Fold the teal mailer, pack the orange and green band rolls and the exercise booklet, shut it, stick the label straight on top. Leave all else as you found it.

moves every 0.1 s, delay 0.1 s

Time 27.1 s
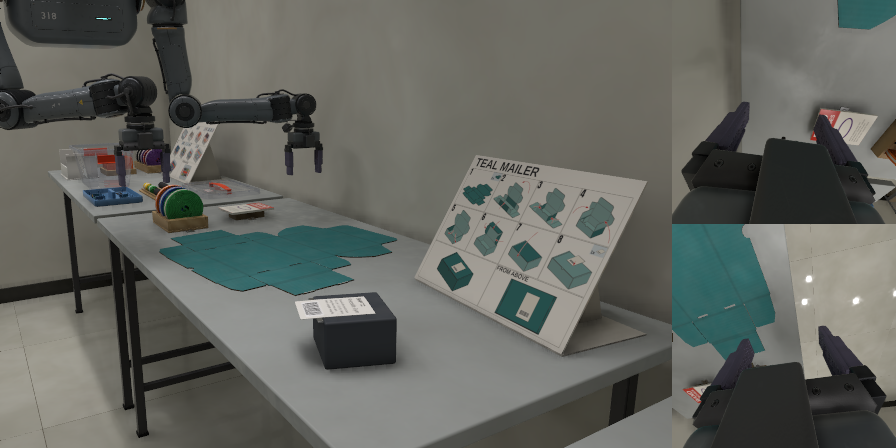C512 R383553604500600500415500448094e297509630 L474564724500600500415500448094e385513705

hold
R500497500 L500497500
R500490500e500491500 L500490500e500491500
R500482500e500482500 L500482500e500482500
R501477500e500478500 L501477500e500478500
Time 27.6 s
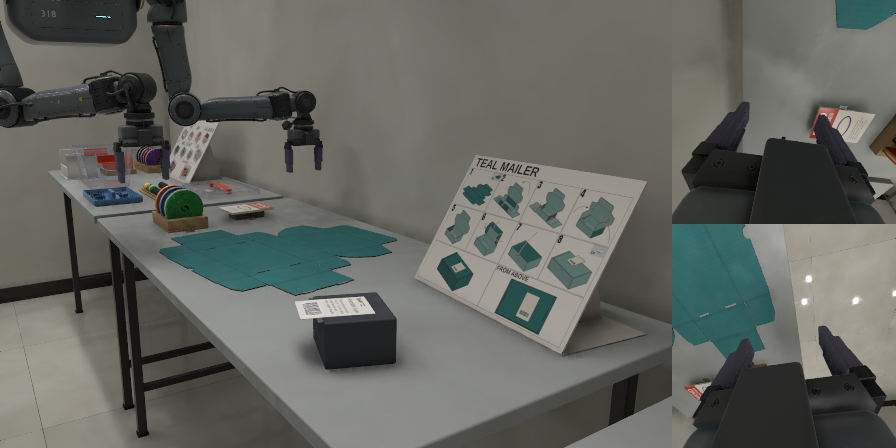C512 R383549604500600500415500448094e297505630 L474559724500600500415500448094e385509705

R500476500e501479500 L500476500e500479500
R500478500e500480500 L500478500e500480500
R500480500e500480500 L500480500e500480500
R500485500e499480500 L500485500e500480500
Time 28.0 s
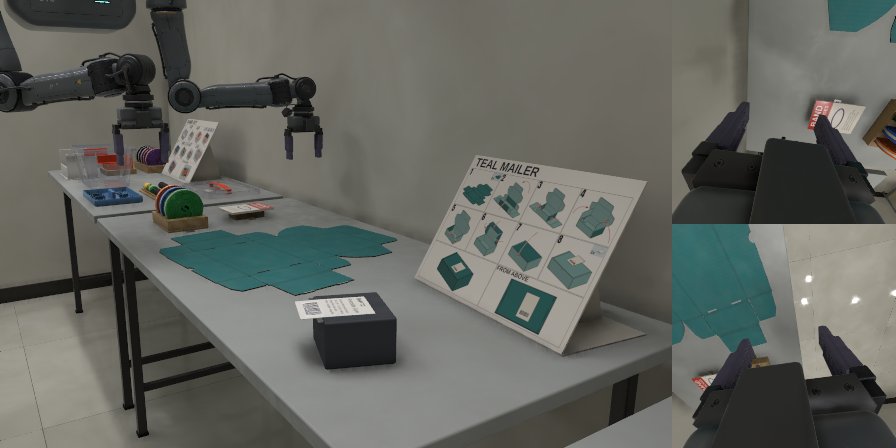C512 R383540604500600500415500447094e297498630 L474551724500600500415500448094e386502705

R500492500e499486500 L500492500e500485499
hold
hold
hold
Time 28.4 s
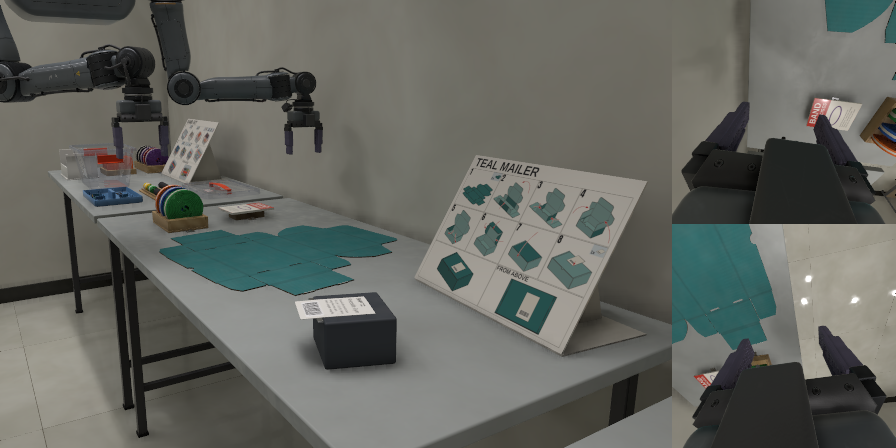C512 R383537604500600500415500448094e297492629 L474548724500600500415500448094e386496705

hold
R489504495 L486502482
R478508489500499500500 L473504464500499500500
R471511485500499500500 L465507456499499501500
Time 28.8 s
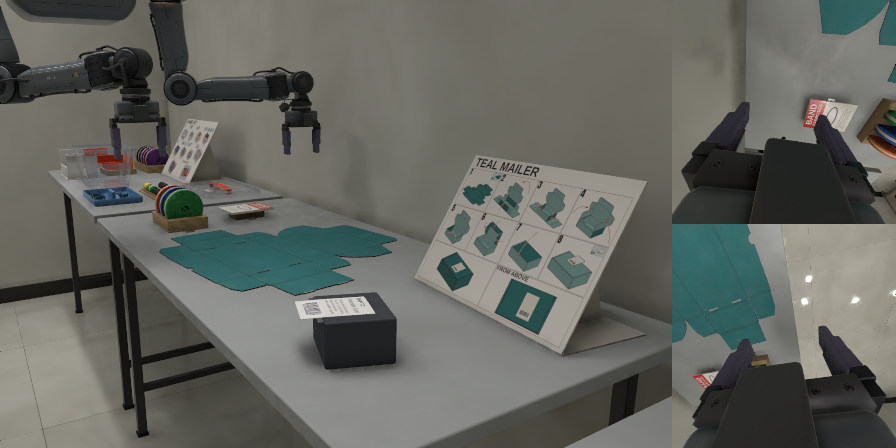C512 R381538603500600500415500447094e296493630 L470548719500600500415500447094e383497704

R473510487501499499500 L468506457499499501500
R475509488 L470505459
R474510487500499499500 L468505458
R473511486 L468505457499499501500
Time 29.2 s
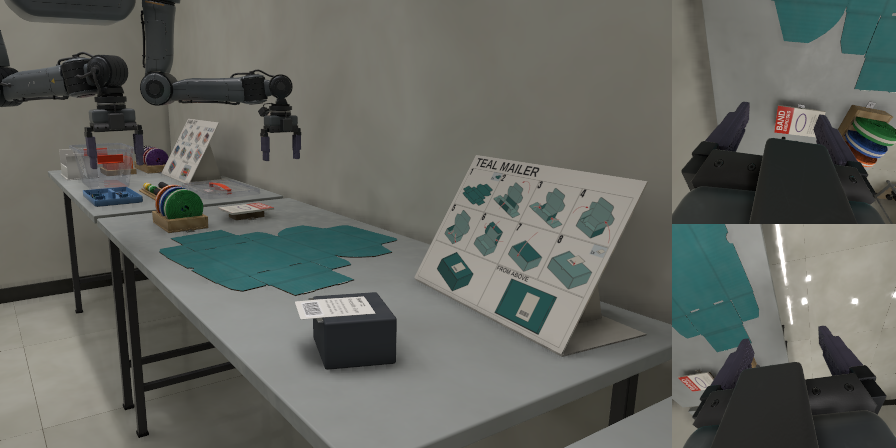C512 R367543596501600501416502446094e284496633 L454551697499600500416499446094e364496704

R474510487 L469505458
R475509487500499500500 L469505458499499501500
R474510488501499500500 L468505458
R474510487 L469505458
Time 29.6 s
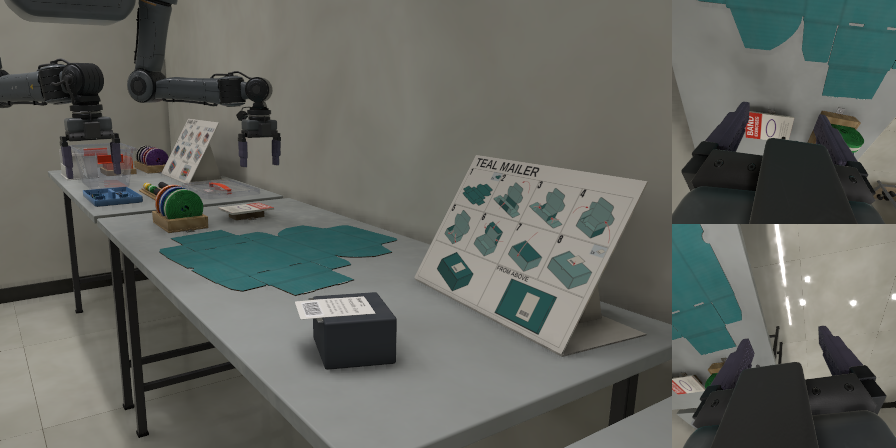C512 R357547591502600501417502445094e279497635 L441553681498600499417498445094e357495707

R474510487500499499466 L469505459499499501466
R474510487 L469505458
R474510487 L469506458
R474509487500499499500 L470506458499499501500
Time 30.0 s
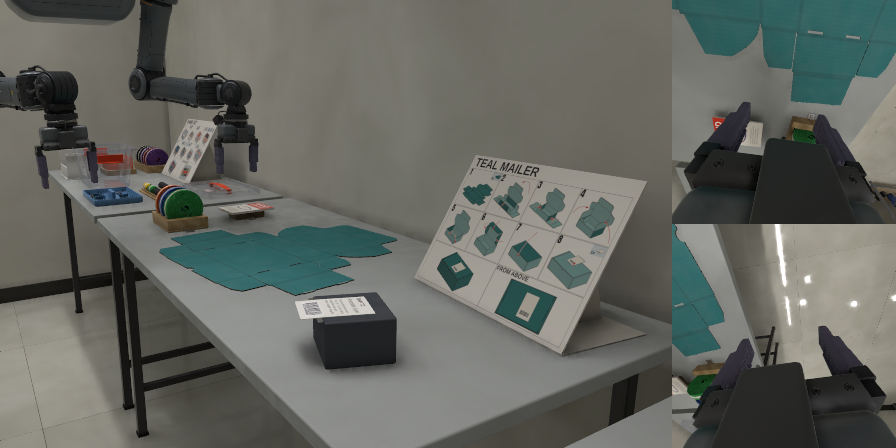C512 R344552584503600502417503444094e273497641 L426555660498600498417497444077e356493716

R474510487 L469505458
R474510487501499499500 L469504457499499501500
R474510487 L469505458
R475510488500499500500 L469505457499500501500
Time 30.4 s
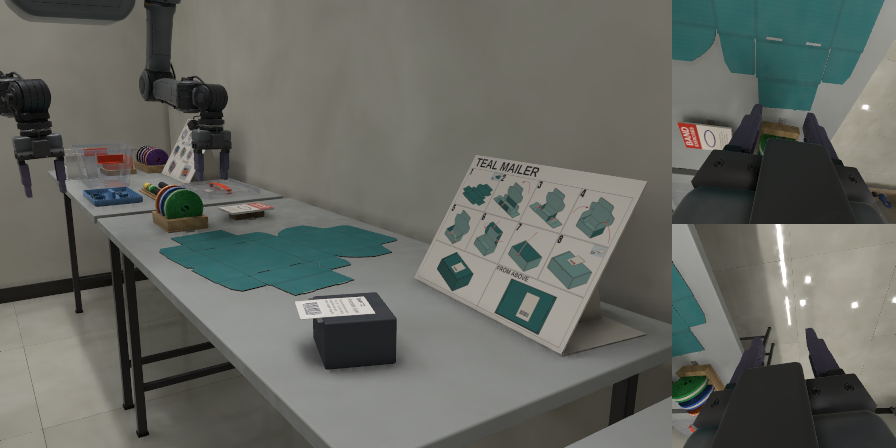C512 R332556578505600503418506443060e271496645 L412558641497600498418496443060e363495716

R476509488 L471505461499499501500
R484505493500500500500 L482502476
R495502498
L501500500
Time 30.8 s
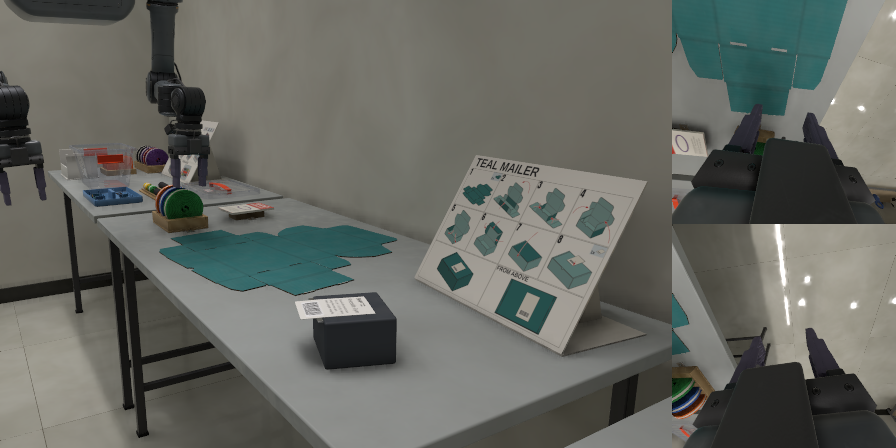C512 R325559575505600503418506442060e271496647 L403559630496600497419495442060e367496712

hold
hold
hold
B501499501
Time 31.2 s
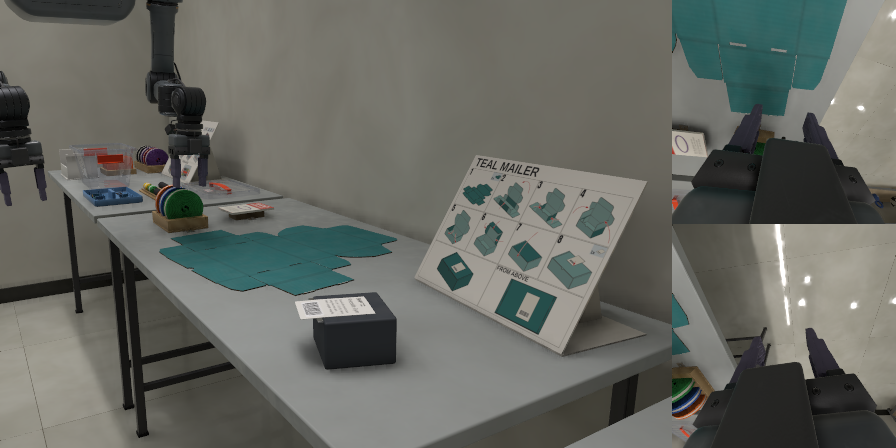C512 R325559575504600503418506442060e271496647 L404559630496600497419495442060e367496712

B503498506
B506495512
B509492519
B512489526
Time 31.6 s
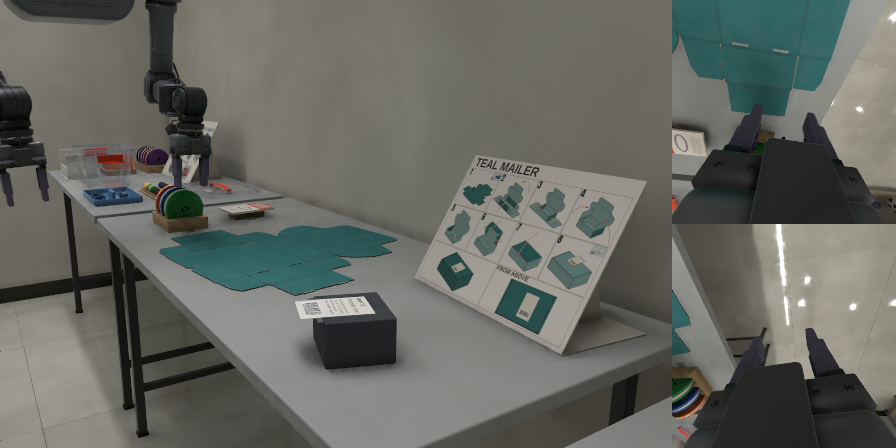C512 R328559573504600503420506440060e271496644 L405559630496600497420495440060e366496711

B515487532
B518484537
B522482543
B525480549
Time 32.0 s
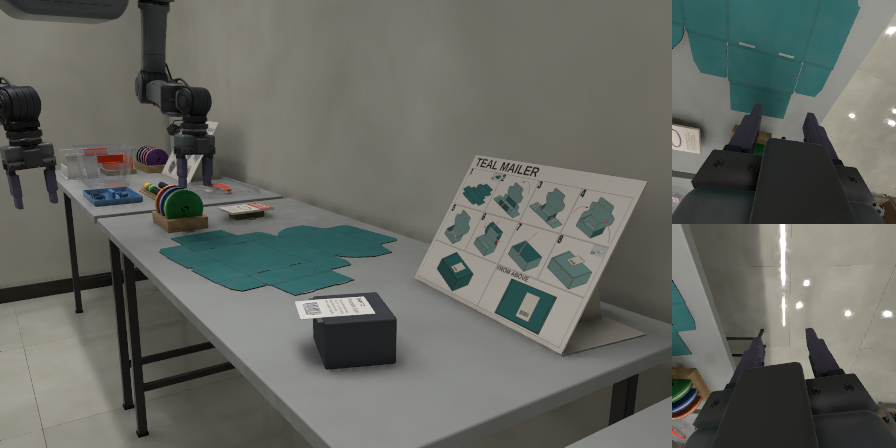C512 R339559564504600504428505431060e274496626 L408559630496600496428495431060e359496705

R501499499 B527478554
B529476559
B531475563
B533473567
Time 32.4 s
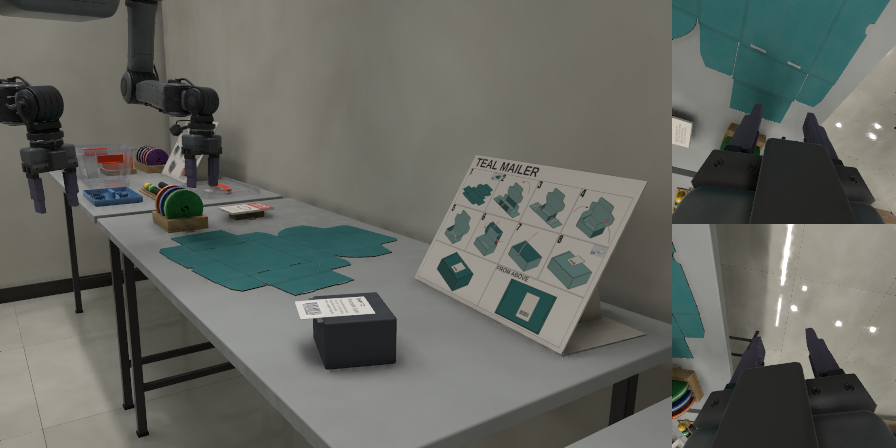C512 R357559553503600504441505419060e282496603 L413559630497600495442494419060e352496695

B535472571
L500500500 B537471574
B539470577
B540469579
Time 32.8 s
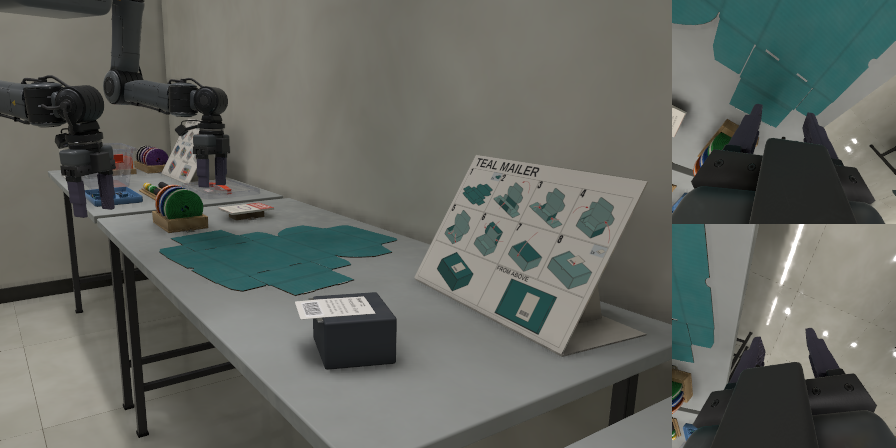C512 R383559544502600505461505408060e299496576 L420559633498600495462494408060e345496682

B541468581
B542467582
B542467583
B542468583
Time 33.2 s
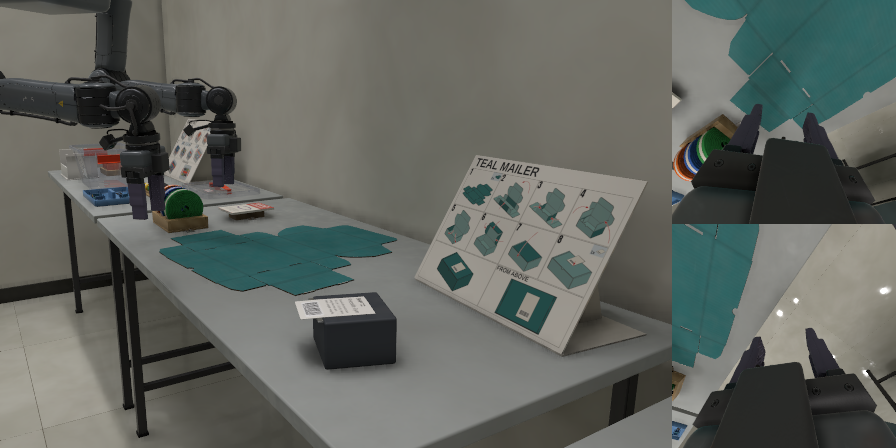C512 R413559541501600505485505401060e324496551 L427559636500600494486494401060e342496665

B542468583
B541468582
B541468581
B540469579
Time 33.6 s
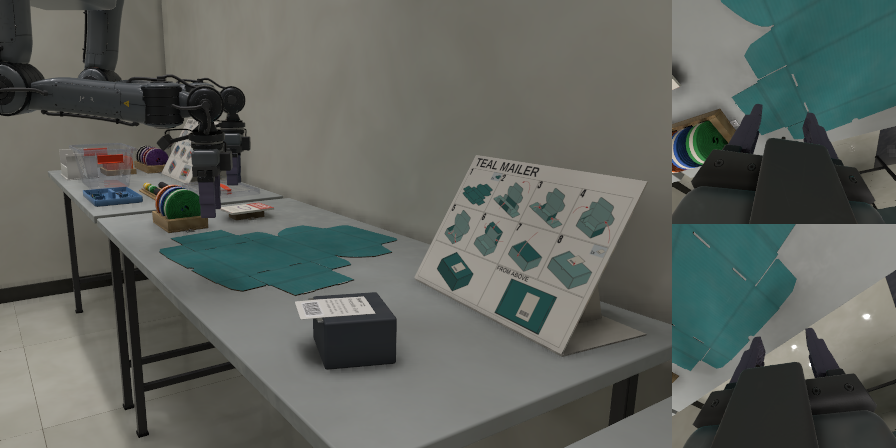C512 R439559545499600505508505400060e346496536 L432559641501600494508494401060e343496652

B539469577
B537470575
B535472571
B533474567
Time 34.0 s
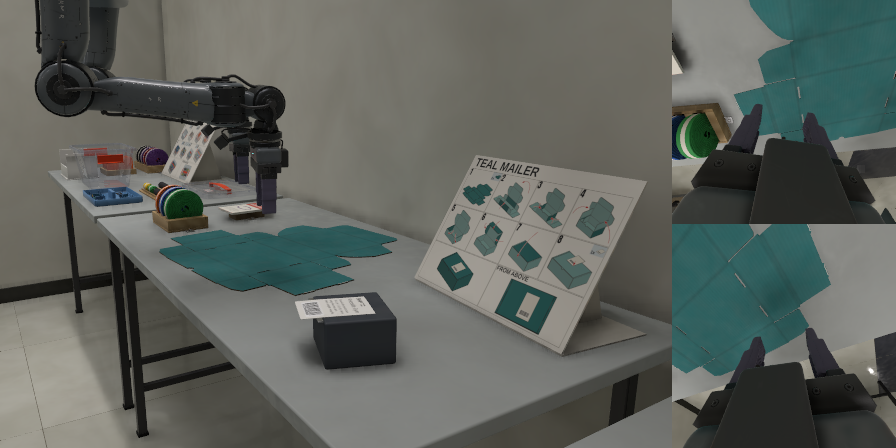C512 R468559557498600505533505406060e385496524 L436559647502600495534494406060e348496633

B532475563
B529476559
B527478554
B524480549
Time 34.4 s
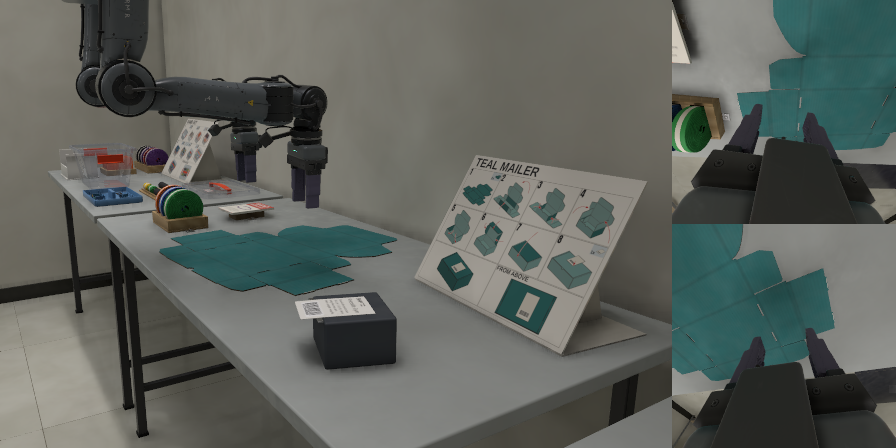C512 R485559568497600505548505413060e405496522 L438559652503600495549494413060e352496625

B521482544
B518484538
B516487532
B513490525
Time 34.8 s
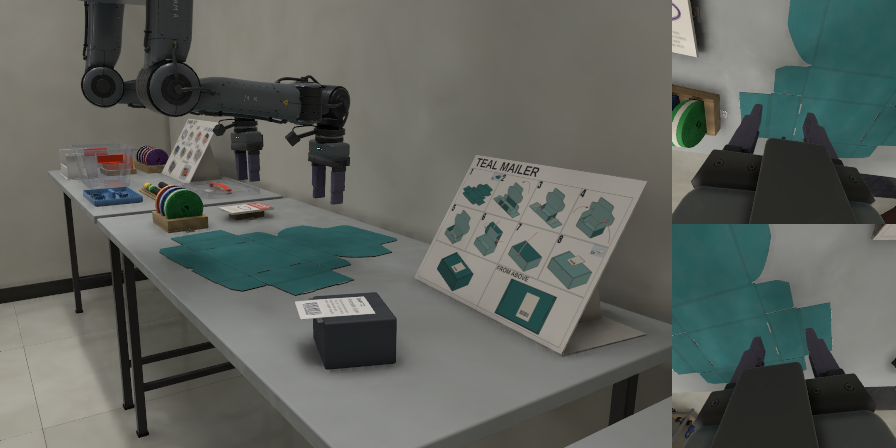C512 R496559579497600504559505420060e424496522 L439559656504600496560494420060e358496618

B509492519
B506494513
B503497507
hold
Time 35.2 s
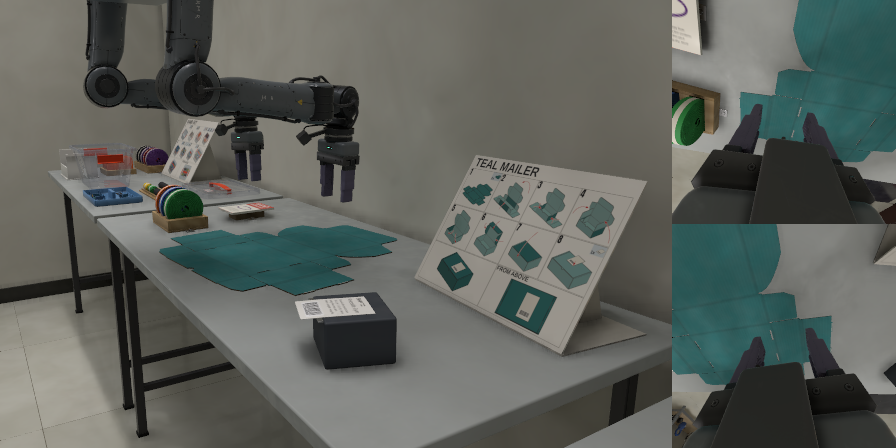C512 R500559584496600504563505423060e433496524 L439559658504600496564495423060e360496615

hold
hold
hold
hold
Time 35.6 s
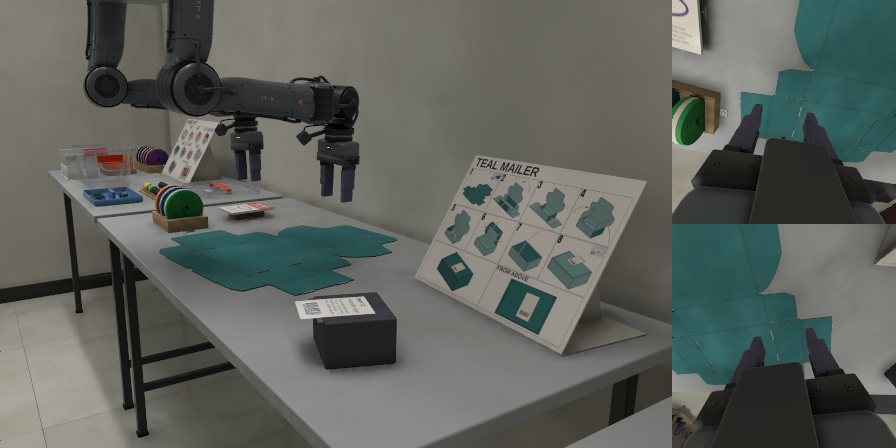C512 R500559584496600504563506423060e433496524 L439559658504600496564495423060e360496615

hold
R501518497500498500500 L501518498500503500500
R502536493500495500500 L502536495500506500500
R502542491500495500500 L502542494499506500500
R501541494500495500500 L501541496500506500500
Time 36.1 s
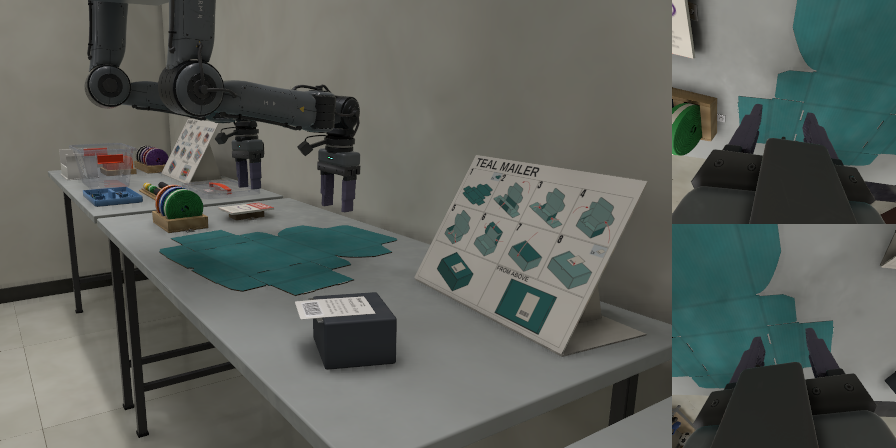C512 R500567582496600504566505425060e435497523 L439567657503600496560495421060e363496612

R500541498 L500541498
R500541499 L500541499
R500542499 L500541500
R501539499 L500538500
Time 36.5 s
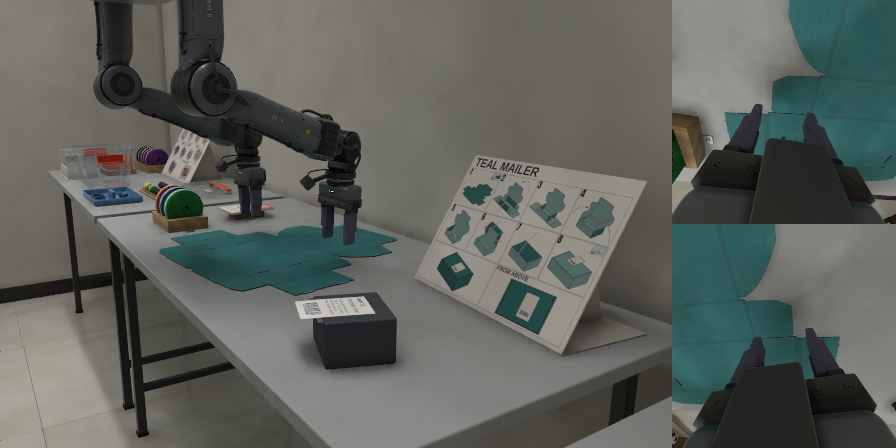C512 R500585581496600503570505428060e441497522 L440586656503600495556495417060e370496610

R500526500 L500525500
R499513501 L500513500
R499507501 L500508499
R499506500 L500506499
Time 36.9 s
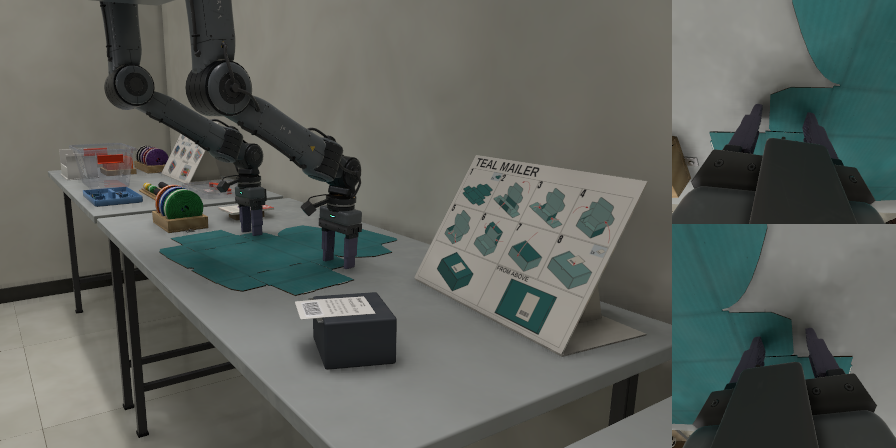C512 R501598581496600504569505428060e446497525 L440598656503600495556495417060e376496613

hold
R499505500 L500505499
hold
hold
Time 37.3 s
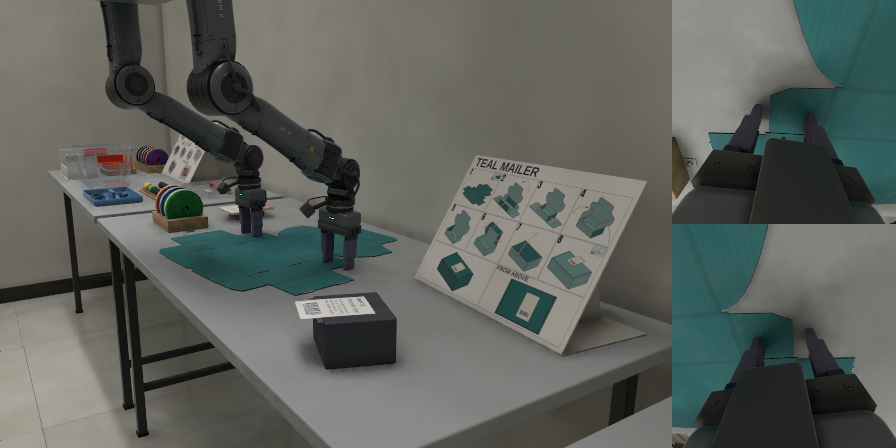C512 R501598581497600503569504428060e447497525 L440598655502600496556496417060e376496613

R497502503 L503502496
R494501506 L506501493
R492501509 L508501490
R493500508502500500500 L507500491
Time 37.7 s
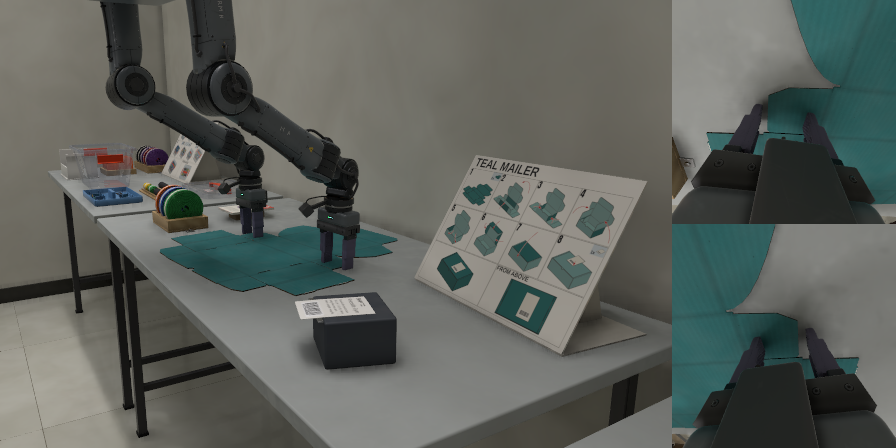C512 R499598582497600503569504428060e446497526 L441598654502600496556496418060e376496613

R494497505505500497500 L504497494502500495500
R497492502508500493500 L502492497506500490500
R496488503511501490500 L502488495507499487500
R496485506512503489500 L504485494508497487500e475495480
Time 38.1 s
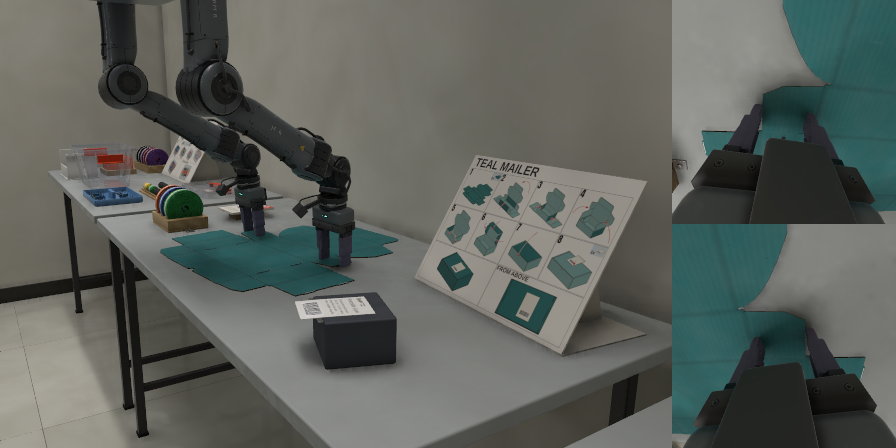C512 R498596583505599511569505428061e443497522 L442596653512599503557496418061e373495609

R495482510509508491500 L508482493507492490500e480495484
R493480514506512495500 L512480491504488493500e488496488
R490480517503509499500 L516480487500491497500e494498496
R486481520500504503500 L517481483497497500500
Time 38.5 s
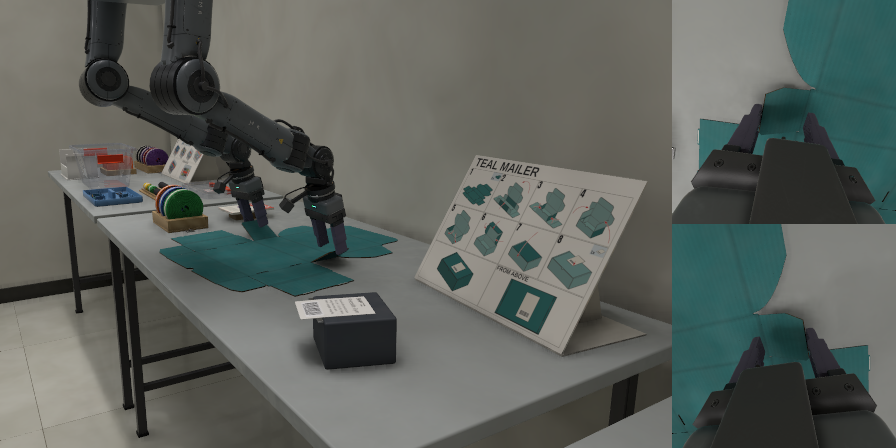C512 R497588586519596519559504420061e434496515 L444588651522597515567496426062e365493602

R485485519497499507497 L515485481494501504497
R489488512495496509500 L509488486493503507500
R493493508494495509500 L507493491492505508500
R495499506493495509500 L505499494492505508500
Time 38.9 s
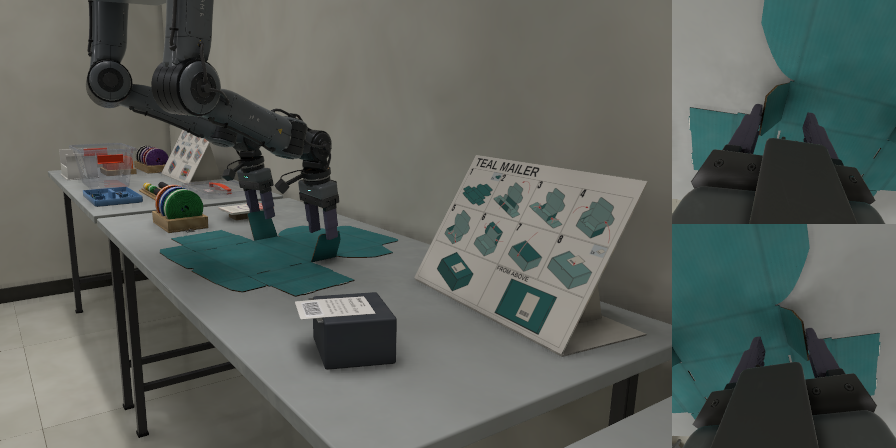C512 R492582593509599514561506421060e433496518 L450582644515599506566495425059e367494604

R498507502493497508500 L502507498494503508497
R501513499493499506500 L499513501496501508500
R500510498495500503497 L498510501497501505497
L499503500499500502500
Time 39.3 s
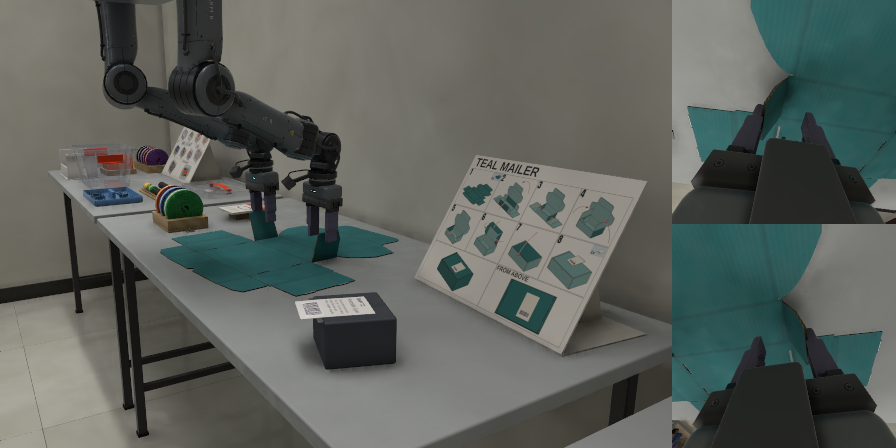C512 R491585593498600503563504422055e438497526 L450585644503600498563496423052e374495610

R499501499500500500497 L499500499500500501497
L499500500500500500500
R500500500500500500497 L500501501500500500497
R500500500
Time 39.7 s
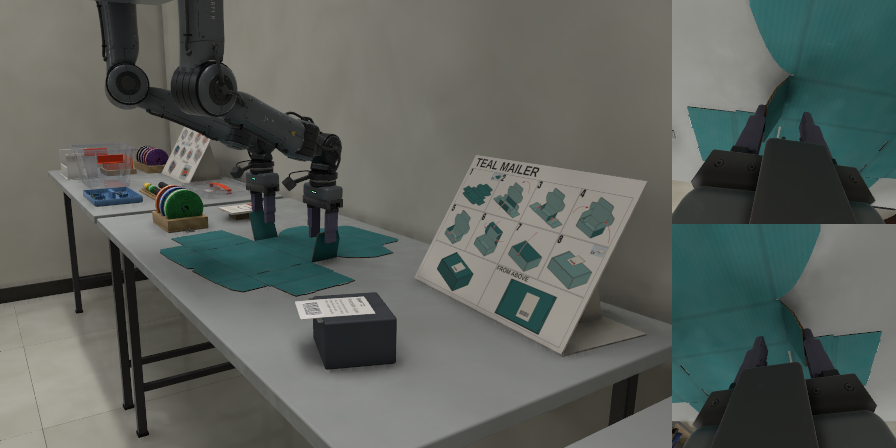C512 R491585593498600503563503422049e439497526 L450585644502600497563497422047e375496610

R500501500500500500497 L500501500500500500497
hold
R500501500500500500497 L500501500500500500497
hold
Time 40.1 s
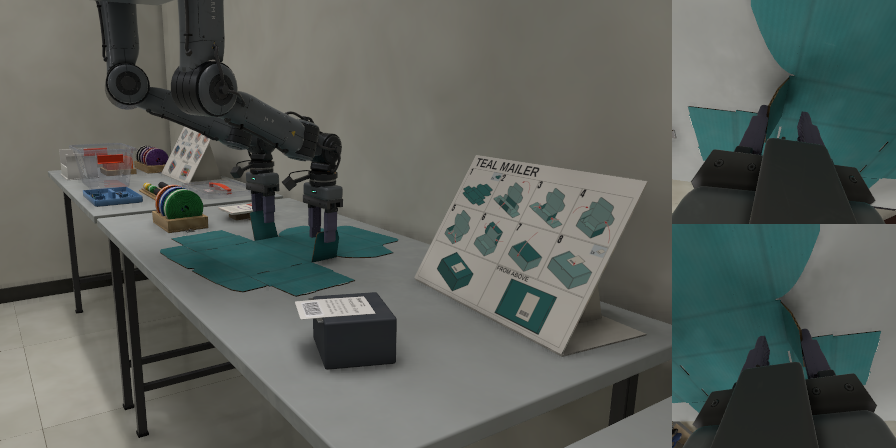C512 R491585593498600502563503422044e440497526 L450585644502600497563497423041e375496611

R500501500501500501497 L500501499500500499497
hold
R499501501500500500497 L500502499499500500497
hold
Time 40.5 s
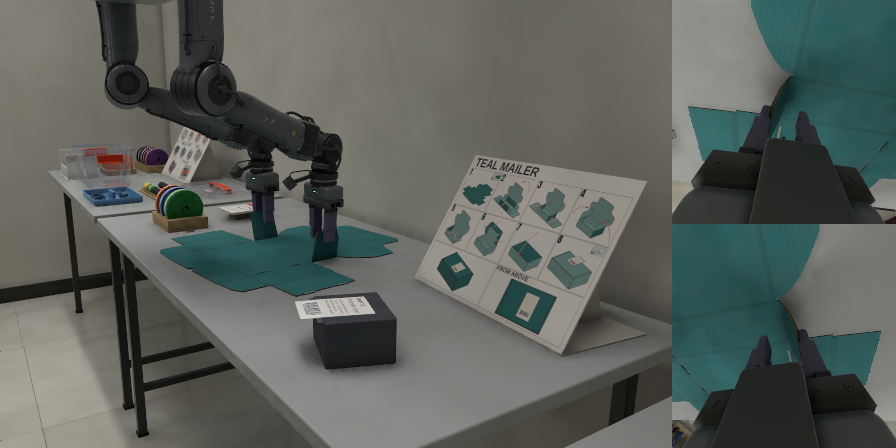C512 R491585593498600503563503422038e439497526 L450585644502600497563497423036e375495610

R500502500500500500497 L500502499500500500497
hold
R500502500501500500497 L500502500500500500497
hold
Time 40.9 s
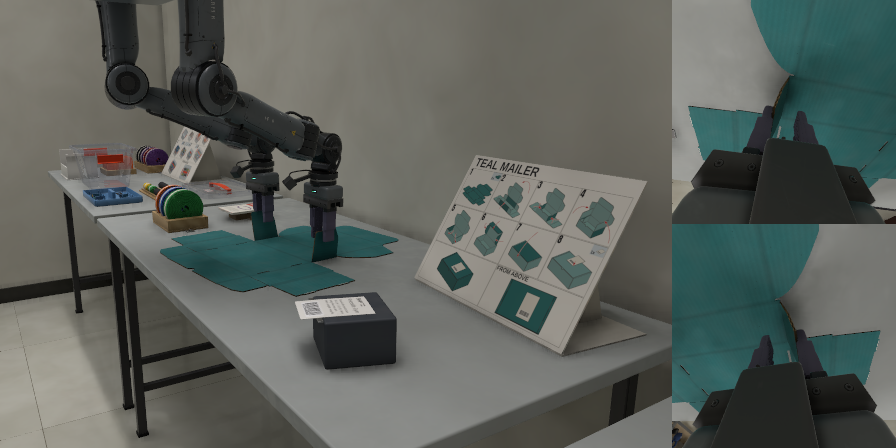C512 R491585593498600503563503422033e439497526 L450585644502600498563497423030e375496611

R499502501500500501497 L500502499500500500497
L500502499
R499502501500499500497 L500502500499500499497
hold
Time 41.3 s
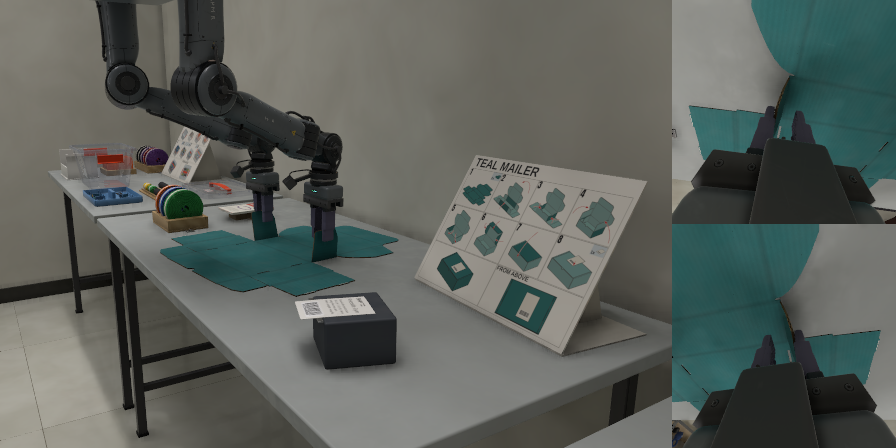C512 R491585593498600502563503422027e439497526 L450585644502600497563497423024e374496610

R500503500501500500497 L500503499500500500497
hold
R499503500500500500497 L500503499500500500497
hold
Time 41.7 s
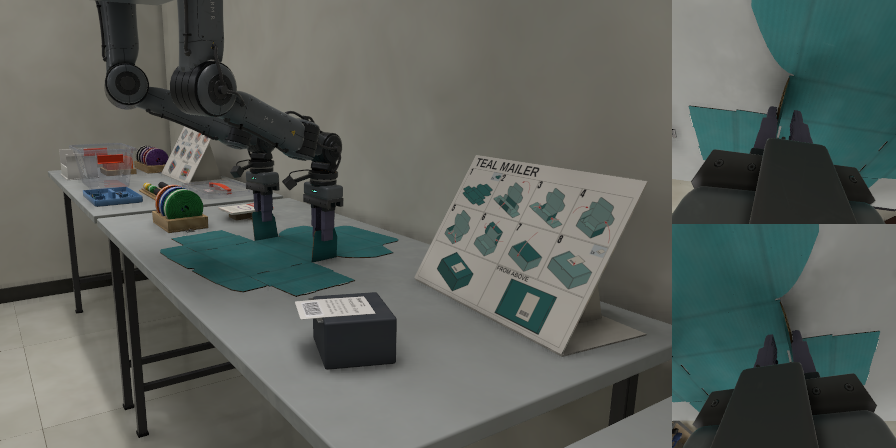C512 R491585593498600503563503422022e439497526 L450585644502600498563497423019e374496611

R499503500500500501497 L500503500499500500497
hold
R499503500500500500497 L500503500500500500497
hold
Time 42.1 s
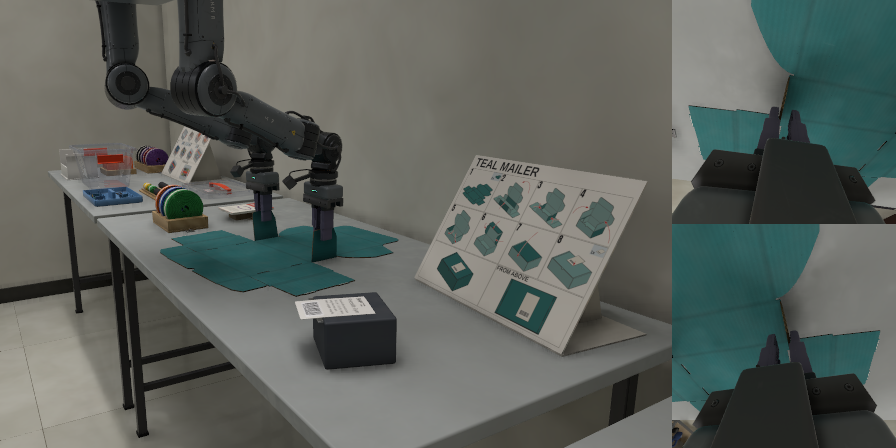C512 R491585593498600502563503422016e439497526 L450585644502600497563497423013e375496611

R500503500500500500497 L500503500500500500497
hold
R500503500501500501497 L500503500500500500497
hold
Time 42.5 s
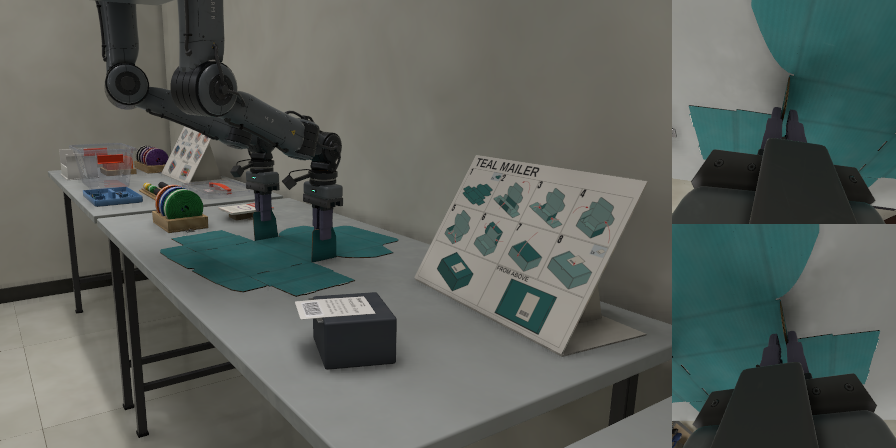C512 R491585593498600503563504422010e439497526 L450585644502600497563497423005e375496611

R499503500500500500497 L500504500500500500497
hold
R500504500500500500497 L499504500
hold
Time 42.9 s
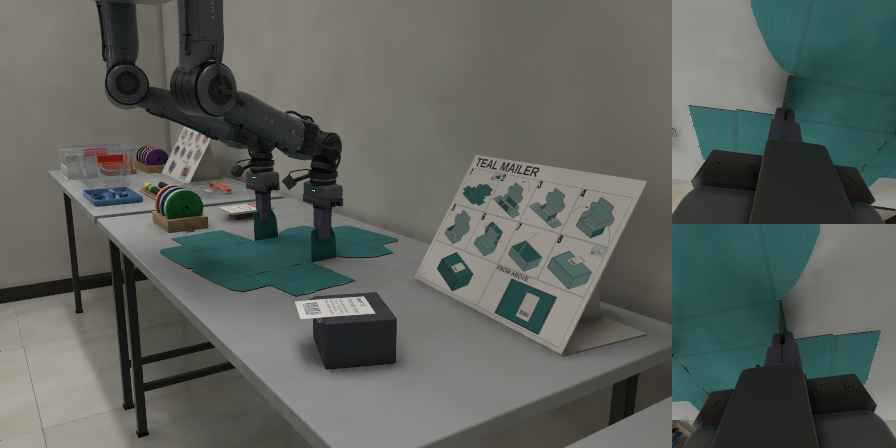C512 R491585593498600502563503422002e439497526 L450585644502600498563497423002e374496611

hold
L499504500500500500508
hold
R498504501500500500508
hold
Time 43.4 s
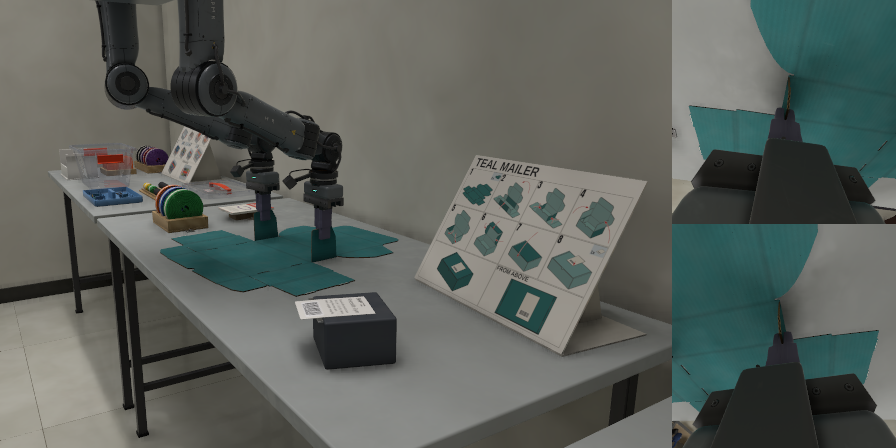C512 R491585593499600502563502422002e440497526 L450585644502600498563497422002e374496611

R499504501501500501500
hold
hold
hold
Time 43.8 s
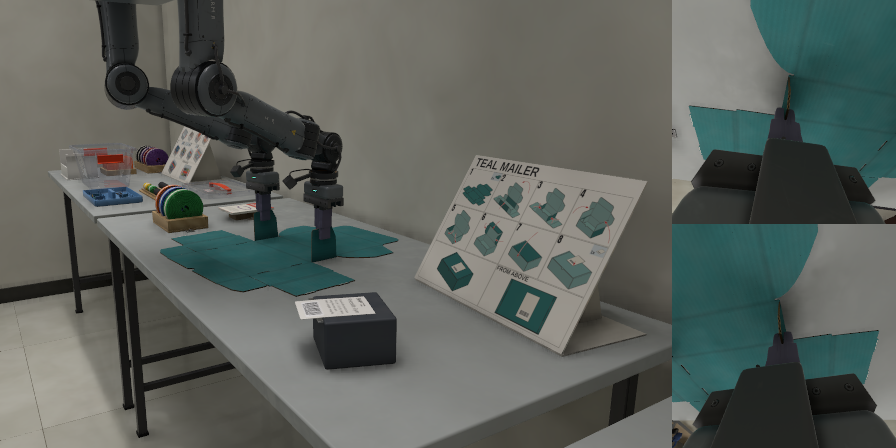C512 R491585593498600502563503422002e439497526 L450585644502600498563497422002e374496611

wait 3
R497504502 L500504499
R492505508 L505505493
R487506516 L511506486
R484509519502499501508 L514509482499500499508
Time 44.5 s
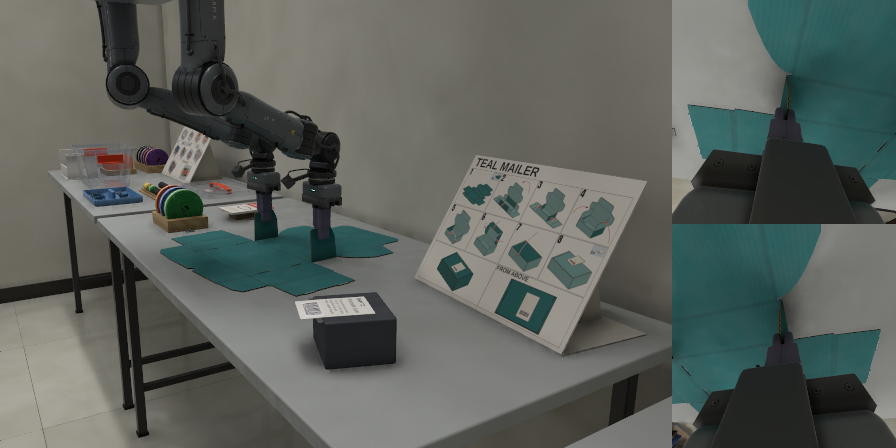C512 R489585595499600501563501422006e441497527 L452585641500600499563499423006e376496612

R484511519502499502508 L514511482498500498508e511499496
R487510515504500503508 L511510486497500497508e503500499
R491508510505500504508 L507507491495500496508e496501501
R494506507505499504508 L503505496496500496508e492502505
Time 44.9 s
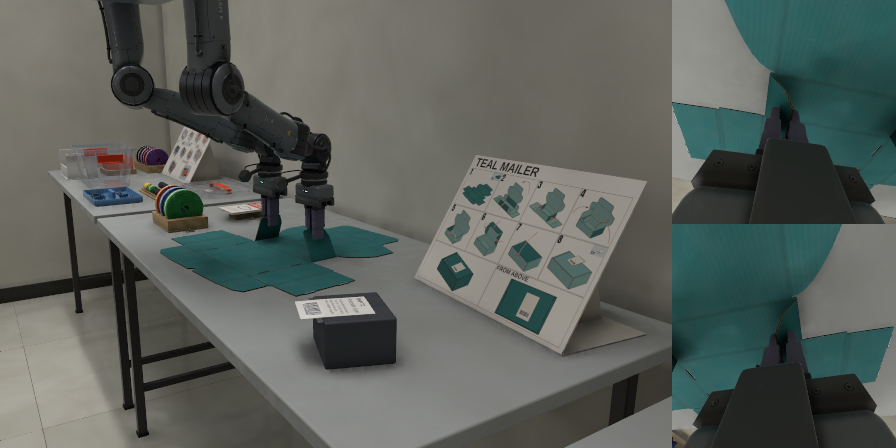C512 R486587600500600500563500422014e442497529 L455587637499600500563500423015e377496615

R496505504503500502508 L502504497497500497508e492501507
R497504503503500502519 L502504497498500498519e494501510
R494507507504500503500 L505507493497500497500e500500503
R491508511504500504500 L509509488496500496500
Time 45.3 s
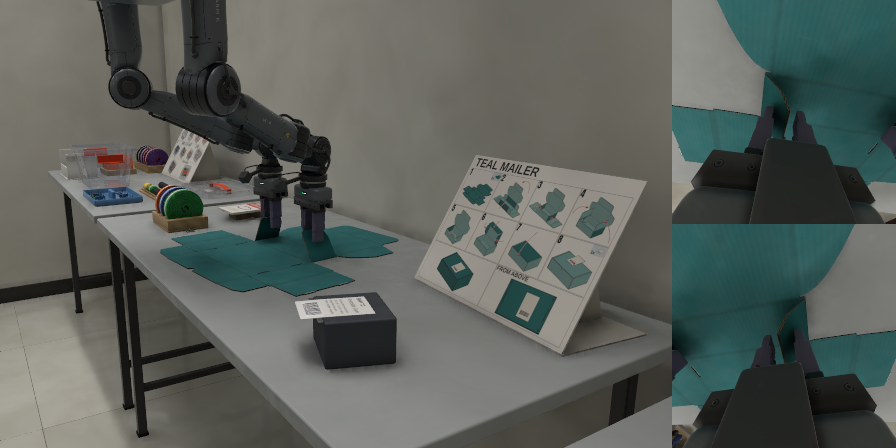C512 R485588601498600502563503422034e441497530 L456588636501600498563498422034e375497619

R490510511504500503500 L510510488495500496500
R493511509505500503500 L507511491495500496500
R495512506 L504512494497500497500
R497512504502500501500 L503512496
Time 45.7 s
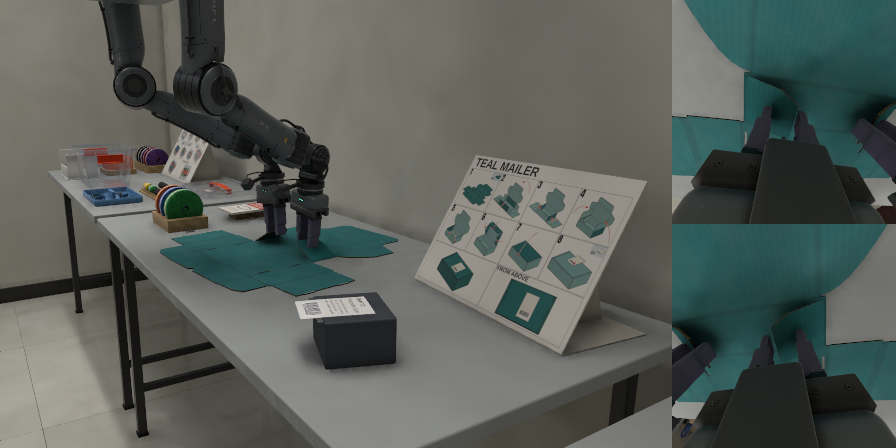C512 R481593605493599509563511423034e438496535 L460593631507599491563489423034e379496616

R498508502501500501500 L502508498499500499500
hold
hold
hold
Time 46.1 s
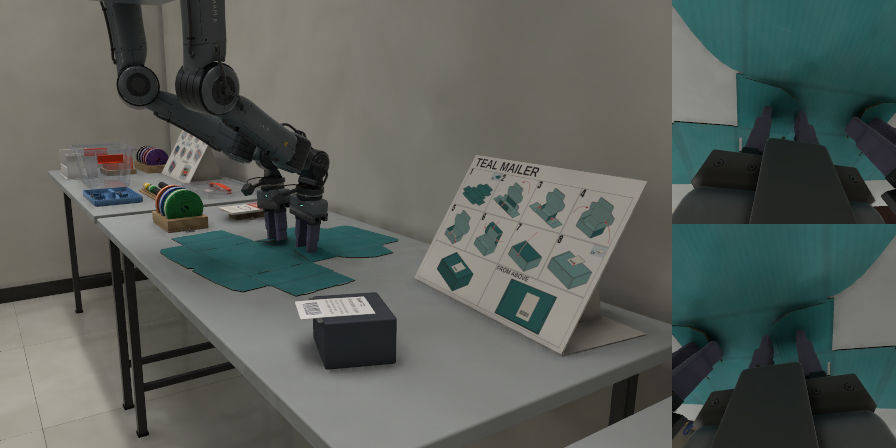C512 R481595606492599510562512423034e439496537 L460595631508599490563488423034e380496616

hold
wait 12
R500500499500500500516 L500500501500500500516
R505488494498500499500 L495488507502500502500
R511473487496500497526 L490473513504500504508
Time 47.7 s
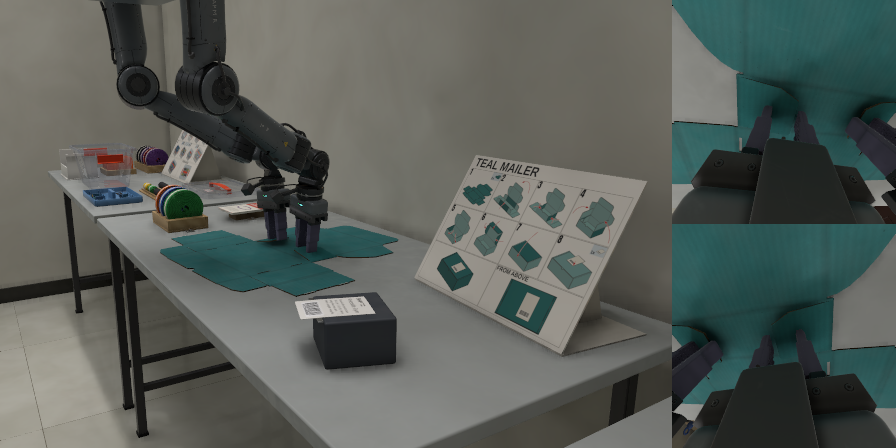C512 R481594605492599509563512423034e439496536 L460594631507599491563488423034e380496616

R518468479495500496500 L487478514504500504500
R523469472494500495500 L487492514504500503500
R521466471495500496500 L489499514503500502497
R514460475 L489501513502500502500
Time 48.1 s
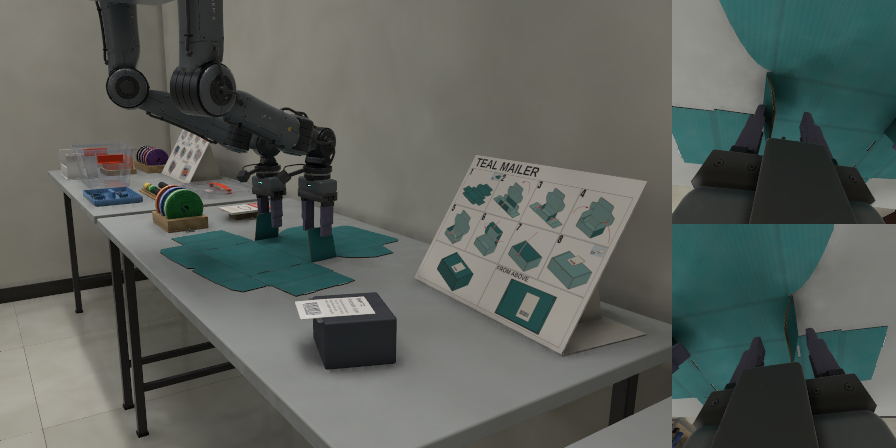C512 R489580595499600501563502422060e439497527 L455587638503600497563496423046e373497619

R509463470 L488502514502500502497
R506471461499500500500 L489503513502500502500
R505477454 L493503508501500501497
R505481453 L497502503501500500497
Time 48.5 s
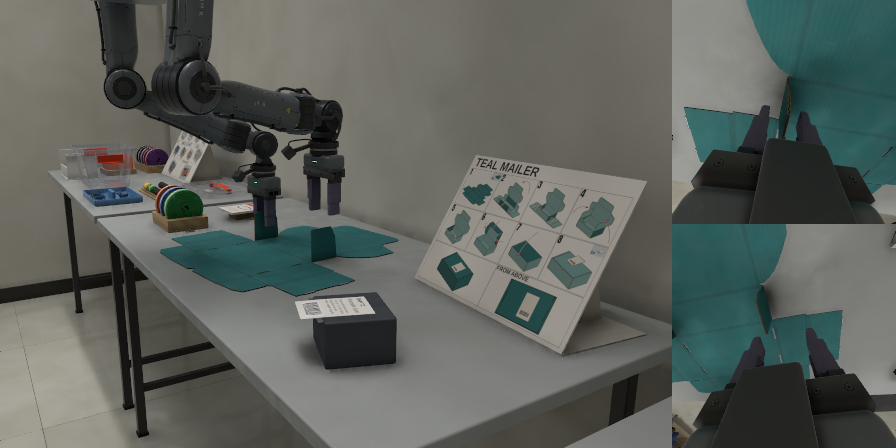C512 R493564578500600500563500422060e431495513 L450588644500600499563500423039e370497621

R503488468
R502496487
L501499501500500500497
L500500501500500500497
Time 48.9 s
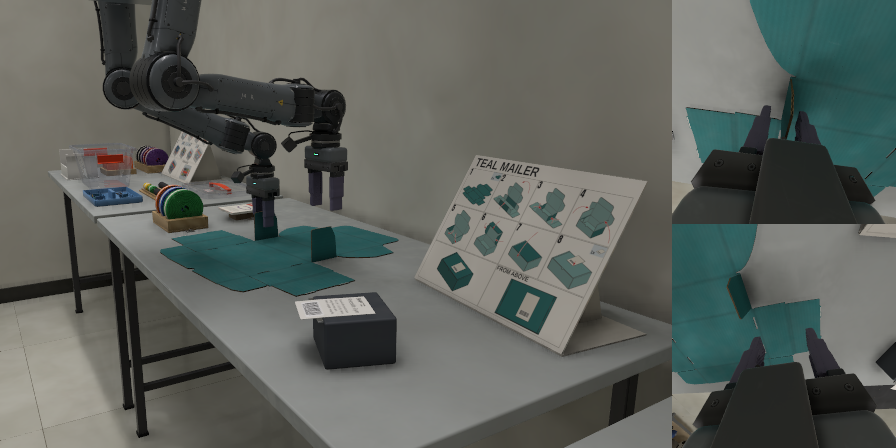C512 R494561570500600500563500422060e426494511 L450588644500600500563500423037e370497621

L500500500
R499500500
L500500500500500500497
L500500500500500500497
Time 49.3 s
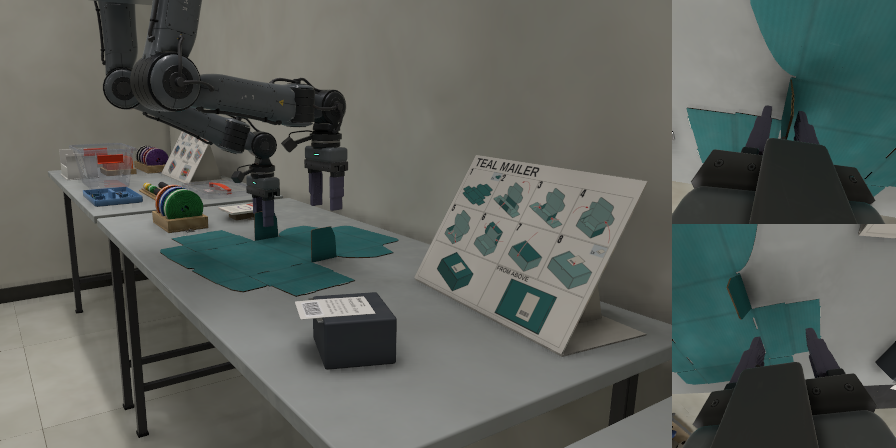C512 R494561570500600500563500422060e426494511 L450588644500600500563500422034e370497621

hold
hold
L500500500500500500497
L500500500500500500497
R501500499 L500500500500500500469
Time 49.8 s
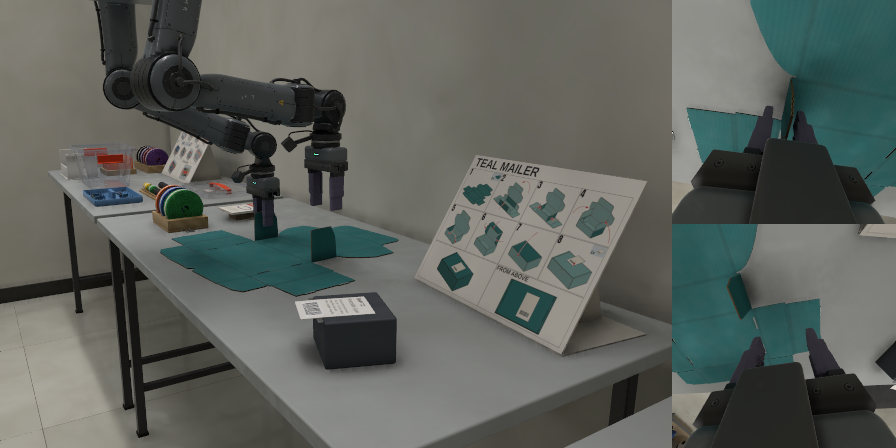C512 R494561570500600500563500422060e426494511 L450588644500600500563500422031e370497621

R504499493501500498500
R508498487503501496500
R510498483504501496500
R510499483504501496500
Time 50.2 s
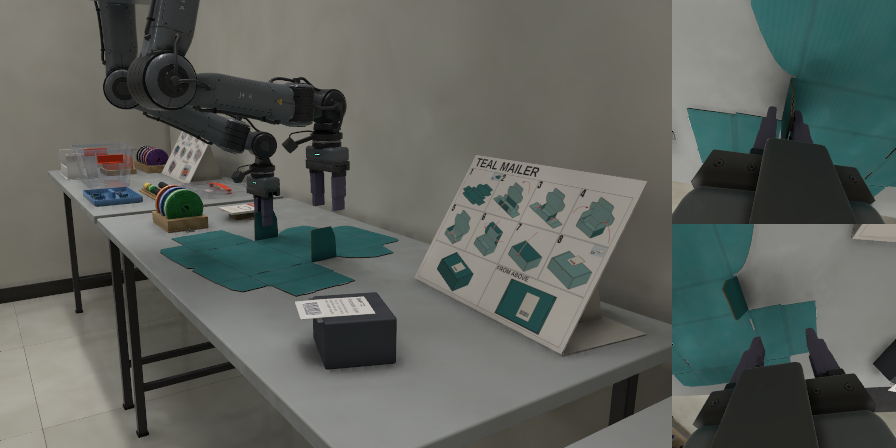C512 R496561566503600503562500422060e422493511 L450588644500600500563500422008e370497621

R510499483503501495500
R510498482503502495500 L501500498
R511498482503501495500 L508500486500502500500
R511498483504501495500 L515499473500505500500
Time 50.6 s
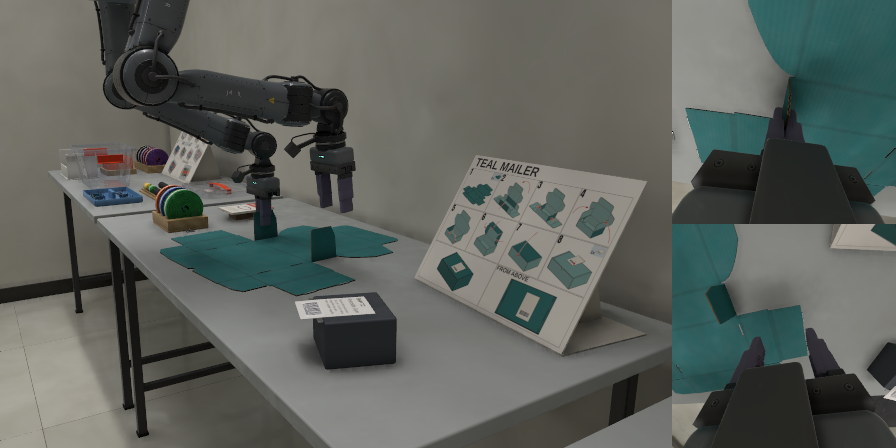C512 R500560559510599507561500421060e417492512 L450588643500600500563500422006e370497621

R512498482504501495500 L508499474500508500500
R510498483503501496500 L494500487500510500500
R505499490e499499500 L489500497500507500500
R501500497500501499500e505501485
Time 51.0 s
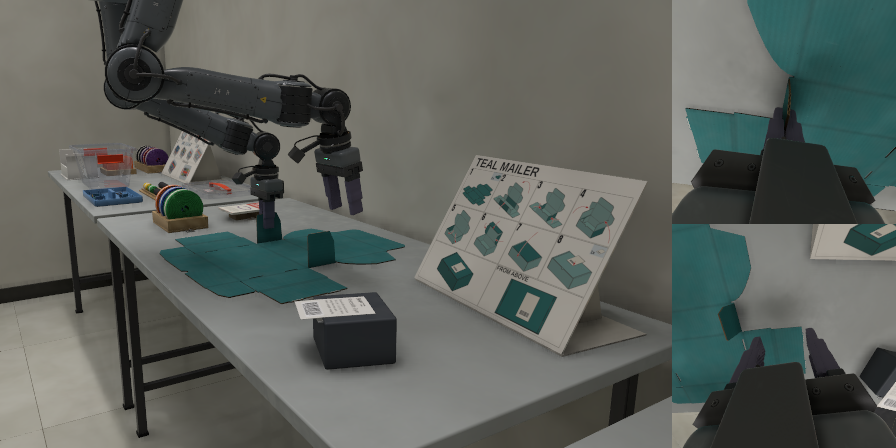C512 R505559551516598513560500420060e411490520 L452588634500600500554500416006e370497621

Re507501481
Re508501484 L501500500500500500522
R503500495502500499500e505500489
R507499487503501497500
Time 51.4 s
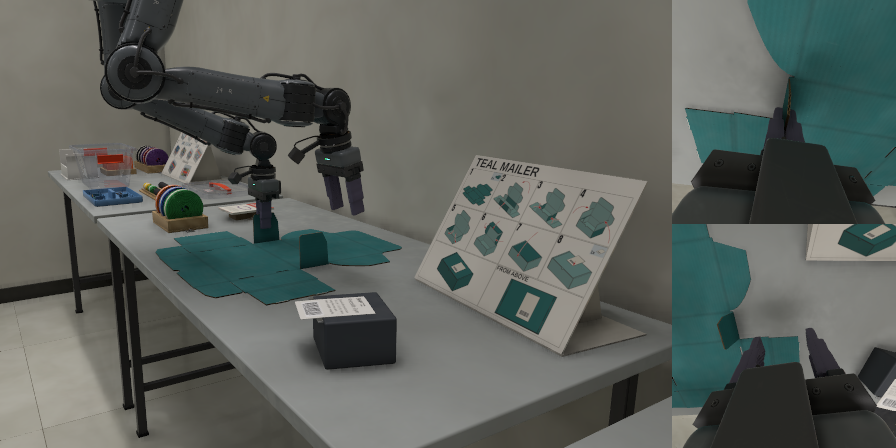C512 R506559550518598512559500419060e413491513 L451588634500600500552500415006e369497621

R506499488502501497500
R502500496 L499500500500500500537
L499489501
L500473500
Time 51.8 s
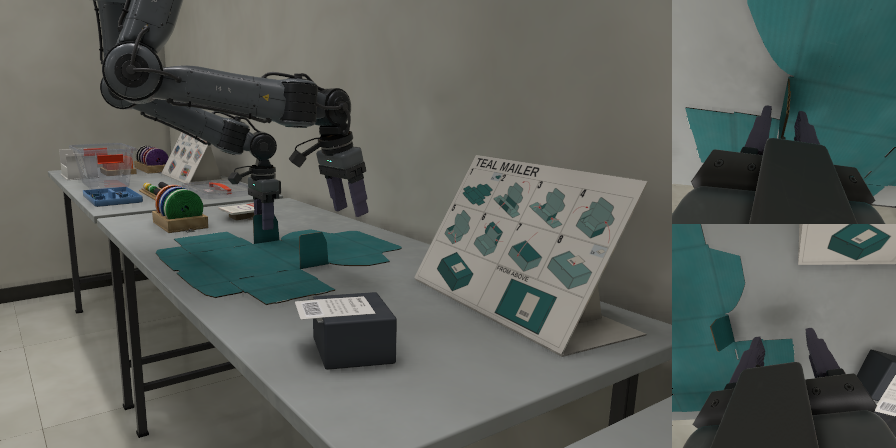C512 R508559547521597515559500419060e413490512 L451587634500600500552500415050e368497621

L500465500
L500464500
L500464500
L500464500
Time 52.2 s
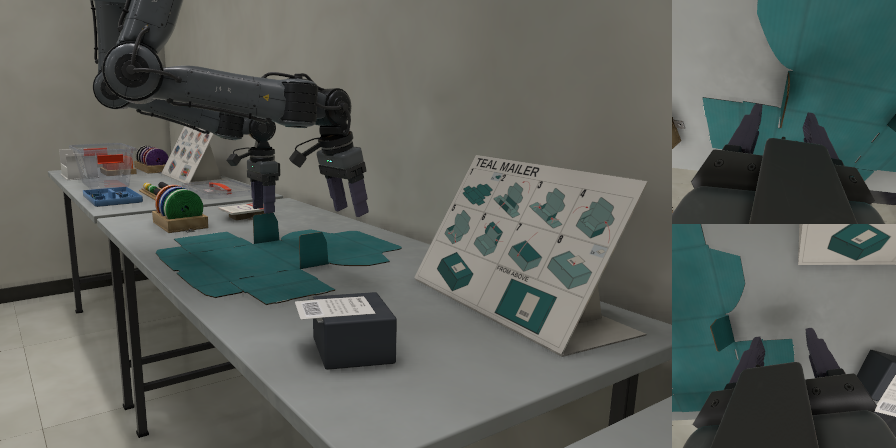C512 R508559547521597515559500419060e413490512 L451572634500600500552500415060e363496623

L500474500
hold
L501499499
hold
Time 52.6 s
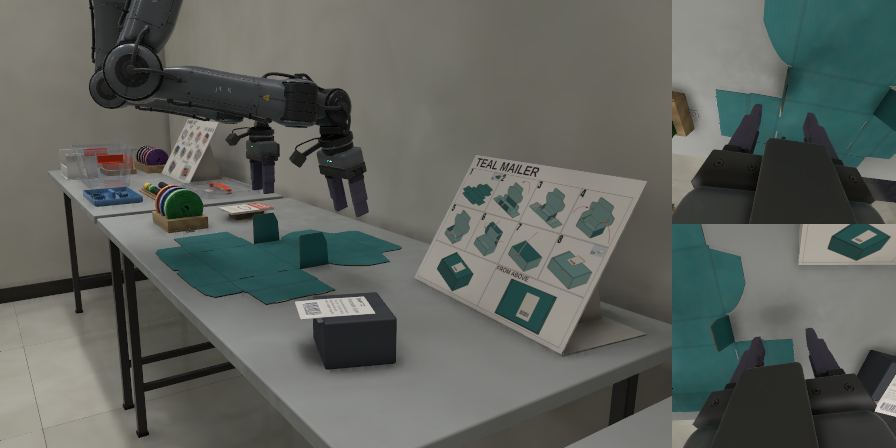C512 R508559547521597515559500419060e413490512 L451563634500600500553500415060e362496624

hold
hold
B498500499
B488499496
B473497492
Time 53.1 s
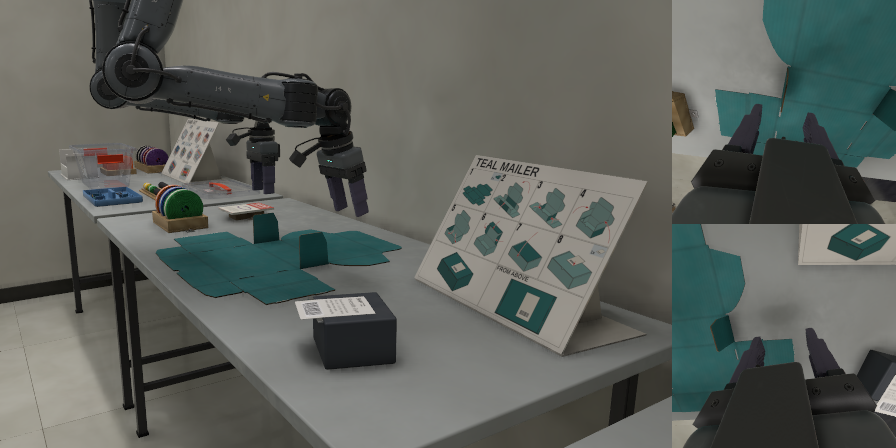C512 R507559546521597515558500419060e411490511 L451563634500600500552500415060e361496623

B459496487
B450495484
R499500499 B448495483
B452495484
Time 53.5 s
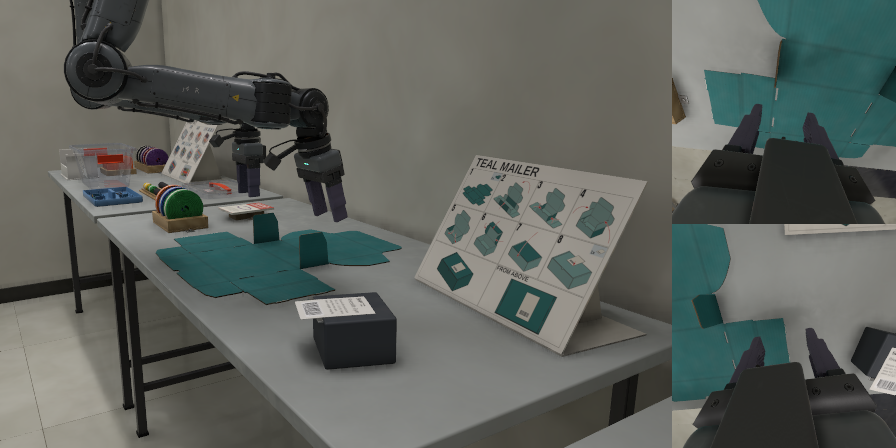C512 R494559532521597514556500417060e399490501 L441563621500600500549500413060e352496614

L501499501500500500500 B461496487
B476498492
hold
hold
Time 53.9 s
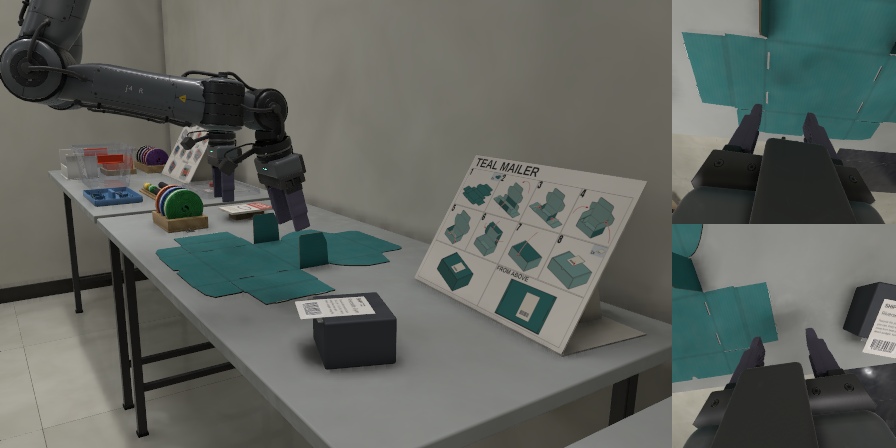C512 R479559516522597513552500415060e383490490 L429564607500600500546500411060e341496605

hold
L499501499
hold
hold
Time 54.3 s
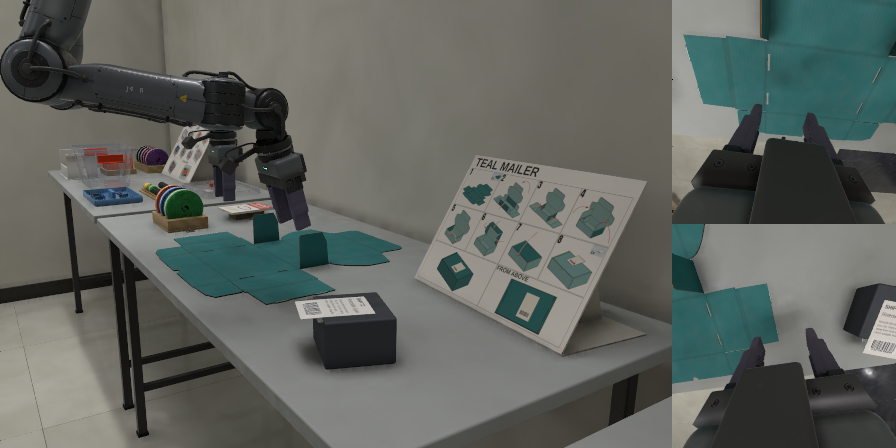C512 R480559517522597513552500415060e383490490 L430563608500600500546500411060e341496605

hold
L498500500
L494501499499500500500
L486501499497499499500
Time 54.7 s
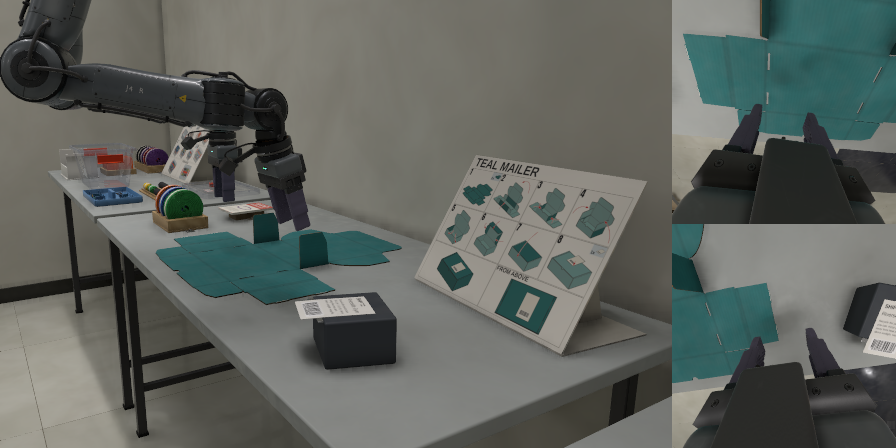C512 R480559517522597513552500415060e383490490 L430563608500600500546500411060e341496605

L477501499496498498500
L469502502496498498500
L462502506497498498500
L457501509498497498500
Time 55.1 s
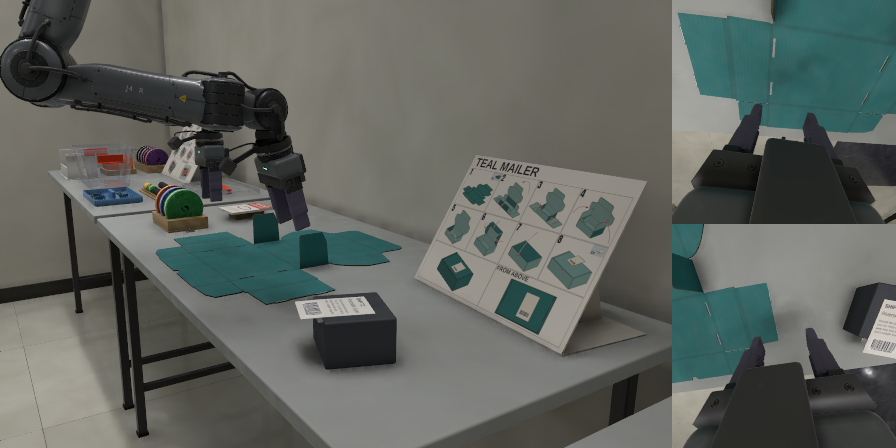C512 R480559517522597513552500415060e383490490 L419564609503600494548493412060e327493594

L453500512500497500500
L455499513501497501500
L461498513e477485479
L471498509502499501500e484488483
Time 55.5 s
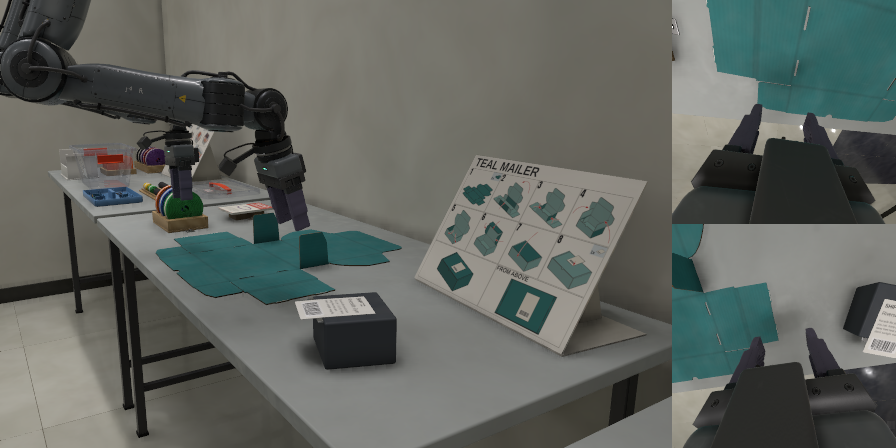C512 R480559517522597513552500415060e383490490 L399564614504600494552493415060e314486584

L483498505e490493494
L494499502e495498500
Le498500503
hold
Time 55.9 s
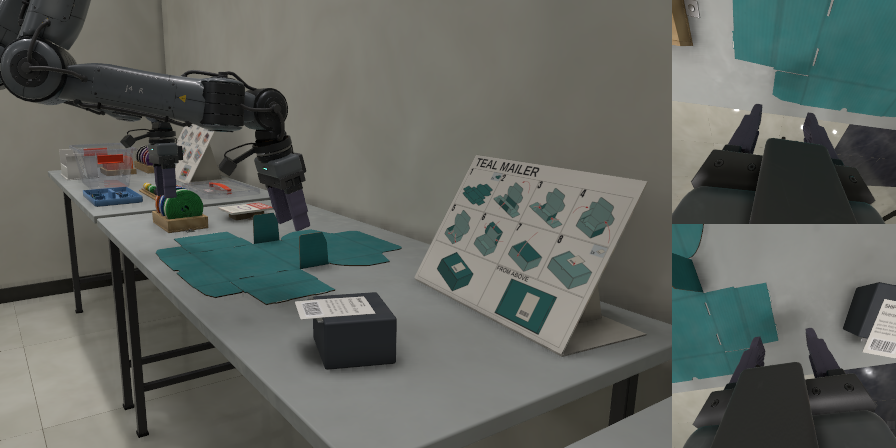C512 R480559517522597513552500415060e383490490 L392563616503600495552494415060e312484581

hold
hold
R497501501 L500502500
R483508508499499503500 L500511499500502500500
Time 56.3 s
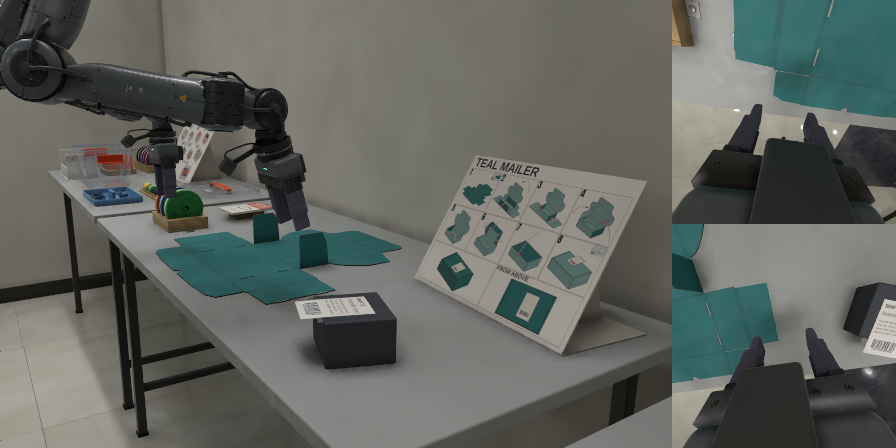C512 R480559517522597513552500415060e383490490 L392563616503600495552495415060e312484582

R469515514497497506500 L499520498500504500500
R462518517497497508500 L499524498500505500500
R460518517497497508500 L499524498500505500500
R461517518497497508500 L499524499
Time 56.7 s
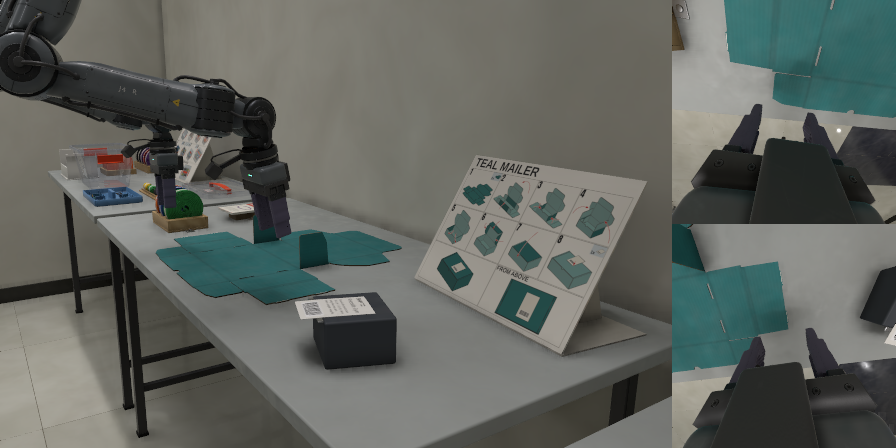C512 R466565523512599510555502417060e380487481 L392572615502600495547495412060e315486581

R461518518497497508500 L500524499
R463521518497497508500 L501524500
R466524516498497507500 L500524500
R474532512499498505500 L500524500
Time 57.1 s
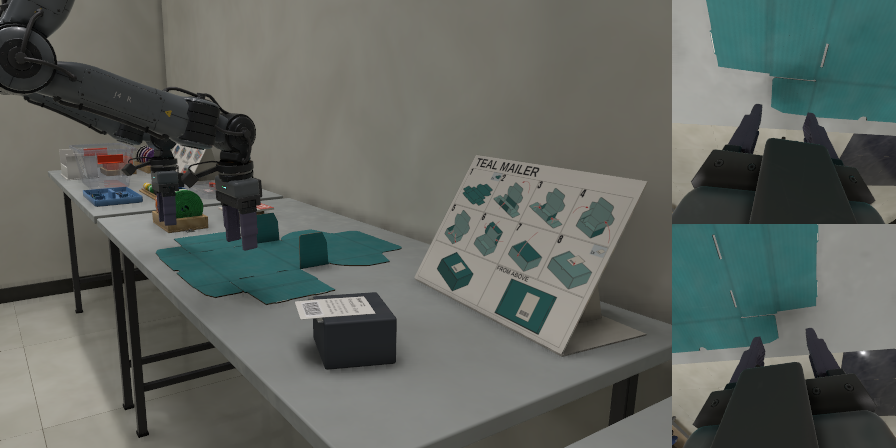C512 R451573530502600506558504419060e382487477 L392582615502600495546495411060e318487582

R483539507499499503500 L499524500
R493543504 L500524500
R499542502 L500523500
R499530501 L501518499
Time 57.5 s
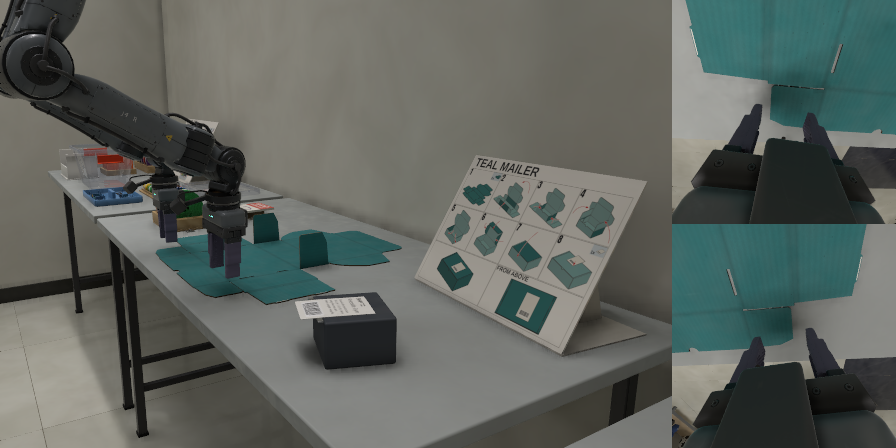C512 R443589533497600504560505420060e388489478 L392592615502600495546495411060e323489583

R499516501 L501512498
R497507504 L503506495
R496501507 L505501493
R495501509 L505501492499501499500
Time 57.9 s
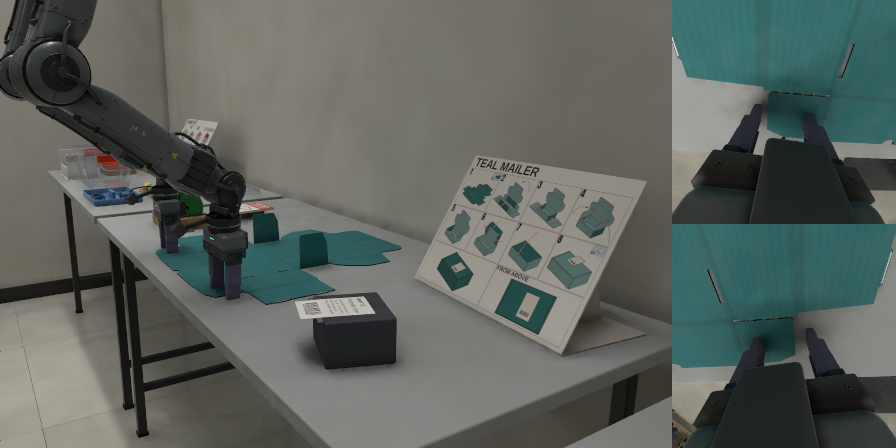C512 R443598534497600504559505420061e391491480 L393598614502600495546495411061e326490584

R495500508501499499500 L504500493
R496497506505499496500 L503497494502500495500
R498492503508500492500 L503493496505499489500
R496488504509501489500 L502488494506499486500
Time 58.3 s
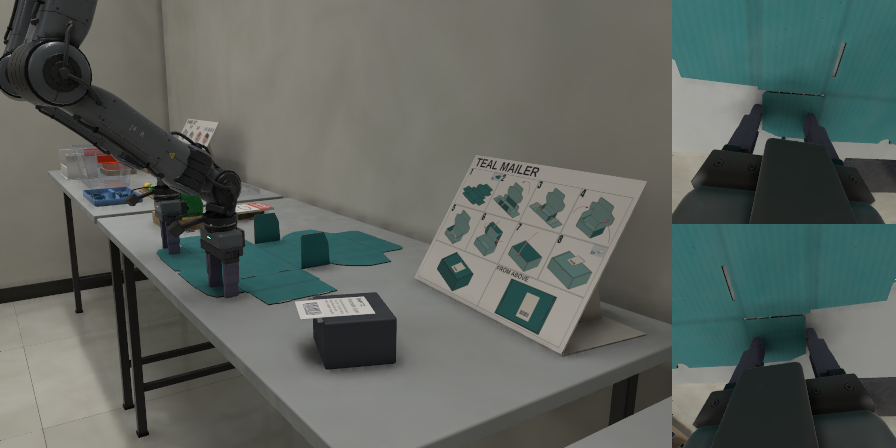C512 R442598536500600506560505420061e391491479 L394598613505600497546495411061e324490583

R496485507510503488500 L504484494506497486500
R496482511508508490500 L508482492505492489500
R495480515506512494500 L511481489503488492500
R492479519503509499500 L513480485500491497500
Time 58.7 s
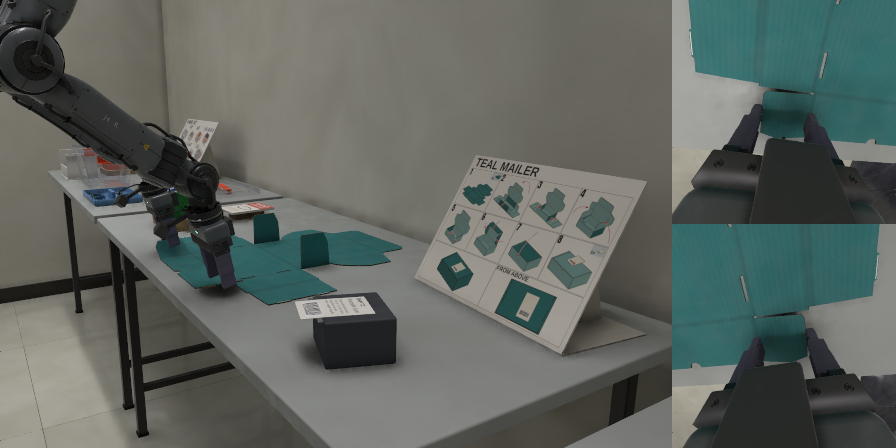C512 R441591538519597516553504415061e382485472 L396590611523597510554496416062e316483574

R488480521500504503500 L514480480497497501500
R487485520498499507497 L513485479494501505497
R490488514496496509500 L508488485493503508500
R494493510495496510500 L506493490493505509500
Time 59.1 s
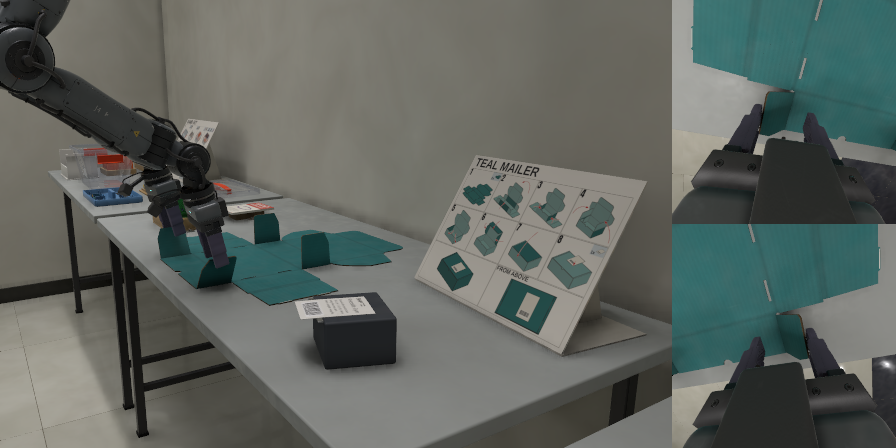C512 R436583545515598514549505413060e381486476 L400583604519598506557495418060e319484572

R495499506495496510500 L503499494494505509500
R498507502494497509497 L501507498495503509497
R500513499494498507500 L500513501497502509500
R502509499496500504497 L499510501498501505497
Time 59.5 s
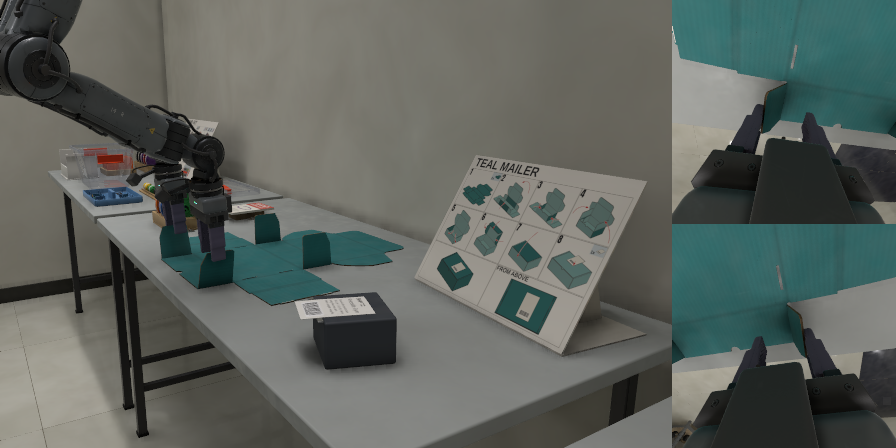C512 R435583547502600507553505415055e384489480 L401583602507600498553495416057e323487576

L499503500499500502500
R499501499500500500497 L499500499500500501497
R499501500 L500500501500500500500
R499502500500500500497 L500500501500500499497
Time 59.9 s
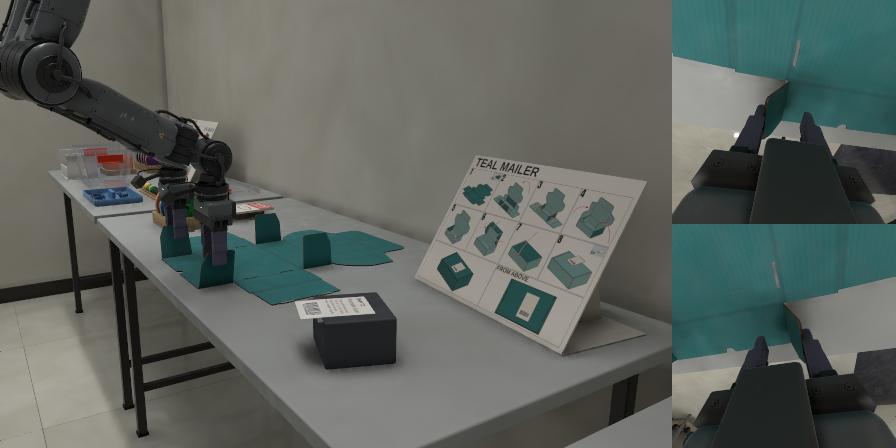C512 R435585547498600503553503415050e386490482 L401585602502600497553497415051e326489579

L499500500
R500502499500500500497 L499500500500500500497
hold
R499502501501500500497 L500500500500500500497
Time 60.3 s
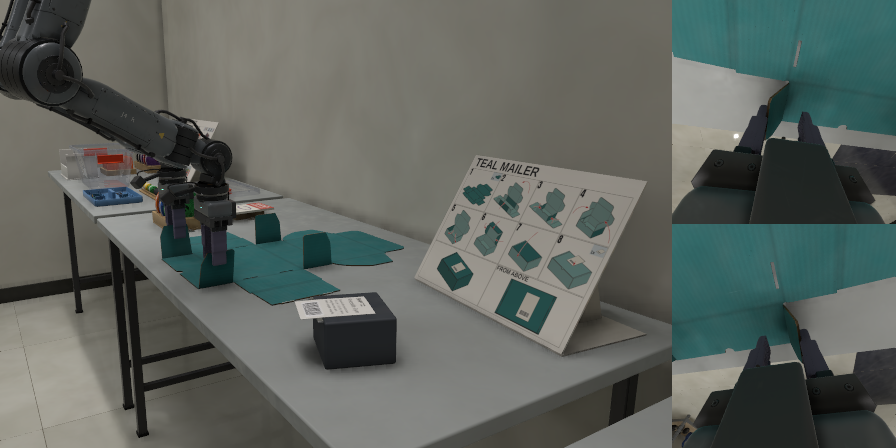C512 R436585547499600502553503415044e387490482 L401585602502600497553496415045e326489578

hold
R499502501501500501497 L500500501500500500497
hold
R499502501500500500497 L500501500500500500497
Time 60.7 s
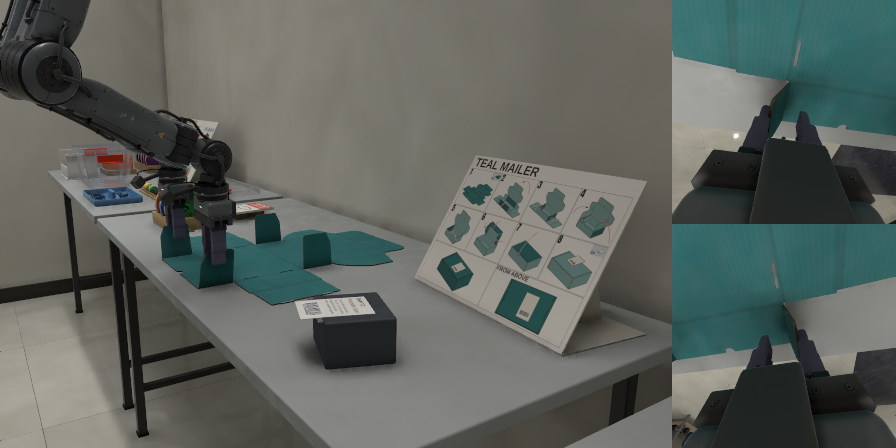C512 R436585547498600503553503415038e386490482 L401585602502600497553496415039e326489578

L500500500
R499503500501500500497 L500501500500500500497
hold
R499503500500500500497 L500501500500500500497
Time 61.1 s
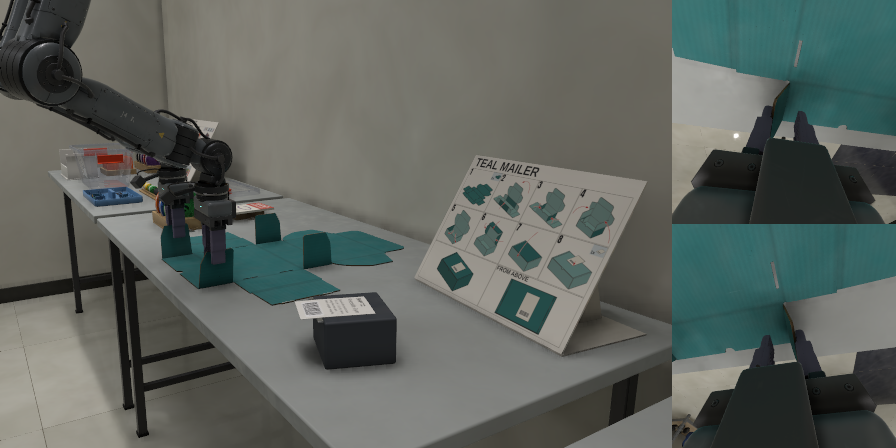C512 R436585547498600503553503415033e386490482 L401585602502600497553496415034e325489578

hold
R499503500500500500497 L500501500500500500497
hold
R499503500501500501497 L500501500499500500497
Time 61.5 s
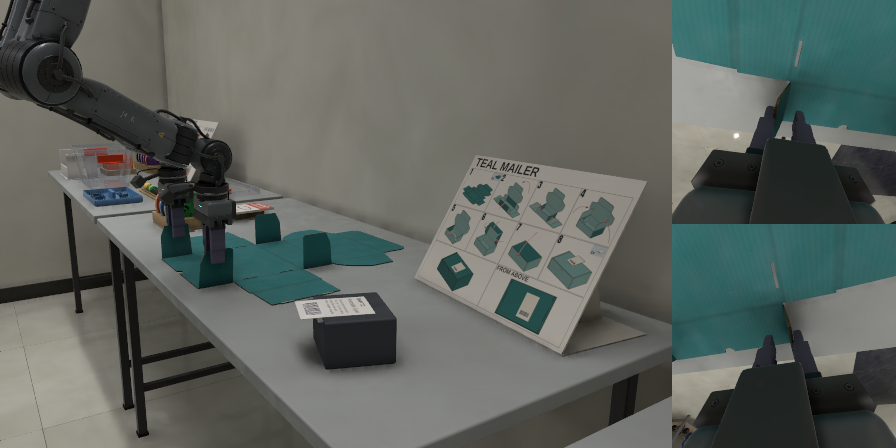C512 R436585547499600502553503415027e387490482 L401585602502600497553497415028e325489579

hold
R499503500501500500497 L501502499500500500497
hold
R500503500500500500497 L500502499500501500497
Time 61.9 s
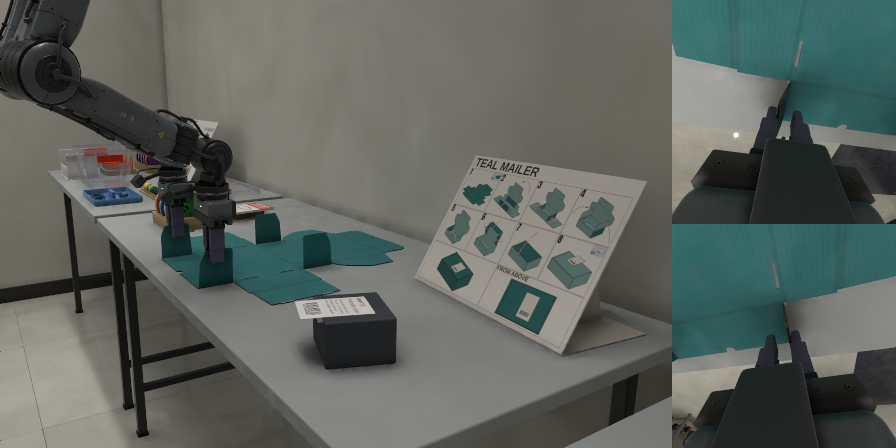C512 R435585547498600503553504415022e386490482 L401585602502600497553496416023e326489578

L500502500
R500503499500500500497 L500502500500500500497
hold
R500503499500500500497 L501502499500500500497
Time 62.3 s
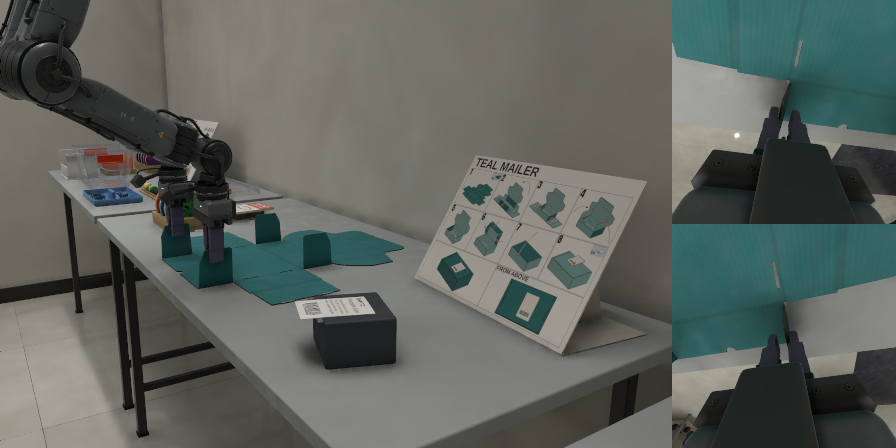C512 R435585547498600503553503415016e386490482 L401585602502600497553497415017e325489579

hold
R499503500500500500497 L500503500499500500497
hold
R500503500501500500497 L500503500500500500497
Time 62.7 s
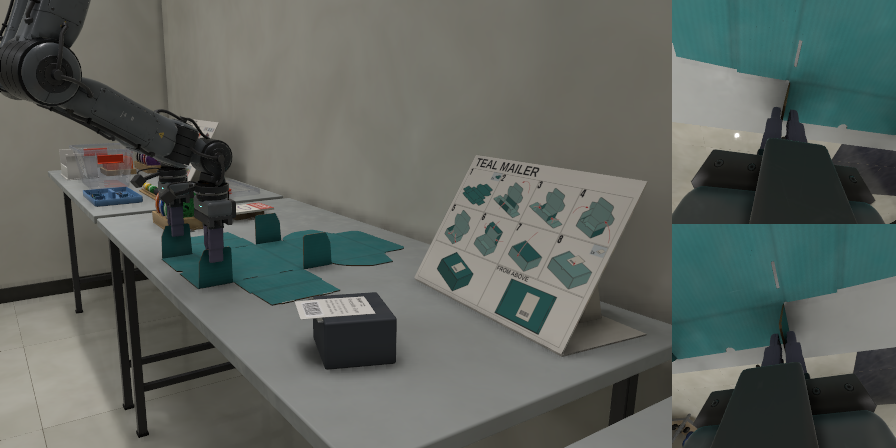C512 R435585547498600503553503415010e386490482 L401585602502600497553497415011e325489579

hold
L501503499500500500497
hold
hold
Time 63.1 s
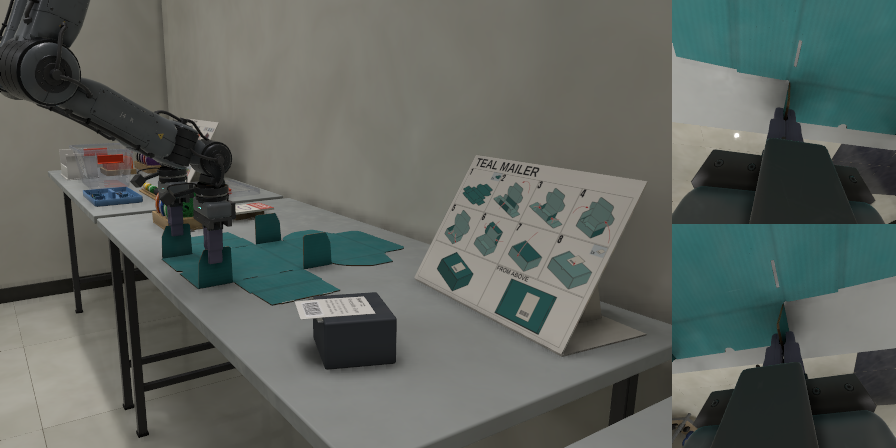C512 R435585547498600503553504415007e386490482 L401585602502600497553496415003e325489579

hold
hold
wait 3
R500500502 L500503500
R496501509 L504504494
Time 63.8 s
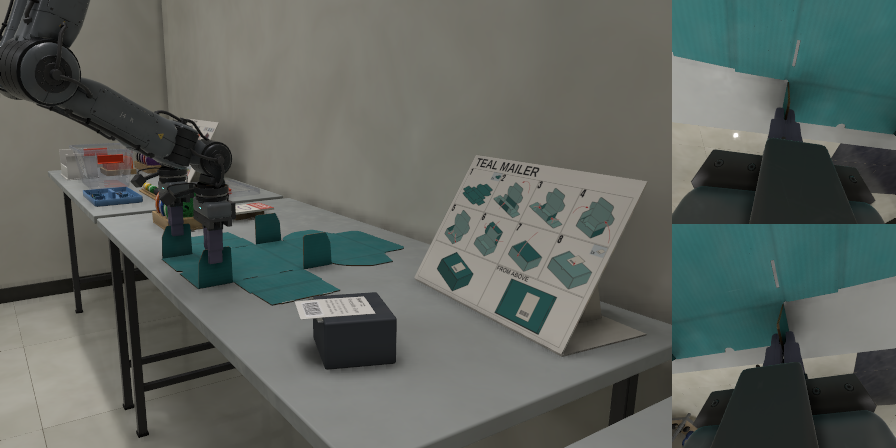C512 R435585547498600503553504415007e386490482 L401585602502600496553496415003e326489578

R491503517 L509506486
R488506521 L512509480
R488507521 L513511479
R491506517503500501497 L509510485e505503501
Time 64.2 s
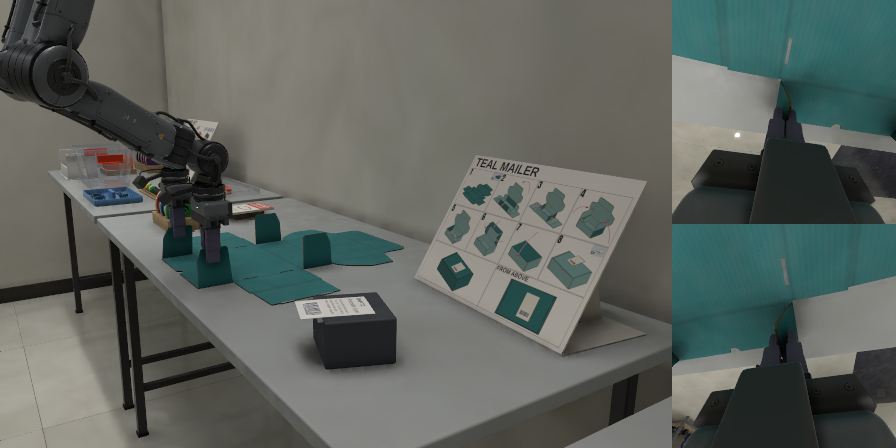C512 R433586551499600501553501415013e389491483 L404585598501600499554499416008e327490580

R494504511 L507509489496501498497e497503506
L505507492495501497497e495501507
R495503510505500503519 L505507492495501497523e495500504
R492506515507500504500 L508510487494501496500e499499495
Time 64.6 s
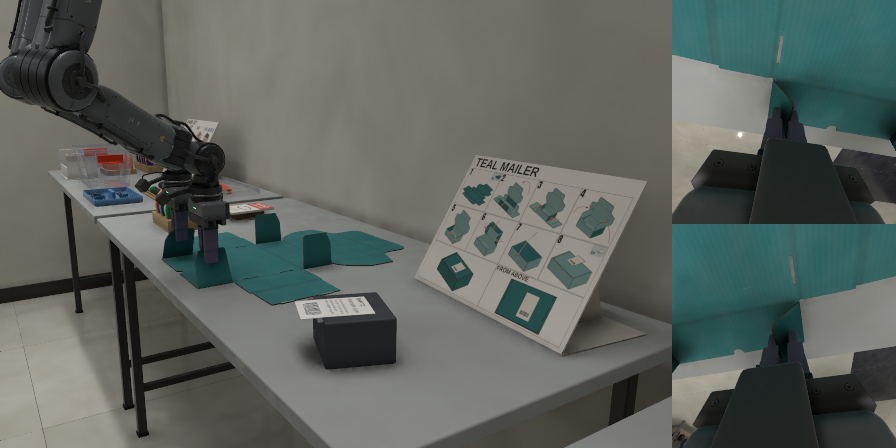C512 R431587553501600498553498415015e392492484 L405586596499600501554501416011e327492588

R491507514507501504500 L510515483492500495500e504498485
R491509513507501503500 L508512484492500495500e506496481
R494511511506500503500 L505511490494500496500e507496483
R496512506 L503512494496500497500e507498488
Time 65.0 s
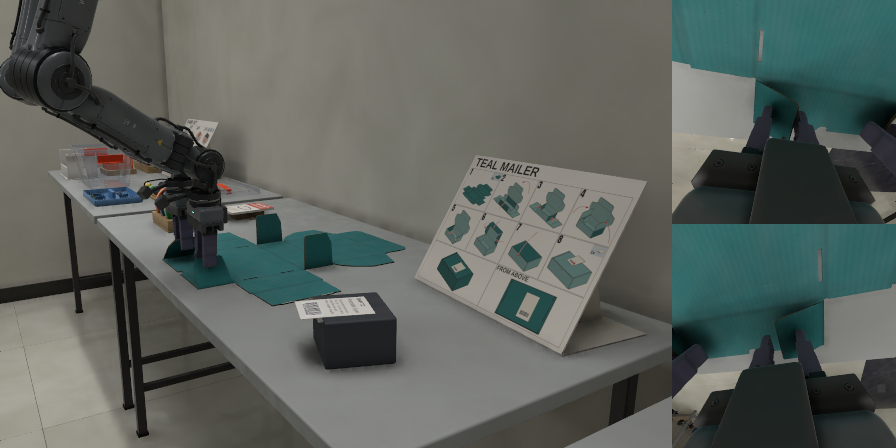C512 R428591559496600507552508415034e386492490 L409590590504600493553492415034e328492586

R497511504502500501500 L503512496
R498508502 L501510498
hold
hold
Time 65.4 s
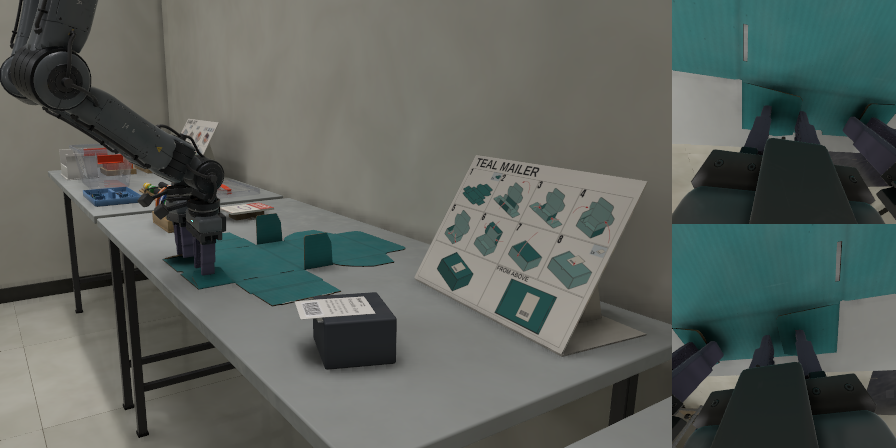C512 R426595561494599510552512416033e385492494 L410594588506599490553489416036e331492583

hold
hold
hold
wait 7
L499503502499500500500
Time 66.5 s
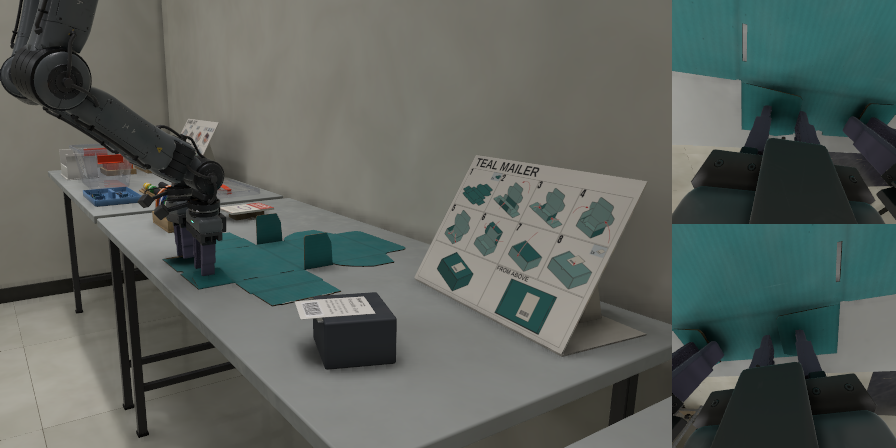C512 R427595561494599510552512416033e385492494 L410594588506599490553488416036e331492583

hold
hold
hold
R500499500500500500516 L498501502500500500514
R504487494498500499500 L495490508502500501500
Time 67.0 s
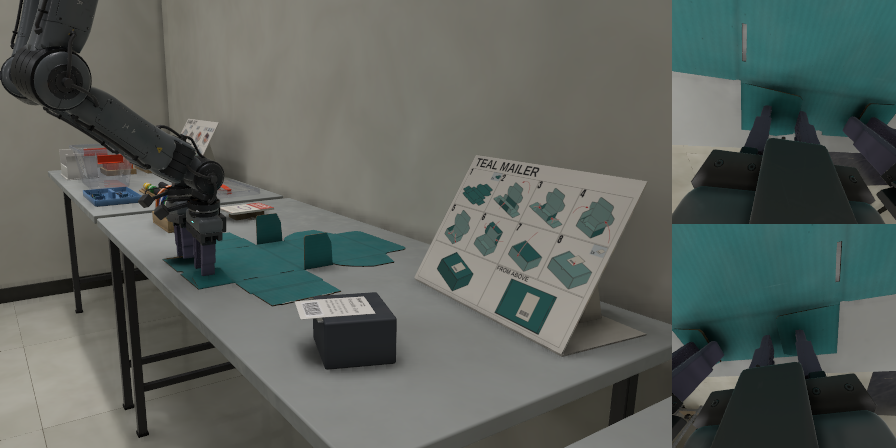C512 R427595561494599510552512416033e385492493 L410594588506599490553488416036e331492583

R509473486496500497526 L490475517504500502524
R514469476494500497500 L484468525505500503500
R518471469494500497500 L480470530506500504500
R518467470495500497500 L482467529505500503500
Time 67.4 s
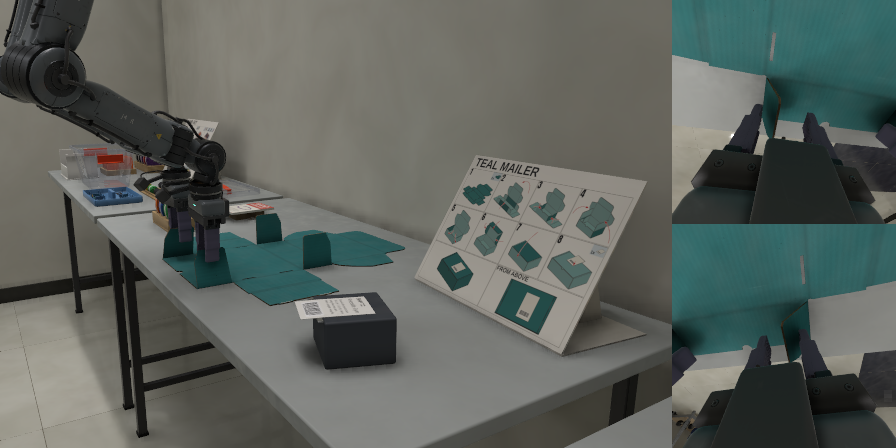C512 R432584553498600504553505415049e386491485 L405584596503600496553495415060e324491588

R514461475 L484461524
R513466471500500500500 L480465524499500500500
R513476464502500502500 L474476528498500499500
R508487471 L478488520
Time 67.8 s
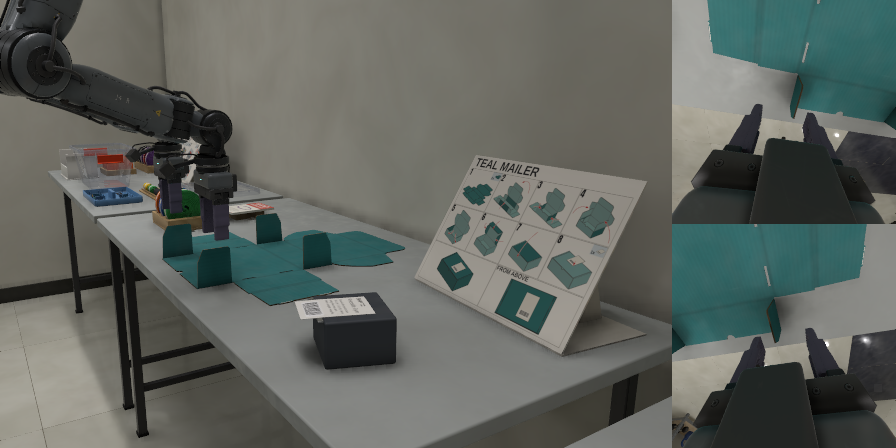C512 R438569540499600502553502415059e386488473 L397569608502600498553497415060e313488593

R503496488 L490496508499500500500
hold
hold
R518503495500499500500 L505503518500501500500
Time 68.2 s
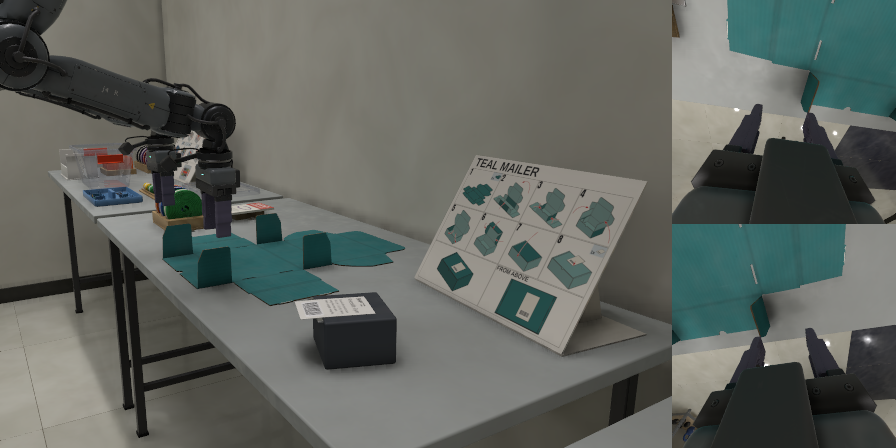C512 R440567535498600503553503415059e378485475 L392567611502600496553496415060e310484585

R538505490501498500500 L510505537500502500500
R547504490501498500500 L515504544500502500500
R544505489501498501500 L513505543499502500500
R543507488 L512508541499502500500
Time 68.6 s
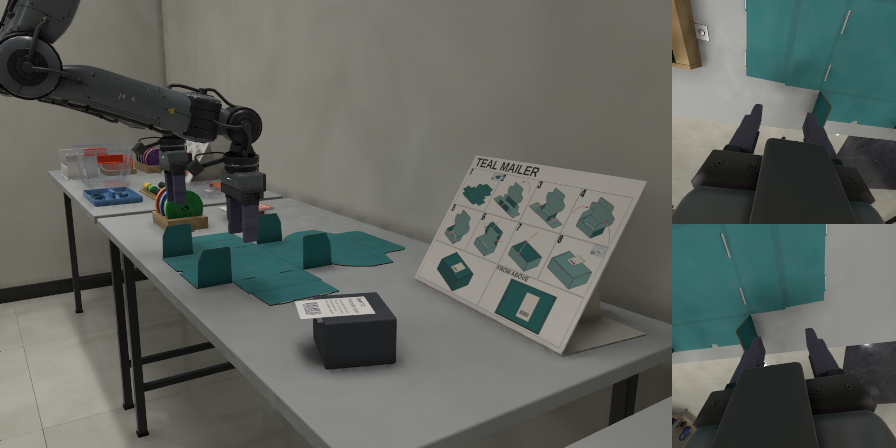C512 R456569531498600504555505417059e379488486 L397569627502600496551495414060e320488583

R544509491500498500500 L514511540500502499500
R542516495500497500500 L515517536500502499500
R537524499500497500500 L516524531500503500500
R530531502 L516531524
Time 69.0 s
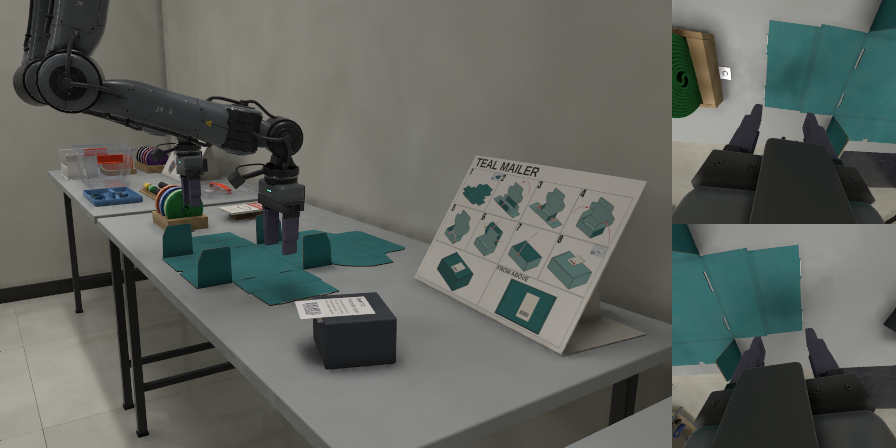C512 R474575528496600505558506419059e391494498 L403575643503600494548494412060e336494586

R523537504500498499500 L513536517501502500500
R512542502 L506541509
R504542501 L502541503
R500530501 L500529500500500500500
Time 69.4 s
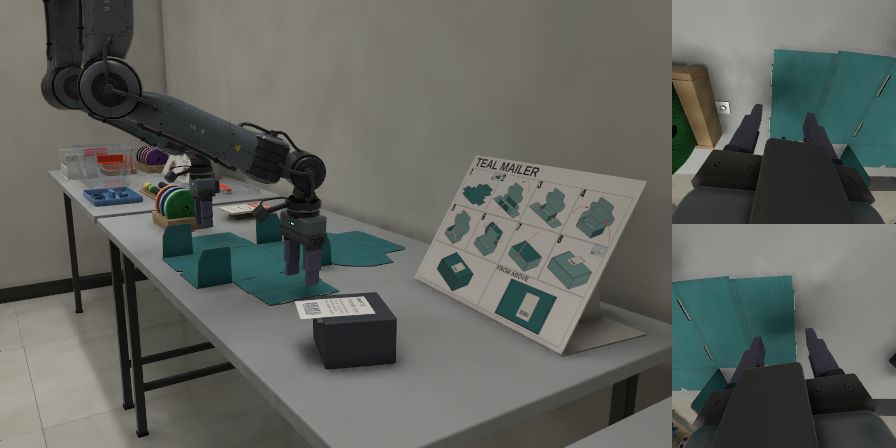C512 R482592529496600505560506420059e406497501 L408592649503600495545494411060e346496597

R499515502 L501515499
R497506504 L503506496
R496502505 L504501493
R495501507 L505501491
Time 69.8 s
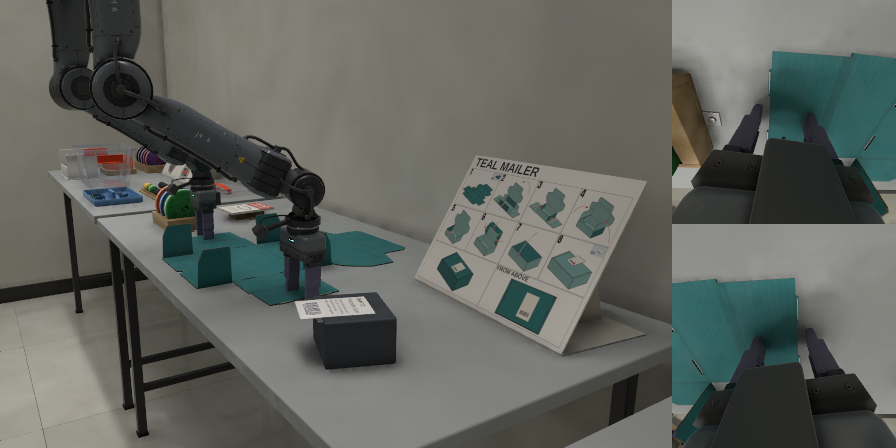C512 R482598530497600504560505420060e410497502 L408598648502600496546495411060e348497600

R494501508501500500500 L505501491500500498500
R496497506505500495500 L504497493502500493500
R497492503509500490500 L502492495505500488500
R496488503511500487500 L501489495507500485500
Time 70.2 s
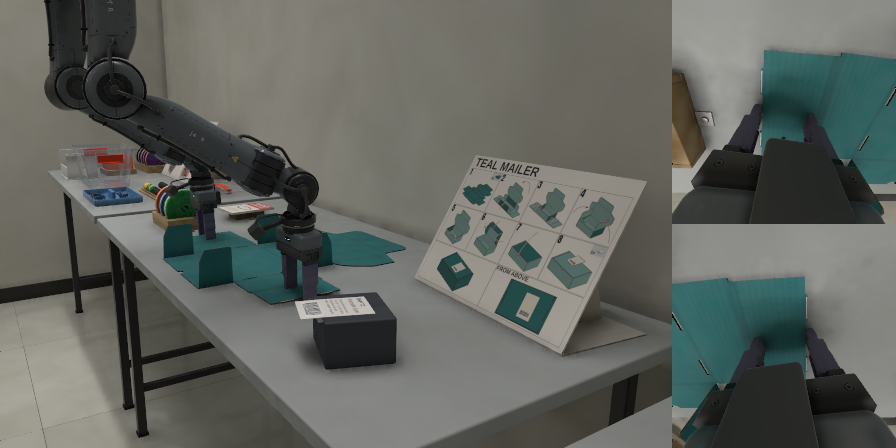C512 R481597532503600508560505420060e407497502 L410597647509600499546495411060e347496597

R496487505511501486500 L502487495507499484500e486493468
R498486507510505487500 L505485495507495485500
R499484508509509489500 L507484494506491487500e488492475
R497480511506510493500e478494495 L509480492504490492500e483494486
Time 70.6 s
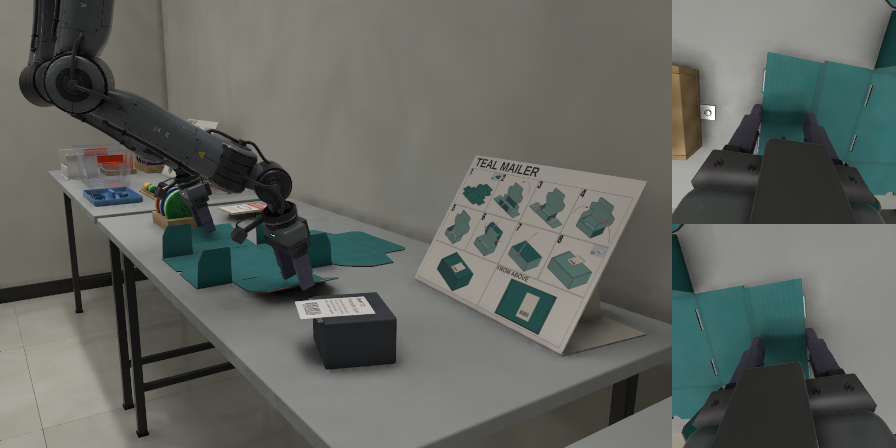C512 R481591533524595521556505417060e393494502 L410591646529595512550495414060e340494585

R494475514503509497500e482495486 L510475490502491496500e481495492
R491469517502505499500e482494490 L512469484e484494490
R488465522e484493490 L514465479499499498500
R484464527501500500500e487494486 L517464474e487494492
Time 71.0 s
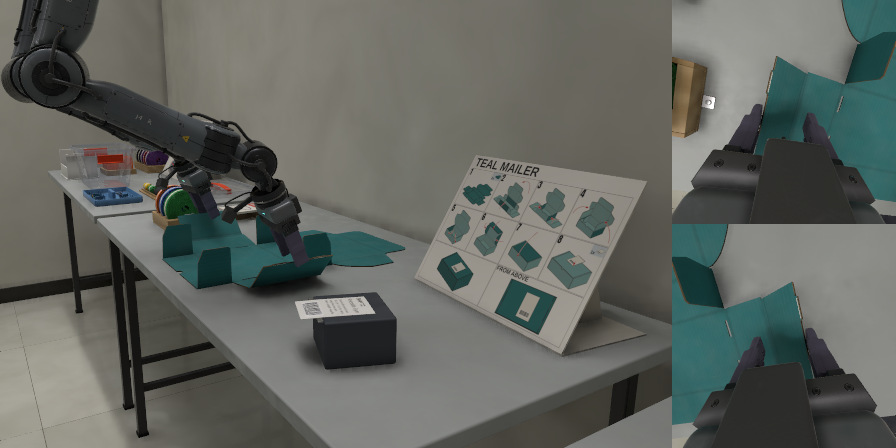C512 R478579539531593522547505412060e385492498 L414579641533593518559495419060e333491580

R481465530e489495489 L520465468e484497502
R477470537 L522470464
R475476541 L525476460
R475485542 L527484457
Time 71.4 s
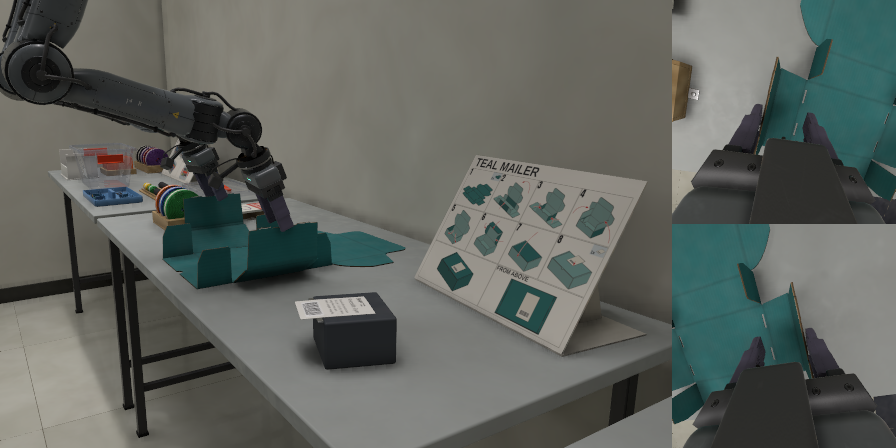C512 R469565553531593522547505412060e380490494 L423565627534592518559494419060e328490579

R476491539 L525491460
R484496525 L515496475
hold
hold
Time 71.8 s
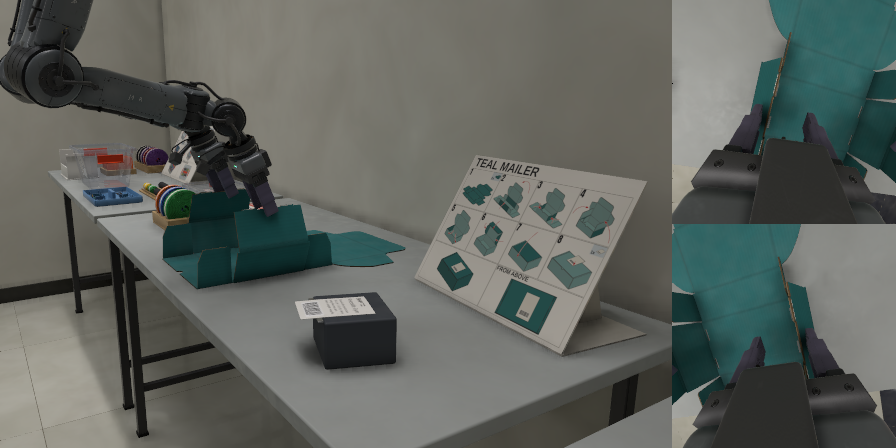C512 R461562566531593522547505412060e382490495 L431562614534592518559494419060e331491579

R500497500 L500498499
R500483500 L500483499
R500471500 L500471500
R500478501 L501478500500500500500
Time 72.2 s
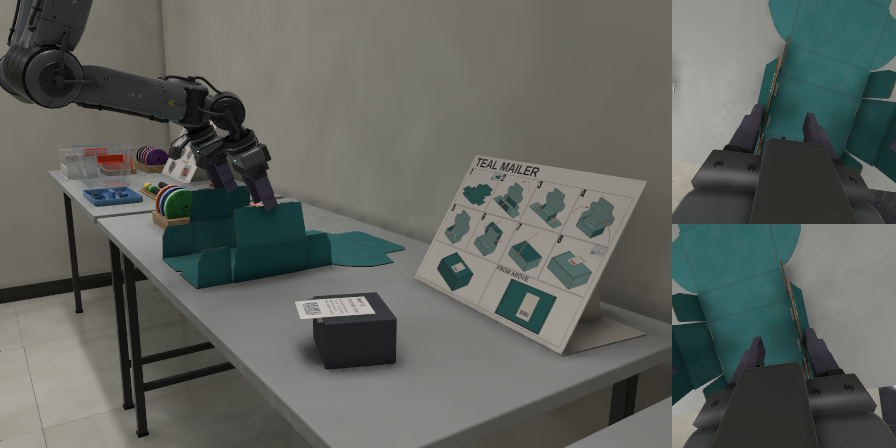C512 R461557566531593522547505412059e382491494 L431557614534592518559494419060e331491580

hold
hold
L500500500
R499501501500498500534 L499500500501500500469
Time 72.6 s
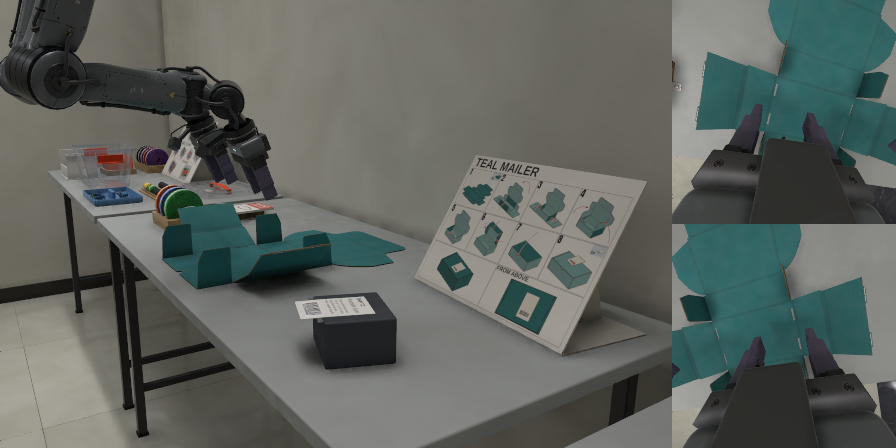C512 R461553566531593522547506412059e384491493 L431553614534593518559494419060e331491581

R496505505496485500500 L491505496503500496500
R493511510492472501500 L482510491506501493500
R491514511491466501500 L477512488507501491500
R492513513491465501500 L478512489507501490500
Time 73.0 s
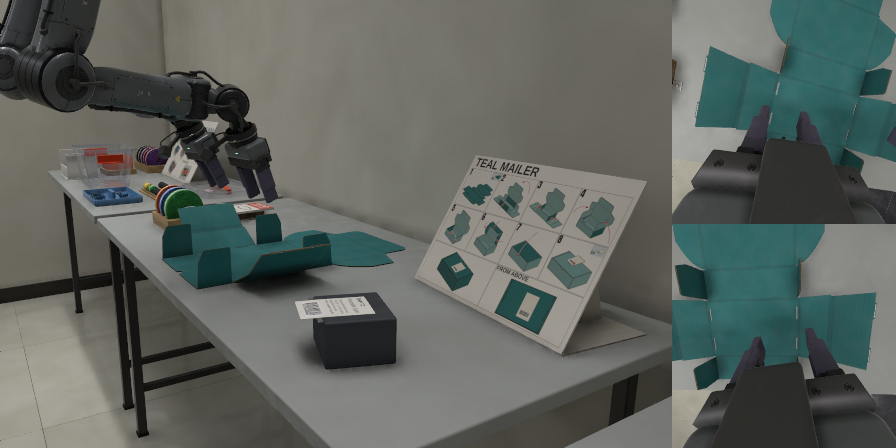C512 R459556569524595523570500429065e388492491 L426556611540589523558495418034e324488579

R491513513491465502500 L477512489507501491500
R492513512491466502500 L478512489507501491500
R492513512491466501500 L478511489507501490500
R491513513491465501500 L478512489508501491500
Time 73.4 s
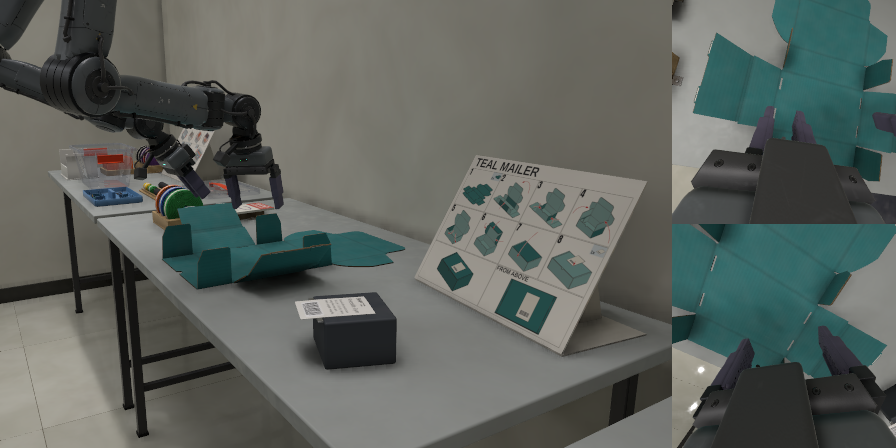C512 R455562575511598518597494475093e398495491 L417561607552579531556496417029e310482577

R492514512491465502500 L478512490508501491500
R493514511491466502500 L479512490507501491500
R493514510491466501500 L478512490507501491500
R494517508492468501500 L478513489507501491500
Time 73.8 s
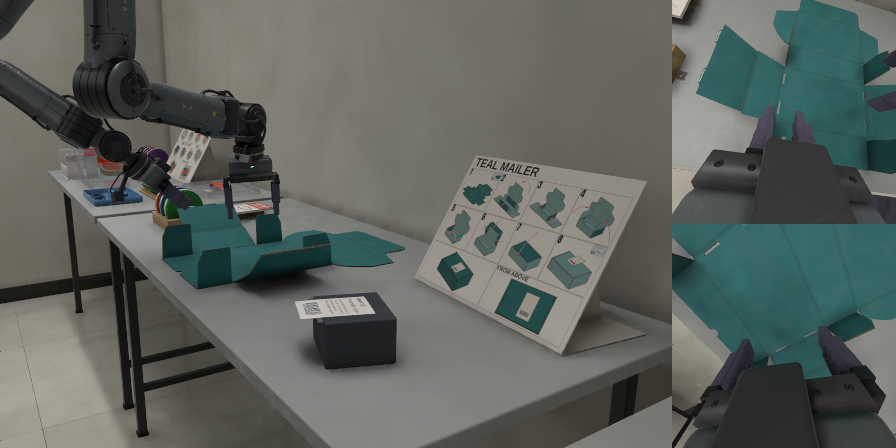C512 R451569580502600505594497535093e411497498 L406567601564566540554498416029e301476578

R496529507495479501500 L482515491507501491500
R495541507498492501500 L486517494507501491500
R497548504e505499520 L492522497505501494500
R499547502 L498528500
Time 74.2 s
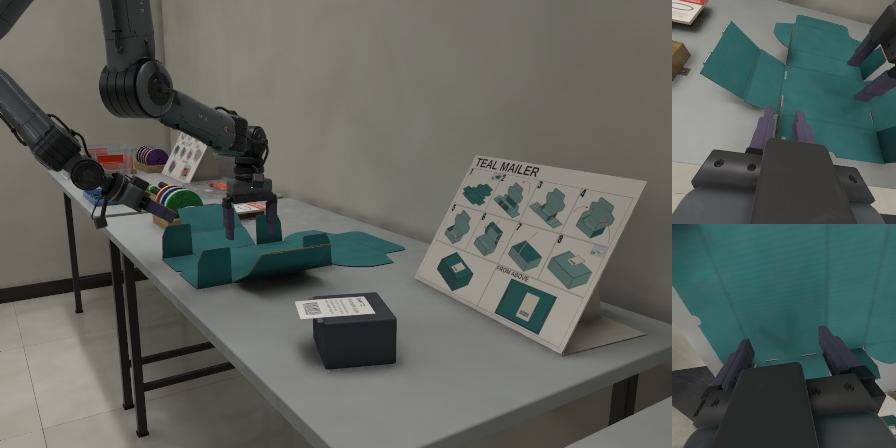C512 R450583583500600500585500553093e416497504 L399574598572554544553499415029e301477578

R500535501 L504531503
R501522500 L508529504
R501516499 L506518502
R500513500 L501506501
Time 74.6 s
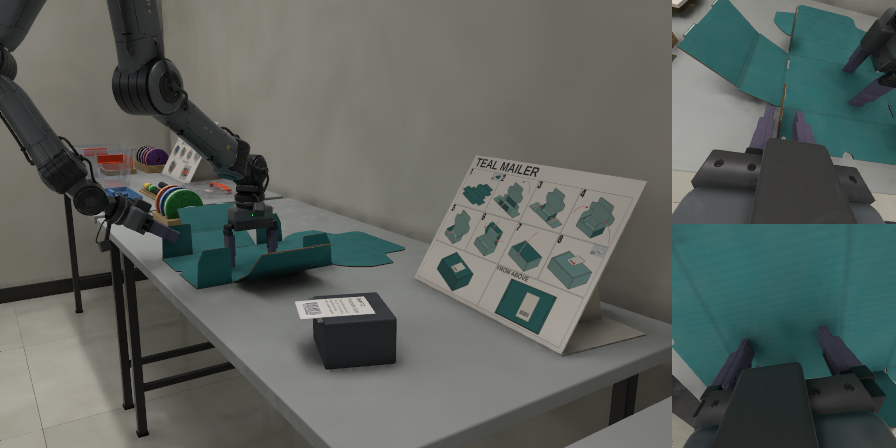C512 R450598583500600500585500552093e418496511 L401586600572553545553500415029e311483579

R499510500
hold
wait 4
L499500502
L499499503
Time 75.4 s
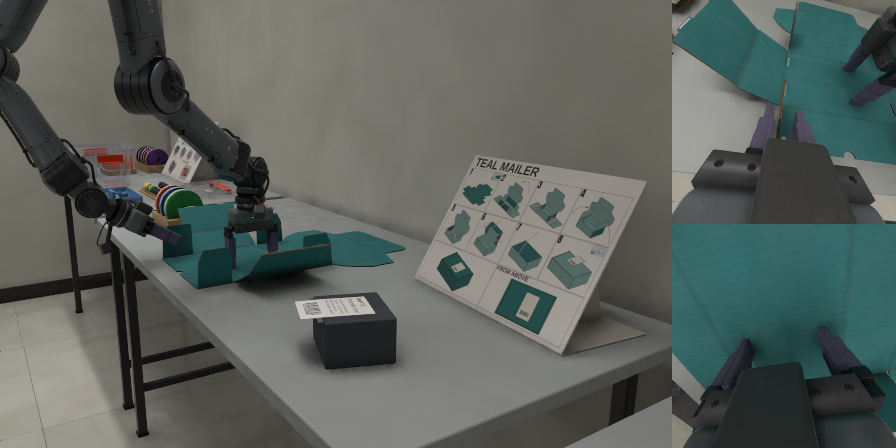C512 R450598583500600500585500552093e419496512 L401587599572553544553500415029e312484579

hold
hold
hold
L499500501500500500479
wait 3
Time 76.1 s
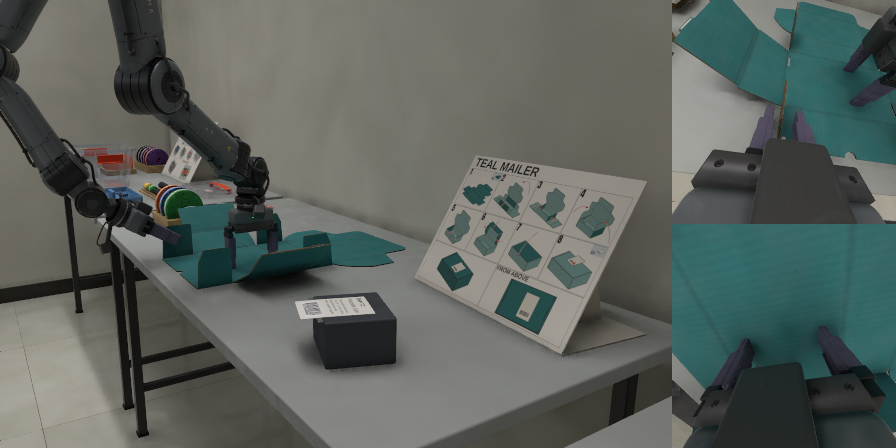C512 R450598583500600500585500552093e419496512 L401587600572553544553500415029e312484579

hold
hold
hold
hold
L502497502
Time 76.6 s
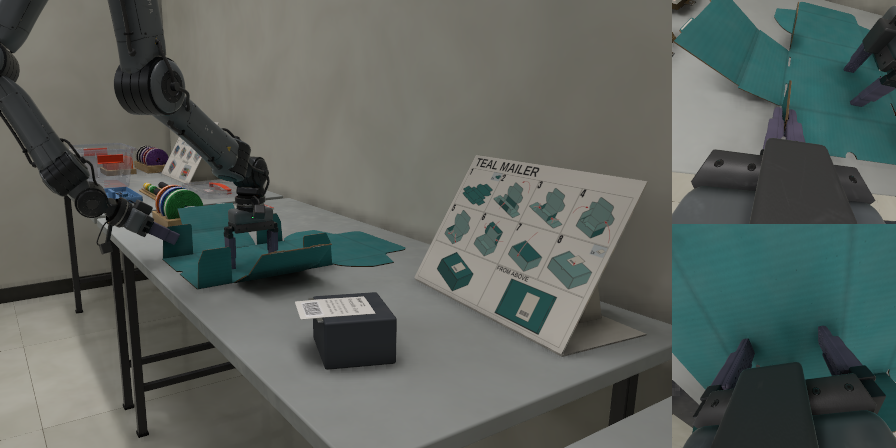C512 R450598583500600500585500552093e419496512 L401587600572553544553500415007e312484579

L505494504
L509491506
L512489508
L515489510
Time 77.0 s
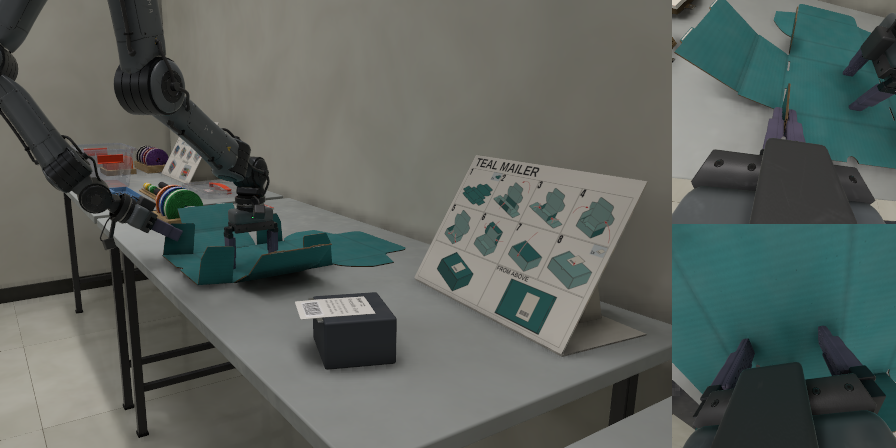C512 R450598583500600500585500552093e419496512 L403584601572554544552500415007e311483580

L517491511
L519494512497499505500
R500500501 L498501499500500500500
hold
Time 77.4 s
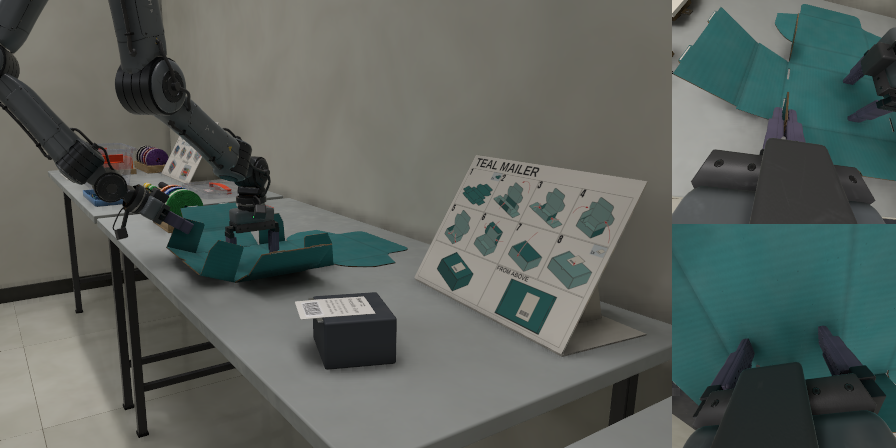C512 R451598584500600500585500552093e419496513 L409581605570557544553501415007e311484581

hold
hold
hold
hold
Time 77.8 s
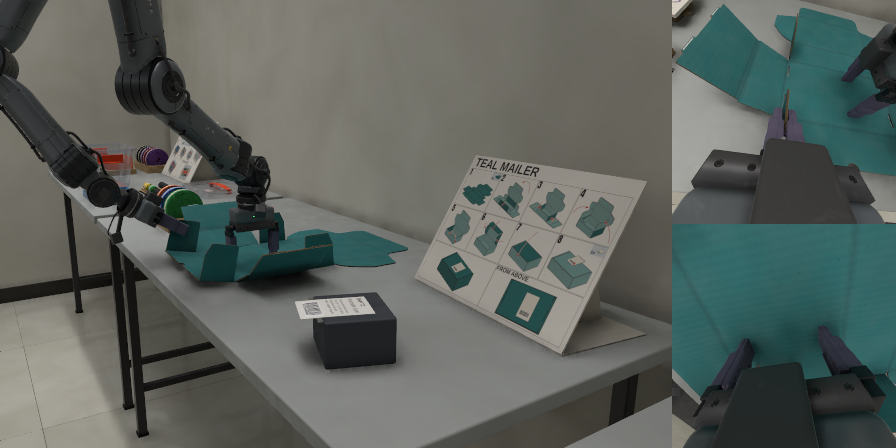C512 R451598584500600500585500552093e419496513 L406582604572554544552500415007e311484581

R498507497500500499500
R497511496
R497512495
hold
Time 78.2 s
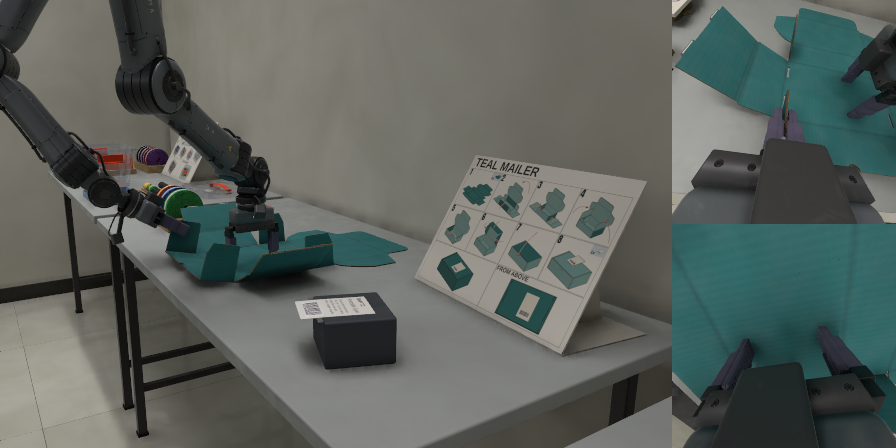C512 R450598584500600500585500553093e419496513 L407582604572554544552500415007e311484581

hold
L498499498500500499500
L498499497500499499500
L503497501500499499500
L510494505499500501500
L516495509493500511500
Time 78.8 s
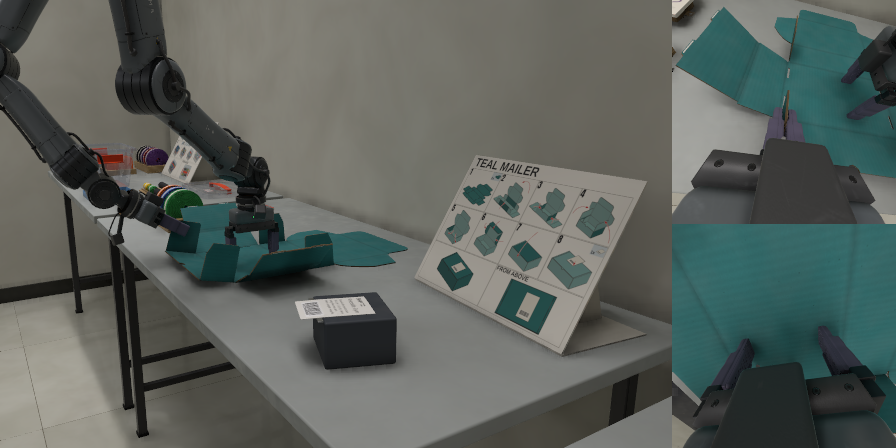C512 R450598584500600500585500553093e419496513 L407582604572554545553500415007e311484581

L519499511486500521500
L520502511483500526500
L518504510483500527500
L517507509483499527500
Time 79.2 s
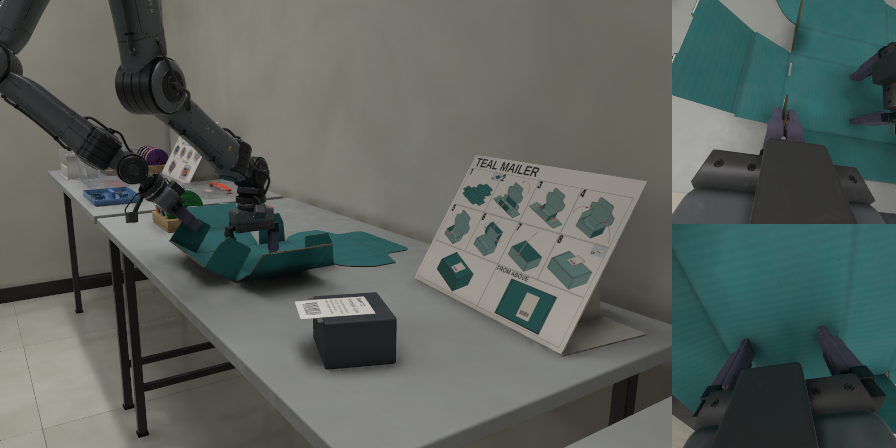C512 R450598584500600500585500553093e419496513 L414581608554577533553500415008e313485582

L515509509483499527500
L513511507483500526500
L511512506484500525500
L509512505486500523500
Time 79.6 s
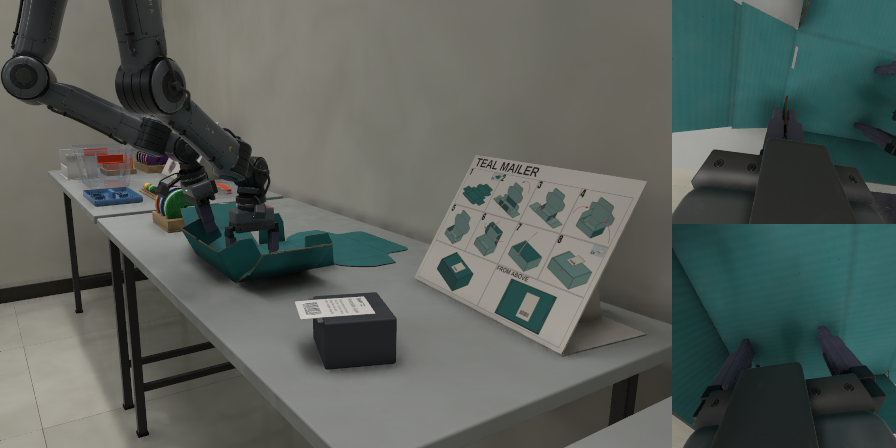C512 R450598584500600500585500552093e419496513 L421585612518598511553500415007e333493586

L507511504488499519521
L503506502493499511500
L500502500497500504500
hold
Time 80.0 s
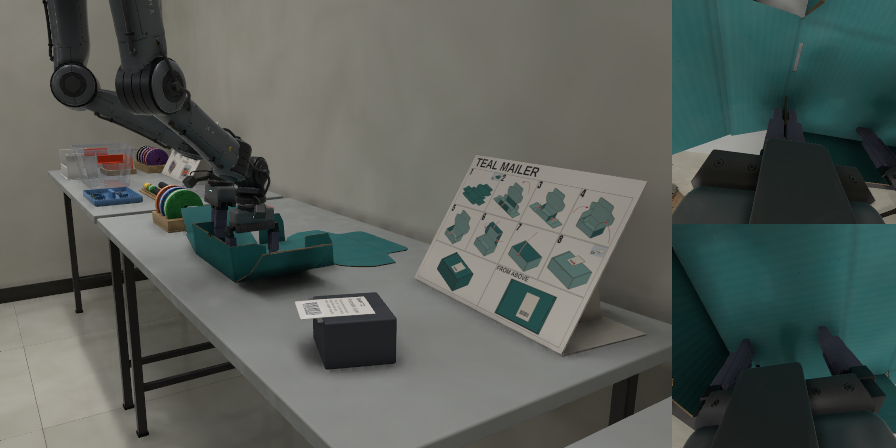C512 R450598584500600500585500552093e419496513 L424589614490599494553500415016e353496594

hold
hold
L501501501
L516501510501500499500
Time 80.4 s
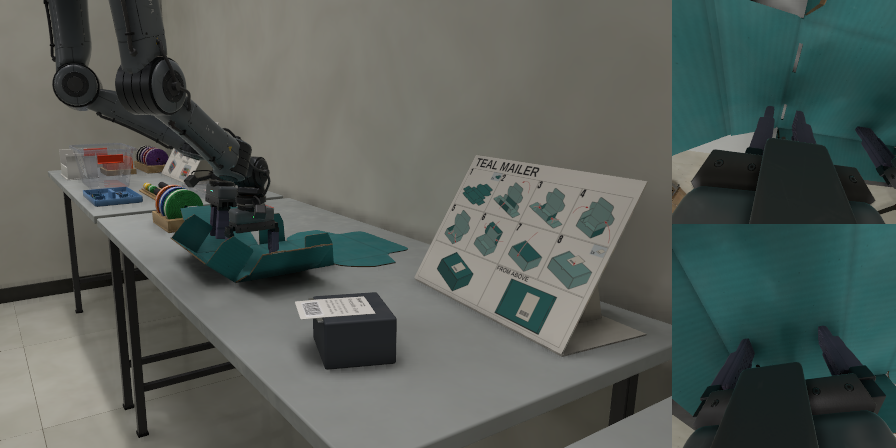C512 R450598584500600500585500552093e419496513 L424589614490599493553499415028e353496594

L533501520501500498500
L541501526501500498500
L540501526502500498500
L539502525502500498500
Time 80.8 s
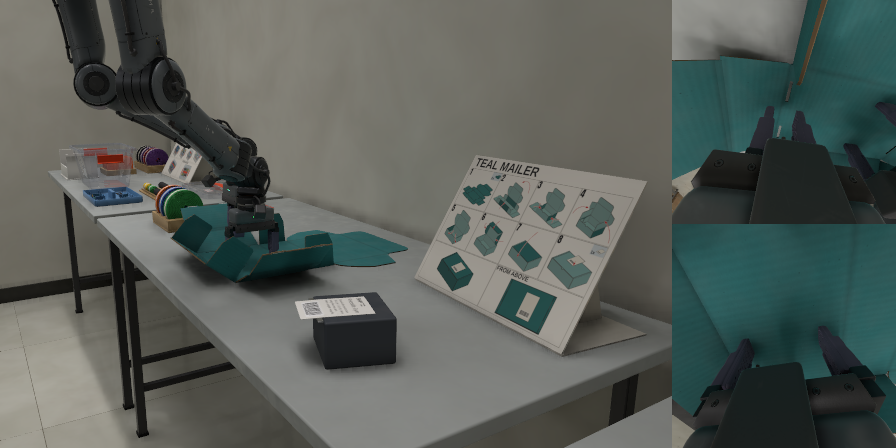C512 R450598584500600500585500552093e419496513 L437590622492600495553499415028e365495598

L540502525501500497500
L541501526501500497500
L537501524502500498479
L523500514
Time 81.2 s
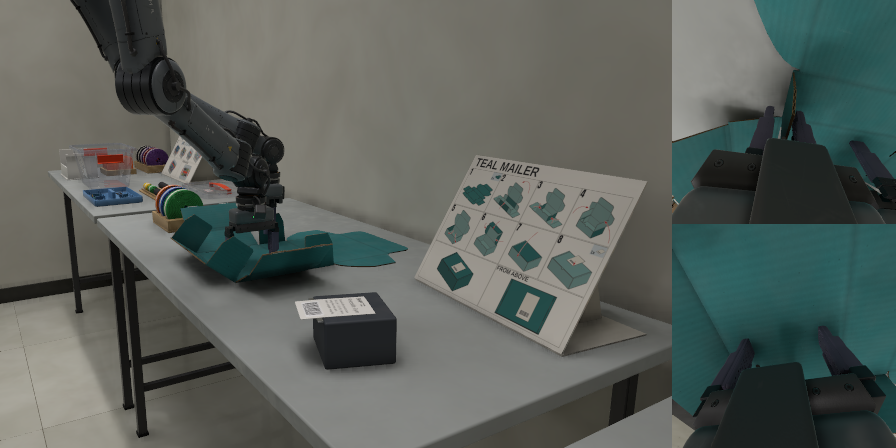C512 R450598584500600500585500552093e419496513 L457591635496600497553500415028e390486611

L505500503500500499500
hold
hold
hold
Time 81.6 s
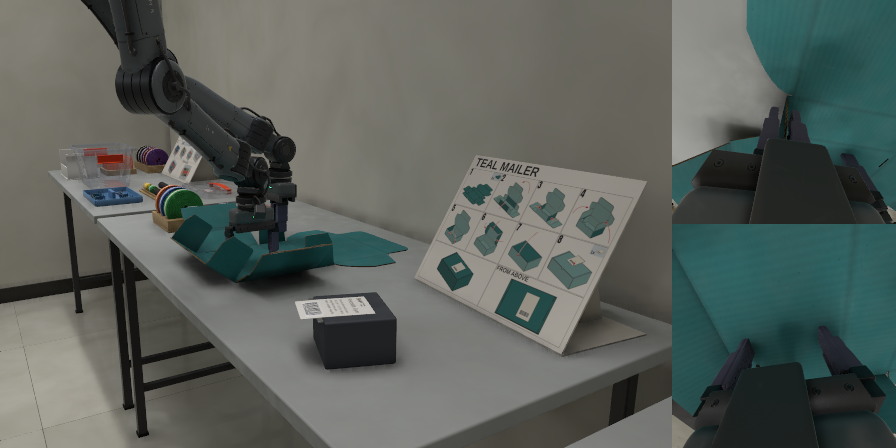C512 R450598584500600500585500552093e419496513 L461591637497600498553500415010e392485612

hold
L496496500
L493491498
L488487494
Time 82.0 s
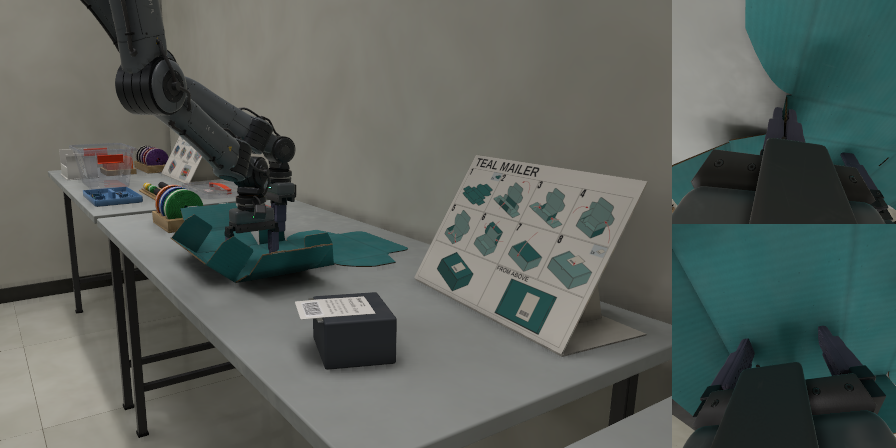C512 R450598584500600500585500552093e419496513 L460590636498600498552499415007e389487610

L483484491
L478484488500499503500
L476486486498499504500
L475491484496500506500
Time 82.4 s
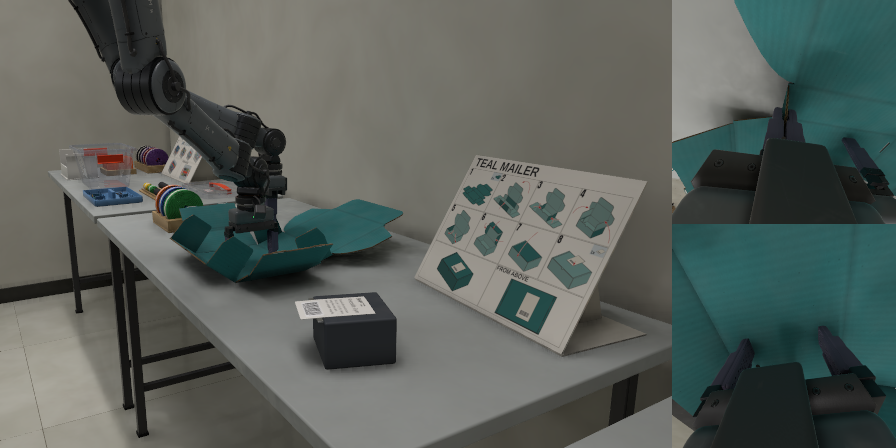C512 R450598584500600500585500553093e419496513 L454584632497600498553500415007e379492606

L472495483495500508500
L471501482495500509500
L472507482496500508500
L476513485500500500500
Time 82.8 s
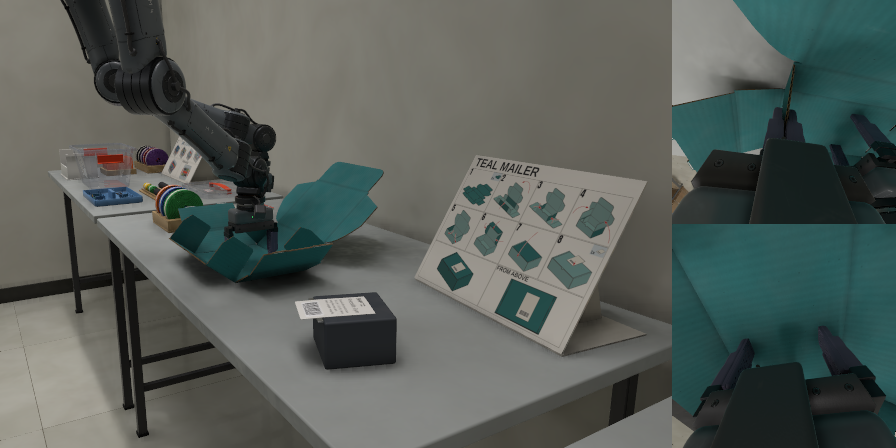C512 R450598584500600500584500554093e419496512 L443582626488599492553500415007e371494603

L481516489505500492500
L483517491508500488500
L487517493509500486500
L488518494509500485500
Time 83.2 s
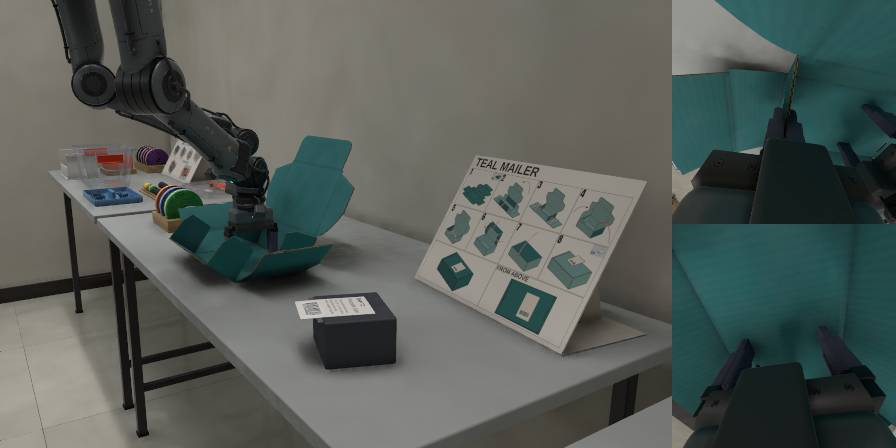C512 R450598584500600500584500554093e419496513 L436586621501600500553500415007e355496595

L491517495509500487500
L494512497505500492500
L498507499
hold
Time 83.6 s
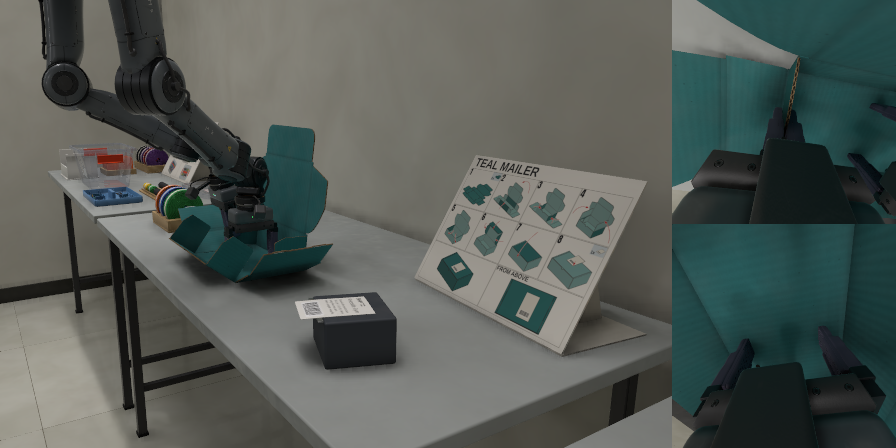C512 R450598584500600500584500554093e419496513 L433590620516598510553500415007e348495591

hold
hold
R499490492 L500503500
R500469489 L500502500
R501454491
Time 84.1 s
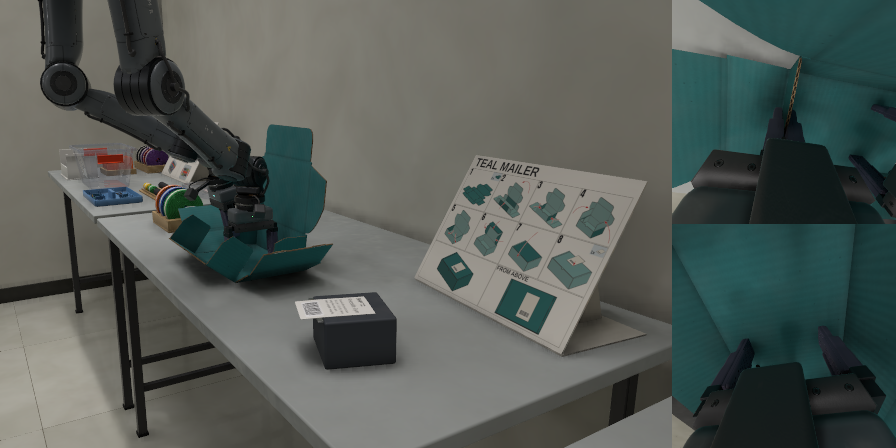C512 R450596582500600500585500553093e418496510 L433590620517598510553500415007e348496590

R501451491
R499452487
R500457481
R499468469
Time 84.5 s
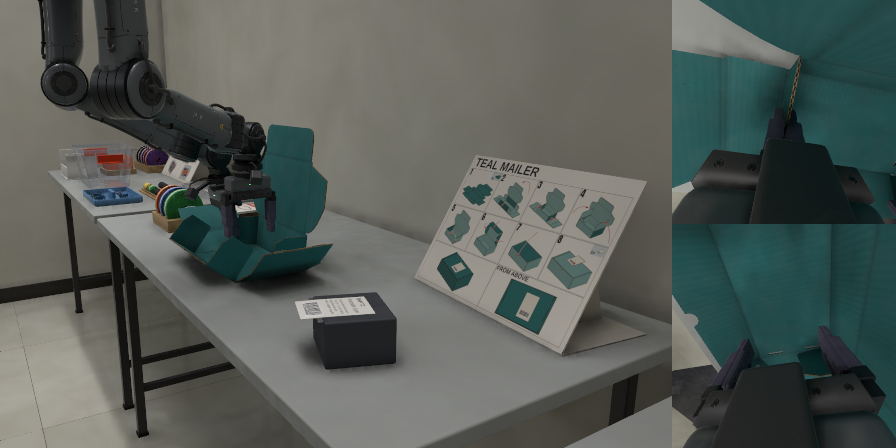C512 R450576578501600501585499552093e413497498 L433590620516598510553499415007e348496590

R499481458
R503496453
R508507458
R507507475
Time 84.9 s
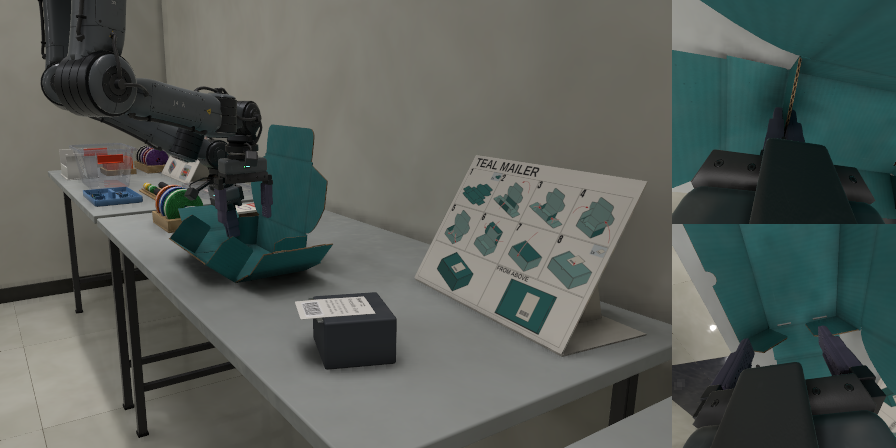C512 R451568559500600500585499552093e403494483 L433590620517598510553499415007e348495590

R503502491
hold
hold
R502511499
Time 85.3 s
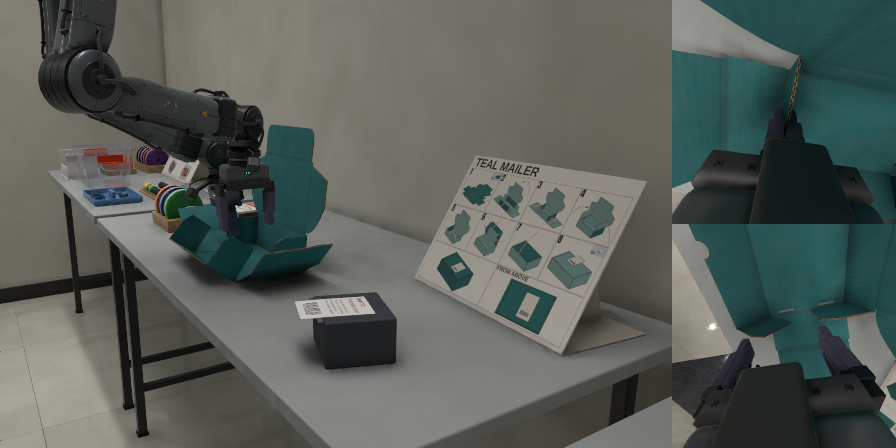C512 R452569555500600500585500552093e402494482 L433590620517598510553500415007e348495590

R503521499500499500500
R501519499
R501511500
R504507502
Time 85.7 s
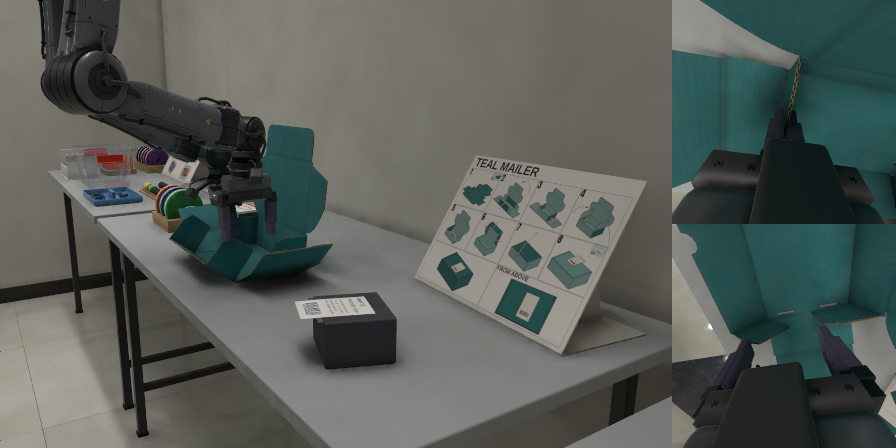C512 R453574555500600500585500553094e404494483 L433590620517598510553500415007e348495590

R509506505
R513506508
R515507509
R516509509
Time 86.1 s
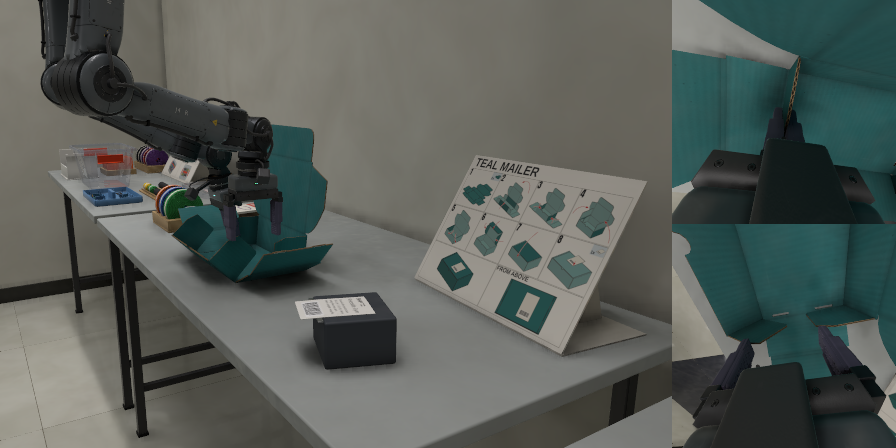C512 R456575557498600499585502553094e405495487 L433590620517598510553500415007e348495590

R515510508500500498483
R510510505
R506510503 L499503500500500500507
hold
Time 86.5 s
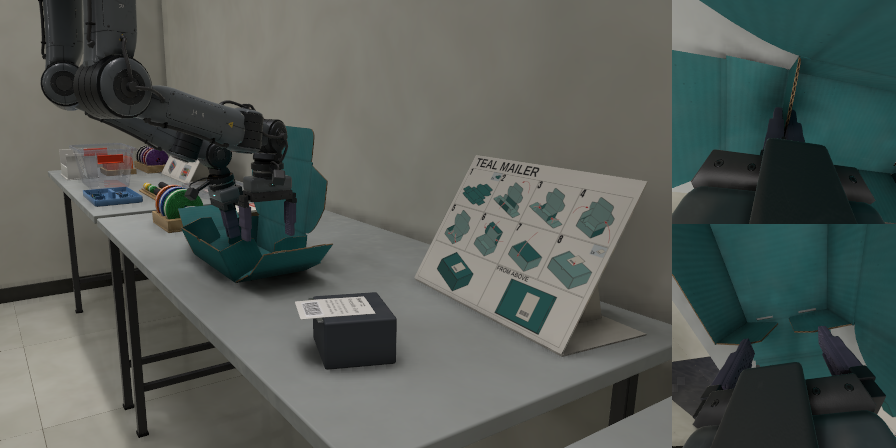C512 R463576561499600499585502553093e410496493 L433590620517598510553500415007e348495590

R498508498501500498500
hold
hold
hold
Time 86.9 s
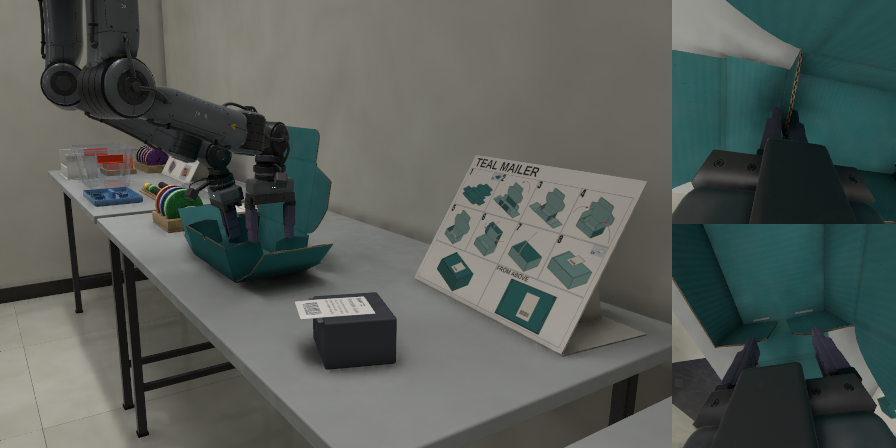C512 R464577562500600500585500553076e411497493 L433590620517598510553500415014e348495590

L499498499
R497506498 L499489499
R497508498500500499488 L498479499
R497509498e499500500 L498475500
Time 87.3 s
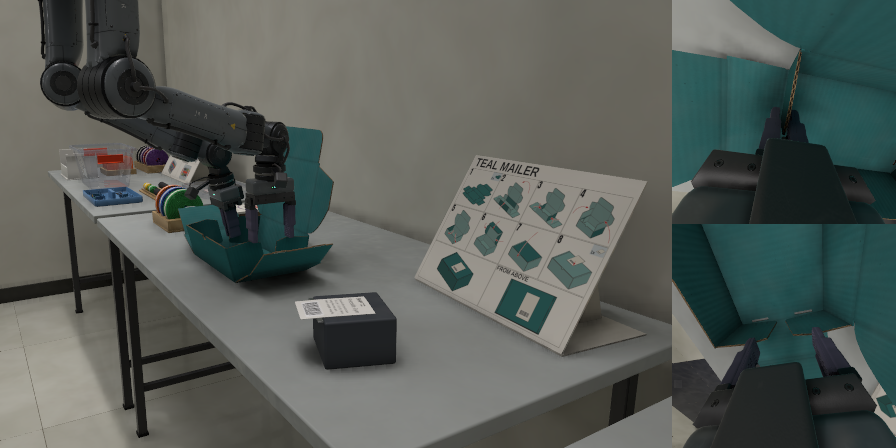C512 R464577562500600500585500553076e411496493 L433588620517598510553499415014e347495590

R497511498500500500477 L498475501
R496512497 L500474501
R497513497499500500467 L500474500
R497510497 L498474499
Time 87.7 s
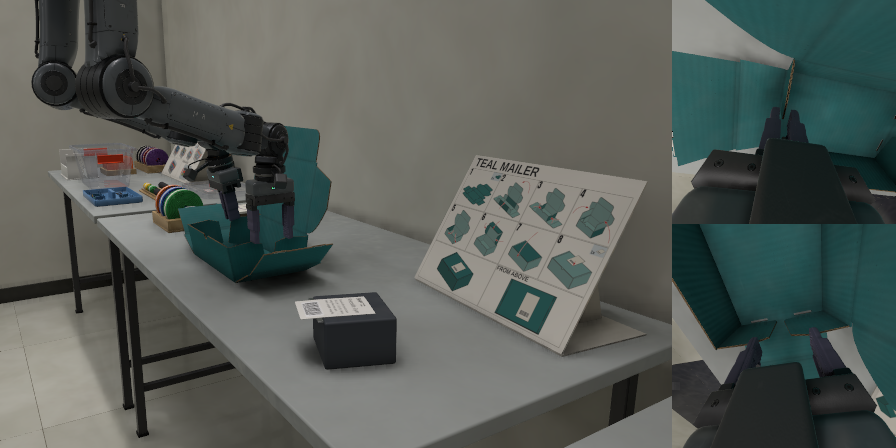C512 R464579562501600501585499553055e411496493 L433575620517598510553499415014e342495592

R497507498 L498476499
L499486500
L500496500
hold
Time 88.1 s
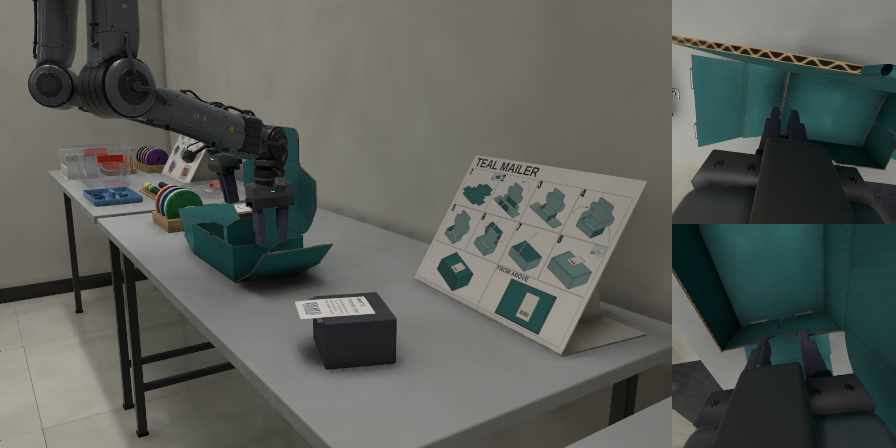C512 R464580562501600500585499553042e411496493 L433567620517598510553499415014e340496595

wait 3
L499501499
hold
L499501499
hold
hold
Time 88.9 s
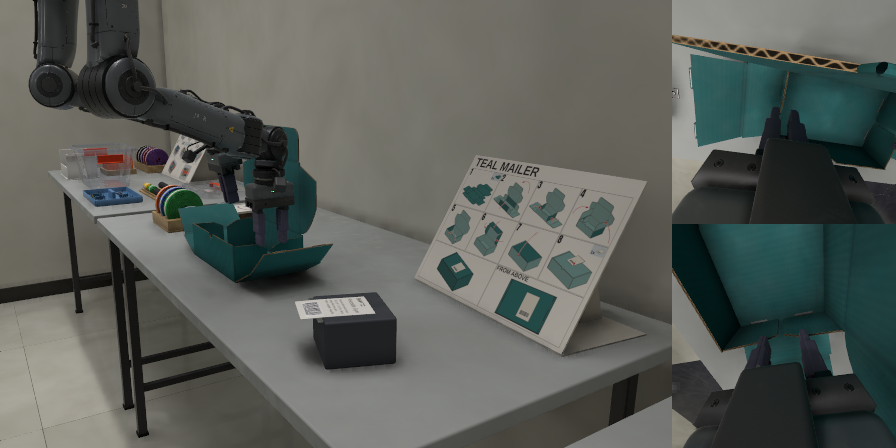C512 R464580562501600500585499553042e411496493 L433567619517598510553500415014e340496595

L484499518499500502500
L470498536499500503500
L464497543498500503500
R497505498 L465497541498499503500
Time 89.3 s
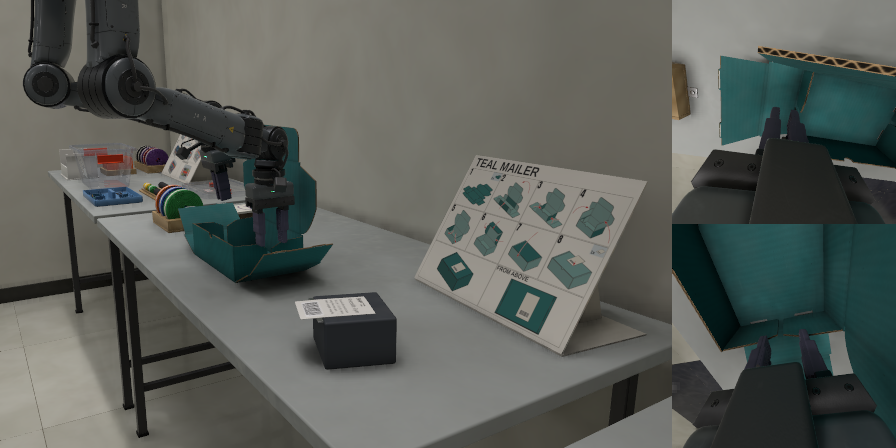C512 R464580562501600500585499553042e411496493 L425567630514599509553500415014e336495595

L465497542498499503500
L466500541498500503500
L471513535499500502500
L477529527
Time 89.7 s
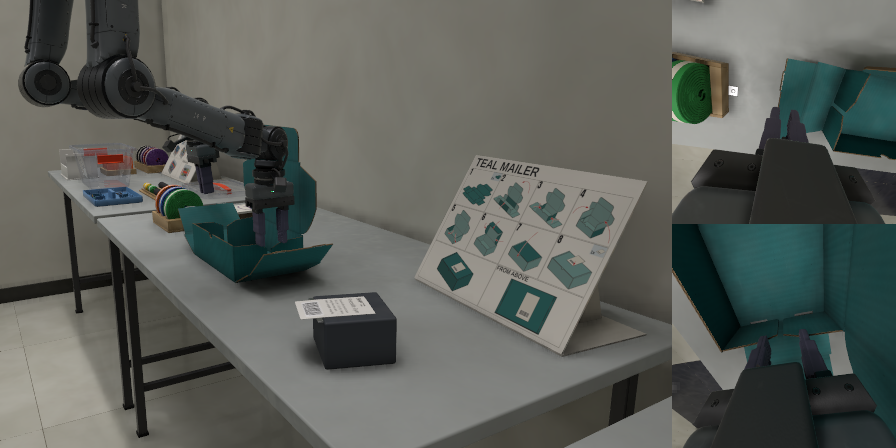C512 R464580562501600500585499553042e411496493 L410567648510599505553499415014e336494589

L488542513501499500500
L497545501502499499526
L502523495502500497500e507499495
L504495493503500496540e498497487
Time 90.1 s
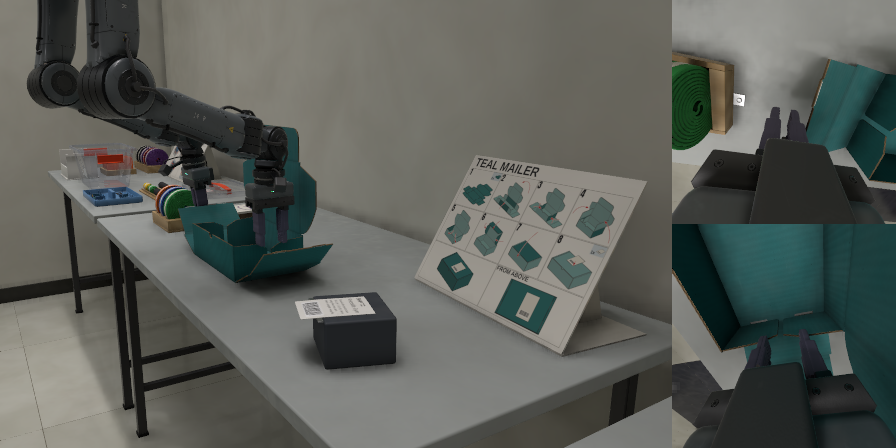C512 R464580562501600500585499553042e411496493 L406583652511599506554499416014e343495588

L507477488504500496539e487495485
L511471481504500495500e477495489
L516472474503500494500e475494491
L520477467503500495500e480495494
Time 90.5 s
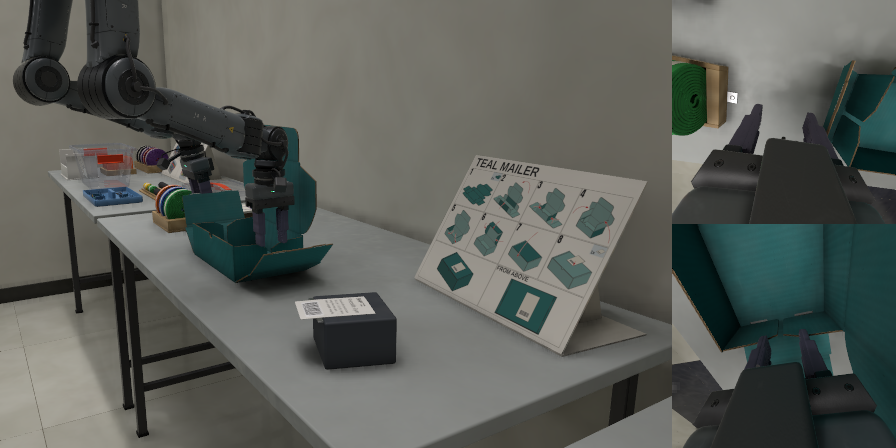C512 R464580562501600500585499553042e411496493 L410573646518598512554500416060e338493582

L523482463502500497500
L524488461501500499505
L522493464
L520498468500500500506
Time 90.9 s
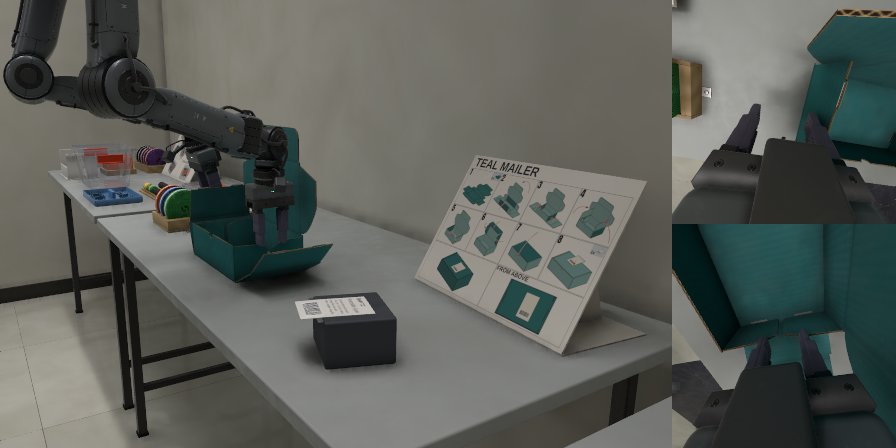C512 R464580562501600500585499553042e411496493 L420566630522597514554500416064e331492583

L518505472
L515512476
L512520479
L510528482
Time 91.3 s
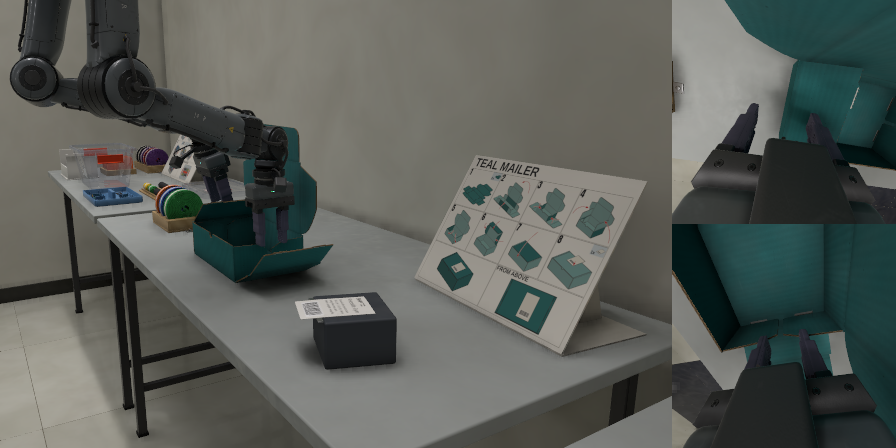C512 R464580562501600500585499553042e411496493 L428569619522597515554501416070e335493585

L508531487
L504531492499500500496
L501529496
L499526499500500500480
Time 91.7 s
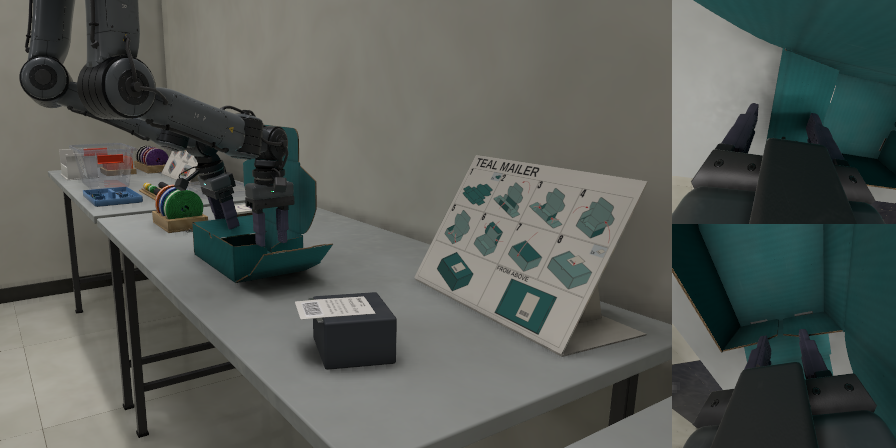C512 R464580562501600500585499553042e411496493 L431584614522597514554500416070e342493582

L496519503501501501500
L494513506503500502462
L493510508505500503500
L494509508506500502479
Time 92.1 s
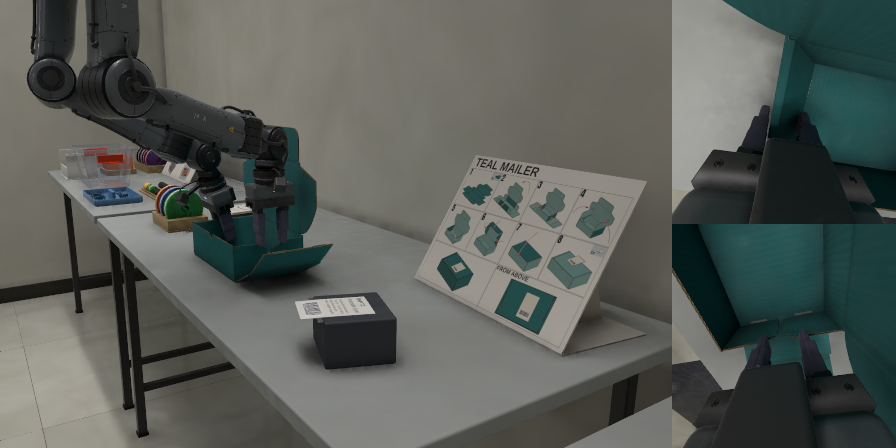C512 R464580562501600500585499553042e411497493 L430590615520596517554503416034e344494583

L496509505506500496500
L495512504507500491490
R500501500500500500500 L498500498499500503490
L498499497497499508490
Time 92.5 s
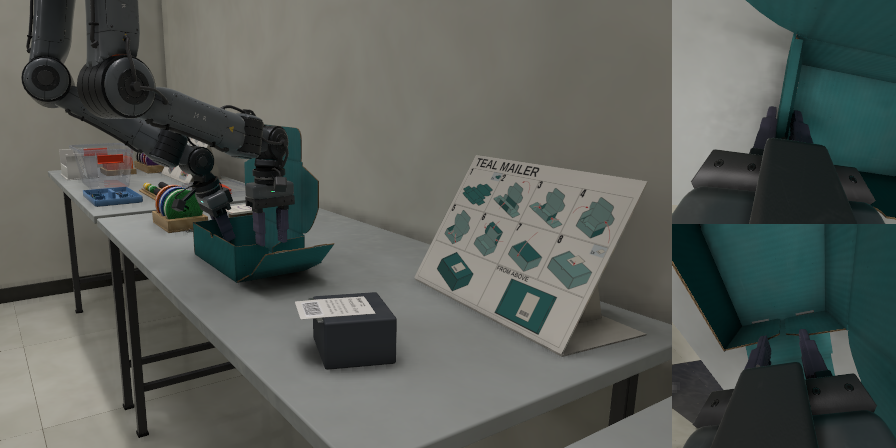C512 R464579562501600500585499553042e411496493 L429591617527594520553502415020e341493584

L503499499501499504491
hold
hold
L499501501502500502537
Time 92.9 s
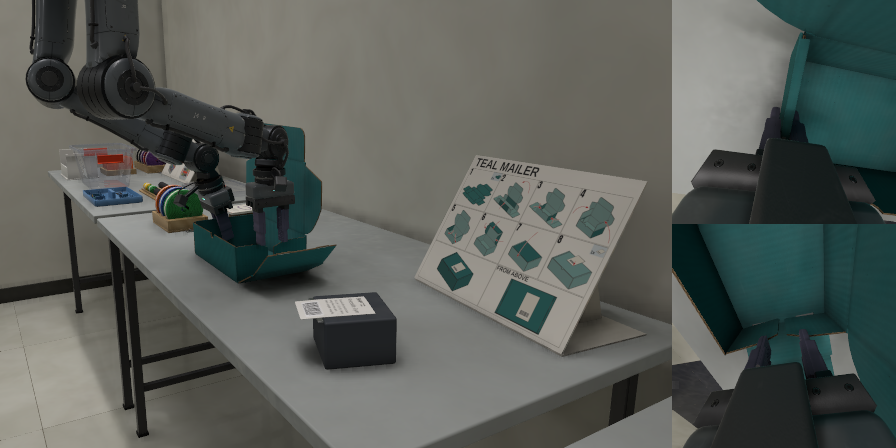C512 R464579562501600501585499553042e411497493 L430590616522596517554502416013e343494584

L499500500
L499500500502501504519
L497503502504501505500
L497506506506500503494
L496510505506500496500
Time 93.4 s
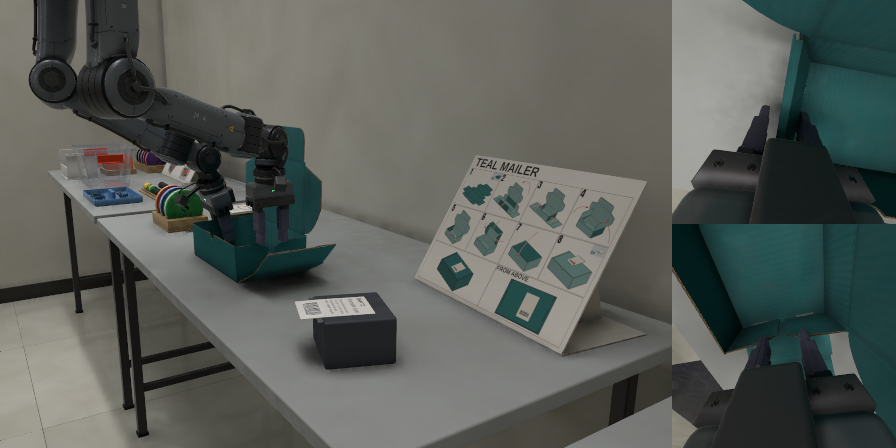C512 R464579562501600501585499553042e411496493 L429591617518596521553508416048e345494586

L498509503505501490500
L496506502503501492500
L496504501501500497490
R498502499 L497504501501499500490
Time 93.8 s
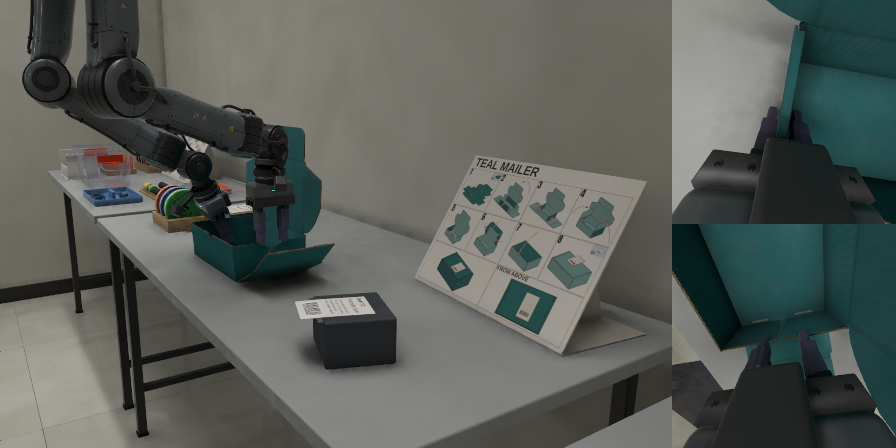C512 R464579562501600501585499553042e411496493 L429593618529593525553506415015e341494585

L498503499501500501492
L498503500501500501492
L497505500502500501493
L497513500
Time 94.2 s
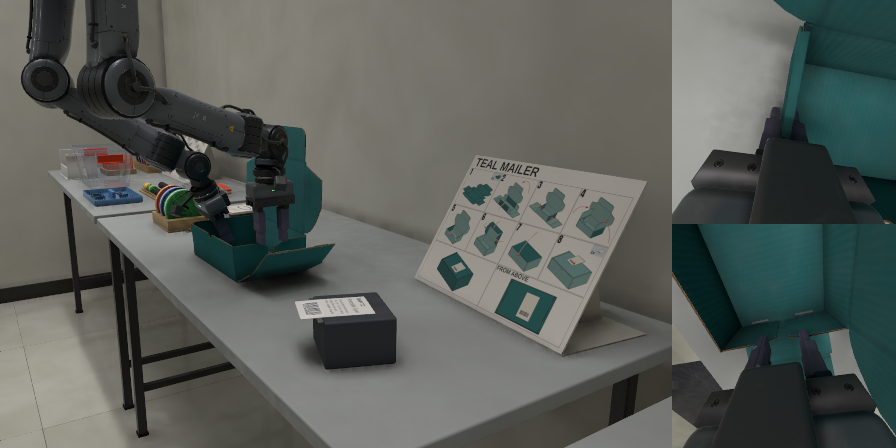C512 R464579562501600501585498553042e411496493 L429593618530593523553504415014e340494585

L497521501
L497523501
hold
L495519500
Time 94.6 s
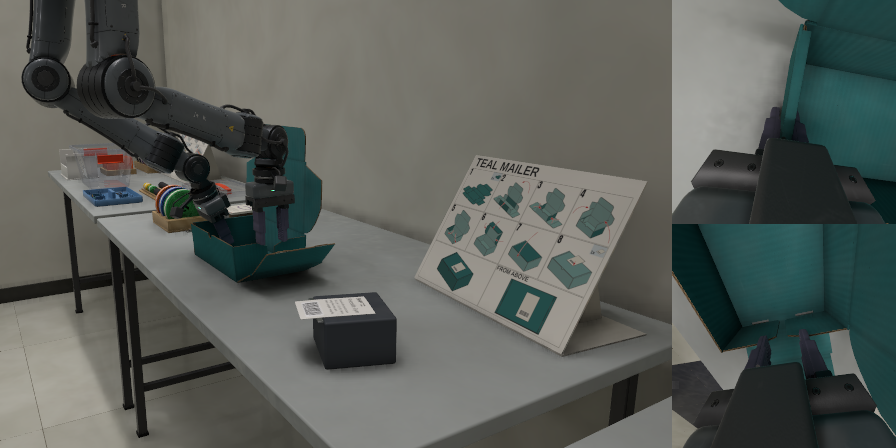C512 R464579562501600501585499553042e411496493 L429594618531592523553503415014e341494585

hold
hold
hold
L495518500503500504508
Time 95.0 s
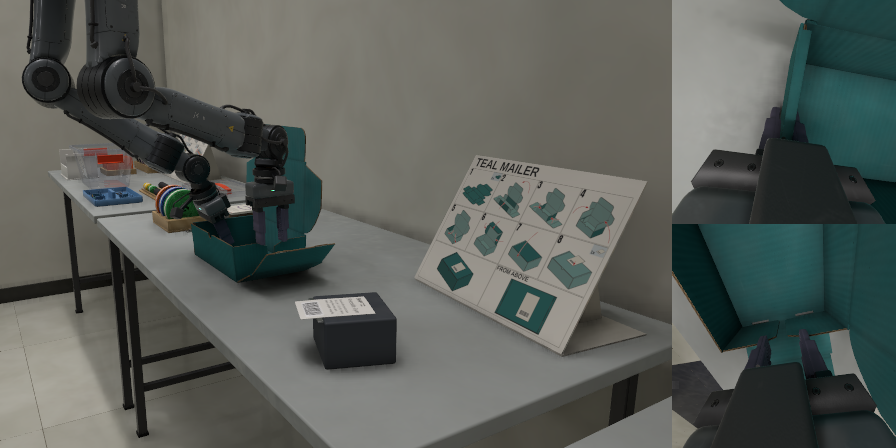C512 R464579562501600501585499553042e411496493 L429594618531592523553503415014e341494585

hold
hold
hold
hold
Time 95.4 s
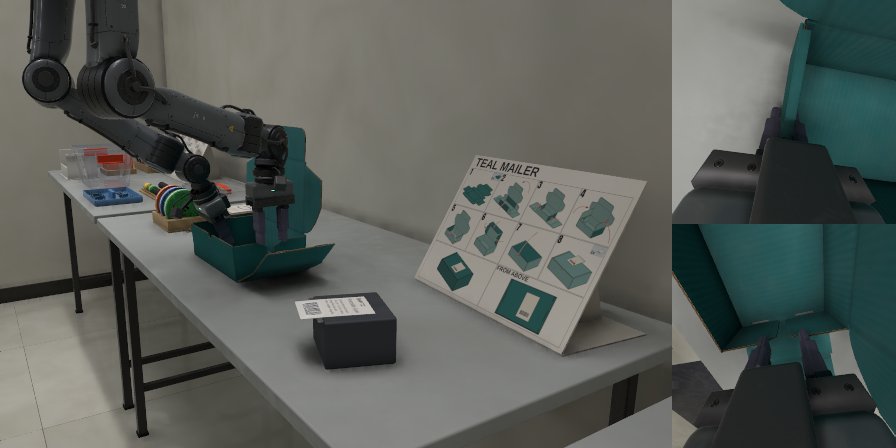C512 R464579562501600501585499553042e411497493 L429595618529593523553504415015e342494585

L496514500503500502500
L497513500503500501506
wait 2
R500486497501516500500 L497507500
R501470494502531500472 L497503499
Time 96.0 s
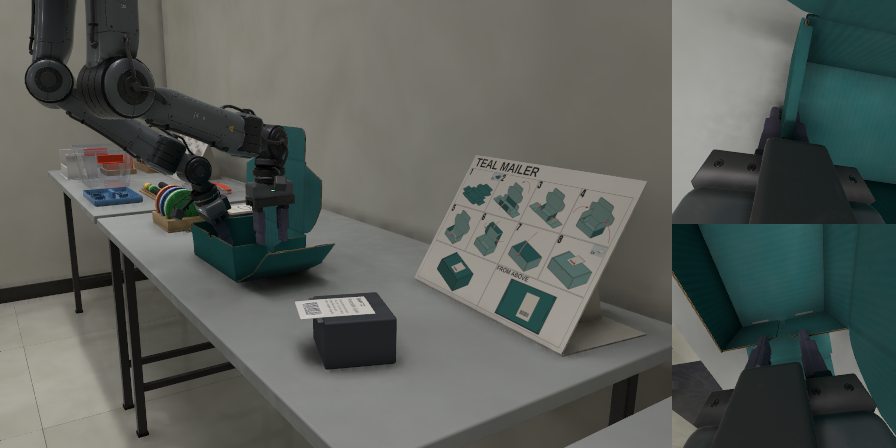C512 R464579562501600501585499553042e411496493 L429596618529593523553505415015e342494585

R507470486502536500500 L497501499
R515480476502538500500
R521489468502538500500
R523495462502537500500
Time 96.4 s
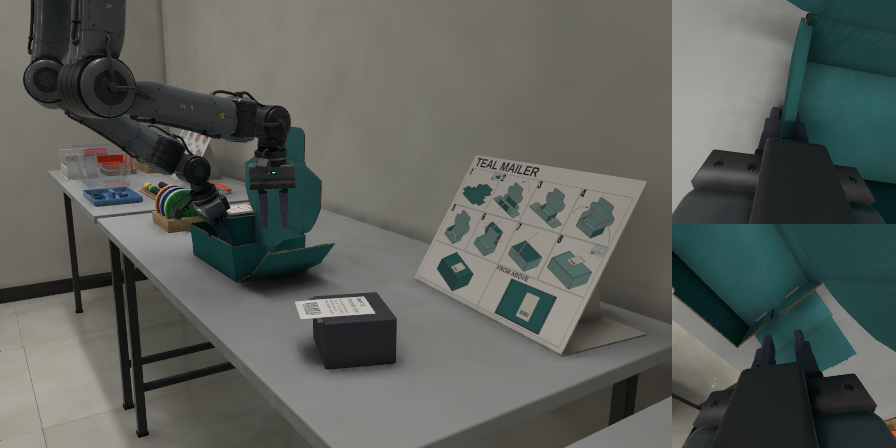C512 R468568556502600503600498503022e403496492 L428595617529593523553505416015e341494585

R524498461502537500500
R524499461502537499500
R524499463501536499500
R522502464501535499500
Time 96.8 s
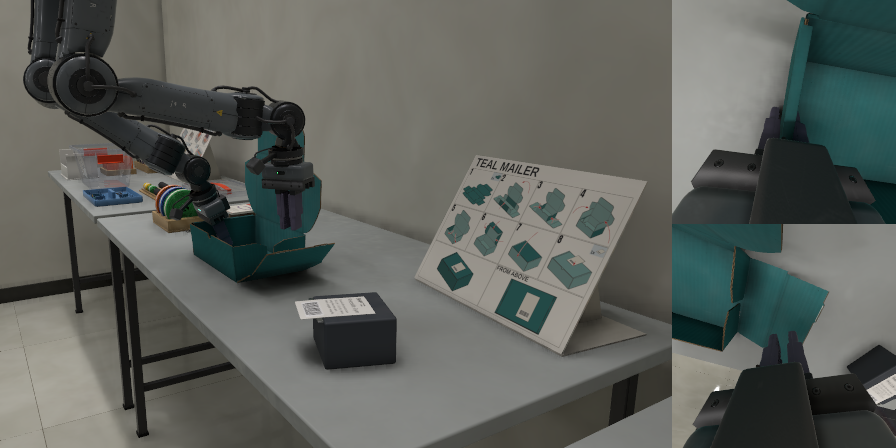C512 R479566537505600505582499443014e396495498 L428595617529593523553505416015e341494585

R518514471502529499500
R512529480502520499500
R506542492501510498500
R501545500501502497526e506500511
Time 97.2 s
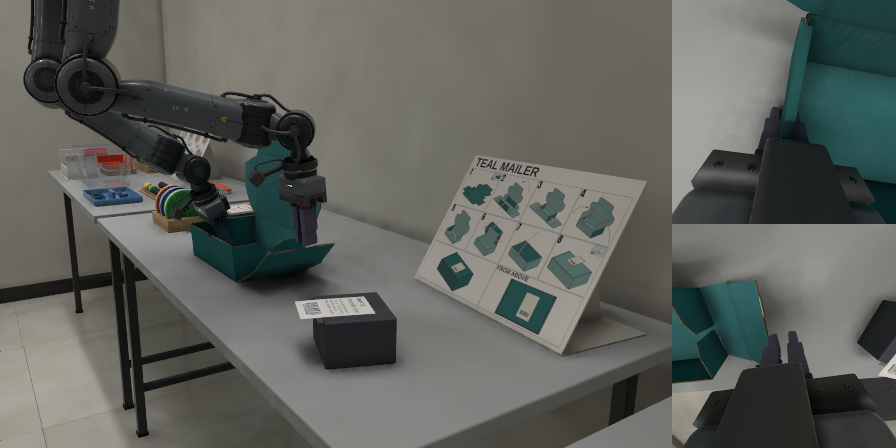C512 R486572526508600506556500417014e396495506 L428595617529593523553505415015e341494585

R497523505502499496500e498499500
R495495507502500496540e488498492
R493477512503500495540e480496486
R489471517504499494540e476495485
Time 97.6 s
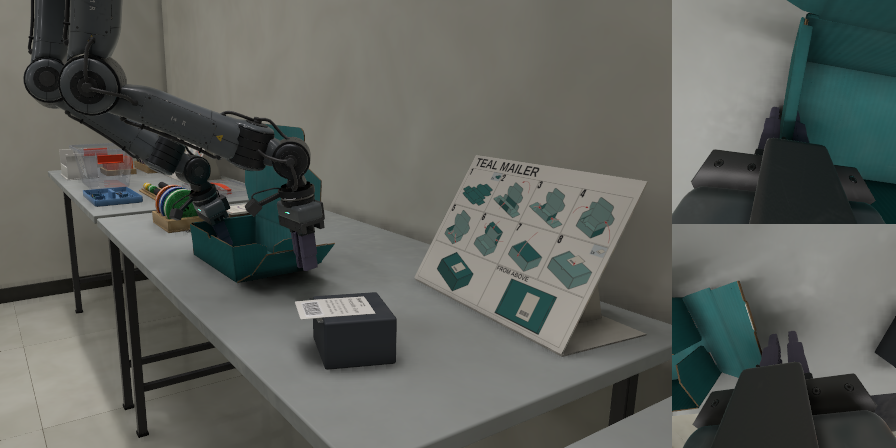C512 R485582528512599508553500415014e395494507 L428595617529593523553505416015e342494585

R483473525504499494540e477494481
R478477534503499495540
R474484539502500497532
R475489539501500499522
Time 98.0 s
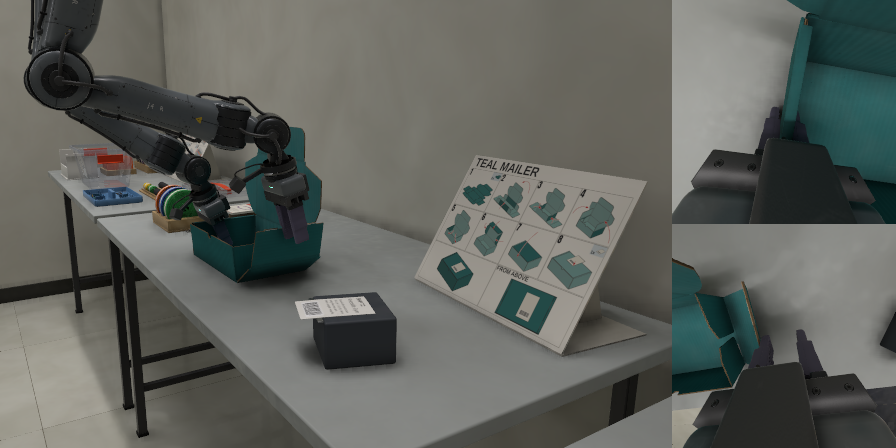C512 R478569538521597513554499416043e386492498 L428595617529593523553505416015e342494585

R477495537
R479501535500499500516
R481506530
R484513525
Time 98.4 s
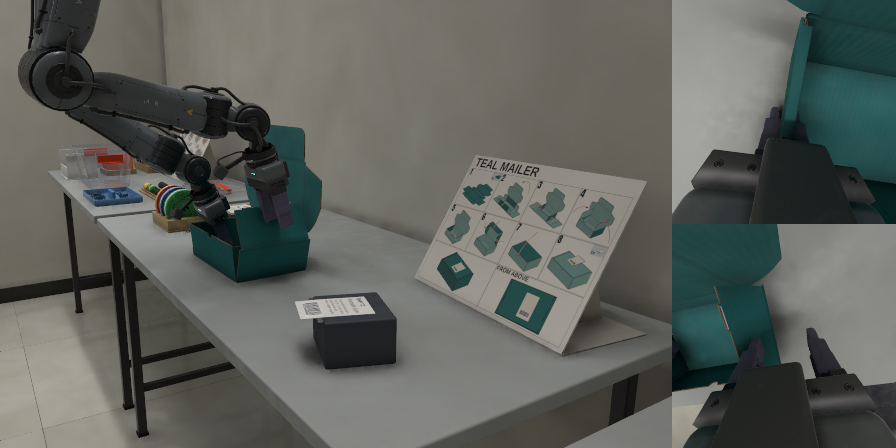C512 R467566555522597513554500416070e388493494 L428596617528593523553505416015e342494585

R487522520
R489529517
R492531512
R495531507500500501497
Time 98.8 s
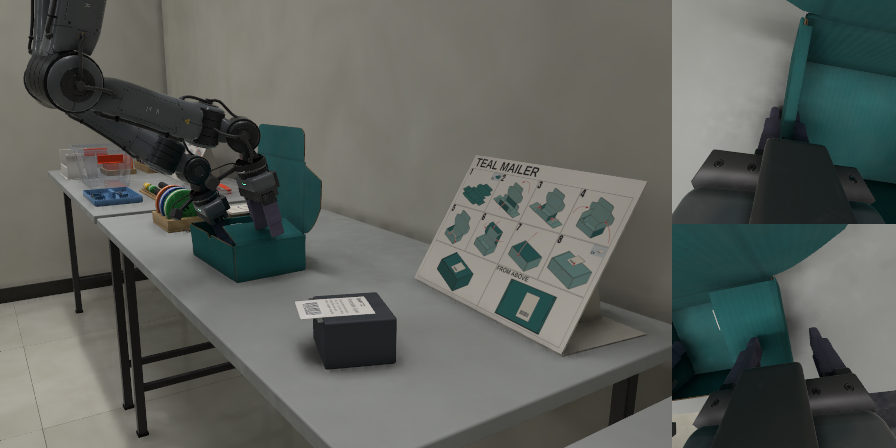C512 R462576564522597513554499416069e389493500 L428595617528593523553505415015e342494585

R497530503
R499527500500500500480
R502519496499500499500
R504512492497500498479
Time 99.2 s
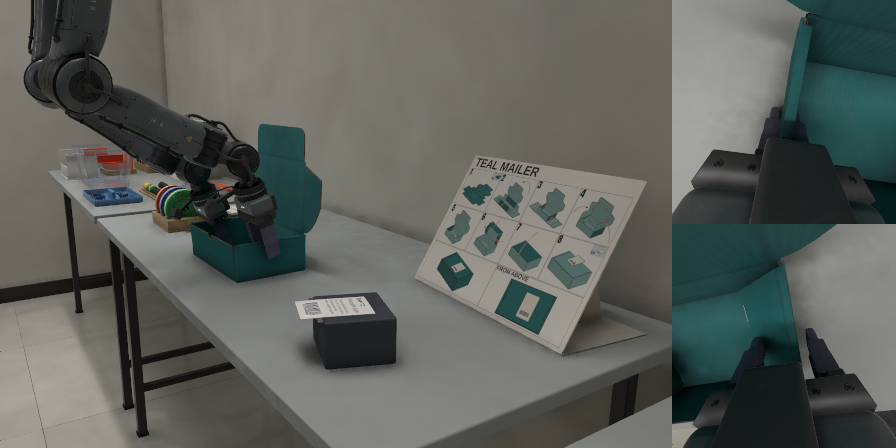C512 R461587565522597514554500416053e391494503 L428595617528593523553505415015e342494585

R505509492495499496500
R505509492495500495484
R503509494501500493500
R503513494506500490490
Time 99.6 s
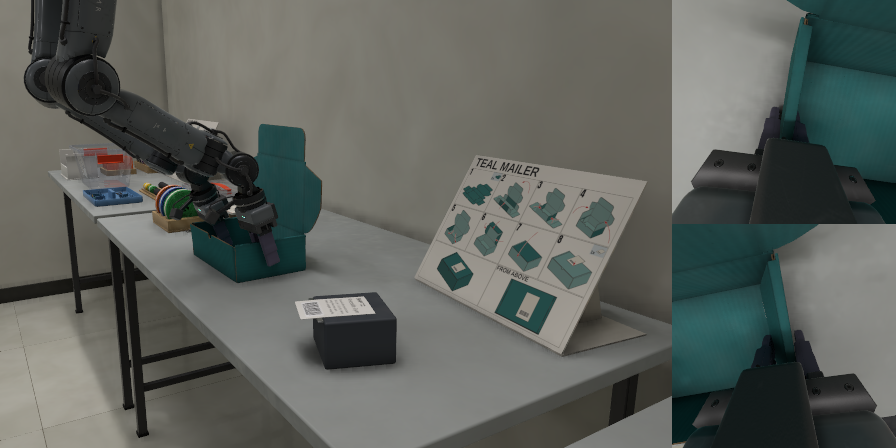C512 R463591563525596510554494416028e393494503 L428595617528593523553505415015e342494585

R501514494504500492490
R500512494500501495490
R499510495497501497500
R498511496
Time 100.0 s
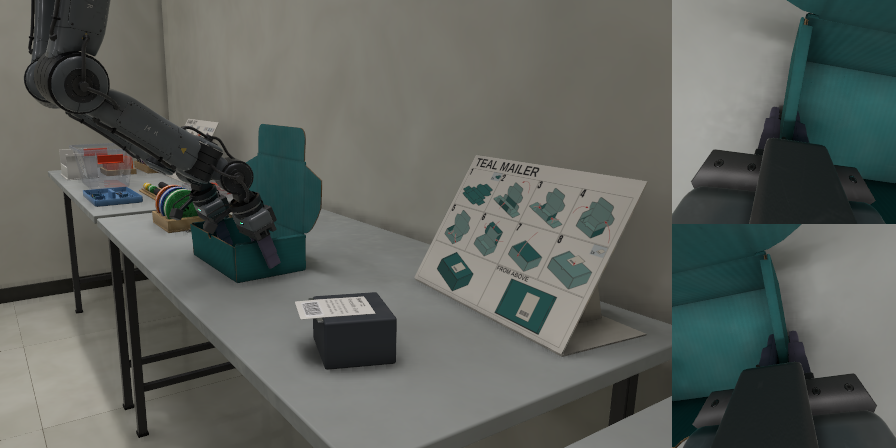C512 R464592563533593519554498416016e390493500 L429595617528593523553505415015e342494585

R498519496
R498526496497500499494
R497522496
R497516497497501498500
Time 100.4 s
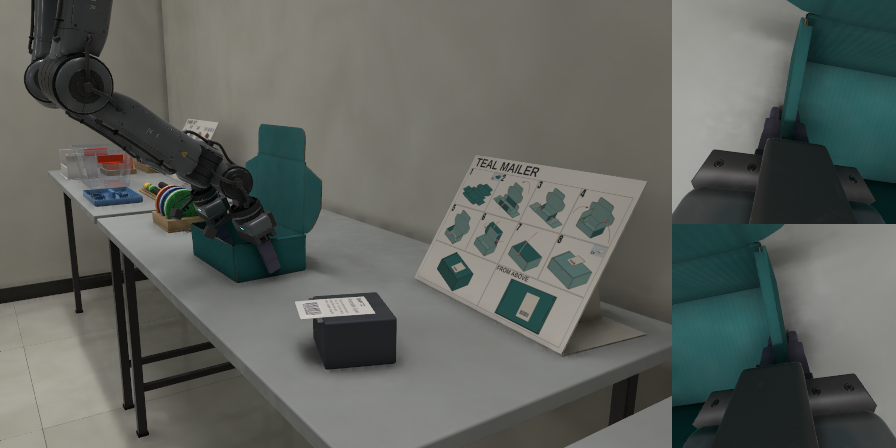C512 R464595562532593518555498416014e392494501 L429595617529593523553505415015e342494585

R497514497497501498506
R497514497
hold
hold
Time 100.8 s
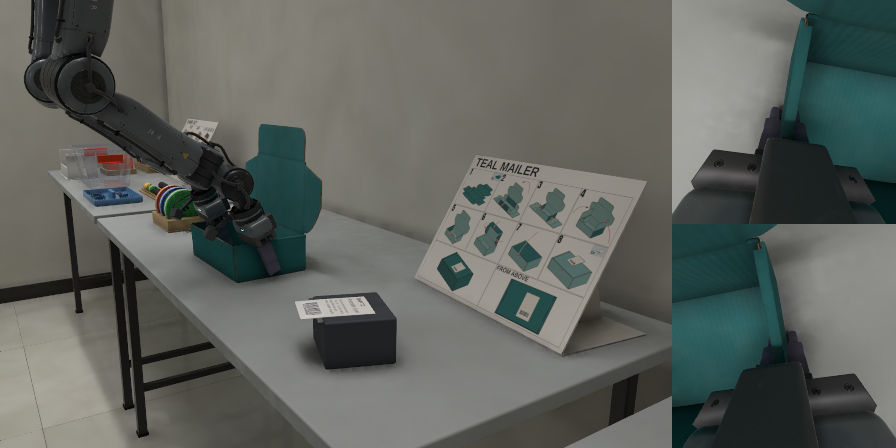C512 R464596562532593518555497416014e392494501 L429595617528593523553505415015e342494585

hold
hold
R497507497
R497502497498501498526 L499501502503500501525
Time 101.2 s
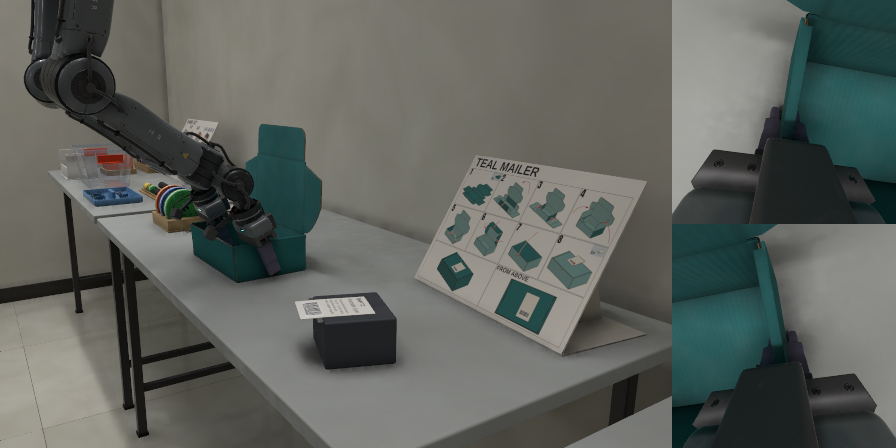C512 R464596562532593518555497416014e392494501 L429595617528593523553505415015e342494585

R497501497
hold
hold
L499502500502500500500
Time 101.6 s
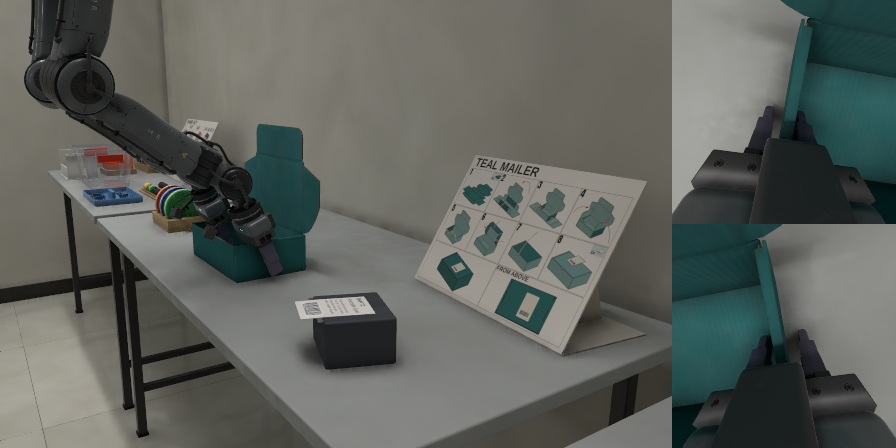C512 R464595562533593516554495416040e392494501 L429595618528593524553506415038e342494585

hold
R498499500 L499498499
R498482500500500502500 L499480499498500502500
R499463500499500504500 L500459499496500503500
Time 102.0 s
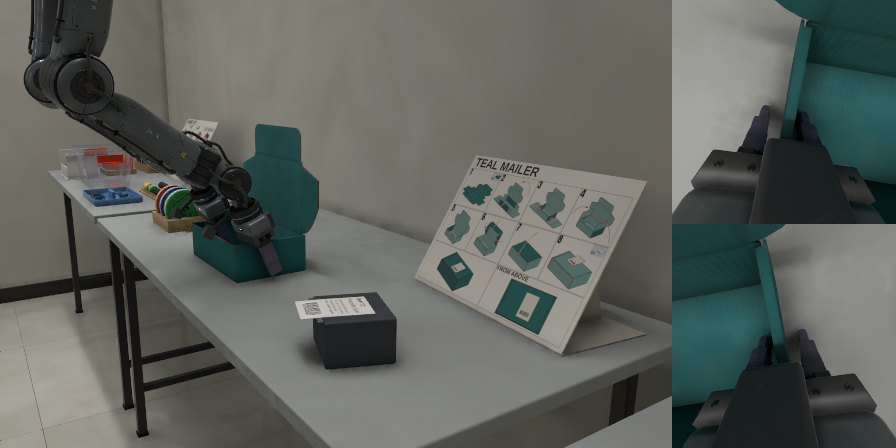C512 R463592561532593515554495416040e391494500 L428592618527593524553506415040e340494585

R502454501499500505500 L502449500495499503500
R500454499499500506500 L501450502494499504500
R498456491499500506500 L496459515494500504500
R495462481499500505500 L490469530496500504500
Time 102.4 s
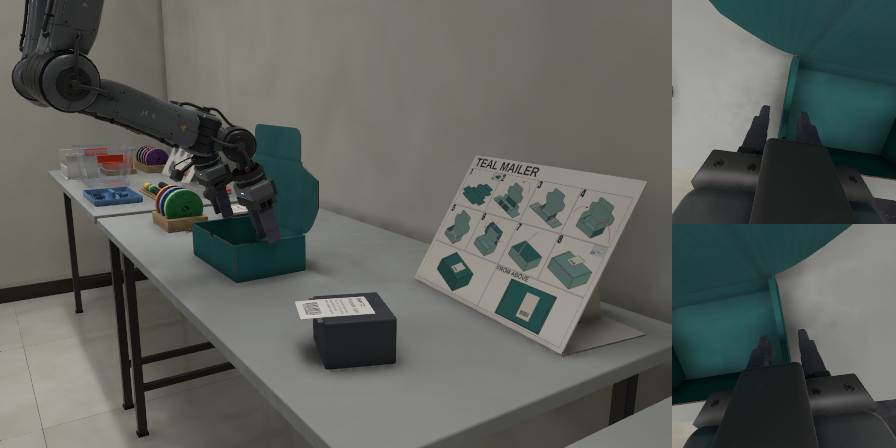C512 R463572560524596514554499416040e387492495 L428571620522596516553502415040e336493585

R491473470 L485481541497500504500
R489483460 L484491547498500504500
R488488455501501500500 L483495548498500503500
R489489455501501499500 L483495548498500503500
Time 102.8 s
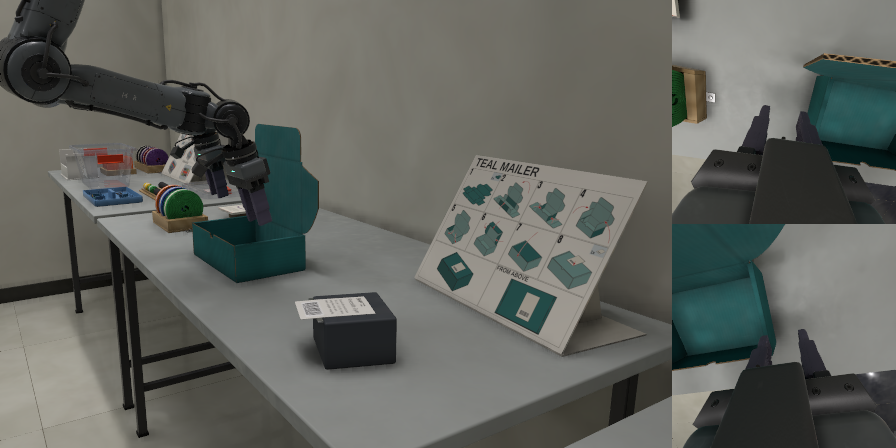C512 R459563546522597514554500416040e381489487 L422565637517598513553502415040e335494589

R489489455e462477496 L482495549498500503500
R489490459e468478496 L483495549499500503500
R493494475e483487495 L483495549499500503500
R498499491e496496497 L482496549498500503500
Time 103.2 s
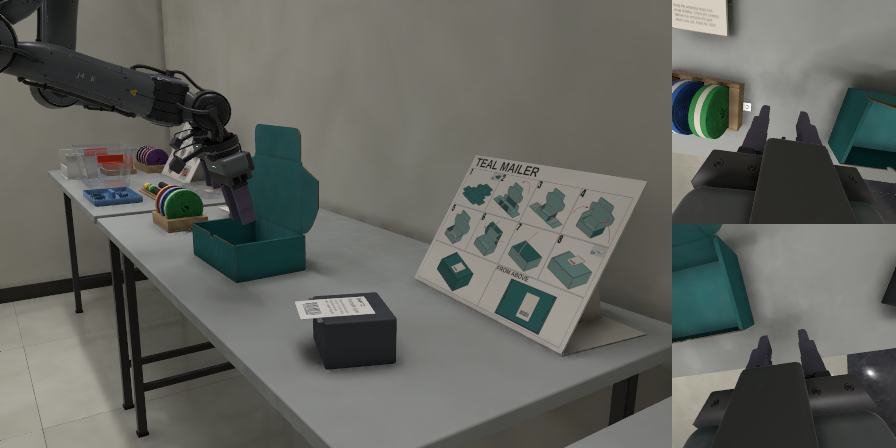C512 R454559527523596514554500416040e364478483 L413563661512599509553502415040e344496593

L483495550498500503500
L483494549499500503500
R500500500 L482495548499500503500
L483495548498500503500
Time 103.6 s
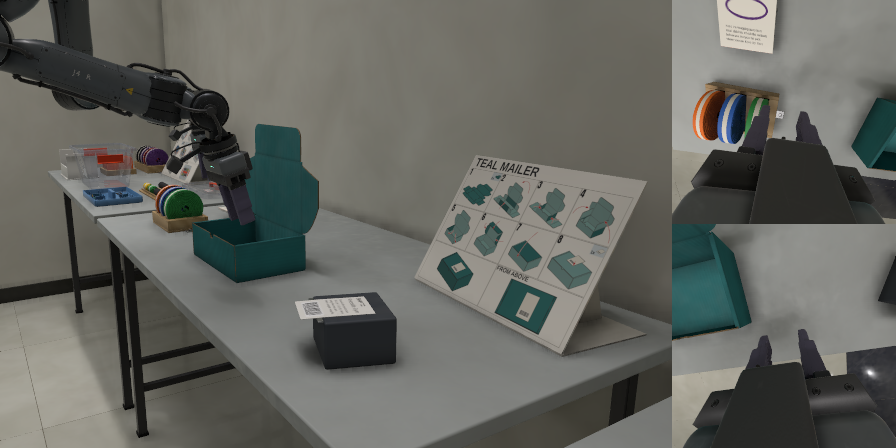C512 R454559527523596514553500415040e364478483 L405561683507600507552502415040e352497604

L483495549498500503500
L483495549499500503500
L482495549499500504500
L483494549499500504500
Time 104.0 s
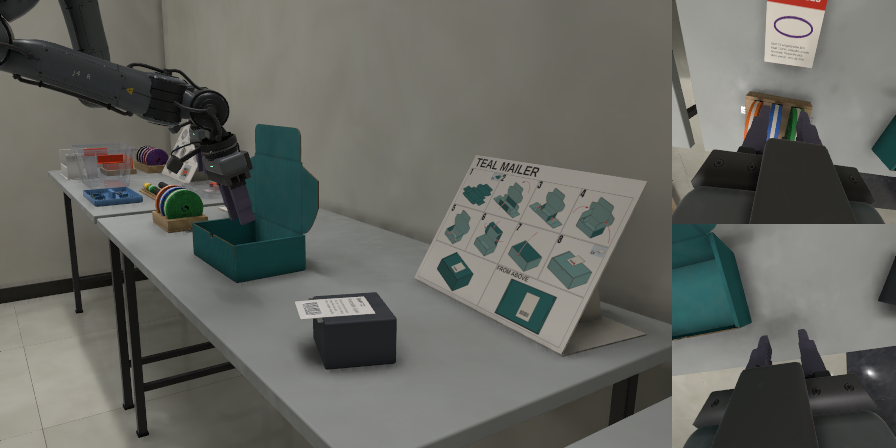C512 R454559527523596514553500415040e364478483 L398559702503600504552502415040e357496616

L483494549499500503500
L484495545498500502500
L490497527
L497499509500500501500
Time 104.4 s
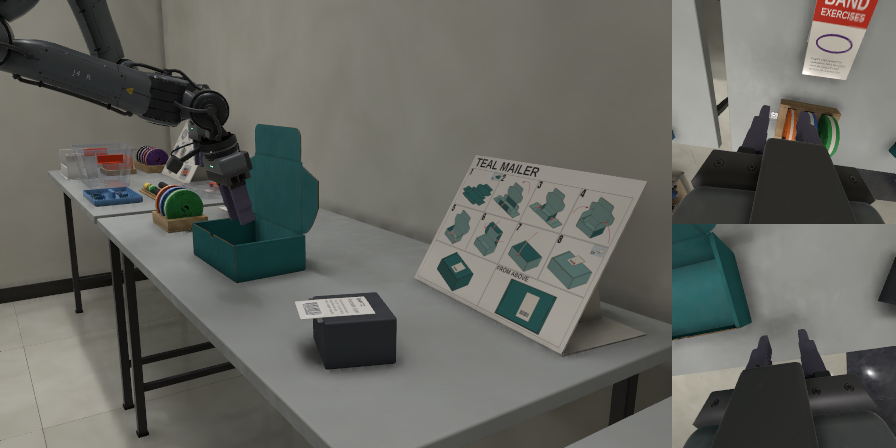C512 R454559528523596514553500415040e364478483 L391556723499600501552501415040e361490638

L500501498
hold
B499500500
B491497500
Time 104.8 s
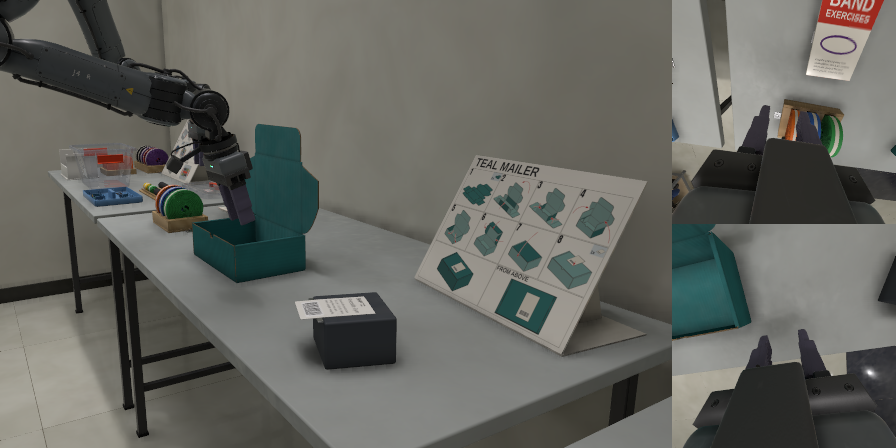C512 R454559527523596514553500415040e364478483 L391556722499600501552502415040e360490638

B478491500
B464486500
B455482501
B452482501
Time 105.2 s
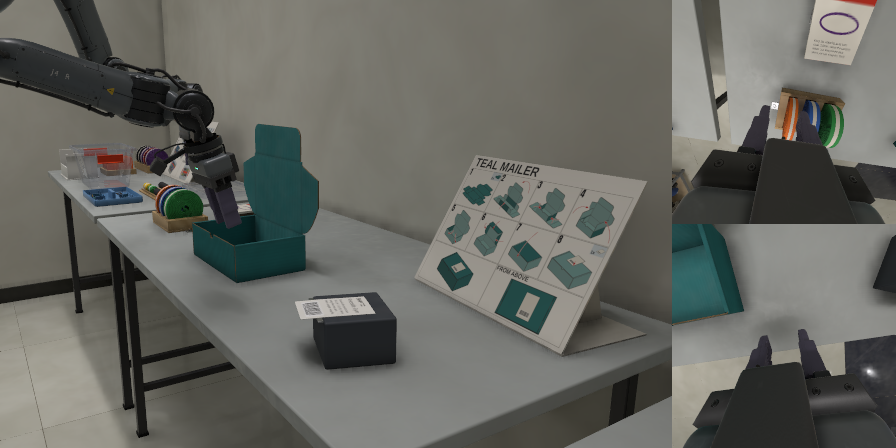C512 R447559518523596514553500415040e358478475 L384556713499600501552502415040e355490630

B456484500
B467487500
B482493500
hold
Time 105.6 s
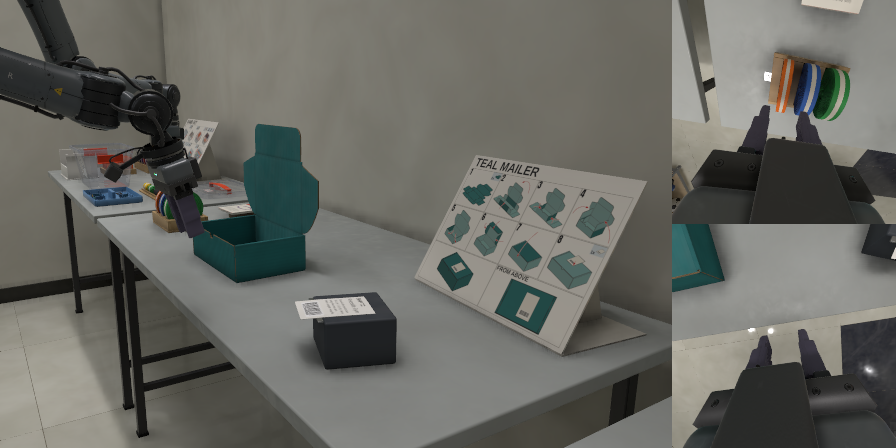C512 R435559502523596514554500416040e345478458 L371557697499600501552502415040e341490613

hold
hold
hold
hold
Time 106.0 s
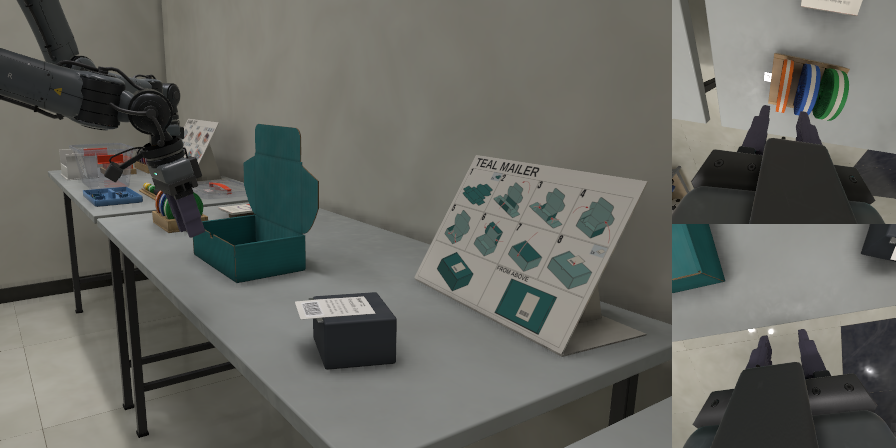C512 R436559503523596514554500416040e345478458 L372557698499600501552502415040e341490613

hold
hold
hold
L501510501
L501519503499500499500
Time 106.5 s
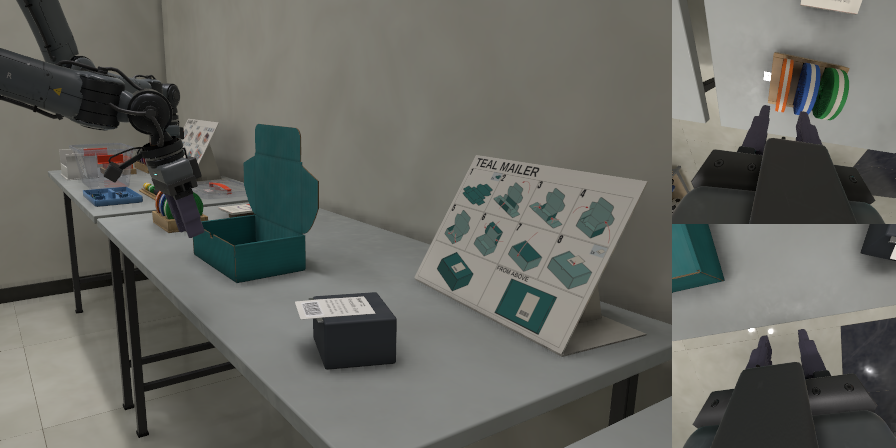C512 R436559503523596514554500416040e345478458 L372557698499600501552502415040e341490613

L501523503
L501523503499499499500
L501523501
L501522501500500500500
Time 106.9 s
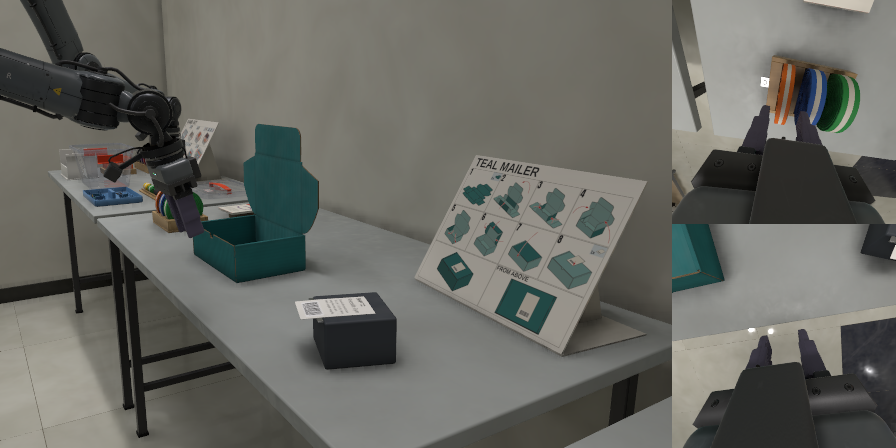C512 R436559503523596514554500416040e345478458 L373567699500600499553500415040e344488617

L500522500
L500521500
L500513500
hold
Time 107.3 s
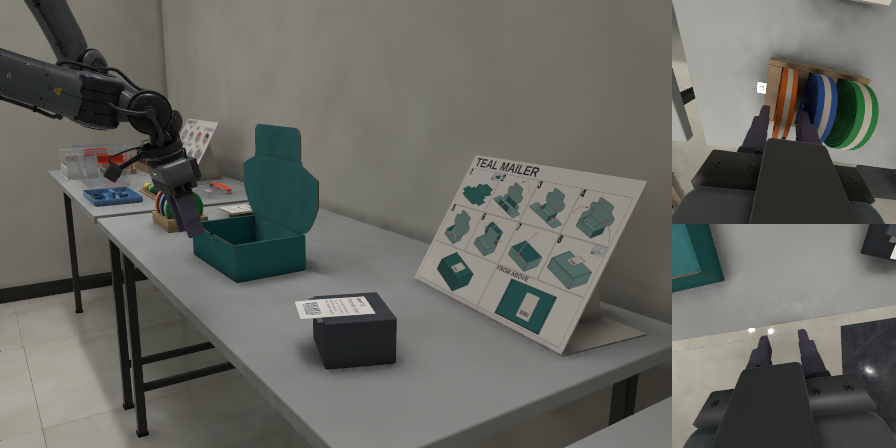C512 R436559503523596514554500416040e345478458 L373577699500600499553500415040e345485621

hold
L500500499500500500460
hold
hold
hold
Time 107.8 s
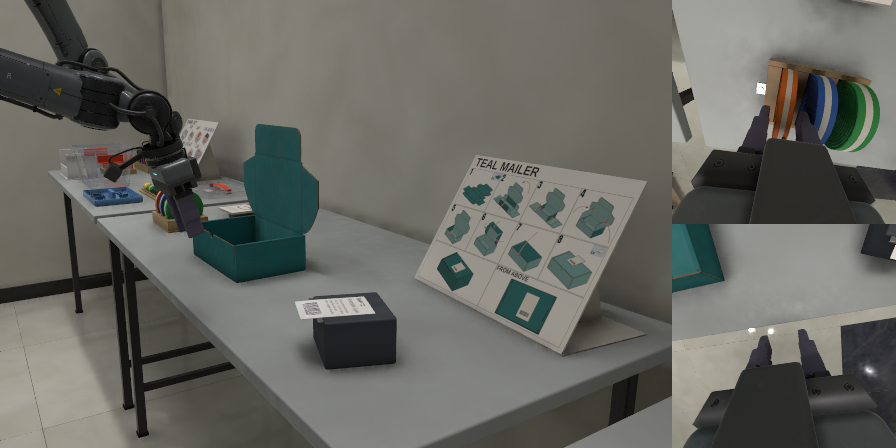C512 R436559503523596514554500416040e345478458 L373577699500600500553500415040e345485621

hold
hold
hold
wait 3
L501501501
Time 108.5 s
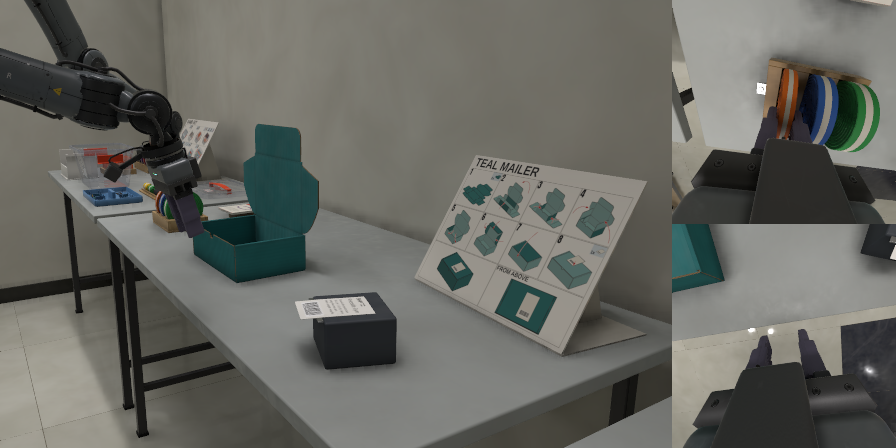C512 R436559503523596514554500416040e345478458 L373577699500600500553500415021e345485621

hold
hold
hold
L500478500
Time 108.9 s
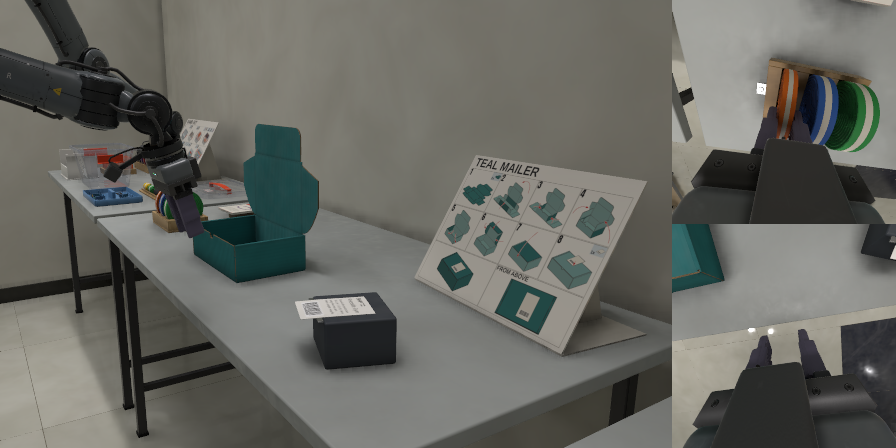C512 R436559503523596514554500416040e345478458 L373577699500600499552499415021e345484622

L501456500
L503448497501501500500
L506449493501504500500
L511454484501511499500
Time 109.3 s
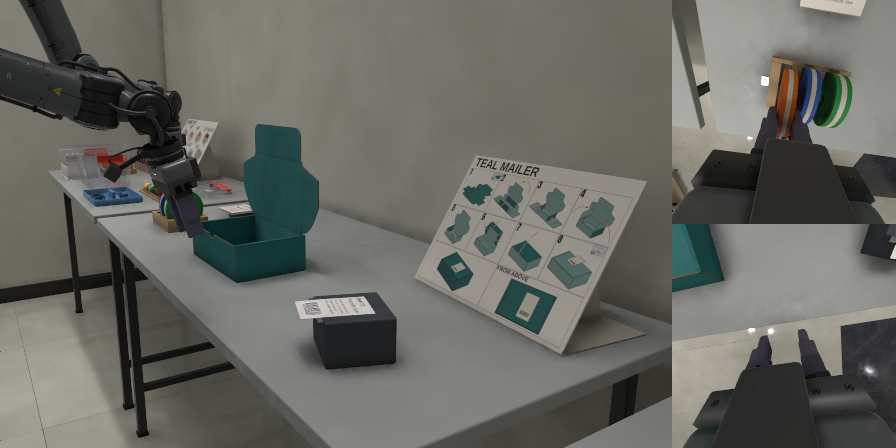C512 R436559503523596514554500416040e345478458 L374559698500600501551501414021e343488615

L516460475502518499500
L522473465502521500500
L525485459502520500500
L527494456502519499500
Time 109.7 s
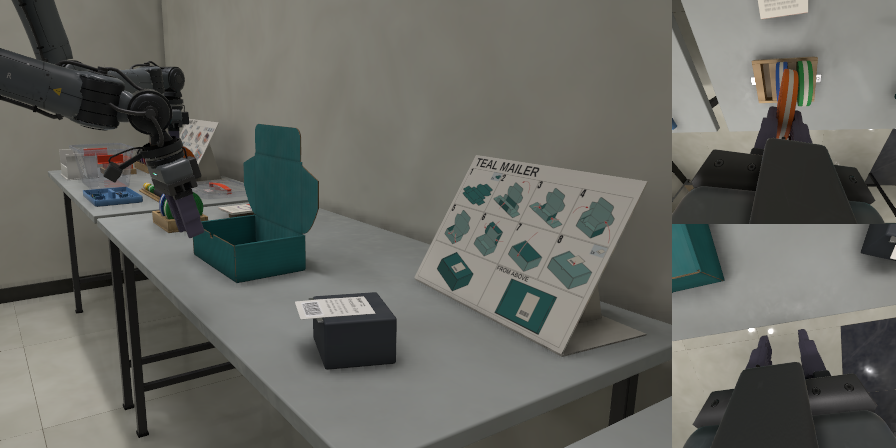C512 R436559503523596514554500416040e345478458 L383544684501600504524504403021e340494601

L528498456502519499500
L528500456502518499500
L527500457503518499500
L527501456503519499500
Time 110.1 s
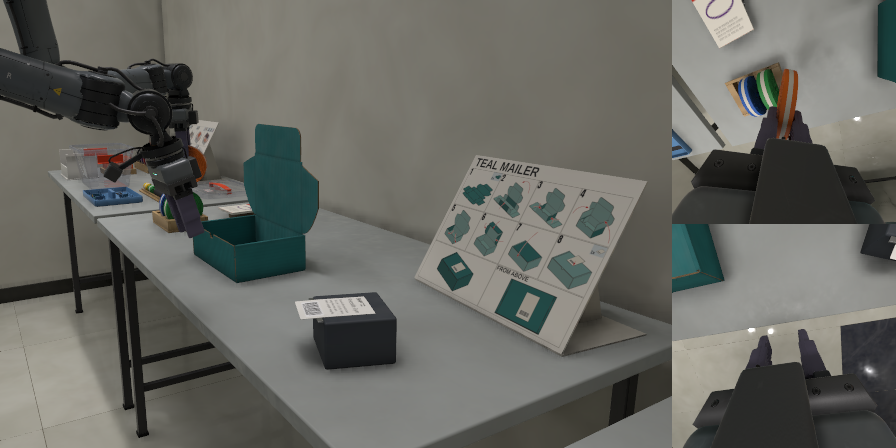C512 R436559503523596514554500416040e345478458 L394543666504600507500507400021e338496592

L527501456502519499500
L527500456502519499500
L527500456502519499500
L527501456502518499500
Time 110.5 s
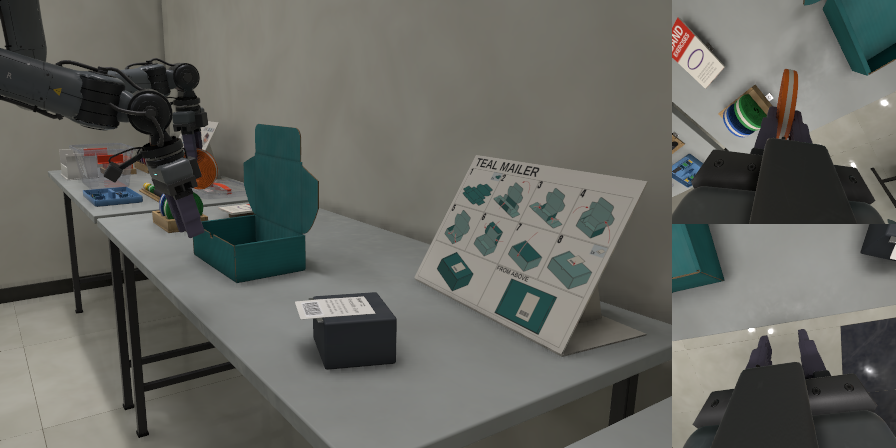C512 R436559503523596514554500416040e345478458 L407544644508599510467512406021e332497584

L527501456502518499500
L527500456502519499500
L527500457502519499500
L527500457502518499500
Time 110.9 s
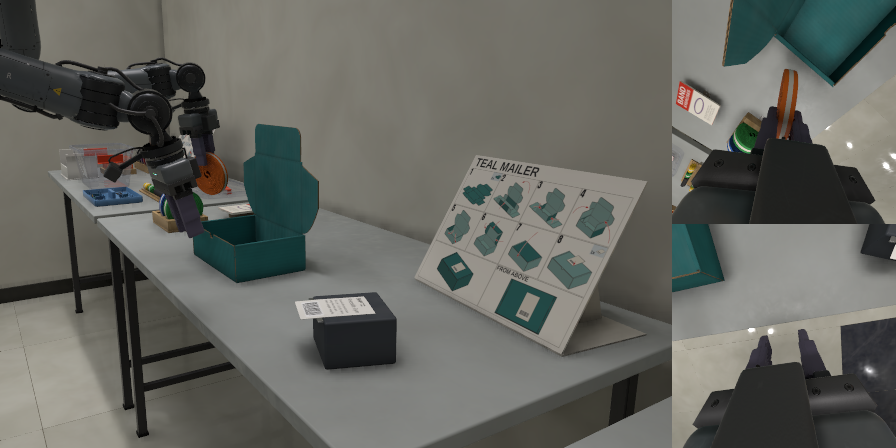C512 R436559503523596514554500416040e345478458 L417544627511599511445515418021e330497584

L527500456502518499500
L528500456502519499500
L528501457503519499500
L528503459503518498500
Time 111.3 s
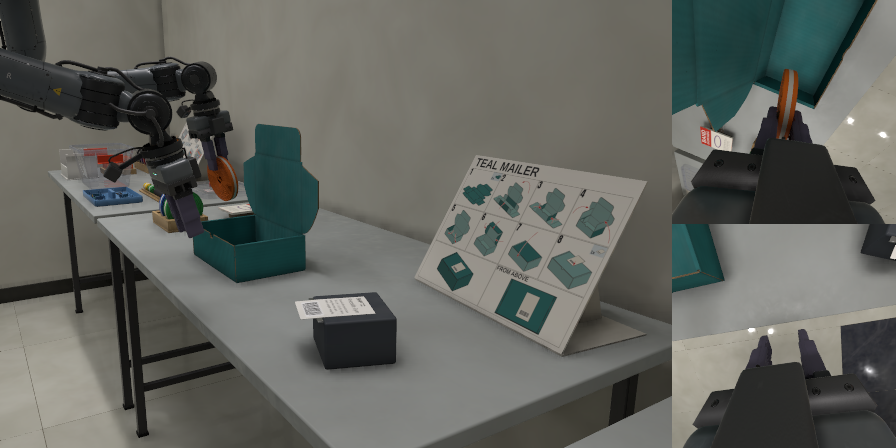C512 R436559503523596514554500416040e345478458 L431545605516598511422519440021e333496589

L529506461504517495500
L529508466506514488500
L527510471507511482500e502489549
L525513474507511480500e509484551
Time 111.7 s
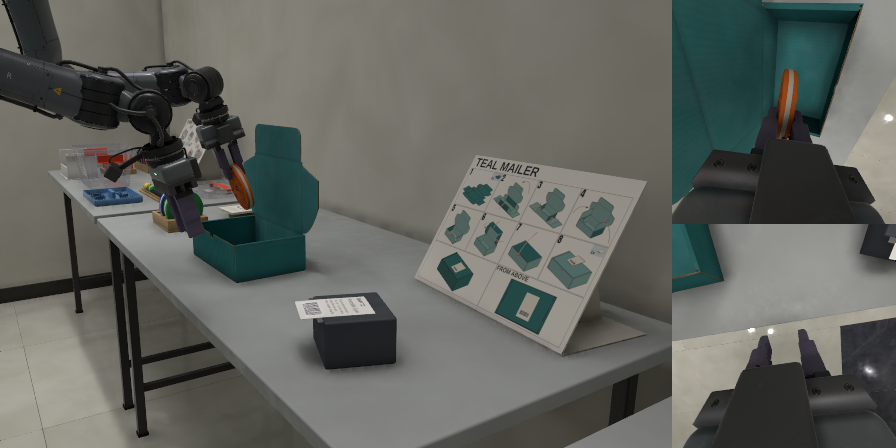C512 R436559503523596514554500416040e345478458 L442548591530594514415533459021e337495598

L525516475507511479500e520482543
L526516477508510479500e526485527
L524514479508509480500e527491510
L516507487505506487500e517496501
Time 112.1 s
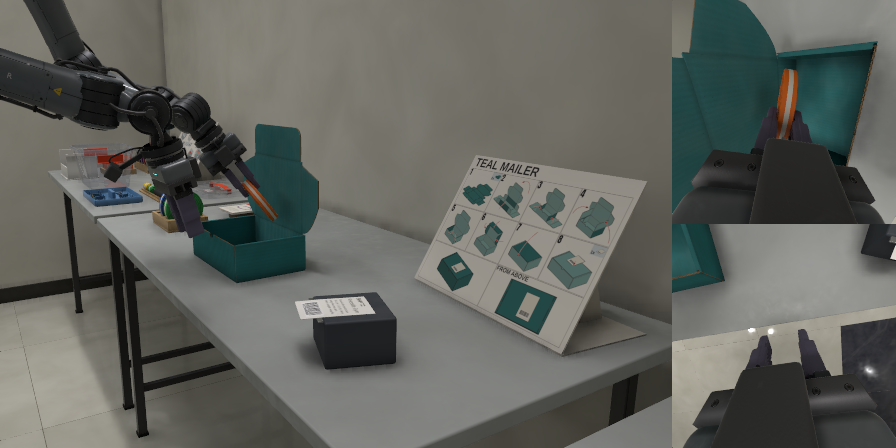C512 R436559503523596514554500416040e345478458 L453555580559579517425562477021e345488616

L506501497e506498500
L501499501
hold
L501503500
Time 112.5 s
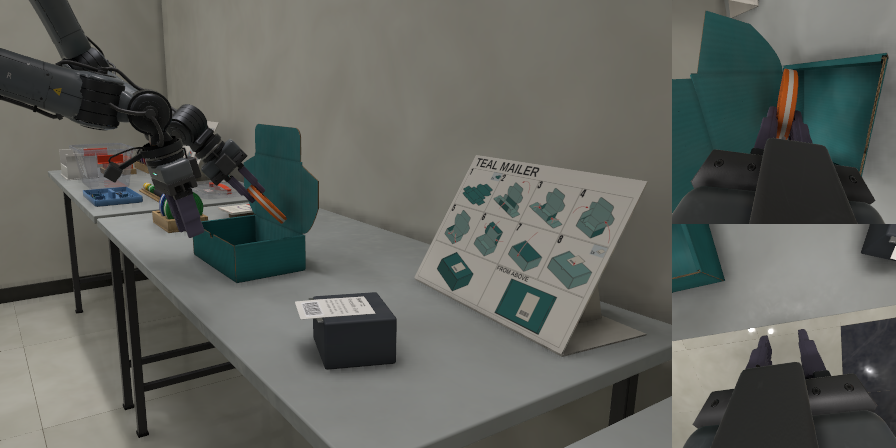C512 R436559503523596514554500416040e345478458 L456556578566574517429568482021e349487616

L502520500500500499500
L502538499
L500546498
L500545499
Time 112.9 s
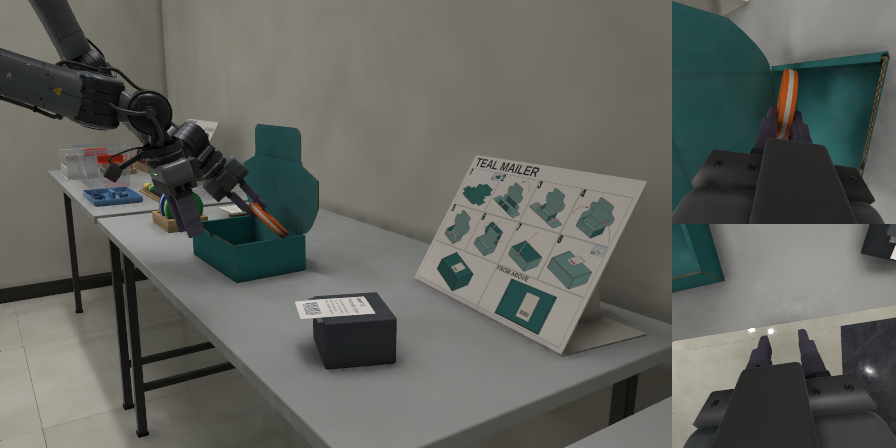C512 R436559503523596514554500416040e345478458 L456570577566573517429568482021e352489609

L500533500
L500520499500500500521
L501508500
L503500501
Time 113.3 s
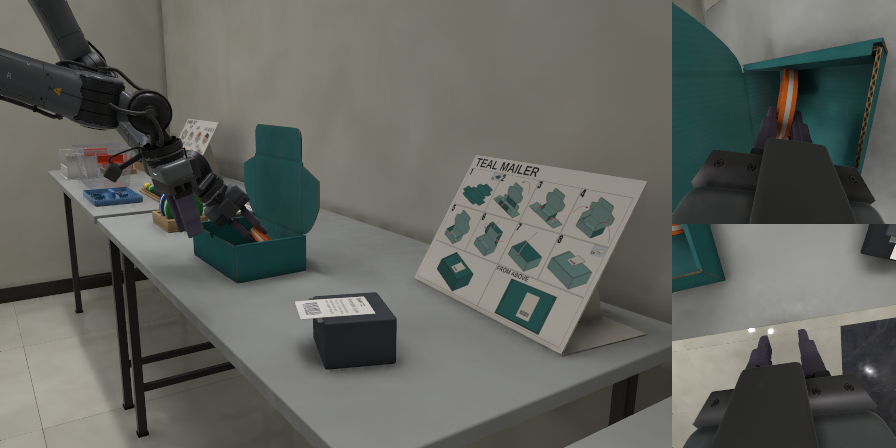C512 R436559503523596514554500416040e345478458 L456581577566573517429568482021e355490603

L505496502
L504497501500500501522
L499503500498500506500
L493508498497500512500
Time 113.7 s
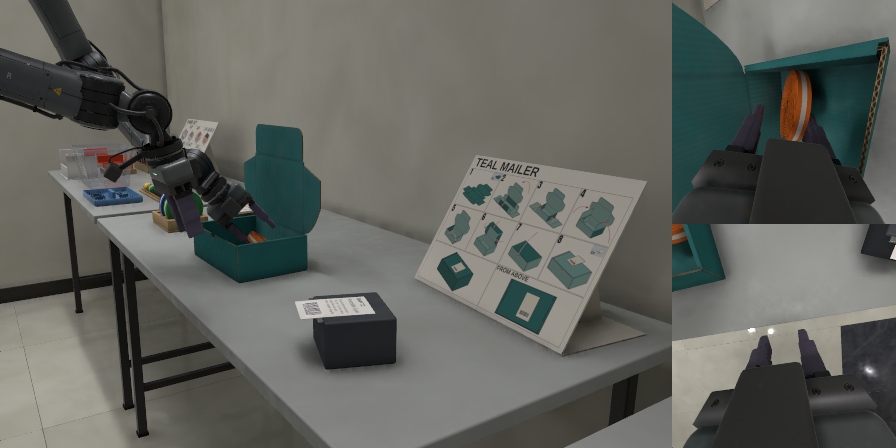C512 R436559503523596514554500416040e345478458 L457580577563576516427565481060e356490603

L491510498497500514500
L491510497496500514525
L493510498496500515500
L496509500496500515500
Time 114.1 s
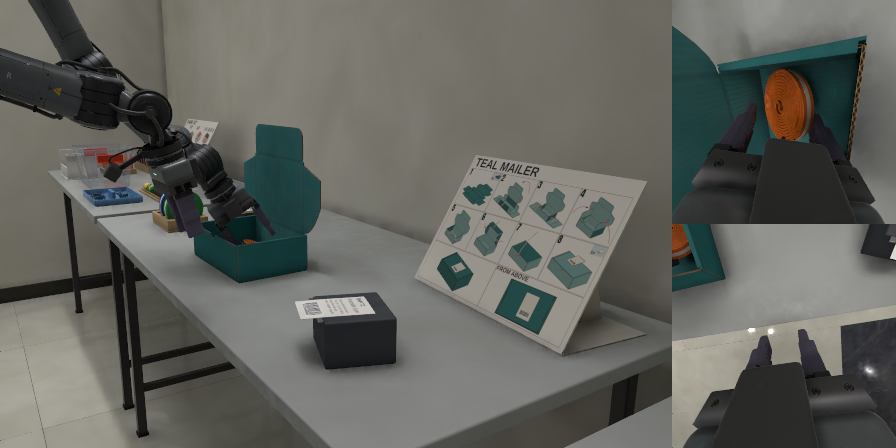C512 R436559503523596514554500416040e345478458 L454584576548587512416550478082e357490603

L498509500496500515500
L498509500496500515500
L498508500496500515500
L497507499497500514500
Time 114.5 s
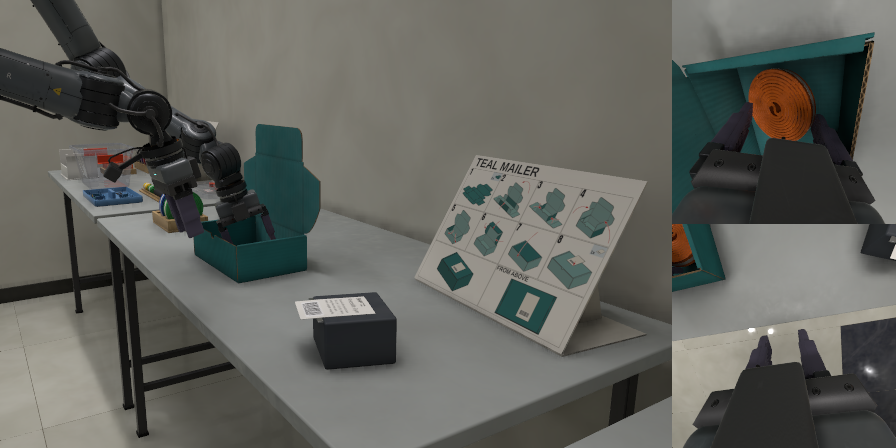C512 R436559503523596514554500416040e345478458 L453589576524597506406525476085e367487595

L495504498498500509500
L493496497
L494478499
L498463500
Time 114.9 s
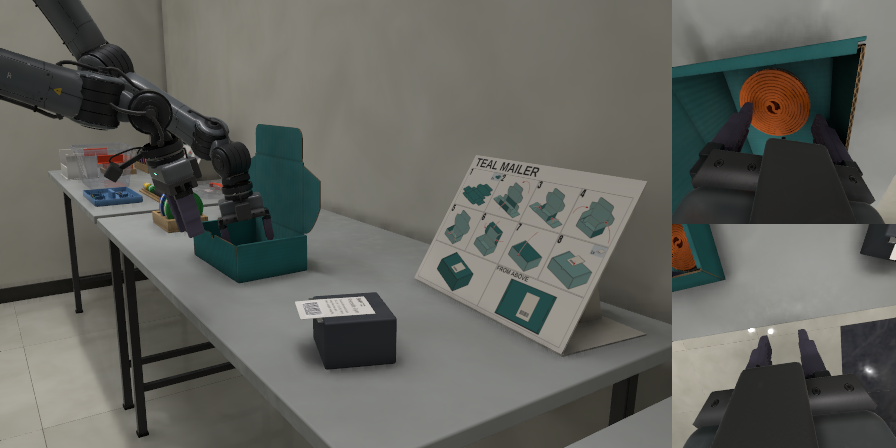C512 R436559503523596514554500416040e345478458 L450588575516599504405517475085e369486594

L501472501
L500490501
hold
hold
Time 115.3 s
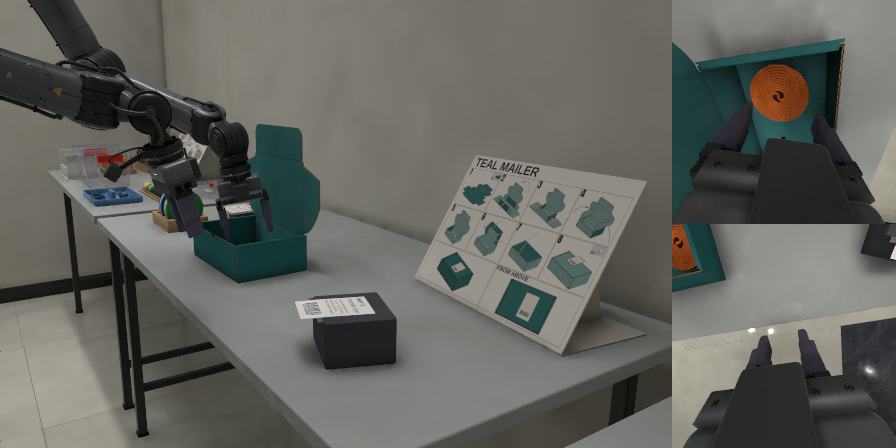C512 R436559503523596514554500416040e345478458 L450578576517599504405517475085e364488598

L501479500499491500500
L499459502498482501463
L492460512498478501500
L485471524498477501500
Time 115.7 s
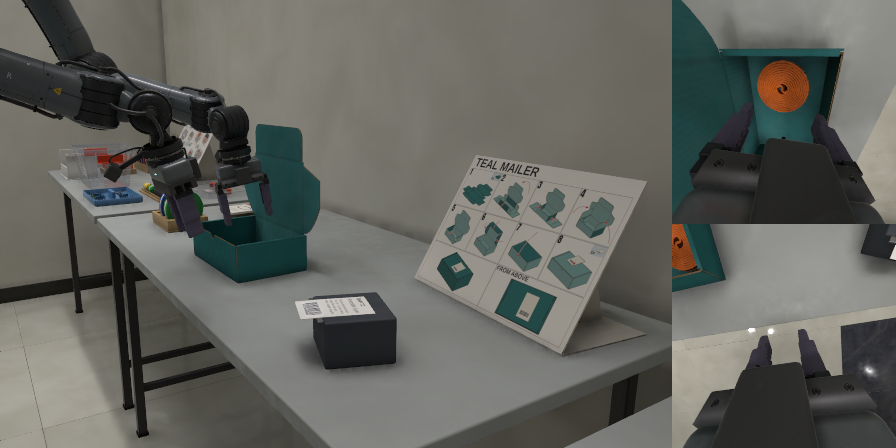C512 R436559503523596514554500416040e345478458 L450567577515599505410516459085e360490596

L477483536498478501500
L473493543498480501500
L472498545498481501500
L472499544498480501500
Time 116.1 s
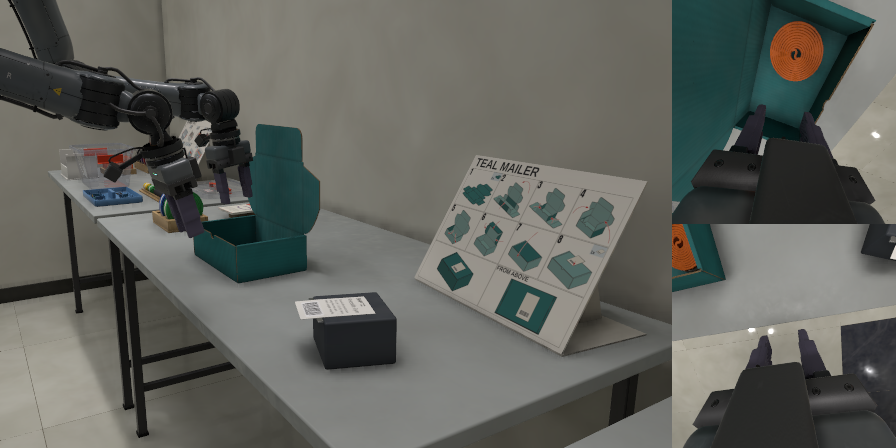C512 R436559503523596514554500416040e345478458 L438561595512599506430513429048e345494595

L473499543499480501500
L473499543499480502500
L473499544498480501500
L473499543498481501500
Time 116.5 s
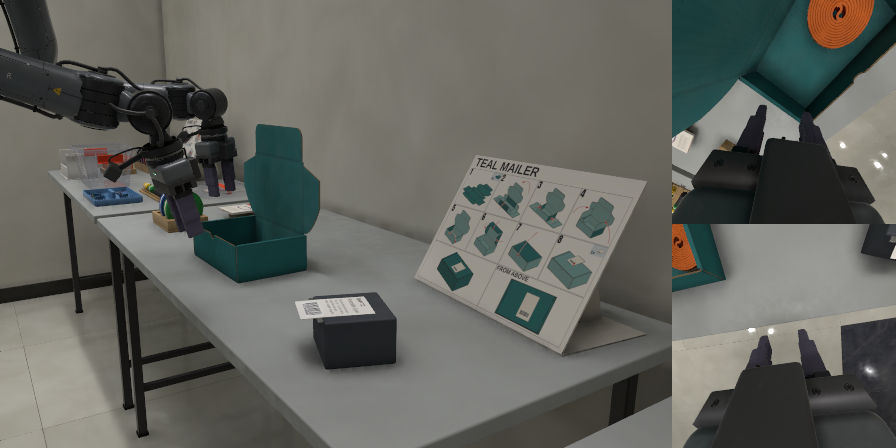C512 R436559503523596514554500416040e345478458 L428560612509599506452510413048e338495593

L472499543498481501500
L473499544499480501500
L472500544499480501500
L473499543498480501500
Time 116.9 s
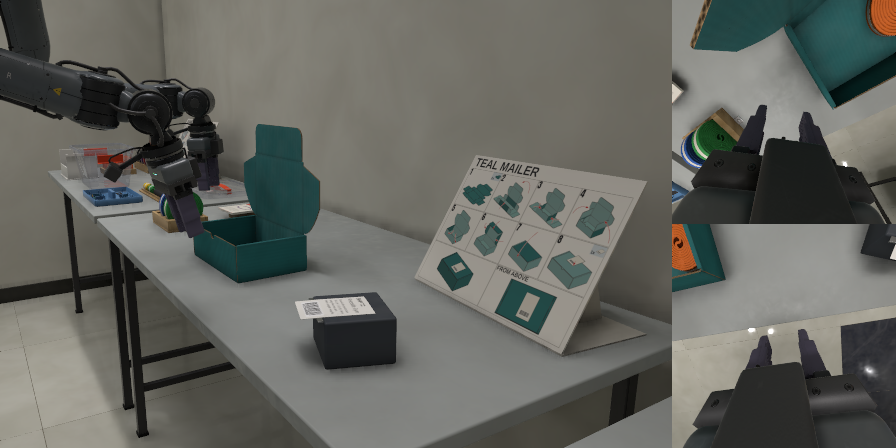C512 R436559503523596514554500416040e345478458 L415560631506600505480506402048e334496590

L474499543498480501500
L474498544499481501500
L472498544499481502500
L473499543498480502500
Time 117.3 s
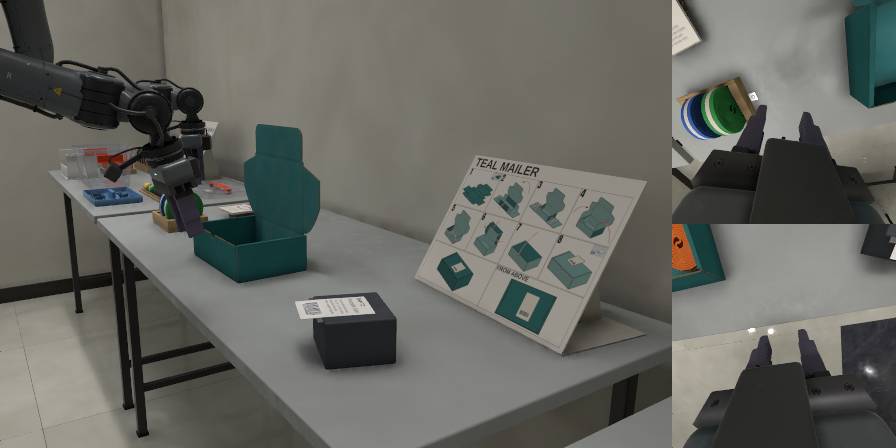C512 R436559503523596514554500416040e345478458 L402559653502600503513503401048e336496591

L474499543498480501500
L473499544499481501500
L472499544499481501500
L475498540499482501500
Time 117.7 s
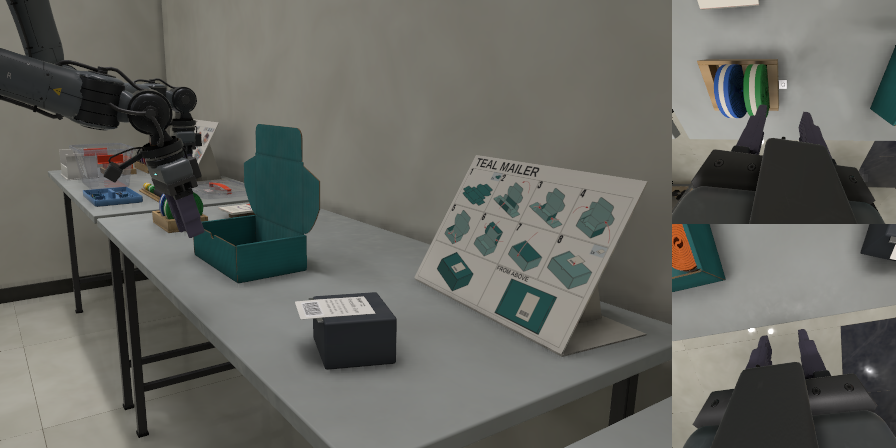C512 R436559503523596514554500416040e345478458 L390559672501600500542500409048e339494599

L485499524499488501500
L495500508
hold
hold
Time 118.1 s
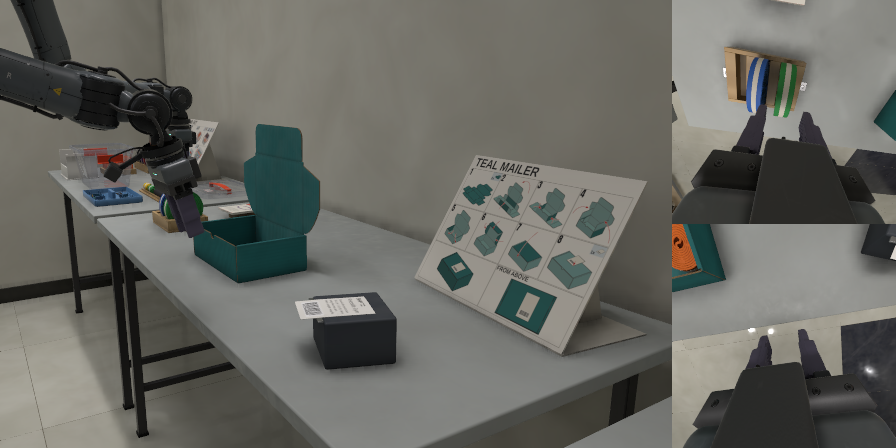C512 R436559503523596514554500416040e345478458 L386559679500600499552499414048e340493603

L499511501501498500500
L499523501500496500500
L498528500500497500500
L500527501
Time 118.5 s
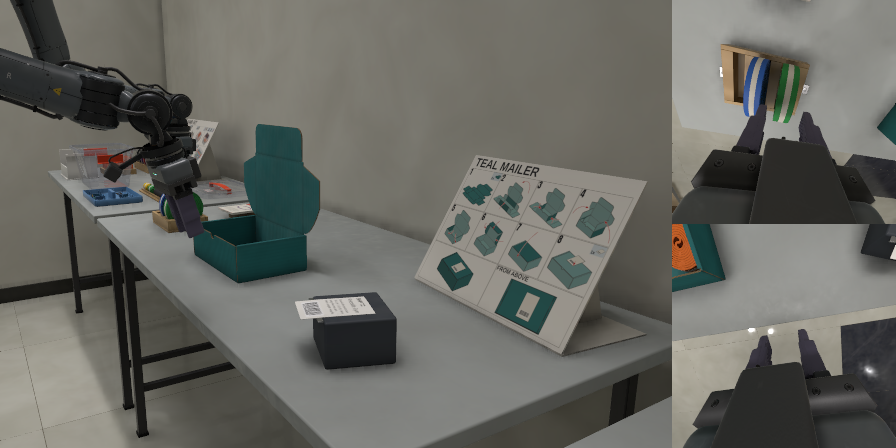C512 R436559503523596514554500416040e345478458 L386565679500600499555500416048e339493605

L500527501
L501525500
L500515500
hold
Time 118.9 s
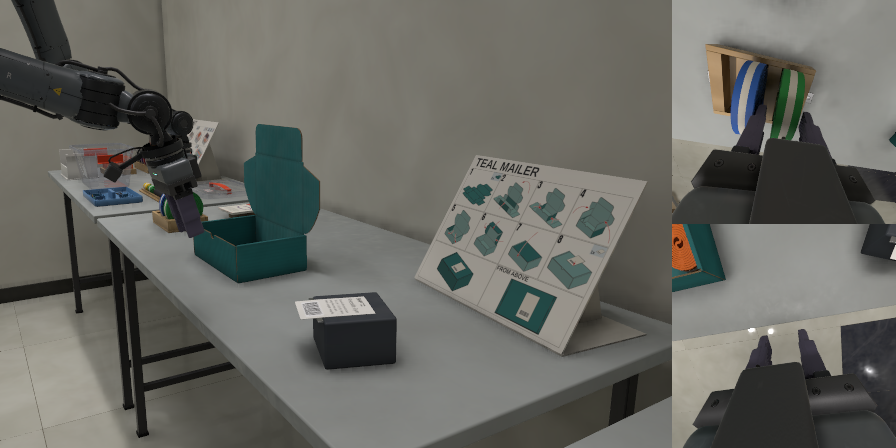C512 R436559503523596514554500416040e345478458 L386577679500600500555500416048e339492609

hold
L500501499500499500460
L500501499500499500460
L500501499499500500460
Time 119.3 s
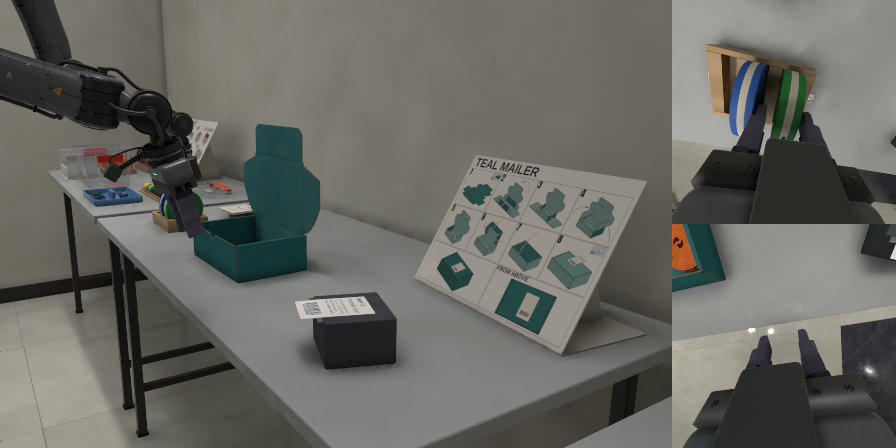C512 R436559503523596514554500416040e345478458 L386577679500600500556501417048e339491609

hold
L500501499499500500466
L500501499500500500500
hold
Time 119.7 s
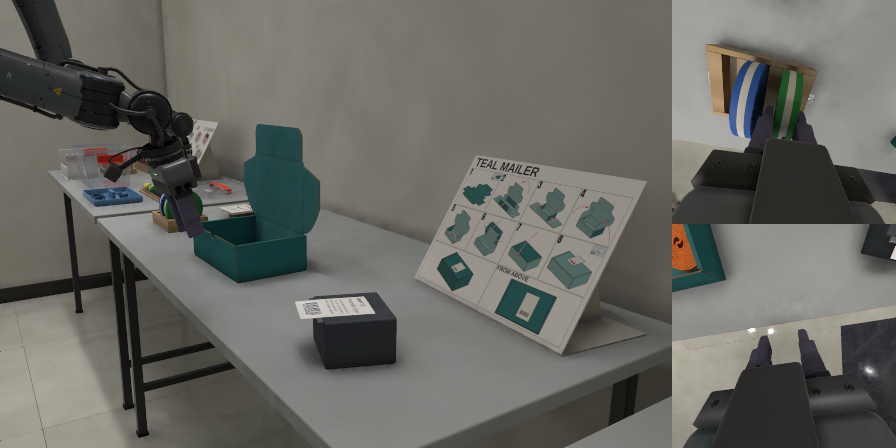C512 R436559503523596514554500416040e345478458 L385577679499600500556500417030e339491609

hold
L501479499
L501457498
L502448498500501499500
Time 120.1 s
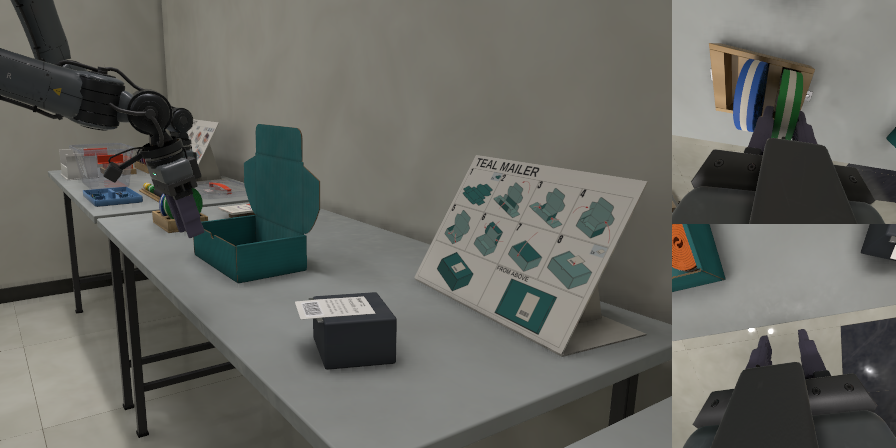C512 R436559503523596514554500416040e345478458 L386571679500600500556500417030e339492608

L504450494500504500500
L507458490502512500500
L509466487503520499500
L511475482503524499500
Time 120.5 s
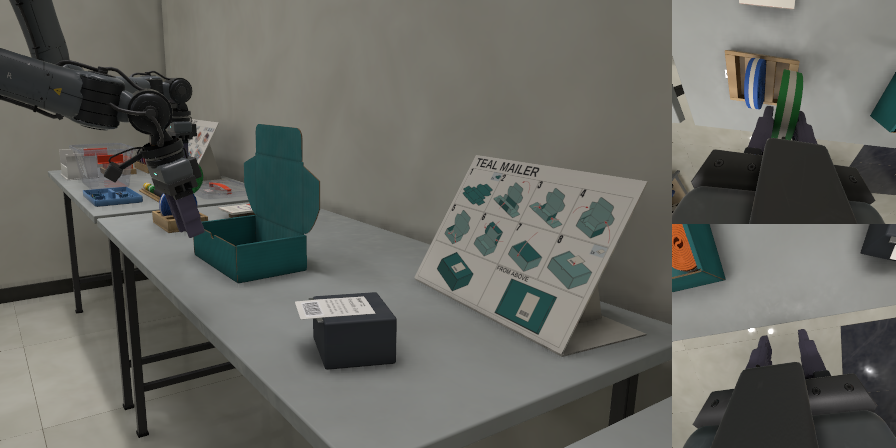C512 R436559503523596514554500416040e345478458 L388550675501600503540502408030e341494598

L514481478503524500500
L517487473503524500500
L519492469503524499500
L520497466503523499500
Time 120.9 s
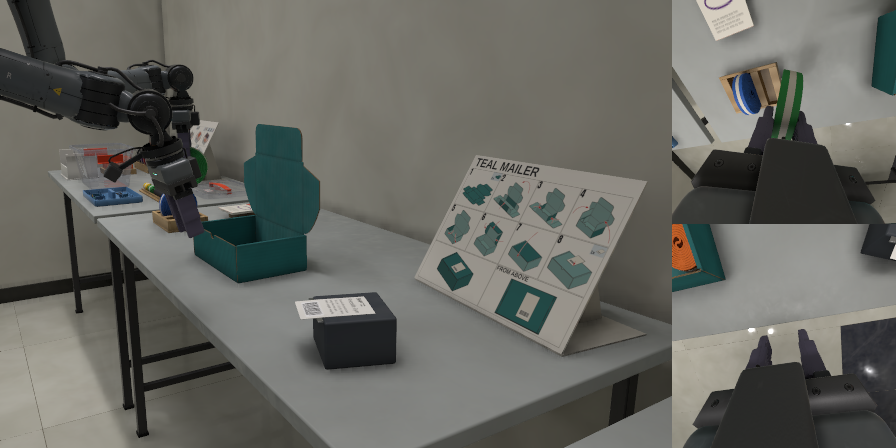C512 R436559503523596514554500416040e345478458 L395544665503600506509506401030e342495592

L520499466503523499500
L521500467503524499500
L521500468503524499500
L520501468503524499500
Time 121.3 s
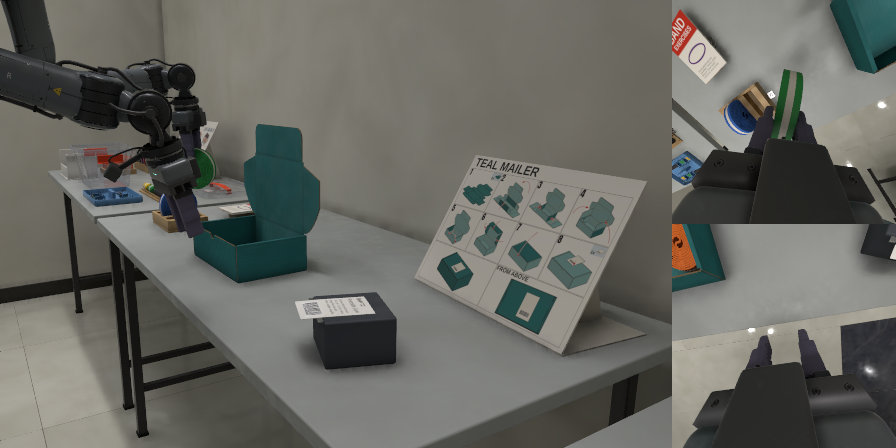C512 R436559503523596514554500416040e345478458 L405544648508599510468512406030e338496584

L519501467503524499500
L519500467503523499500
L520500467503524499500
L521501468503524499500
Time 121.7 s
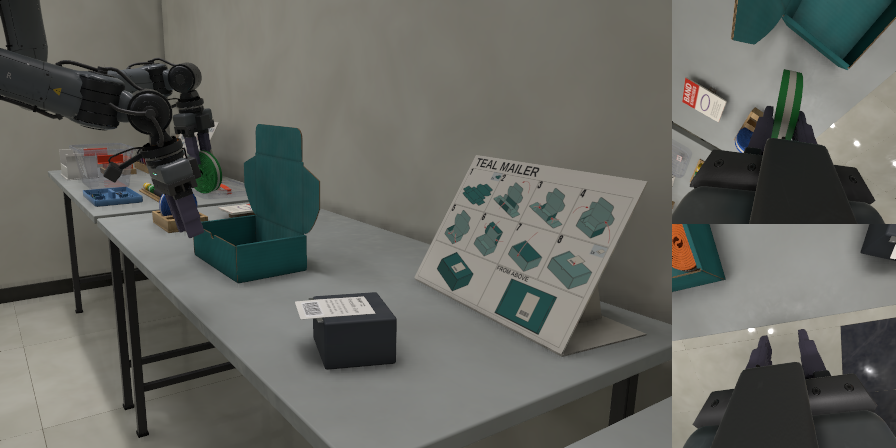C512 R436559503523596514554500416040e345478458 L413544633513599511437517425030e334497584

L521501469503523498500
L522503470503522497500
L524505472504521495500
L524506475506516490500
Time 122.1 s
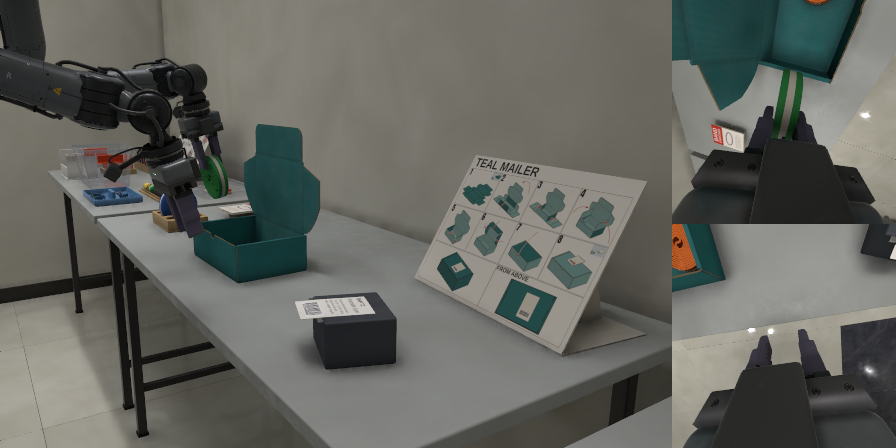C512 R436559503523596514554500416040e345478458 L422546621519597511418522448030e331496588

L523508476507511484500e467483565
L521511477506509482500e474480556
L523513476506509481500e489481544
L526513477507509480500e501486532
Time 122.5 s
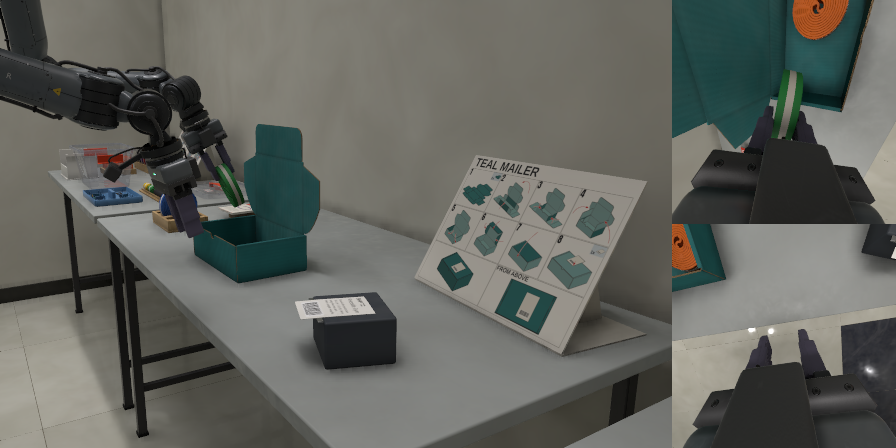C512 R435559503523596514554500416040e345478458 L433551608546587515418548469030e321488617

L526513479508509479500e509493516
L520509484507507483500
hold
L503498500501501498500
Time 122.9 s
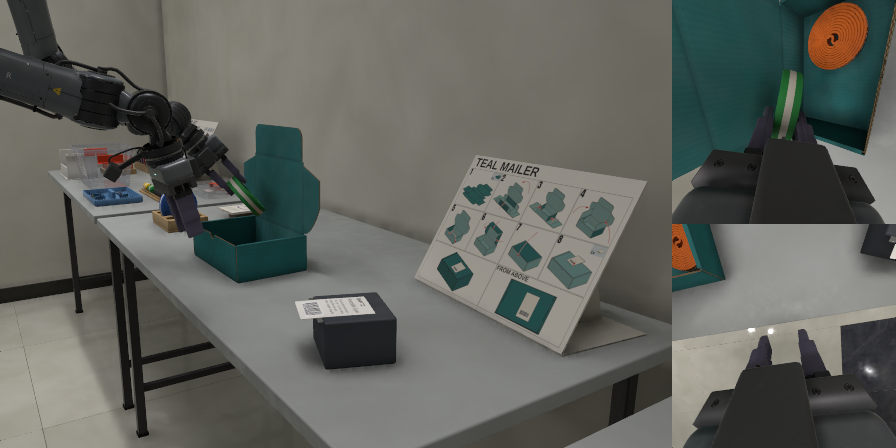C512 R436559503523596514554500416040e345478458 L441556601565574516428567482030e324487620

hold
L501499501500500499500
hold
hold
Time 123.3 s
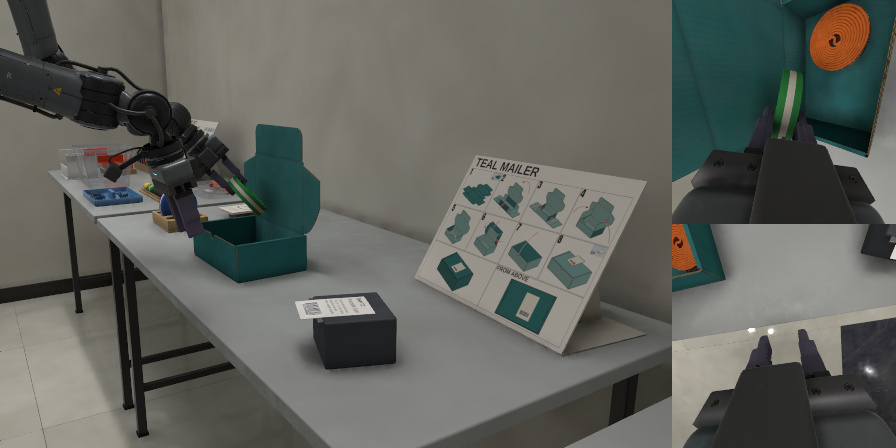C512 R436559503523596514554500416040e345478458 L441555602566573516429568482030e324487620

L502519499500499499500
L503540498
L502548497
L500545499
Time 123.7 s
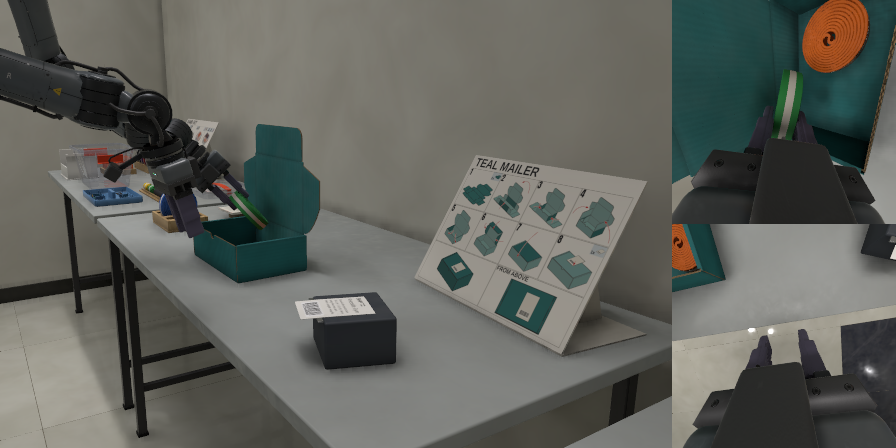C512 R436559503523596514554500416040e345478458 L442567601566573517429568481030e327489617

L499533501
L500520500500500501521
L502508500
L504499501
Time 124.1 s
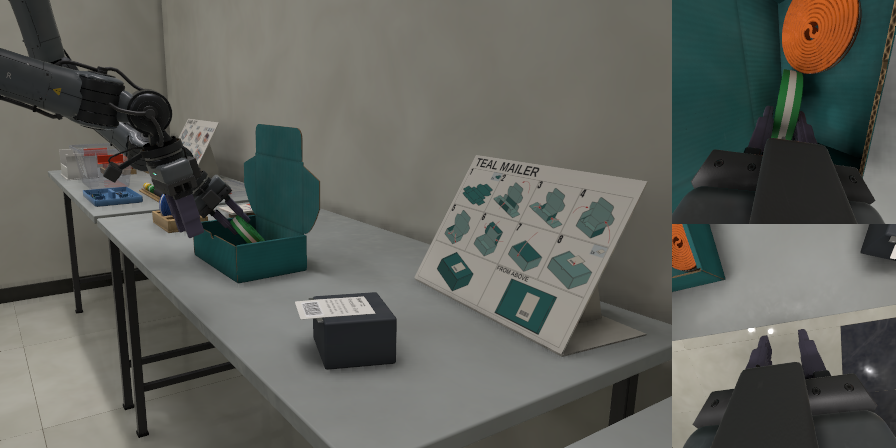C512 R436559503523596514554500416040e345478458 L442580601566574517429568481030e332491611

L504496502
L502498502500500501518
L497504499499500506500
L492510498497500511500
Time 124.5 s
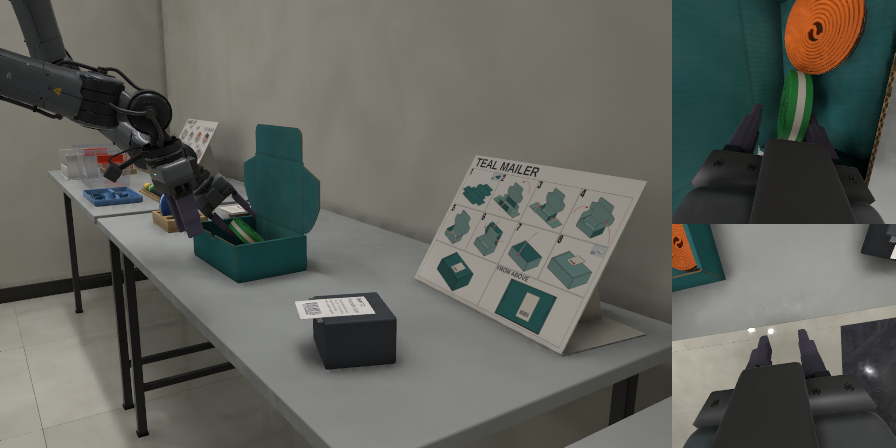C512 R436559503523596514554500416040e345478458 L443579601564575517428566481060e333491611

L490512497496500513500
L490511498496499514525
L492511498496500515500
L496510498496500515500
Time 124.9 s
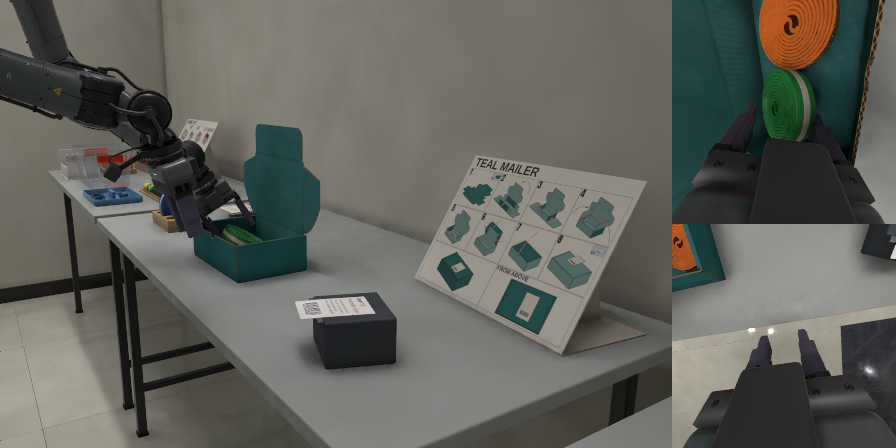C512 R436559503523596514554500416040e345478458 L439585600545588512415547477085e337491610

L498508499496500515500
L498508500496500515500
L498509500496500515500
L497508499497500514500
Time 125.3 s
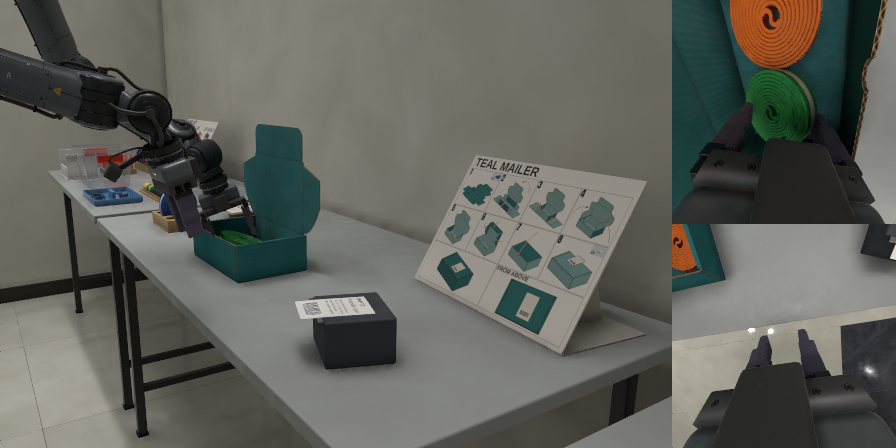C512 R436559503523596514554500416040e345478458 L438589600524597506406525475085e347491606

L496503498498500509500
L494496498
L494478499
L497463500
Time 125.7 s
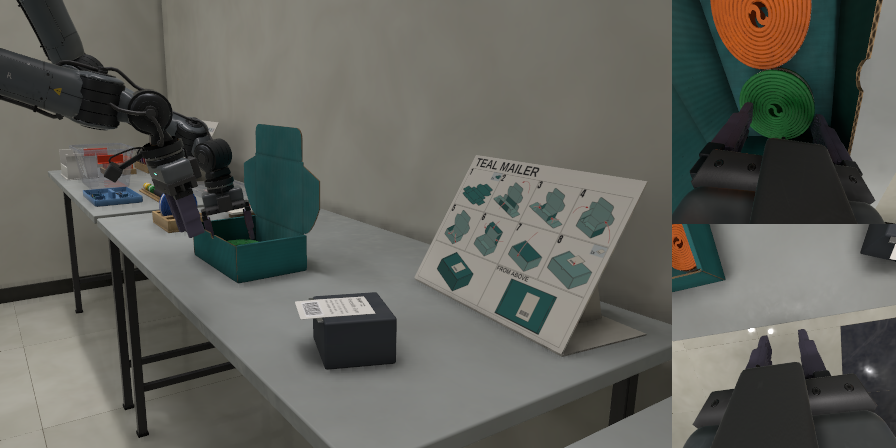C512 R436559503523596514554500416040e345478458 L435586599516599504405517475085e348491606

L501472501
L501490500
hold
hold
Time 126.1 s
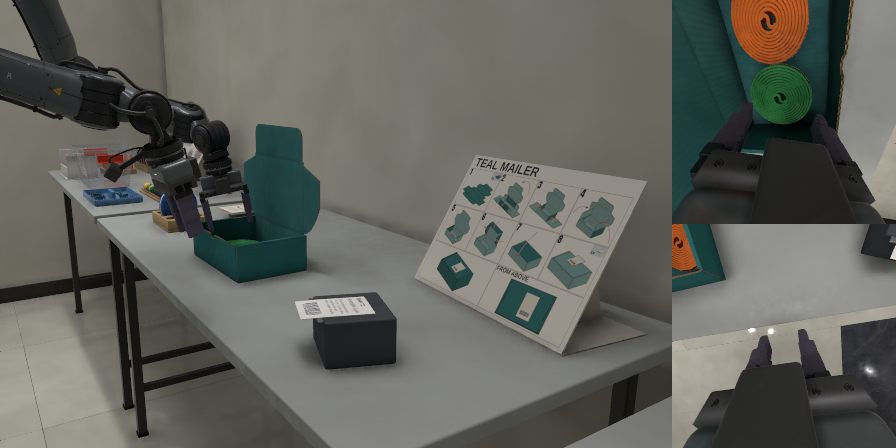C512 R436559503523596514554500416040e345478458 L436578599517599505405517475085e345492606

L500481501499490500500
L498463502499479500460
L489465508500475500460
L480475517500474501460
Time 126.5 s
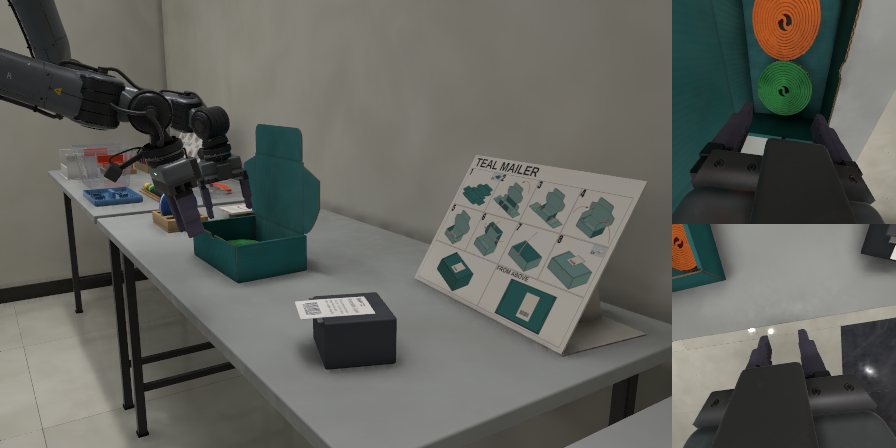C512 R436559503523596514554500416040e345478458 L434567601515599508414517452085e339494601

L470482527500475501500
L464488532500476501500
L461492534499475501463
L461494534499475501500
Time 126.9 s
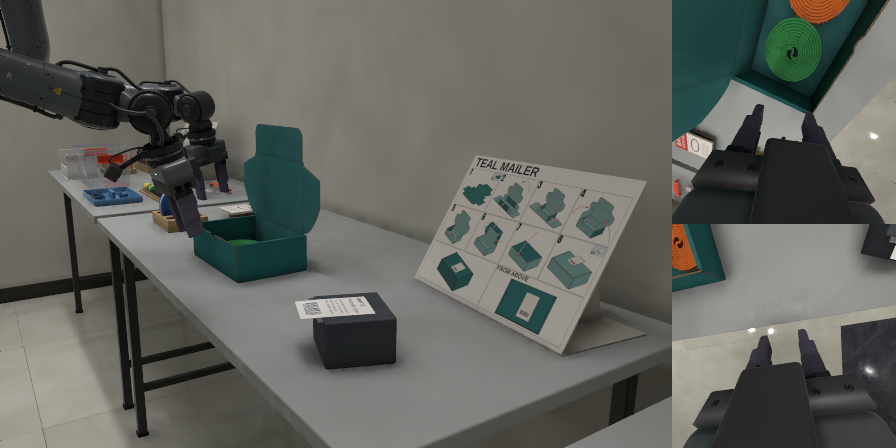C512 R436559503523596514554500416040e345478458 L421561612511599511434516426049e330495597

L461494533500475501500
L462494533500475501500
L462494534500475501500
L462494534500475500500
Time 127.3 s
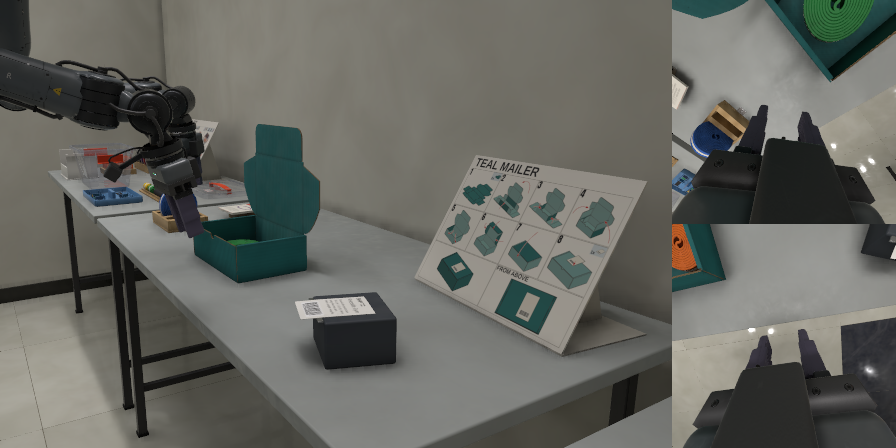C512 R436559503523596514554500416040e345478458 L402558629505599513471514405045e317495588

L462494533500475501500
L464495531500477501500
L479497519500486501500
L493499506
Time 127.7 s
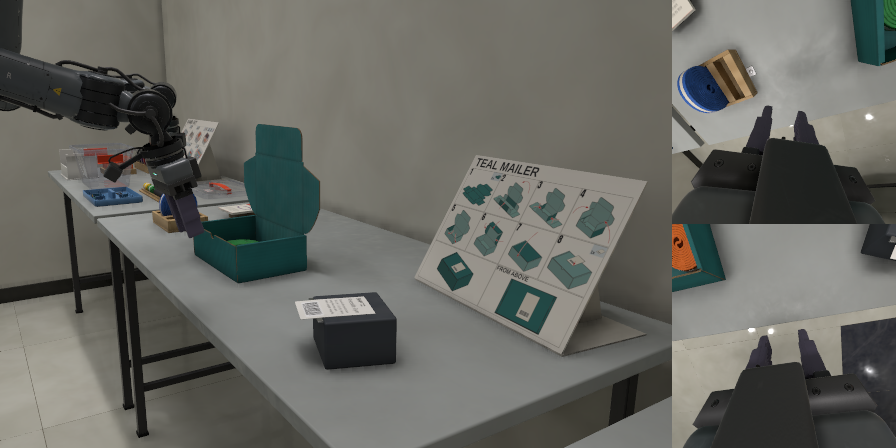C512 R436559503523596514554500416040e345478458 L388556640500599513501513401034e315495583

L501500500501499500500
hold
hold
hold
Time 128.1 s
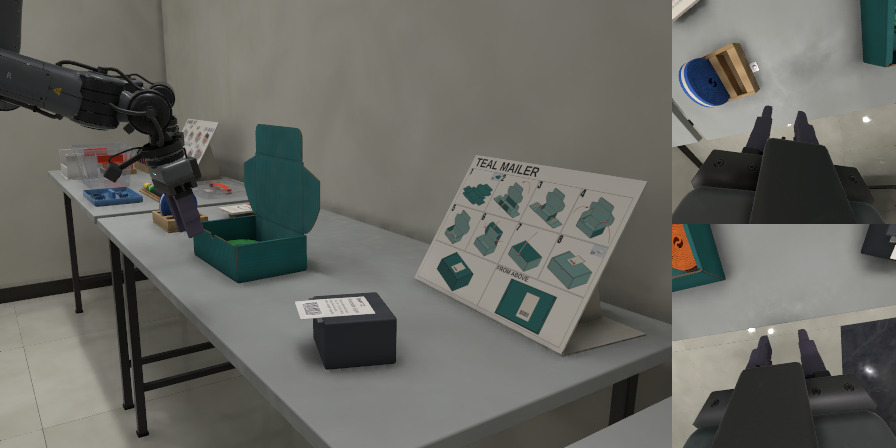C512 R436559503523596514554500416040e345478458 L388556641500599514503514401034e314495583

L500500500
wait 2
B501500500
B506500500
B516499501
B528498501
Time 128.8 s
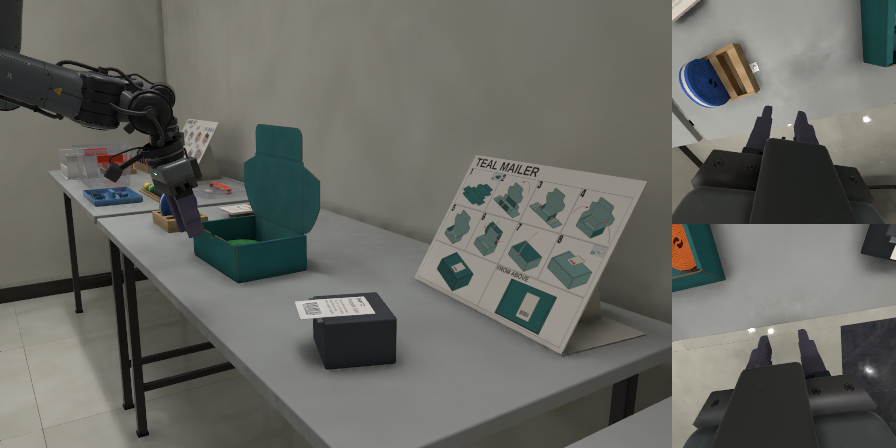C512 R437559503523596514554500416040e348478460 L389556641499599514503514401034e317495585

B539497501
B548497501
B556497502
B561496502
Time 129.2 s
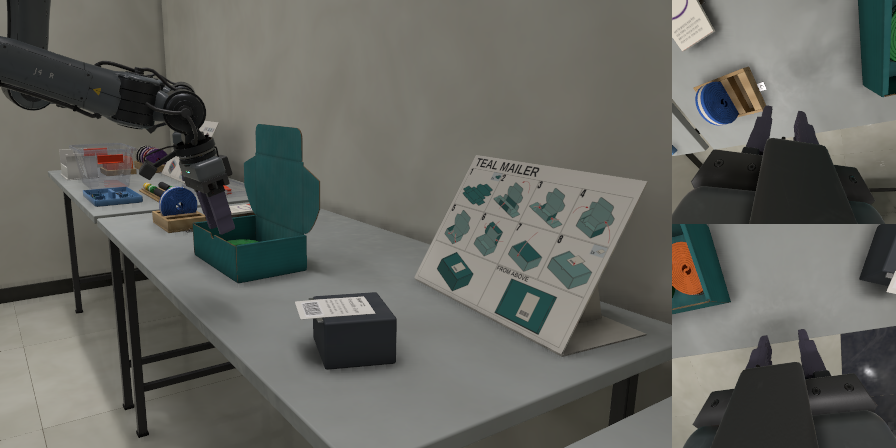C512 R450559511523596514554500416040e360478466 L402556649500599514503514401034e329495591

B563496502
B564496502
B562496502
B558496502
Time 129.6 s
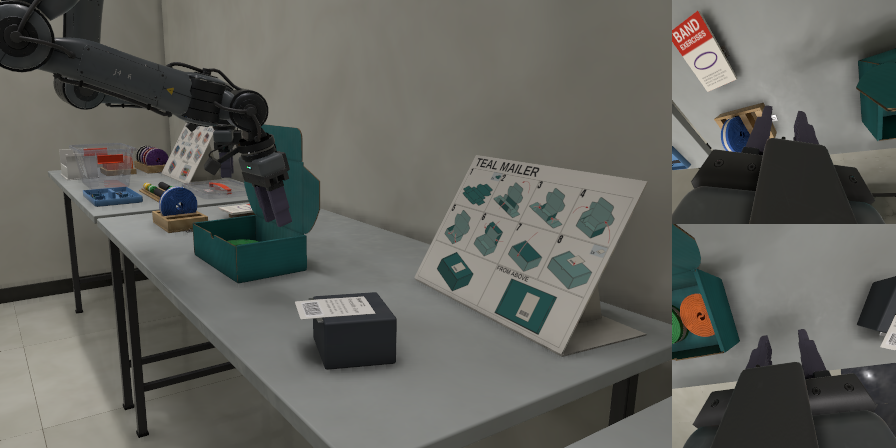C512 R478559527523596515554500416040e391478483 L429556664500599514504514401034e359495607

B553497502
B545497502
B536498501
B525498501
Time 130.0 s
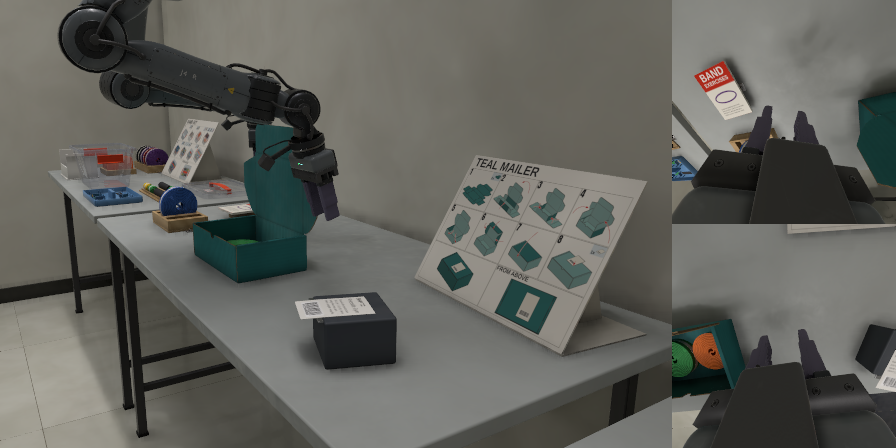C512 R499559538523596515555500416040e410478493 L448556675500599514505514401034e377495617

B514499500
hold
hold
hold
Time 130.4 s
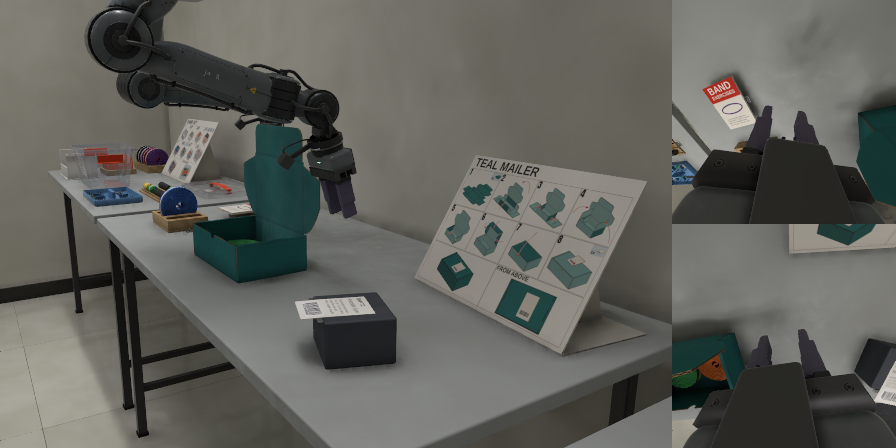C512 R503559540523596515555500416040e413478494 L453556678499599514505514401034e380495619

hold
hold
hold
hold
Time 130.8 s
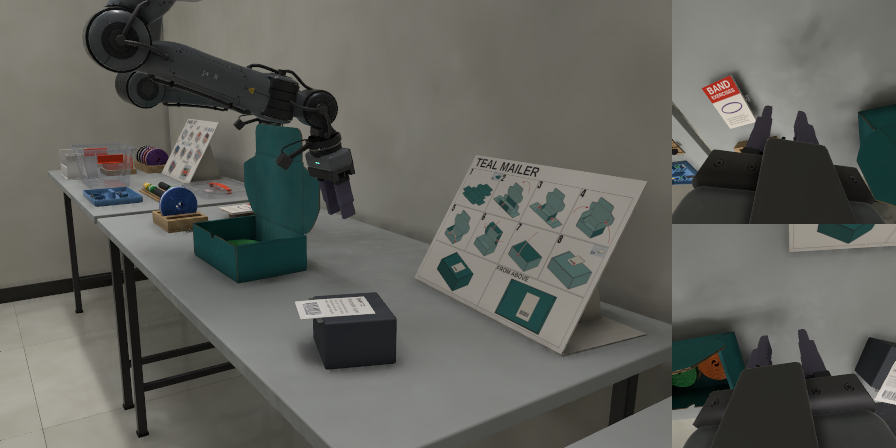C512 R502559540523596515555500416040e413478494 L452556677499599514505514401034e380495619

L496502508509494503500
L491505516517488506500
L485508520520487507500
L487508518520487507500
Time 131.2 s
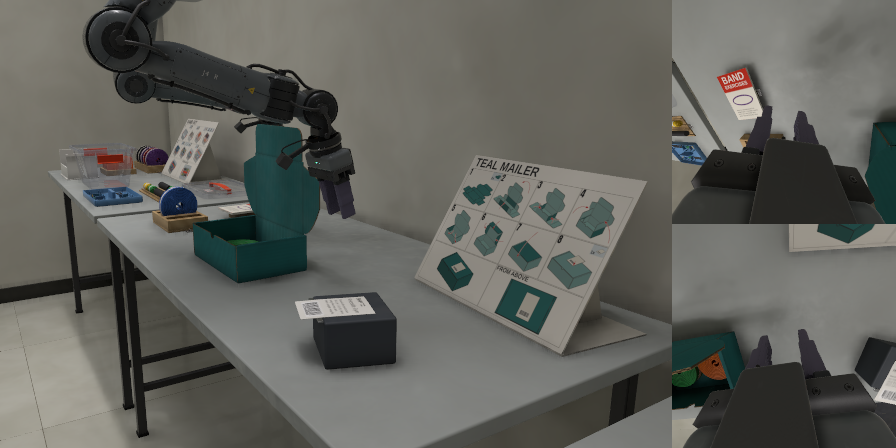C512 R502559540523596515555500416040e413478494 L449558683489594533516535408034e370489642

L488508517520486507500
L487507518520486506500
L486507518520487506500
L487508517520487507500
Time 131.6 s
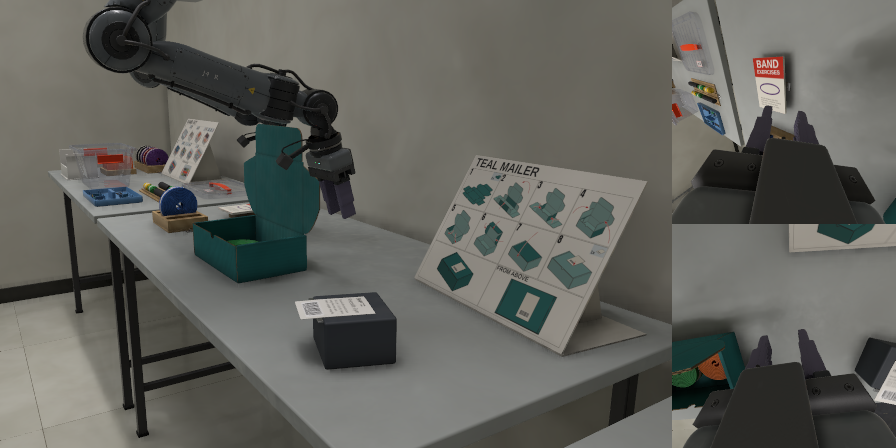C512 R503559540523596515555500416040e413478494 L444561690473580554528560425034e375481661

L488508517520486507500
L489506516519487507500
L493503510511492504500
L498501503503498501500
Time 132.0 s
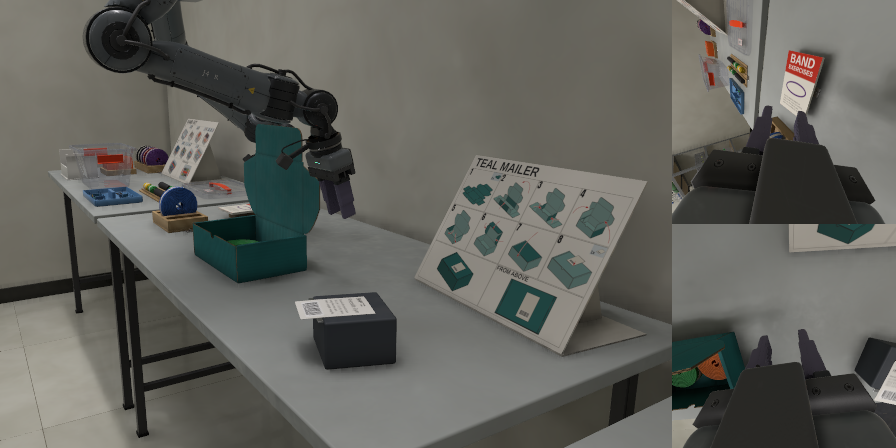C512 R503559540523596515555500416040e413478494 L439564698454558567533581452034e390479668

hold
hold
hold
hold
hold
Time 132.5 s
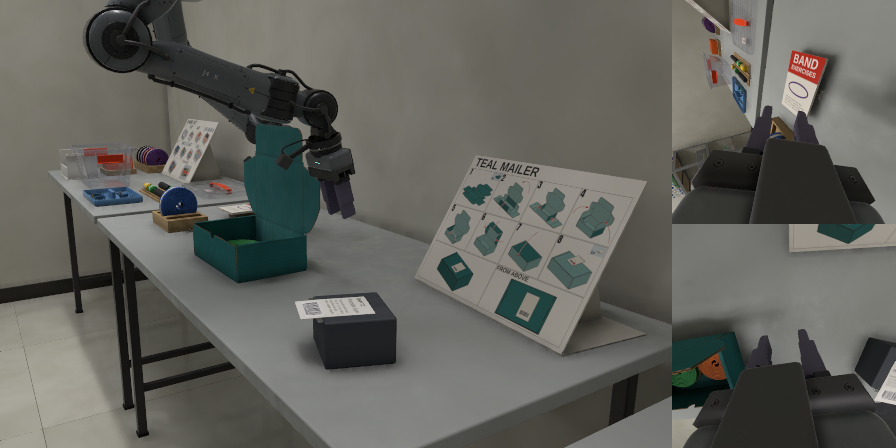C512 R503559540523596515555500416040e413478494 L439564698454558567533582452034e391479668

L500500499
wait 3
L500516502
L499532503
L500537502
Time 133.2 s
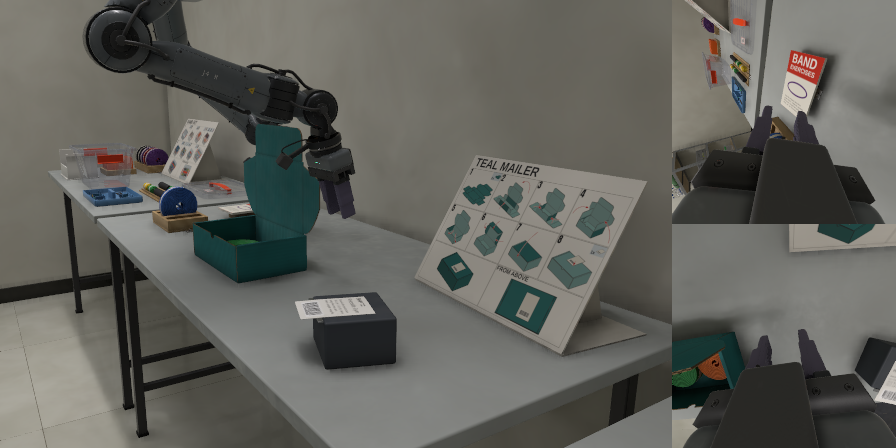C512 R503559540523596515555500416040e413478494 L438569698454557567532582453034e394482665

L500536503500500500500
L499537504
L498535505
L493527511
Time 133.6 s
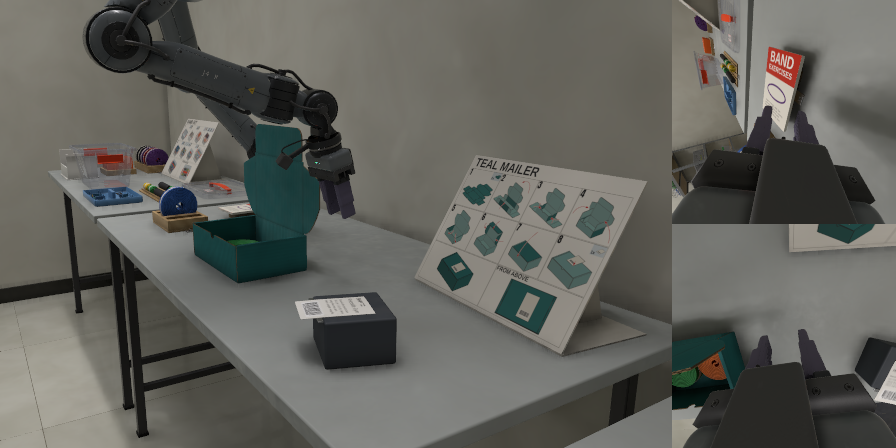C512 R503559540523596515555500416040e413478494 L438585700453557568532582453034e406486656

L488518519
L488508519
L491502513
L493501509
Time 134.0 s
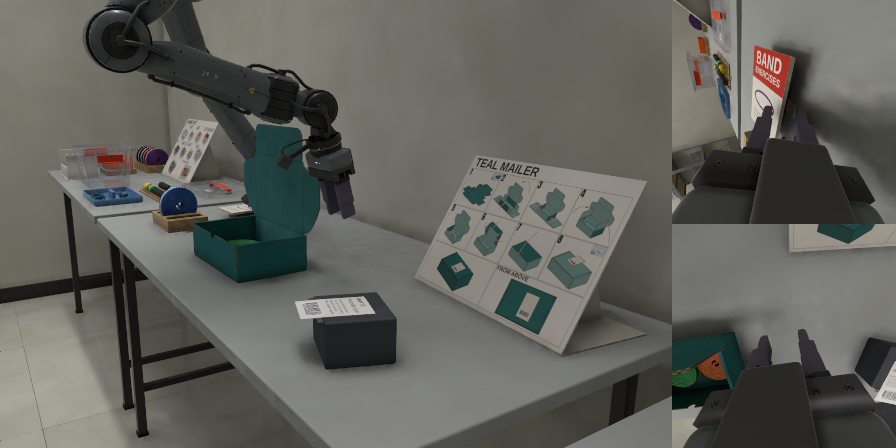C512 R503559540523596515555500416040e413478494 L434592707454557568532582453034e408487654

L494500508
L496500506
hold
hold
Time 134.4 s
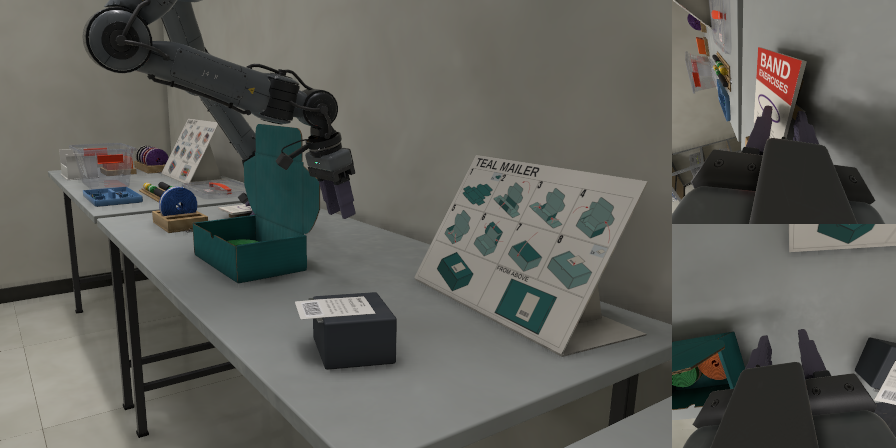C512 R503559540523596515555500416040e413478494 L431592710454557567532582453034e408486655

L501500499500500500466
hold
hold
hold
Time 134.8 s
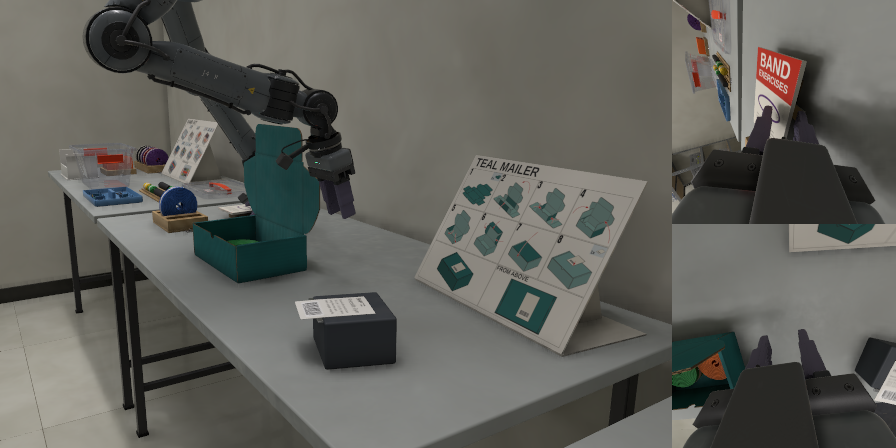C512 R503559540523596515555500416040e413478494 L432592710454557567532582453034e408487655

hold
hold
hold
hold
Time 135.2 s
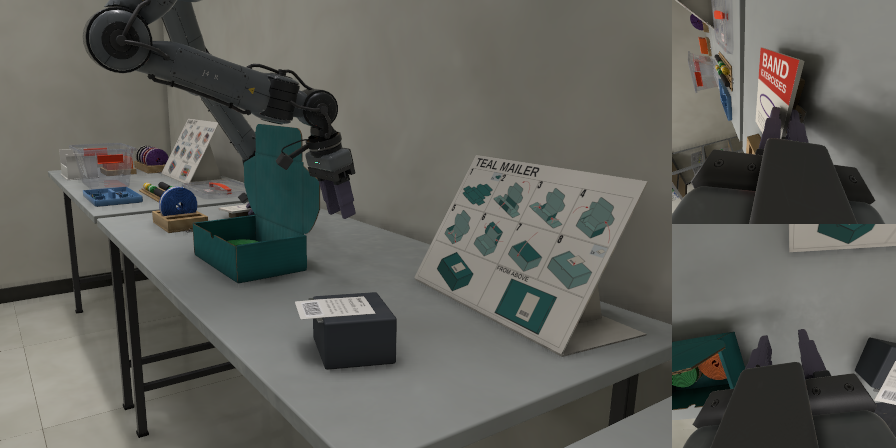C512 R503559540523596515555500416040e413478494 L432591710453556568532583454013e408486655

L500495500
L500488500
L500486500
L500484499
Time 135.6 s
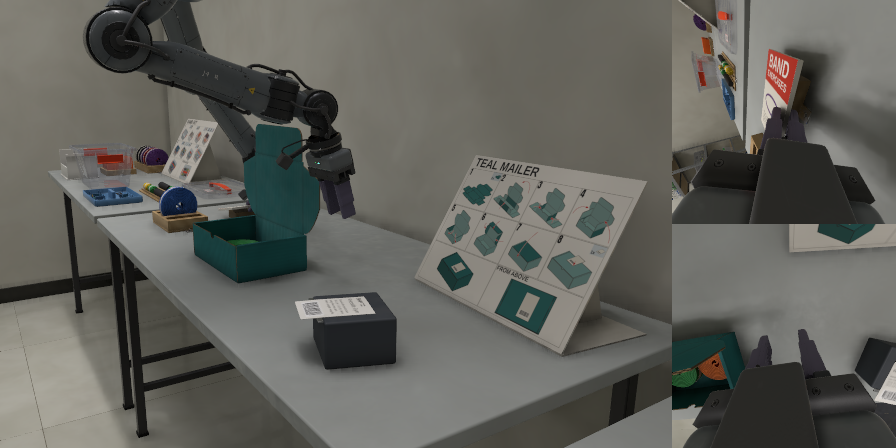C512 R503559540523596515555500416040e413478494 L431588710452556568531583454010e405486658

L501471498
L502457497
L506454495498502498500
L510458493497505499500
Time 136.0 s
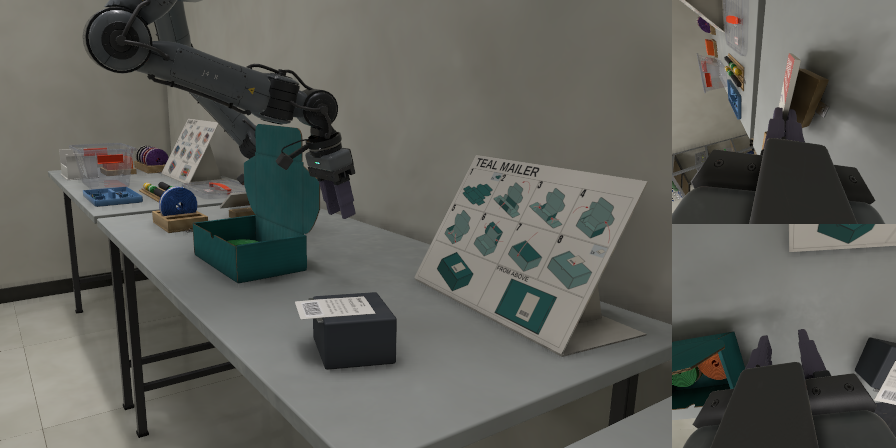C512 R503559540523596515555500416040e413478494 L432575709454557568532582453006e392481666

L514468489496510499500
L516476487494514499500
L517480485493516499500
L520481484493517499500
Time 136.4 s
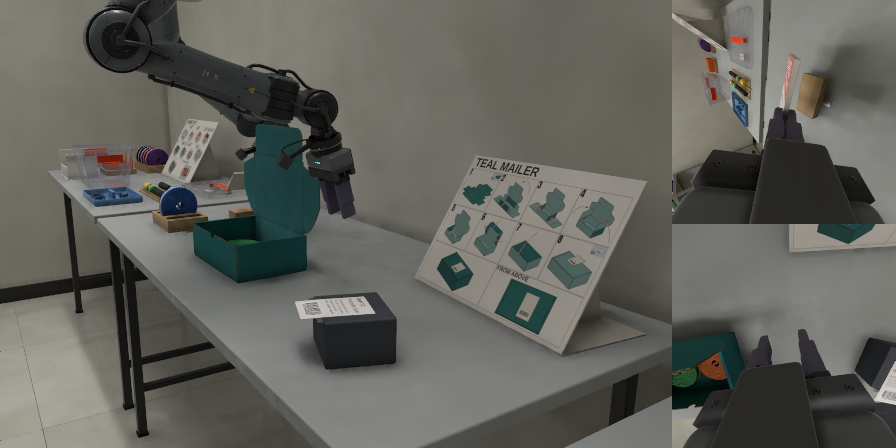C512 R503559540523596515555500416040e413478494 L438559704467564570524577441006e381473674

L523483481493517499500
L525485480493516498500
L524486481493516498500
L522487482493516499500
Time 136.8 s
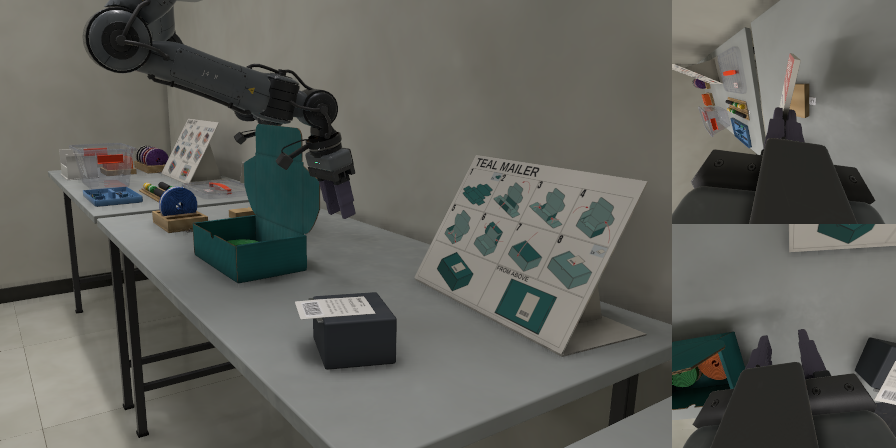C512 R503559540523596515555500416040e413478494 L448552696486572568509569429006e378469677

L521487482493517499500
L522487481493517498500
L522487482493516498500
L521488484494515499500
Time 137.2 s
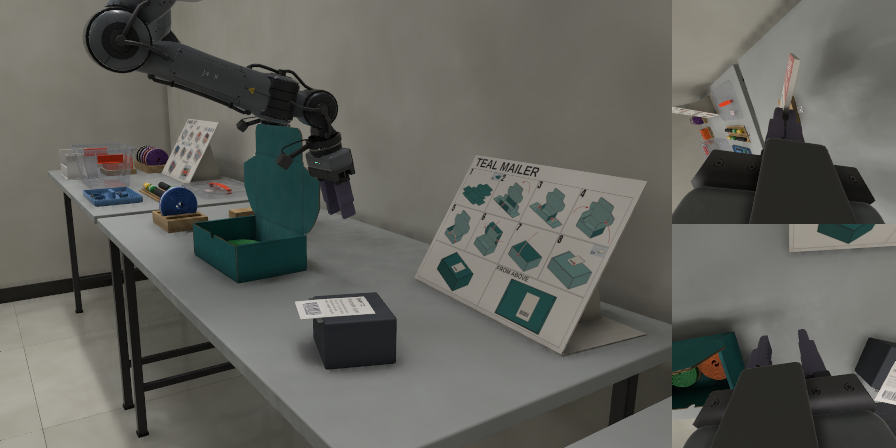C512 R503559540523596515555500416040e413478494 L457547689503578562493562422006e375468676

L513492489496510499500
hold
hold
hold
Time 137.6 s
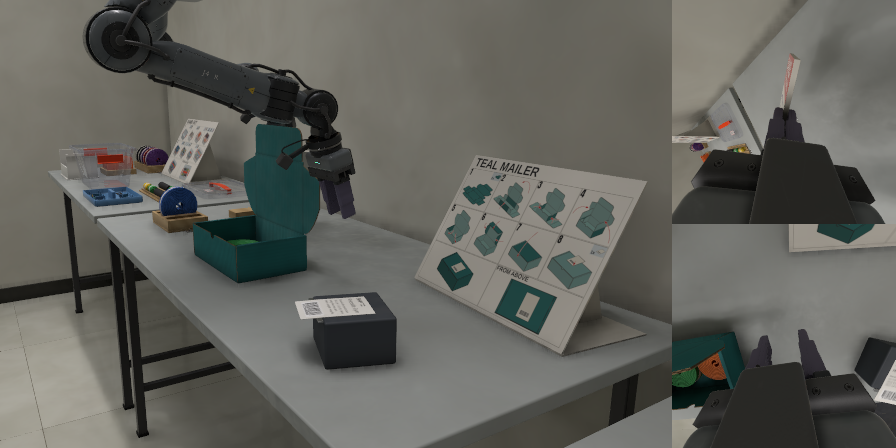C512 R503559540523596515555500416040e413478494 L463543684513582556482557420006e373469674

B499500500
B494500500
B484500500
B472500500
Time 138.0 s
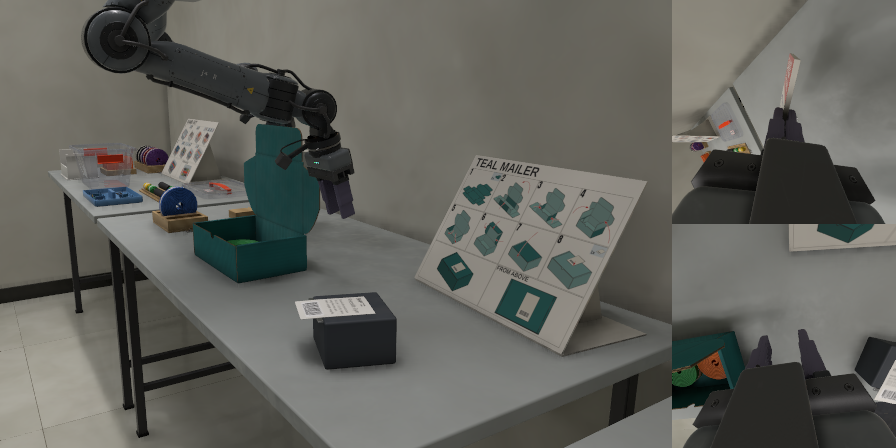C512 R502559540523596515555500416040e412478494 L462543683513582556483557420006e372469674

B461500500
B452500501
B445500501
B440500501
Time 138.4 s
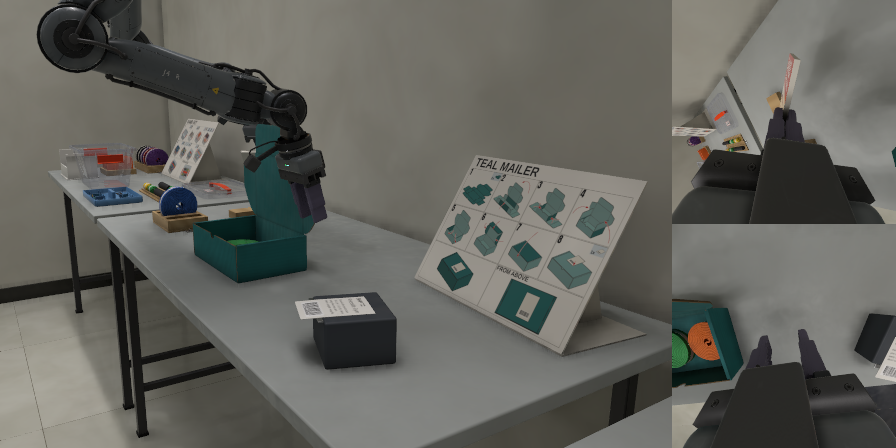C512 R483559528523596515555500417040e393478482 L443543672512582556483557420006e353470662

B436500500
B436500500
L500500500 B437500500
B441500501
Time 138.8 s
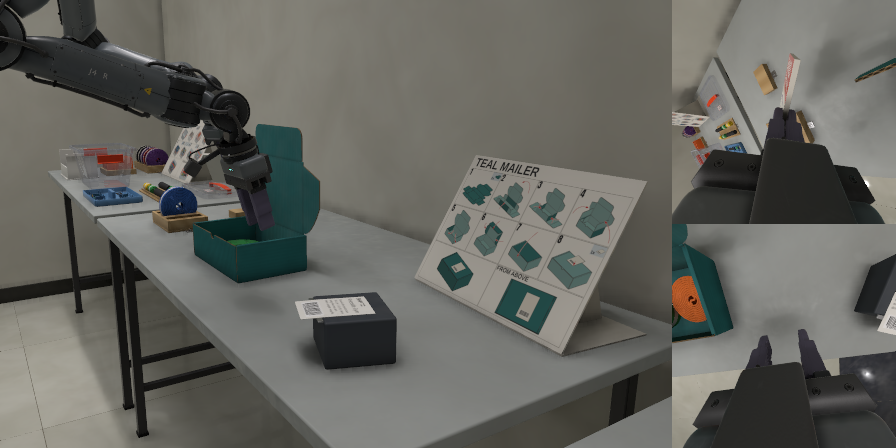C512 R462559514523596515555500417040e375478470 L422544658512582556483557420006e335470650

B446500501
B453500501
B462500500
B473500500
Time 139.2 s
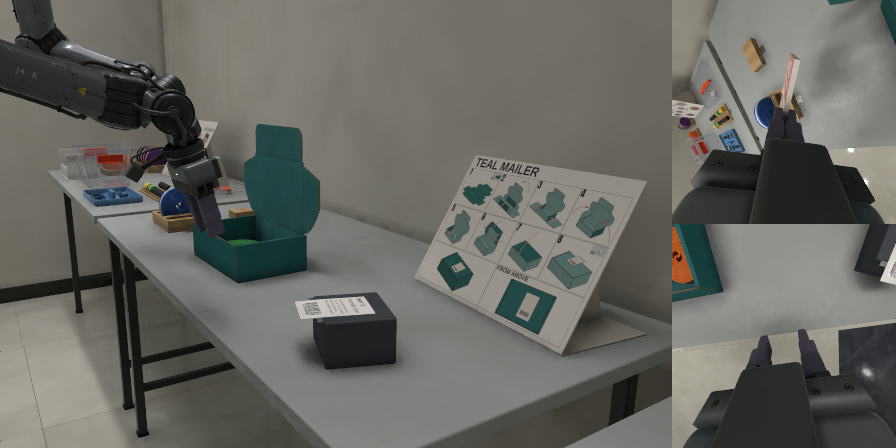C512 R443559502523596515555500417040e355478457 L402544646512582556483557420006e314469637

B484500500
hold
hold
hold
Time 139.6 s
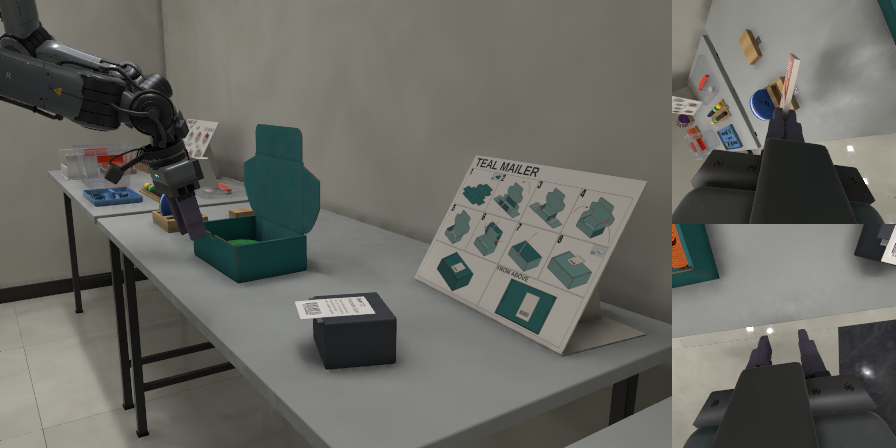C512 R438559499523596515555500417040e348478453 L397544642512582556483557420006e307469633

hold
hold
hold
L514502484502506499500
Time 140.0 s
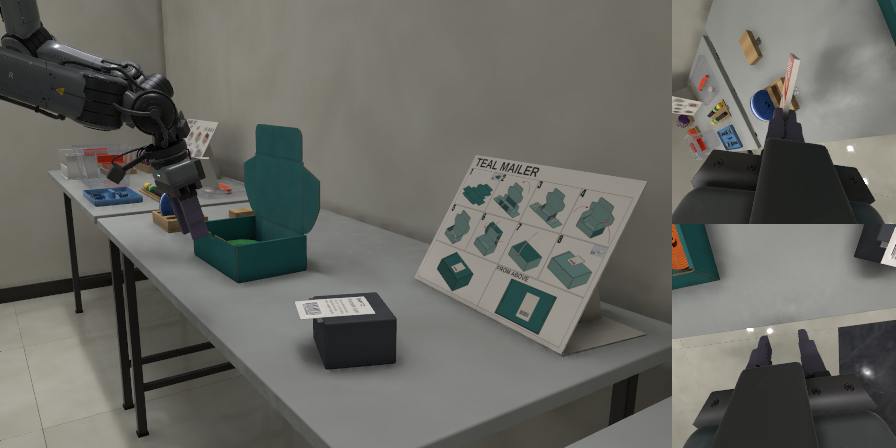C512 R438559499523596515555500417040e348478453 L397544643512582556483557420006e308469633

L526504468503512498500
L531504464503514497500
L530505463503515497500
L530505462504515498500
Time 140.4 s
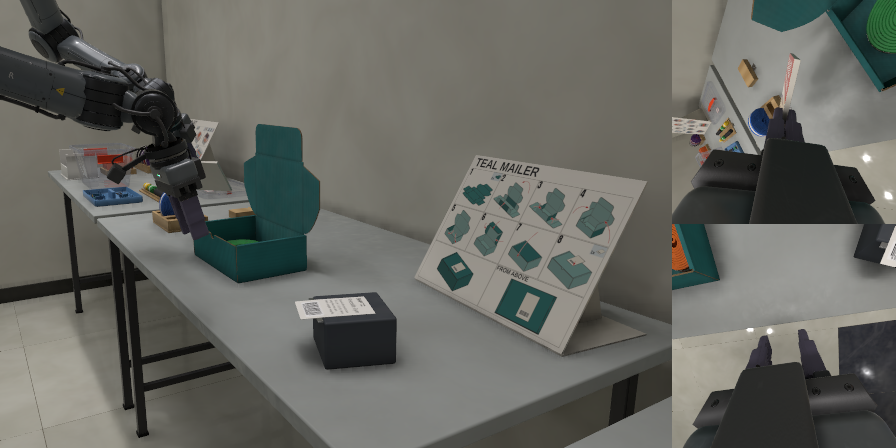C512 R438559499523596515555500417040e348478453 L408545630525579556472561426006e321465640

L531505462504516498500
L531506460503516498500
L531505460503516498500
L532505460504516498500
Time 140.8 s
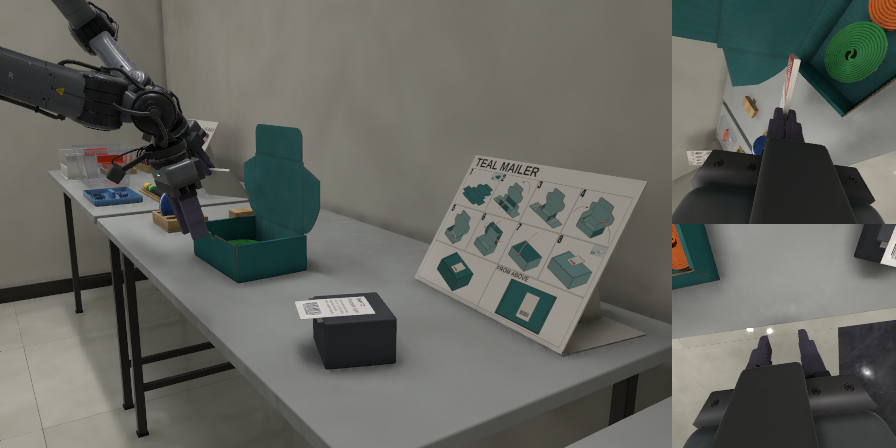C512 R438559499523596515555500417040e348478453 L424548610543574552456567441006e350461642

L532505461504516497500
L532506461504516497500
L531507461504515498500
L526516466503513498500
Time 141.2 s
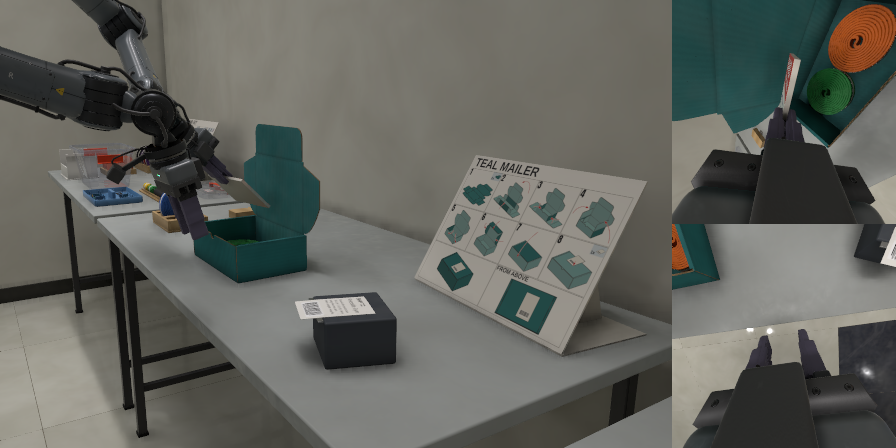C512 R438559499523596515555500417040e348478453 L438551593557569545446573457006e371460633

L519529475502510498500
L511540486501506499500
L504546494
L500538499
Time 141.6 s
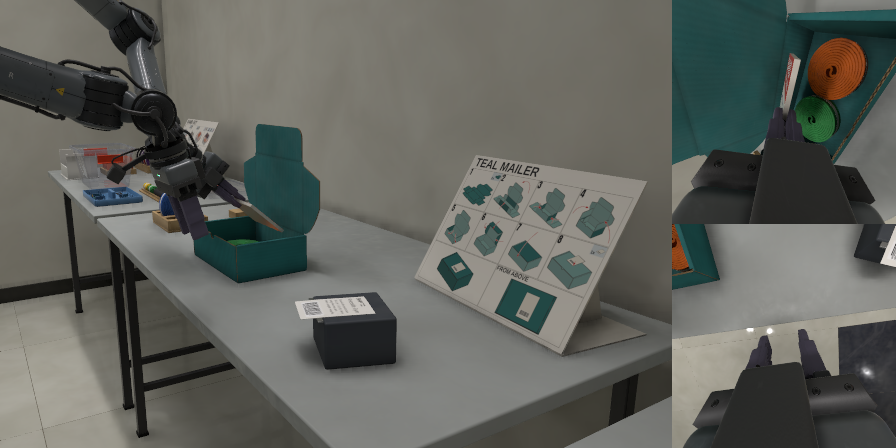C512 R438559499523596515555500417040e348478453 L444567586563567540444575464006e378467620

L499523500499500500519
L500509501
L501501502
L502497503
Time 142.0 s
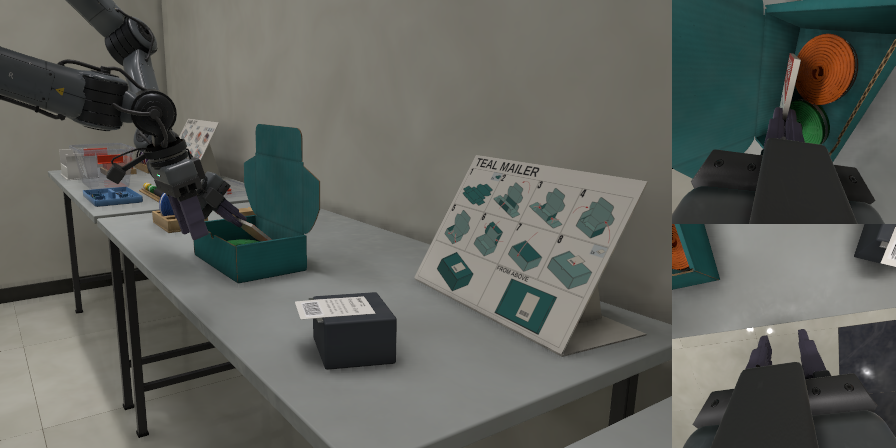C512 R438559499523596515555500417040e348478453 L444573586563567540444574464007e378470616

L503496503500500500523
L500501500499500503500
L496508497497500506500
L493512495495500507500
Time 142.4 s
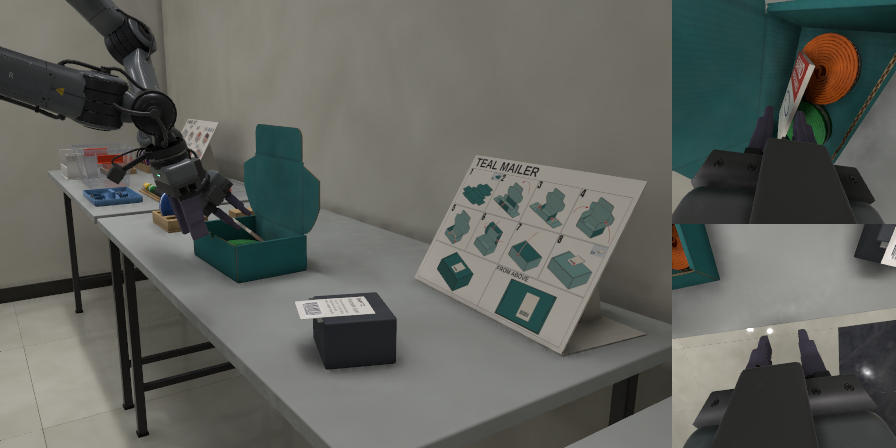C512 R438559499523596515555500417040e348478453 L445573586561569539442572463030e377470617

L493512496495500507510
L495513497494500510500
L496515497492500513500
L496516498491500514500e492507497
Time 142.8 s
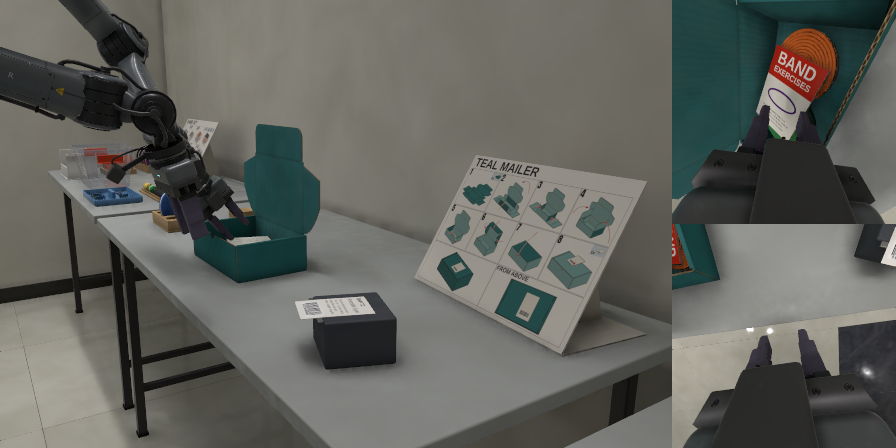C512 R438559499523596515555500417040e348478453 L442580585548582531431557456040e370474617

L495516497491500514500
L495511496493500510500
L494504496
L495485498
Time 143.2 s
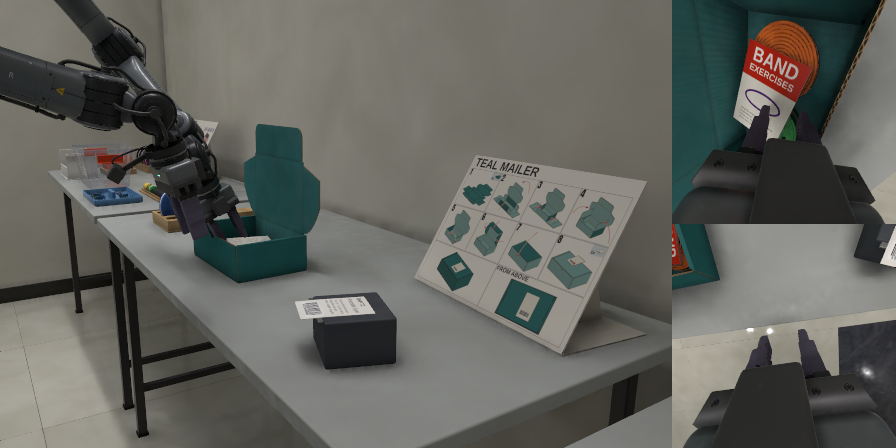C512 R438559499523596515555500417040e348478453 L440584583536590523424543451040e369476616

L497465499
L500467501
L501485501
hold
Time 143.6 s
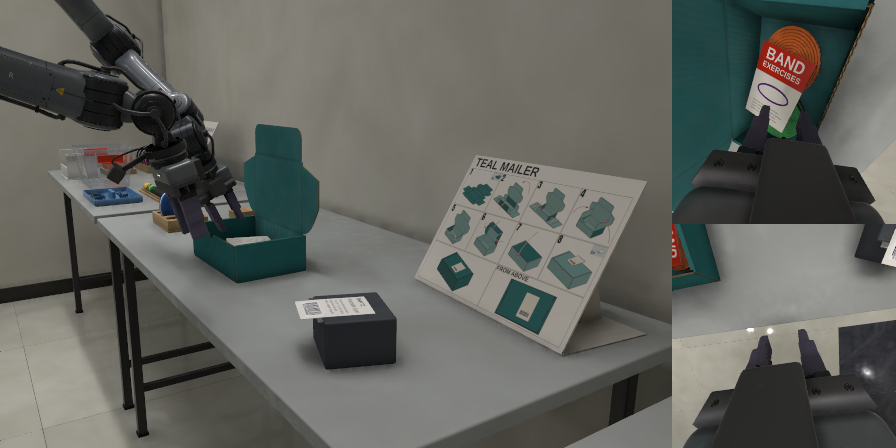C512 R438559499523596515555500417040e348478453 L439573583536591523424543451040e366474622

hold
hold
hold
R508493512499489500500 L499479501497500503500
R517485525498478501500 L497457505494500505500e487495516
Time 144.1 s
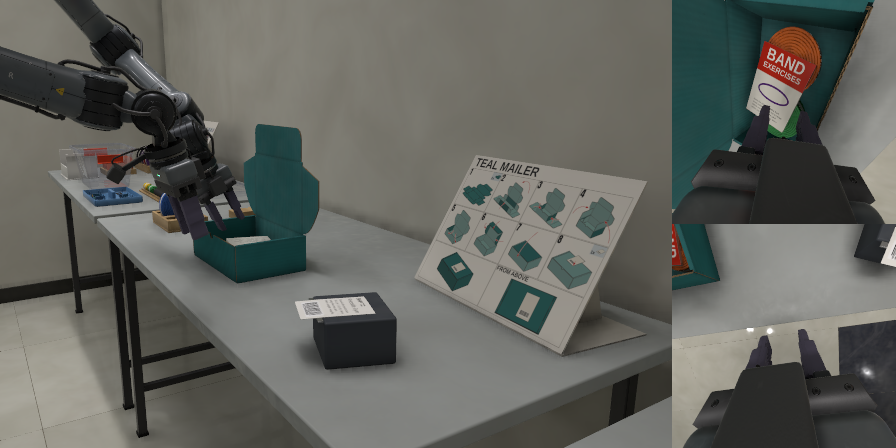C512 R438559500522596515557500418040e350479452 L439572583535591522423542451040e364473623

R525480534498477501500 L493454519494501505500
R526478537498479501500 L485461530495501505500
R525478538498477501500 L478469536495500505500
R526478538498475501500 L477474539495500505500
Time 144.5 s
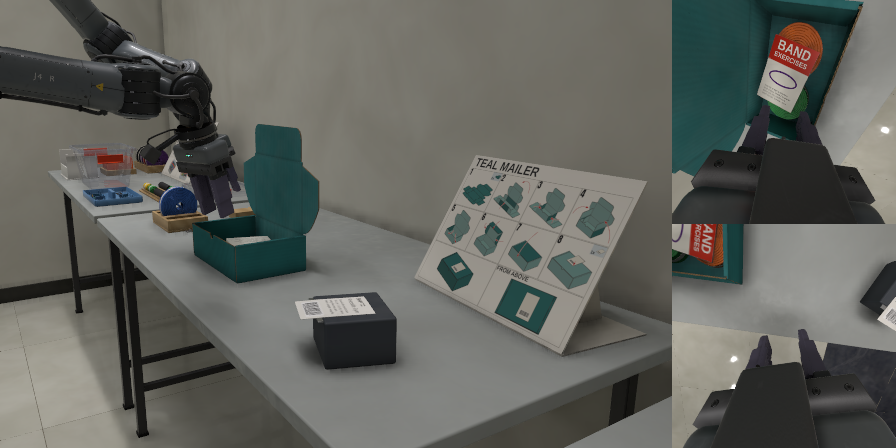C512 R449550514515597518582498443040e365489459 L434554592529595514420532448040e355469633

R526478539498474501500 L477476542495501505500
R526479538497474501500 L477476542494501505500
R527480537497475501500 L476476542494500505500e477474524
R528481537498475501493e543504539 L479477541494500505493e480473522
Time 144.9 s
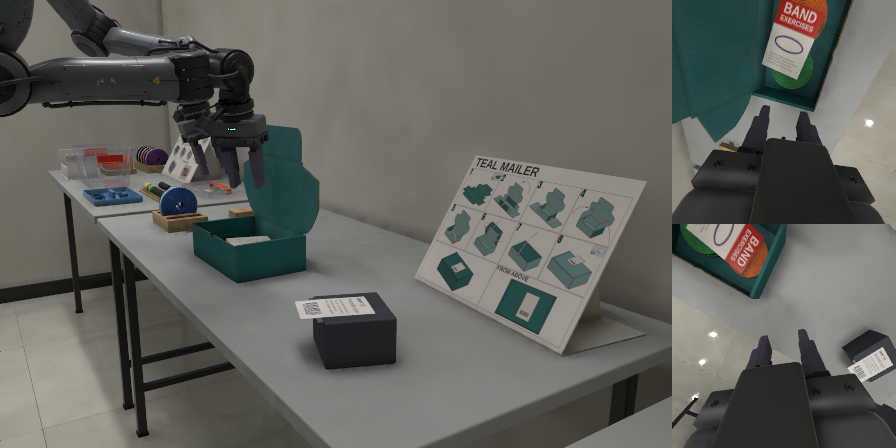C512 R460540531506598519598498479040e381495479 L423543610522597505418521447040e344459644

R530485537498474501500e546501534 L491478543494500506500
R532489537498474501500e549497533 L506482542493501506500
R536493535497474501500e551493531 L525488535493501506500e528481505
R537497534497474501500e551488529 L538494528493500506500e547478500
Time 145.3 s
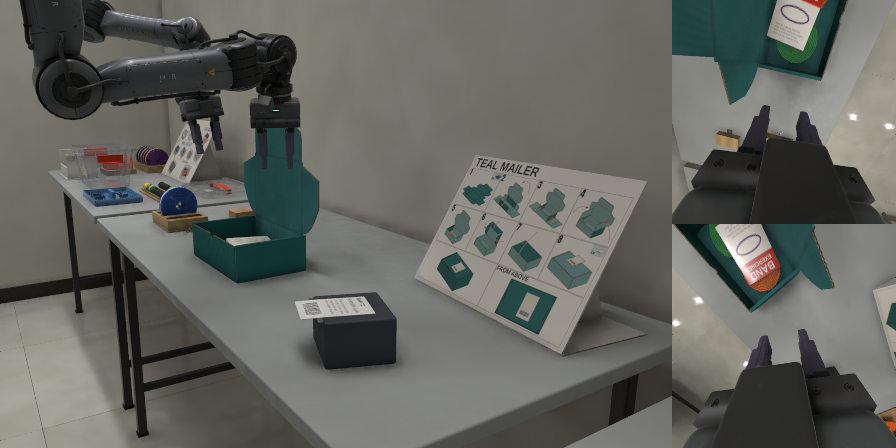C512 R472535546498599517599499514034e397495490 L421535626515599497417511446040e342452649

R538498533498474500500 L546497524494500505500e556483492
R534499531499477500500 L544499521496501504500
R520500519499486500500 L527500512498500503500
R507500505
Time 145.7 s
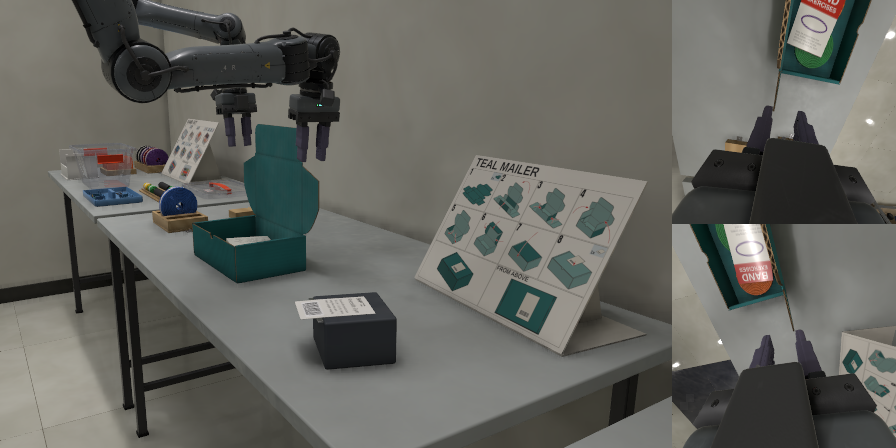C512 R488534561491599511586502551033e419488503 L439533637507599488416499446033e364445646

L498502500500500500500
L498501500
hold
R500500500
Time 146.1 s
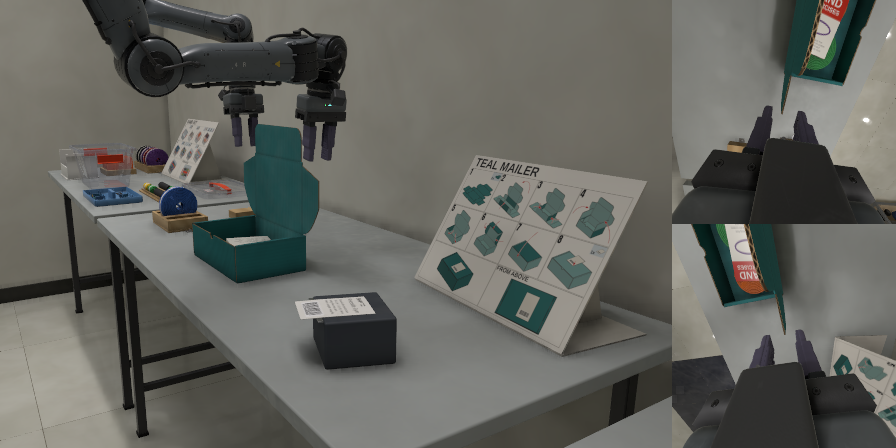C512 R490534562491599510584502554033e422487504 L441534638506599487416498446033e367445644

hold
hold
hold
hold
R497508502501503499495 L498509499502499498495
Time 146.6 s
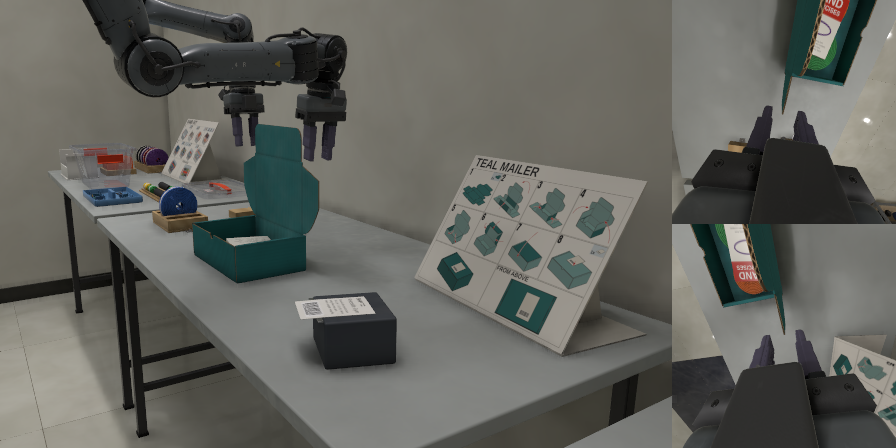C512 R490534562491599511584502554033e422487504 L441534638506599487416498446033e367445645

R495515503502506498500 L496519498503498496500
R494521503502506498500 L495523497
R496523503501504498500 L500522498
R499524504 L503522498
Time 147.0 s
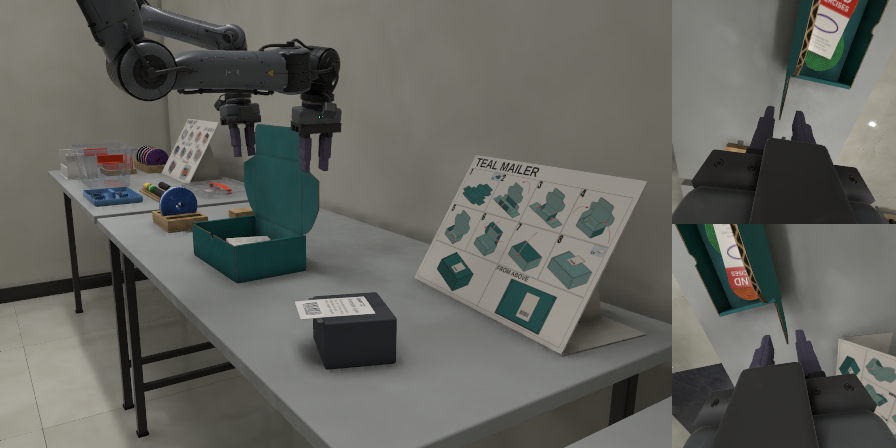C512 R488542563495599513588498547028e419489501 L440543637509599490417502445028e365449644

R499524504 L502521498
R499515502 L500513499
L500504500
L501500500
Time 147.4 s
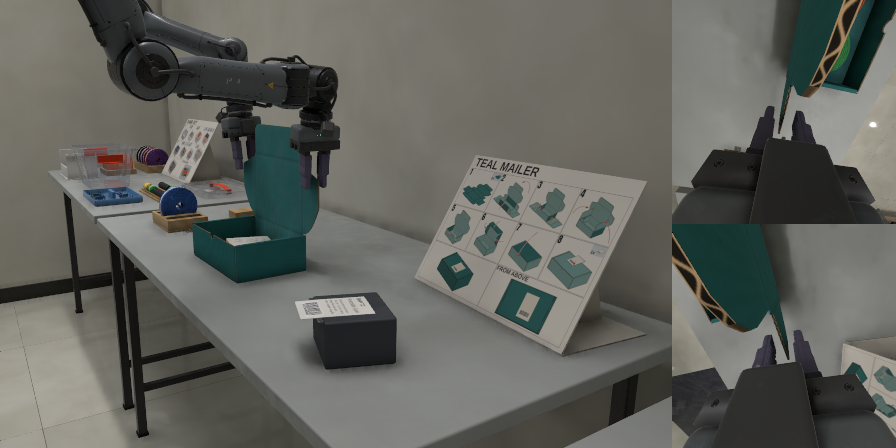C512 R487549564495599513588498547028e420489500 L440548637509599490417502445028e366452641

R500500500500500500472 L501500500500500499472
hold
hold
hold
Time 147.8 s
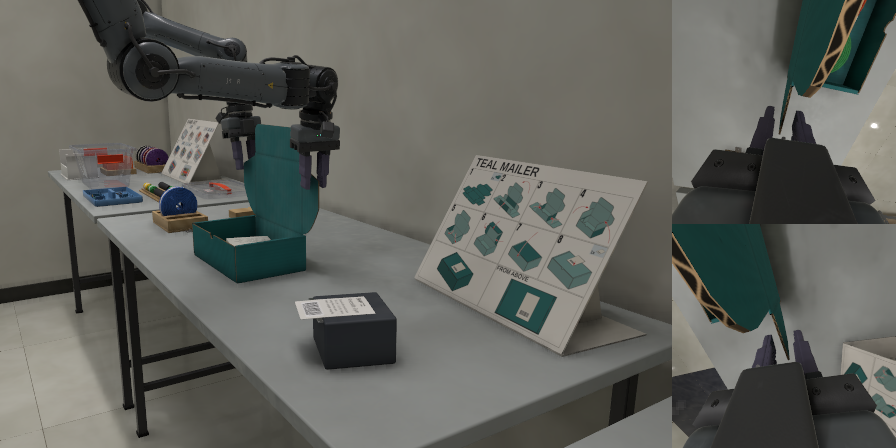C512 R487549564495599513588498547028e420489500 L441548637510599490417503445028e366452642

hold
hold
hold
hold
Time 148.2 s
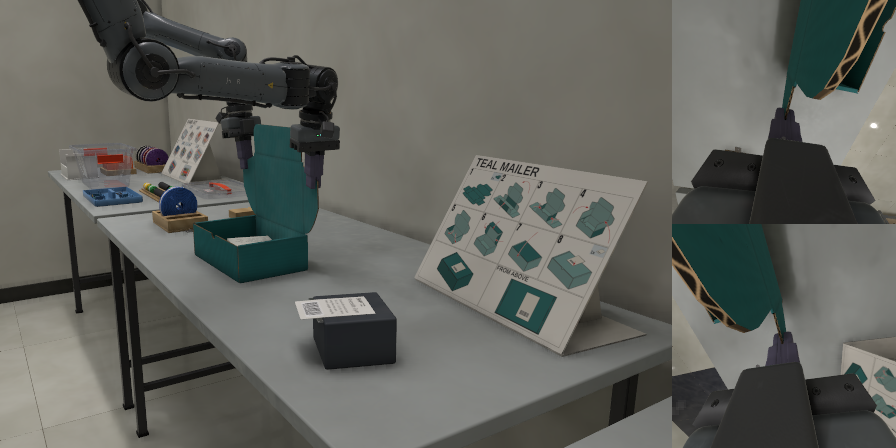C512 R487549564495599513588498547002e420489500 L440548636510599489417502445002e366452641

R500499500500502499500 L500500500501499500500
R498499499501508500500 L498500498500492500500
R495500498501514500500 L495500496500485500500
R493500498501517500500 L494500495500483500500
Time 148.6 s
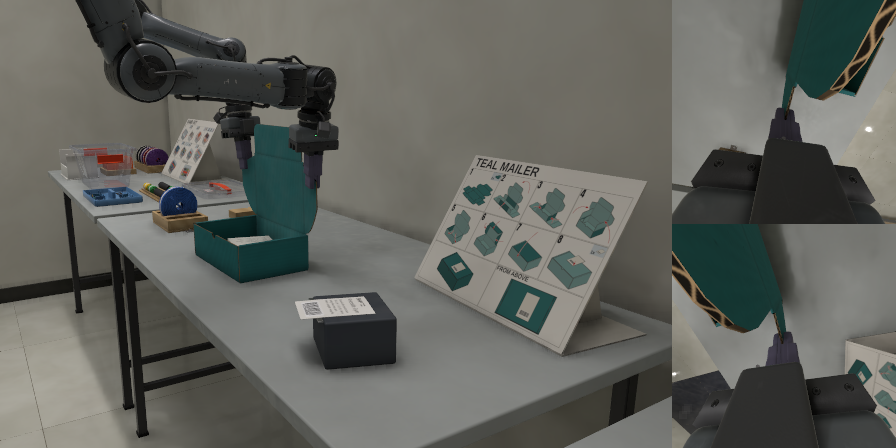C512 R486549564496599514592498540002e419489500 L440548636511599490422502438002e365452642

R493500499500517500500 L494500495500482500500
R493500499500517500500 L495500494500481500500
R493500499500518500500 L495500494500481500500
R492500500500518501500 L496500493500482500500
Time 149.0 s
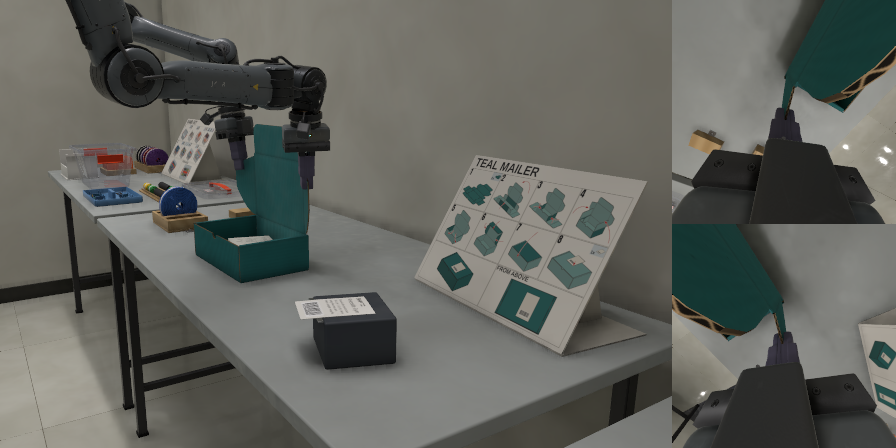C512 R483549563501599515599498511002e414492496 L437549633514599494445502417002e358456643

R493500500500517501500 L497500493500482500500
R493500501500517500500 L497500493500482500500
R492500501500517500500 L498500493500482500500
R492500502500517500500 L498500493499482500500
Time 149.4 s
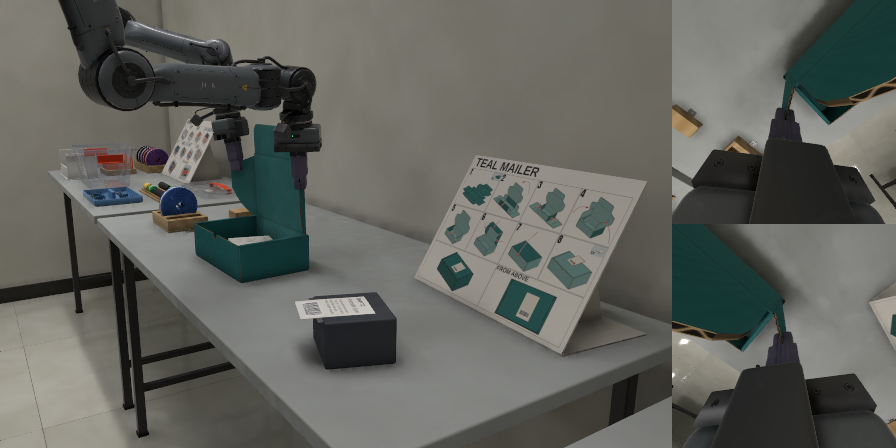C512 R480549563504599515599498485002e411493493 L435549630516599497470502405002e355459642

R493500502500516501500 L499500492499482500500e498503498
R493500502500516501500 L499500492500482500500
R493500503501517500500 L500500492500482500500
R493500503501517500500 L500500492500482500500
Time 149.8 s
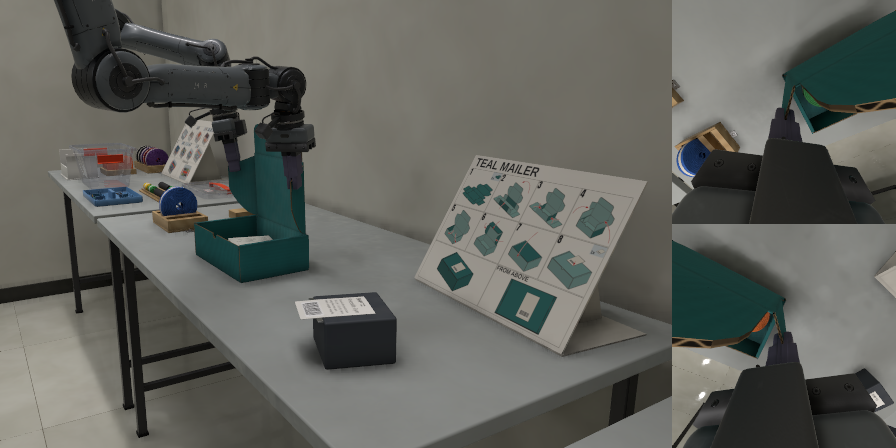C512 R477549564508599514592498460002e410493491 L435549626516599501497502400002e354461641

R493500504501517501500 L500500492499482500500
R494500504501517501500 L501500492499482500500
R494500504500516501500 L502500492499482500500
R494500505500516501500 L502500493500482500500
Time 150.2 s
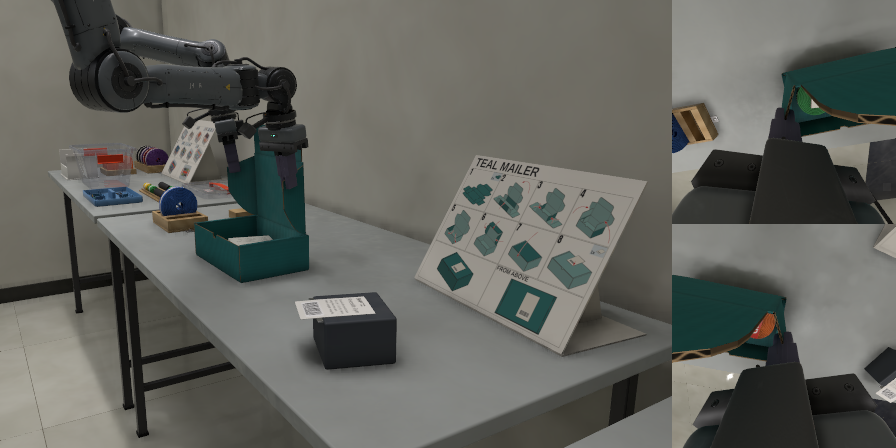C512 R474549566511599512578499438002e410493491 L435549623516599505525501403002e354464638

R494500506501517500500 L503500493500482500500
R495500506501517500500 L503500493499482500500
R495500506501516500500 L503500493499482500500
R496500506501517500500 L504500493499482500500
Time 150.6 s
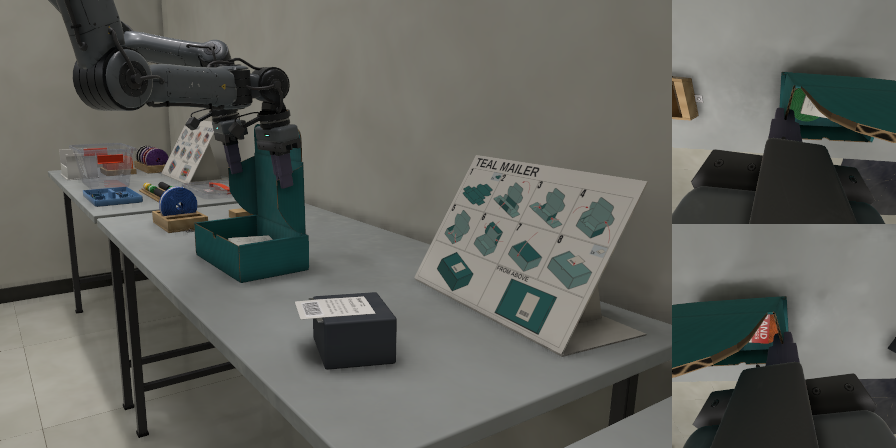C512 R472549568513599510562500422002e411493492 L437549620514599508548500412002e356466635

R495501506501516499500 L503501494500484499500
R492504500505509494500 L497505493504490493500
R488508494509503488500e472509477 L490509491508496487500
R483511490510500486500e464509472 L484512489510500485500e460501512
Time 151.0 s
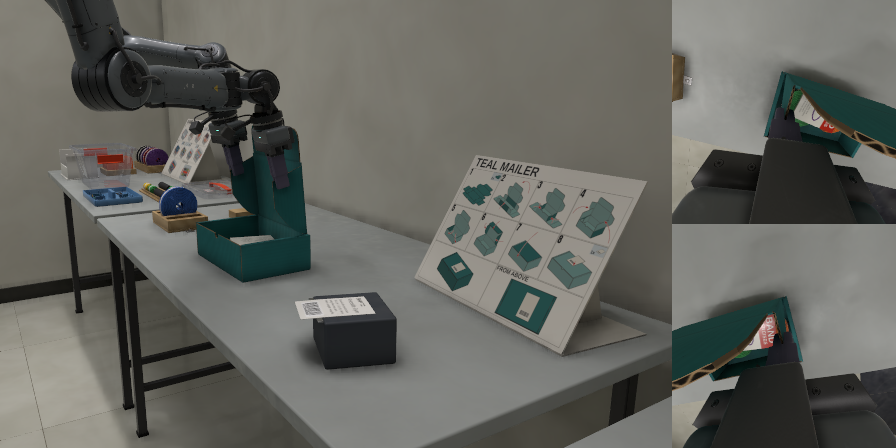C512 R468551568524596514547501412001e406495488 L436550616522596517564499423002e351470633

R484512490510500486500 L485512490510501485500e466495514
R487512492509500487500 L487512491509500486500e479490514
R489512493508500487500 L488512491508500487500e492488512
R490513493508500488500 L489513492508500488500e504490507
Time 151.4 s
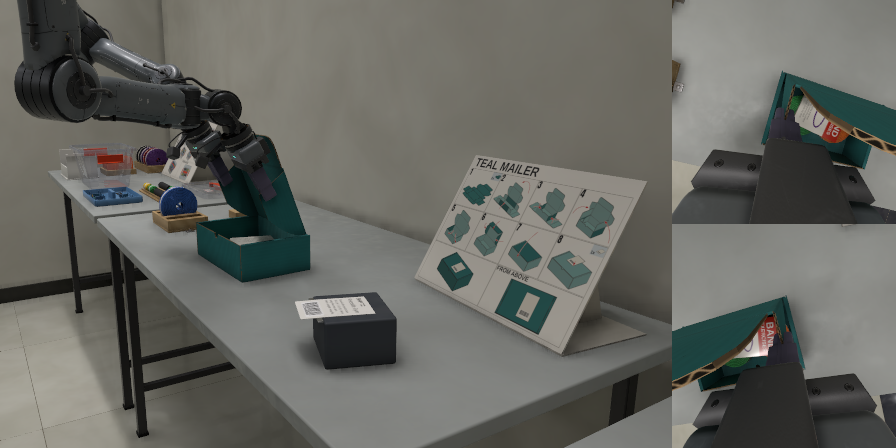C512 R463555565542587526547504412001e395496478 L431555613541586529564496423002e341468638

R490514493508500488500 L490514492508500488500
R490515494509500487500 L490516493508500488500
R491517494509499486500 L490518494509501487500
R491518494510499486500 L491518495509500488500e522520475
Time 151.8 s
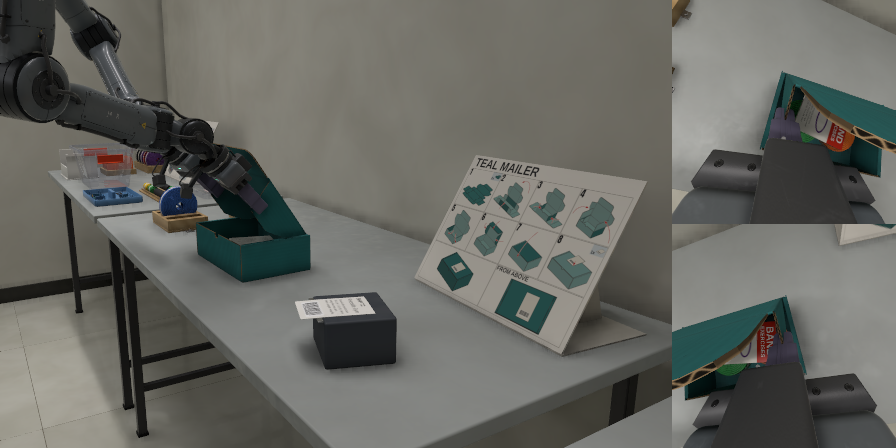C512 R459561562559572537548506412001e387496469 L427561610557571540563493422002e347465639

R492519494510500486500 L491519495510500487500e512530465
R493519495510500486500 L492520495510500487500e502535459
R494520496510500486500 L494520496510500487500e495536455
R495516497508500490500 L495516497508500489500e492529461
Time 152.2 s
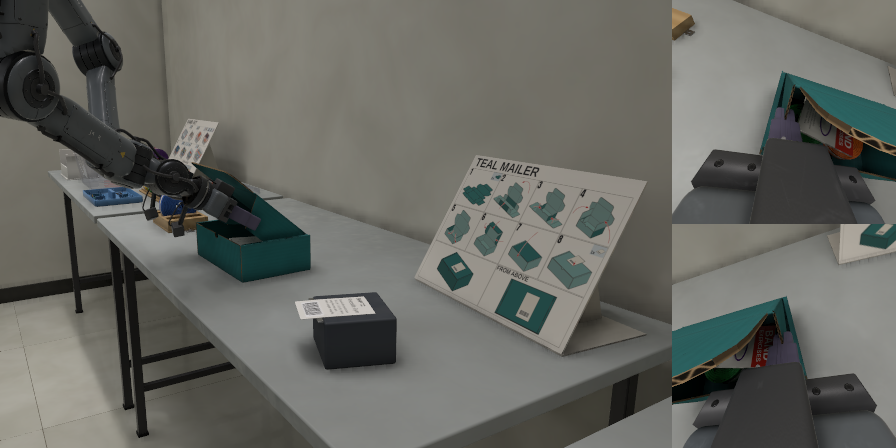C512 R456569560573550547550508414002e384495466 L424569608571550549561491421002e354477625

R497508498504500496500 Le494513480
R499502500501500500522 L499502500501499500522
R500501501
L501500501500500500500
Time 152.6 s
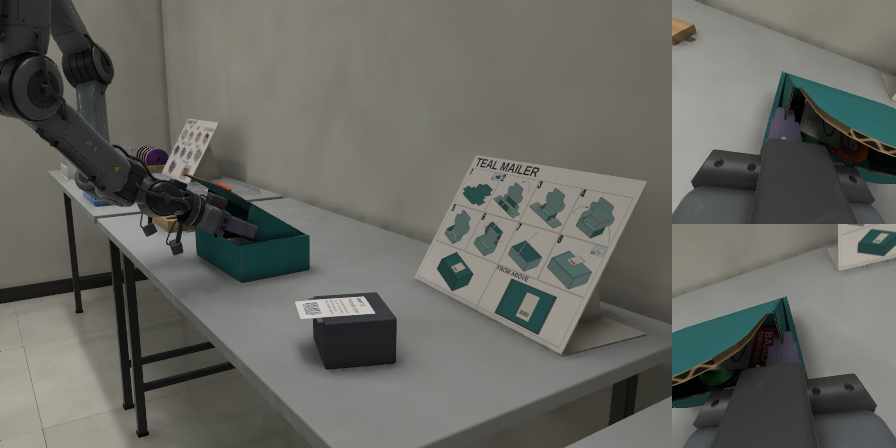C512 R455572559577542549550509414001e384495470 L422572608574542552560491421002e351484614

hold
hold
hold
hold
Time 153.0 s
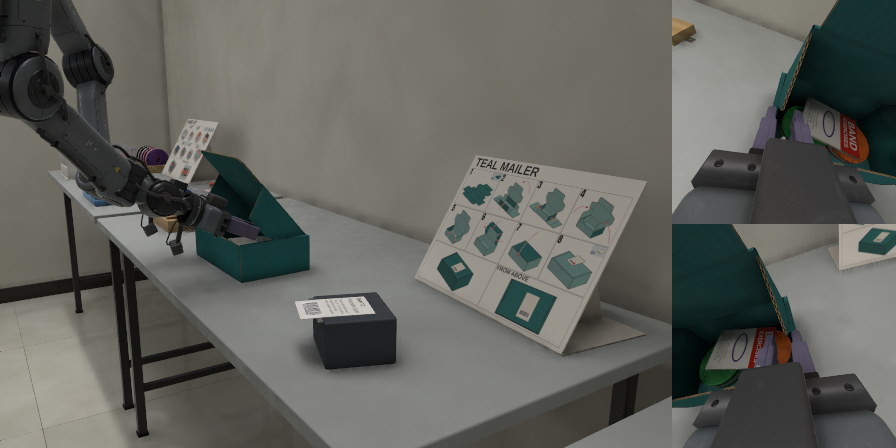C512 R455572559576542549550509414024e384495470 L423572608575542552560491420024e351484614

hold
R497497497498499501500 L496497498500500501500
R491490492496498501500 L488490494500501504500e492497510
R485484488495498502500 L482485491500502505500e486496515
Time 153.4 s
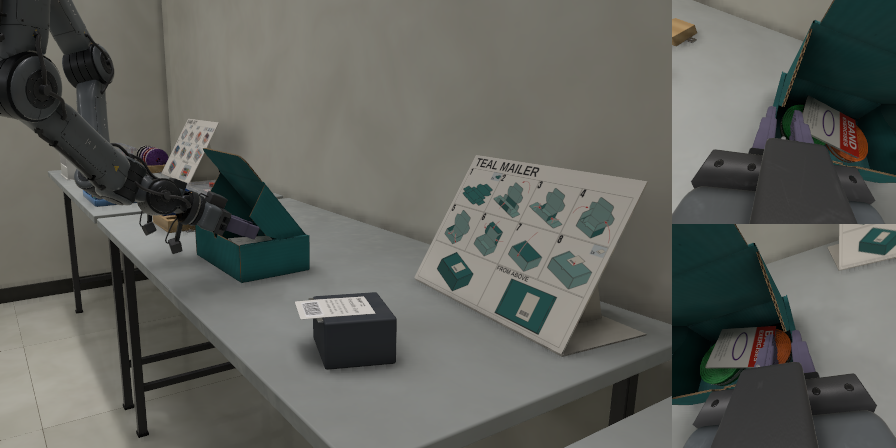C512 R454570558575544549552507415024e383495466 L421570607574544551560493420024e350483616

R482483486495497502500 L480483489501503506500e484496514
R488486480496498501500 L478486497501503505500e477497513
R501493467 L470494512e464496514
R509499457 L463499525e454495514
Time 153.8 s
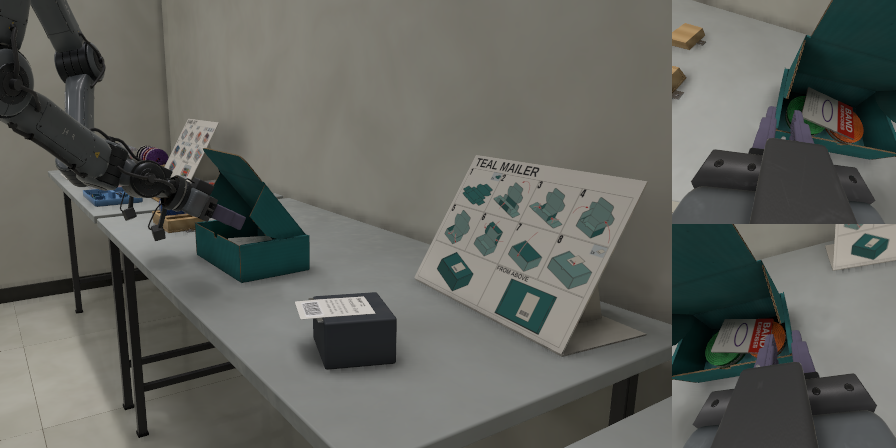C512 R449565550573549548554503416024e380493456 L412565605572549549557497418024e344482621

R511501453 L460500528e451492512
R509500462 L468499523e461492509
R505499482 L484500512e481496504
R502500497500500500500
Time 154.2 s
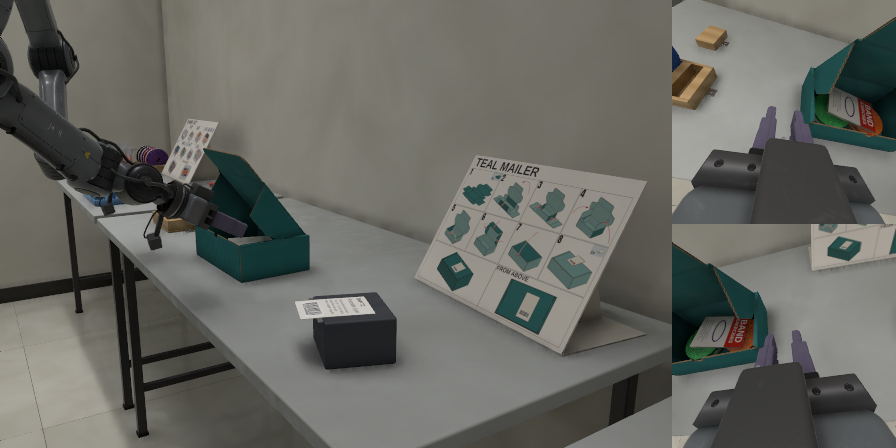C512 R452565533573549548554503416024e382489441 L397565615572549549557497418024e324479627

R502500500
hold
B501502497
B503510488
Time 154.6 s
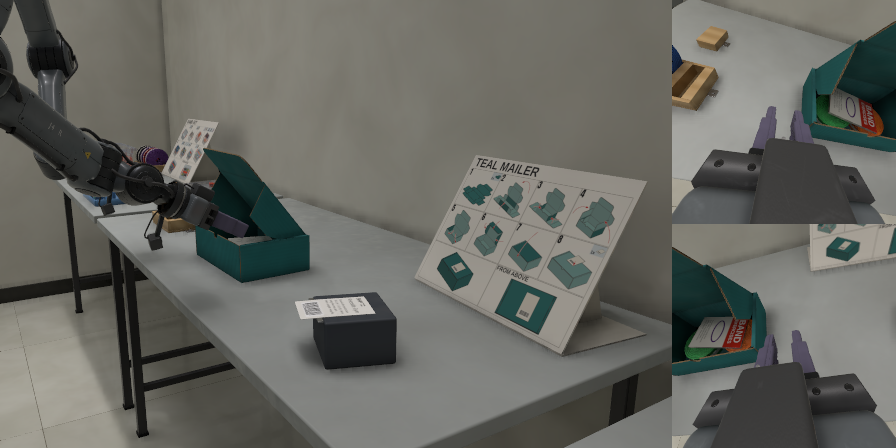C512 R453565532573549548553503415024e382489440 L397565616573549549557497418024e324479627

B507521474
B511532460
B514542448
B517549439
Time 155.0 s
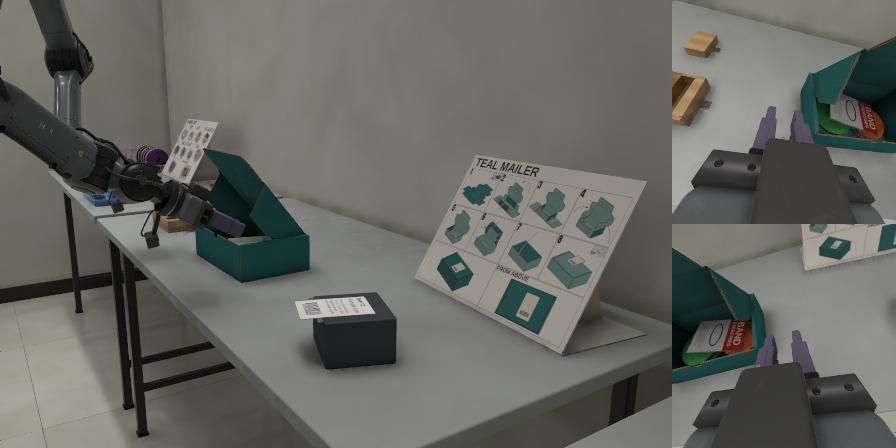C512 R451565534577549541546503411024e374489447 L403565622577549542549497413024e329479638

B519553433
B520556430
B520556429
B520553432
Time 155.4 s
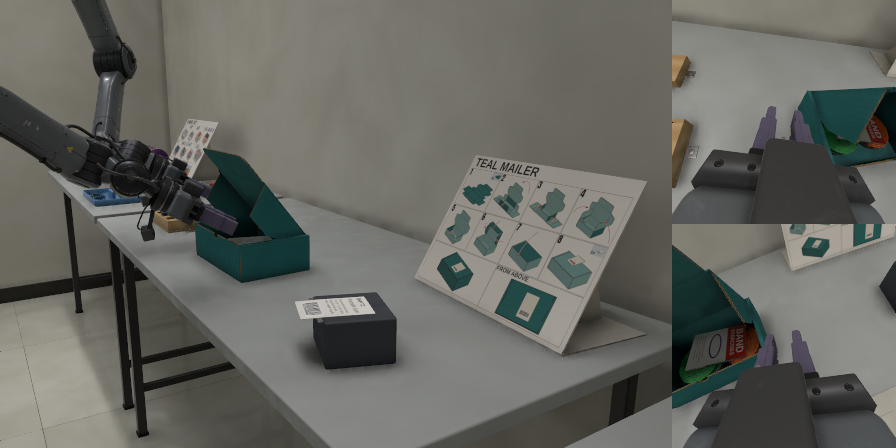C512 R448565539584549524526503404024e355489469 L419565635584549525530497405024e349479665

B518548438
B515542446
B511533458
B507523471
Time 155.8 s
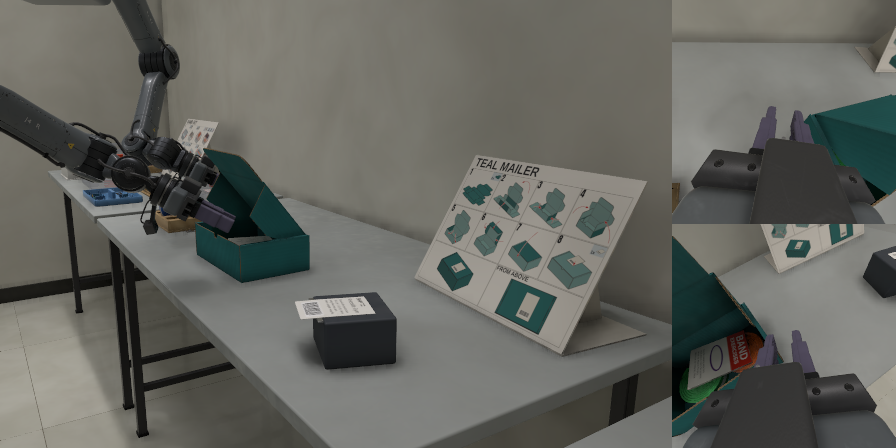C512 R446565545587549508507503400024e339489497 L437565644587549509511497401024e377479689

B504512485
hold
hold
hold
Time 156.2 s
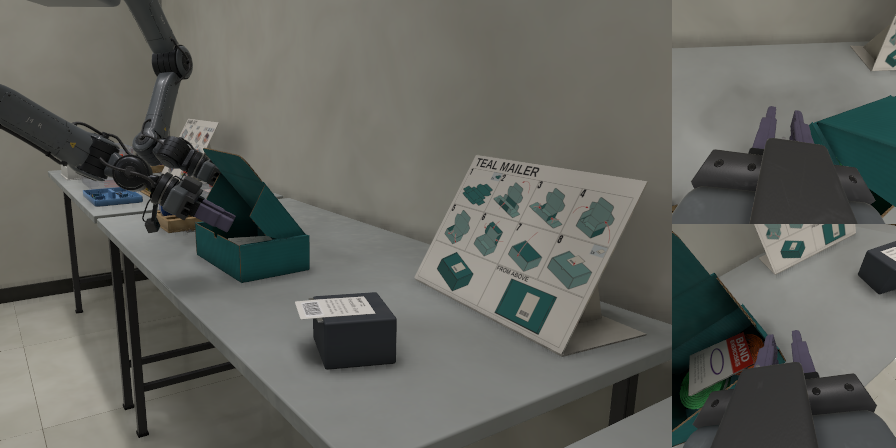C512 R446565545587549505504503400024e338489500 L439565644587549506508497400024e381479691

R500500501
hold
hold
R499498501499499500514 L499498499500500501500
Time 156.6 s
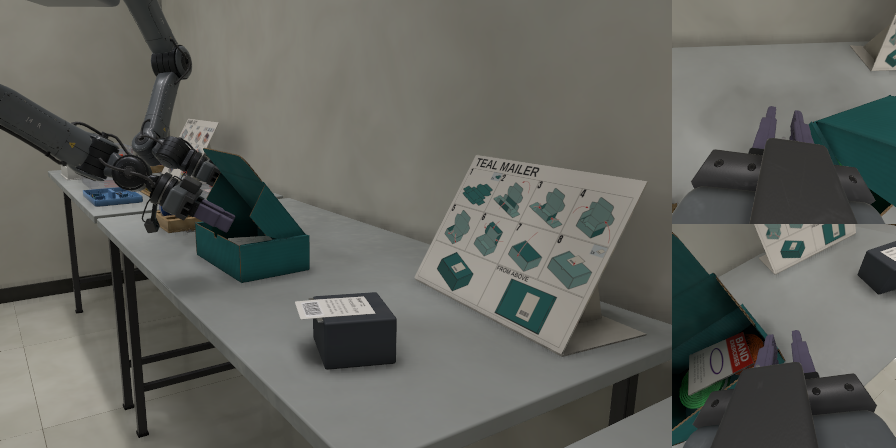C512 R446565545587549505504503400024e338489500 L439565644587549506509497400024e381479691

R497491505492491499500 L496489495498497506500e495494510
R494483510484482498500 L494480491496495511500e494488517
R493479511481479498500 L493477488495494514500
R493479512481479498500 L496478488495493515540
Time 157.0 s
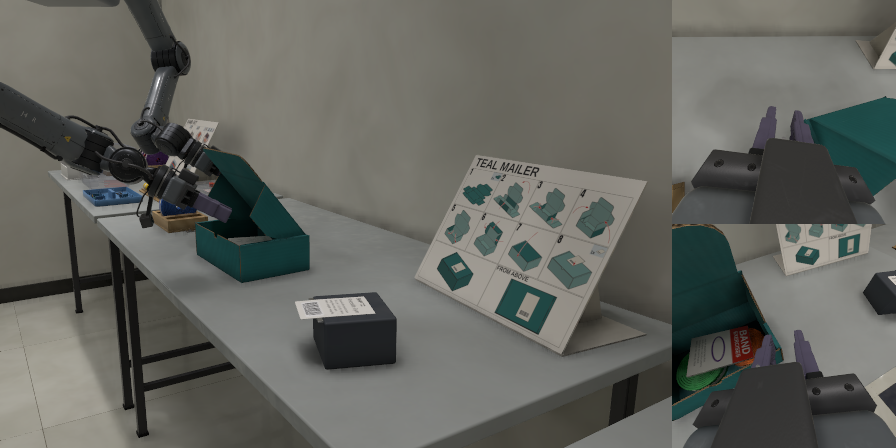C512 R443558548586549514526483405038e339487491 L436558641579561509516494401024e379474697

R493479513481479498500 L501483487495493516540
R493479512481479498500 L505489485494494517540
R494481511483481498500 L510494485495494515540
R495484510485483498500 L513498486496494513540e494500502
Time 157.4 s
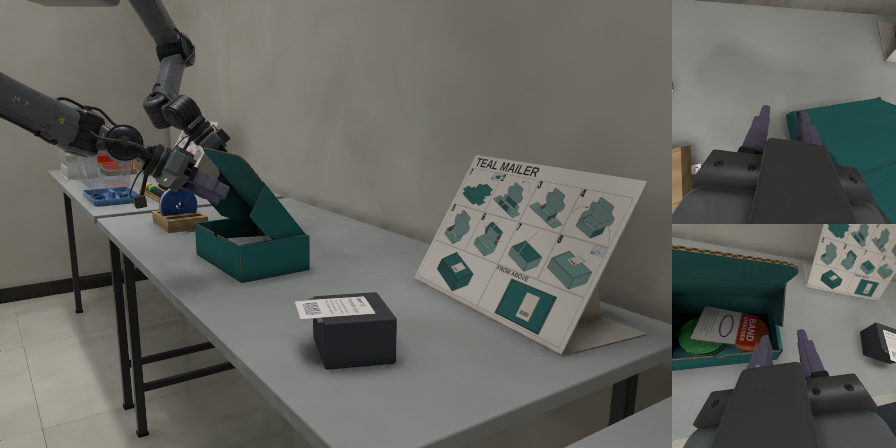C512 R440550553582552525549460423038e341484483 L438552636563577510526492404047e382470701

R494485509485484499500 L514502485496495512540e480510496
R494484509485483499500 L516505486496496512500
R494482510484482498500 L519507487496496512500
R494480510483481498500 L521509486496495512500
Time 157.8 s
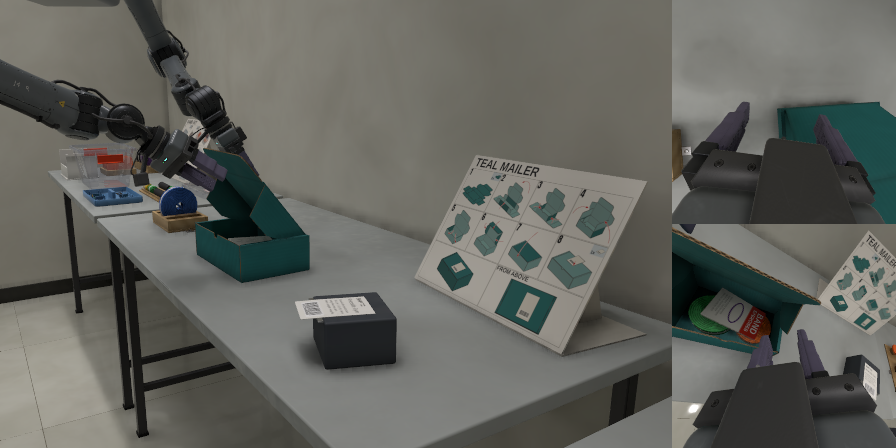C512 R438543557575557533565443449038e345480475 L445553629547588510535492407094e376474698

R492480512482480498500 L521511486496494514500
R493480512481479498500 L522511485495494515500
R494479512481478498500 L523510486495494514500
R494478512481479498500 L523510486496494514500
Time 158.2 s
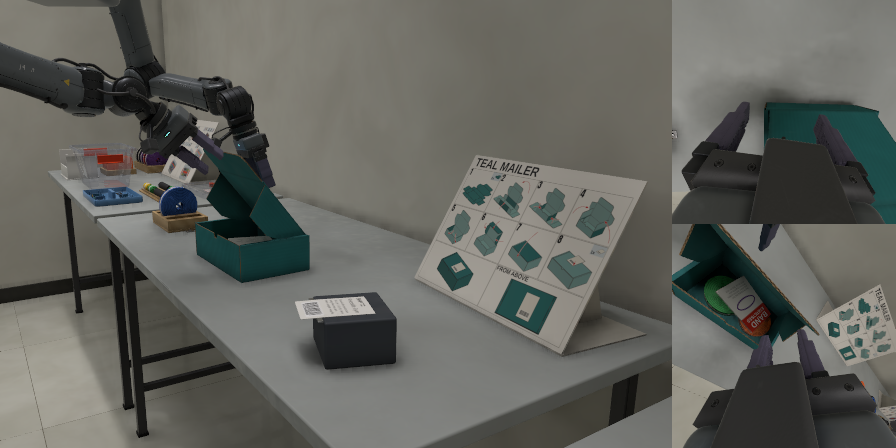C512 R435534562566565538573432489038e351478469 L454558623527596507545494411094e367491673

R493479513481479498500 L524510485496493514500
R493479513481479498500 L523509484495493514500
R493480512481480498500 L522508484495494513500
R495487508488487499500 L514505490497497509500
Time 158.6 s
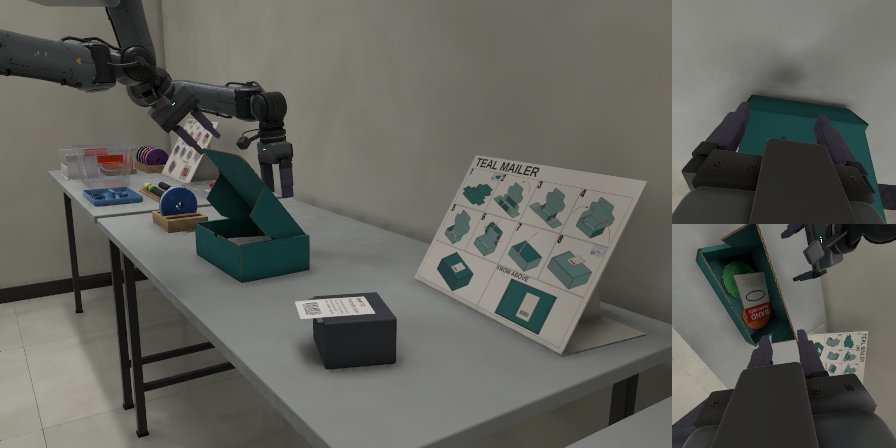C512 R431524568555575536565434537038e359480470 L465563615503600500555499417094e381494643

R498496504496495500500 L505501497
hold
hold
hold
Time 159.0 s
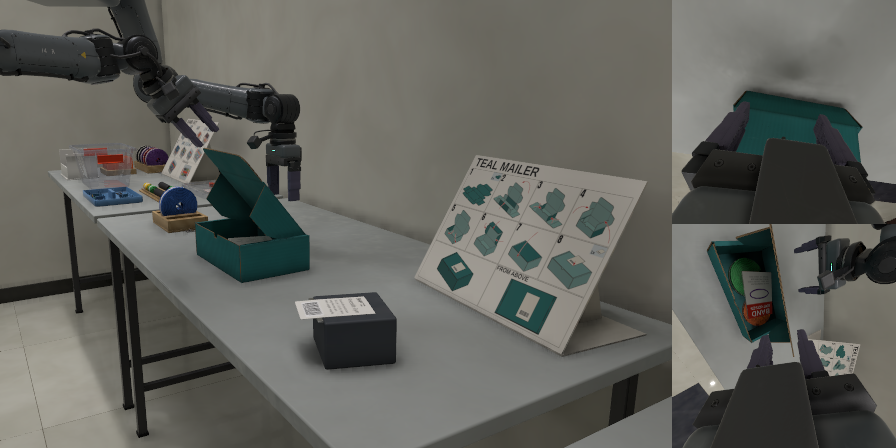C512 R431523569553577536564436543038e360481471 L466564614499600500555500417094e384494641

hold
R506506503500500501500 L501509496
R512512507499501501500 L502518493
R515513509499501501500 L504521492
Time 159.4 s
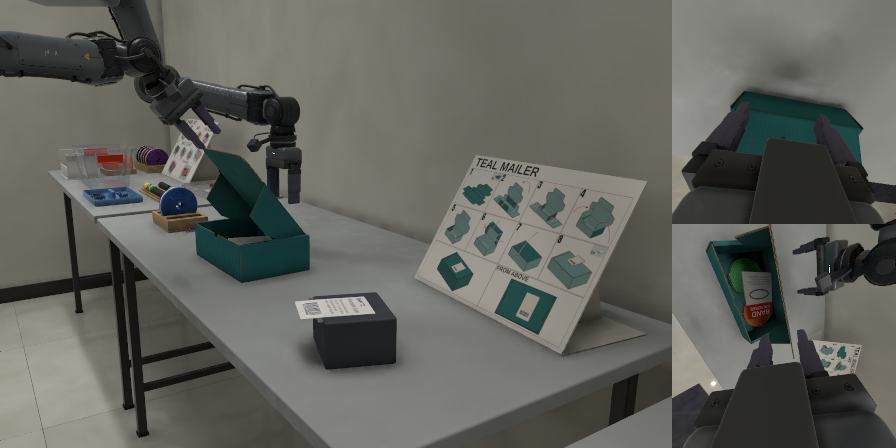C512 R433525570553577535564437543038e362483473 L467568612500600500555500417094e386493642

R513513510 L503521492
R512515508499500501500 L501521491
R511516508 L500520491
R511516508 L498520492
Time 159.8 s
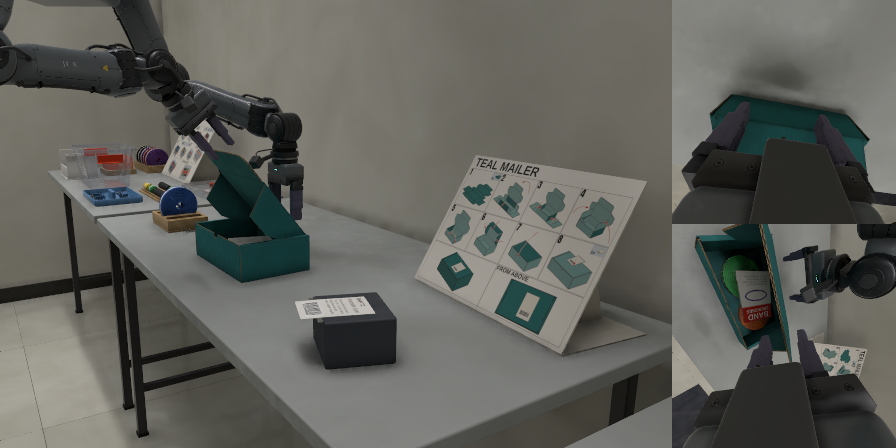C512 R438531574552578534565438543038e364485477 L468576609499600500555500417094e390492642

R511515506 L497519492
R506509504 L498511495
hold
L499500500
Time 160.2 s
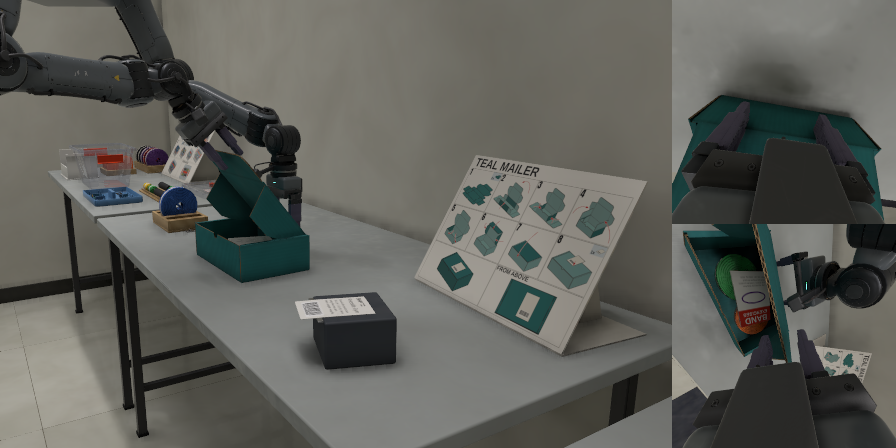C512 R442536576552578534565438543038e366488481 L467582607500600500555500417094e393491640

R500500500500500500497
R500500500500500500496
R500500500
hold
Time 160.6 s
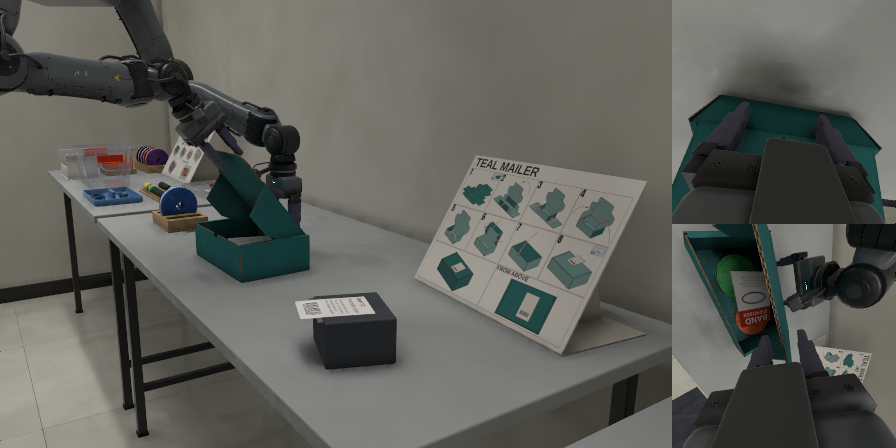C512 R442536576552578534565438543034e366488481 L467582607500600500555500417094e392491640

R500500500500500500497
hold
R500500500500500500497
hold
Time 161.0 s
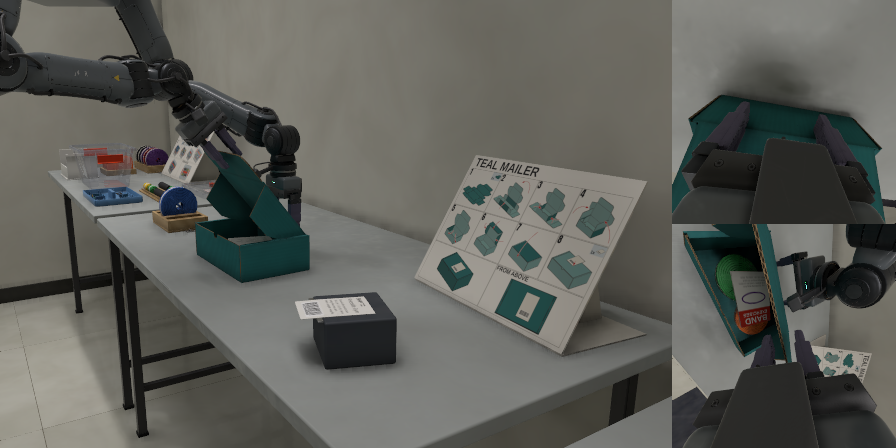C512 R442536576552578534565438543028e366488481 L467582607500600500555500417094e392491640

R500500500500500500497
hold
R500500500500500500497
hold
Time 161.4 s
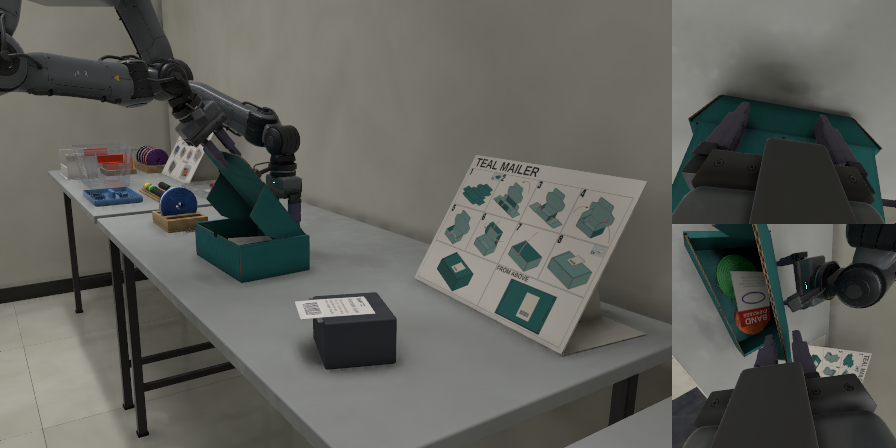C512 R442536576552578534565438543022e366488481 L467582607500600500555500417094e392491640

R500500500500500500497
hold
R500500500500500500497
hold
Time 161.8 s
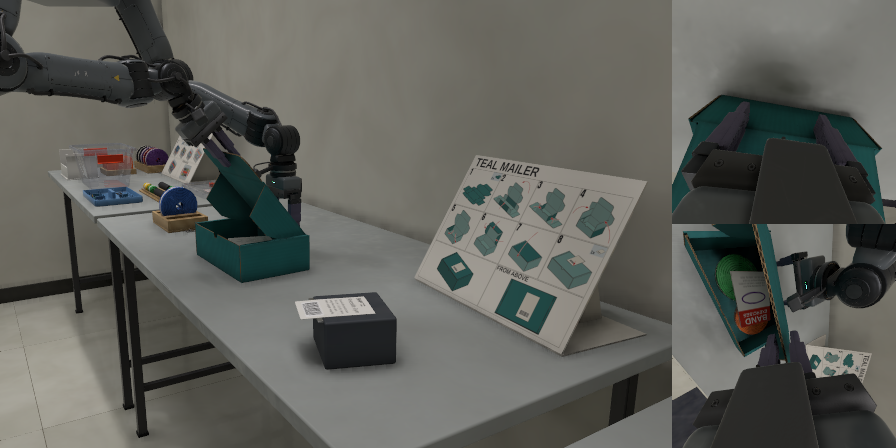C512 R442536576552578534565438543016e366488481 L467582607500600500555500417094e392491640

R500500500500500500497
hold
R500500500500500500497
hold
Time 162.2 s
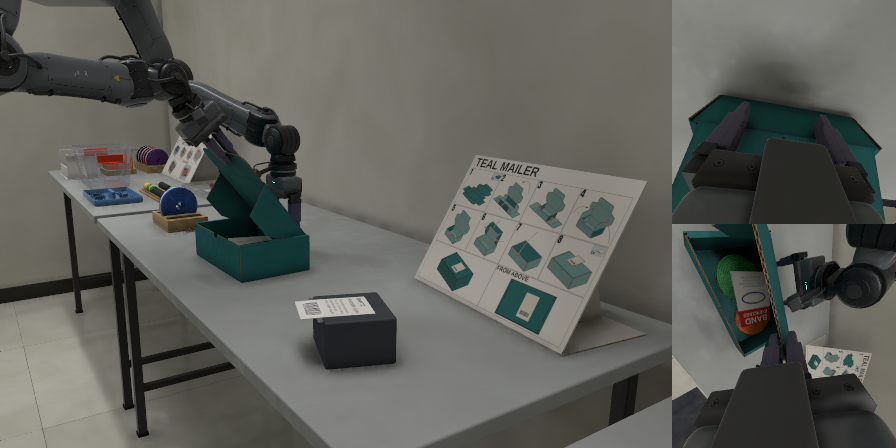C512 R442536576552578534565438543009e366488481 L467582607500600500555500417094e392491640

R500500500500500500497
hold
R500501500500500500497
hold
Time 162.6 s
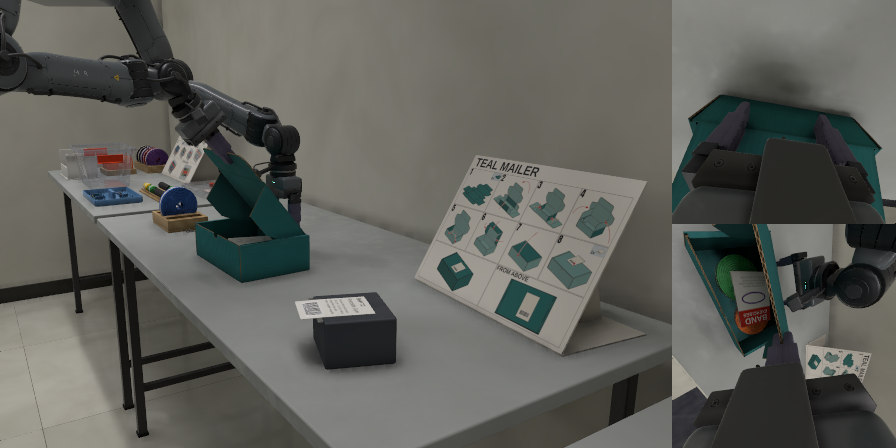C512 R442536576552578534565438543003e366488481 L467582607500600500555500417094e392491640

hold
R500501500500500500508
hold
hold
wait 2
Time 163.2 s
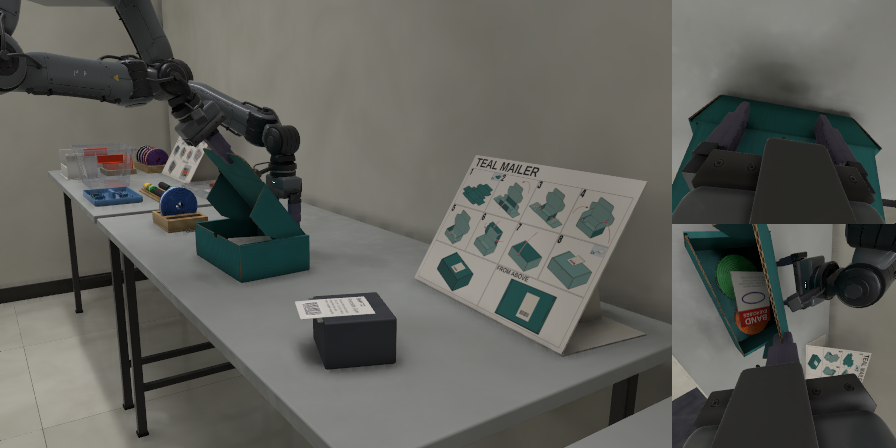C512 R442536576552578534565438543002e365488481 L467582607500600500555500417094e392491640

hold
R501501501506500492500
R501502501511500484500
R501503500513500481500
R502503501513500480500
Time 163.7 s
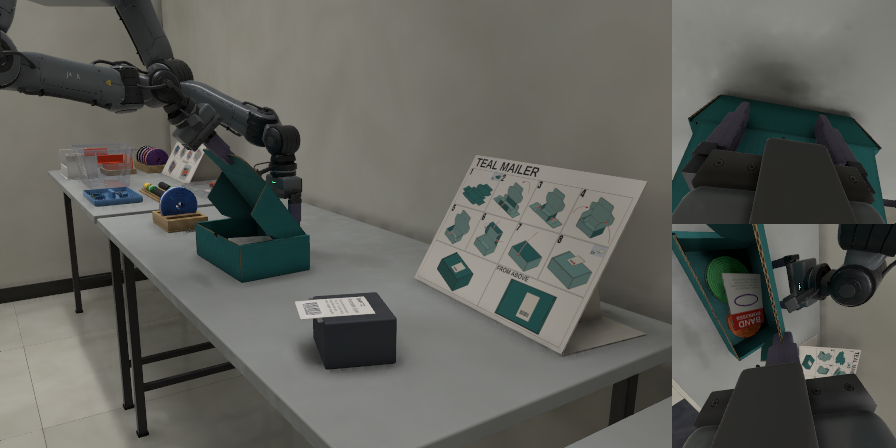C512 R442537576563566541555425536002e362485477 L467582606500600500555500417094e392491640

R501505501514501479500
R500508500514501478508 L500500500
R500509499514501479500
R501509500514501479500
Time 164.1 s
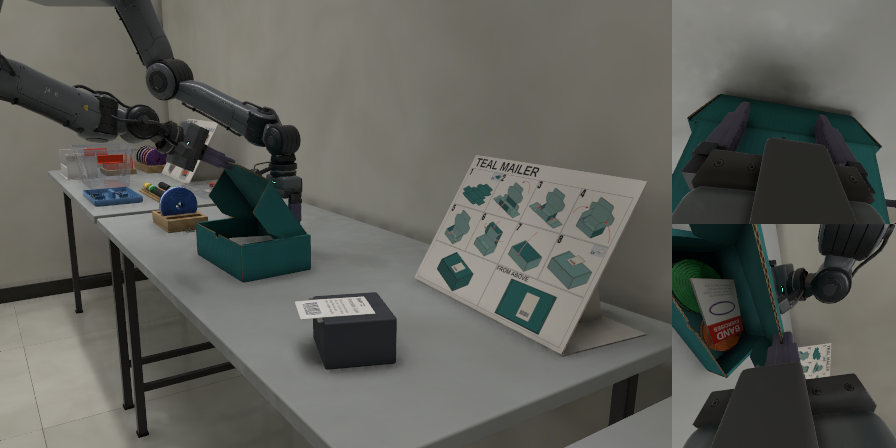C512 R441539576578535551530406519003e357485478 L467582607500600500555500417094e393491640

R502509501513501479500
R502509501513500479500
R503509502513500479500
R504509502512501481500
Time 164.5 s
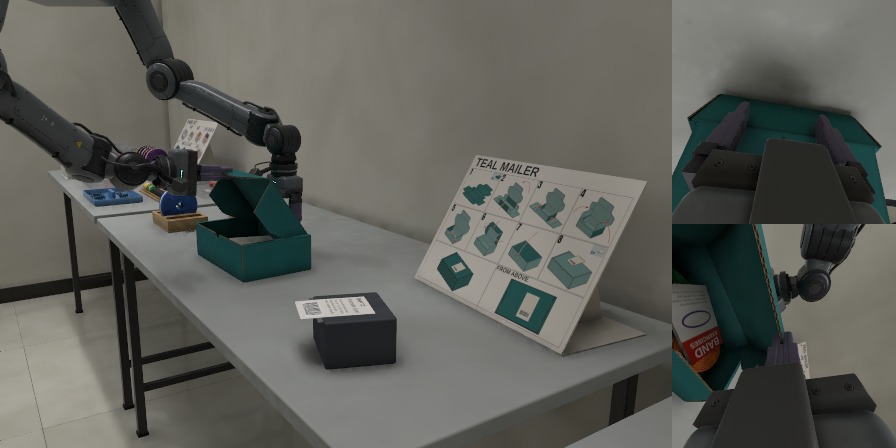C512 R441543575583504555504400502003e356489486 L467582607499600499556500417094e393491640

R503511502508501488500
R503514502 L499501499501500499500
R503517502498501502500
R503520502495501506508
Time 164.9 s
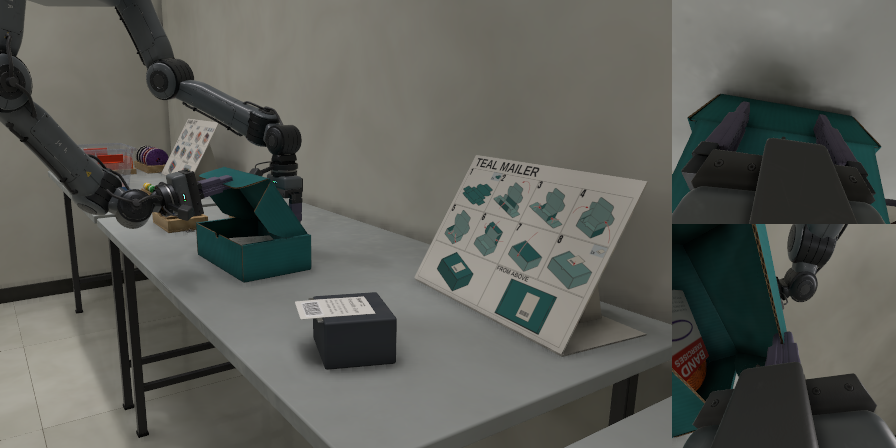C512 R441548576582481554485402489004e357494502 L467582607499600499556500417094e393491640

R502524501493500511508
R501527500490500516522
R501526500487500519500
R502521501487500518500
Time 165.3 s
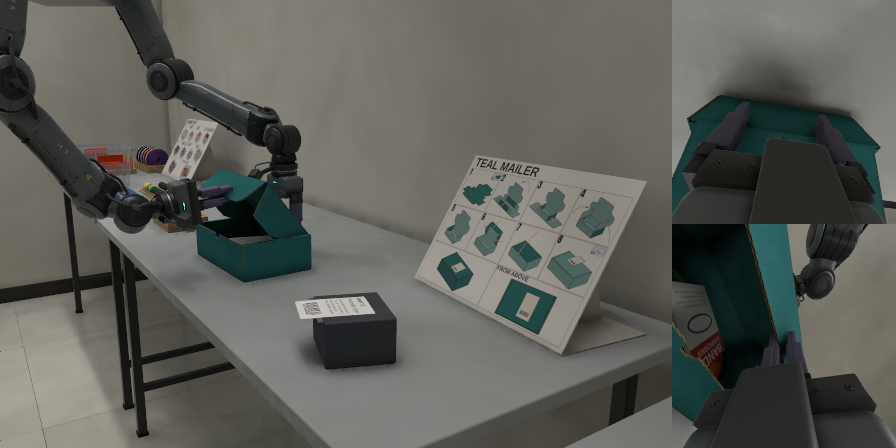C512 R441557575584498555498400498025e358494499 L468582607500600500556500417094e393491640

R501511501492500511500
R500505500496500505500
hold
R500501500
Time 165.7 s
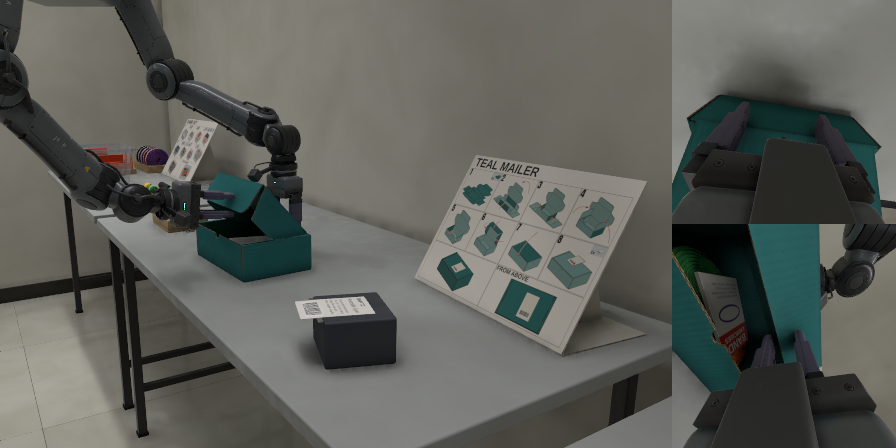C512 R441561576583513554511401507030e358493495 L467582607500600500556500417094e393491640

hold
hold
L498490499
R500501500499500501504 L497480498
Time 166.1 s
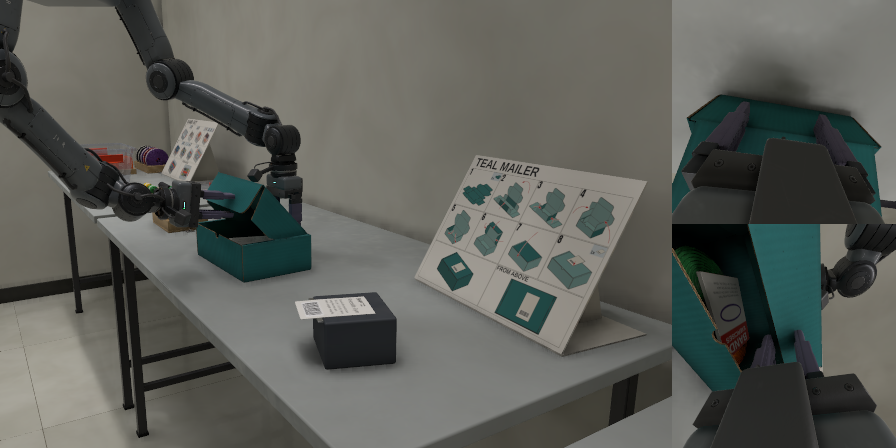C512 R441561576583514554511401508030e358492494 L467582607500600500556500417094e392491641

R500501500496500506500 L489473490500501500500
R500502500493501511500 L479469482
R499503499491501513500 L473470480500501501500
R499503499491500513513 L473473482
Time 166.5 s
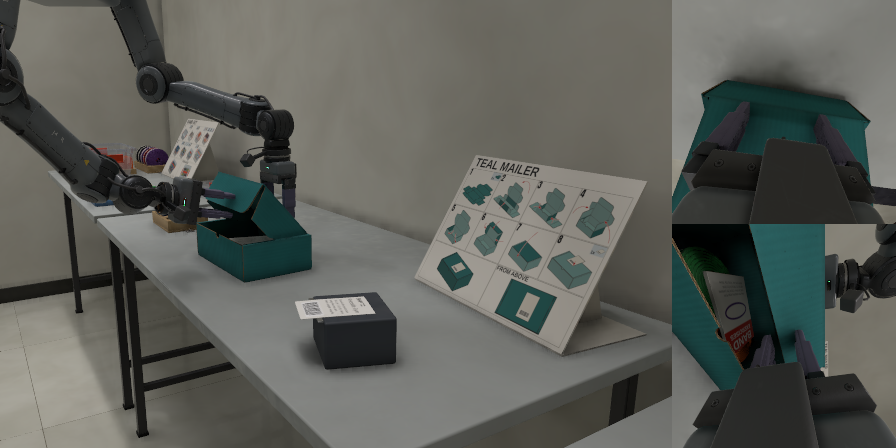C512 R440562575581527552522404514034e358491489 L461569602501600500555500417094e381494640

R498507498491499513500 L481486487
R496511498492500513500 L488500493
R496513498492500512500 L492507497
R496513497492500512517 L493508498
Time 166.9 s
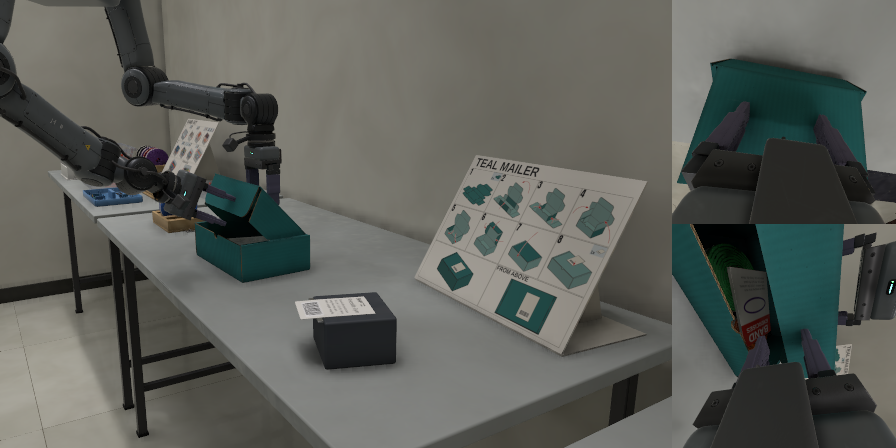C512 R439565574574546549538411525047e359489486 L455563597501600500555499417094e377495639

R496513497493500511500 L494507498
R498511498494500509500 L494509498
R497512498494500509500 L494509498
R497512498495501509506 L495508499
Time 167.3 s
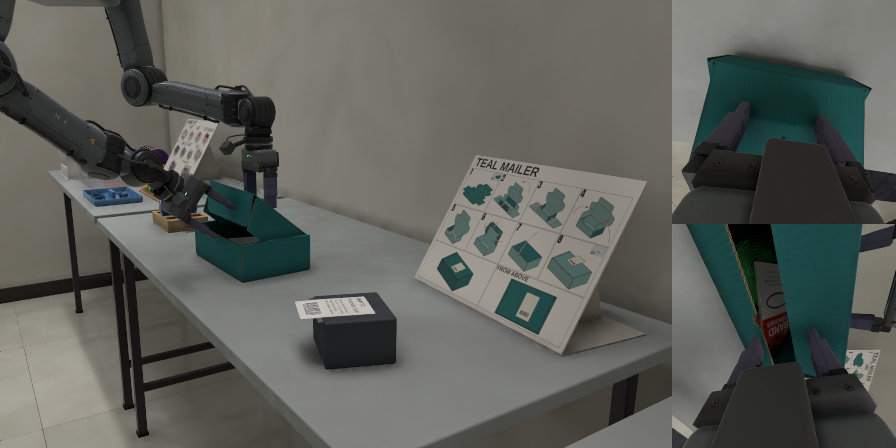C512 R435571572564564542553423536064e360489485 L454566596501600500555499417094e376495639

R498511499496501507500 L496508499
R499511499497500505500 L496508499
R499511499497500504500 L496508500
R499512499497500503500 L496508500
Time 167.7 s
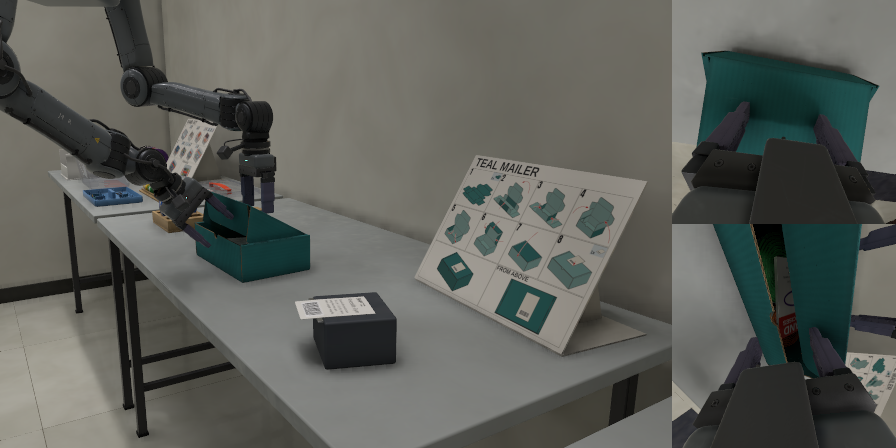C512 R434576571558572538561431539070e361489486 L452568595500600500555500416094e376495640

R499512500498500503500 L497507500
R500510500 L497507500
R500510500499500502500 L498507500
R499509500499500502500 L498506500e504500503
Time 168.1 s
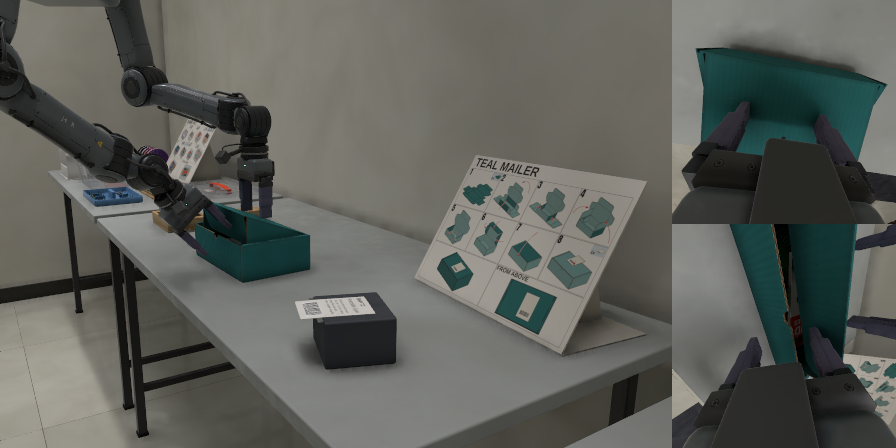C512 R432581570555575536563434541070e362490487 L451571595500600500555500416094e377495640

R496500498 L499504501
R492492495 L499503501
R490487494 L498508500
R490485492 L497513500
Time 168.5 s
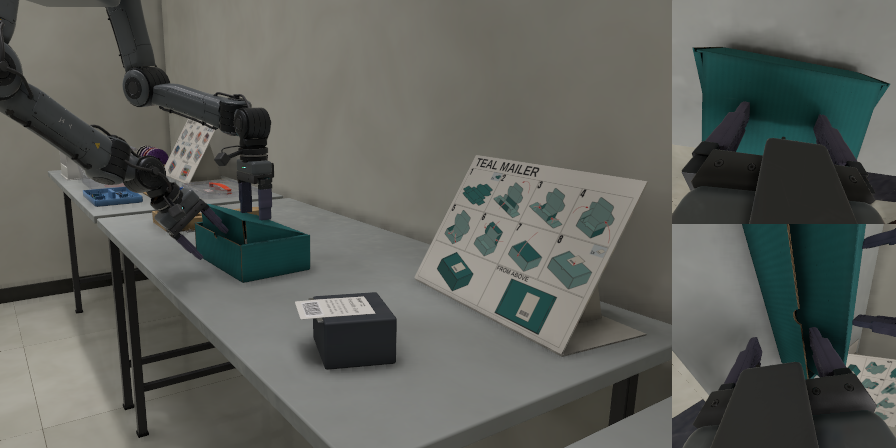C512 R429581568553577535564436542070e360489484 L451571595500600500555500416094e377495640

R490484481 L497513500
R488485470 L498511501
R489484466 L499511501
R489484469500500500500 L499510501
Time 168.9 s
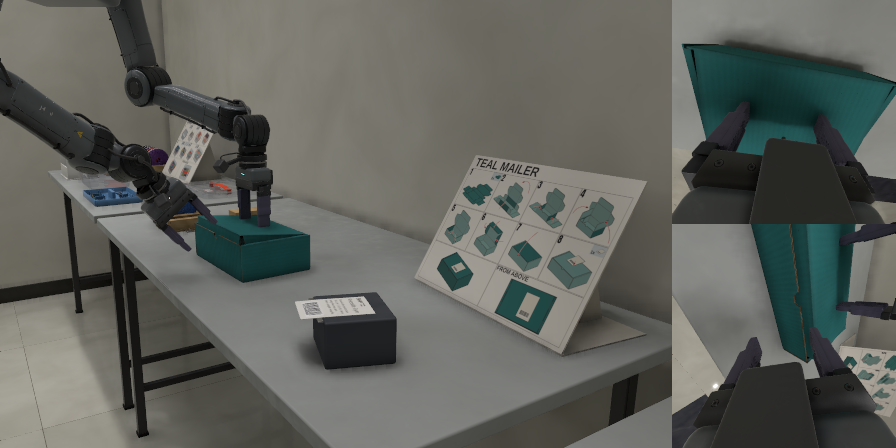C512 R424573558554577535564436542070e356482472 L450576594500600500555500416094e379495641

R493490481
L499500502500500500497
L497481505500500500496
L495459508
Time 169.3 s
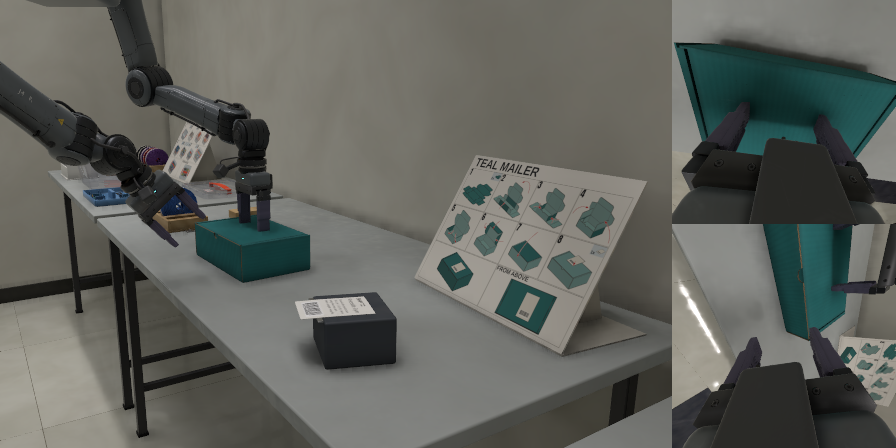C512 R422570551554577535564436542070e355478467 L450578594500600500555500416094e379495641

L494450509
L494453509500500500497
L497471506
L499490502501500501497
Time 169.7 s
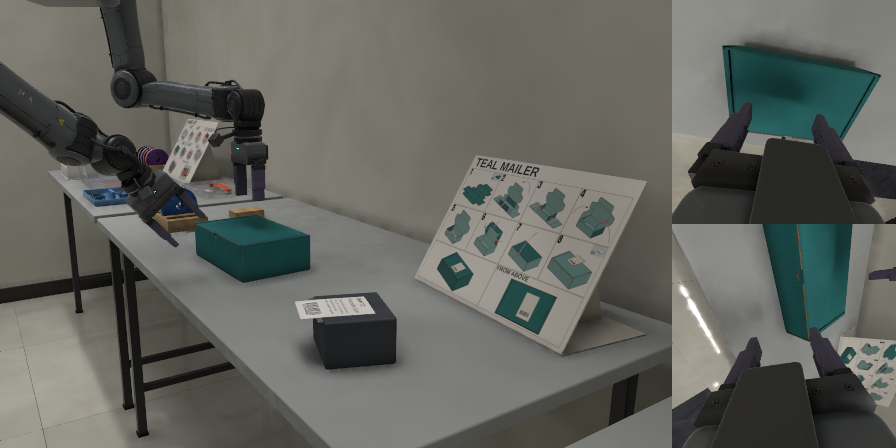C512 R422570552554577535564436542070e355478467 L447557598501600499554499416087e367497638

hold
L501500500500500500497
R500500500
L500500500500500500497
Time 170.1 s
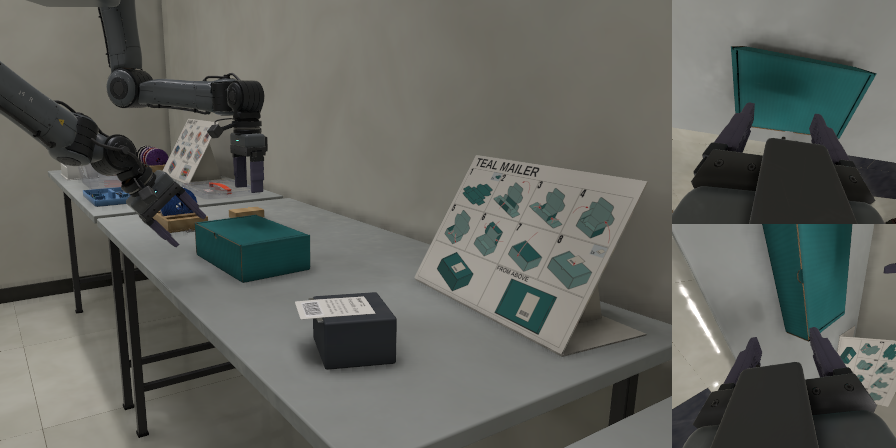C512 R422570552554577535564436542070e355478467 L447556598500600500554500416081e368497638

L500500500
L500500500500499500497
hold
L500500500500500500497
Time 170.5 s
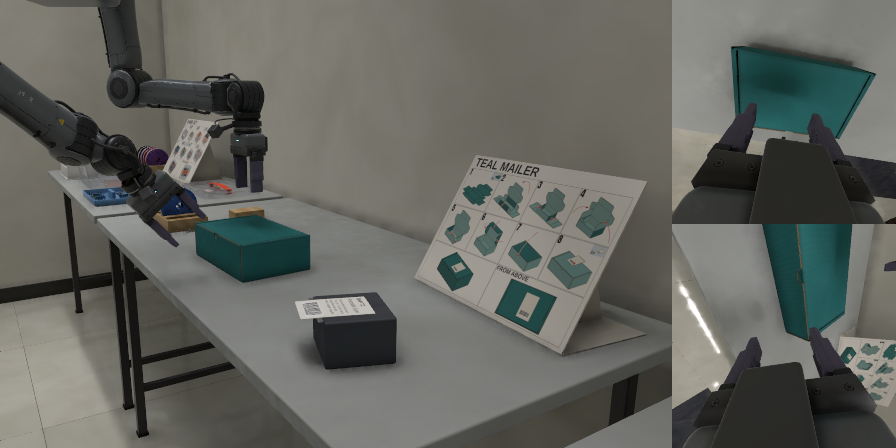C512 R422570552554577535564436542070e355478467 L447556598500600500555500417075e368497638

hold
L500500500500500500497
hold
L500500500500500500497
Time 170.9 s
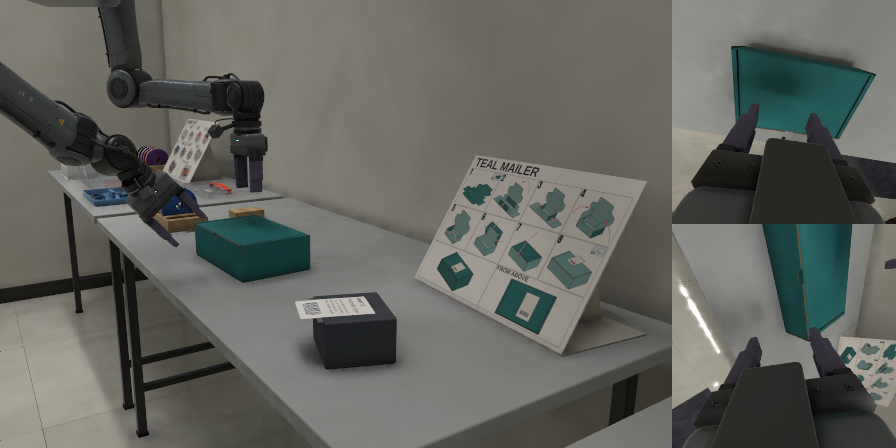C512 R422570552554577535564436542070e355478467 L447556598500600500555500416069e368497638

hold
L500500500500500500497
hold
L500500500500500500497
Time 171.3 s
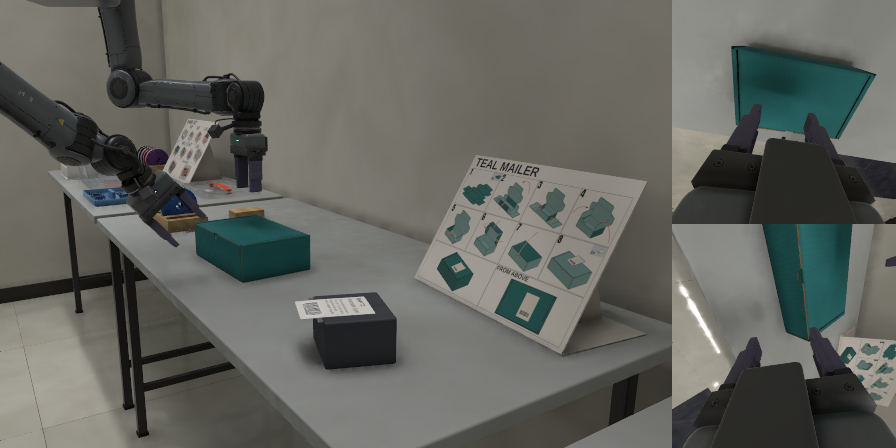C512 R422570552554577535564436542070e355478467 L447556598500600500555500416063e368497638

B501498500
L500500500500500500497 B504491500
B508481500
L501500497500500500497 B512471500
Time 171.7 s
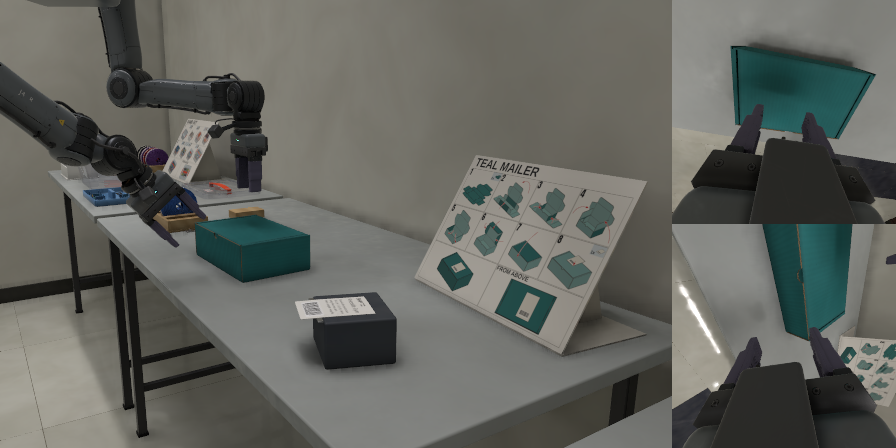C512 R422570551554577536564436542070e356478466 L448556598500600500555500416057e369497637

B516463501
L501500499500500500497 B520455501
B523448500
L501499498500500500497 B524444500
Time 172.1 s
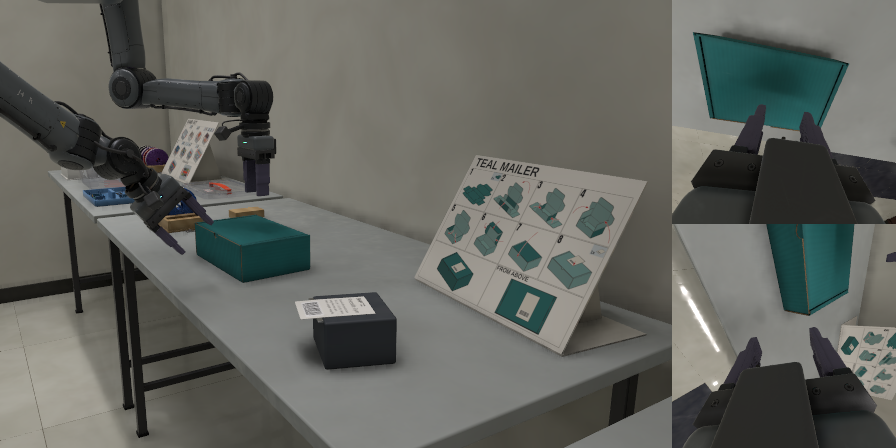C512 R430570535554577535564436542070e364478451 L455556582500600500555500417051e376497621

B525442500
L500500500500500500497 B526440500
B526441501
L500500500500500500497 B525443501
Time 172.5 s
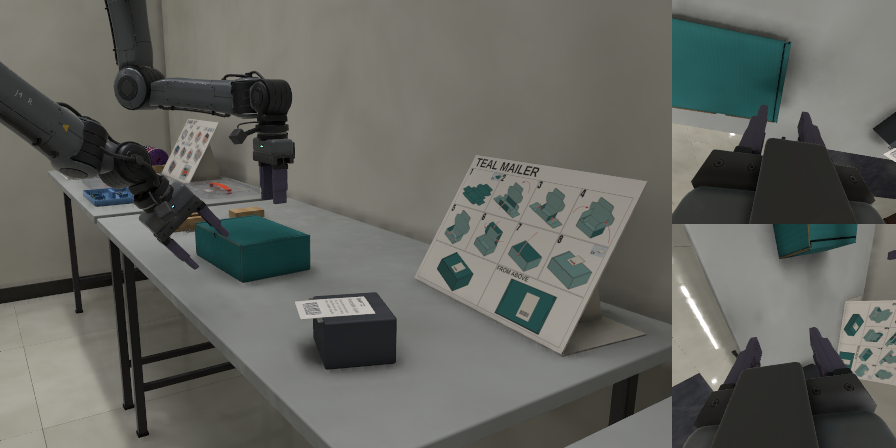C512 R443570510554577535564436542070e376478426 L468556557500600500555500417045e388497596

B523447500
L499501501500500500497 B520453500
B517461500
L499500502500500500497 B514469500
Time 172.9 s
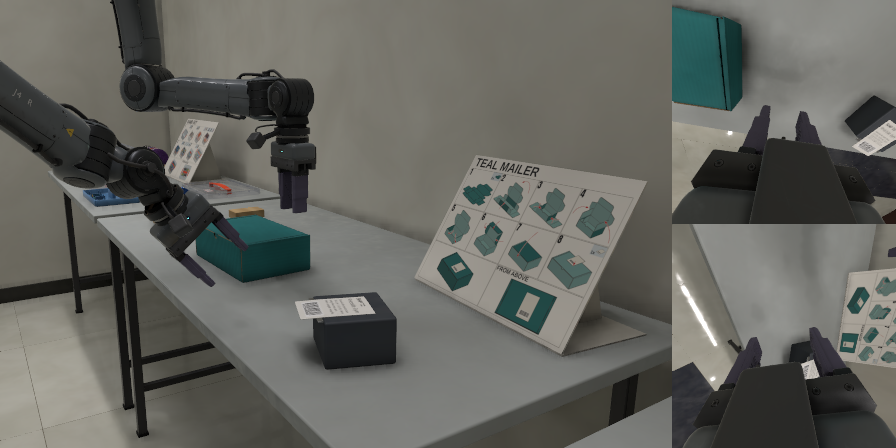C512 R455570486554577535564436542070e388478402 L480556533500600500555500417039e400497573

B510478500
L500500501500500500497 B505488500
L499500502
L499500503501500500497
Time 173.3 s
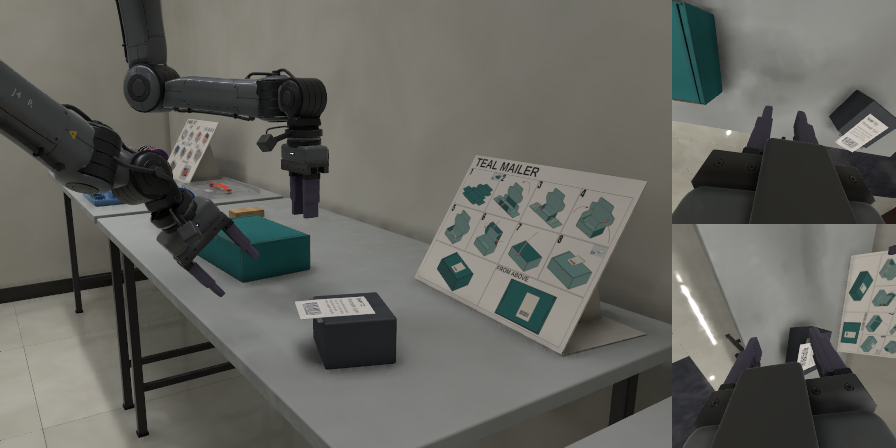C512 R460570476554577536564436542070e393478392 L485556523500600500555500417033e405497563

hold
hold
hold
hold
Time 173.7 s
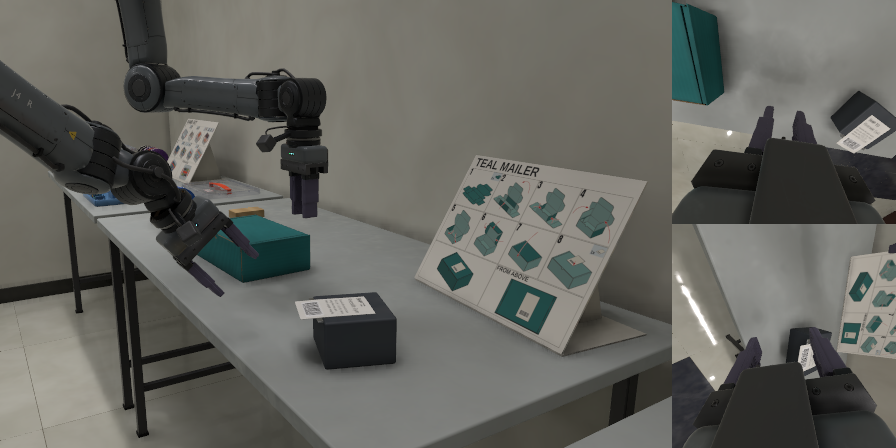C512 R459570477554577536564436542070e393478392 L484556524500600500555500417030e405497563

R512500490503507494460
R524500480505515487460
R528500476506517484460
R528500476506517484461
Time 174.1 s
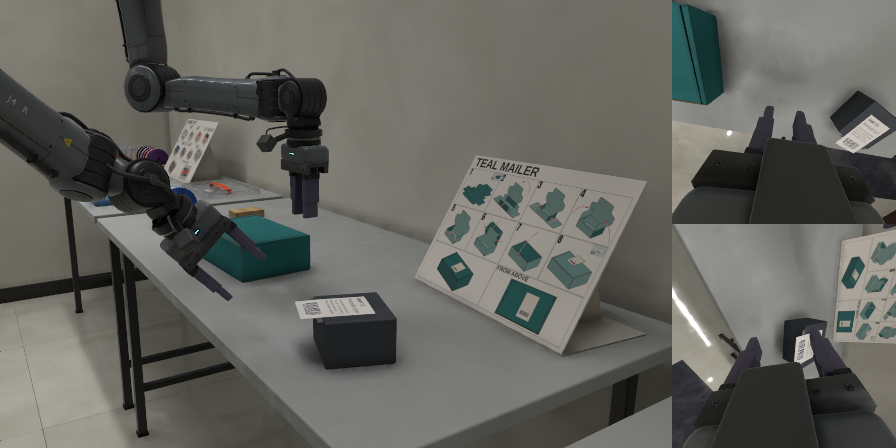C512 R466570471567567531560426530060e389480396 L485556524500600500555500417030e405497563

R528500475506517484500
R526500477506516485500
R515500486504510491500
R505499496501504497500
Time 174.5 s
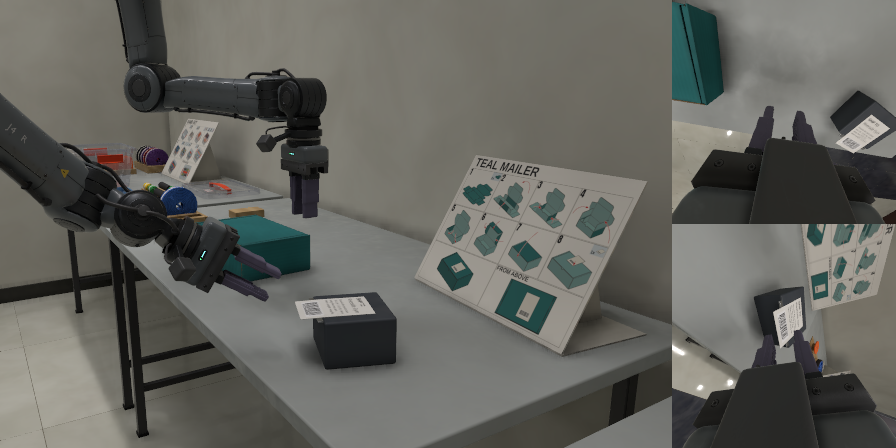C512 R477570462585550519548413511028e387484403 L485556524500600500555500417030e405497563

hold
R500500500
hold
hold
R501505500501500494500
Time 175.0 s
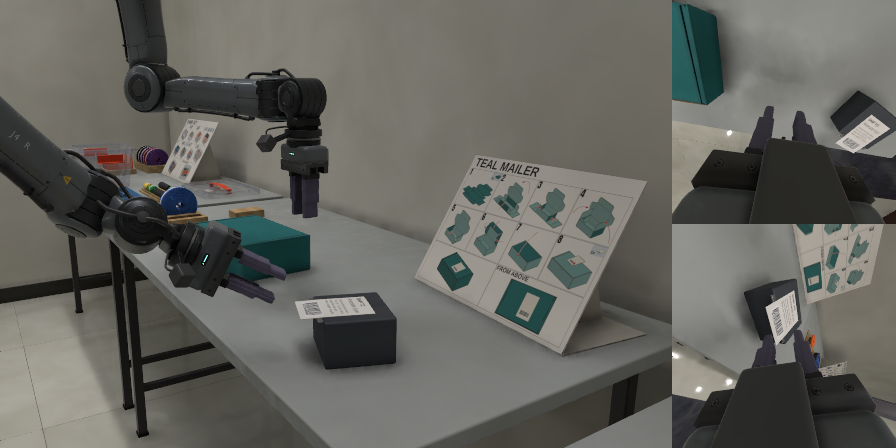C512 R478570461587547517546412509028e387485405 L485556524500600500555500417030e405497563

R503510500502500487500
R503512502503500485500
R503512501503500485500
R504512500503500485500
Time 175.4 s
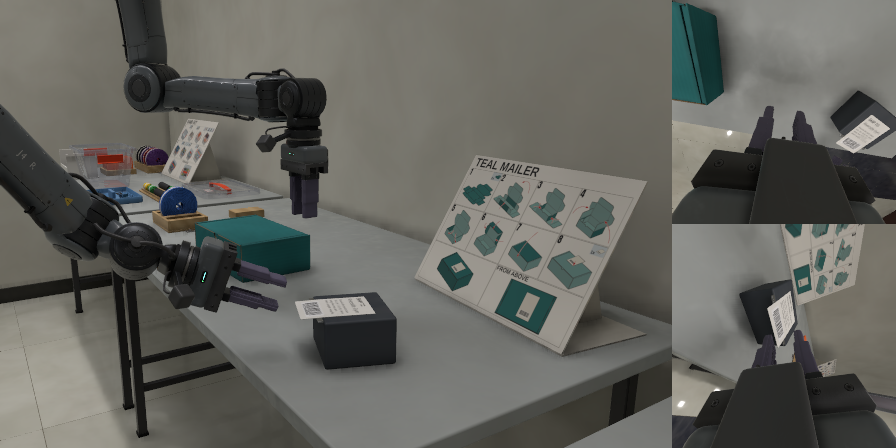C512 R479573461593533518532406506028e388489414 L484556524500600500555500417030e405497563

R505511501503500485500
R511510502502500488500
R516510504501500491500
R515506503
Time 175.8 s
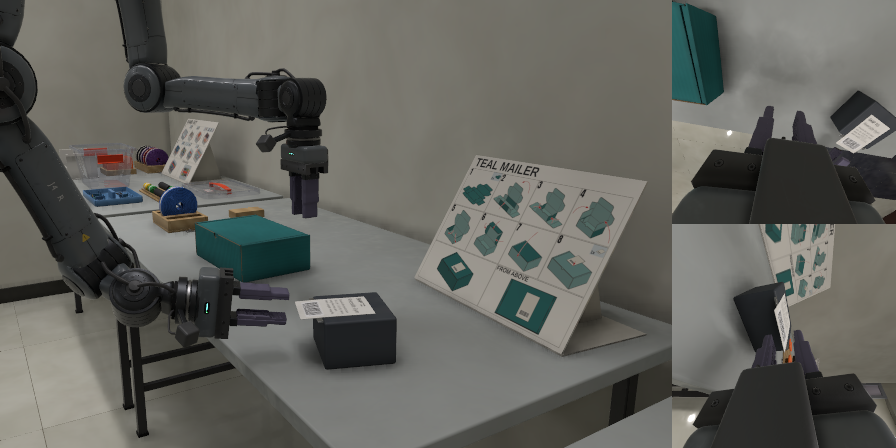C512 R482578461598511519511401502028e395496435 L484556524500600500555500417030e405497563

R510503504
R508502500
R509500501500500500500
R507500502
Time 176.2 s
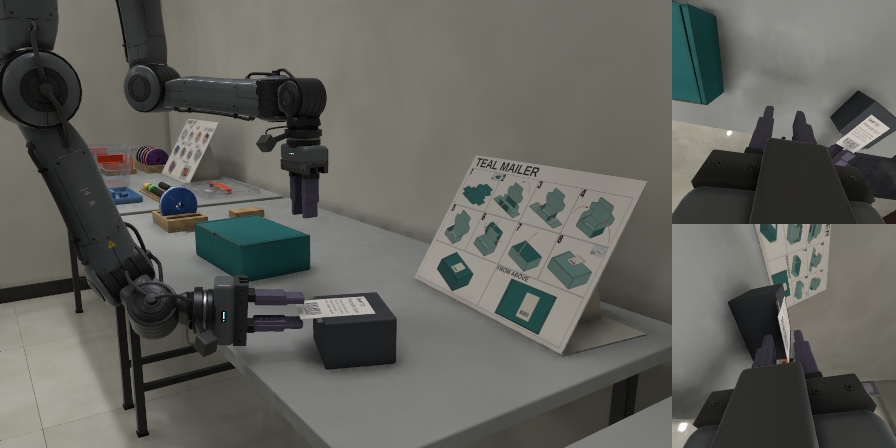C512 R488580463598507519507400502028e404497444 L484556524500600500555500417030e405497563

hold
R499500499
R500500499500500500471
R500500499
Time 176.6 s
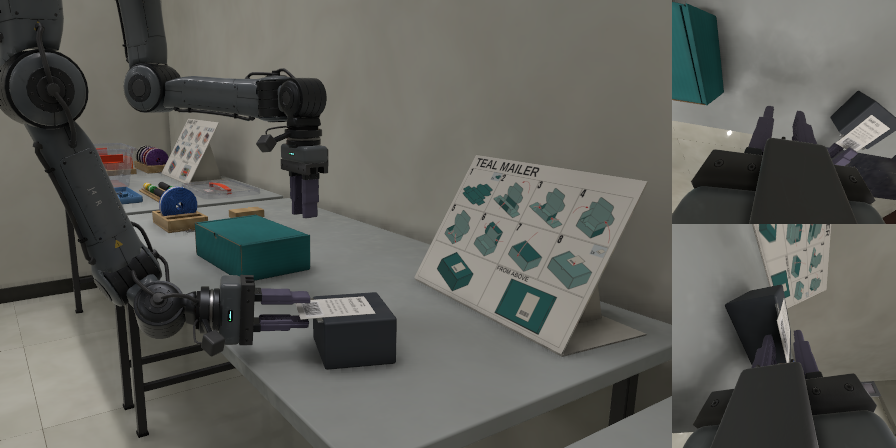C512 R489580463598507519507400501028e404497444 L484556524500600500555500417030e405497563

hold
hold
R500500500
hold
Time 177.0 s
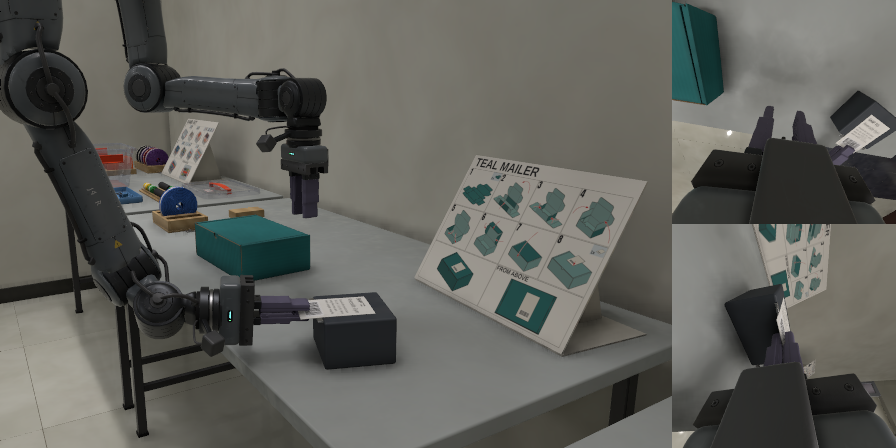C512 R489580463598507519507400501001e404497444 L485556524500600500555500417030e405497563

hold
hold
R498499500 L500500499
R496496499 L499500498
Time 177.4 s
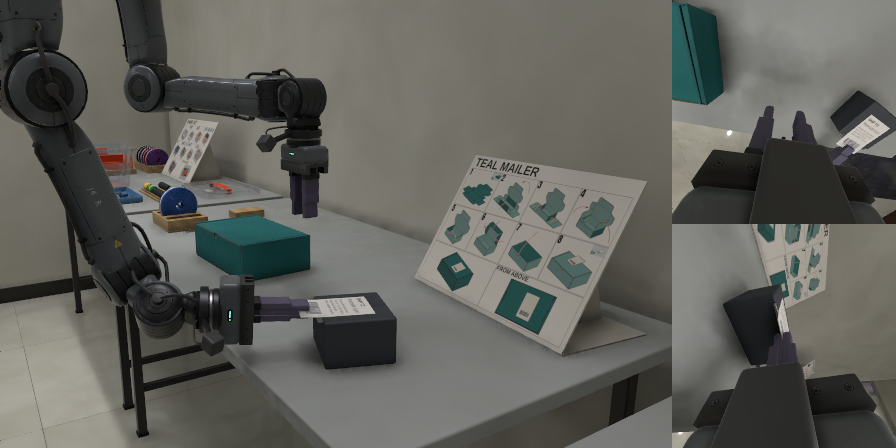C512 R489579463598507519507400501000e403497444 L485556524500600500555500417030e405497563

R495494499 L499500497
R493491499 L498501497
R494477501e483496466 L499500497
R491463502e479491450 L500500498
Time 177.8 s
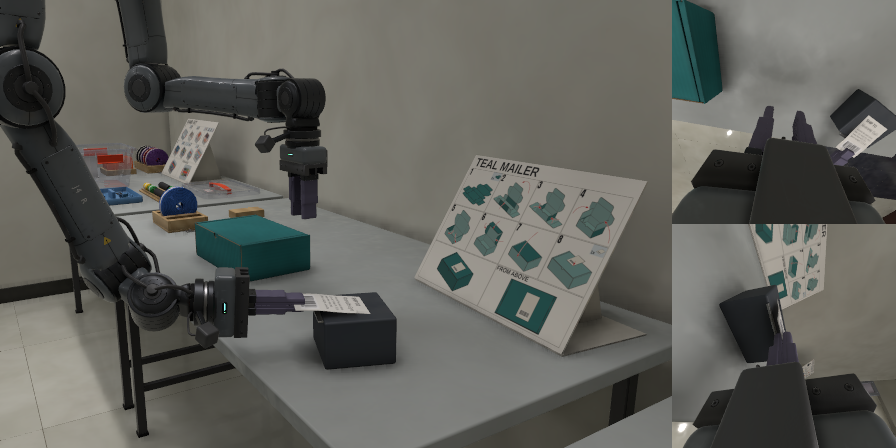C512 R487573463598507519507400501000e397496433 L484556522500600500555500417030e405496563

R483465512500496500500e482488452 L500500497
R476475529500488501500e489489463 L499501497
R473486541500484501500e496492476 L499500498500501500500
R472494545500483501500 L500500498
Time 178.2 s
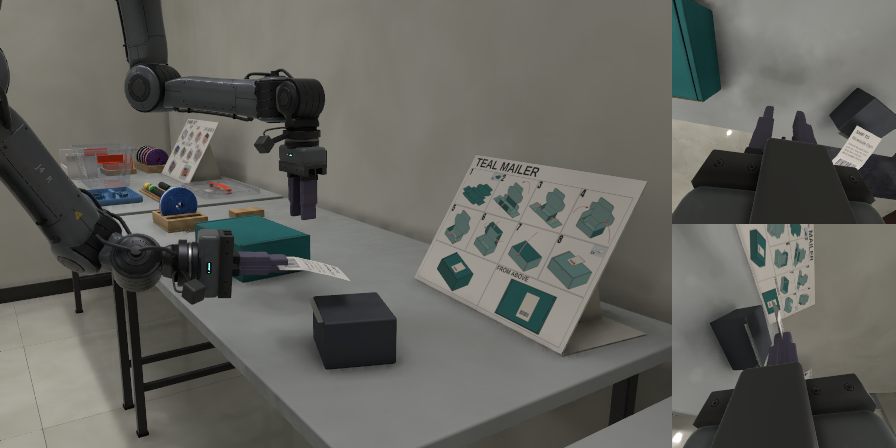C512 R477562474594509532509400503000e392491417 L484556521500600500555500416030e406496563

R472498547500483501500 L499500497
R472498547499483500500 L499500497
R479499534499487500500
R490500515
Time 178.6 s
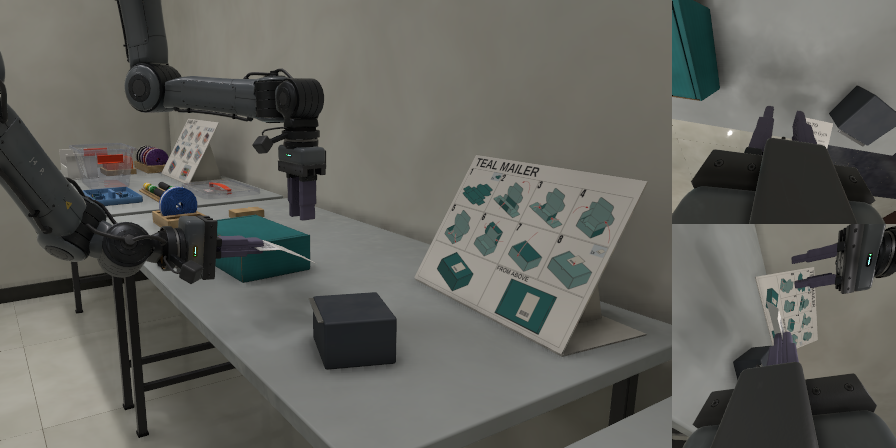C512 R466561492584511553509401506000e393491415 L483556520500600500554500416030e406496563

hold
hold
hold
hold
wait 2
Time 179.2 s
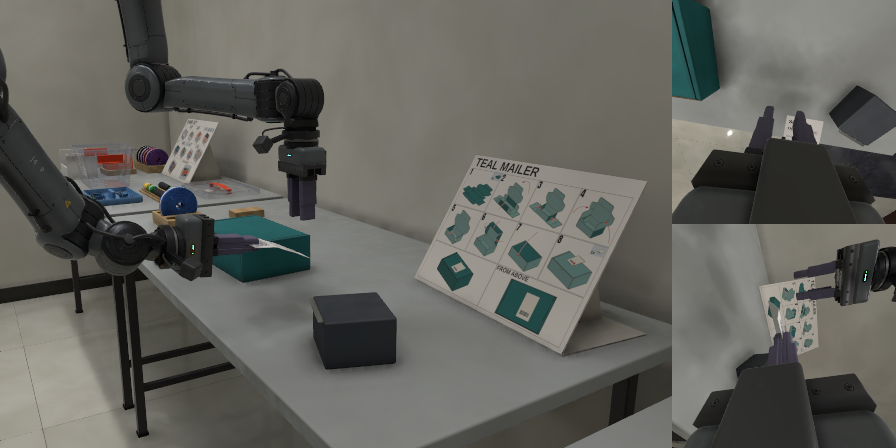C512 R465561493584511554509401506000e393491415 L484556520500600500554500416030e406496563

hold
B500501500
B498507500
B495516500
B492526500
R499500503 B489536500
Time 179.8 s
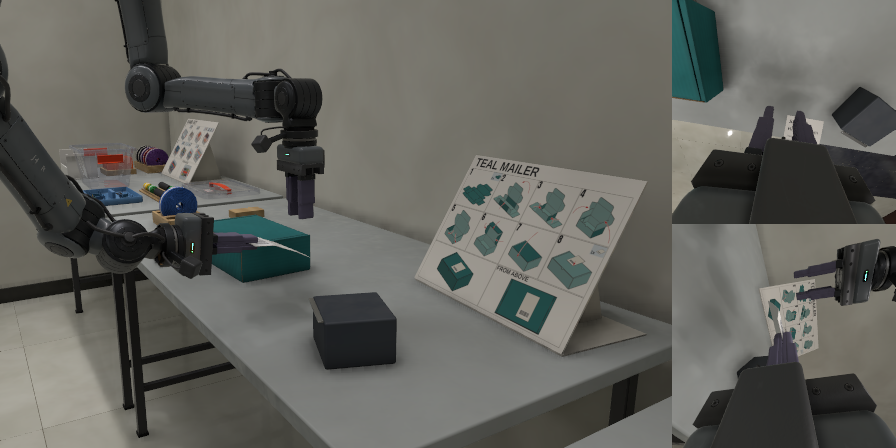C512 R464561497584511554509401506000e392491418 L482556524500600500554500416030e405496566

B487544501
B485551501
B483556500
B482560500
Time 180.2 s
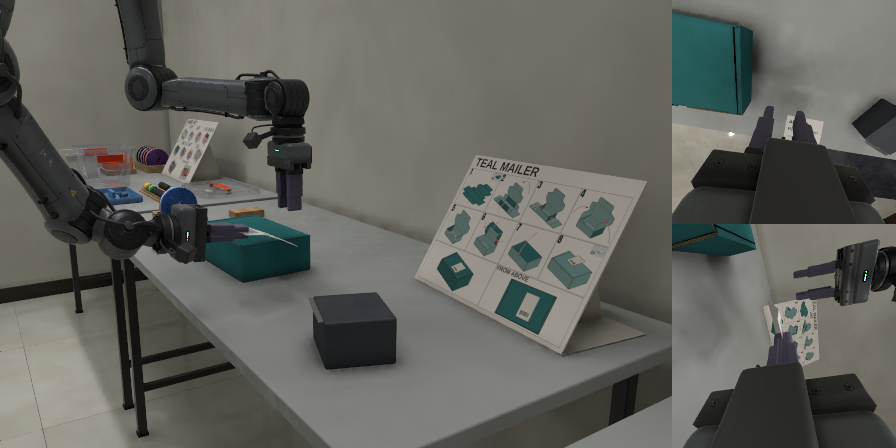C512 R455561521584511554509401506000e384491442 L474556548500600500555500416030e396496591

B481562501
B481563501
B482561500
B483558500
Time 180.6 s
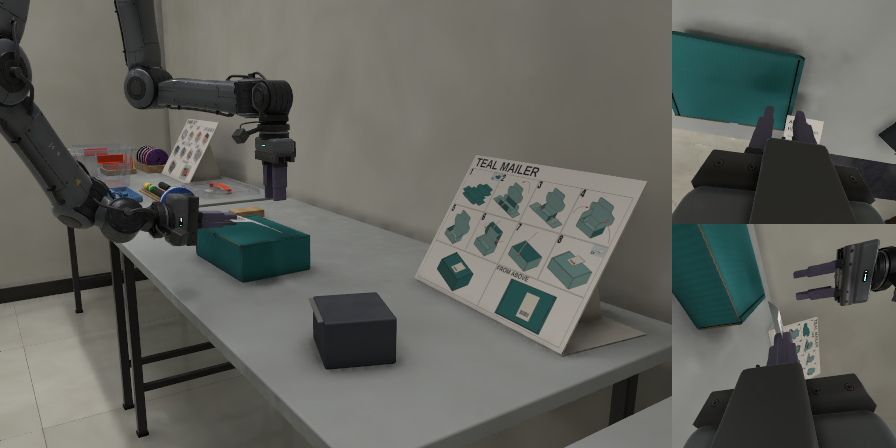C512 R447561545583511554509401506000e376491463 L465556572500600500555500416030e388496611

B484553500
B486546501
B488539501
B491530500
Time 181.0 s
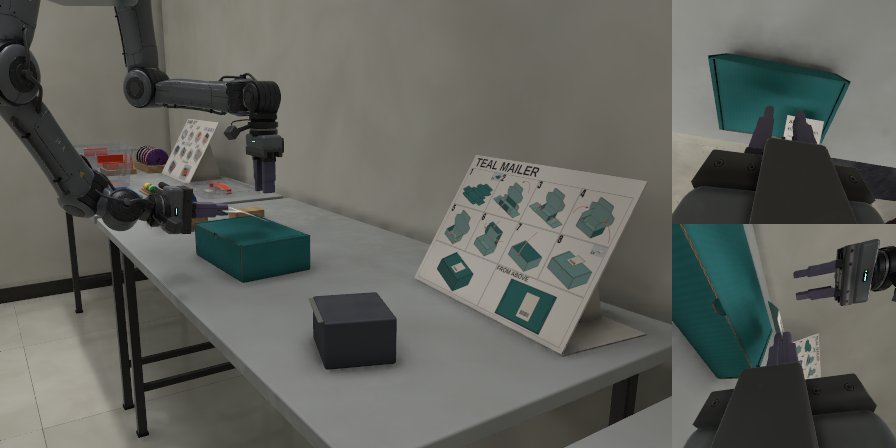C512 R438561568583511554509401506000e368491486 L457556595500600500555500416030e380496635

B494520500
B497510500
hold
hold
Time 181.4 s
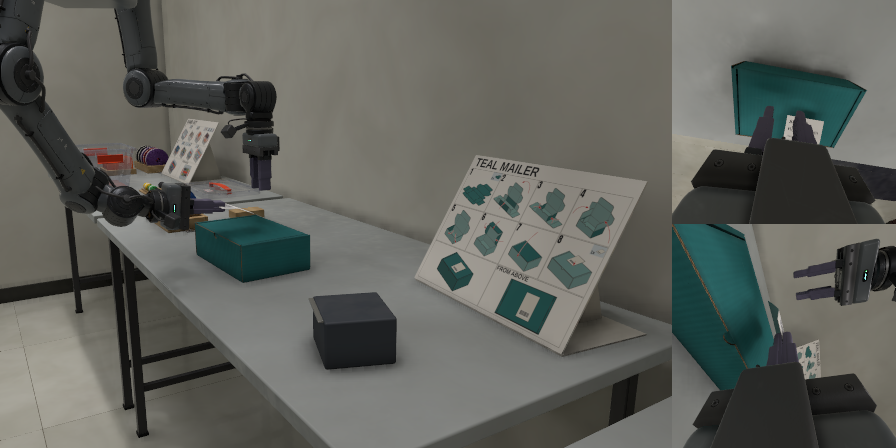C512 R436561575583511554509401506000e364491496 L454556602500600500555500416030e376496644

hold
hold
R500501502 L500502499
R504506508 L503509491
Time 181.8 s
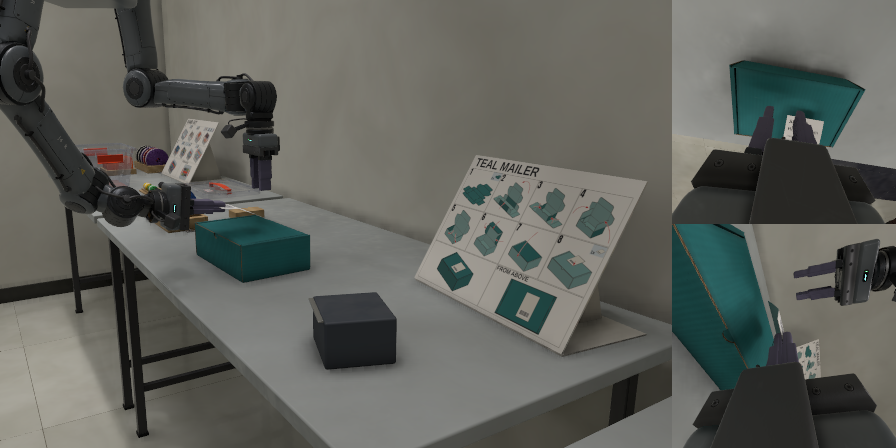C512 R436561575583511554509401506000e365491496 L454556602500600500555500416030e376496644

R507512516500499500500 L505518485500499500500
R509515519 L505523485
R507518516500499500500 L503526488500499500500
R504522510 L501528493
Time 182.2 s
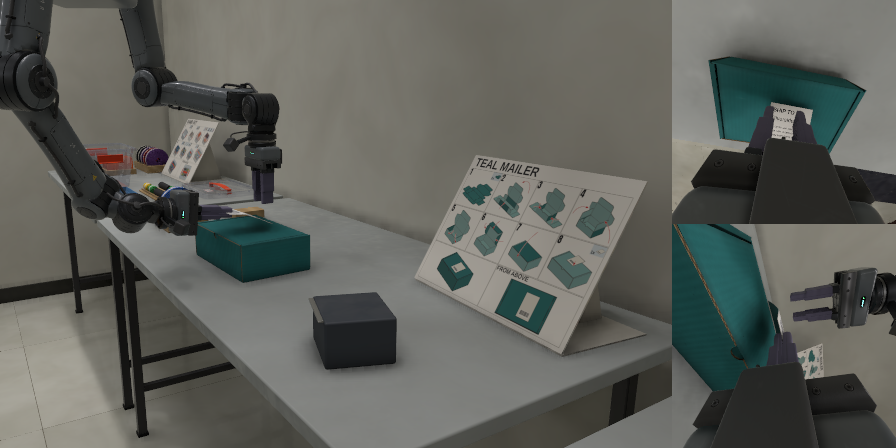C512 R439568582583510555508401506000e367494507 L456566595500600501556501417030e383496644

R502523504 L501528498
R500514502 L500521500
L500514499
R500501499 L500511499
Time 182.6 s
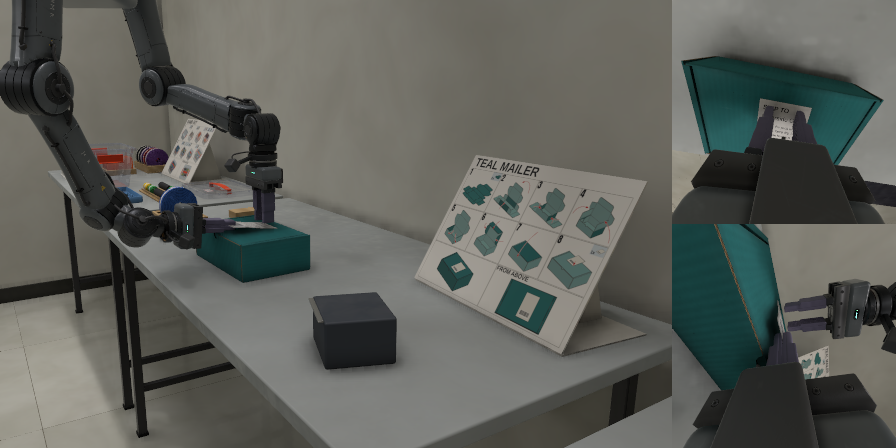C512 R440574583583510555508401506000e368496515 L456575595500600501556501417030e386495645

R500501499500500500514 L500510500
R500500500
hold
hold
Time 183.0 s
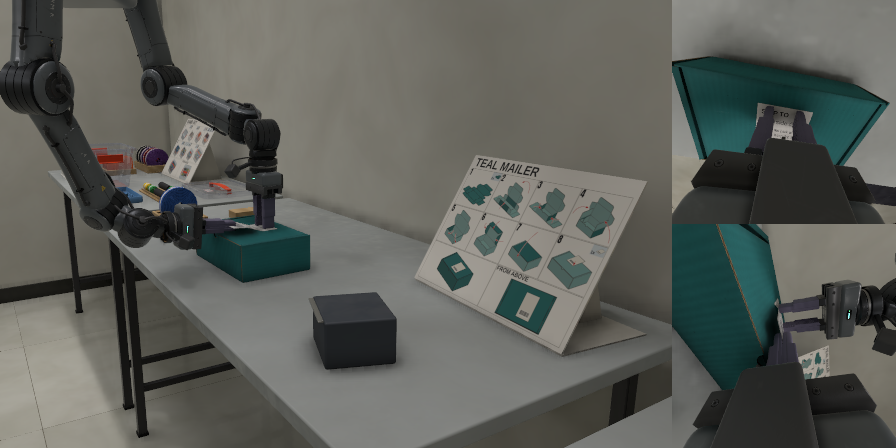C512 R440574583583510555508401506000e368496515 L456578595500600500556500417030e387495644

hold
hold
R499501499
R494501496
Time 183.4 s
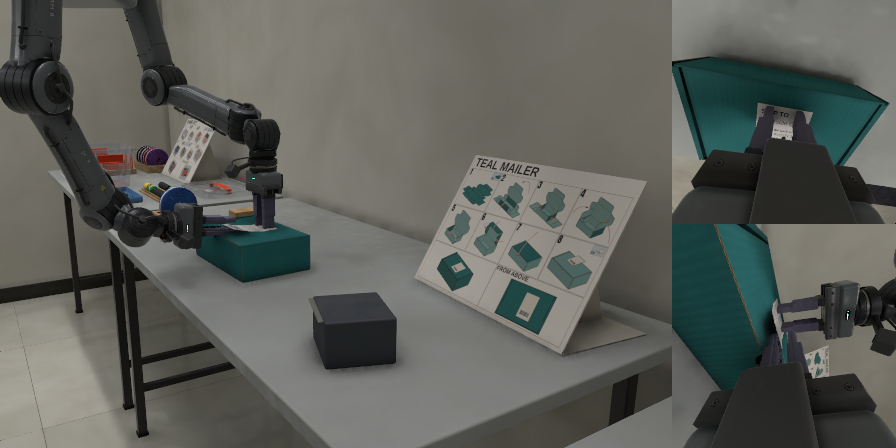C512 R440574583583510555508400506013e368496515 L456578595500600500556500417030e387495645

R488500492
R483500489
R482499487
R481495482
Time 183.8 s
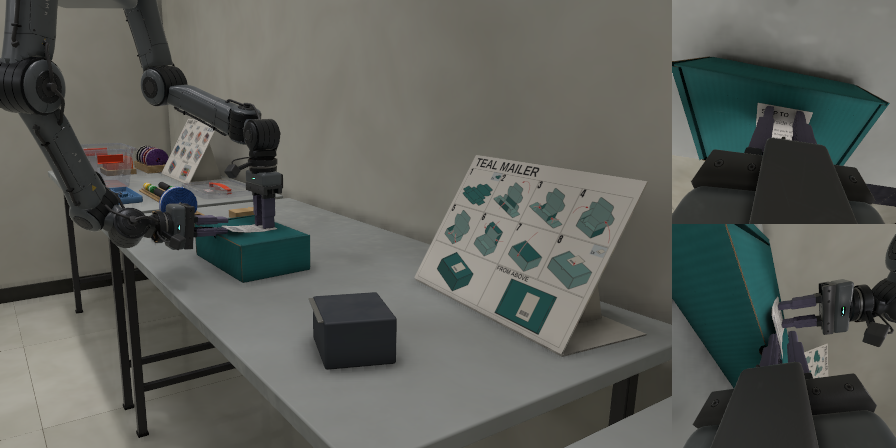C512 R435574580583510555508401506014e366495512 L456578595500600500556500417030e387495645

R480491475 L499503500
R478489471
R480489473
R488493484
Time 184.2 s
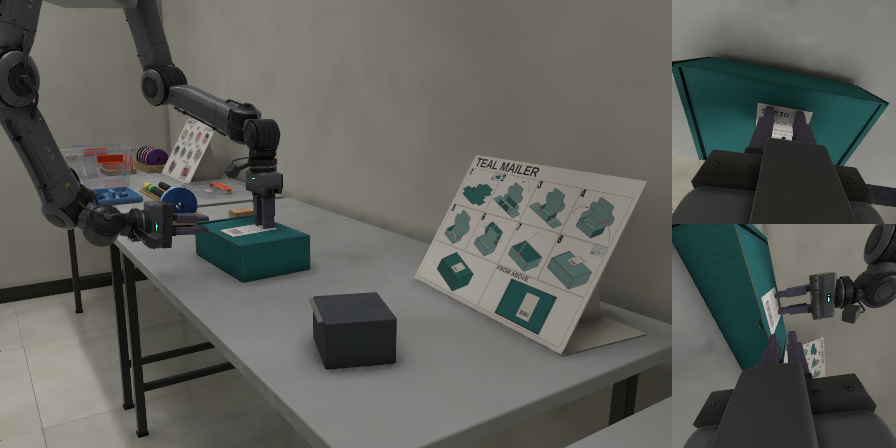C512 R426570569583511555509401506014e360492502 L456578595500600500556500417030e387495645

R496497495
hold
hold
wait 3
R500501499
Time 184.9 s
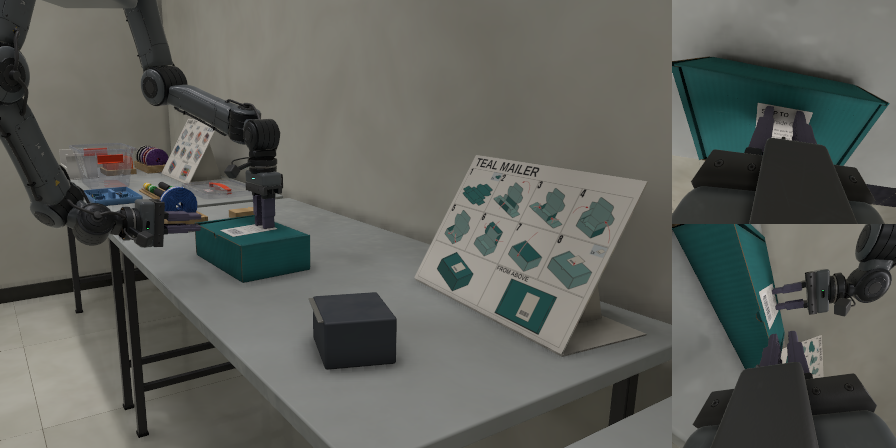C512 R424568566583510555508401506014e358490497 L456578595500600500556500417030e387495645

hold
hold
hold
L492495495
L483489490
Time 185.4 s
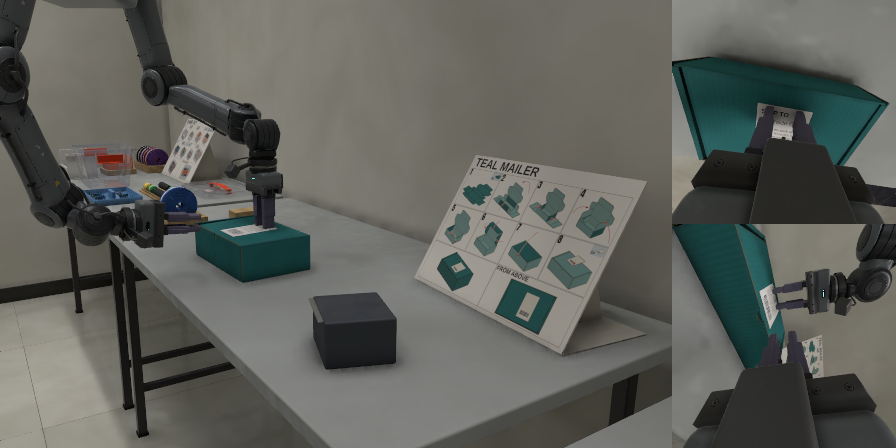C512 R424569566583510555508401506014e358490498 L456578595500600500556500417030e387495645

L479496487
L481507489
L488510493
L496508498
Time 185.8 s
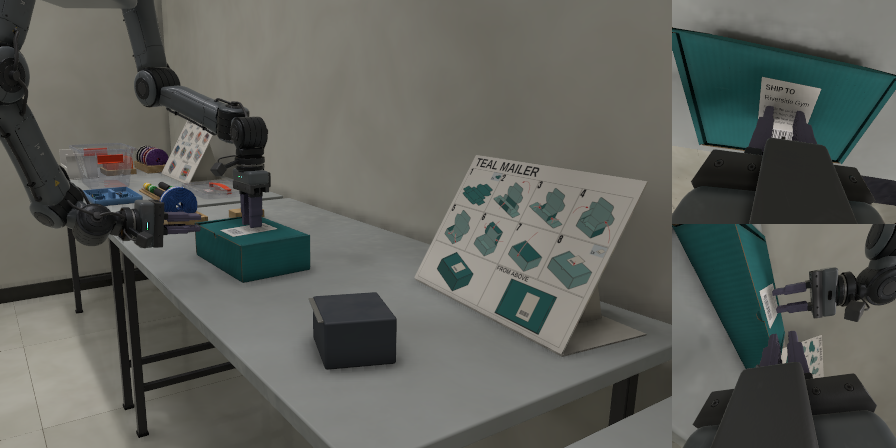C512 R424568566583510555508401506014e358490498 L448577589500600500556501417030e383496645

hold
L499502500
L493495495
L485490489
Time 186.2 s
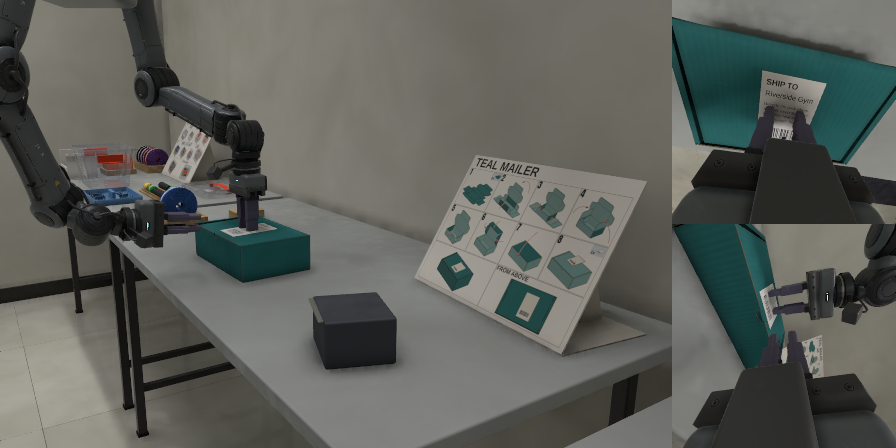C512 R424569566583510555508401506014e358490498 L447578589500600500556500417030e382496645

L480496486
L480507488
L489510493
L497507498
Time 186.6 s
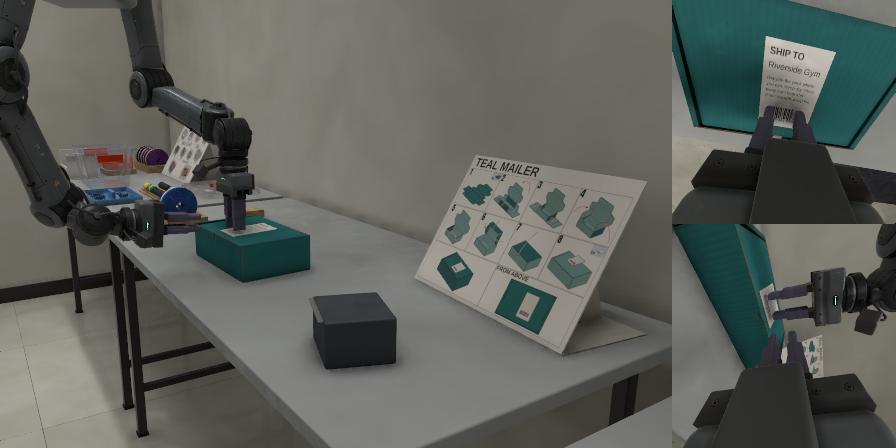C512 R424568566583510555508401506014e358490498 L440577584500600500556500417030e379496645

L500503499
hold
hold
R504492488498500504540 L499481501
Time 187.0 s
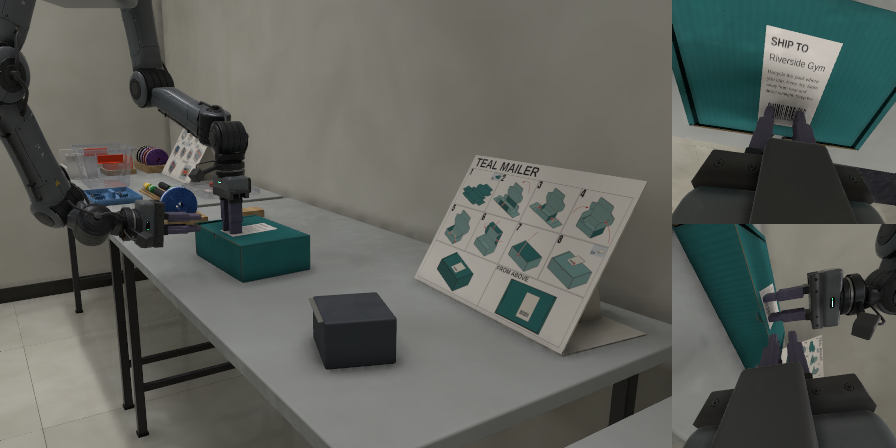C512 R424569566583510555508401506014e358490498 L439578583500600501556500417029e379496645

R507484476495500508540 L496460504499500500540
R507482469493499509540 L489456512499500500540
R506482472494499509540 L479462524500500501540
R507482475494500509540 L473469534501500501540
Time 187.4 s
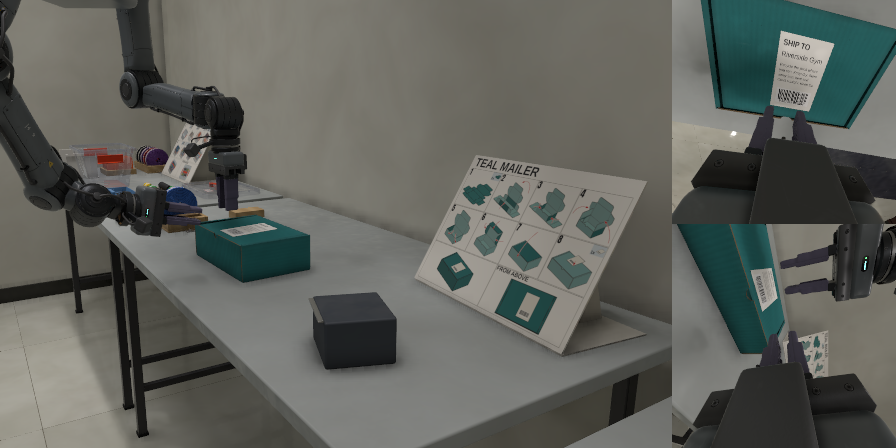C512 R427562556581524554519403513021e361483481 L435563587500600499556499417034e372497648

R508482473494500509540 L471473536501500500540
R508482472494500509540 L470475536501500500538e457493519
R508482472494500509540 L470476536
R508482473494500509500 L470477537
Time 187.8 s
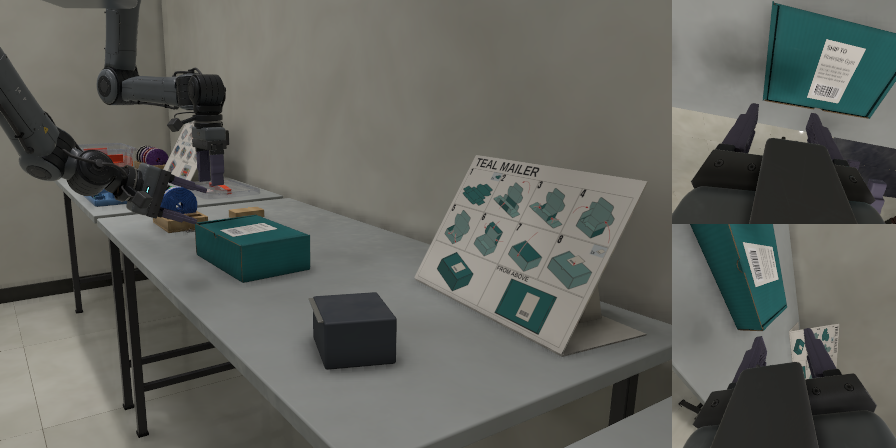C512 R430553543575542551535409523070e366466461 L421550605500600500556500417083e349494658

R507483475495500508500 L472478535
R504490485497500505500 L482486522
R502497495
hold
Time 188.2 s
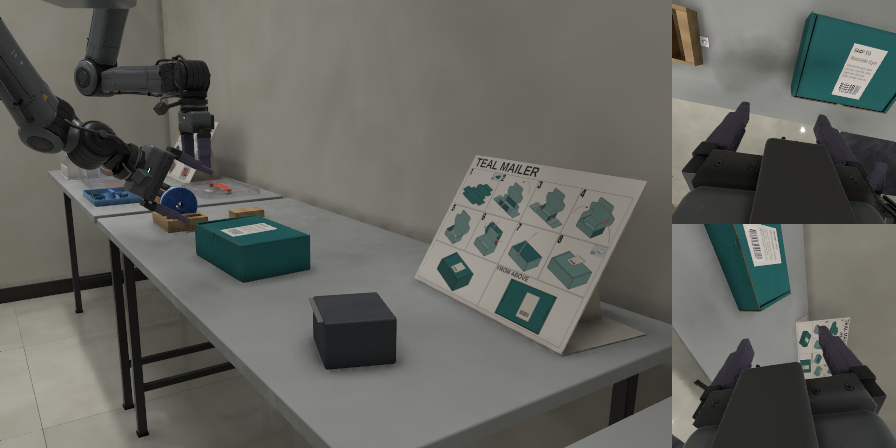C512 R432549536571550548542414528094e370457454 L413544614500600500556500417094e337490662

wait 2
R500500500
hold
L500500499
hold
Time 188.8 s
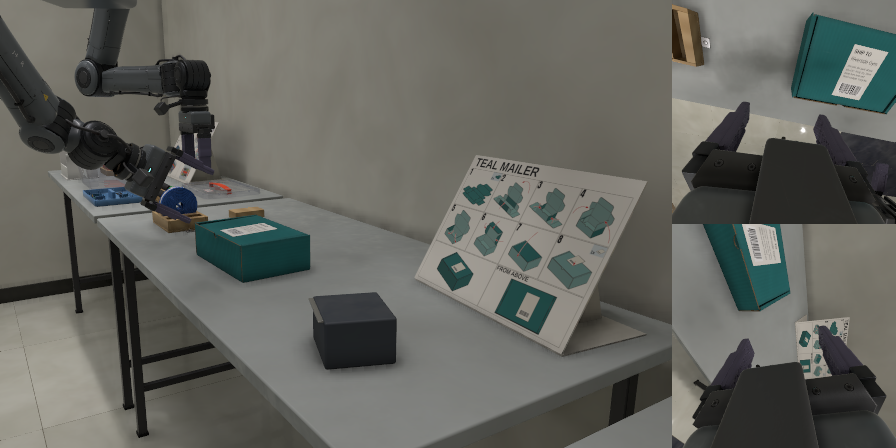C512 R432548536572550549542413528094e370457454 L413544614500600500556500417094e338490662

hold
hold
hold
hold
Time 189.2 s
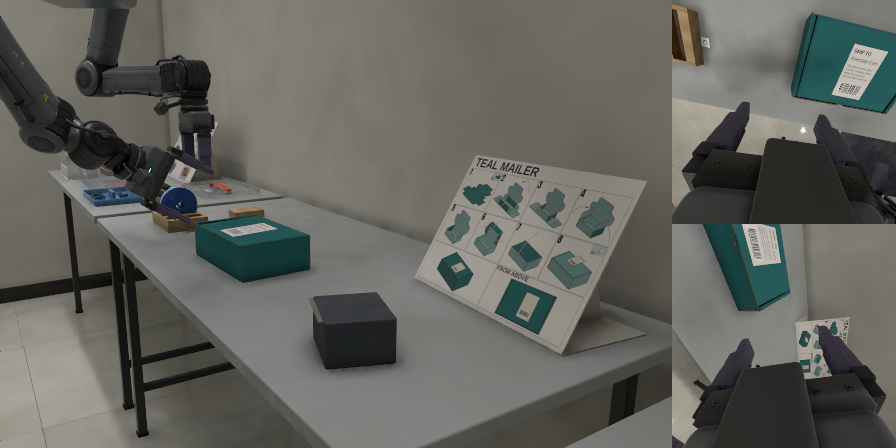C512 R432548536572550549542413528094e370457454 L413544614500600500556500417094e338490662

hold
hold
hold
hold
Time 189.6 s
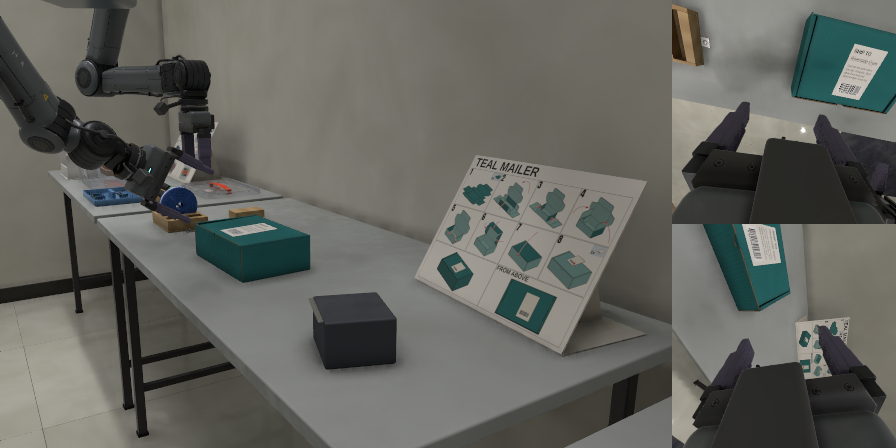C512 R432548536572550549542413528094e370457454 L413544614500600500556500417094e338490662

done
